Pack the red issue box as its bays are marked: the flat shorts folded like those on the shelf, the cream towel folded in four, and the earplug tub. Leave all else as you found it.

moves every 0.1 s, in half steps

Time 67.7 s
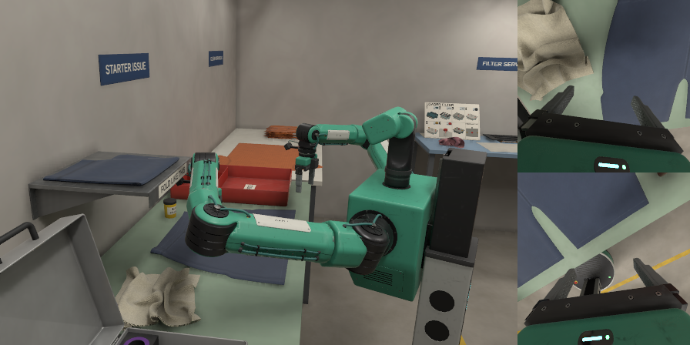C517 R550636650501600500549500587110e625593703 L463643562500600500549500587110e477600470

R502498499 L502498499
B500498502
B499492508
B499485516
B498477523
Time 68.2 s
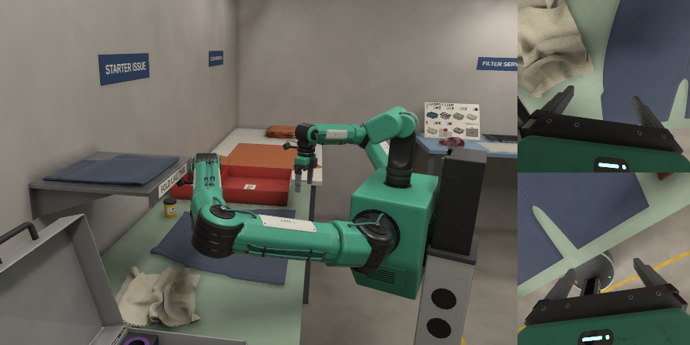C517 R549636651501600500546500589110e623593706 L465643560500600500546500589110e481600469

B498469531
B498462538
B498456545
B497451551
B497446556
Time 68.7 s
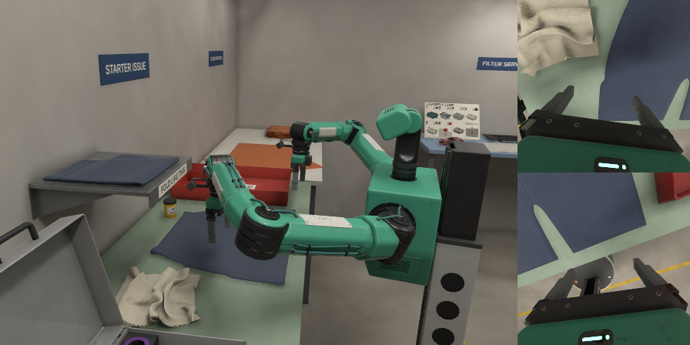C517 R544636659501600500531500595110e609593723 L476643555500600500530500595110e505600468

B498441560
B498436564
B497433568
B497432570
B498431571
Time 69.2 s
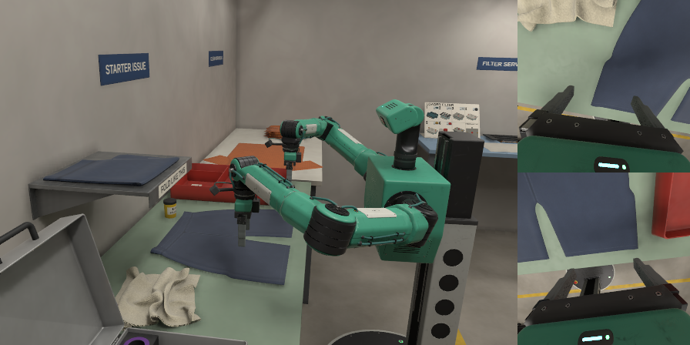C517 R534636669501600500505500600110e581593747 L495642551500600500505500600110e544600474

B498430571
B498430571
B498432569
B498433568
B498437564
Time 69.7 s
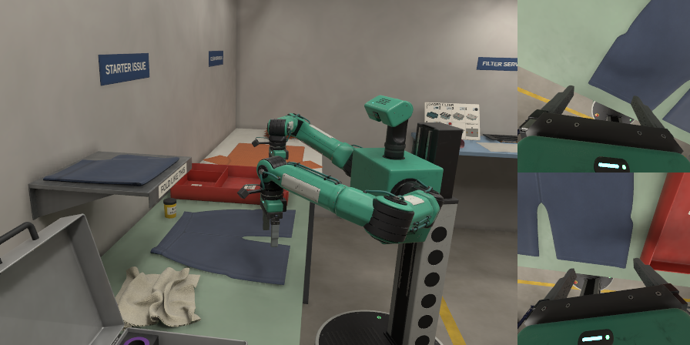C517 R521636676501600500479500598110e545593764 L514643553500600500479500598110e583600491

B498441561
B497446556
B497451550
B498457544
B498463537
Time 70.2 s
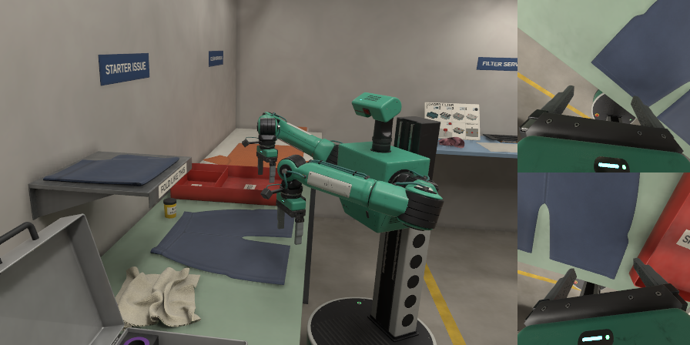C517 R511636679501600500460500592110e516593770 L528642557500600500460500592110e608600511

B498470530
B498478523
B499486515
B500493508
hold
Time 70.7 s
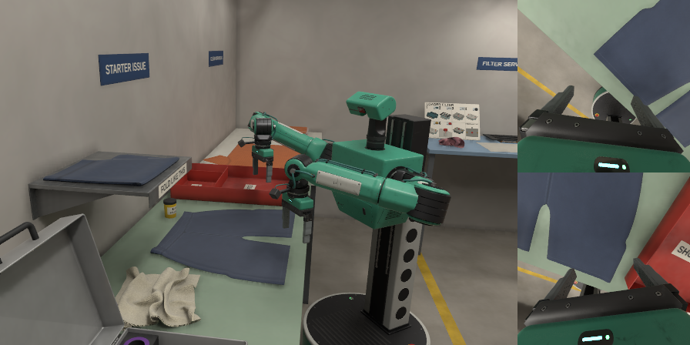C517 R507636679501600500454500589110e505593771 L532643558500600500454500589110e617600519

hold
hold
hold
hold
hold
R497500497
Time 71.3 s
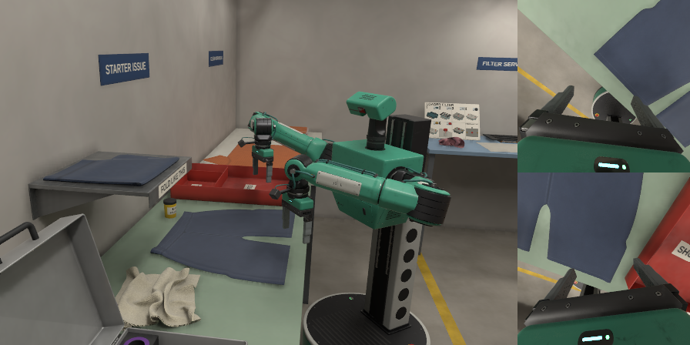C517 R507636679501600501454500589110e505593771 L532643558500600500454500589110e617600519

R489502491499500503497 L500498500500502500497
R478506484497502505500 L497500499500506500500
R469508477497502505496 L495502497500506500496
R459512467496502508500 L492502496500508500500
R450514460495504510495 L492504494500510500495
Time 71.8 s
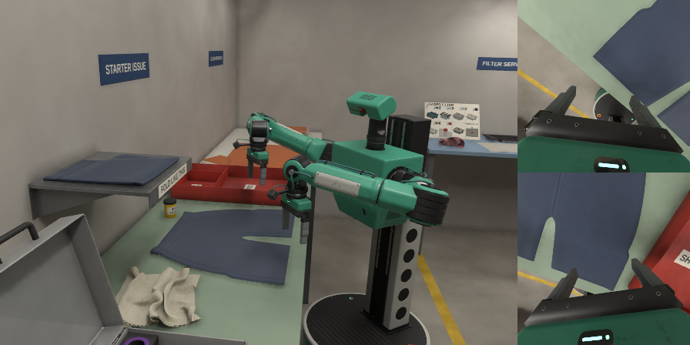C517 R500638673496600499456500590103e502593766 L531643557500600500459500591103e616601519

R443518456495504510500e483500463 L492506494500512500500
R437520450493504511495e483500462 L490506495500512500495
R433518447494506513500e480502454 L489508493500512500500
R432520443494506515495e478506448 L489510493500512500495
R431522441494506515500e480506446 L491512492500512500500
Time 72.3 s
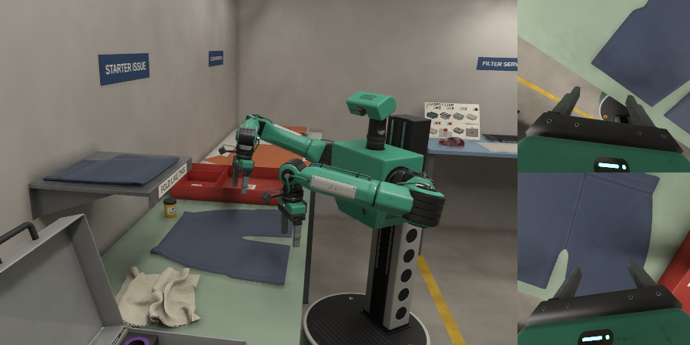C517 R482644659486599494460500592088e497594755 L527646555500600500469500595088e614602520

R431522441494506513495e481508445 L492514494500514500495
R433520440494506513500e483508443 L492514494498514501500
R433520440494506515495 L490514495498512501495
R435520438494506515500 L490516495501512502500
R435520438494508513495 L492518496501512502495
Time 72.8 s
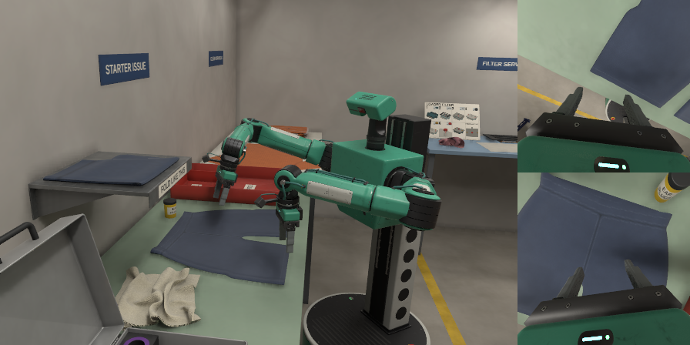C517 R463650642474596491466500594078e493596739 L524650553500600500482500598078e612604520

R435520440494508513500 L494518496500510500500
R437520439496506514495 L492518496500510500495
R438522436496508514500 L492518496500512500500
R438522436496508512495 L494518494500512500495
R438520436496508512500 L494520496500510500500
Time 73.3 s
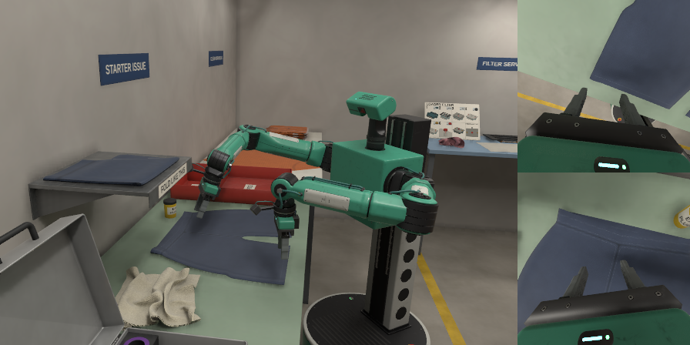C517 R445657624464593490473500596063e491601720 L522656552500600500492500600063e610607520

R438520436496508514500e504520418 L493520498500510500500
R443520437496508514500e508518411 L492522496500510500500
R445520438496508512496 L494524496498510501496
R448518441498508511500 L497524497498510501500
R452516446498508511500 L497524499500508500500
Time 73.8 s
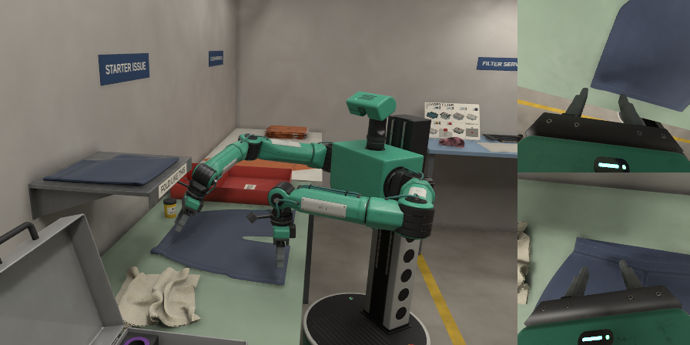C517 R429664607453588491480499598059e493606697 L520663550500600500502500600059e609610520

R460514450497508510500 L497524499500506500500
R466514457497506510497 L497522499500506500497e494504502
R471510463498506507500 L498516501501504502500e494504502
R478506472497504505500 L498510501501504502500
R485504482497502505500 L500508500
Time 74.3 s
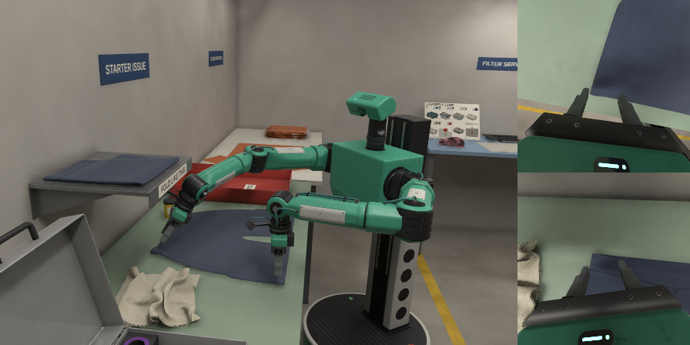C517 R420667596448585493486500599056e500614677 L519669550500600500507500600056e608612520

R491502492499502504500 L501504502
R497500499
hold
hold
hold
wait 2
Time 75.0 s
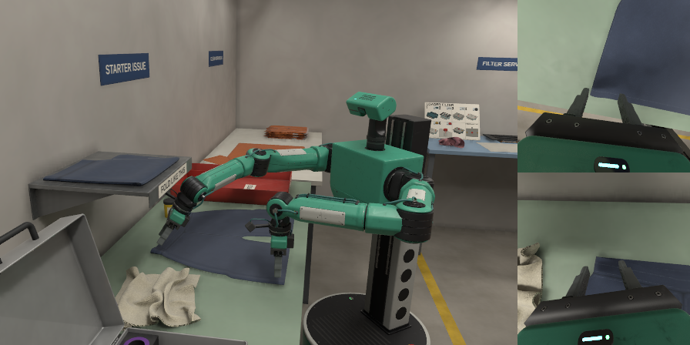C517 R418668593446584493487500599056e502616673 L519670549500600500508500600056e608613520

R504496505
R504494507 L501496504
hold
L501496504
hold
hold
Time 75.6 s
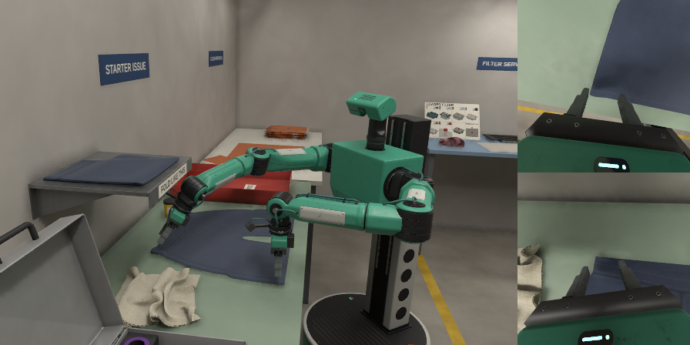C517 R418668593446584493487500599056e502615674 L519669550500600500508500600056e609613520

R501502504 L501502502
R499508503 L501508502
R499514503502500499500 L503514501
R499518503 L503516501502500499500
R497520503503500501500 L501516502
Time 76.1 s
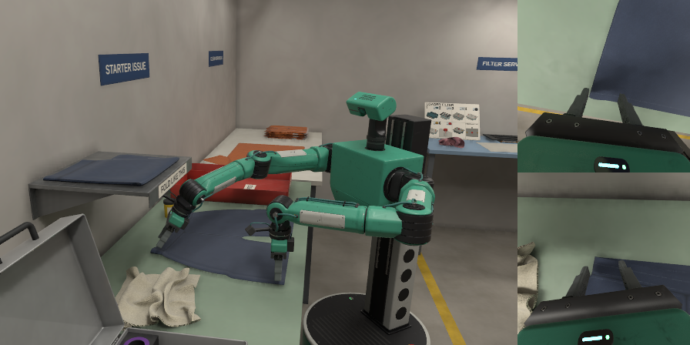C517 R417671593446584494487499599056e503617672 L519673549500600501507499600056e609614520

R496520501 L501516502502500499500
R498518501 L501516502
R499514503503500501500 L501516502502500499500
R499514504 L501512504
R501512504 L501510502
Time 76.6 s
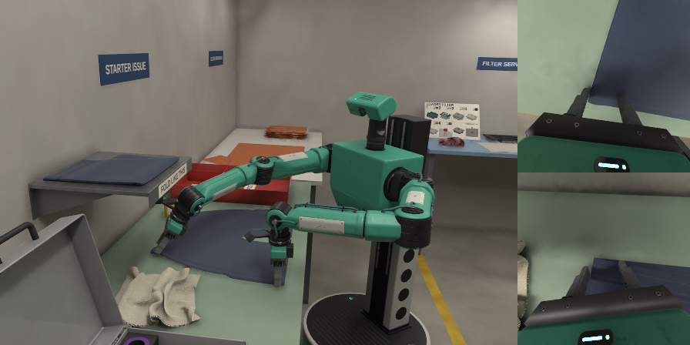C517 R416677593446584496487497599056e506622666 L519678549501600503508497600056e608617520

R501506504 L501506502501500502500
R504502505 L501502504
R504500505
L501500502
hold
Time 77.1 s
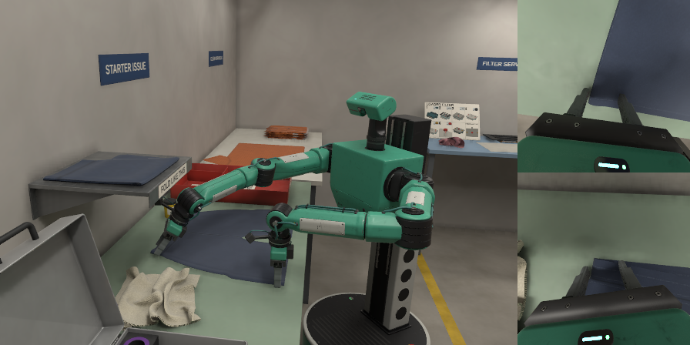C517 R415678592445584496487497599056e507624665 L519678549500600504508496600056e609617519

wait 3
R504498507
R506498506
hold
hold
R504500505
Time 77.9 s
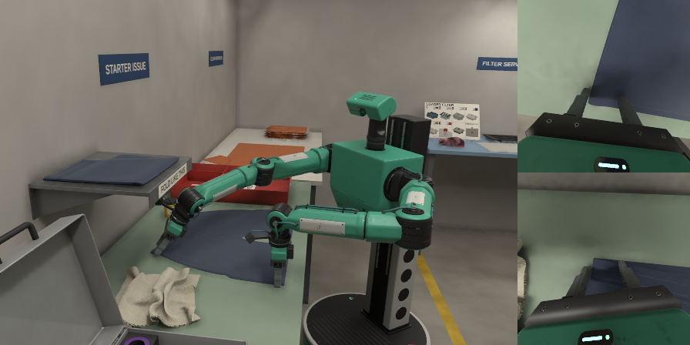C517 R416678593445584496487497599056e507623666 L519678549500600504508496600056e609618519

R504502505
R504502505
R504502507500500500495 L501500502500500500494
L501500504
R503502509500500500492 L503500508499500498490
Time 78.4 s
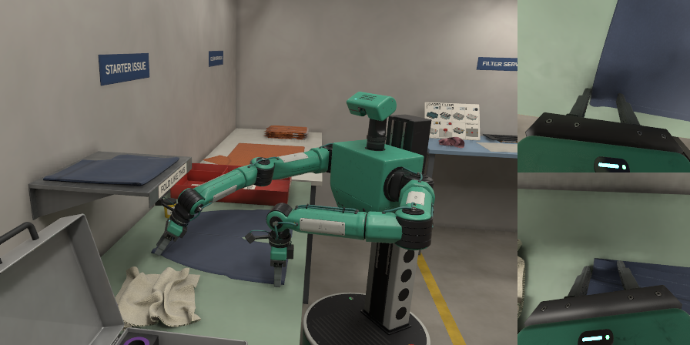C517 R416678593445584496487497599046e506623666 L519678550500600504508496600046e609618519

R504502511 L501500508
R502502512500500500494 L501500508498500501494
R500502513 L501500508
R502502512500502500495 L503502508500500500495
R500502513 L503502508
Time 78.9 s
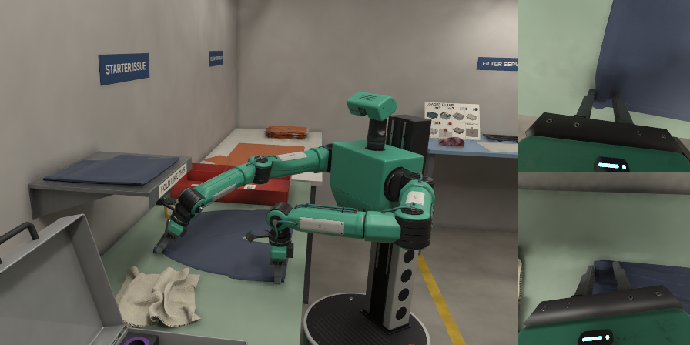C517 R416678595445583496487497599035e504622670 L519678551500600504508496600035e608618520

R502500512500500500495 L503500508500500500495
R502500512 L501500508
R499500511499500498494 L501502508497500499494
R501500510 L503502508
R501502510500500500495 L503502508500502500495
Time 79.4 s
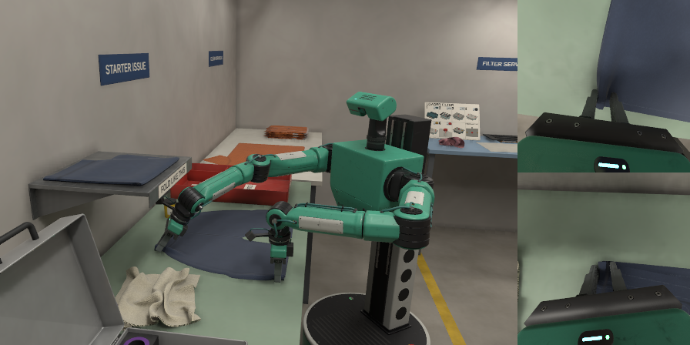C517 R416678596446584496487497599019e502622672 L519678553500600503508497600020e608618520

R501502510 L503502508
R499500511500500500494 L503502508500500500494
R500502513 L501502510
R500502513500500500493 L501502510499500498492
R500502513500500500493 L503502509499500498492
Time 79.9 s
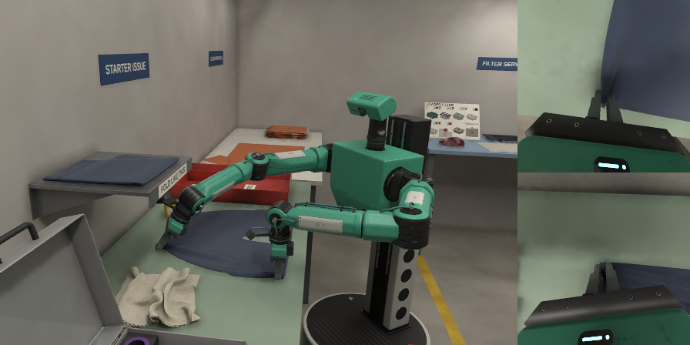C517 R416678598445584496487497599009e501621675 L519678555500600504508496600011e607618520

R499502511500500500495 L503502508500500500495
R499502509500500500495 L502502506500500500495
L501502504500500500495
hold
hold
hold
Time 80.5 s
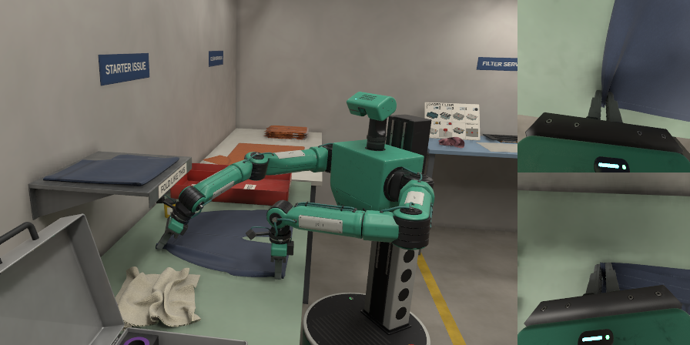C517 R416678598445584495487497599009e500620676 L520678555500600504508496600009e607618520

R500496506 L501494502e496494501
R500490506 L501484504e495488504
R503478508 L503468508
R505468509500502500500 L505450509
R505452509 L504432511498502501500
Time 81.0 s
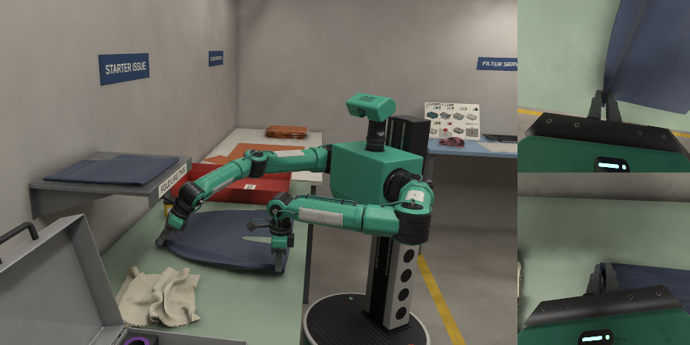C517 R416673599445584496488497599008e500618678 L520670556500600504508496600009e608614520

R506456511 L506430517
R503454516 L504424524499502498500
R503454520 L503420528e485460511
R506452523 L504418537
R507450527 L508418542500502500500
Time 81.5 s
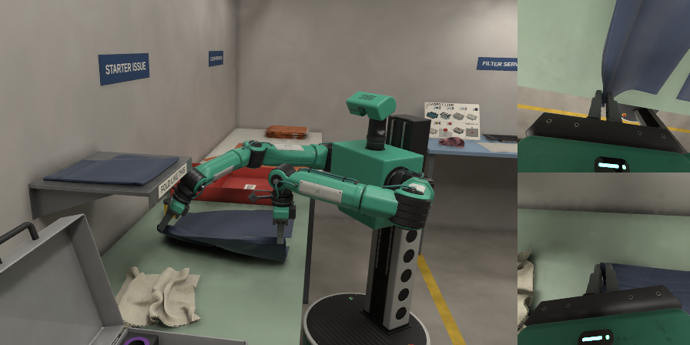C517 R417661604445584496488496599008e497610684 L521649564500600503509497600009e606604522

R506454532497502499500 L508422548
R505456534 L508424554
R506460536500502500500 L509430558e476460523
R507462538500504500500 L509434564498502501500
R508464542500508500500 L510438568
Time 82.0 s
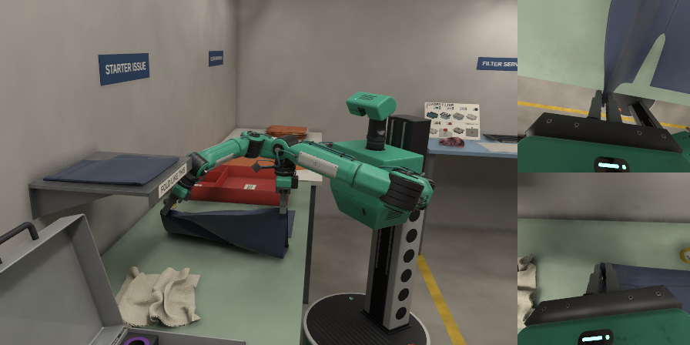C517 R418650613445584497491497600008e495602694 L523630579500600502511498599009e601594527

R507466544500508500500 L512442572500502500500
R507470544500508500500 L510450575
R507476546500510500500 L512458578500502500500
R508480548500510500500 L512466580e468466536
R508482548498508501500 L513472582
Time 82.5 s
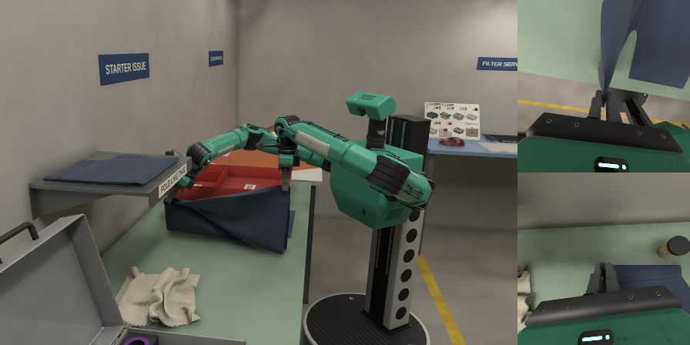C517 R419643625445584502500498600008e493596706 L526618600500600502512498599009e593585536

R508486550500508500500 L514476586500502500500
R508490550499508498500 L513480588
R508492550499508498500 L512486587
R508494550500508500500 L512494587500502500500
R508498550500508500500 L515502588e464482548
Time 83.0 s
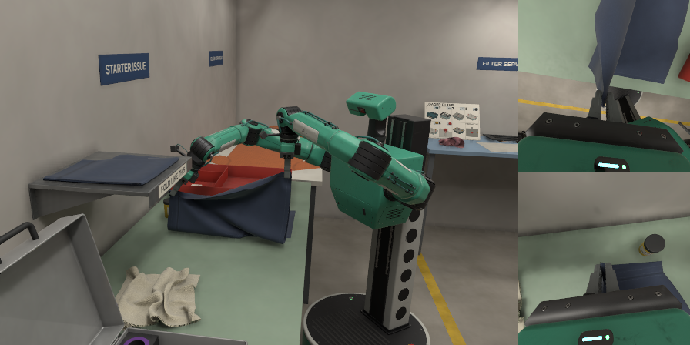C517 R421641639446584505507498600008e492594719 L529615624500600501513499599009e583578547

R508504550500508500500 L514508586e465484548
R508508550500508500500 L514514586e464490548
R510510547500508500500 L514520584500502500500e462494551
R509512545500508500500 L514524580
R508512544500508500500 L514528578501502502500
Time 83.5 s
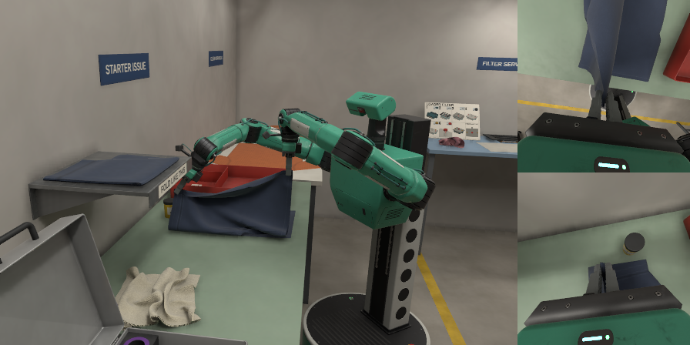C517 R423645652446584509515499599008e492594730 L532621648501600500514499599009e573574562

R508518542500508500500 L513536576
R509522539500508500500 L512544574502502499500
R508528537500508500500 L513552570502502499500
R506530536500508500500 L511556564500502500500e468514549
R507530533500508500500 L512560559
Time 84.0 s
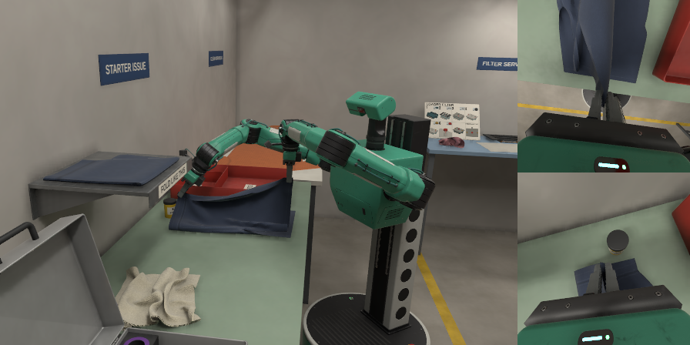C517 R424652663447584513522499598008e493597739 L535635667501600500516500599009e563577577

R506530532500508500500 L510562556501502502500
R507534527500508500500 L510566549
R506536525500508500500 L508570544
R505536521501506502500 L508570535e477528537
R504534518501506502500 L508566529500502500500
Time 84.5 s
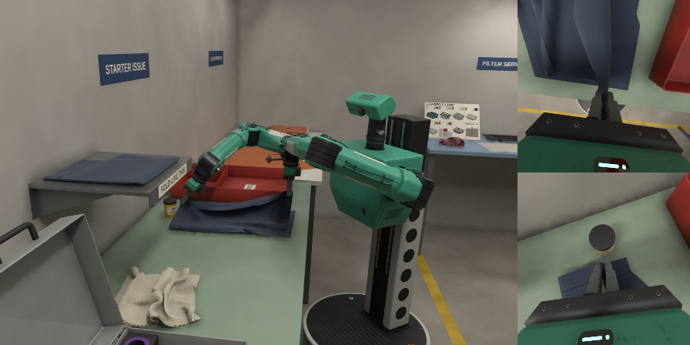C517 R426663670448584516529499596008e493601745 L537654680500600500517500599009e556584588

R504530513498506501500 L508562523
R505530509498506501500 L506560517
R504528507500506500500e498506494 L504554513
R504522505500504500500e497504492 L503546509
R503516503500504500500 L504538505
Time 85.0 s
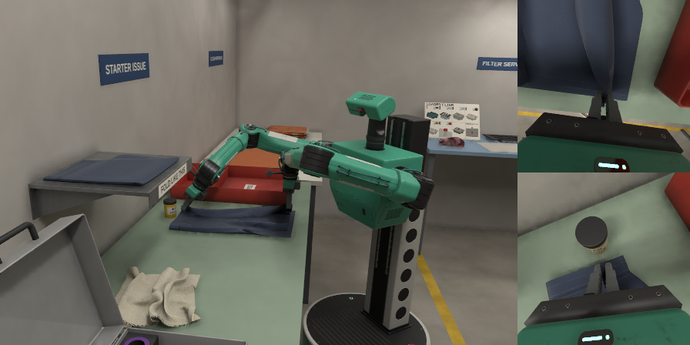C517 R426670673449584518533500594008e492603745 L537669684501600500518500598009e552591594

R503516503 L504530505501502502500
R503510501500502500500 L503522503
R503504501 L503512501
hold
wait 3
R501498497
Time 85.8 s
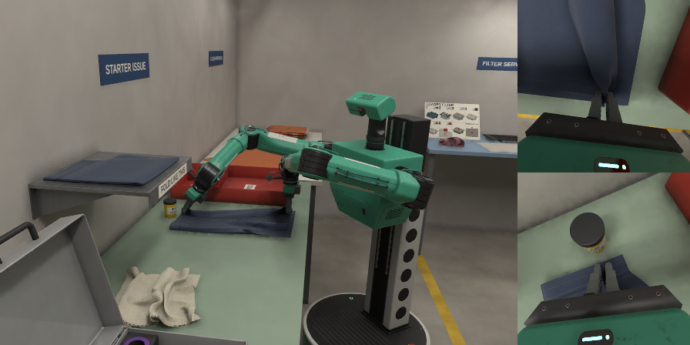C517 R426673673449584519535500594008e492605745 L538674685500600500518500598009e550594595

R503498495 L503500497
R502498493
L503498497
hold
hold
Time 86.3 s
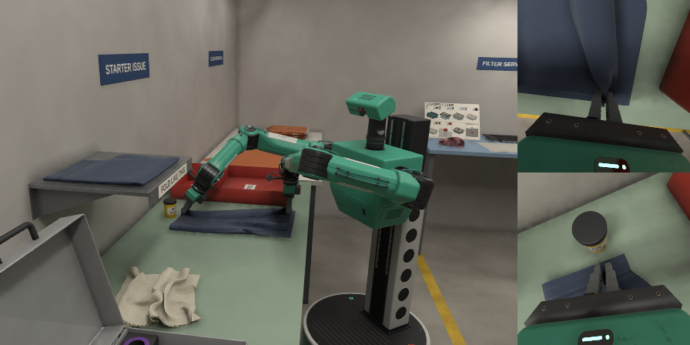C517 R426673672449584519535500594008e492605744 L538674684500600500518500598009e550594595

hold
R501494497 L502494493
R502490493 L502488487
R502486487500496500500 L501478477
R500482481500494500500 L497468467e513480470
R499478477501494502500 L497458459500498500500
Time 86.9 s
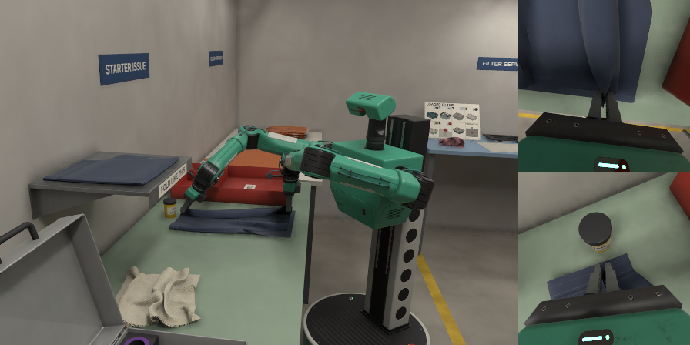C517 R425671670449584518533500595008e492604743 L537670679500600500518500598009e552591590

R499474473501494502500 L497454453
R498470469500494500500 L497450446
R498470469500492500500 L494448445499498498500
R498470469500492500500 L494448445
R498470469498494501500 L494448445498498501500
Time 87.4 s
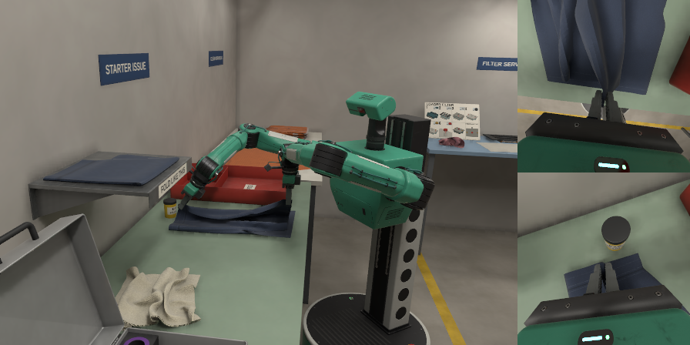C517 R425665663448584515527500596008e491601737 L535658667500600501517499599009e559586576

R498470469498494501500 L496446444
R498472469501492502500 L496446444
R497472467501492502500 L494446445500498500500e533482455
R497470467500492500500 L493448443e535482459
R499470466500492500500 L495448442
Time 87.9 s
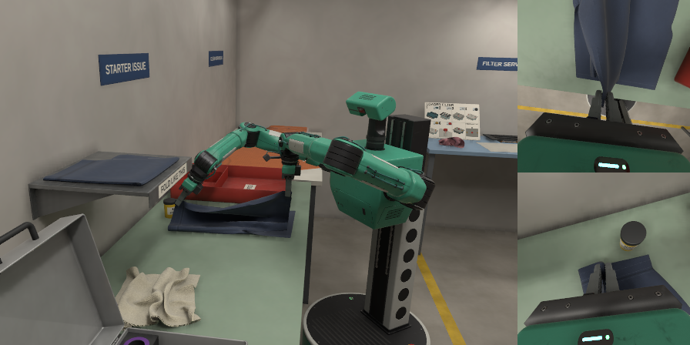C517 R423657653447584511520500598008e491599731 L533642650500600500515500599009e569580563

R498470469500492500500 L496446444500498500500
R497468467500492500500 L495444447
R498468469501494502500 L495444447
R498470469501494502500 L495448447500498500500
R499472471500492500500 L495452449
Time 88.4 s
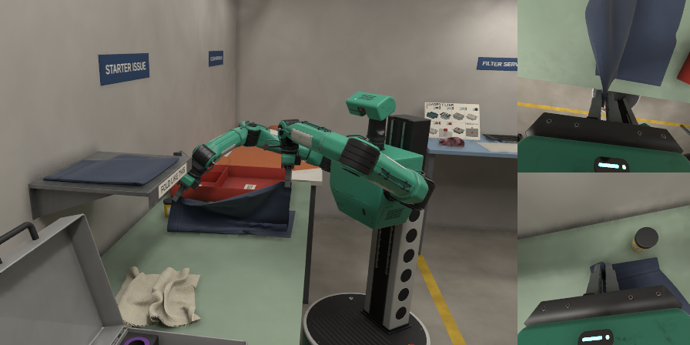C517 R422649644446584507513500599008e491596724 L531627635500600501514499599009e578577554

R497476472498492501500 L496460451e526490478
R499480471498492501500 L497464453
R500484475500494500500 L496472457
R500486475500494500500 L497480461
R499490479 L497486465
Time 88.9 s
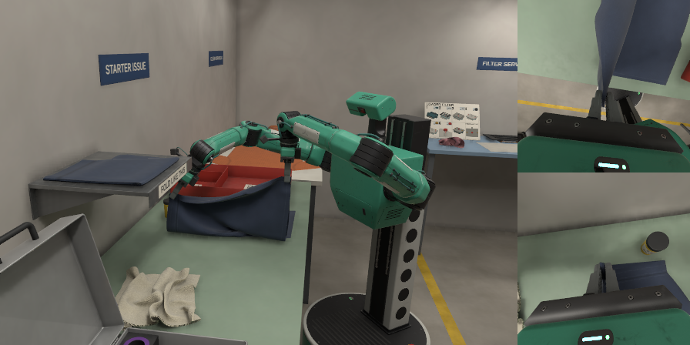C517 R421644637446584503506500600008e492595719 L529619622500600500514500599009e585576548

R499492484501498502500 L497488472
R501494489501498502500 L498492482
R502496493 L501494491
R501496497500498500500
L502498499
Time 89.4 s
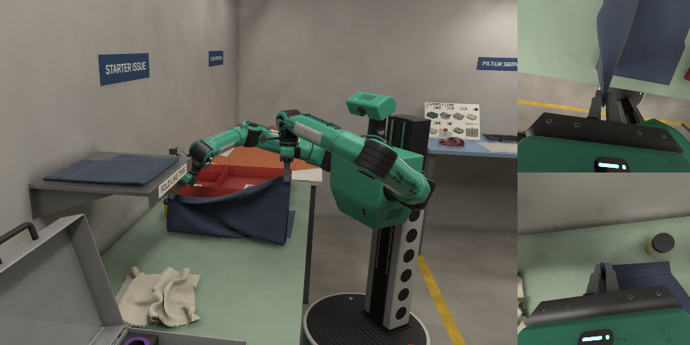C517 R420643634446584503504500600008e492595716 L528617617500600500514500599009e587576546

hold
hold
hold
hold
hold
R501498504 L503498503
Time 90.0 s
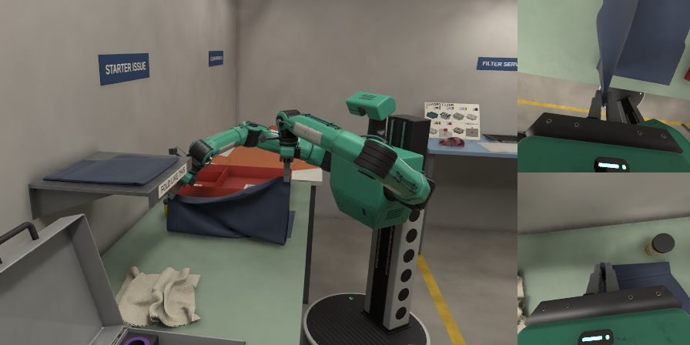C517 R420643634446584502504500600008e492595716 L528617617500600500513500599009e587576545

hold
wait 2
L504498499
hold
L503498501
R503496503498500501500 L502498506498500501500
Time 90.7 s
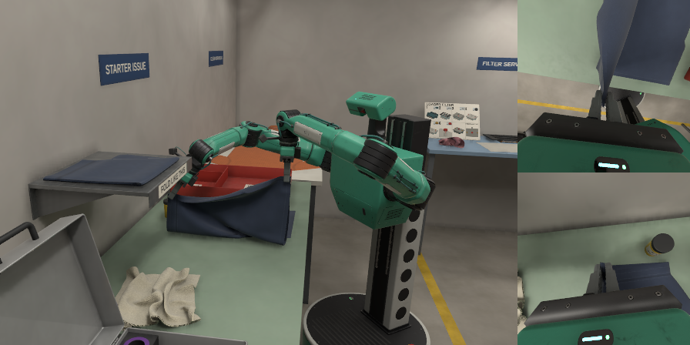C517 R420644634446584502504500600008e492595716 L528617618500600500513500599009e587576546

R504496505494502500500 L503498509
R503498509489502499500 L505498515498500501500
R504500513487502500500 L505500521496500499500
R504498518483504499500 L505502526494500500500
R505500520481504500500 L506502530494500502500
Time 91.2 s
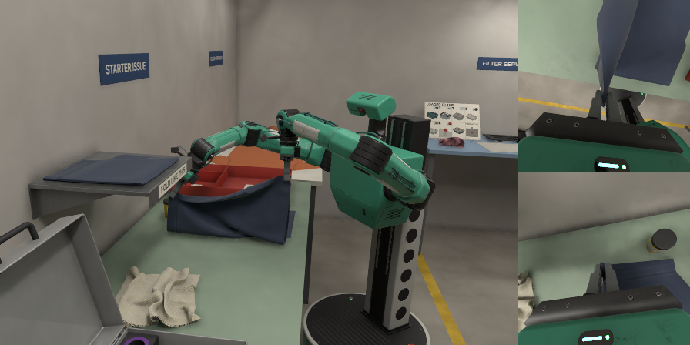C517 R421644638446584494507512599008e492596724 L529618623500600496513504599009e584575549

R505502521481502500500 L507504533494500502500
R505504521481502500500 L508510535494500502500
R503506522481502500500 L509518539496500501500e481490530
R504512524481502500500 L509526539496500501500
R506514523481502500500 L509532539494502500500
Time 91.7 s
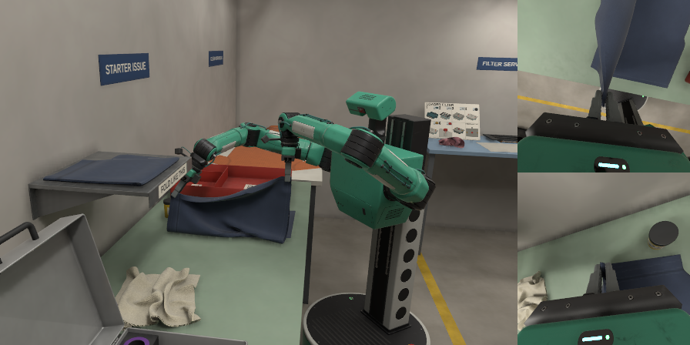C517 R422646644446582480510530595008e491600738 L530623633499600491513509599009e579572557

R505518521483502499500 L509536539494502500500
R505518521483502499500 L509538539496502501500
R507518521483502499500 L509540539496502501500
R507518521485502501500 L511538539496502501500
R505516521485502501500 L511536539496502501500
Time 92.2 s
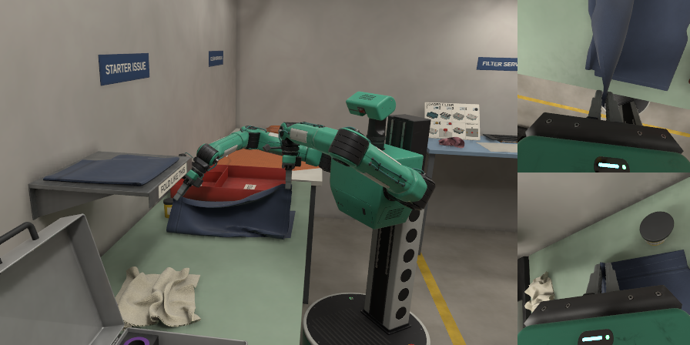C517 R423652650445578468512544589008e493606750 L532634645498599486515514598009e571573566

R505516520485504501500 L508534537496500501500
R505516520487504500500 L508534537496500501500
R505516520488502502500 L508534535496502501500e477504539
R507516521488502502500 L508534535496502501500
R507516521488502502500 L508534537496500501500
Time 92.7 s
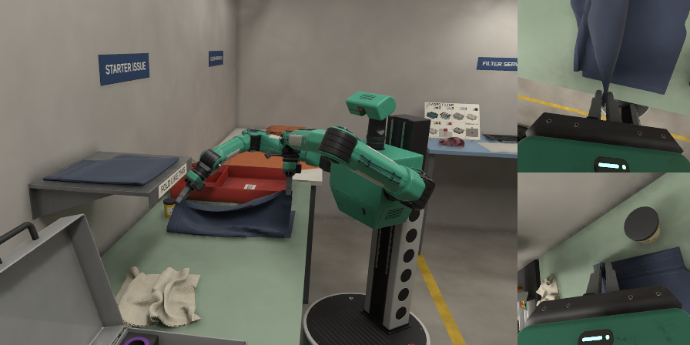C517 R424657656444573461514555582008e495611760 L534644655497598482516519597009e565574576

R505514520487502500500 L508536537
R505516520487502500500 L508536535498502501500
R505518520490502501500 L510536535498502501500
R505516521490502501500 L510536537
R507516521490502501500e509510520 L508534537
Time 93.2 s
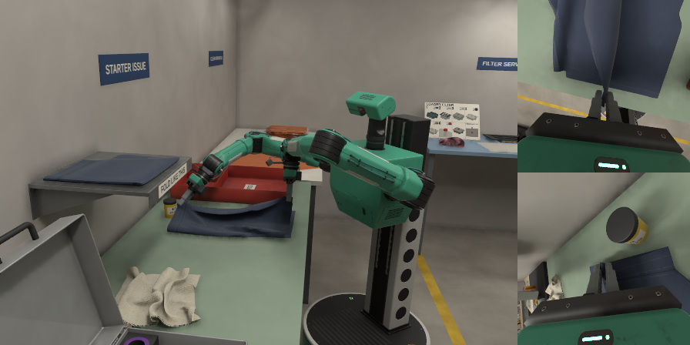C517 R424662662443568454515564576008e498616768 L536655665497598480516521596009e559578587

R505516521492502501500 L508534537
R505514520492502501500 L508534535
R506514519492502501500 L507532533
R506514519492502501500 L507530533
R506512517494502502500 L508528531e491512537
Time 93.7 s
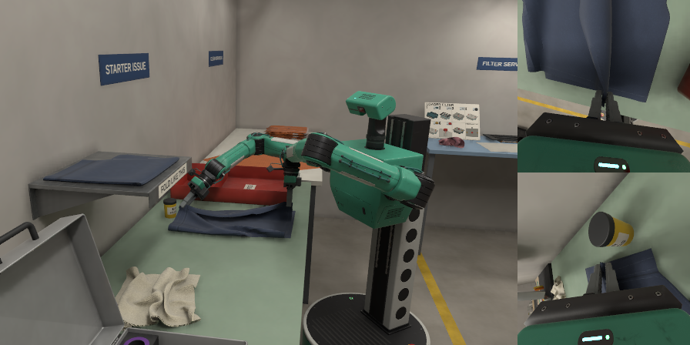C517 R425667667442564450516570570008e502619775 L537665675497598480516520597009e554583597

R506512517496502501500 L507528527
R503512516 L506526523
R504510511498500501500 L507522521
R504508511 L508520516
R504506511 L505518515
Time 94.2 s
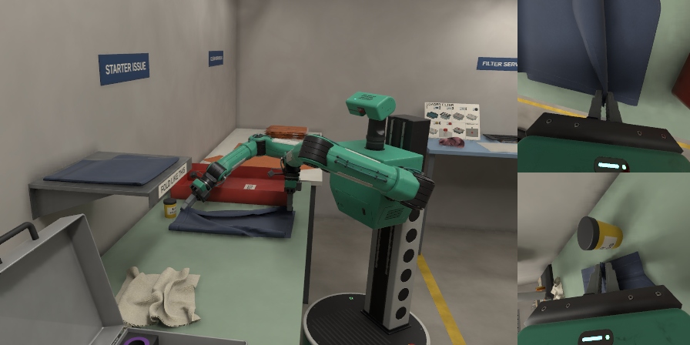C517 R426671671441563449516571569008e504622778 L538672681497598480516520597009e552586604

R505504509 L504514513
R504502505 L505510509
R503500503 L504506505
R503500501 L503502501
hold
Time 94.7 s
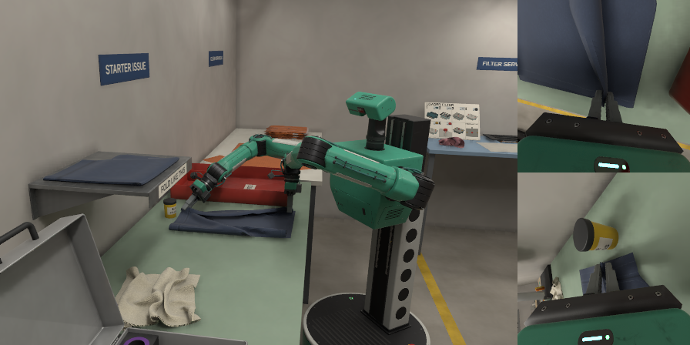C517 R426672672441563449516571569008e505622779 L538674683497598480516520597009e551588607

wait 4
R503496497
hold
hold
hold
R502496499500500500506 L503498501500500500505
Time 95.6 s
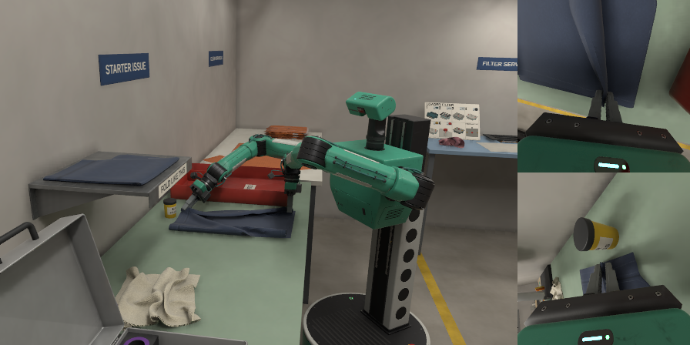C517 R426672672441563449517571569009e505622779 L538674683497598480516520597009e551588607

R502496499500500500510 L503498503500500500510
R504496501500500500504 L504500505500500500503
R505496503 L504500507
R504494505500500500508 L503498509503500501503
R504494507502500499513 L504498511506500500514
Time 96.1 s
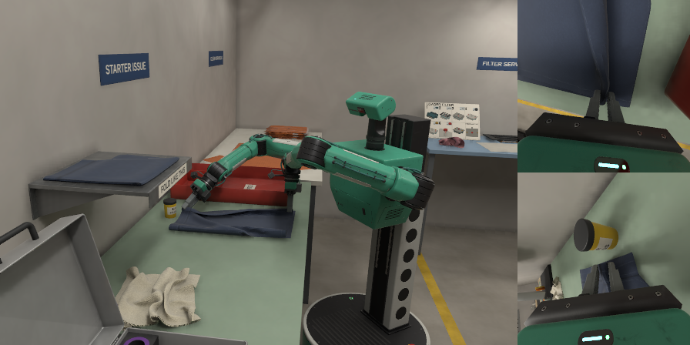C517 R426671673441563449517571569018e505622780 L539674685497598481516520597014e551588608

R506492513 L504498513508500499500
R506492519503500501506 L505498515508500499506
R506490523504500501500 L505498520510500499500
R506490523506500498500 L505498520510500499500
R506492525506500498500e507490508 L505498515510500499500
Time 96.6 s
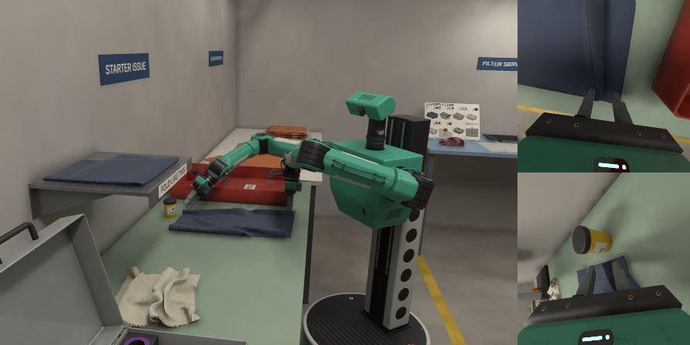C517 R427669679442565452517568571032e507621783 L539674690498599490516511598034e550591607

R506494525506500500500e508492510 L506498517510500499500
R508494525508500499500e508496510 L505496520510500499500
R509494527508500497500e507496508 L504496518510500499503
R507494527508500497500e510494511 L504496513510500499500
R506492523509500497503 L503492509508500499500
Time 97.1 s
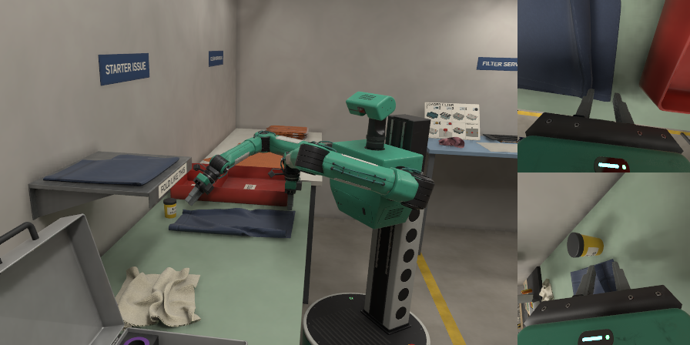C517 R429669686443570456518562576032e510619787 L540673695500600499516501599037e549593606

R508486518509500497500 L502488506506500500500
R510480516509500497500 L501484504506500498500
R514476516511500496500 L503480503506500498500
R515472514511500496500 L503474501e502488493
R516470509511498496500 L503470501503500501500
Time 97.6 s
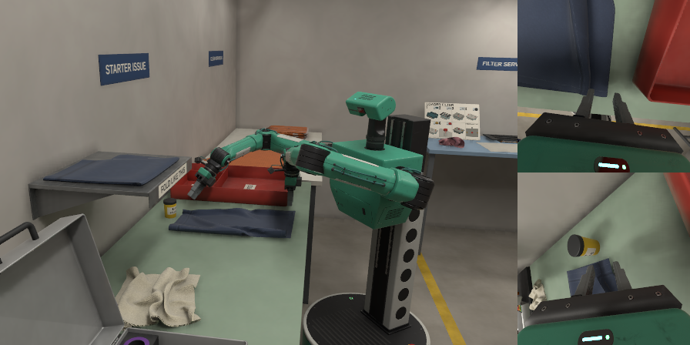C517 R431663691445575463520554582035e512616788 L540668696501600503516497599037e550593603

R518470509511498494500 L503470501504500501500
R515470506509498495500 L502472499
R511474502507500496500 L500474500
R510480503506500498500 L500482500
R507486502504500499500 L502488499
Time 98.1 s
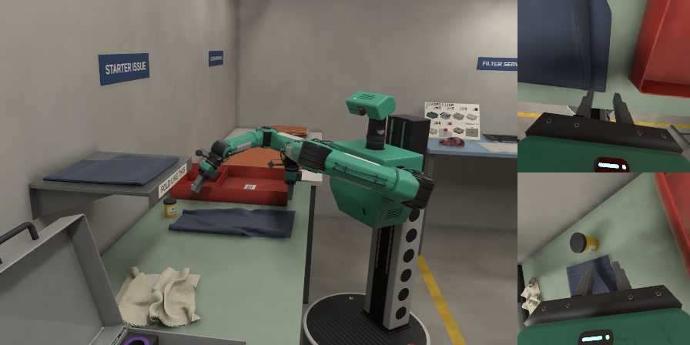C517 R434657692449580468521547586035e512613788 L540662696501600505516495599037e551590602

R504492501
hold
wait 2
R504496501 L501498496500502500500
R508496499502502499500 L499496490500506500500
R513496500505506496500 L495494480498510501500
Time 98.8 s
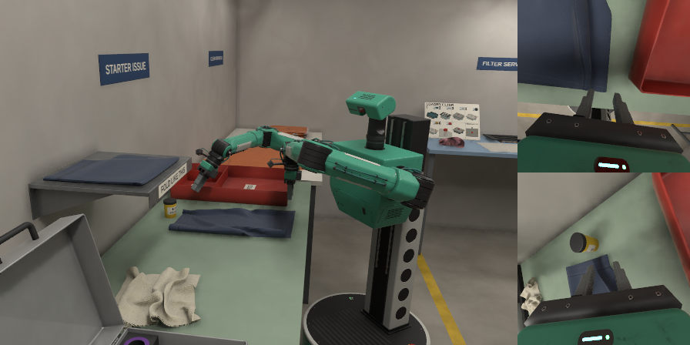C517 R435656693449580469522546586035e512613788 L539661695501600505518495598037e551590601

R520496502506508494503 L491494473498514501503
R524494502506510494500 L487494467498518501500
R527494504508514493504 L485492461498522501500
R531494504509516490500 L483492455498526501500
R535496503509516489500 L478492453498528501505
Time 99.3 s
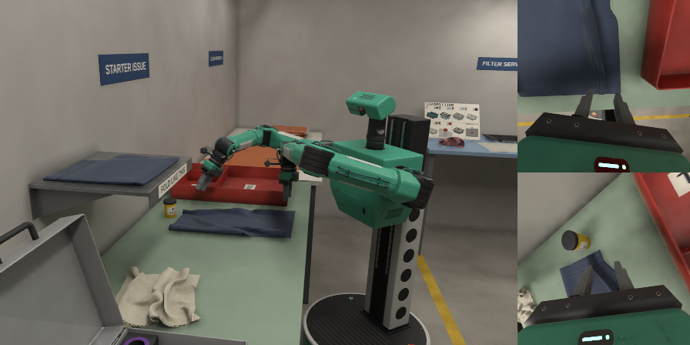C517 R441656694452586481534538586040e510611786 L535660686501600503537497593040e552592593

R537496502509518489500 L475492451498528501500e507504466
R535496505507520489500 L475492451497528503500
R537496504507520489500 L473494452497530503500
R539496502506518487504 L472494455498530501505
R538498500504520488500 L471494453498528501500
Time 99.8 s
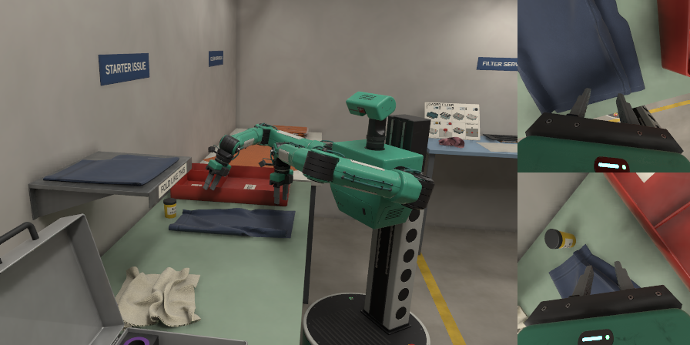C517 R450655695459591495553528580044e508609783 L527658673501600501561499579050e554594583

R538498500502522489500 L469496453498528501500
R540496499501520489500 L470498455498528501500
R540498499501520489503 L471498457498528501504
R540498499501522489500 L469498458501530502500e507508477
R540498499499524490500 L466498457501530502500
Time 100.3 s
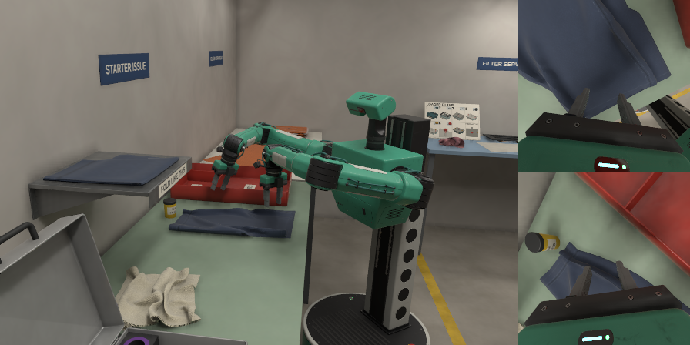C517 R459655695468595503569521569047e507607781 L519658662500600500579500562054e556597575

R541500497499524490500e498488494 L466498457498528501500
R541502497498524488504e496494493 L465500459498528501504
R542502499498524488500e496498495 L463500460500530500500
R543504496496524489500 L461500460500528500500
R545504495496526489500 L461502460500528500500
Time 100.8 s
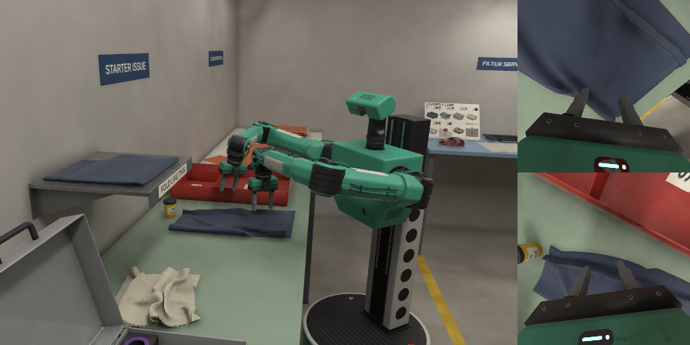C517 R472656695480598507586514549051e507606780 L507658649500600500594500535058e557600570

R543504496494526489503 L460502463501528502504
R543508496494526489500 L458502464501528502500
R545508495494526489500 L458502464500528500500
R543508496494526489500 L459504465500528500500
R541506497492526490503 L460506469499526503503e496508506
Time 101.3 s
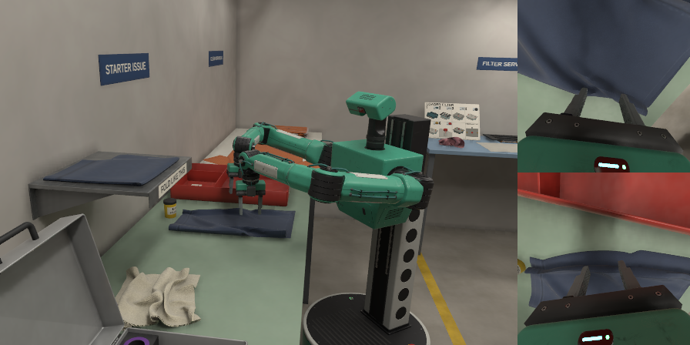C517 R483659694492600506597506525054e507607781 L495659639501600500600499508062e557605569

R537506496493524492500 L463504472499524503500e493504511
R534506495494520494500 L469502477500520500500
R530504494496518493500 L474502479500516500500
R524502496496514495500 L477502482501514502500
R516502499497510497500 L485502488501510502500
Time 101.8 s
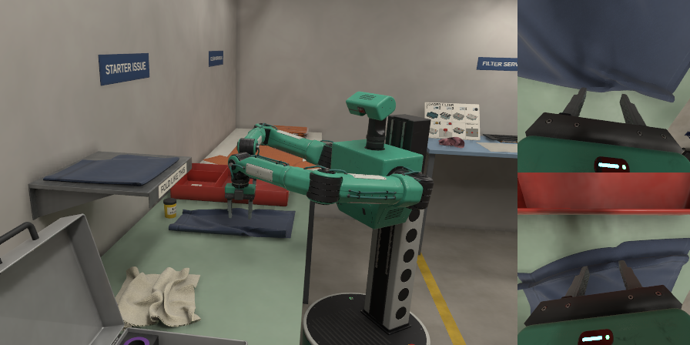C517 R491660693499600501600501507057e509609783 L486661633500600500600500490065e556607570

R510502499497506499500 L494500494
R506500500 L497498497500502500500
hold
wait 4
L504498499
hold
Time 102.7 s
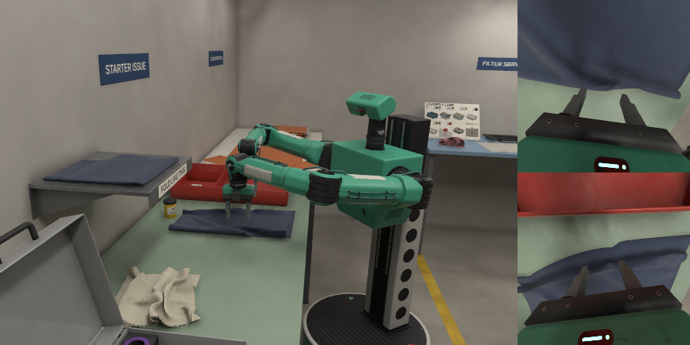C517 R492661693500600500600500503057e509609784 L484661632500600500599500487065e555607570

hold
R503498497 L503498497
R503498495
R502498493 L504498492 B500499498
R501498491 L505498490500498500500 B500499496
R502498487500498500500 L506498487 B499498495
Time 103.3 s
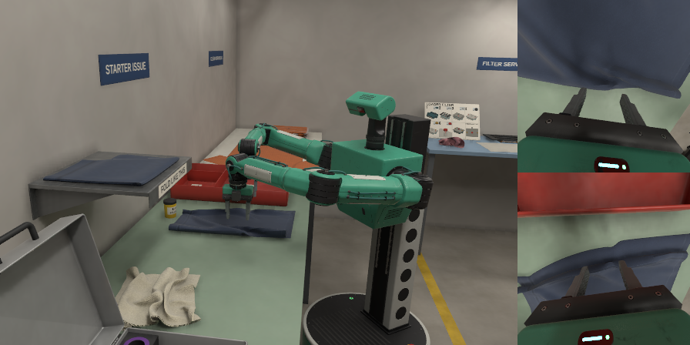C517 R492661693500600500600500502057e509609784 L484661632500600500599500487065e555607570

R502498482500496500500 L509498482500498500500 B499498494
R501496478 L509496478500496500500 B499498493
R501496477500496500500e486490477 L508498474500496500500 B499497491
R501498472e484486472 L509498471500496500500 B499496490
R502498470500496500500 L512498468500496500500e513496477 B499496489
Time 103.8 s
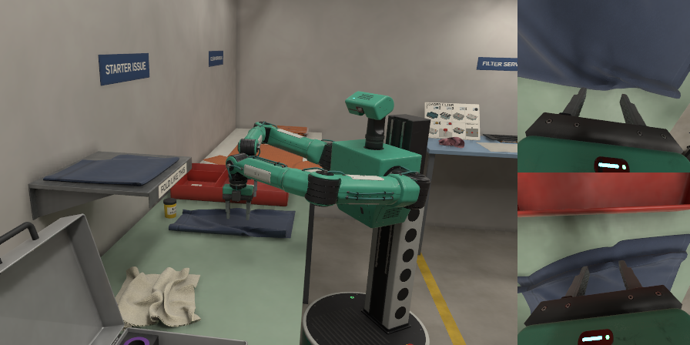C517 R492661693500600500600500503057e508607784 L484661632500600500599500487065e554607569

R501498466500494500500 L513498464500494500500 B499496487
R502496461500494500500 L514498461500494500500 B498496486
R500498458500494500500 L513498458500494500500 B498495485
R502498457500494500500 L514498455500494500500 B498494484
R502498455498494501500 L516498452500494500500 B498494483
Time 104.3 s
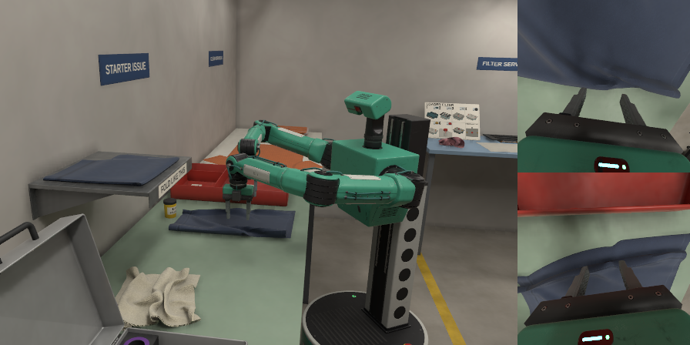C517 R492661693501600500600499503057e508605784 L484661632500600500599500487065e553607567

R500498451499492503500 L517498450500492500500e523498463 B498494483
R501498447501492502500 L518498447500492500500e525494462 B498494482
R500498445500492500500 L517498444500492500500 B498494480
R500498445500492500500 L519498443500492500500 B498493479
R502498442500492500500 L521498442500492500500 B497493479
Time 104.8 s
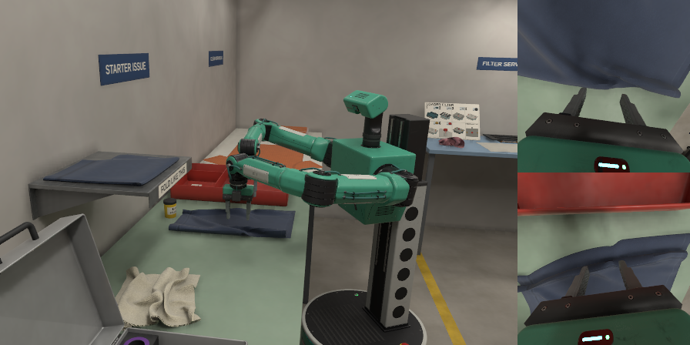C517 R492661692500600501600500503057e508603783 L484661631500600500599500487065e551606565

R502498442500492500500 L520498440500492500500 B497493479
R501496441498490501500e477494444 L521498438500490500500 B497493478
R500496439498490501500e478490442 L521498436500490500500 B497492477
R500498439500490500500 L521500436498490501500 B498492476
R500498437501490502500 L521498436498490501500e533498459 B498492476
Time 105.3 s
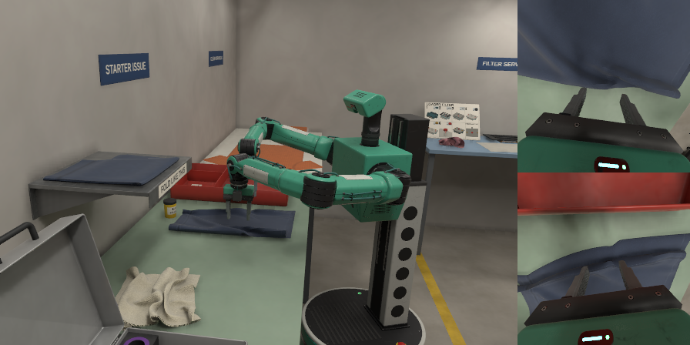C517 R492661692500600500600500503057e510601783 L485661631499600500599501488065e550607563

R499500435500490500500 L520498434500490500500e535496459 B497492476
R501498434498490501500 L522496433500492500500 B497492476
R502498436498490501500 L522498433500492500500 B497492476
R502498436500490500500 L522500433499490498500 B497492476
R501500434500490500500 L521500432499490498500 B497492475
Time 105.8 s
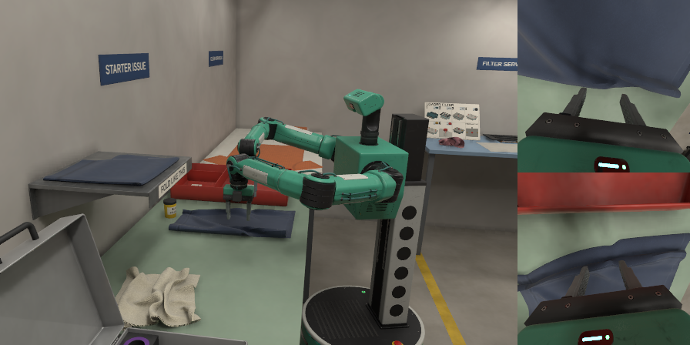C517 R492661692501600500600499504057e514601782 L485661631500600500599500487065e550608563

R500498437499492503500 L521496436500490500500 B497492476
R500498437499492503500 L521496436500490500500e538500462 B497492476
R502498438500490500500 L522498435500490500500e540500461 B497492476
R500498439500490500500 L521498436500490500500e540504461 B497492476
R499498441498490501500 L519498439500492500500e538504464 B498492477
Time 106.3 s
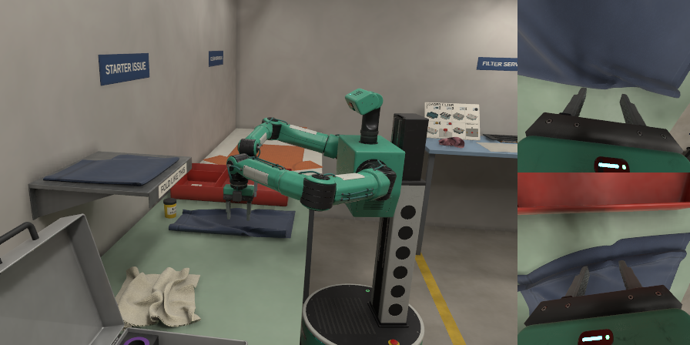C517 R492661692500600500600500503057e518601780 L485661631500600501599500487065e550609563

R500498443498490501500 L520498440498492501500 B498492478
R500500445500492500500 L519498443497490499500 B497493478
R502498444500492500500 L519496443500490500500 B497493479
R503498446500492500500 L519496445500492500500 B498493479
R502498449498492501500 L518498447500492500500 B498493480
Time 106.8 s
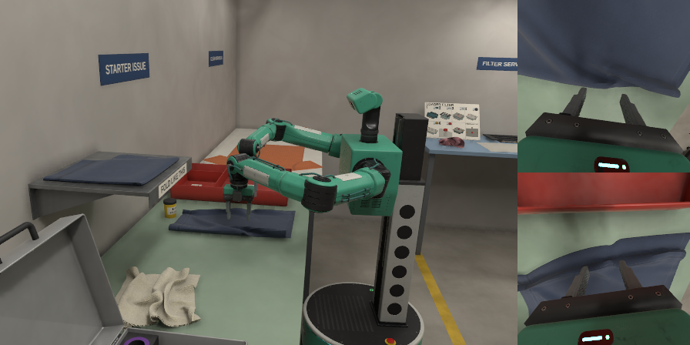C517 R492661692501600500600499503057e523602779 L484661631500600500599500487065e551610564

R499498454498492501500 L517500450500492500500 B498494481
R500498456501492502500 L517498452500492500500 B498494482
R502498455501494502500 L516496454500494500500 B498494483
R501498460500494500500 L514498459497494499500 B498495484
R500498464498494501500 L512498462497494499500e522498484 B498495485
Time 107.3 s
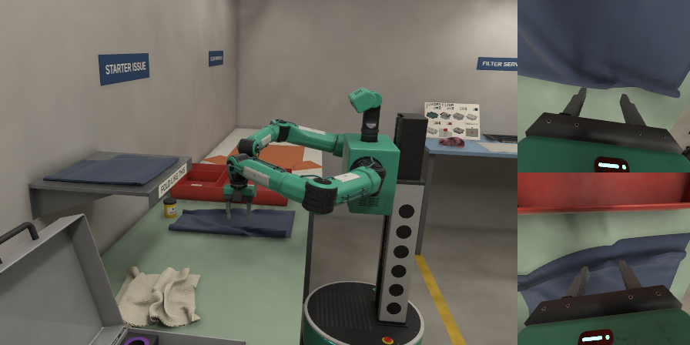C517 R492661692500600500600500503057e528602777 L484661631500600500599500488065e552612566

R501498466498494501500 L513498464500494500500 B498495486
R502498468500494500500 L512496468 B498496488
R501498472 L511498471500496500500 B499496489
R502500474501496502500 L509498471500494500500 B499497490
R501498478 L507498478 B499497491
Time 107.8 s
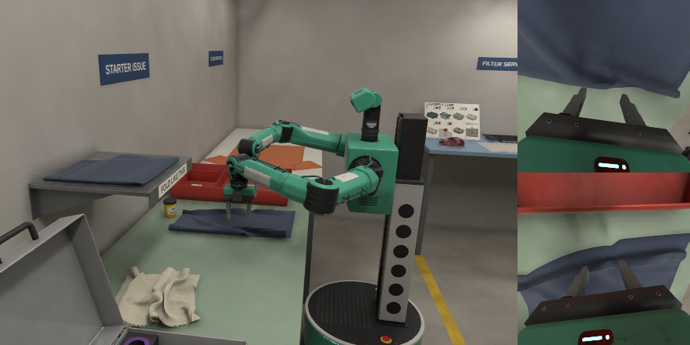C517 R492661692500600500600500504057e532603775 L485661631500600500599500488065e553613567

R502498480498498501500 L508498480498498501500 B499497492
R502498487498498501500 L508496485498498501500 B499498494
R501498489500498500500 L507496489500498500500 B499499495
R501498491500498500500 L506498492 B500499496
R503498495 L503498495
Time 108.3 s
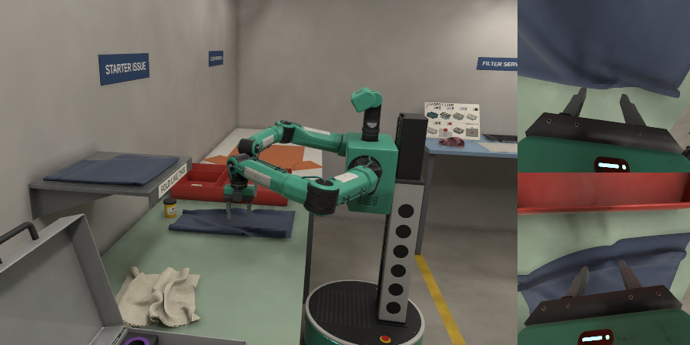C517 R492661692500600500600500503057e534603775 L485661631500600500599500487065e553614568

L502498499
hold
hold
hold
hold
R503506503 L501504504
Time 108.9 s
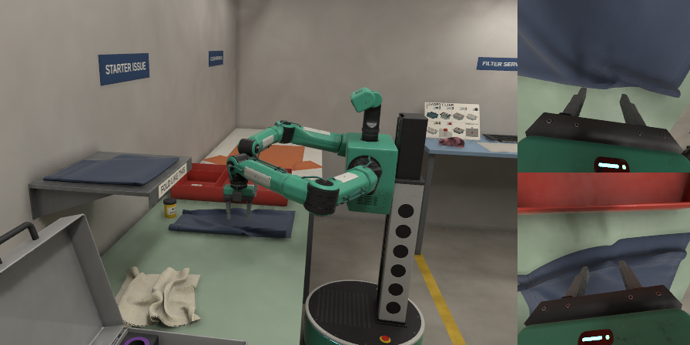C517 R492661692500600500600500503057e534603775 L485661631500600500599500487065e554614568

R503514503 L501512504
R503522503 L502522506
R502528506 L502528506
R502530506 L502528506
R503530503 L504528505
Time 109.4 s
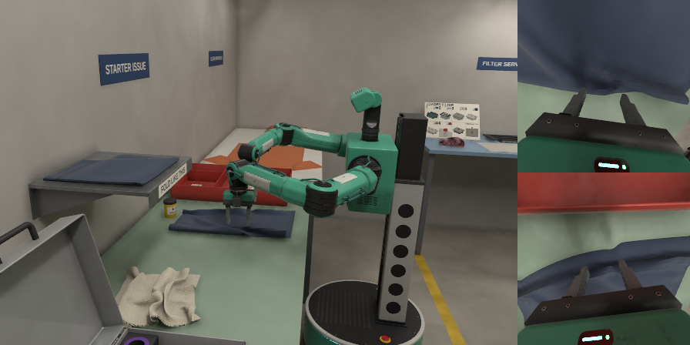C517 R492668692500600500600500503057e534607776 L484668632500600500599500487065e553616568

R503530501 L503526503
R503528501 L503526501
R503526501 L503524501
R503524501 L503520501
R503520501 L501516502
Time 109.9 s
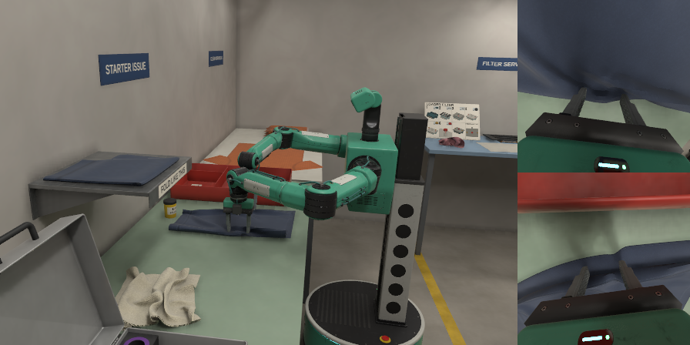C517 R492676692500600500600500503057e533611776 L484675632500600500599500487065e553618568

R503516501 L503514501
R503512501 L503508503
R503506501 L503504501
hold
R501500502
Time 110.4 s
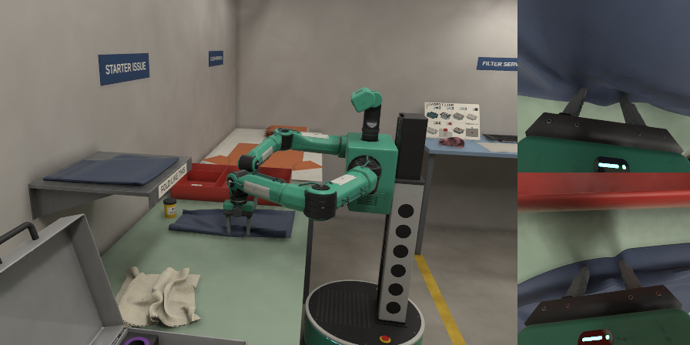C517 R493679692500600500600500503057e533613776 L484677632499600500599501487065e553619568

hold
hold
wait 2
R501498504
R502498506
hold
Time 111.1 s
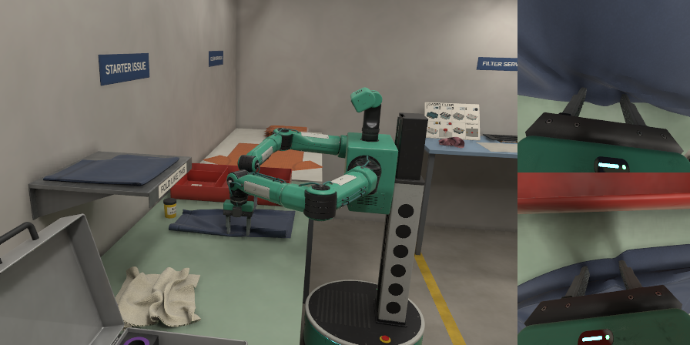C517 R492679693500600500600500503057e533613776 L484677632499600500599501487065e553619568

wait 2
R503500501
R503502501
R503502501
R503502501500502500496 L503502501499500498495
hold
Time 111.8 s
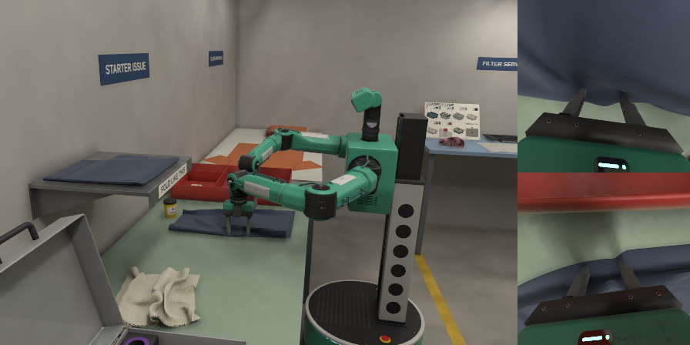C517 R493679693500600500600500503053e533613776 L484677632499600500599501487061e553619568

hold
hold
R501502502500500500495 L504502499499500498494
hold
hold
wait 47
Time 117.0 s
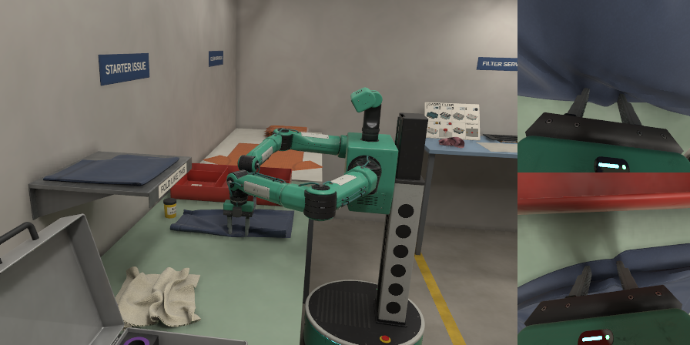C517 R493679693500600500600500503049e533613776 L484677632500600500599500487054e553619568

R503502501501500502494 L503502501500498500494
hold
R501502502500500500500 L502500499
hold
hold
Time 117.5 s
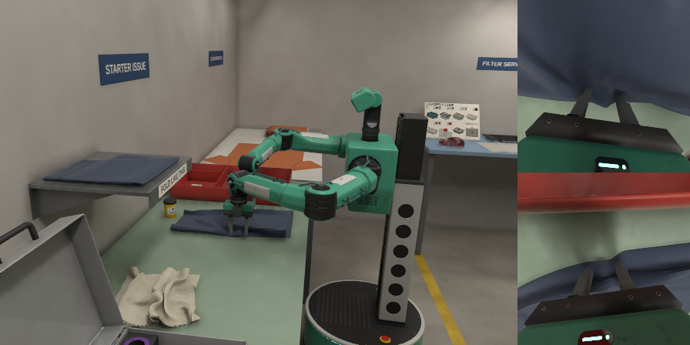C517 R493679693500600500600500503043e533613776 L484677632499600500599501487049e553619568

R503502501500500500495 L502500499499500498494
hold
hold
R501502502500500500495 L503500501500500500494
hold
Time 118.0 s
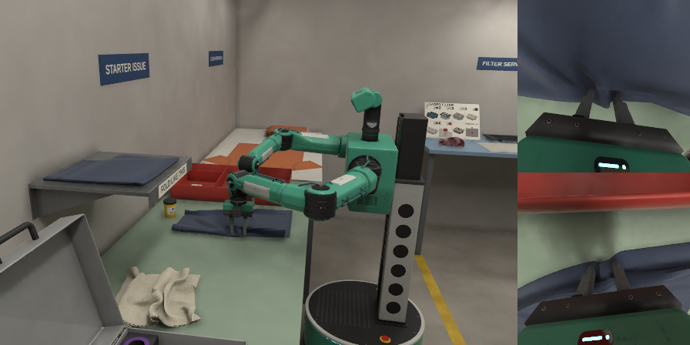C517 R492679693500600500600500503034e533613776 L484677632500600500599500487037e553619568

hold
R503502501501500502495 L503500501500500500493
hold
hold
R503502503500500500495 L502500499500500500494
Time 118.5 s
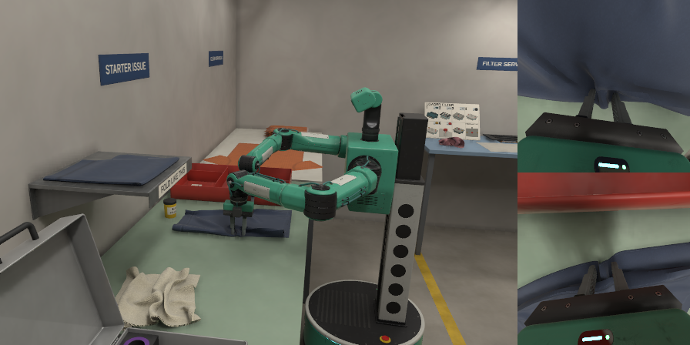C517 R492679693500600500600500503029e533613776 L484677632500600501599500487031e553619568

hold
R501502502
R501502502500500500495 L503502501497500499493
hold
hold
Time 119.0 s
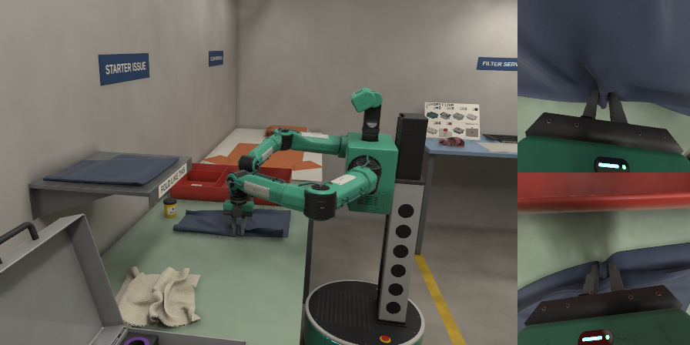C517 R492679693500600500600500503020e533613776 L484677632500600500599500487021e553619568

hold
R503502501500500500494 L502502499500500500492
hold
hold
hold
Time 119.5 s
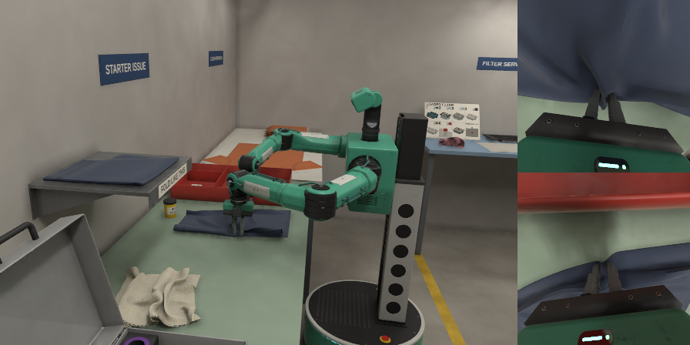C517 R493679693500600500600500503015e533613776 L484677632500600500599500487017e553619568

R503502501502500499493 L503502501500500500492
R503502501502500499493 L503502501500500500492
R503502501500500500494 L502504499500500500494
R503502503500500500494 L502504499499500498494
R503504503500500500495 L502504499499500498494
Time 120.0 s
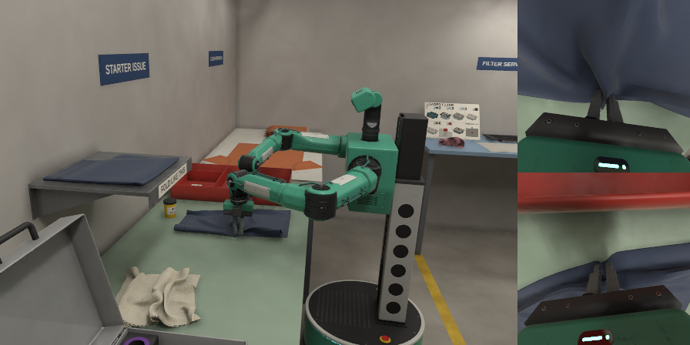C517 R493679693500600500600500503010e533613776 L484677632500600500599500487011e553619568

R503504501500500500495 L502504499500500500494
R503502501500500500495 L503504501500500500494
hold
L502504499
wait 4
R503498501 L502500499
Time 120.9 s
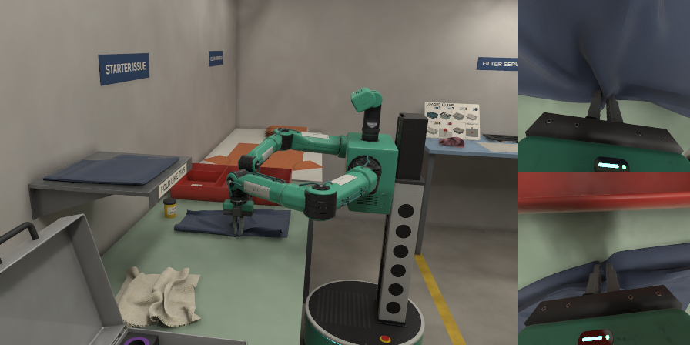C517 R493679693500600500600500503010e533613776 L484677632500600501599500487011e553619568

R503492501 L503496501
R503482503 L503486501
R503472503500502500500 L503476501
R503460501 L503464501e497484503
R503452501 L503456501
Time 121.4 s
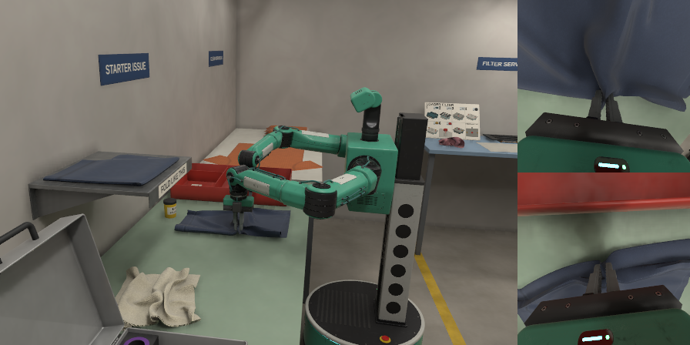C517 R492672693500600500600500502009e533610776 L484671632500600500599500487009e553617568

R503442501 L503448501
R503436501500502500500 L503440501
R503430503 L503432501
R503422503500502500500 L503426501
R503418501 L501420502499500503500
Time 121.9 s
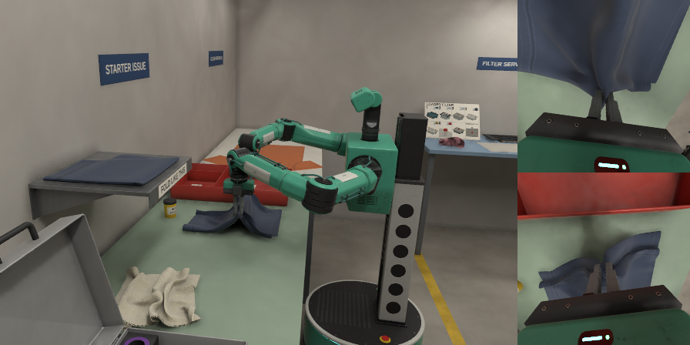C517 R492653693500600500600500500009e535601776 L485654632500600500599500487009e552613568

R503414501501502502500 L499416503e492472509
R501410502499502504500 L499410503501500504500
R501408502499502504500 L501406502501500504500
R501406504501504504500 L501404502499500504500
R501408504500504506500 L499406503500500506500
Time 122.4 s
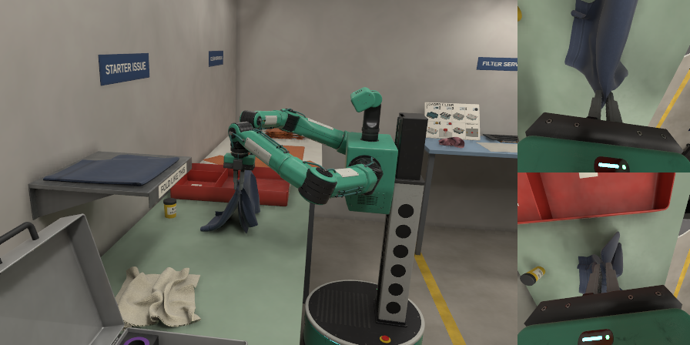C517 R492629693496600500600504497009e538588774 L484629633496600501599504487009e551606571

R498404507500502506500 L496404506500500506500e487462519
R496398512501502508500 L494398513501500508500e487454523
R496400518501504508500 L494398519501500508500e489440529
R493404528501504510500 L492404526501500508500e496430531
R490420533501502508500 L490420533499500511500e496434531
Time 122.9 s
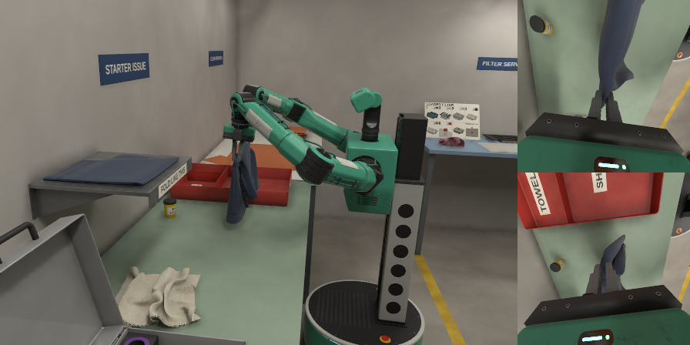C517 R489602697488599501599512495009e544575772 L481602637489599502598512487009e548591577

R490440539501502508500 L489438537499500509500e496444531
R488458553501502508500 L486456551501500508500e487454536
R487466568500500506500 L485464566503500508500e477466544
R485470587500500506500 L485470585500500506500e467468553
R485474598500500506500 L484474596500500506500e464468561
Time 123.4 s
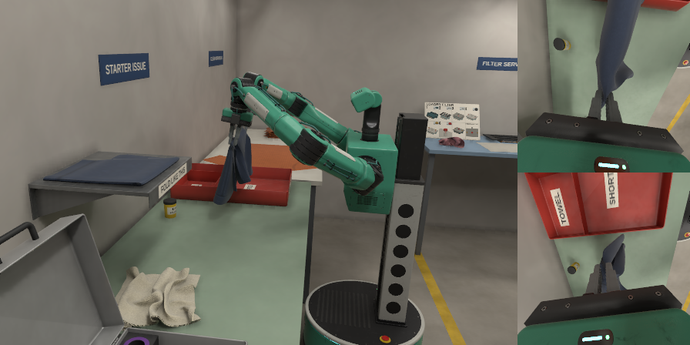C517 R485592715481598501598519494009e548570782 L477592655482598502598518487009e544578589

R485478604499500504500 L484478603500500506500e464470567
R485484604501500504500 L484482603e465474571
R485488600 L485488598501500504500e466478573
R486492596 L483494594e468482574
R487498591 L484498590e468486574
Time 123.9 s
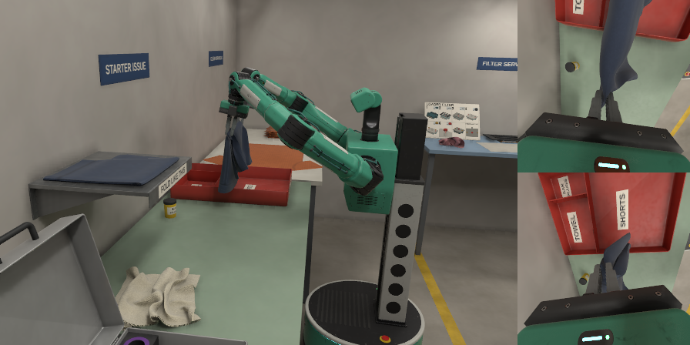C517 R479589742479598501598521494009e551571801 L472589682480598503597521487009e535571608

R486498589 L483498588e469488578
R486498589 L483500588e472492579
R485498587 L485502585e474494580
R485498585 L485500581e479496581
R487500580 L486500577e483498580
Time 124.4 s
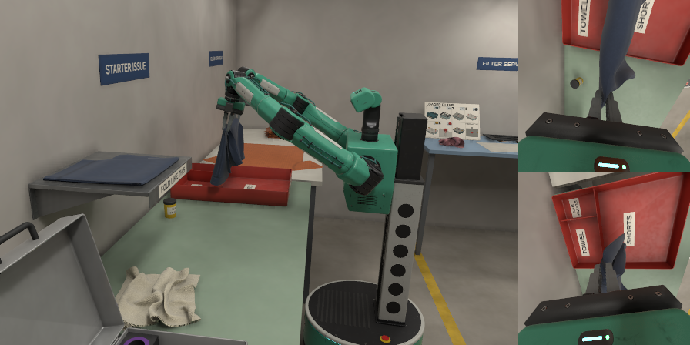C517 R474590766480598501598520494009e555574813 L467589706480598503597521487009e528567629

R490500575 L487500574e485500579
R490500571 L488500570e486502577
R491500566 L490502563e490504571
R493500559 L490502558
R495502553 L492504551
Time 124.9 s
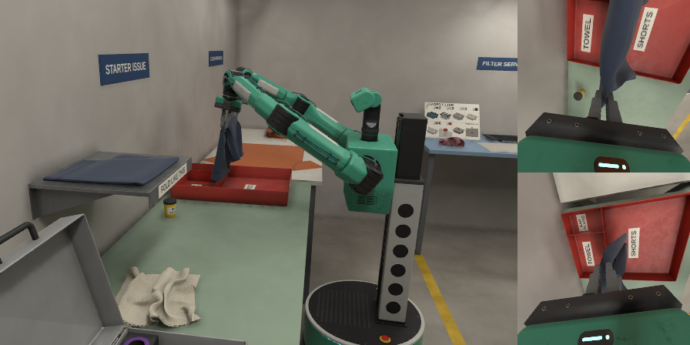C517 R471591785480598501598520494009e557576821 L463590725480598503597521487009e526567649

R495504548 L494506544
R497508541 L495508535
R499510534 L498510530
R500508525 L500510525
R500506519 L500508519
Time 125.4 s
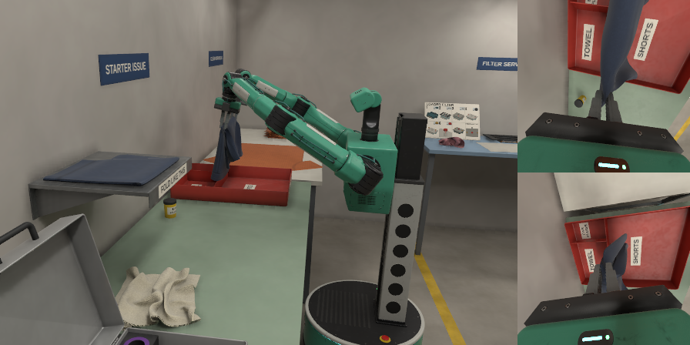C517 R470593794480598501598520494009e559579825 L462593734479598503597521487009e525569660

R502504512 L499506511
R502502506 L501502504
L502498499
hold
R504496499 L503498497
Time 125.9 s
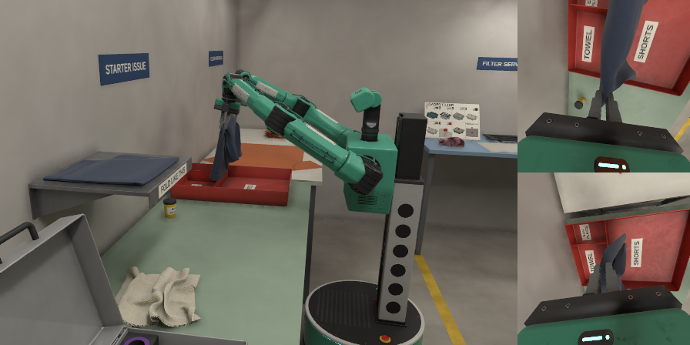C517 R469595796480598501598520494009e559580827 L461594736479598503597521487009e524570662

hold
hold
hold
hold
hold
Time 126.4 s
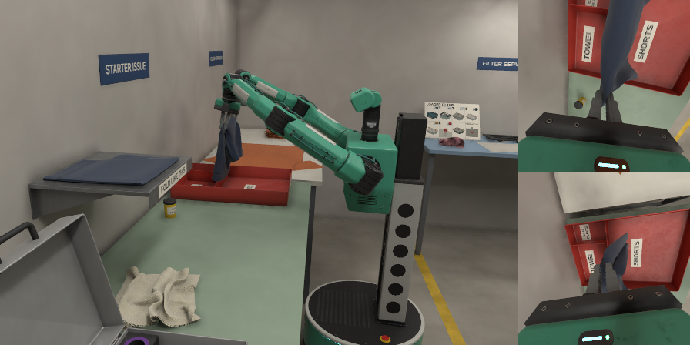C517 R470594797480598501598520494009e559580827 L461594736479598503597521487009e524570662

hold
hold
hold
hold
hold
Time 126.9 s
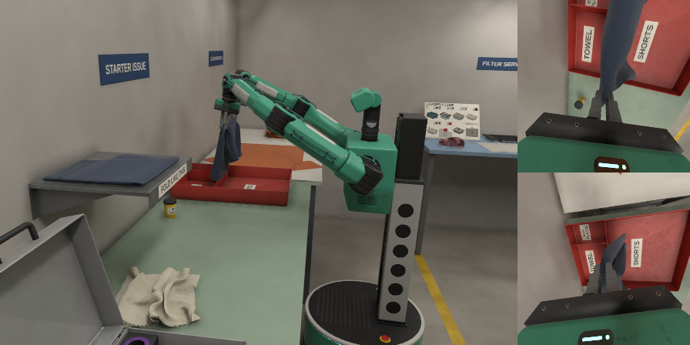C517 R469594797480598501598520494009e559580827 L461594736479598503597521487009e524570662

hold
hold
hold
hold
hold
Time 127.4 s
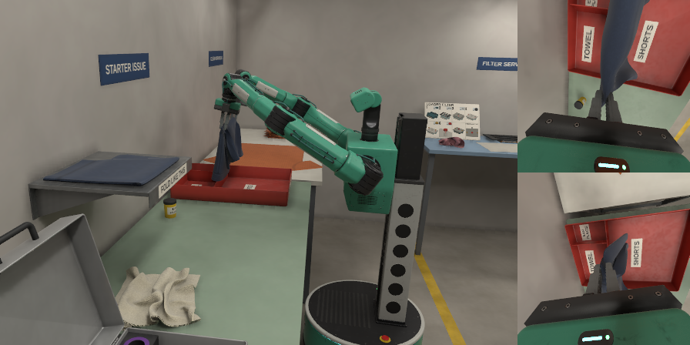C517 R469594797480598501598520494009e559580827 L461594736479598503597521487009e524570662

hold
R504500499499500504500 L503500497501500502500
R506504498501500508500 L505504496500500506500e501496489
R508508499502500512500 L509508497500498513500e502494476
R511514496501500516500 L511512496502498518500e500496464
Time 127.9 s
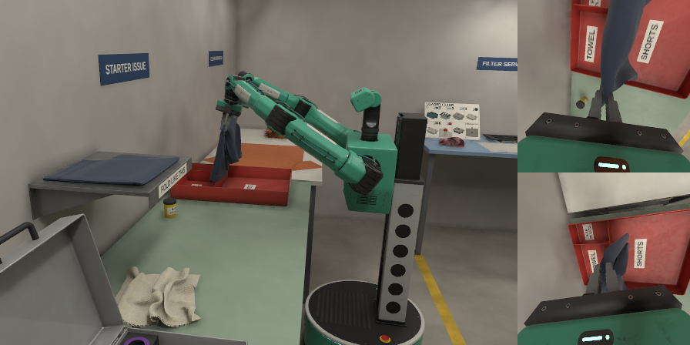C517 R470596796472596502596528494007e562581831 L462596736472596503595528488009e525569658

R513520496501500521500 L513522494503500520500e498500456
R513524496501500523500 L515526493503500522500e498500456
R514530497501500523500 L515532495503500522500e499502458
R514534497501500523500 L515534495503500522500e500502464
R514540497501500523500 L516538497503500522500e500504468
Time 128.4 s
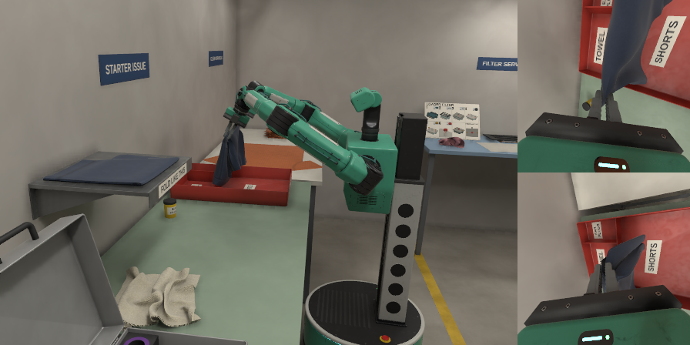C517 R474605796453588503588547495008e570587843 L466605735453588506587548489009e525568646

R514544497501500521500 L516544497503500520500e497508473
R514544497500500519500 L515548495502502518500e497508478
R516548497501500516500e527524529 L515548495504502518500
R518546496501500515500 L515546495503500514500
R518546496502500512500 L517546494501498510500
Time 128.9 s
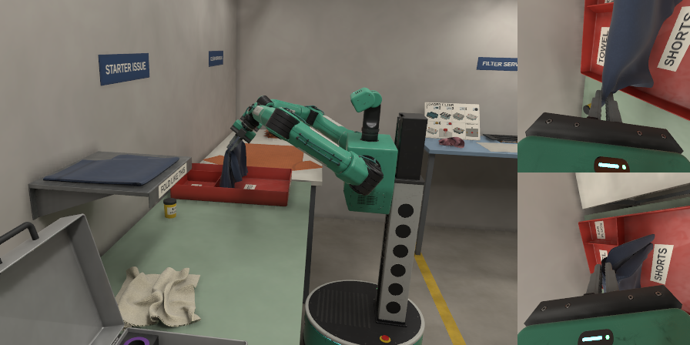C517 R478619795439579504579561495007e578595853 L470619735440579508579561490009e525569639

R518548496501500508500 L518546496501500508500
R520548497500500506500 L520548495500500506500
R524542496 L523544494e494510500
R528538495 L530538494501500502500e496506499
R538534493 L538534493e497504499
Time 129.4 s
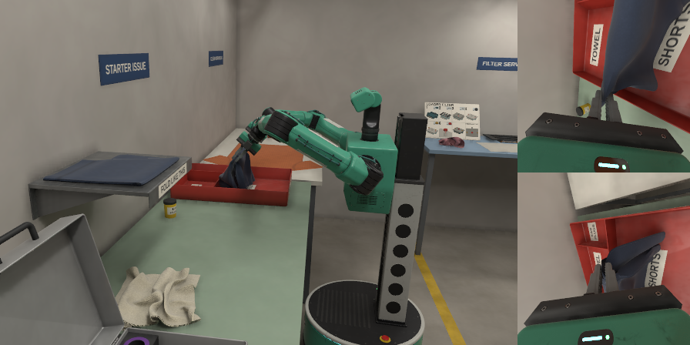C517 R484632794436577504577564495007e583601858 L476631734436576508576564490008e523572638

R544530493 L544530492
R546526493 L545526491
R545526491 L545528491
R542526492 L544528493499500498500
R540526493501500496500 L540526493499500496500
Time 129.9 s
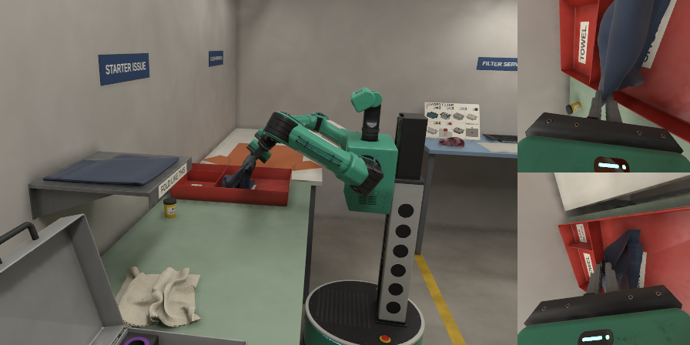C517 R496640793436577504577564495007e589605862 L488639732437577508576564490008e523573637

R536524494 L536522494499500496500
R530518494501500496500 L530518494499500496500
R521512495 L521512495e499500504
R514506497 L513508496501500497500e501498504
R508502497 L508502497e501500502
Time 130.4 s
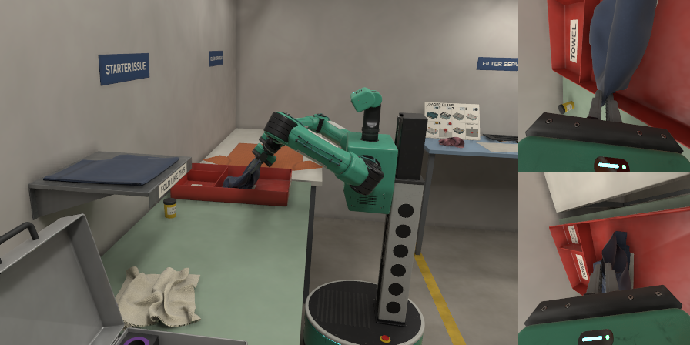C517 R502644792438579504578562495007e592607863 L494644732439579508578562490008e523573638

Le498504501
hold
hold
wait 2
R503496495
hold
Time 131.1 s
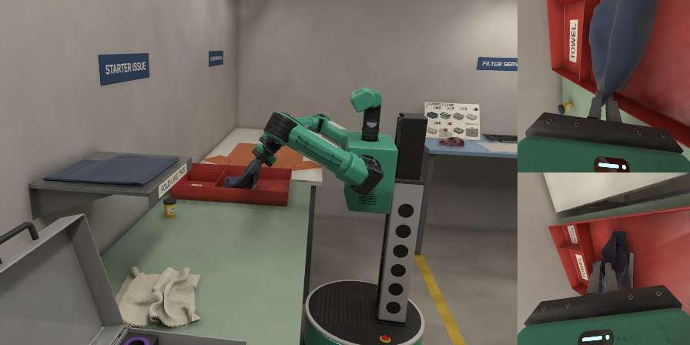C517 R502644792438579504579562495007e591607863 L494644732439579508578562490008e523573638

hold
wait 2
R499494498 L499494498
R496488499499500498500 L497488497
R494478500 L493480498499500498500
R489470499 L489472499
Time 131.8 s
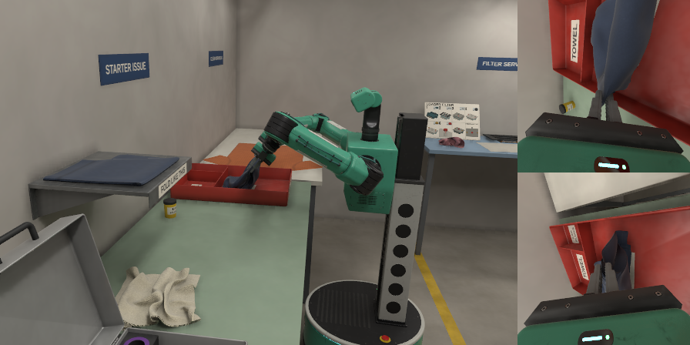C517 R501642792439579503579561495007e591606863 L493641732440579508579561489008e523572637

R485464499499500498500e488478489 L485464501499498498500
R483458499501500496500 L481458500499500498500
R479450501501500496500 L479452501501500496500
R477446501501500496500 L477448499501500496500
R475442502501500496500 L475444500499500496500e507488502
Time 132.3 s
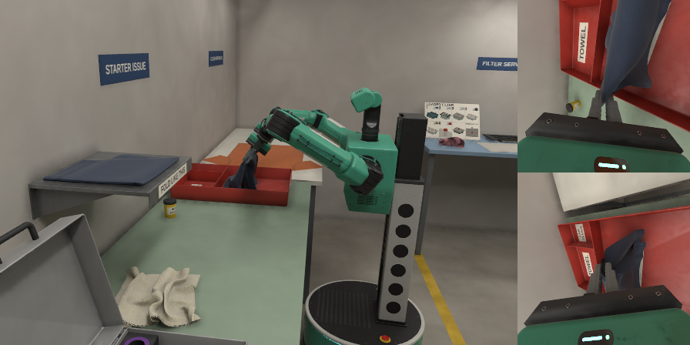C517 R495630793442581503581558495007e587600860 L487630733442581508581558489008e525570636

R475442502501500496500 L473442501499500496500e506486506
R475440502499500496500 L473442503500500494500e504490507
R477440499500500494500 L475442502500500494500e503492509
R477438499499500492500 L477440501500500494500e504492513
R477438501499500492500 L477438499500500494500
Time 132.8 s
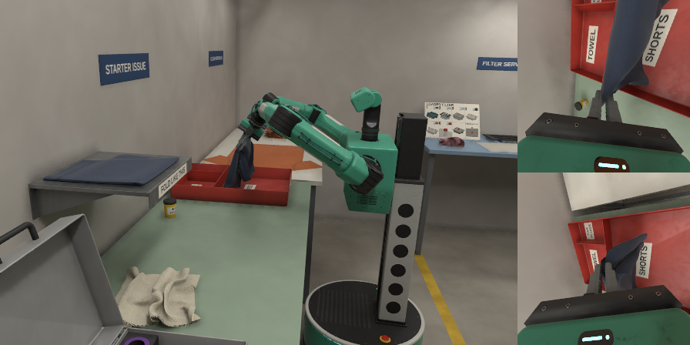C517 R487614793447585503585553495007e581592854 L479614734448585507584553489008e527567638

R477438501500500494500 L475438500499500492500
R475438502500500494500 L475440502497500492500
R473446503500500494500 L473446503498500494500
R469450502 L469450502
R463456502 L463456502e500496530
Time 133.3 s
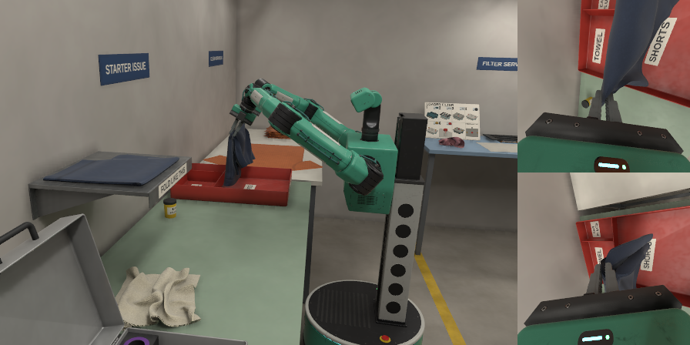C517 R479599795453588503588547495007e574585845 L471599735453588506587547488008e527565644

R459460503 L456460502e499496534
R451462506 L451464504e496502539
R447466505 L447468505e494508544
R443474507 L442474505e491512549
R441480507 L441480505e491516554
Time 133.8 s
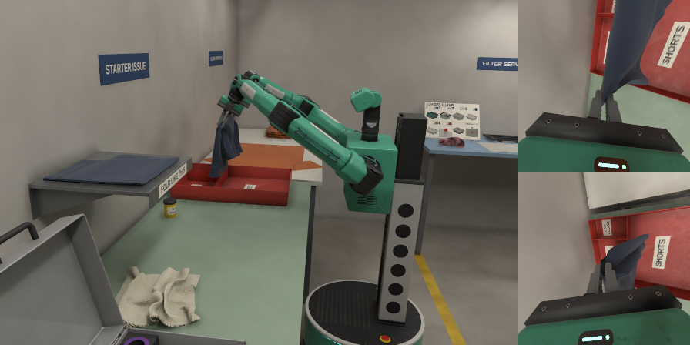C517 R465591797453588503588547495007e565581835 L457590737453588506587547488008e527566654

R441490507 L441490505e491520554
R443498507502500506500 L441500505502500506500e489522548
R443504507501500508500 L442506505501500508500e489524544
R447508505501500510500 L448506503501498510500e491524537
R459510503501500510500 L459510503501498510500e491522530
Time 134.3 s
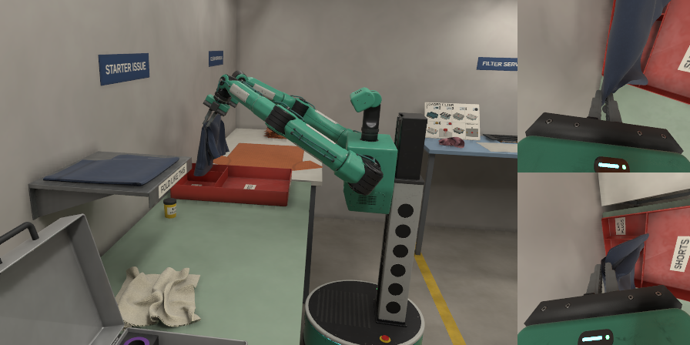C517 R448591799449586503586551495007e557581824 L440591739450586506586551489008e524571665

R470512504503502508500 L469512502501500508500e493520522
R480518503502502506500 L479518501500500506500
R485524501500500506500 L485524499502500506500
R489522499 L489524499501500504500
R493518498 L493518498
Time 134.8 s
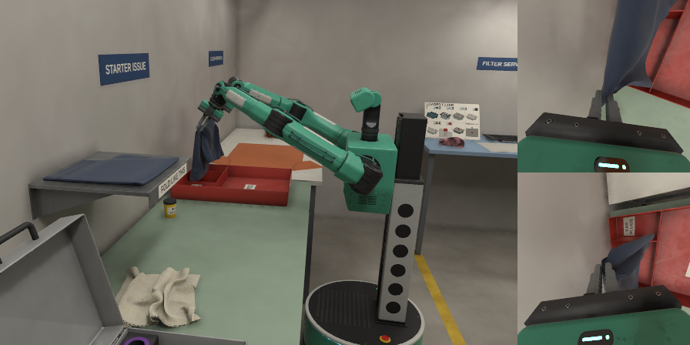C517 R441597800445583503583555495007e555585824 L433597740445583507583555489008e522575666

R497512499501500502500 L497514497501500502500
R500506500 L501508497
R501500497 L503502497501500502500
R503498497
L503496497
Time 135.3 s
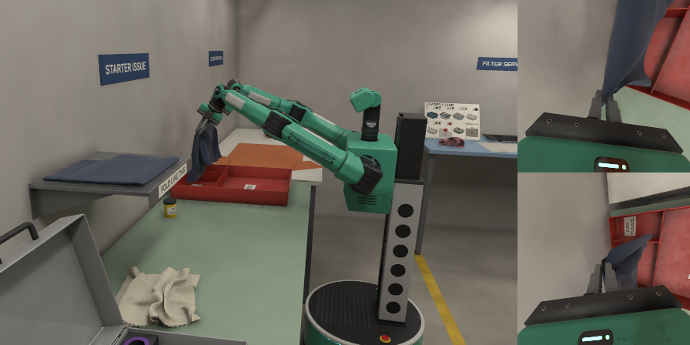C517 R440599800444583503583556495007e554586824 L432599740444583507582556490008e522576665

hold
hold
hold
hold
hold
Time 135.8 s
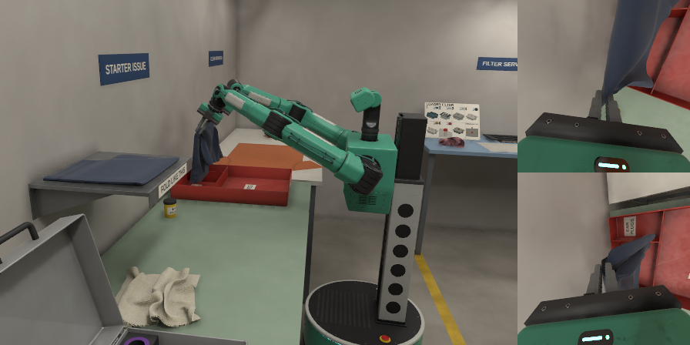C517 R440599800444583503583556495007e554586824 L432599740444583507582556490008e522576665

L506496498
hold
L503498497
hold
hold
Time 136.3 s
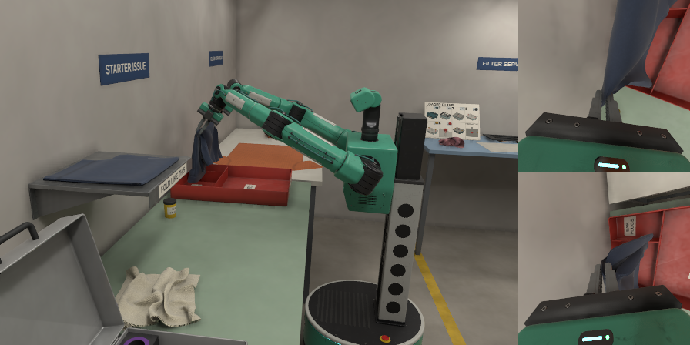C517 R440599800444583503583556495007e554586824 L433599740444583507582556490008e522576665

hold
hold
hold
hold
hold
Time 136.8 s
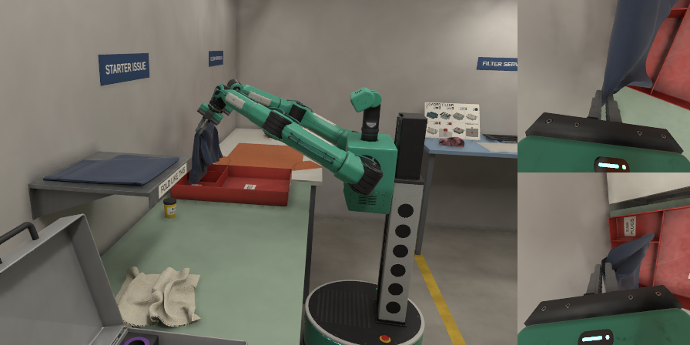C517 R440599800444583503583556495007e554586824 L433599740444583507582556490008e522576665

hold
hold
hold
hold
hold
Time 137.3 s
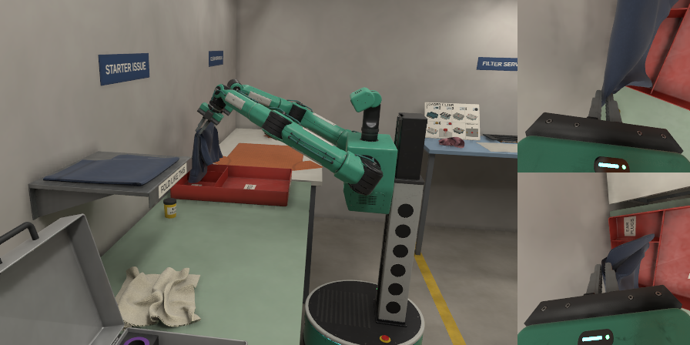C517 R440599800444583503583556495007e554586824 L433599740444583507582556490008e522576665

hold
hold
hold
hold
hold
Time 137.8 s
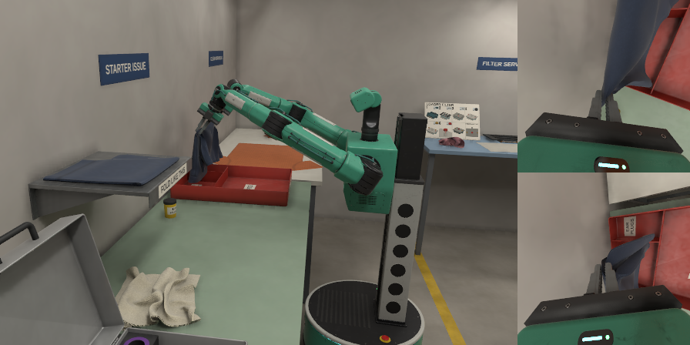C517 R440599800444583503583556495007e554586824 L433599740444583507582556490008e522576665

hold
hold
hold
hold
hold
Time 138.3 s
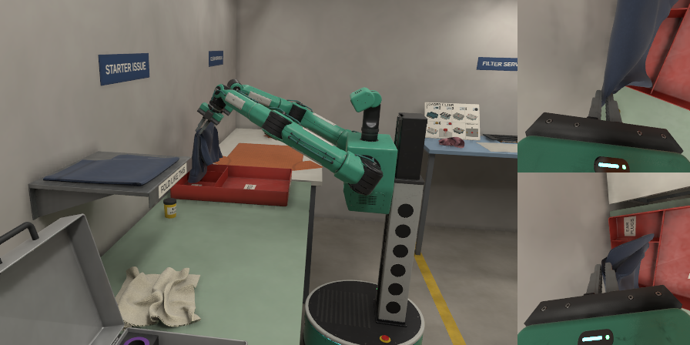C517 R440599800444583503583556495007e554586824 L433599740444583507582556490008e522576665

hold
hold
hold
hold
R502502499 L501502497
R499508498501500502500 L499508498
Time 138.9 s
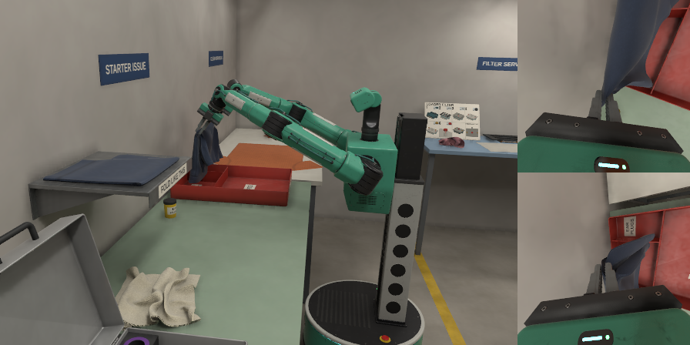C517 R440600800444583503583556495007e554587825 L432600740444583507582556490008e522576665

R496518499 L495518497499500503500
R492528501501500502500 L491528499
R490538501501500504500 L491538499501500504500
R492544501 L491544499e490520495
R496546499499500504500 L495546497501500504500e490518495
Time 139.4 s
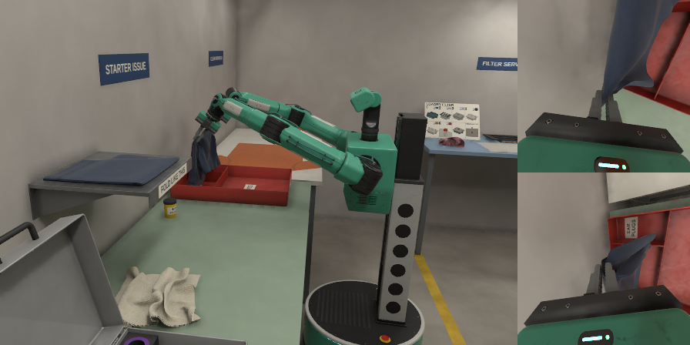C517 R437611800442581504581558495007e554591827 L429610740442581508581558490008e519579663

R499550498 L499550498499500504500e489522491
R502552499501500504500 L503554497499500504500e488524489
R502556499501500504500 L505556496501500504500e487524487
R506554498501500504500 L505554496e490524489
R508550497499500504500 L508552497501500504500e489520493
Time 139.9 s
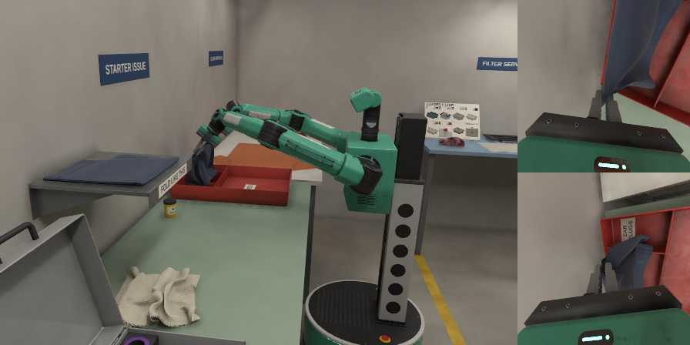C517 R438626800439579504579561495007e555599833 L430626740440579508579561490008e517584659

R516544497499500504500 L516546497
R526538495501500504500 L525538494499500504500
R540528493502500506500 L542528492500500506500
R552524493500500506500 L554522490502500506500
R556518492e531508534 L556516492501500504500
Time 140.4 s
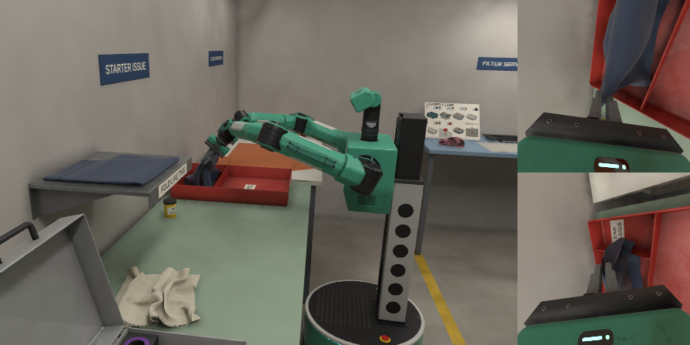C517 R447636799435576504576565495007e562604842 L439635739436576509575565490008e516584651

R552514493501500502500e529504528 L554514490
R552510491501500502500e528502526 L554510490499500503500e507486483
R554506490501500502500 L554508490e508484485
R558504491501500502500 L556506492501500502500e506488485
R558506491 L558504491501500502500e506490485
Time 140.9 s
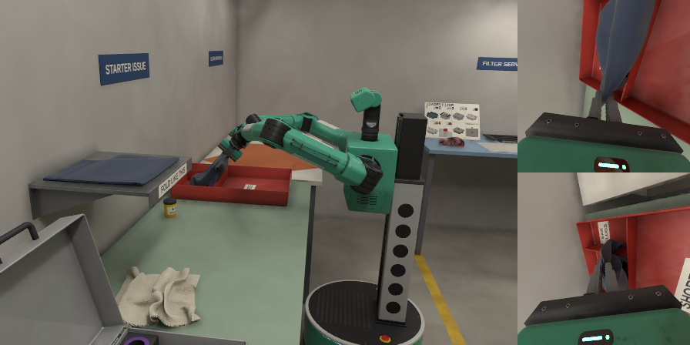C517 R462639797434575504575567495007e571604850 L454638737434575509574567490008e519579645

R556506492501500502500 L558506491e506490487
R556506492 L556508492e505492490
R556510492 L556508492e505492490
R556510490 L556510490
R556512490 L556512490
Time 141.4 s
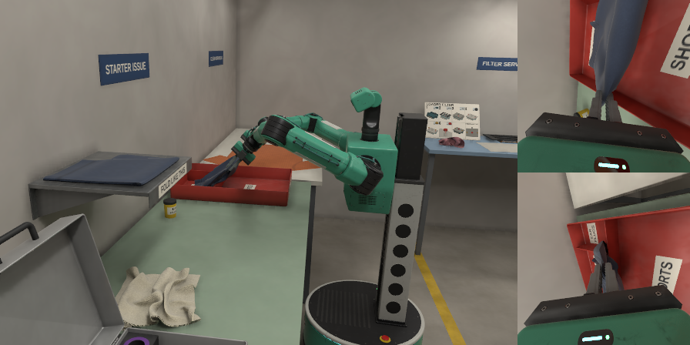C517 R477642795433574504574567496007e580605857 L469642735434574509574567490008e521576641

R554514490499500498500 L556512490
R554516492 L556514492
R556516490499500496500 L556516492499500498500e502496499
R556516492 L556516492499500496500e503494501
R554516492501500496500 L556518492501500496500e501498502
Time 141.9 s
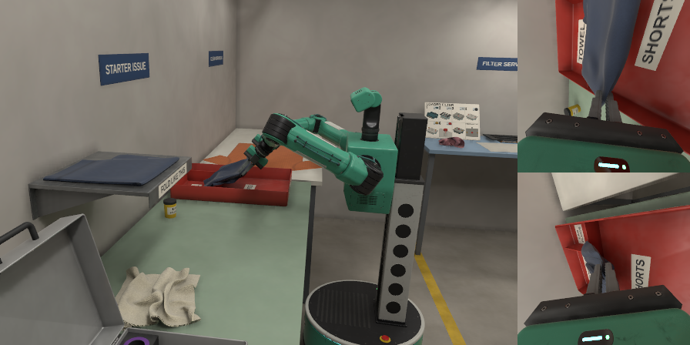C517 R491646793434575504575566495007e587608861 L483646733435575508574566490008e522575640

R554518490 L554520492501500496500e499502504
R554520490501500496500 L554520490498500494500e499502504
R554522490500500494500 L554520490499500492500e499502504
R554520490499498492500 L554520490499500492500
R552522491501500489500 L554522490499500490500
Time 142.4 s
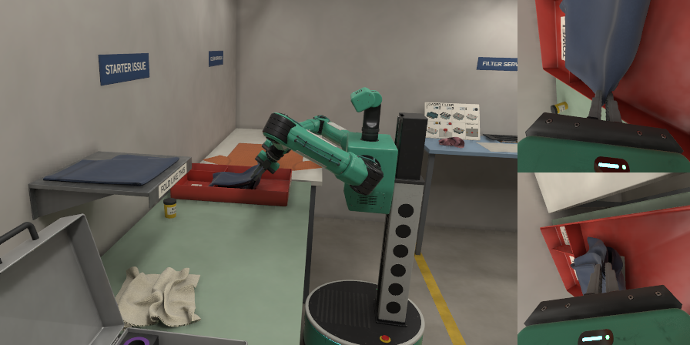C517 R507653791439579504579561495007e593610865 L499652731440579508579561489008e522574640

R550524492500500487500 L552524493498500488500
R548524492499500485500e510500505 L548524492498500488500
R546522493500500487500e510498505 L544522492498500488500
R542520492500500487500 L540520493498498488500
R537520492498500488500 L538522493498500488500
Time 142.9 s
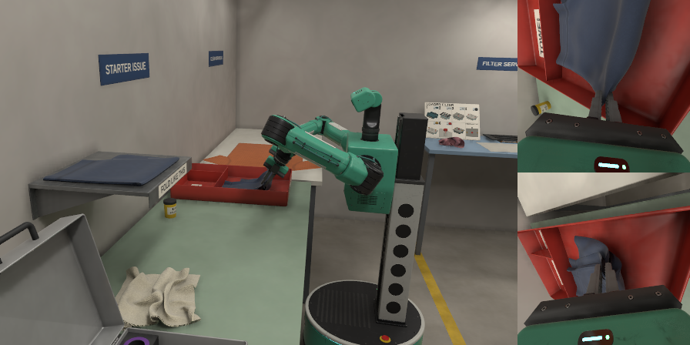C517 R519659789449586503586551495007e596610866 L511659730449586506585551489008e520576641

R532518494498500488500 L532520494498500488500
R528516495501500489500 L527516493500500487500
R523514494501500489500 L523514494499500490500
R519510494499500492500 L520512495499500492500
R514506497500500494500 L514506497
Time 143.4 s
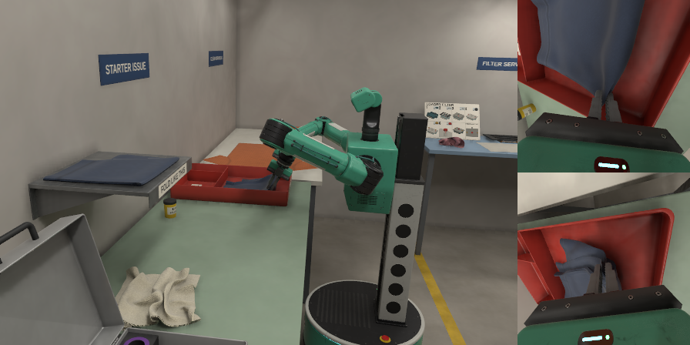C517 R525664789457590503590543494007e597611866 L517664729457590506590543488008e519580642

R508504499 L509502497499500498500
R503500497499500498500 L505502496499500498500
R503498497
L501498497
hold
hold
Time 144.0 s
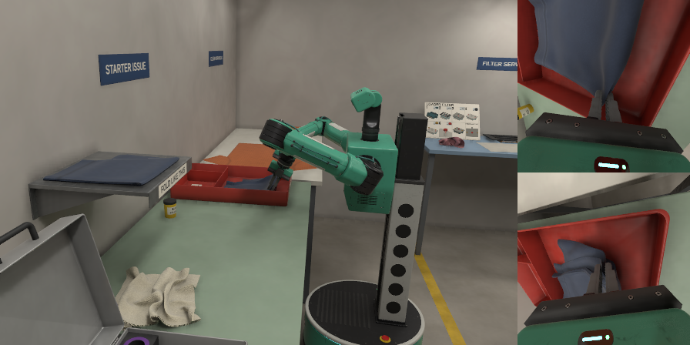C517 R526664789458591502591542494007e597611866 L518664729458591505590542488008e519580642

R506504498499500498500 L506504498499500498500
R509510497500500494500 L509510497500500494500
R513516496501498491500 L513516496499500492500e496508501
R515518495501498489500 L515518495499500490500
R516518497499500490500 L516518497499500490500
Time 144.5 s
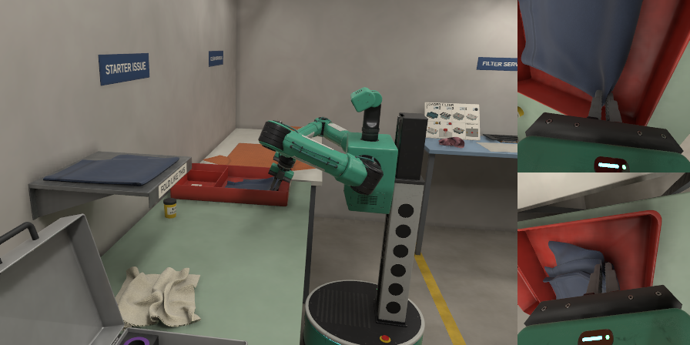C517 R529668788465593502593536495007e596612866 L521668728465593504593536488008e518582642

R514516497499500490500 L514518497499500490500
R511514496499500492500 L511516496499500492500
R509512497500500494500 L509512497499500492500
R508506497501500496500 L508506497
R505502496499500498510 L506502498499500498510
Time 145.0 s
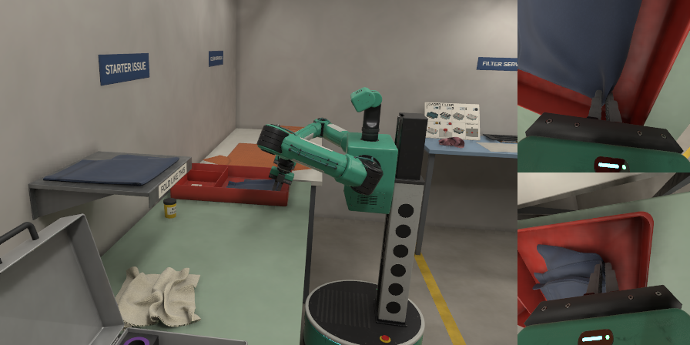C517 R531672788470596502595530494009e595613866 L523672728471596504595530487008e516585642

L503500497500500500509
L503500497
hold
hold
R502498499
hold
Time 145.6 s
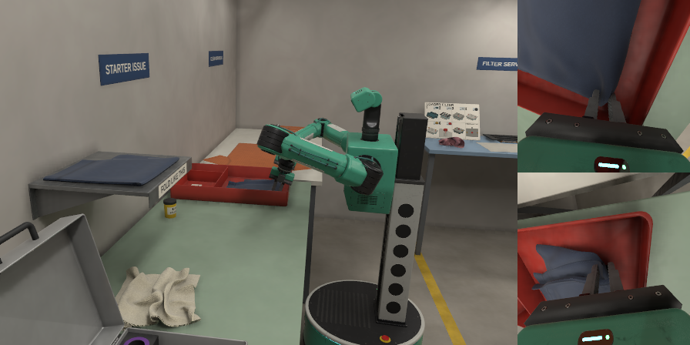C517 R531672788470596501595530494017e595614866 L523672728471596503595530487018e516585642

hold
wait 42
R501498497502500499510 L502498499500500500510
R503498497
hold
hold
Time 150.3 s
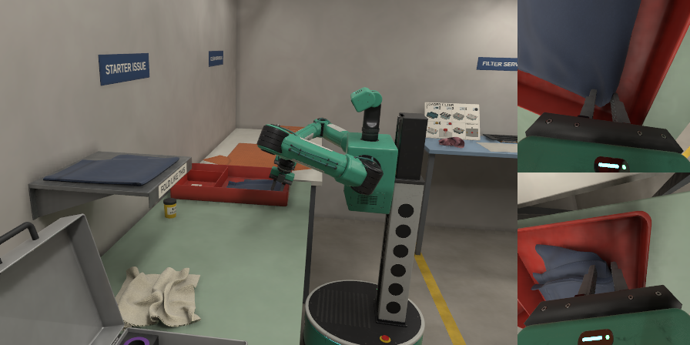C517 R531672788471596502595529495027e595614866 L523672728471596503595529487028e516585642

R502496499500500500507 L503498497500500500507
R504496499
R505492496499500498500 L506494498501500497500
R509482495499500496500e499486498 L509482497501500496500
R511472496500500494504 L511472496500500494504
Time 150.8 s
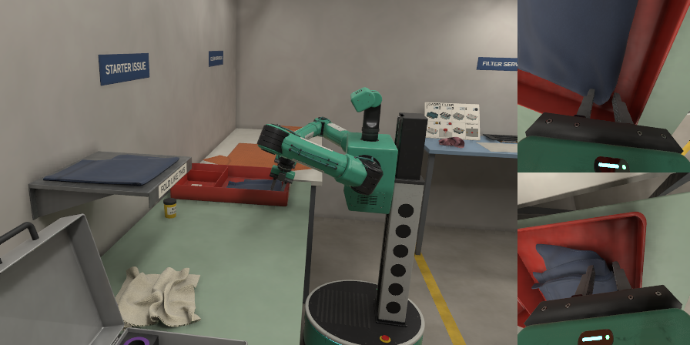C517 R533670788473596501596527494039e595612866 L525669728473596503595527488039e517585641

R509466497499500492500 L509466497499500492500
R504464499499500492500 L506464498499500492500
R501462497499500492500 L501464497499500492500
R503460497499500492500 L499462498499500492500
R501460497499500492500 L501460497499500492500e508486491
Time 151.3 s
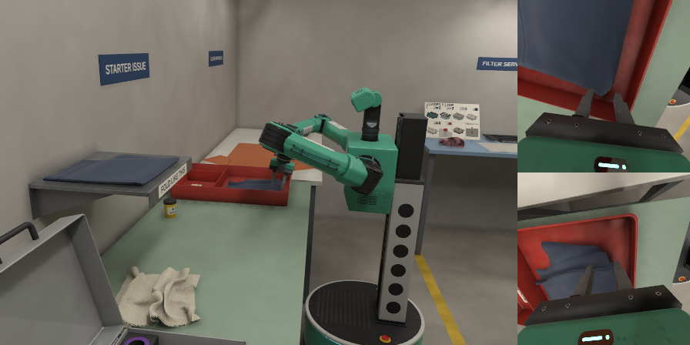C517 R533661787480598501598520494038e595608865 L525661728480598503597520487039e518582638

R501458497499500492503 L502458499499500492503
R501456497502500493500 L499458498498500494500
R499454498502500493500 L499456498498500494500
R499456498499500492500 L499456498499500492500
R499458498499500492500e493476492 L499458498499500492500
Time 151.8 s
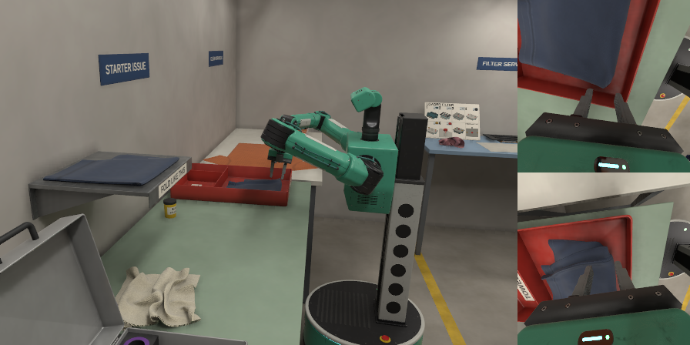C517 R533648788488599500599512494041e592603863 L525648728488599502598512487042e520578635

R499462498500500494500e493478492 L497462499500500494500
R499468498 L499468498499500496500
R499476498499500498500 L499478498499500498500
R502486499499500498500 L499486498499500498500
R502492499
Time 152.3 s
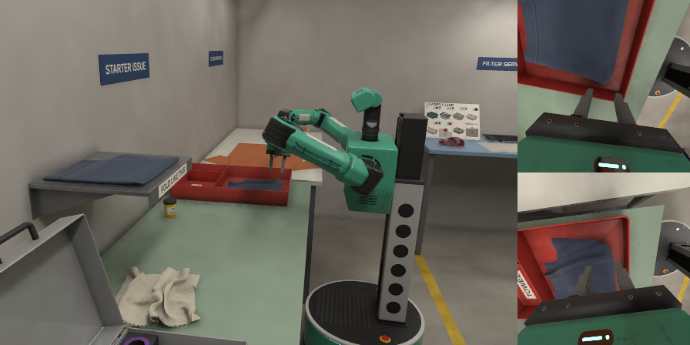C517 R532642788491600500599509494041e592599862 L524642728491600501599509487042e521577634

hold
R501498497 L504498499
hold
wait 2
L499500498
hold
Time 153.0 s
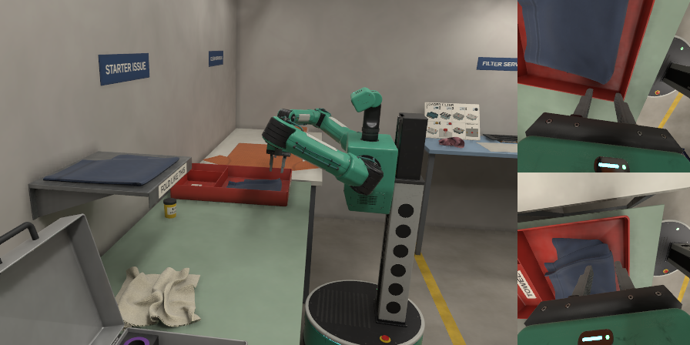C517 R532642788491600500599509494041e591599862 L524642728491600501599509487042e521577635

hold
hold
B500502500
B500507500
B499515500
B499523501
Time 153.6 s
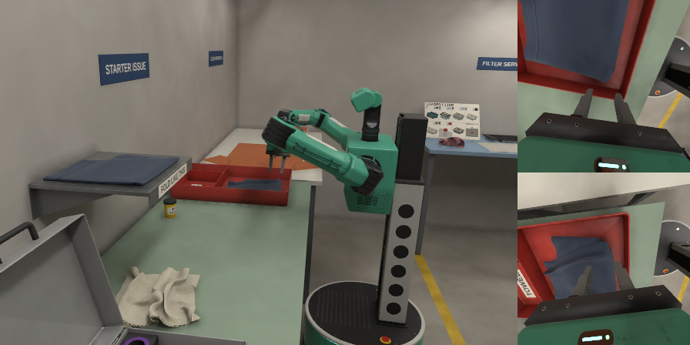C517 R532642785491600500599509494041e591599858 L524642725491600500599509487042e521577631

R502496493502500499500 B499531501
B499538501
B499544501
B499550501
B498556501
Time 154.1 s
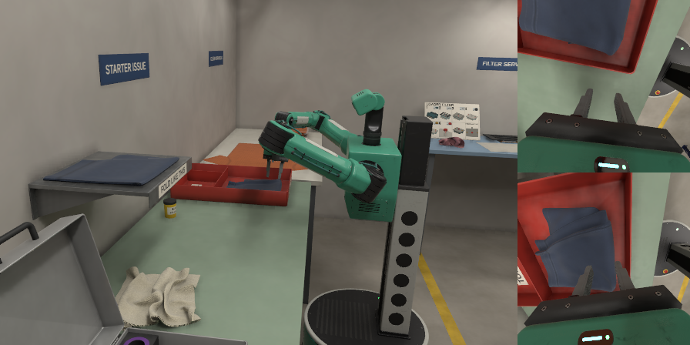C517 R528642763491600500599509495041e586599836 L520642703491600501599509487042e517577609

B498560502
B498564502
B498567502
B497569502
B497570502
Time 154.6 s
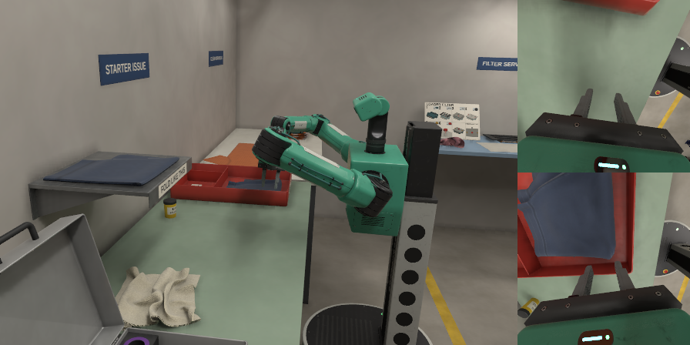C517 R522642726491600500599509495041e580599801 L515642666491600501599509488042e513577573

B498570502
B498569502
L500500500 B498567502
B498565502
R502498499 B498562502
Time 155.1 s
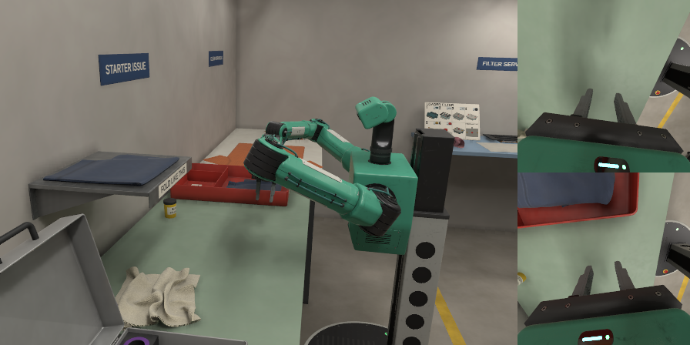C517 R517642692491600500600509496041e574599763 L509642631491600501599509489042e508577535

B498557501
B498551501
B499545501
B499540501
B499533501
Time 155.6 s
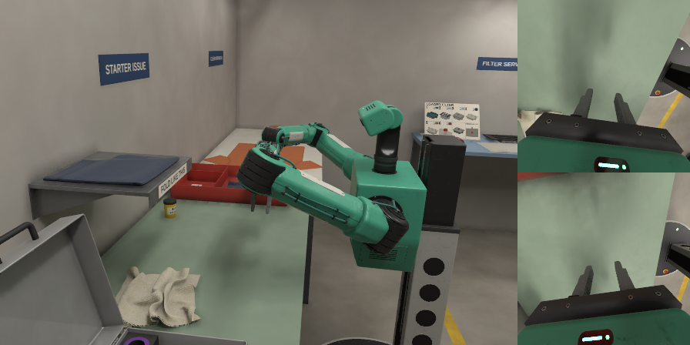C517 R512642660491600501600509496041e569599736 L505642600491600501599509489042e504577507

B499526501
B499517501
B500509500
hold
hold
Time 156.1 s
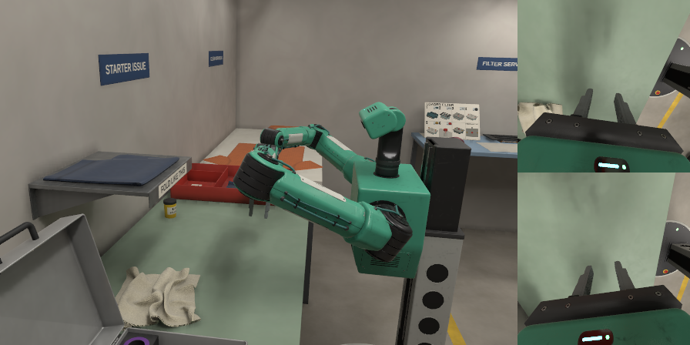C517 R510642652491600501600509497041e568599727 L504642592491600501599509489042e503577498

hold
hold
hold
hold
hold
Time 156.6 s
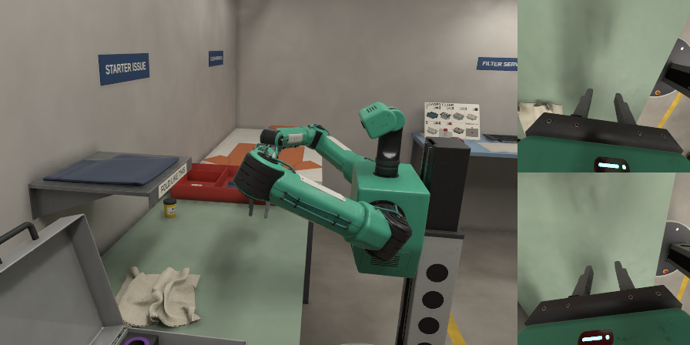C517 R510642652491600500600509497041e568599727 L504642592491600501599509489042e503577499

R500498494502498499500 L502498493500498500500
R496500487502496499500 L499500485502496499500
R490500476504492501500 L495500472504492501500
R487500467506490500500 L493500462504488501500
R483502457508486499500 L492500452504486499500
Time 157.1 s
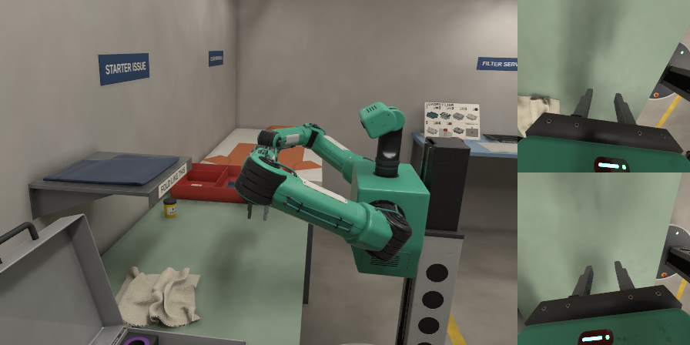C517 R508642647491600503600508504041e562598724 L503642586491600502600509497042e504578492

R479504450508482499500 L490502444506484498500
R473506444508480499500 L489504436508480499500e520514428
R471506438511478501500 L487504430508476499500e526514421
R472506436511476501500 L484504429508476499500e529520423
R471506434511476501500 L482504428508476499500e531524424
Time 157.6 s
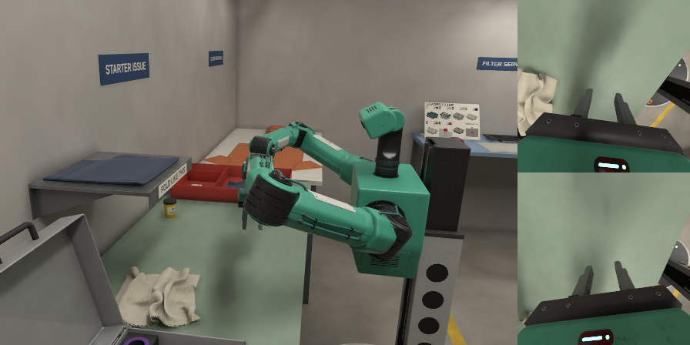C517 R500644631491599511597506525041e546594710 L498644568491599508598507518042e510582472

R467508435511476501500 L482506428506474500500
R467510433511474501503 L483506430506474498503
R469510434509474501500e450492433 L481506432508474497500
R469510434509476501500e454494431 L481508432508474499500
R469510434509476501500e458498432 L482508434506474500500
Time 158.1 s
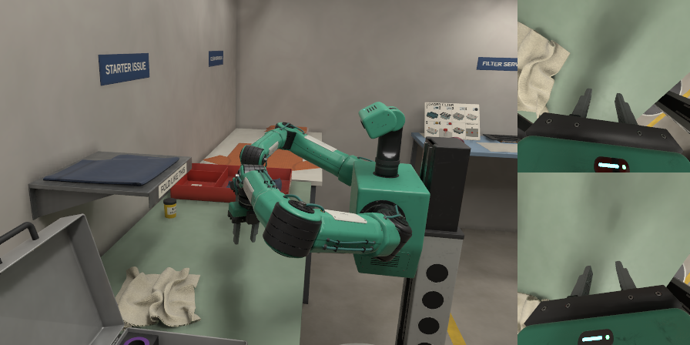C517 R490648612487597518588503548044e531591691 L492646548490599514590504542045e521590452

R470512436509474501500e460502431 L481508437506472500500
R470510436507474502500e464502432 L481508437506472498500
R469512434507472502500 L481508437508472497500
R470512436507472502500 L479508439506472500500
R468512437508474504500 L479508439507472502500
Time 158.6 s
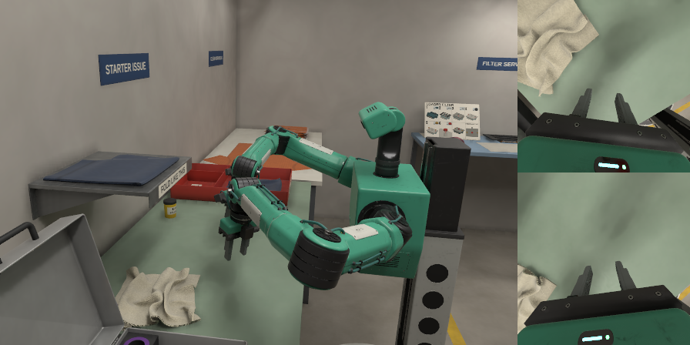C517 R481651594481596522572499569044e521592672 L486649530486598517576499565045e533599438

R468514437506472506500 L478510440505470503500e541524465
R469514434506472506500 L476512441504470505500e538522470
R470514436504472507500 L474512443504470507500e537526473
R468516437503470509500 L477514444504470507500e536526475
R468516437503470509500 L476512447503468508500
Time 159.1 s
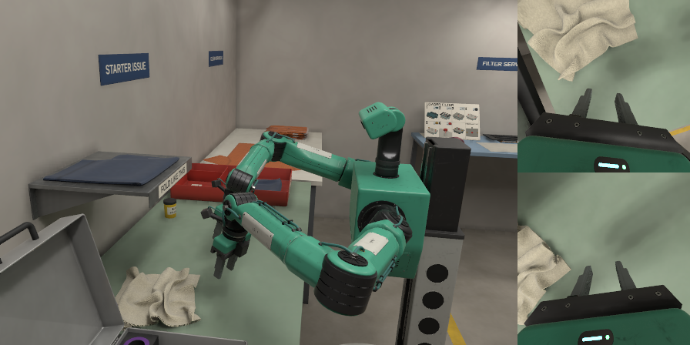C517 R472656575469593520551498586044e516594654 L479653514477596517554498584045e545606429

R471516440503472509500 L474512450503470509500
R472516442502472512500 L475514451501470510500
R473514446502474512500 L478514455501472510500
R475514451501476510500 L478512459501474510500
R478512455501478508500 L479510463501476508500
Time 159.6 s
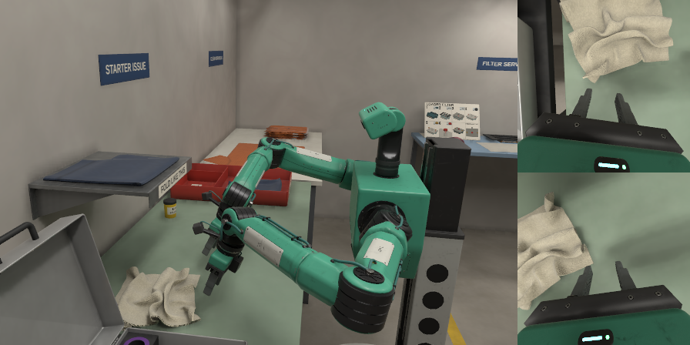C517 R464661559457589513528500596044e514598641 L472657501464593511530500596045e552612425

R482512460501480508500 L483508468500478506500
R484510465501482508500 L485508474500480506500
R488508472500484506500 L487506479502484506500
R489504480501488504500 L490504484502488506500
R494502487501492502500 L494502489499492504500
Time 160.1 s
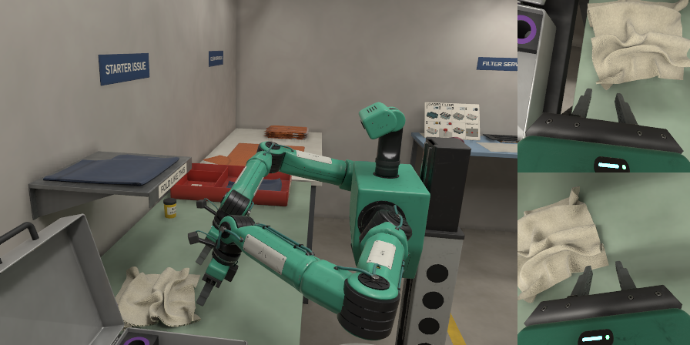C517 R460664551451587508514499599044e514600635 L468659494459591506514500599045e555615423

R499500492499496503500 L498500494499496503500
R499500498 L501498497500498500500
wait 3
R503496501
hold
R503496503 L501496504
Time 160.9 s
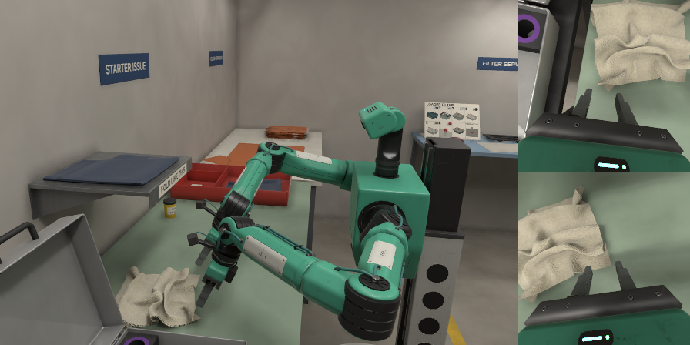C517 R459664550450587506513500599044e514601634 L467659493458591506513500599045e555615423

L502496506
hold
hold
hold
L503498501500504500500
R501500502 L501498502499508498500
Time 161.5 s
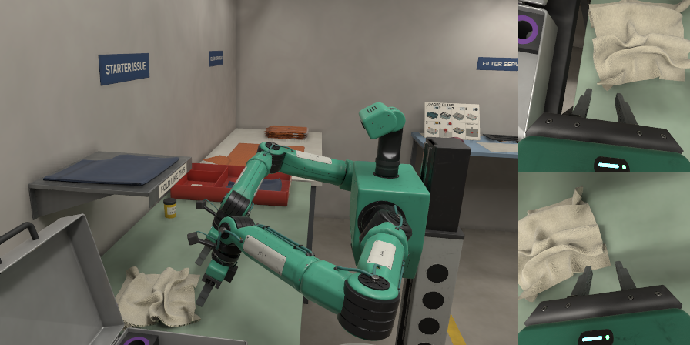C517 R459664550450587506513500599044e514600635 L467659494459591507515500599045e555615423

R500502500499500498500 L498500501498514494500
R498506501 L498500501497522492500
R498506501499500498500 L496502501497528492500
R498506501 L497502503497532491500e487488506
R498506501499500498500 L497502503497534491500
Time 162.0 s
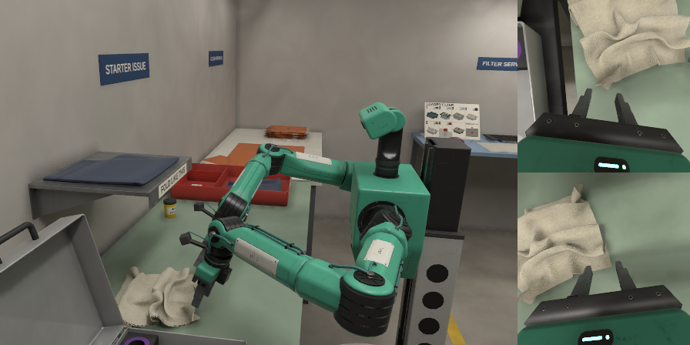C517 R458666550452587506513500599044e513602634 L466660494468594513539500592045e553614424

R499508503499500496500 L495502504495534491500
R498508501 L497504503495534491500
R496508501499500498500 L497504503495532491500
R498506501 L497506503493532492500
R499506503501500497500 L496506501493534492500
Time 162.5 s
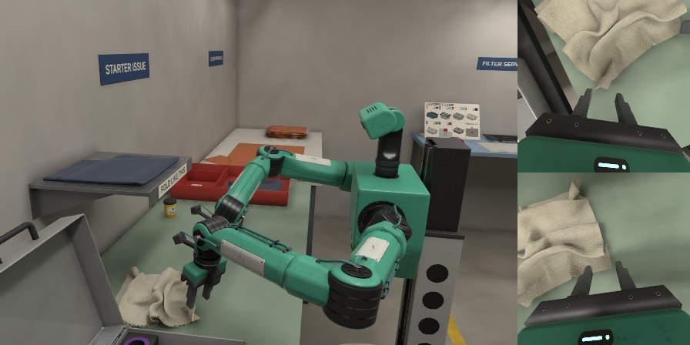C517 R457668550454589506513500599044e513604634 L464662494480597516563500577045e548612427

R499508503 L497506503493534492500
R498508501499500498500 L495506504493532492500
R500506500 L494506502491532492500e470484518
R500506500499500498500 L497506503489534493500
R499508503 L497508503490534495500
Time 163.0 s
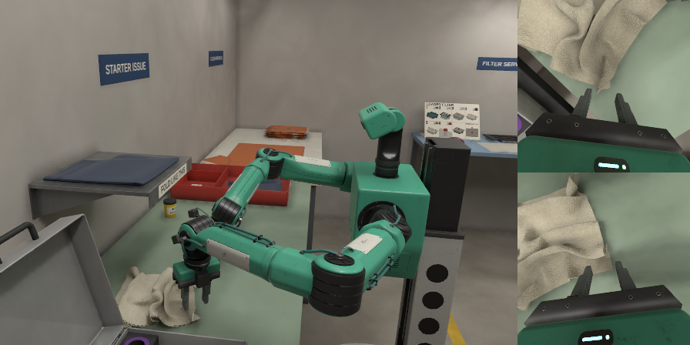C517 R456671550456590506513500599044e513606633 L462665495494599512587500550045e541608431

R499508503499500498500 L497510503490532495500
R498506501499500498500 L497510503488530496500
R500504500499500498497 L497508503488530496500
R501504502 L497508503489526498500
R501504502 L499506503491520499500
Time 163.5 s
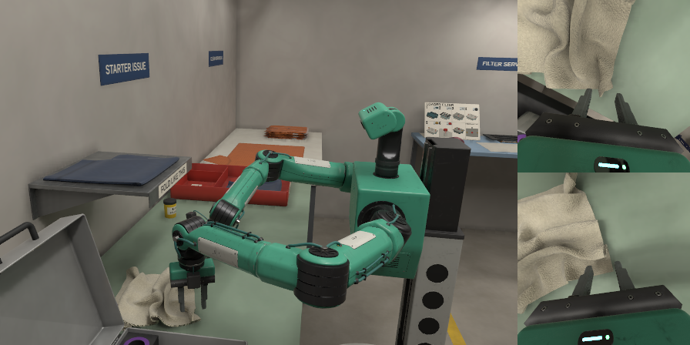C517 R455673550458590506513500599041e512608632 L461668495500600502597500524045e535607435

R503502501 L501504502494514500500
R503500501499498498500 L501500502496510499500
hold
L501498502
hold
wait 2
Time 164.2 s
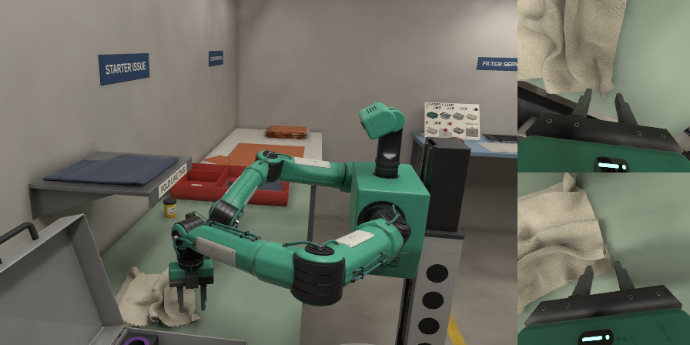C517 R455674550458591505512500599041e512608632 L461669495500600500598500519045e533607436

hold
R503500501
hold
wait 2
R503500501 L503500501500500500497
R503502501498500501500 L503504501
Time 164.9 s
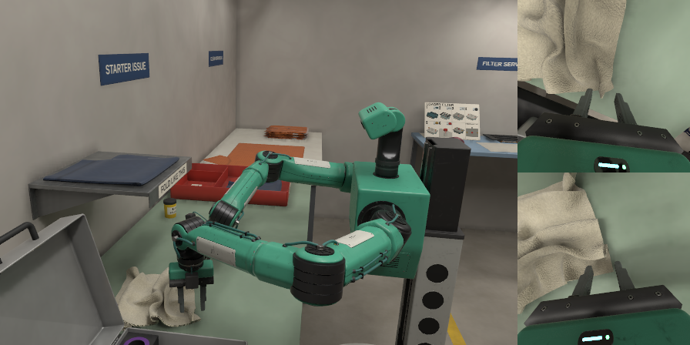C517 R455674550458591505512500599041e512608632 L461669495500600500598500519042e533607436

R503506501 L500510500500500500497
R503508501496500501500 L500512500500500500496
R504508501 L500512500
R504506501498500501500 L499512503501500502497
R503506501496502501500 L499510503e495498504
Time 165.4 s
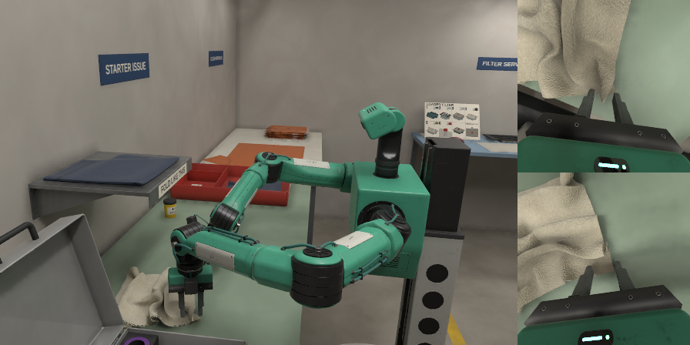C517 R456677550458591503512503599041e512610633 L460673495500600500598500519035e533608436

R503506501 L500510500500500500500
R503506501498500501500 L501508502
R503506501498498501500 L501508502500500500497
L501504502
R504500501498500501500 L501502502
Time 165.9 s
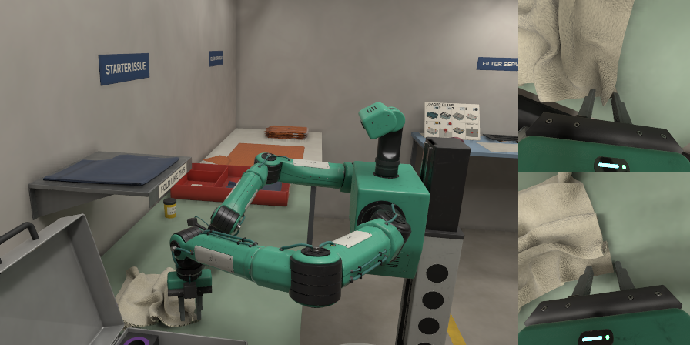C517 R456678550457590501512505599042e512611635 L459676495500600500598500519032e532608437

R504500501
R503500501500500500496
R502500499 L503498501
R501500497500500500491 L503498501500500500494
R501500497
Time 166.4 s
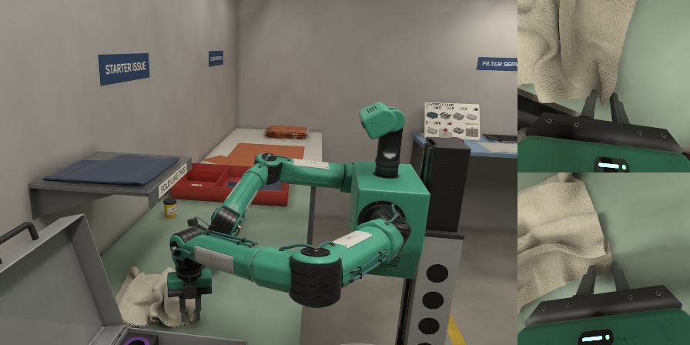C517 R456679549457590501512505599032e512611634 L459676495500600501598500519026e532608437

R501500497500500500496 L503498501498500501497
R501500496
R501500496500500500496 L503498501500500500497
R503500495
R503500495500500500495 L501498502500500500497
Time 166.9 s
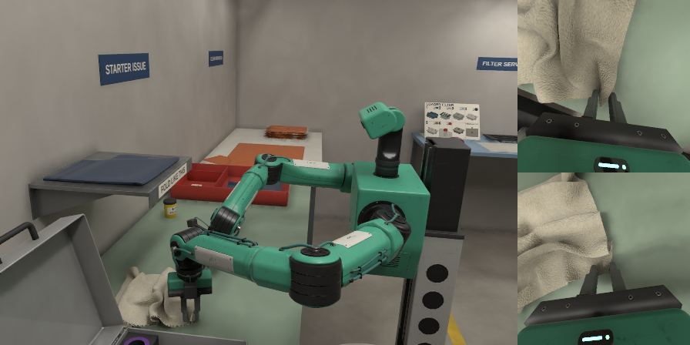C517 R456678548457590501513505599018e512611633 L459676495500600500598500519017e532608437

R501500496 L501496502
R501500496500500500496 L503496501500500500497
R503500495
R503500495500500500493 L503498501500500500493
R500500494500500500493 L501498502500500500493
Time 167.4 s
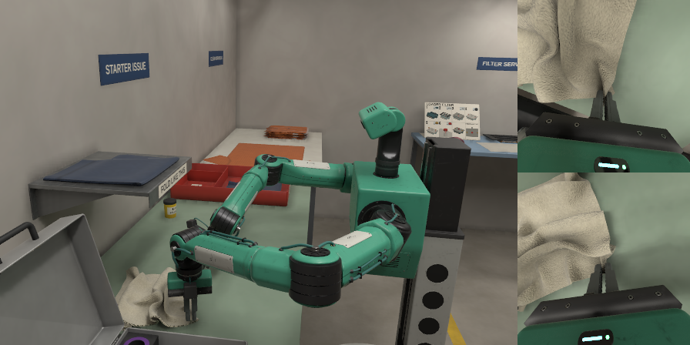C517 R456678546457590501513505599007e512611631 L459676495500600500598500519005e532608437

R500502494
hold
hold
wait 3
R507498502 L504494501
R511494502 L507490502499502503500
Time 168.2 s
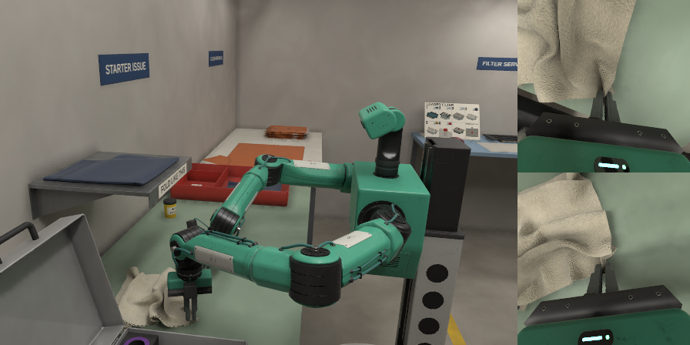C517 R456678545457590501513505599007e512611631 L460675495500600500598500518005e532608437

R517486507 L512484504499502504500
R523476511502500499500 L515476506499504504500
R530468513 L518468509498506507500
R535464516 L522462509499506509500
R541458520502500499500 L528458514499506509500
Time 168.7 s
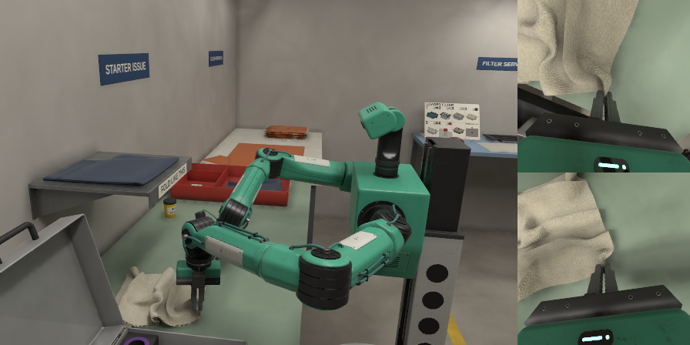C517 R462672548457590501513504599006e512606635 L463669497495600499599505514005e536608434

R546450523 L531452517499506509500
R551444525503500495500 L534448518499508509500e520488489
R554440528502500493500 L539442521499510511500e520486491
R558434529501500489500 L542440524499510511500e520486491
R561430530501500485500 L544438525499508511500
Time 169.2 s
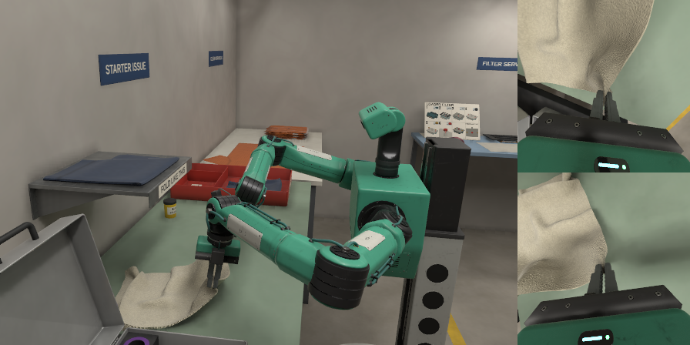C517 R477655556463593503513502599006e515596644 L474653502484599499598516506005e542605431

R560428533501500483500 L546434529499508511500
R556430536501500483500 L543436534499510511500
R550432540502500487500 L540438537499510511500
R543434547501500491500 L537438540501508508500
R539436552 L531440547501506508500
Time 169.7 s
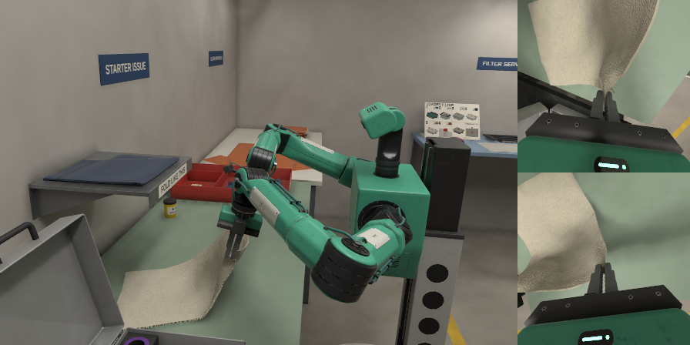C517 R491636567473596503512500599006e519587655 L485636512474597501597526498005e544600431

R532438557500500500500 L527442554501506508500
R528440564501500504500 L526442559501506508500e479456526
R528442569502500506500 L526442563501506508500e477448533
R527444573502500506500 L526444569501506508500e472446541
R526446578501500508500 L525446574501506508500e469446546
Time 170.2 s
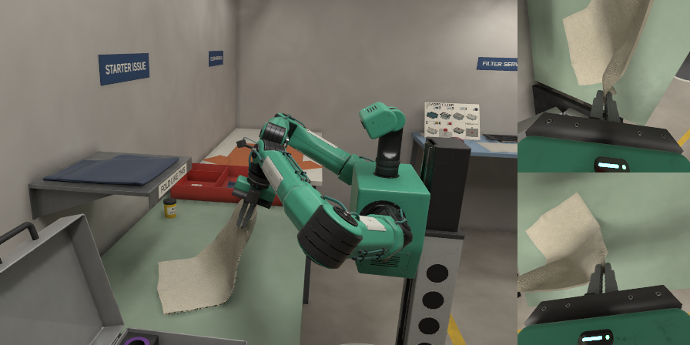C517 R498621585469595504512500599006e527579672 L492621529466594503594534493005e538588439

R524448583501500508500 L523446579501506508500e469442553
R524448583503500508500 L524448583502506506500
R524452585503502508500 L524450583502504506500
R524454585501502508500 L524454583500504506500
R525458587503500508500e555498570 L524456583e478442571
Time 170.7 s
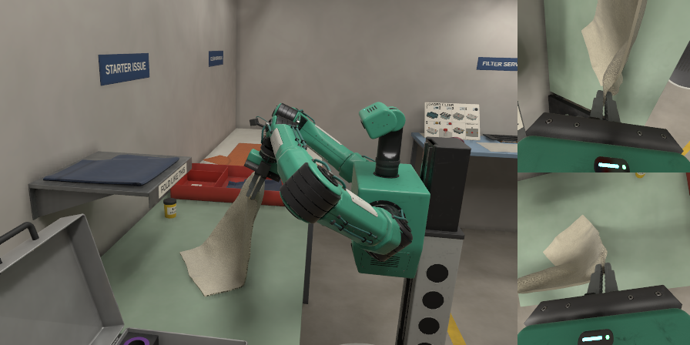C517 R504608608461592505513500599006e539576693 L498608552461592504591539488005e530572456

R524460585502500506500e556500566 L524460583501502504500e484444571
R526462582501500504500e558502565 L523462581e485450573
R526466582e572492562 L523466581501500504500e485454575
R524468583501500502500e575496559 L523468581e488458578
R523468581e563512555 L525468580e491462579
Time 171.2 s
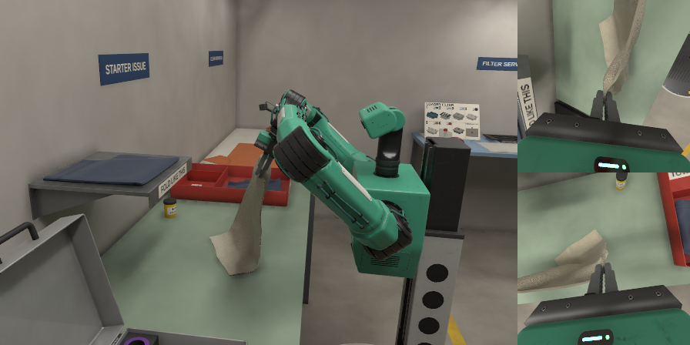C517 R510598631458591505512500599006e558575711 L504598575459591505590542489005e526557477

R523472579501500502500e555522549 L523472579501500502500e495466578
R522474577e553524545 L519474576501500504500e498470575
R521476575501502502500 L521476573e499474572
R521478569 L519478569e500476570
R519482563503500501500 L517482564
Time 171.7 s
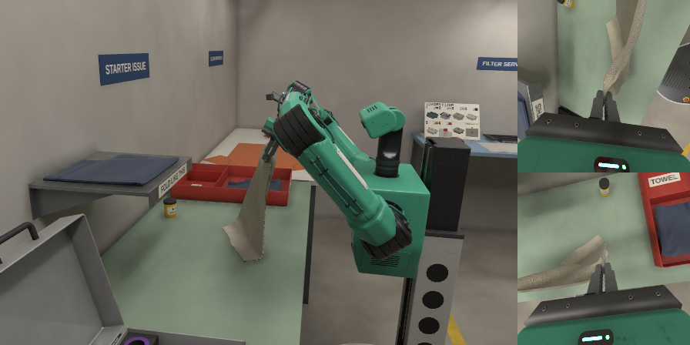C517 R515592652457590505513501599006e573582723 L509592596457590505590543489005e526548498

R515484558 L515484556
R513486551 L513488551
R512490542 L512490542
R512492534 L512492534e508492535
R509492527 L509492527
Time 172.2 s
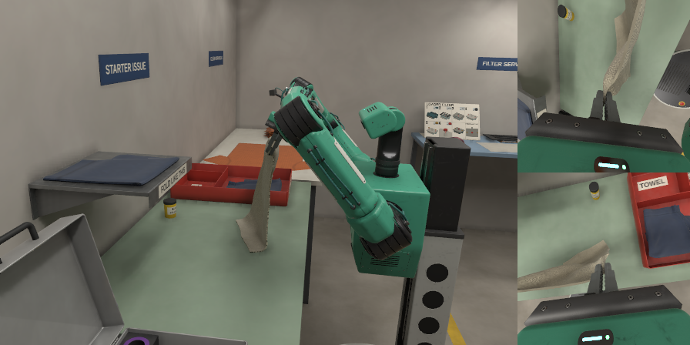C517 R518590665457590505512500599006e582588729 L512590609457590505590543489005e527545512

R508492516 L508494516501500502500
R505496509 L505496509
L503498503
hold
L501498497
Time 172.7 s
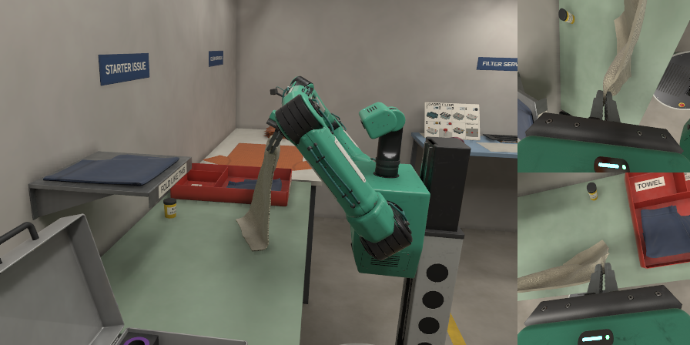C517 R519589667457590506512500599006e584589730 L512589611457590505589543489005e528545515

hold
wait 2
R501496496 L503498495
R500496494 L501498491
hold
hold
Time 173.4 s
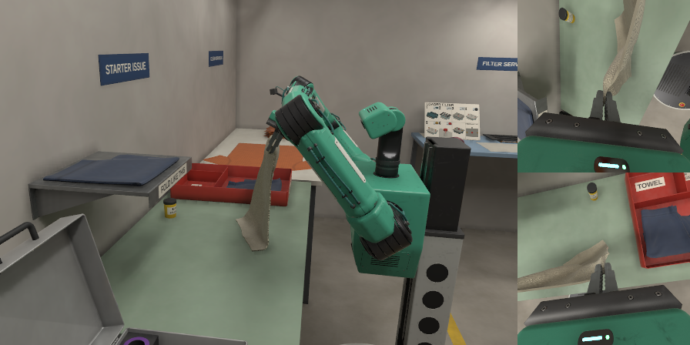C517 R518589667457590506513500599006e583589730 L512589610457590505589544489005e527545514

hold
hold
R503498497
R503490497e504492501 L503492497e498494501
R503480497e504480501 L503480497e498482501
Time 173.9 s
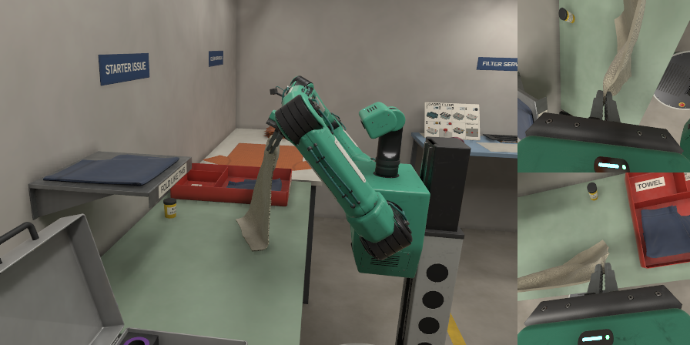C517 R518589667457590506513500599006e584588730 L512589610457590505589543489005e528544514

R503468497e501470502 L503468497e497470499
R501458497e498462501 L501458497e498462501
R501448497e497456499 L501448497e498458501
R503446497e497456499 L501448497e498458501
R503450497e497458499 L503452497e498460501
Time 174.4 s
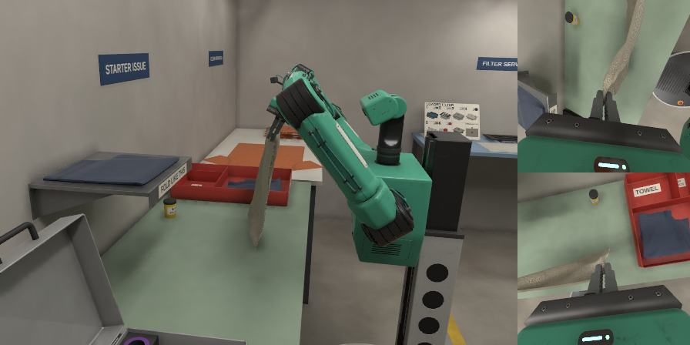C517 R519577667457590506513500599006e583577730 L512577610457590505589543489005e528534514

R501458497e500462500 L503458497e498460501
R501460497e500462500 L501460497e498462501
R501458497e498462501 L501458497e498462501
R503458495e498462501 L501458497e498462501
R503456497e500460500 L501458497e498462501
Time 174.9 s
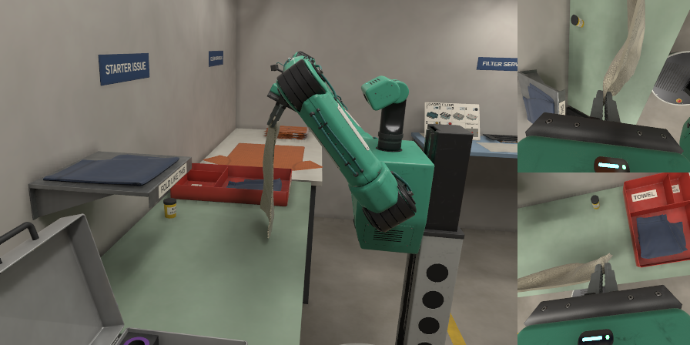C517 R518566667457590506513500599006e583565730 L512565610457590505589543489005e528522514

R503460497e501464502 L503462497e498462501
R501458497e498462501 L503458497e498462501
R501458497e498462501 L501458497e496462501
R503460497e501462502 L501460497e496462501
R503458497e500462500 L503458497e498460501
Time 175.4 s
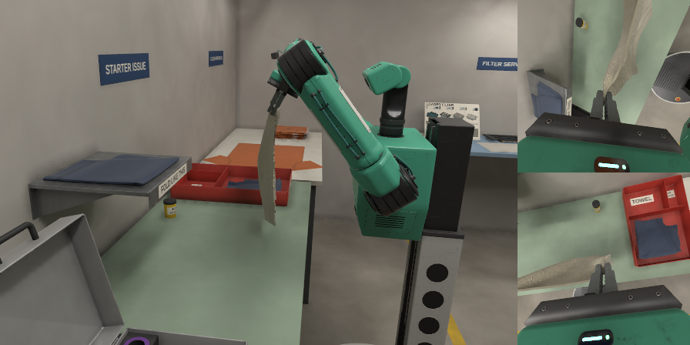C517 R518555667457590506513500599006e583554730 L512554610457590505589543489005e528511514

R503456497e498462501 L503458497e498462501
R501462497e501464502 L503462497e496462499
R501474496e503470503 L501474497e494466500
R503488497 L501488497e496482499
hold
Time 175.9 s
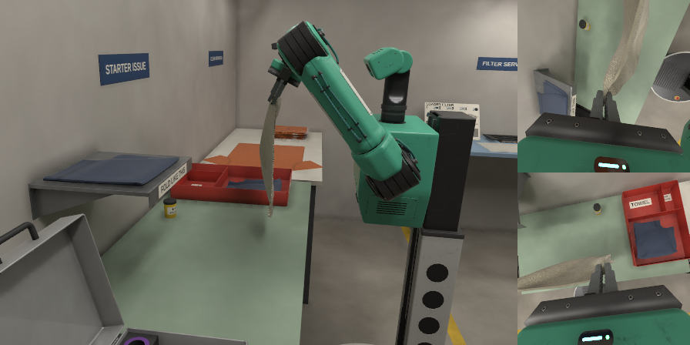C517 R519547667457590506512500599006e584546730 L512547610457590505589544489005e527502514

hold
hold
R501496496
hold
hold
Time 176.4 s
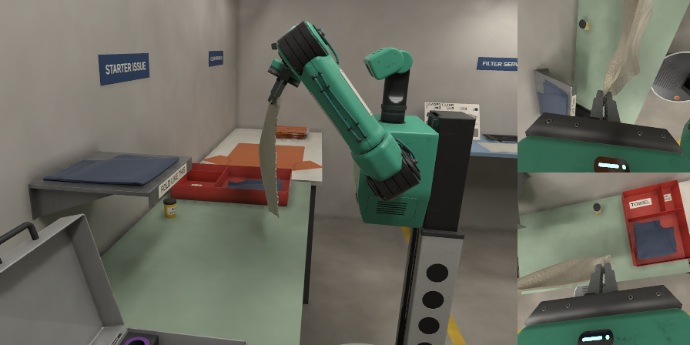C517 R518547667457590506512500599006e584546730 L512547610457590505589543489005e527502514

hold
hold
hold
hold
hold
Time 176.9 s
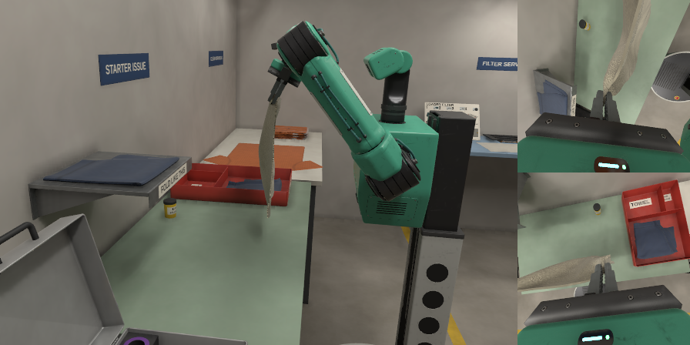C517 R518547667457590506513500599006e584546730 L512547610457590505589543489005e527502514

hold
hold
hold
hold
hold
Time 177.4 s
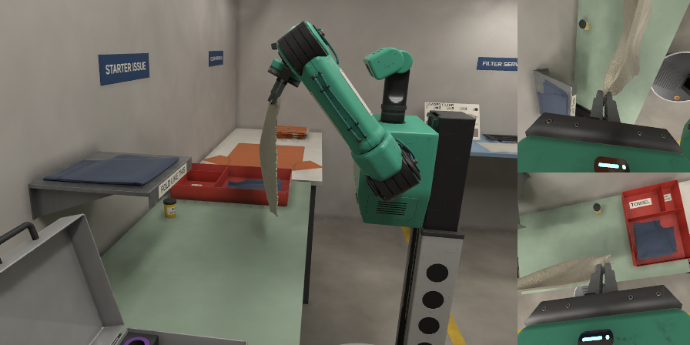C517 R518547667457590506513500599006e584546730 L512547610457590505589543489005e527502514

hold
hold
hold
hold
hold
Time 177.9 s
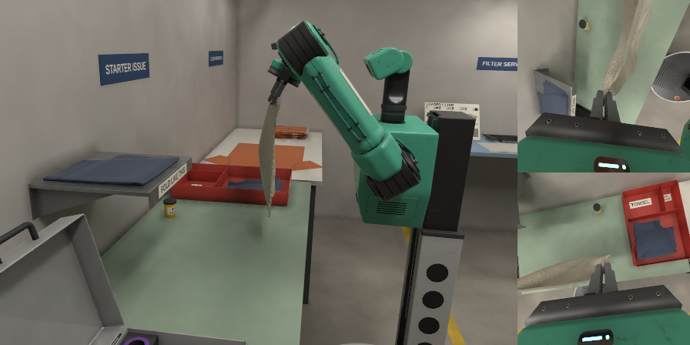C517 R518547667457590506513500599006e584546730 L512547610457590505589543489005e527502514

hold
hold
hold
hold
hold
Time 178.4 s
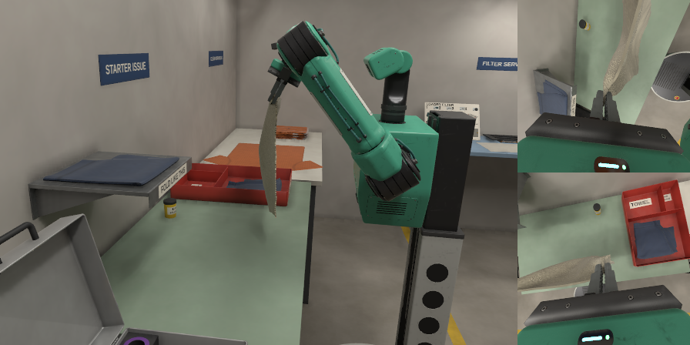C517 R518547667457590506513500599006e584546730 L512547610457590505589543489005e527502514

hold
hold
hold
hold
hold
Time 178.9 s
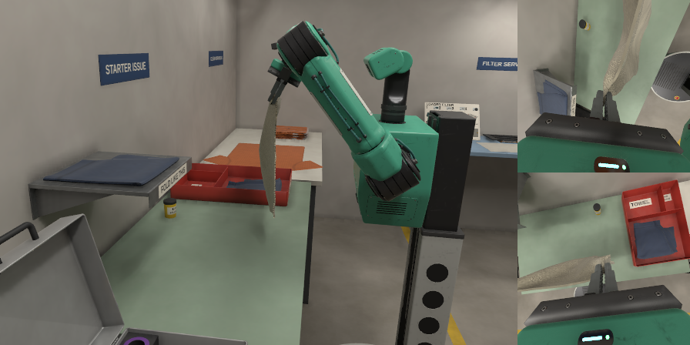C517 R518547667457590506513500599006e584546730 L512547610457590505589543489005e527502514

hold
hold
hold
hold
hold
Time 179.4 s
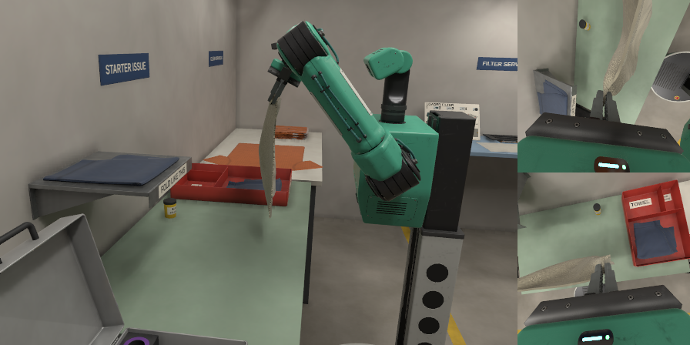C517 R518547667457590506513500599006e584546730 L512547610457590505589543489005e527502514

hold
hold
hold
hold
hold
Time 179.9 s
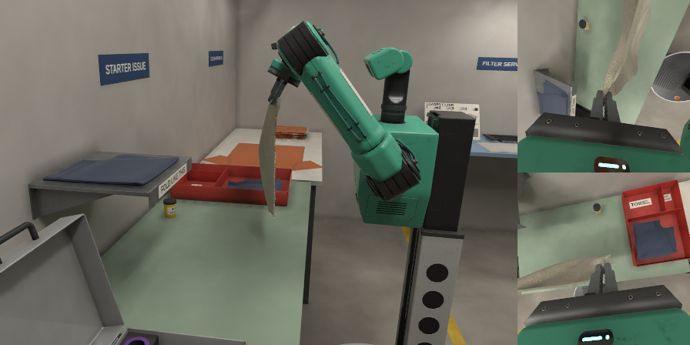C517 R518547667457590506513500599006e584546730 L512547610457590505589543489005e527502514

hold
hold
hold
hold
hold
hold
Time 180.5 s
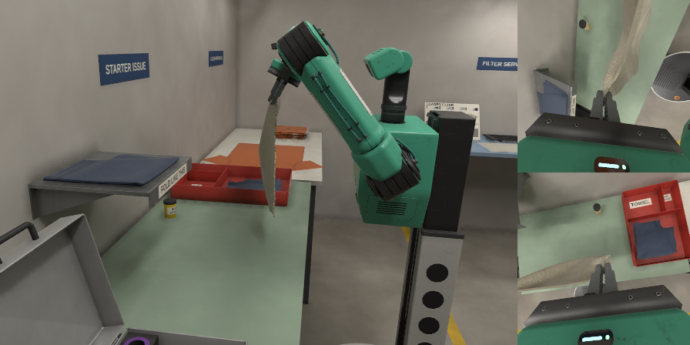C517 R518547667457590506513500599006e584546730 L512547610457590505589543489005e527502514

hold
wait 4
R505500496 L505500496
R507504496 L507504496
R509510497 L509510495
R511516496 L511518494
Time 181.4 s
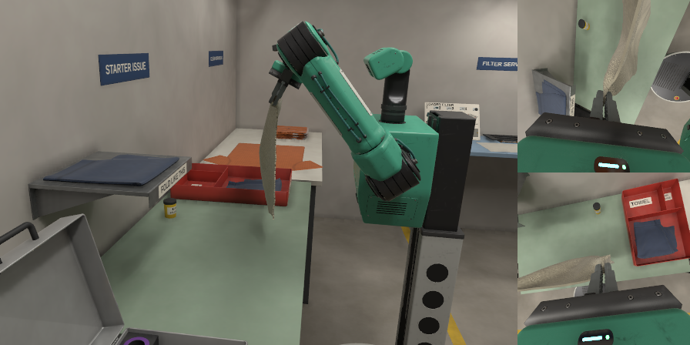C517 R520549667457590506513500599006e584546731 L513549610457590505589544489005e527502514

R513522496 L513524494
R513528496 L514528491
R514534497 L514534491
R512536498 L513538494e493506498
R509542497 L509544495e492506501
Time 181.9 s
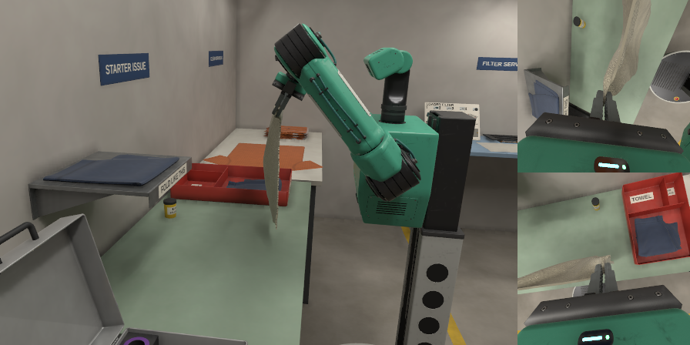C517 R523558667457590506512500599006e588551733 L516558609457590505589544489005e526504513

R506546498 L504546494e488510502
R502552499 L500552494e484514503
R498554501 L496554495
R494550500 L495552497
R487544500 L490546497
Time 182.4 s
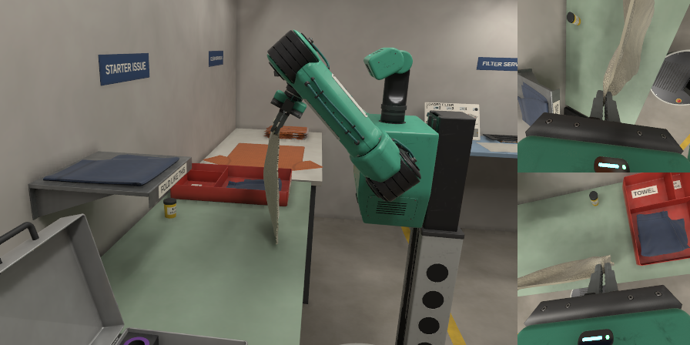C517 R522573667457590505512500599006e591558736 L515573608457590505589544489005e522507515

R477536501501500502500 L478536499501500502500
R467528503 L466528501
R455522505501500502500e487504498 L454522503501502502500e484516503
R448520503501500504500 L448522503501500504500
R448518503 L448518503
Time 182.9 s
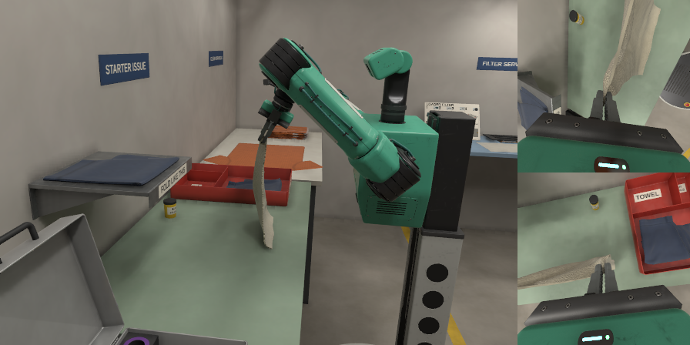C517 R510581669455589506512500599006e588560736 L503581610455589505588545489005e517512515

R451518506 L451518504
R453518505499500504500 L453520503501500502500
R453520505 L454520503
R455520505 L457522504501500504500e485518507
R456524502501500504500 L457524504e486516509
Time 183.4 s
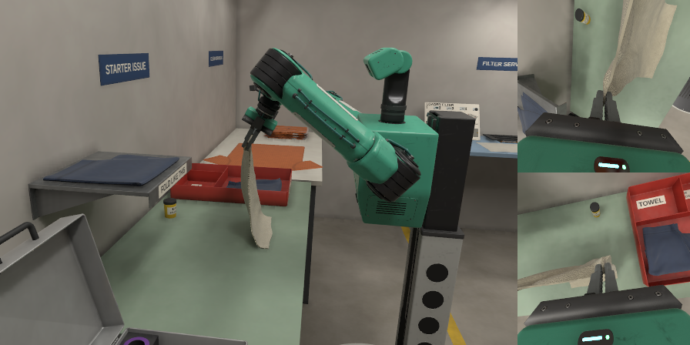C517 R496587671454588505512500599006e582563734 L490587611453588506588547489005e512517516

R458526501 L459528503e484522508
R459530503 L458530501501500504500e482524508
R461532505501500502500 L461532503e482524508
R461534503501502504500 L463534502e482526510
R465534501 L465536501501500502500e482526510
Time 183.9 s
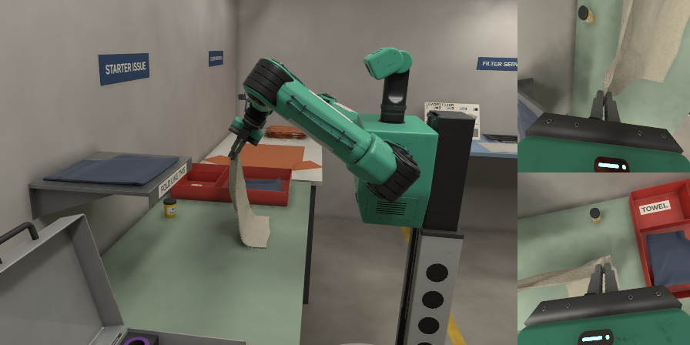C517 R484597672452588506513500599006e576565733 L478597613452588506587548489005e508523519

R465536503501500504500 L463536502501500504500
R463536504 L463536502
R463536504 L465538501
R463536502 L463536502
R463534502e478510493 L463536502
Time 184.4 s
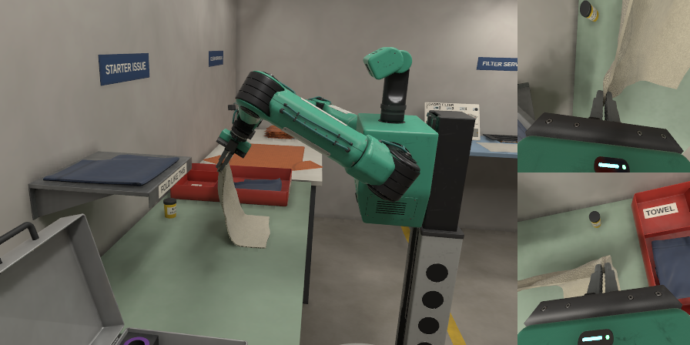C517 R474608673451587506513500599006e571569731 L467607614451587506586549489005e503531521

R465534503e478506491 L465536501
R465534503 L467534503
R465534501 L467534503
R467534503 L465534501499500503500e491526516
R469532502 L468532500e491524516
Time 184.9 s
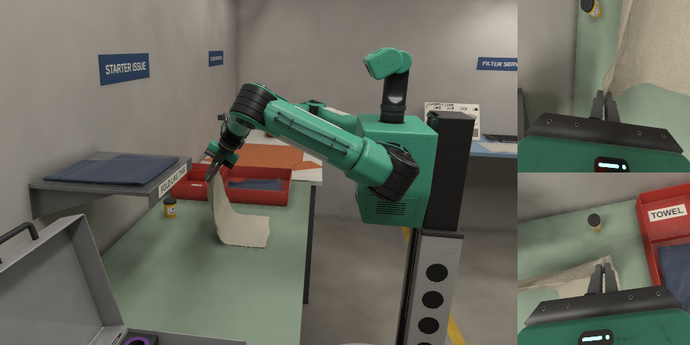C517 R463618675451587506513500599006e564572728 L457618616450587506586550489005e500538524

R471528501 L473530501e489526512
R473526503 L473528501e489528512
R477524501 L475526502e491528511
R479520501 L481522500e492524509
R484518501 L483518499e492522509
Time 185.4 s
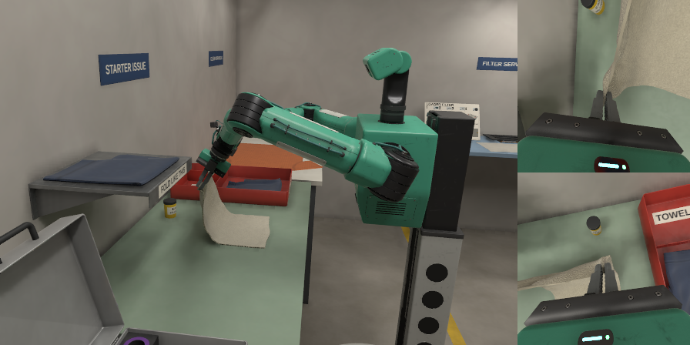C517 R456625676451587506513500599006e560575726 L450625616450587506586550489005e497545527

R487514498 L487516498e494518508
R489512499 L489512499
R494508500 L494506500
R497502499 L497502499
hold
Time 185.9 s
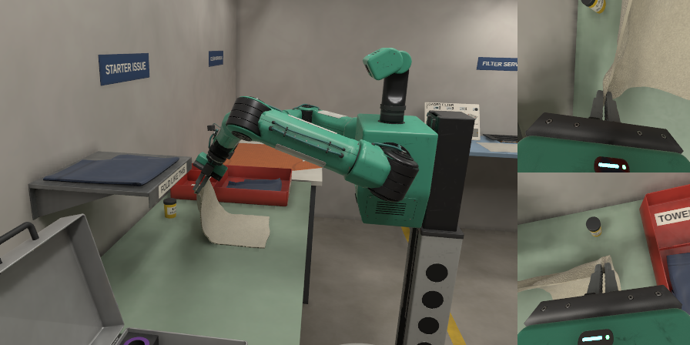C517 R454628676451587506513500599006e558576725 L447628617450587506586550489005e497547528

R501498497
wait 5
R506496498 L507498496
R511496496 L513498496
R520494495 L521498495
R526494495 L530498494
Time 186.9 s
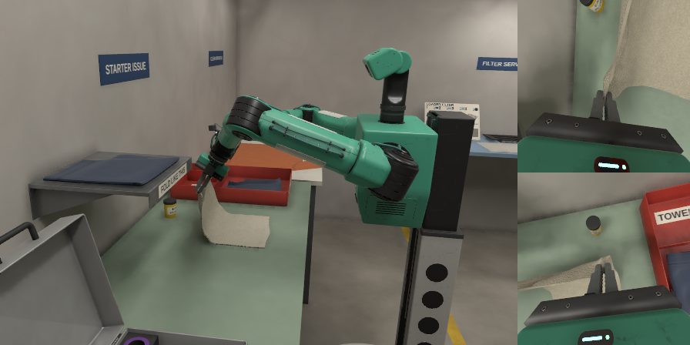C517 R456628676451587506513500599006e559576726 L450628616450587506586550489005e497547528

R534496495 L538496493
R538498493 L542496492
R540498495 L545498491e504488499
R542500494 L548502492e504488501
R544510493 L546510493e501498502
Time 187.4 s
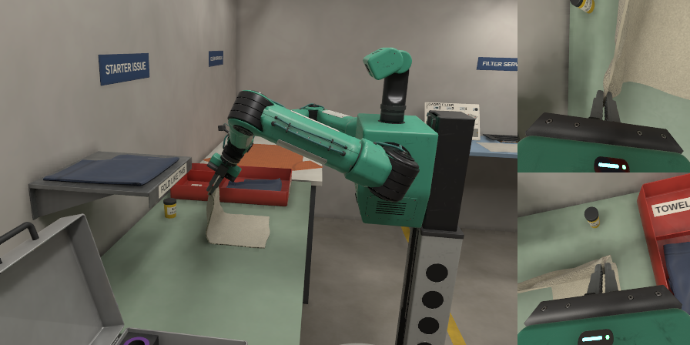C517 R466628675450587506513500599006e566576729 L461628615450586506586550489005e498543526

R542522494501500497500 L546522493e499504504
R541532497 L544532493e498510511
R540538495499500496500 L542538494e496514512
R542540494499500496500 L542540492e496516512
R542540494501500496500 L542540492e495516510
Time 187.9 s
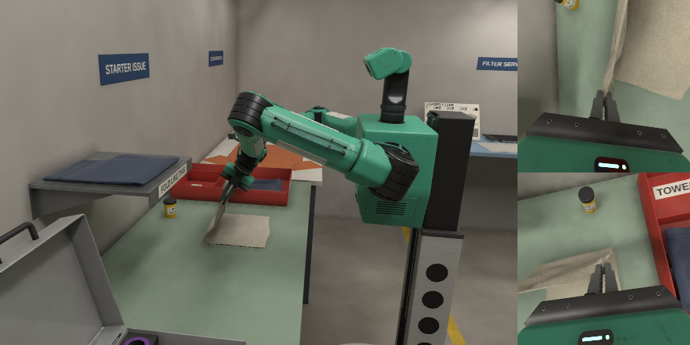C517 R477637674453588506513500599006e572580732 L473638614450586506586550489005e498545528

R540536495 L542538492e494520515
R538536493499500498500 L540536493500500500495e494520515
R538538493499500498500 L540536493e494522515
R538536493501500497500 L540538493e495522516
R537536492501500497500 L538538493e497518516
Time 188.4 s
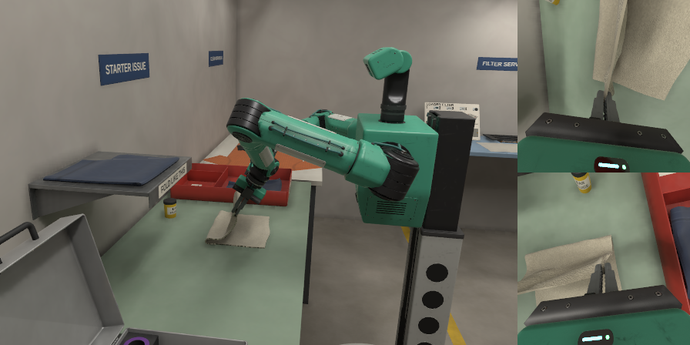C517 R488648673455589506513500599006e577583734 L483649612450587506586550489003e496549532

R538536493499500498500 L538536493
R538538493499500496500 L538536493
R538538493 L540538493
R538538493 L537536492
R538536493501500497500 L538536493
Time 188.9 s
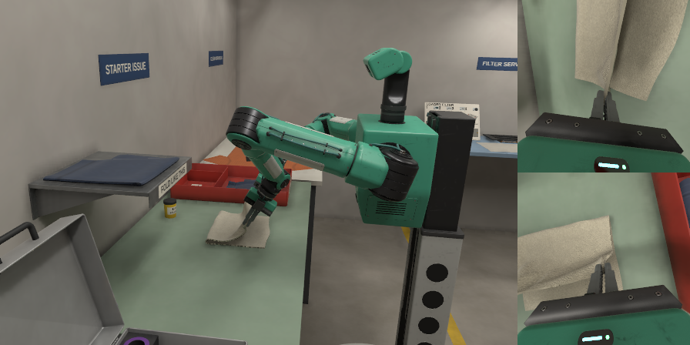C517 R498659671456590505513500599006e581587736 L493659611450587506586550489003e495556537

R538536493 L538536493
R534534495499500498500 L537534492
R532532494e509506501 L533532493e501524521
R530530494 L532530495e501522521
R526528495 L526528495e499524515
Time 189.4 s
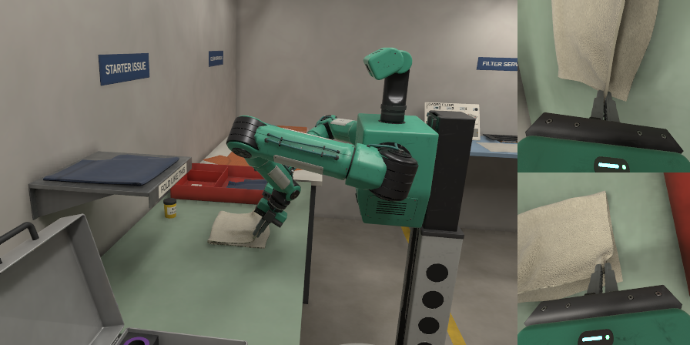C517 R507669670458591505513500599006e585590736 L503669610450587506586550489003e495563543

R523526494 L521526495e501522515
R518520496 L518520496
R514516497 L515516495
R509510497 L509510497
R508506497 L505506496
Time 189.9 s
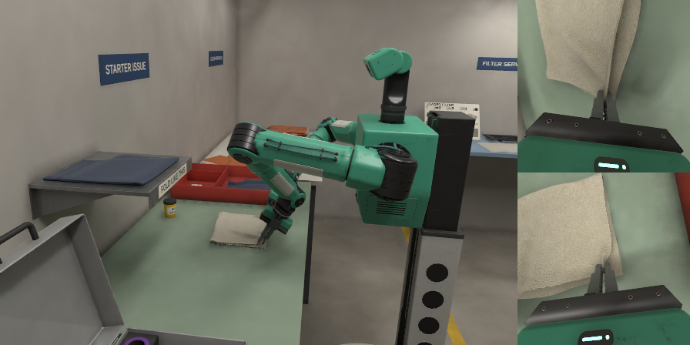C517 R511674670458591505513500599006e586592736 L507675609450587506586550489003e495568546

L503502497
hold
hold
hold
R504498499 L504498499
R506500498 L506498498
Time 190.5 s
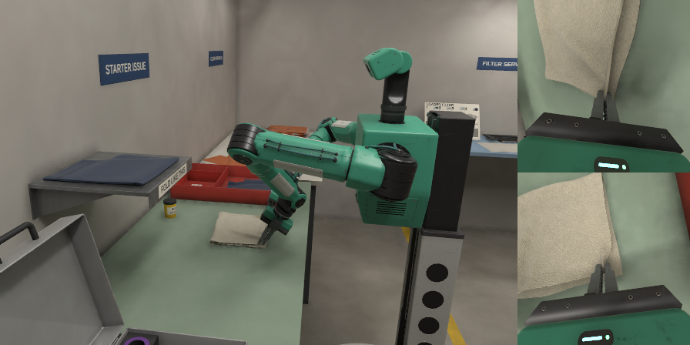C517 R512675670458591505513500599006e586592736 L508675609450587506586550489003e495568546

R508500497 L509498497
R506498500500500500512 L511498496500500500512
R506498506 L511496496
R506498511500500500521 L511494496500500500524
R504498511 L512494498
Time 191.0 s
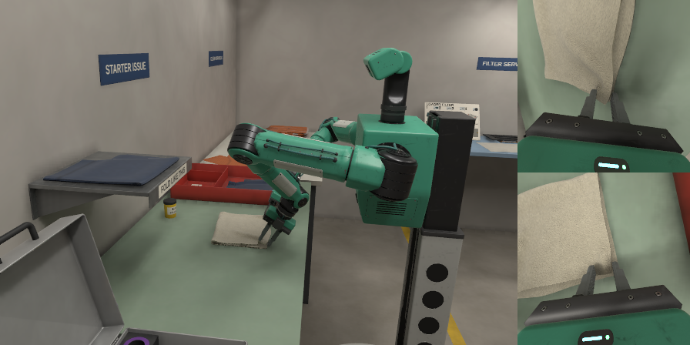C517 R513675672458591505513501599032e589592737 L510675609451587506586550489027e495568546

R503498514 L514492497
R503496516502500499503 L513492496
R503494516 L515492495502500499503
R503492514 L516492497501500496500
R501490510499500498500 L514490497
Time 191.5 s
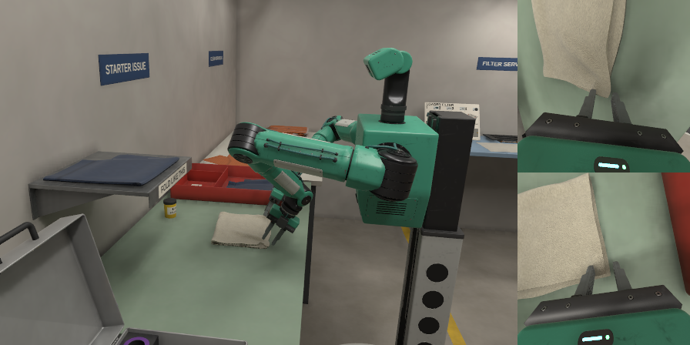C517 R513674676459591506513500599035e592591738 L514673609452588506587548489030e496568546

R499486504499500496500 L510488499501498496500
R496482501499500496503 L506486498500496494504
R489478499501500496500 L502482499500490494500
R484472501500500494500 L502476499502482493500
R481470500499500492500 L502474499502478493500
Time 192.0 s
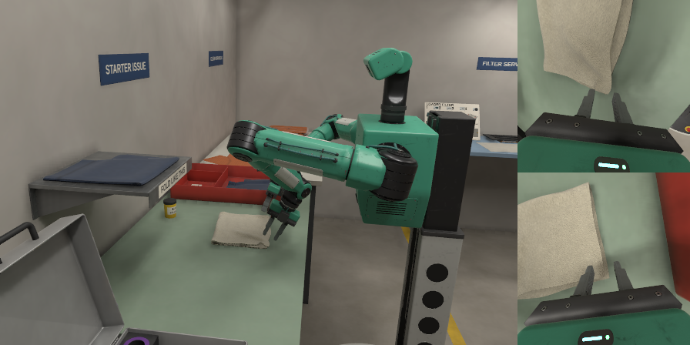C517 R510669677463593505513500599038e592588738 L515668609457590502590543498034e495566544

R477470499499500492500 L501474502504476492504e500490494
R475474502499500492500 L501478504504474492500
R473476501499500492503 L503482503504472492500
R474484498499500492500 L501488504504474492500
R471488495499500492500e461488490 L500490506504476492503
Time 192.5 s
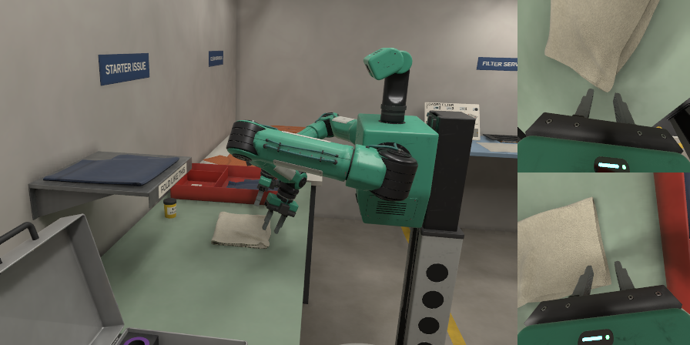C517 R503663677471596504512500599041e585586737 L515663610464593495591536522041e495565543

R466490488499500490500e454488488 L501492508506476494500
R463490483499500490503 L498494513508476493500
R459492480499500492500 L497494516508476493500
R458492476499500492500 L497494516509476495504
R457492472499498490500 L498494518511474494500
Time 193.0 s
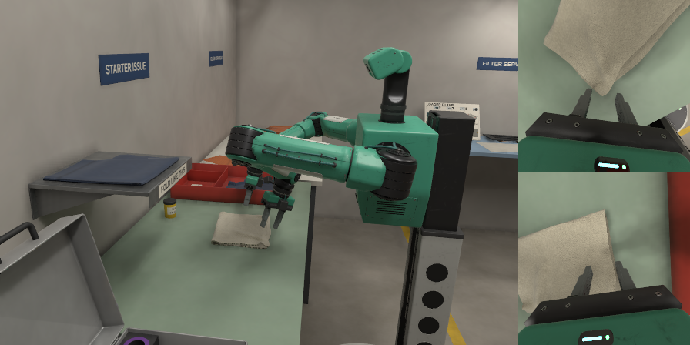C517 R491662673480598503512500599044e571585732 L514662615471596495585528546045e494568542

R457492468499498490500 L496496520511474494500
R459492467499500492500 L494496521511474494500
R462494469499500492504 L494496521511474496503
R467496471499498492500 L497496522509474497500e500510506
R469496470498498494500 L499498522510474499500e501508510
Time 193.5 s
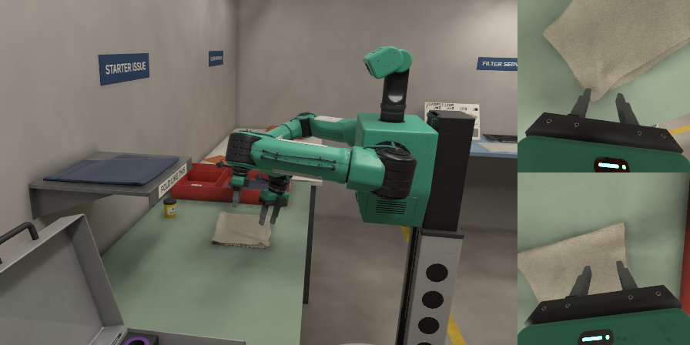C517 R481661666488599502511500599048e556585724 L512661621477597497573519566048e494572542

R474498473499500496500 L499498522508474499500e503510509
R479498475501500496500e469506477 L496498520508474499500e504510511
R479498475500500494500 L496498520508474499500e501512510
R478498474 L499498522509476501500
R482504472499498496500 L499504522509476501500
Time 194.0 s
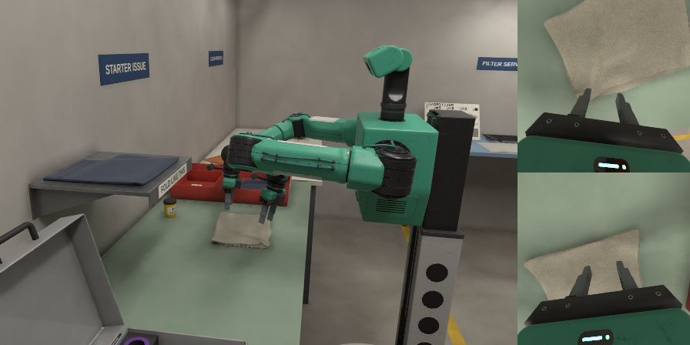C517 R474661658494600501511500599048e547585717 L511661628477597500552512584048e494574545

R481502475499498496503 L498502524509474501503
R481502475501500496500 L498502526509474501500
R485502474501500496500 L498504526509476501500
R485502474 L498504524509476501500
R487504475499498496500 L498504524509474501500
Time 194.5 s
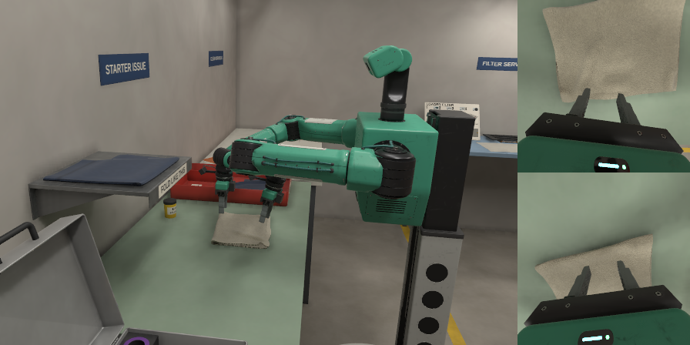C517 R469663652498600500510500600051e540586710 L510663635477597502530506595051e496579550

R489506474 L500504525507476502500
R490506478501500497500 L499504523507478502500e508506525
R495504480 L498504520507480502500e508504518
R496502482 L501502516505484503500e505508515
R497500486e490498489 L501500510503490503500
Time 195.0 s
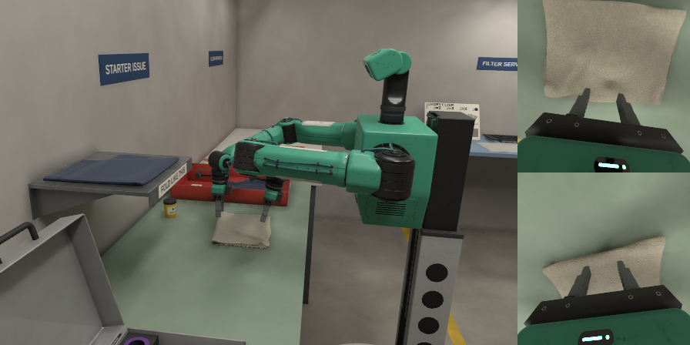C517 R466665646500600500509500600051e536588705 L510665641475597502511501599051e498581555

R501502491e490498489 L502500506503494501500
hold
hold
R501498497 L501500497
hold
hold
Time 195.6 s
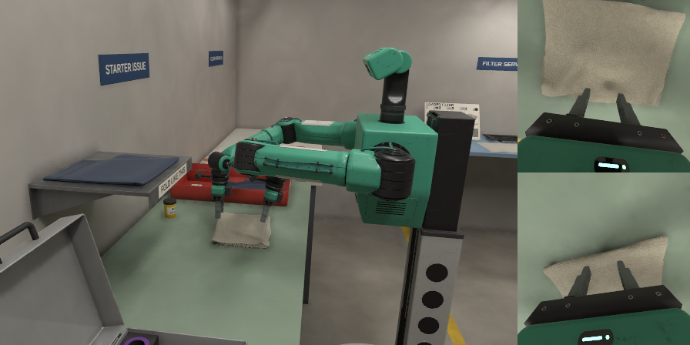C517 R466665646500600500509500600051e535588705 L509665642474597502509500600051e498581556

R501502497 L501502497
R502508499 L499508498
R502516499499498498500 L499516498
R503522497 L499520498
R503524497 L499522498
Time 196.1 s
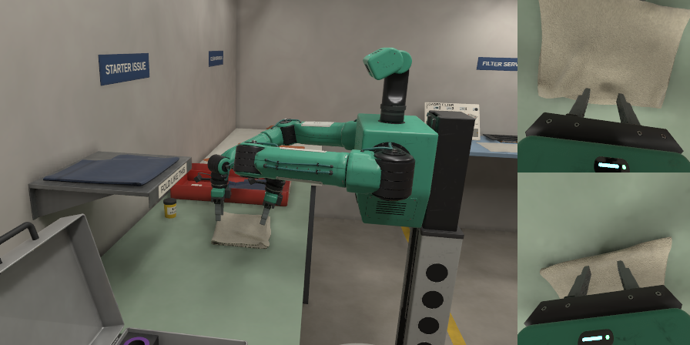C517 R466669646501600500509500600051e535590704 L509668642474597502509500600051e498583556

R501522497 L499522498
R501522497 L499520498
R503522497501498502500 L499520498
R503520497 L499520498
R503518497 L499518498
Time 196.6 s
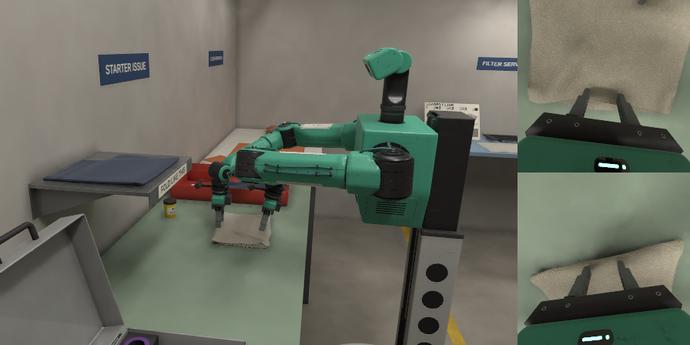C517 R467675646500600500508500600051e534593703 L508675642474597502509500600051e499587557

R501516497 L499514498
R501512497 L501510497
R501508497 L501508497
R501506497
L499506498
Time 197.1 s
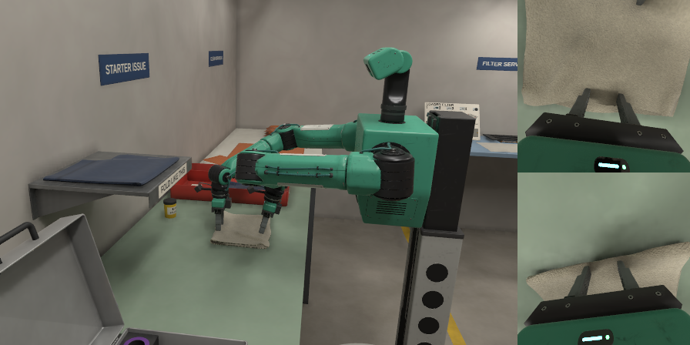C517 R467678645500600500508500600051e534595702 L508677642474597503509500600051e499589557

R502504499
hold
hold
L501504497
R502502499500500500496 L501504497500500500496
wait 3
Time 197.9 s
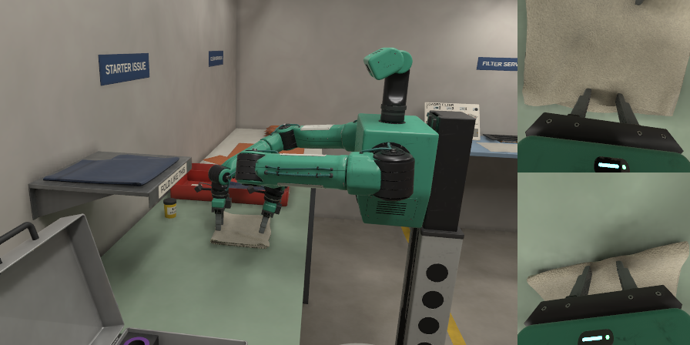C517 R466678645499600500507500600047e534595703 L508677642474597503509500600047e499589557

R504502499499500498495 L499504498500500500495
hold
hold
R502502499502500499495 L501504496500500500495
hold
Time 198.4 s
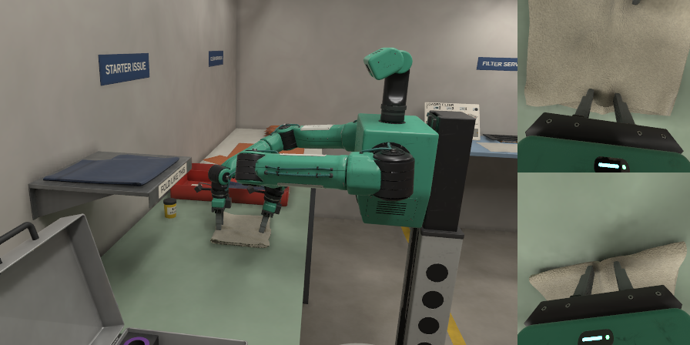C517 R467678645500600500507500600038e534595702 L508677642474597503509500600038e499589557

hold
R502504499500500500495 L501504497498500501495
hold
L501504497500500500500
R502502499500500500494 L501504497500500500494
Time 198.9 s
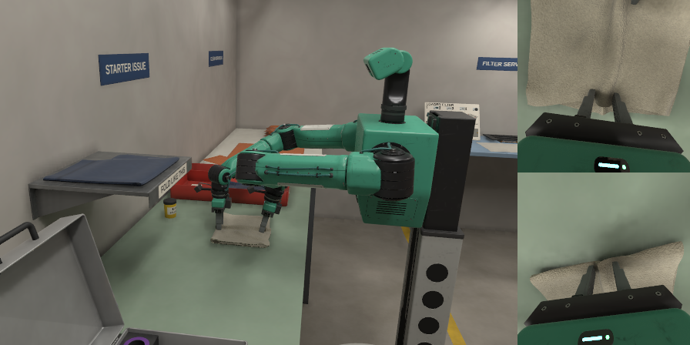C517 R467678645500600500507500600034e534595702 L508677642474597502509500600033e499589557

hold
R502504499500500500495 L499504498500500500495
hold
R504502499500500500494 L501504497500500500495
hold
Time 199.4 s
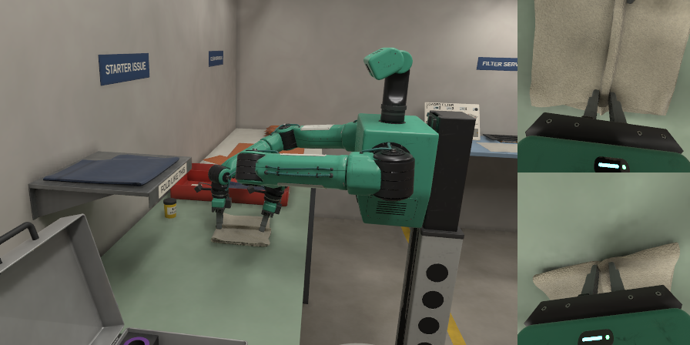C517 R467678645500600500507500600020e534595703 L508677642474597503509500600019e499589557

R502504499
R502504499502500499494 L501504496500500500494
hold
hold
R503504497499502498492 L501504497500500500492
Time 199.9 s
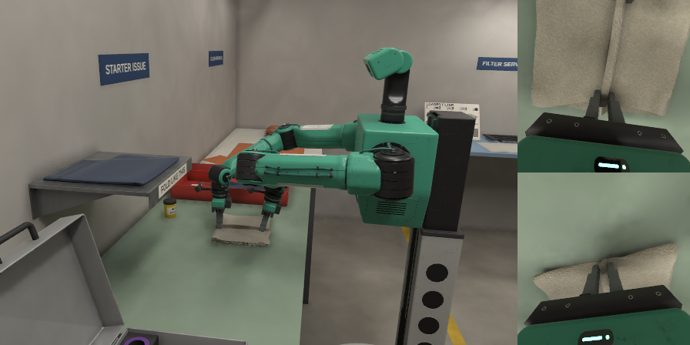C517 R467678645500600500507500600017e534595702 L508677642474597503509500600015e499589557

R503504497499502498492 L501504497500500500492
R502504499500500500494 L501504497500500500494
R502504499500498500494 L501504497500500500494
R502504499500500500494 L501504497500500500494
hold
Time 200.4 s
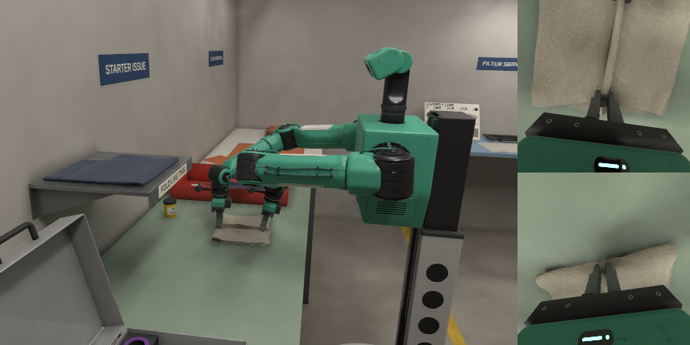C517 R467678645500600500508500600011e534595702 L508677642474597503509500600012e499589557

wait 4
R502500499 L501500497
R502494499 L501494497
R501486497 L501486496500498500500
R503474497 L501476496
R503464497 L501464497500498500500
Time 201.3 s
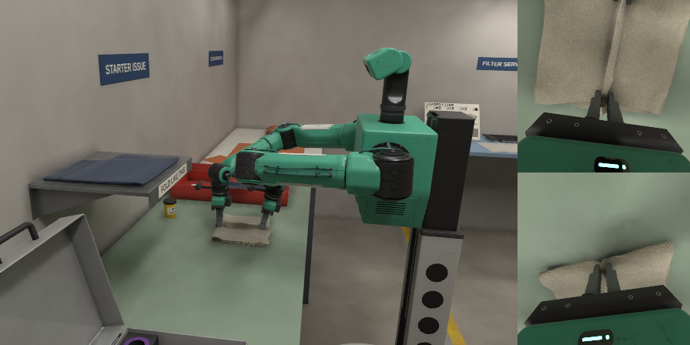C517 R467675645500600500508500600011e534593703 L508674642474597503509500600012e499588556

R501456497 L502456499e497474499
R502450499 L504452499e497468499
R502444499 L501446497
R502440499500502500500e501468504 L501440496500502500500
R502436499500504500500 L502436493500504500500
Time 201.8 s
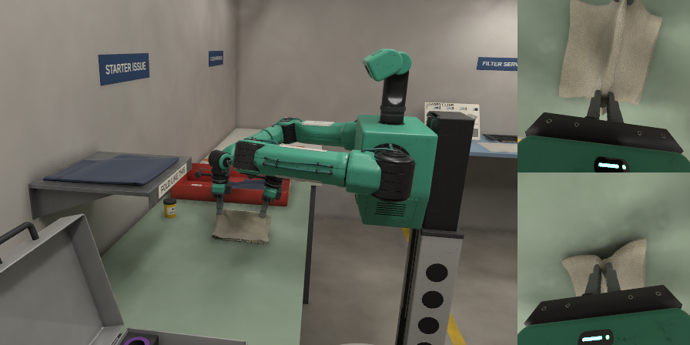C517 R467662646500600500508500600011e535587705 L508660642474597502508500600012e498579555

R502434499500508500500 L501436489500506500500
R503436501500510500500 L500436487499510498500
R501436502500512500500 L499436485500512500500
R503440503499514498500 L499440484500514500500
R506444504500518500500 L499444479500518500500
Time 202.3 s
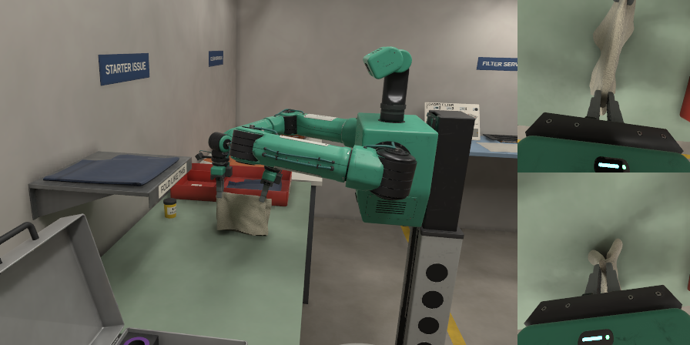C517 R467644647500600500519500598011e537579707 L508643639475597505518500598012e496569549

R506448504500522500500 L495450474498522501500
R506452504498526501500 L493452467498526501500
R508454504498530501500 L488454460498532501500e492474450
R508458504498536501500 L487458456496536501500e492476444
R509462501496536501500 L487464456496536501500e493480443
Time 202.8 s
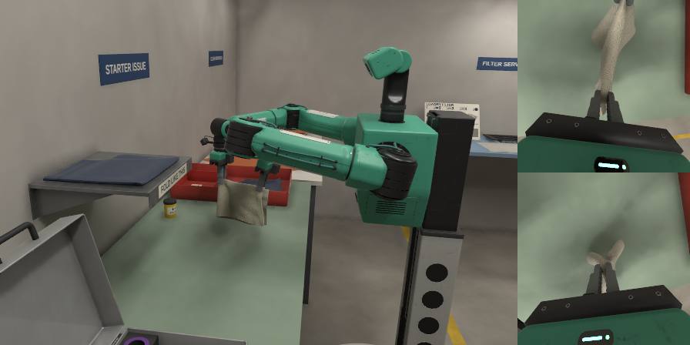C517 R468632648499600499544502590009e539573709 L505631630476597510545502589012e494561535

R509470501496534501500e508482506 L487470460496534501500
R508476499498534501500e506488504 L487476462496532501500
R509478497499534503500e506492504 L485480461496532501500
R513480496497532503500 L483482462496532501500
R513482496497532503500 L481484464499532503500
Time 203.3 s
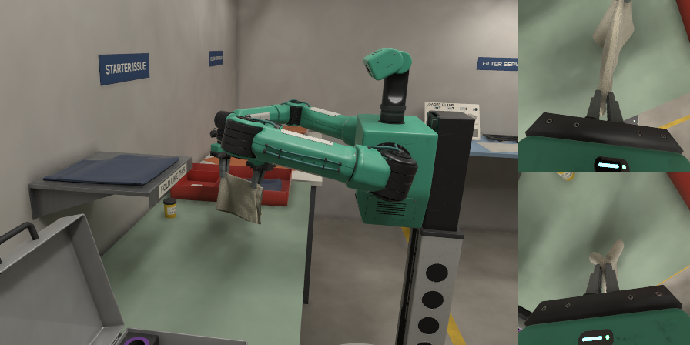C517 R471625648496600496570505571008e542570712 L500624620478597514570506571012e493558521

R515484495497532503500 L480484465499532503500
R515488495497532503500 L480488465497532503500
R517488494497530505500 L480488467497530503500
R517488494499530504500 L479490469497530503500
R517490494499532503500 L477492470497532503500e502500457
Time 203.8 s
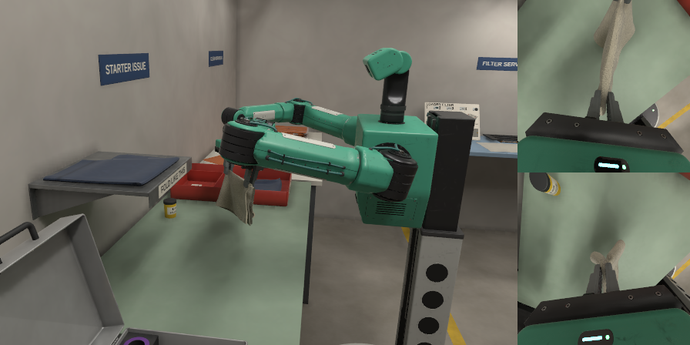C517 R475622647491600496588510547008e545569715 L494621611480596519588509546012e493559508

R517494494499532503500 L478494472499532503500
R519494494499532504500 L479494475499530504500
R518494492499532504500 L478496478499530504500
R518496490499530503500 L478496478499530504500
R517496488499530503500 L478496480499530503500
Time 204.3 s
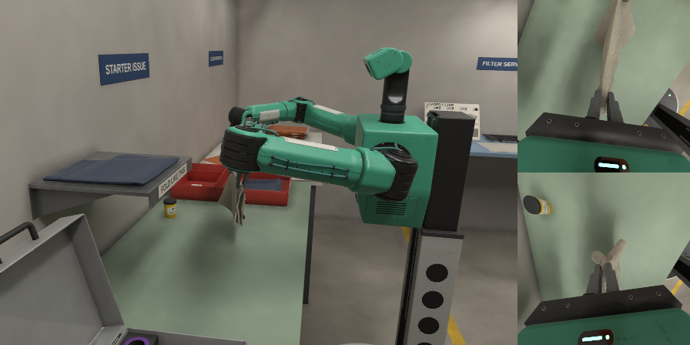C517 R479621645487599497597513518008e547568716 L487620605483596523597513518012e494561499

R519496487501528504500 L479496482499528503500
R520496489501526504500 L480496484499526504500
R517496488501524504500 L482496485499524504500
R515498489501522502500 L485496488501520502500
R514498491501518502500e496490495 L486498490501518502500
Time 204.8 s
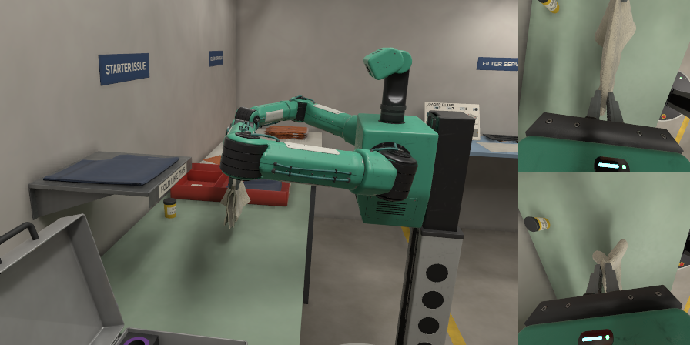C517 R483620642484599501599516494008e547566716 L482620601486595527599516494012e495564493

R513498494501514502500 L489498491499514503500
R511498494501512502500 L492498494499510503500
R507498496500508500500 L494498496501508502500
R505498496500504500500
L499498498500502500500
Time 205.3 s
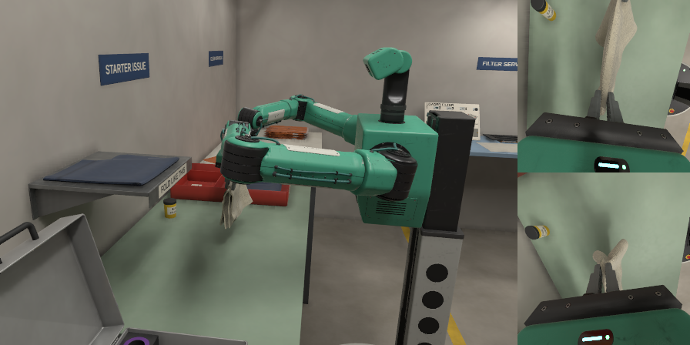C517 R485620641483599503597517485008e547565716 L479619600488595528597517485012e495565491

hold
hold
hold
hold
hold
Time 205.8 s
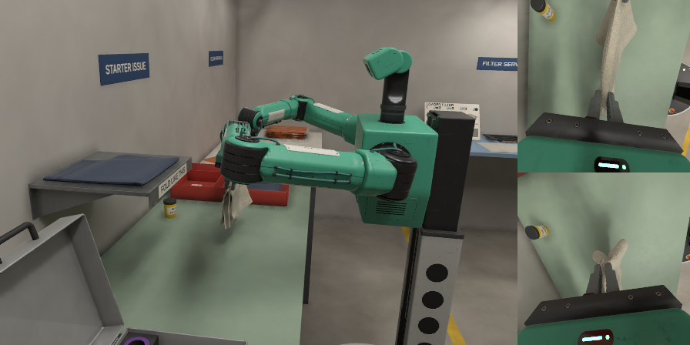C517 R485620641483599503597517485008e547565716 L479619600488595528597517484012e495565491

hold
B500497500
B501491501
B501484501
R502500506 B501477501
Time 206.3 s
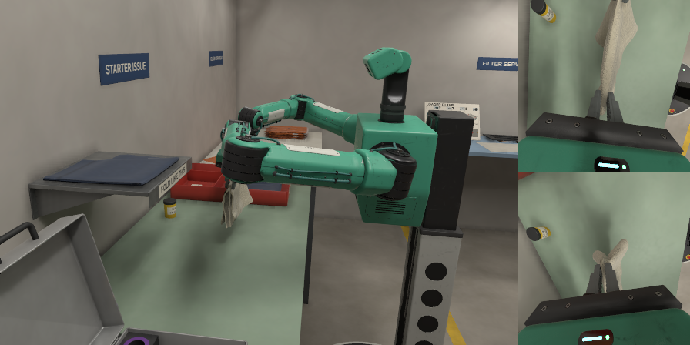C517 R486620644483599503597517485008e547565719 L479619603488595529597517484012e495565495

B502469501
B503463502
B503457503
R503498501500502500500 B504451503
R503498503 B504446503
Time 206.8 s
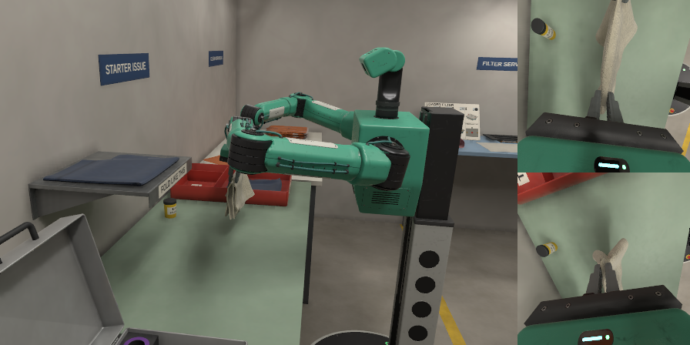C517 R487621662483599503597517486008e548565740 L481619621488595528597517485012e498565515

B504441503
B504437503
B505434503
B505432503
B505430503
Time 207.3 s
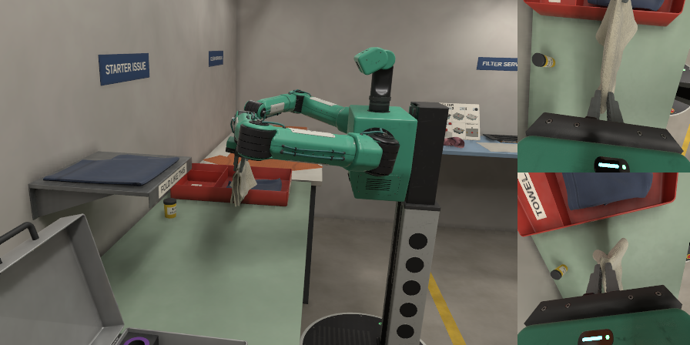C517 R489621698483599502598517486008e549565774 L483619657487595528598517486012e502565549

B505429504
B505429504
B505431503
B505432503
B504433504
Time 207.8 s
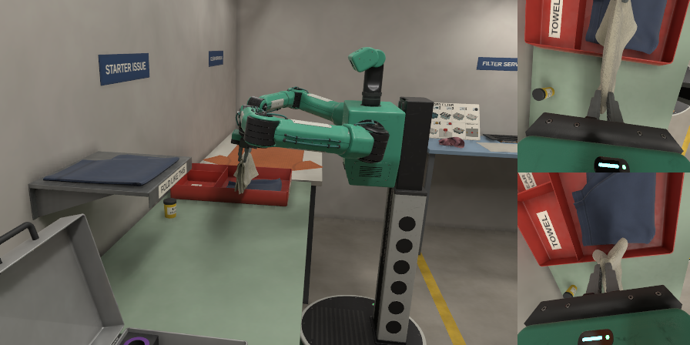C517 R491621735483599502598517488008e550565812 L486619694487595528598517488012e506565586

B504437504
L503498497 B504441503
B504445502
B504450502
B503456503
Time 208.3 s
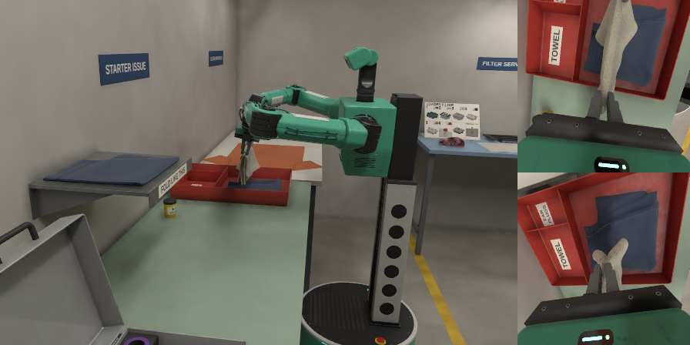C517 R492621766483599502598517489008e550565843 L488620725487595528598517489012e509565616

B503462502
B502468501
B502475501
B501483501
B501490501
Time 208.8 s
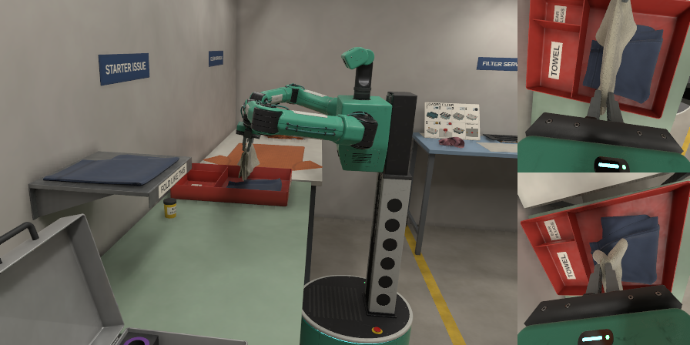C517 R493621781483599502598517489008e550565859 L488619740486595527598517489012e510565632

hold
hold
hold
hold
hold
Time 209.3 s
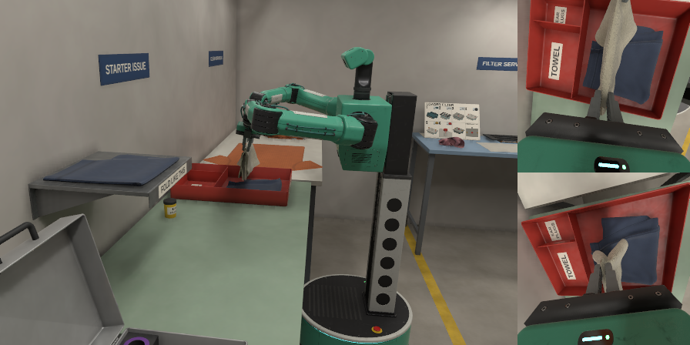C517 R493620781483599502598517489008e550565860 L488620740486595528598517489012e510565633

R502498499
hold
hold
hold
hold
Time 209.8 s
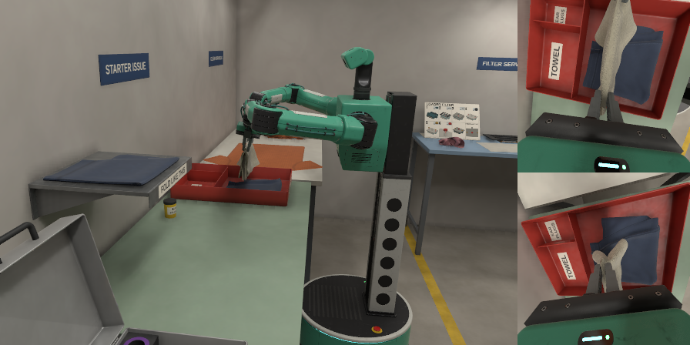C517 R492621781483599502598517489008e550565860 L488620740486595528598517489012e510565633

hold
hold
hold
R500500500 L499500498
R496502499 L495502497
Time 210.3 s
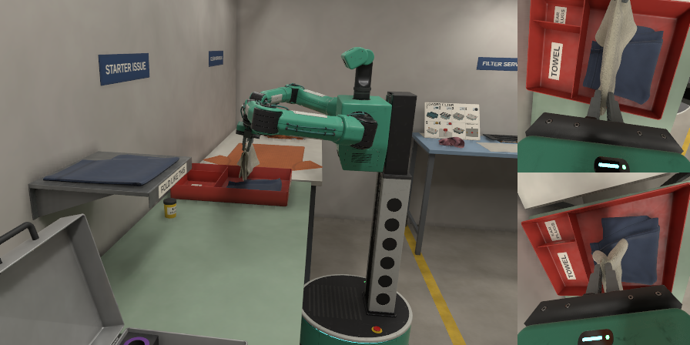C517 R492621781483599502598517489008e550565859 L488620740486595528598517489012e510565633

R490508497 L490508497
R486512496500502500500 L484512495500502500500
R482516496 L478516493
R478518493500502500500 L474518492500502500500
R475522494500504500500 L472522493
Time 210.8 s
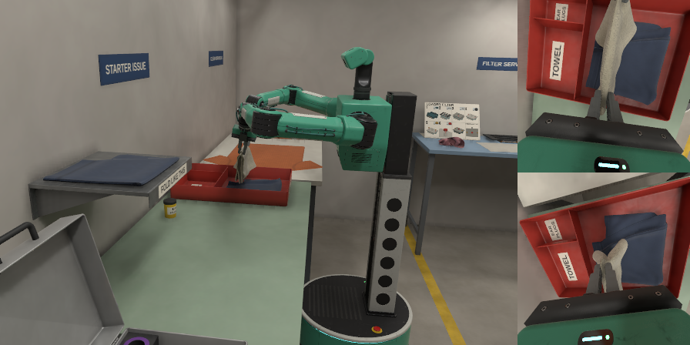C517 R487625780483599502598517488008e547567857 L482624740487595528598517488012e510568633

R473524494 L470526491500502500500
R470528493 L470528491
R470530491 L469530489
R471532491 L469532489
R471534491 L471534489e497516505
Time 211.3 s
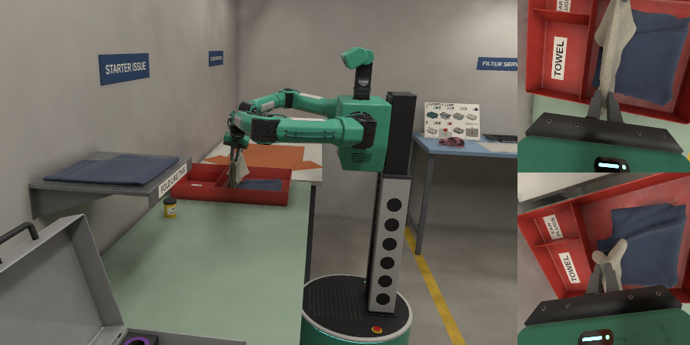C517 R479633778484599502598516487008e542571852 L473632738488595528598516487012e509574633

R470532493 L471532491
R469528496 L469526496
R465520501501500502500 L466520499499500503500
R461516505501500504500 L463516502
R458514508 L457512504501500504500
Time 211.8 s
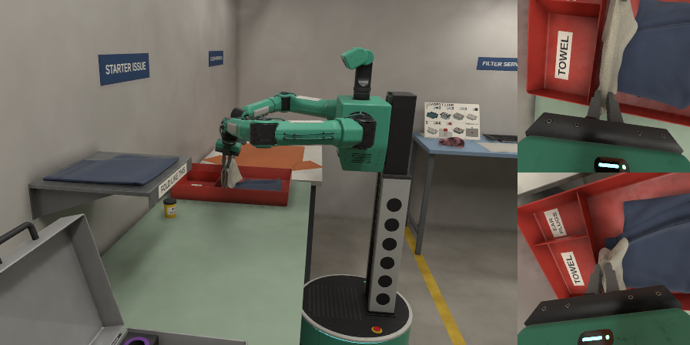C517 R469641778483598502598518487008e538576847 L464640737487595528598517487012e508578636

R456510508501500504500 L455510505502500506500
R456510507500500506500 L455510505500500506500
R456510507500502506500e484506478 L457512504
R458512508502502506500e483506476 L458512506499500504500
R458514506502500506500e483508474 L457514504500500506500
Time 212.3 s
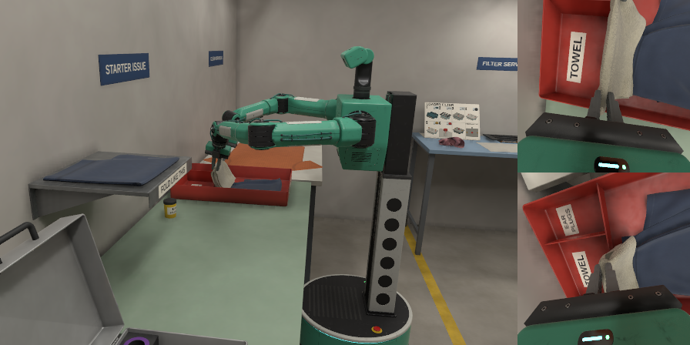C517 R456645779479598503597521487008e534577842 L451644739484595528597521487012e506581642

R458516506e485514475 L457516504502500506500
R458512506499500504500 L457514504502498506500
R458514508500500506500 L459516503
R458516508503500508500 L459516503500500506500e496514533
R458518508503500508500 L459518503500500506500e498514532
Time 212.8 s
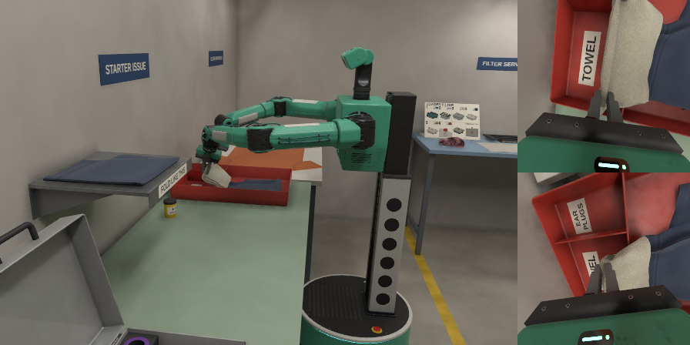C517 R444650781475597503596525487008e530581836 L439649740480594529596525487012e505586649

R460518507502500506500 L459520503500500506500e499518534
R460520507500502506500 L459522503500500506500e500520536
R460520507501502508500 L459520503501500508500e496520539
R462522507503500508500 L463522504501500508500e500522536
R464524506503500508500 L465524503500498506500e503524539
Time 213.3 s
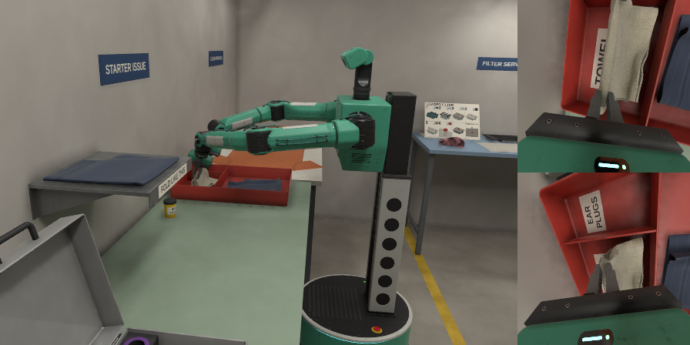C517 R433656783470595504595530487008e527586829 L427655742475592530594530487012e505590657

R464522506501500508500 L465522501500498506500e503524541
R468524506500500506500 L467522503500500506500e505524540
R473524507502500506500 L472524503502500506500e503524541
R475522506502500506500 L475524500
R480522505 L478522499499500504500
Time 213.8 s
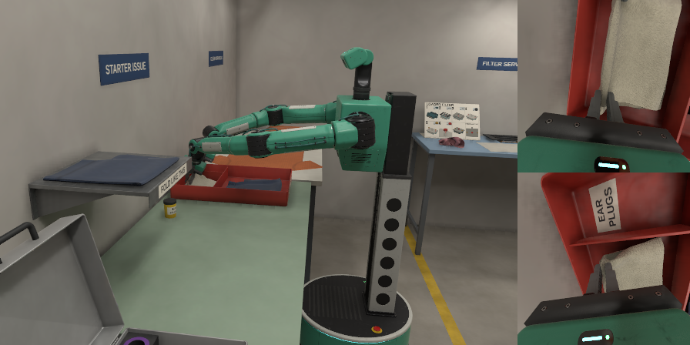C517 R424663784466594504593534488008e525591822 L418662743471591531593534488012e505595667

R484522503 L485522499
R486520503 L487520500
R491518503 L492518501
R494514502 L495514497
R497510503 L497510499
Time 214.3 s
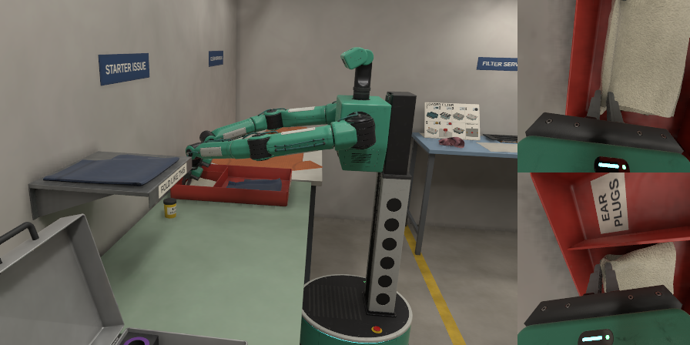C517 R420670784465594504593535488008e523595816 L414669744470590530593535487012e507600674

R501506502 L499506498
R502504499 L501502497
hold
hold
L505496496
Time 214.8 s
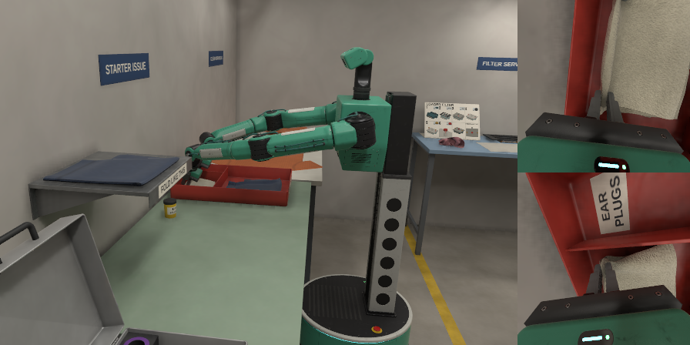C517 R419671784465594504593535488008e523596815 L413670744470590530593535487012e507601676

hold
hold
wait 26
R503500501 L503500497
R501502502 L503502497
R501502502 L501500497
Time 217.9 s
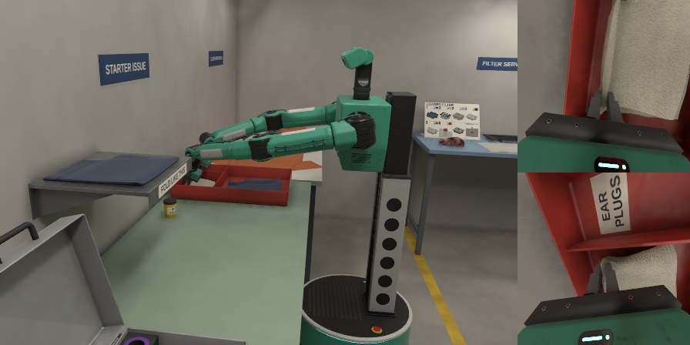C517 R419671784465594504593535488008e523596814 L413671744470590530593535487012e507601676

R499500503501500502513 L497498499500500500510
R496496501 L495496497
R494494502500500500520 L497494499500500500511
R496494499 L498494501
R497494497 L499492498
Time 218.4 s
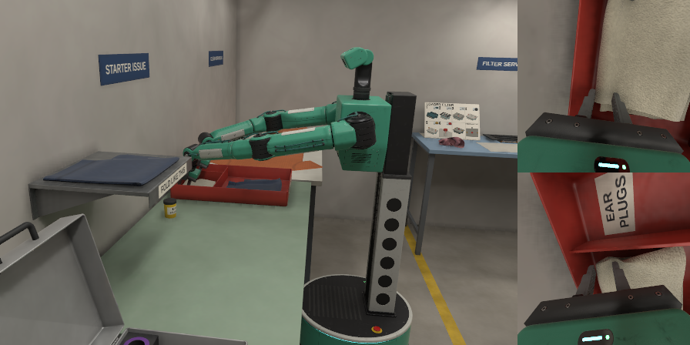C517 R417671785465594504593535488032e522597812 L411670744470590530593535487032e508601682

R497488499 L502488499
R500482500499500498500 L502482499
R502476499 L504476499499500498500
R504472499499500498503 L506472498499500498503
R504470501 L508468497
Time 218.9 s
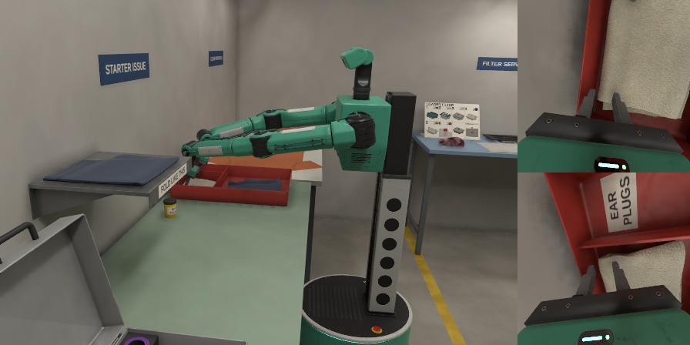C517 R416667785466594504593534488035e522595811 L410666745471591530593534487035e508599685

R506468498 L509464495
R508462497 L511462494
R509458497 L514460497
R514456497 L516454497
R515452499 L516452497e495474479
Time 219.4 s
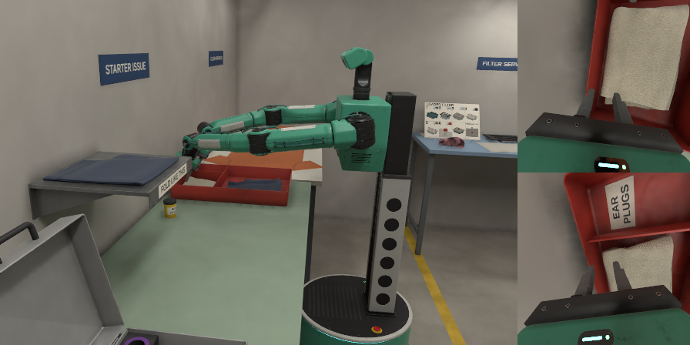C517 R417657785466594504593534488035e522589816 L412656744471591530593534487035e506594675

R516450497 L518450496e494470481
R516450497502498499504 L520448495500498500504
R515460489506488498500 L528458484501494497500
R512470479509476495504 L538468470501490496506
R512476473511468494500 L544470462501486496500
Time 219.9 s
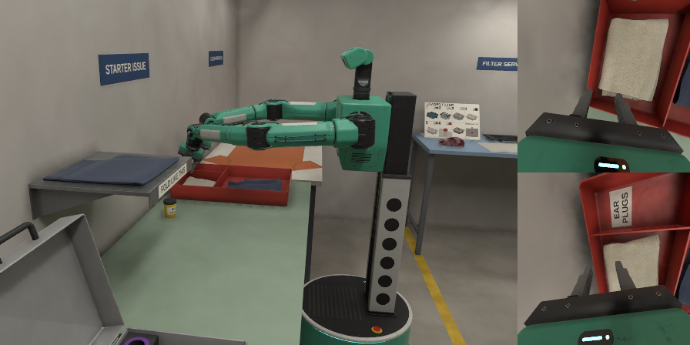C517 R421646782467594504595533498044e523582819 L418645741470591529594533491043e504586662

R512476473513466496503 L546472461501484496503
R513476475514466497500 L548472461500484494500e503474446
R513478475513466496504 L548472461500486494504
R513482475513468496500 L548474461500486494500
R510484473512468498504 L548478461500484494504
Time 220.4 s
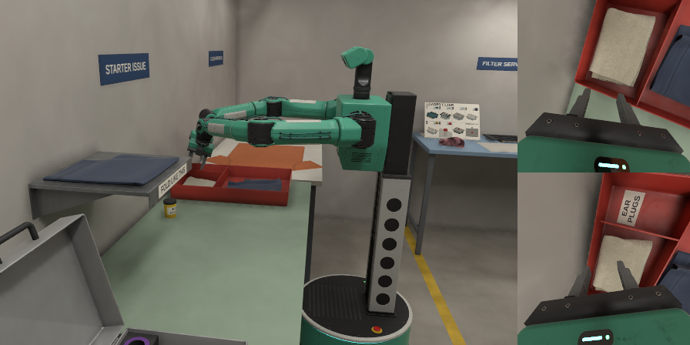C517 R423641775470595506591527532051e522578816 L431638730471592525596529506050e506579643

R510484473512466498500 L548480461502484493500
R512484473512466498504 L550482460501486491504
R512488473512468498500 L549484458499486492500e513488458
R511492475512468498503 L549488458500484494503e515486457
R511494475512468498500 L550490460500484494500e517490456
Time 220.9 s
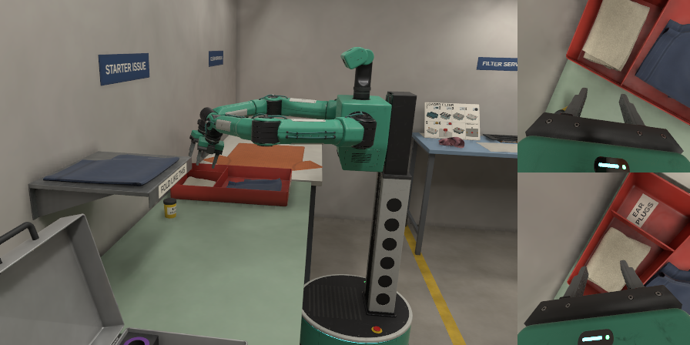C517 R426638768469595508576520562061e521576813 L444634718473594521595523520061e510574628

R510496473512466498504 L551492457501484491503e518492458
R509498471513466500500 L551496457501484491500
R510498473511468502504 L553496457501484491504
R510496473511468502500 L553494457501484491500
R512500473510466503504 L552494455501484491503
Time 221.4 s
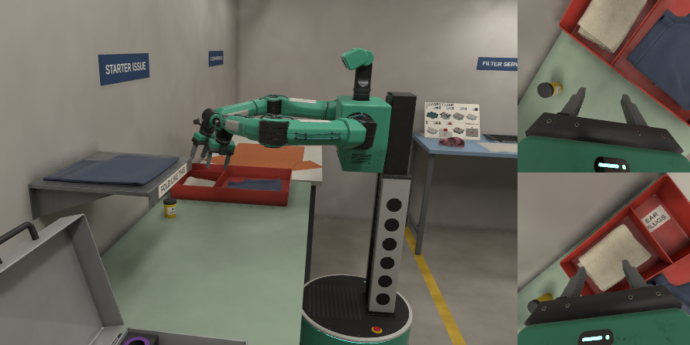C517 R427637761467594508555512583069e521575811 L456633708476595519593516534068e517572615

R510500473510466505500 L554496454501484491500
R509502476510468505504 L554496454501484491503
R509502471508466506500 L554496454501484489500e528494459
R509504471507466508503 L554496454501482489503
R509504476507468508500 L553498457501484491500
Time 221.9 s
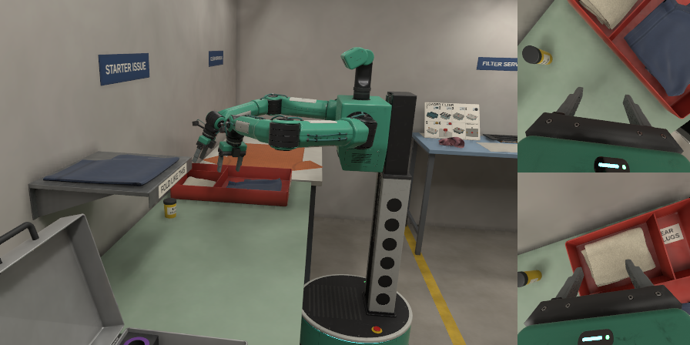C517 R430638753460591505524506597081e521574812 L470632694482597517587508549077e526571601

R509506478506470506503 L550498460501486491500
R507506478506472506500 L545498464501486491500
R506506481506476506500 L538498468502488493500
R504504488503484503500 L526498478501492496500
R504500494501490502500 L517498488501496496503
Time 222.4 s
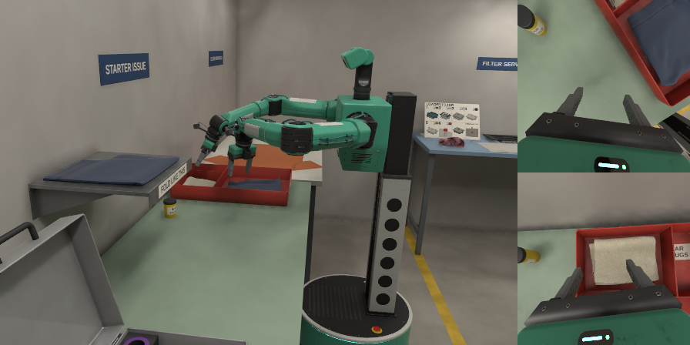C517 R431640746454589499498500600083e521575813 L482632683486598517580501560077e534573592

R504500499 L509498497
hold
L503498501
hold
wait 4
R502498506 L502498506
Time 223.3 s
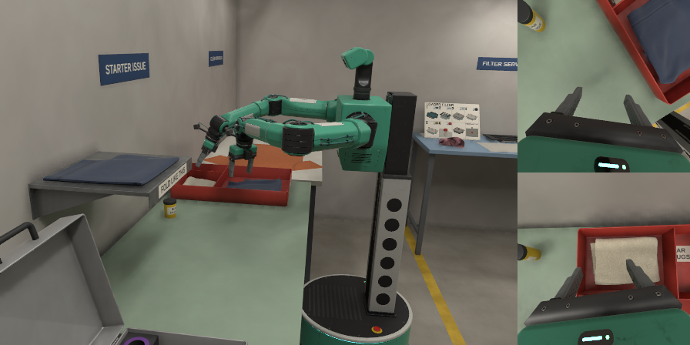C517 R431641746454589498496500600083e521576813 L483632683488598517580499560080e535573591

R503498508 L503498508
hold
hold
hold
hold
B500506500
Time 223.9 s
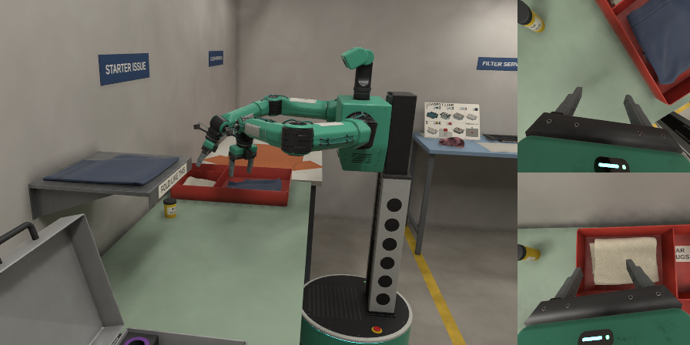C517 R431641747454589498496500600083e521576813 L483632683488598517580499560080e535573592

B500518500
B501531501
B501541501
B501550501
B501557502
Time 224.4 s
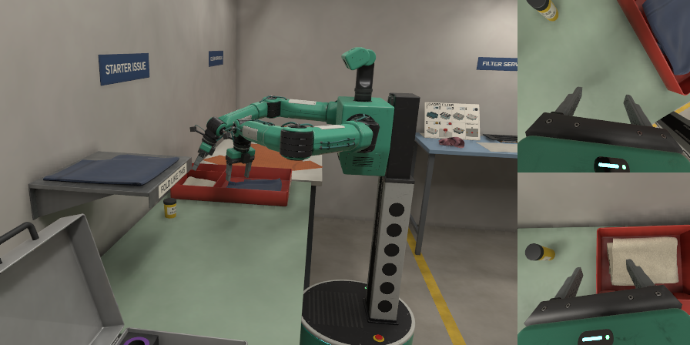C517 R429641728454589498495500600083e519576795 L481632665488598517579500561080e533573573

B502561502
B502562502
B501561501
B501557501
B501551502
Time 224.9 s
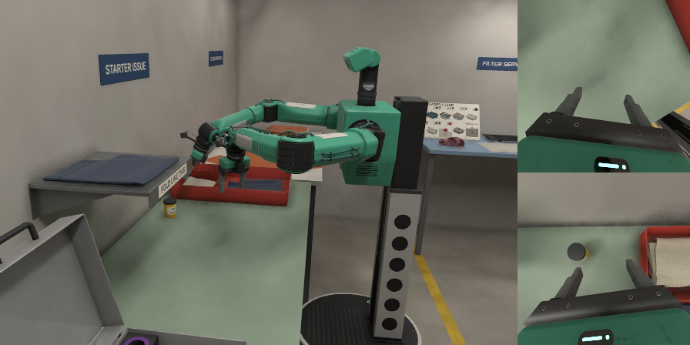C517 R424641694454589498495500600083e514576761 L477632631488598517579499561080e529573540

B501542502
B501532501
L502496506 B501520500
hold
hold
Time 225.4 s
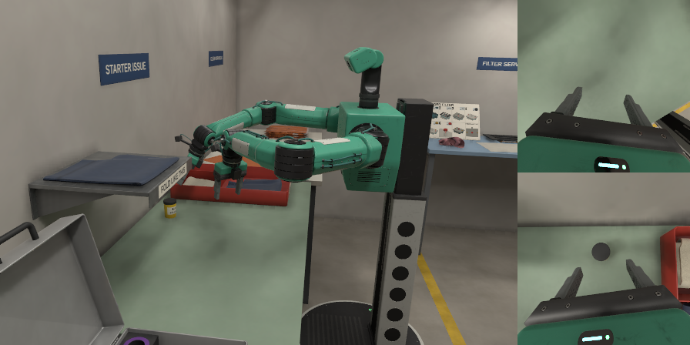C517 R422641678454589498495500600083e512576747 L475632615488598517579499561080e527573525

R504496505
hold
hold
hold
hold
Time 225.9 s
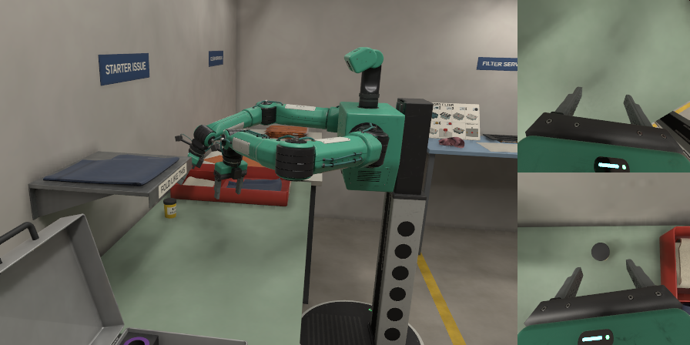C517 R422641678454589497495500600083e512576747 L475632616488598517579499561080e528573525

hold
R501502502500498500500
R497508499500496500500
R492518496500494500500
R490524495500490500500
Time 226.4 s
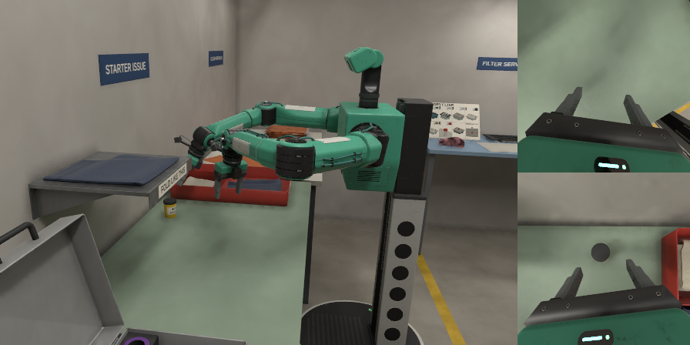C517 R421643678454589496492500600083e511577746 L475632616488598517579499561080e528573525

R488530496501488502500
R486534496499490503500
R484534497498492501500 L503498501
R484534497500492500500
R486532496500492500500
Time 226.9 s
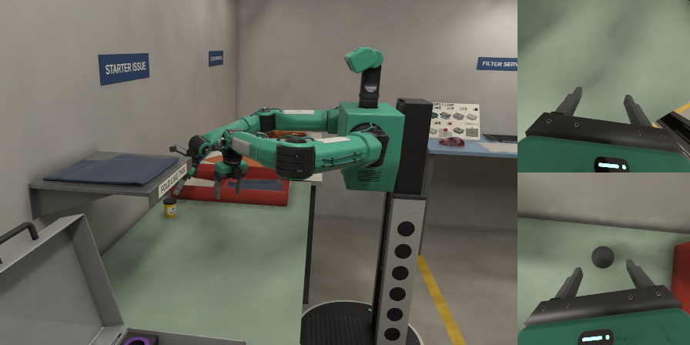C517 R416653677454588492482500598083e511584741 L475632616488598517579500561080e528573525

R486532496500494500497
R484532497501496502497
R486534496
R487532498
R487530498
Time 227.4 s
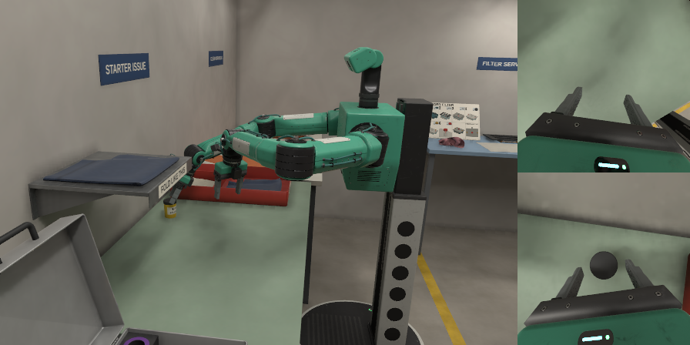C517 R411662675454588490479500598080e510591735 L475632616488598517579499561080e528573525

R487526500
R489522499
R494518500500500500497
R496514499
R496510501
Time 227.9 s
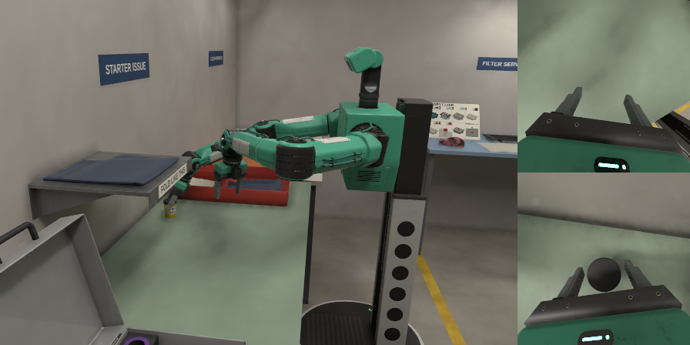C517 R408669675454588490479500598077e510596728 L475632616488598517579499561080e528573525

R499506503
R503500501
hold
hold
R503496501500500500492
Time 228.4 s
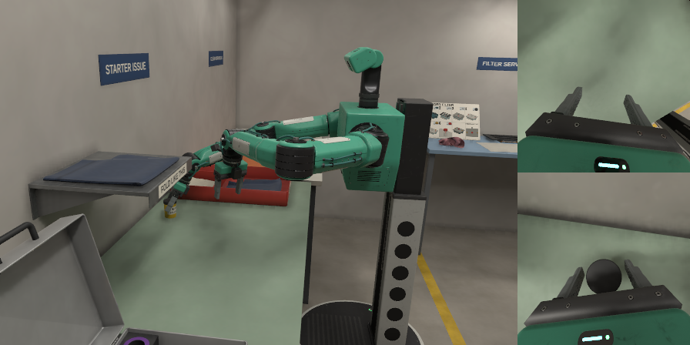C517 R407670674454588490479500598077e510597727 L475632616488598517579499561080e528573525

hold
R504498501498500501497
hold
hold
R503496503
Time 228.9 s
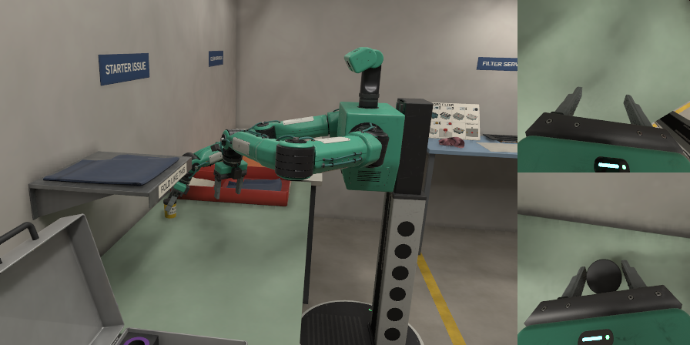C517 R407670674454588490479501598066e510597727 L475632616488598517579499561080e528573525

R503496503500500500492
hold
R504498501500500500496
hold
R503498501501500502492
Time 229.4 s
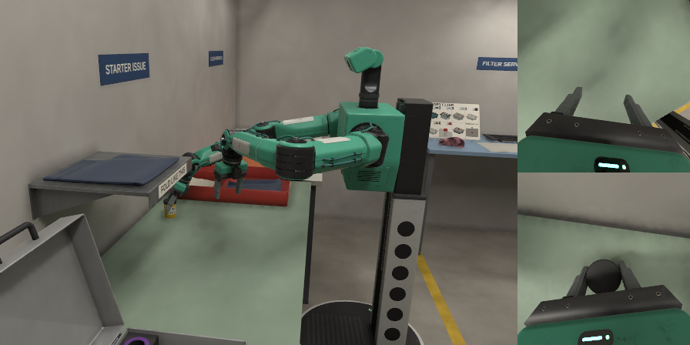C517 R407670675454588490479500598055e510597727 L475632616488598517579499561080e528573525

hold
R503498501500500500492
hold
hold
R505498503
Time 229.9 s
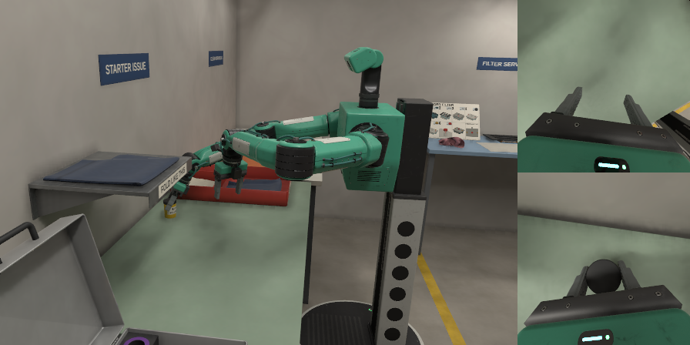C517 R407670674454588490479500598054e510597727 L475632616488598517579499561080e528573525

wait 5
R504498501
hold
hold
R504492501
R504486501
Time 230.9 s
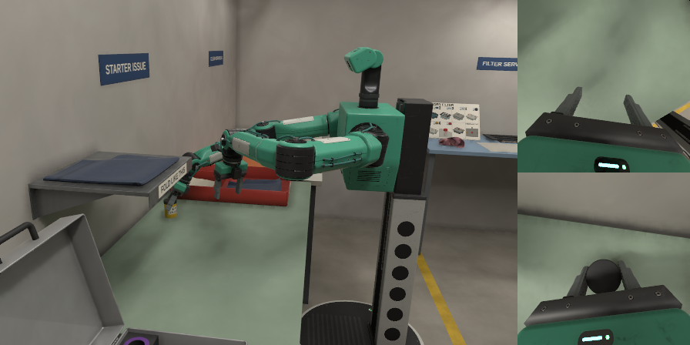C517 R408669674454588490479500598054e510597727 L475632616488598517579499561080e528573525

R503474503500502500500
R506464506
R507454508500502500500
R508448512500504500500
R510450516500506500500
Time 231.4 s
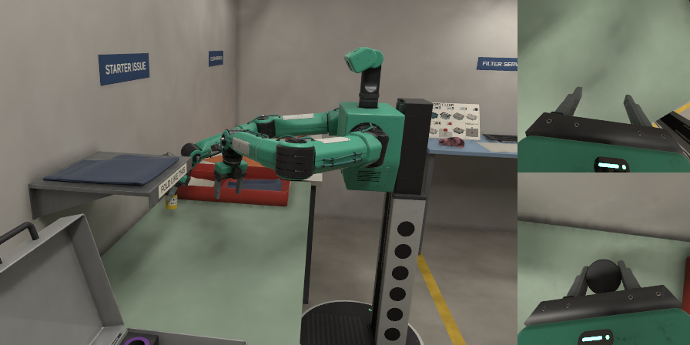C517 R409658676454588492482500598054e510591732 L475632616488598517579499561080e528573525

R511450526500508500500
R515450544500512500500
R519448561500514500500
R522452577498516501500
R523460585498520501500
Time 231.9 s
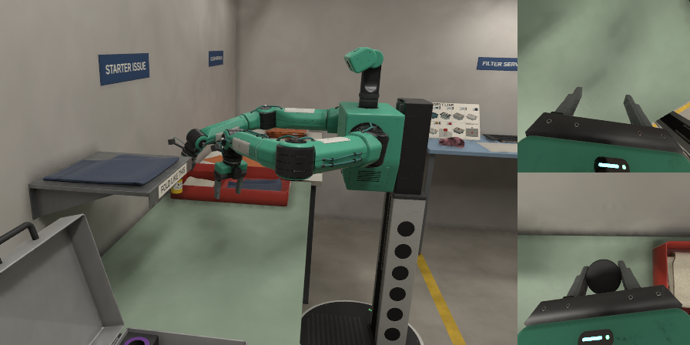C517 R413646692452588498495500600054e512581747 L475632616488598517579499561080e528573525

R521470588499520498500
R519480588499520498500
R519486587500520500500
R518492585500520500500
R519492588500522500500
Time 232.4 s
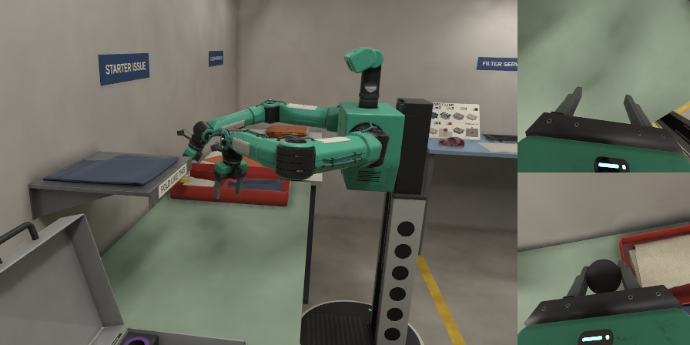C517 R417642715453588507515500599054e518576763 L475632616488598517579499561080e528573525

R519492588500522500500
R517494589500520500500
R518496591502520499500
R519496593502522499500
R518494591500522500500
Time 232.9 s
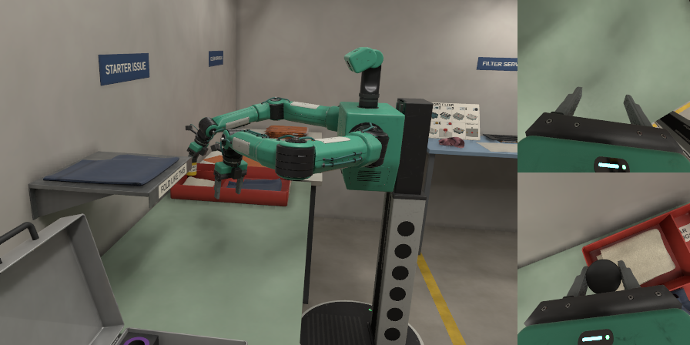C517 R422641740456588516534500594054e525575776 L475632616488598517579499561080e528573525

R516494590500522500500
R516496590500522500500
R517498589500522500500
R517498589500520500500e518496523
R516498590500520500500
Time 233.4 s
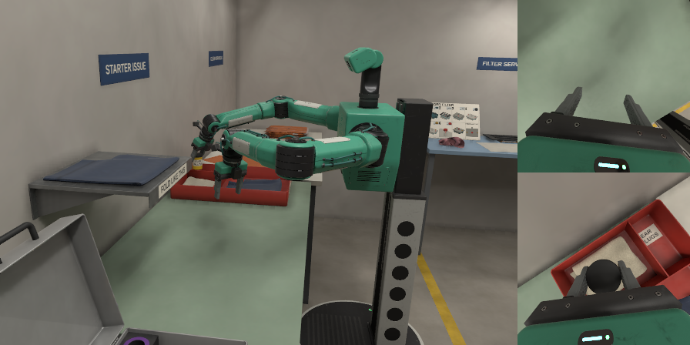C517 R425641765460588525553500585054e532574786 L475632616488598517579499561080e528573525

R515498588500522500500
R517500589500522500500
R516502585500520500500
R516502583500520500500
R516502577500518500500
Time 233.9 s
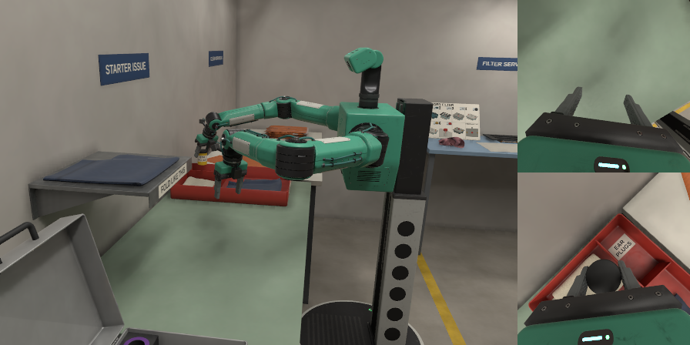C517 R429641789466588532569500573054e537575792 L475632616488598517579500561080e528573525

R513502570500516500500
R510502562502514499500
R510504554503512501500
R510506549501510502500
R510510541500508500500
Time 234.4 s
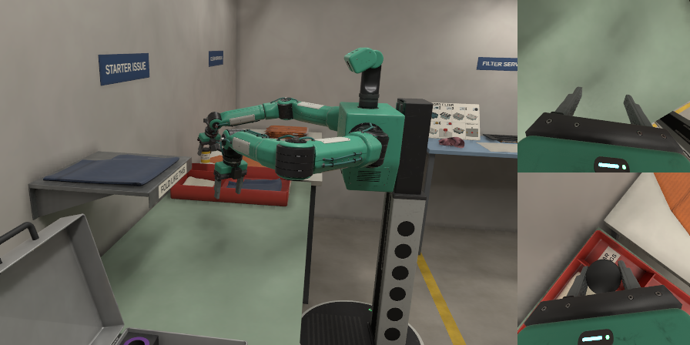C517 R431643805470588536577500564054e539577794 L475632616488598517579500561080e528573525

R508514531500506500500
R506516523500504500500
R504514518
R504510511500502500500
R504506505
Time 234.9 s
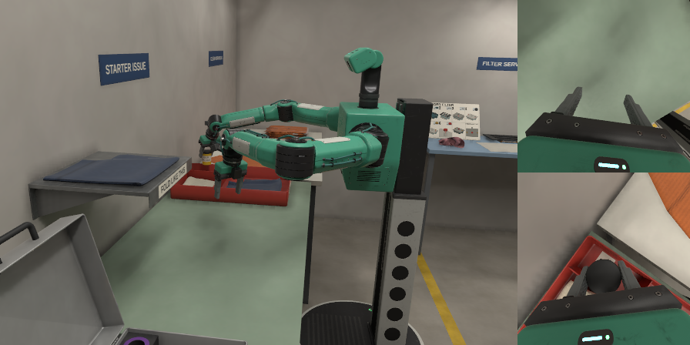C517 R432648810471588537579500562054e539580794 L475632616488598517579500561080e528573525

R503500501
hold
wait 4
R501496497
hold
hold
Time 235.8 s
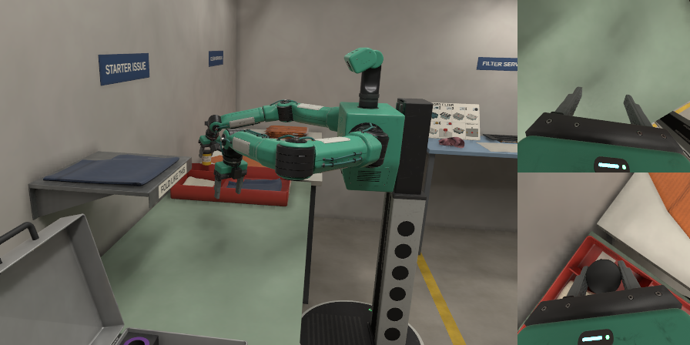C517 R432648810471588537579500562054e539580794 L475632616488598517579500561080e528573525

hold
R504502499
R503508501
R503516503
R503520503
R503524503
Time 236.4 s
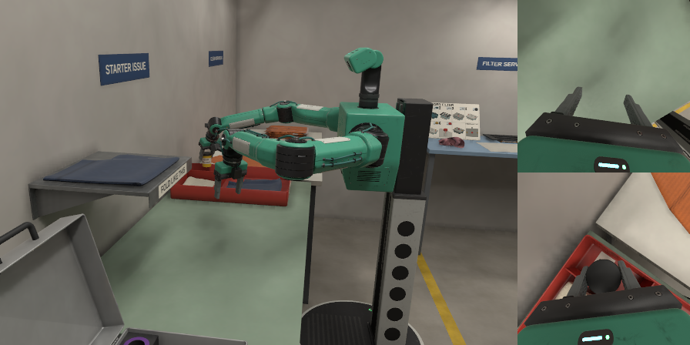C517 R432651811471588537579500562054e539581794 L475632616488598517579500561080e528573525

R503526503
R503528501
R502528499
R502528499
R504526499
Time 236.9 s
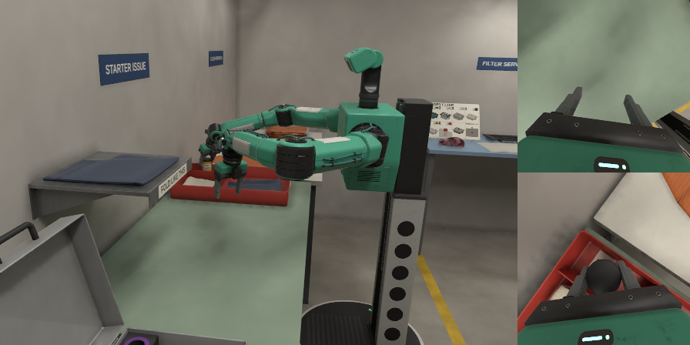C517 R432660812471588537579500562054e538586792 L475632616488598517579500561080e528573525

R504524499
R502522499
R502520499
R501518497
R503514497
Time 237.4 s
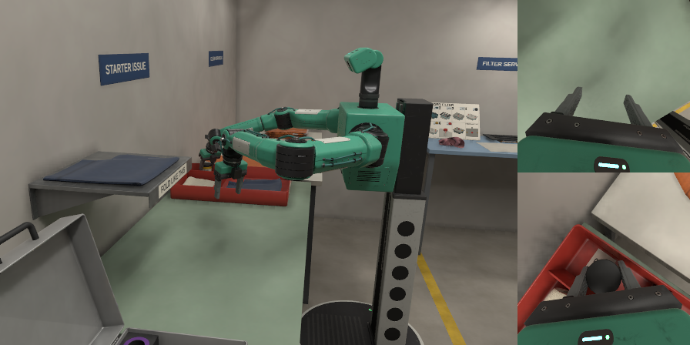C517 R432667811471588537579500562054e537589791 L475632616488598517579500561080e528573525

R504510499
R503506501
R502504499
hold
R504500499
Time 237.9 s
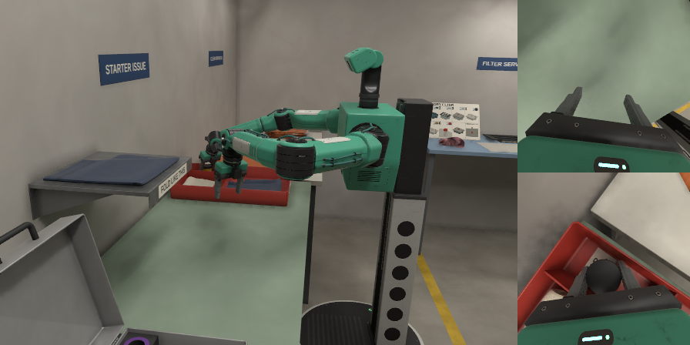C517 R432669811471588537579500562054e536590791 L475632616488598517579500561080e528573525

hold
hold
R502500499500500500508
R502498499500500500510
R502498499500500500506
hold
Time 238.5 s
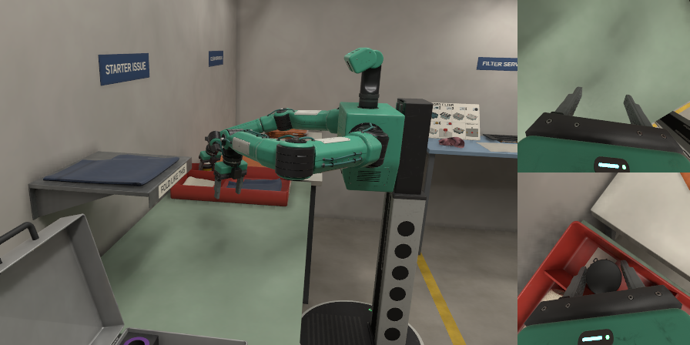C517 R432669811471588537579500562060e536590790 L475632616488598517579500561080e528573525

R504496499
R504496499500500500504
hold
hold
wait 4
R504492499
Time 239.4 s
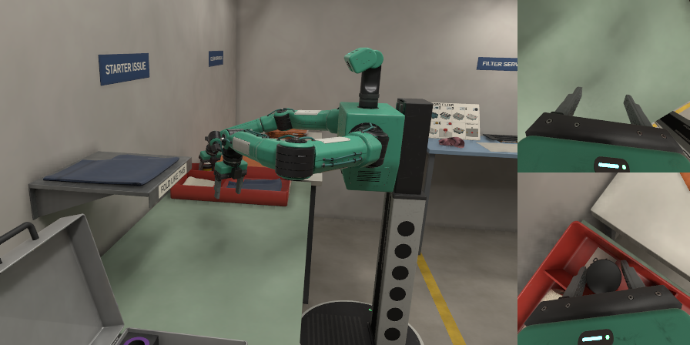C517 R432669811471588537579500562064e536590791 L475632616488598517579500561080e528573525

R504486499
R505476496
R506468494
R508460491
R511452488
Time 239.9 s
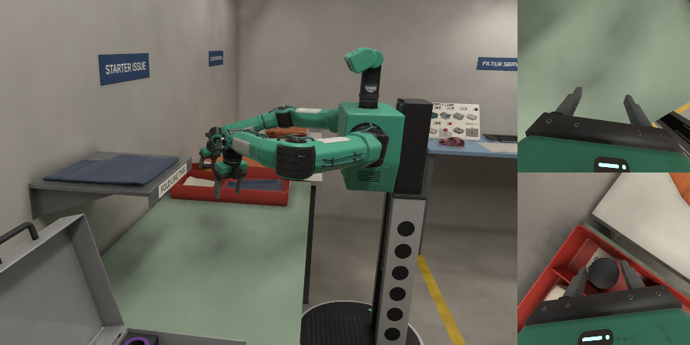C517 R433662810471588537579500562064e538586793 L475632616488598517579500561080e528573525

R514444485e512466511
R519440481500500500503
R523438473
R525438468
R526446466
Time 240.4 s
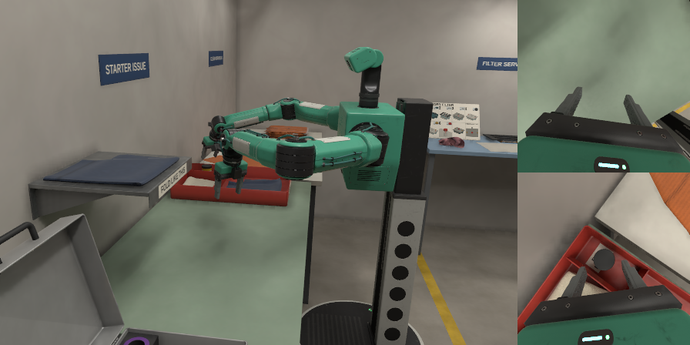C517 R438646804471588537579500562067e544577798 L475632616488598517579500561080e528573525

R530456464500500500506
R533462461
R535464461499498498505
R537466460497496499500
R538468457497494499505
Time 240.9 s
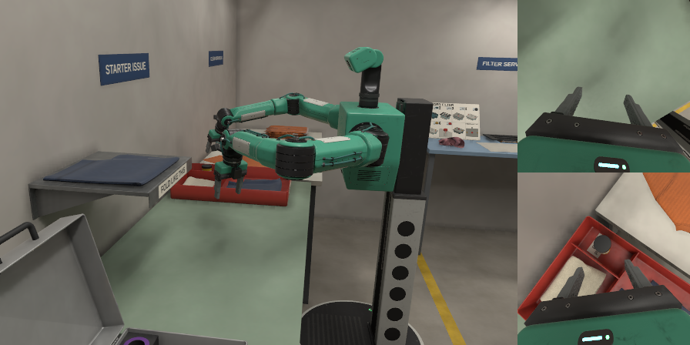C517 R446636794471589536578500563078e550572803 L475632616488598517579499561080e528573525

R540470457499494496500
R542472454499492496505
R543472452497492497500
R545474453497492497504
R548476450496488495500
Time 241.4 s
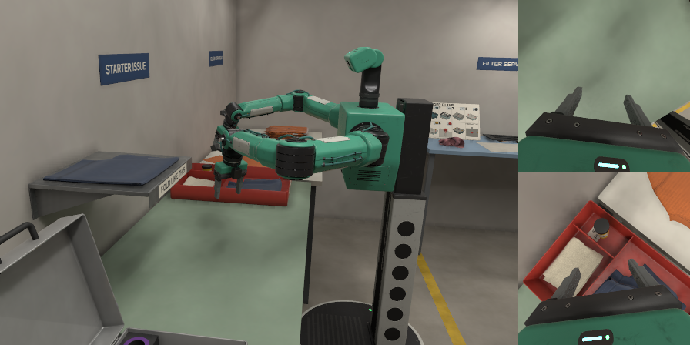C517 R458629781470590532573500569092e556568807 L475632616488598517579500561080e528573525

R550476447496488495505e515484506
R552478447496488495500
R553480444496486495504
R554484446494486496500
R554488446494486494504
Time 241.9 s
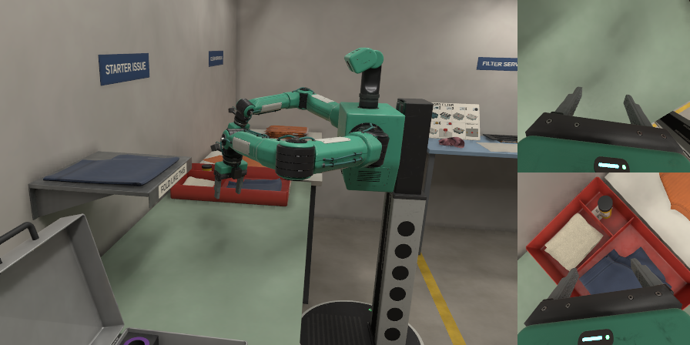C517 R472623767470592525563500578101e562566809 L475632616488598517579500561080e528573525

R552490449496486493500
R550492449496486495503
R545494453496486495500
R541496459496488495500
R535496465497490497500
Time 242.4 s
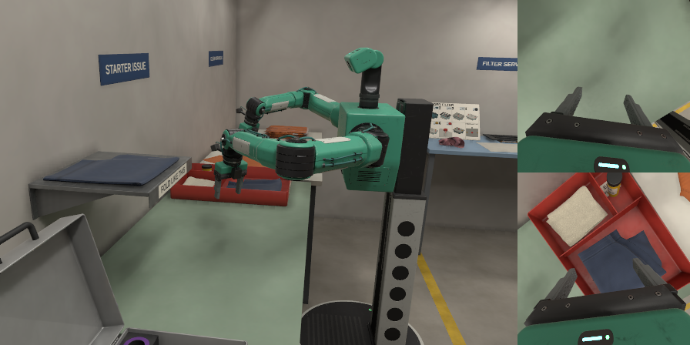C517 R485621754472594518553500585108e565565811 L475632616488598517579500561080e528573525

R528498471497492497500
R521498480497494497500
R513498489
R507498496
hold
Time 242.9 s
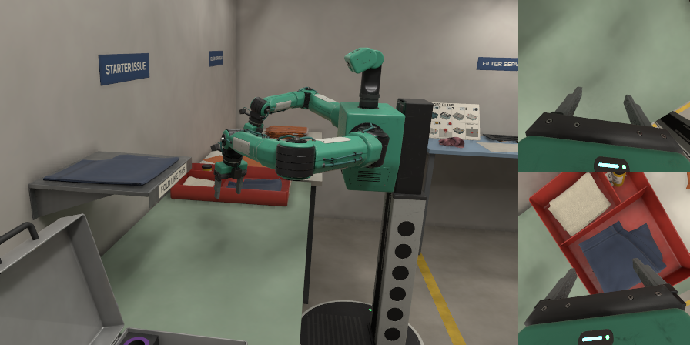C517 R489621749473595515549500587108e565565811 L475632616488598517579500561080e528573525

hold
hold
hold
hold
hold
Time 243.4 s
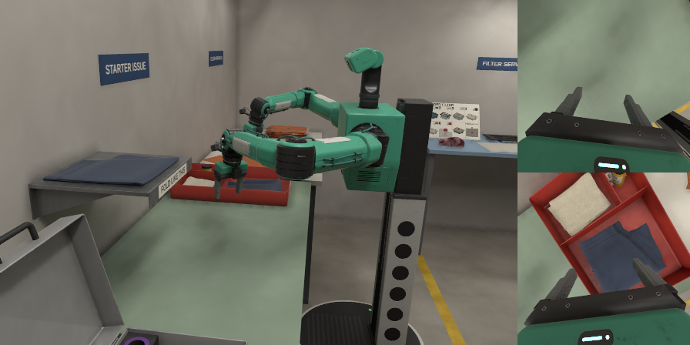C517 R489621749473595515549500587108e565565811 L475632616488598517579500561080e528573525

hold
hold
hold
hold
hold
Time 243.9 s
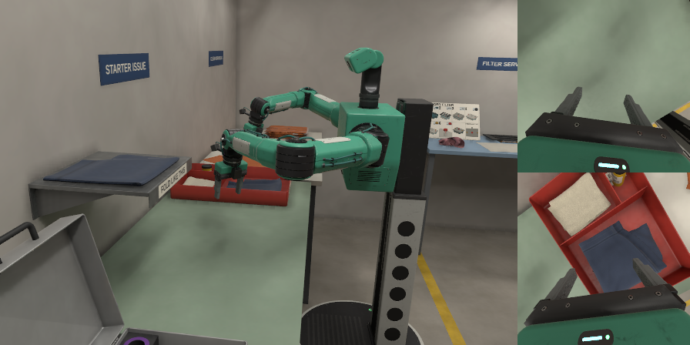C517 R489621749473595515549500587108e565565811 L475632616488598517579500561080e528573525

done
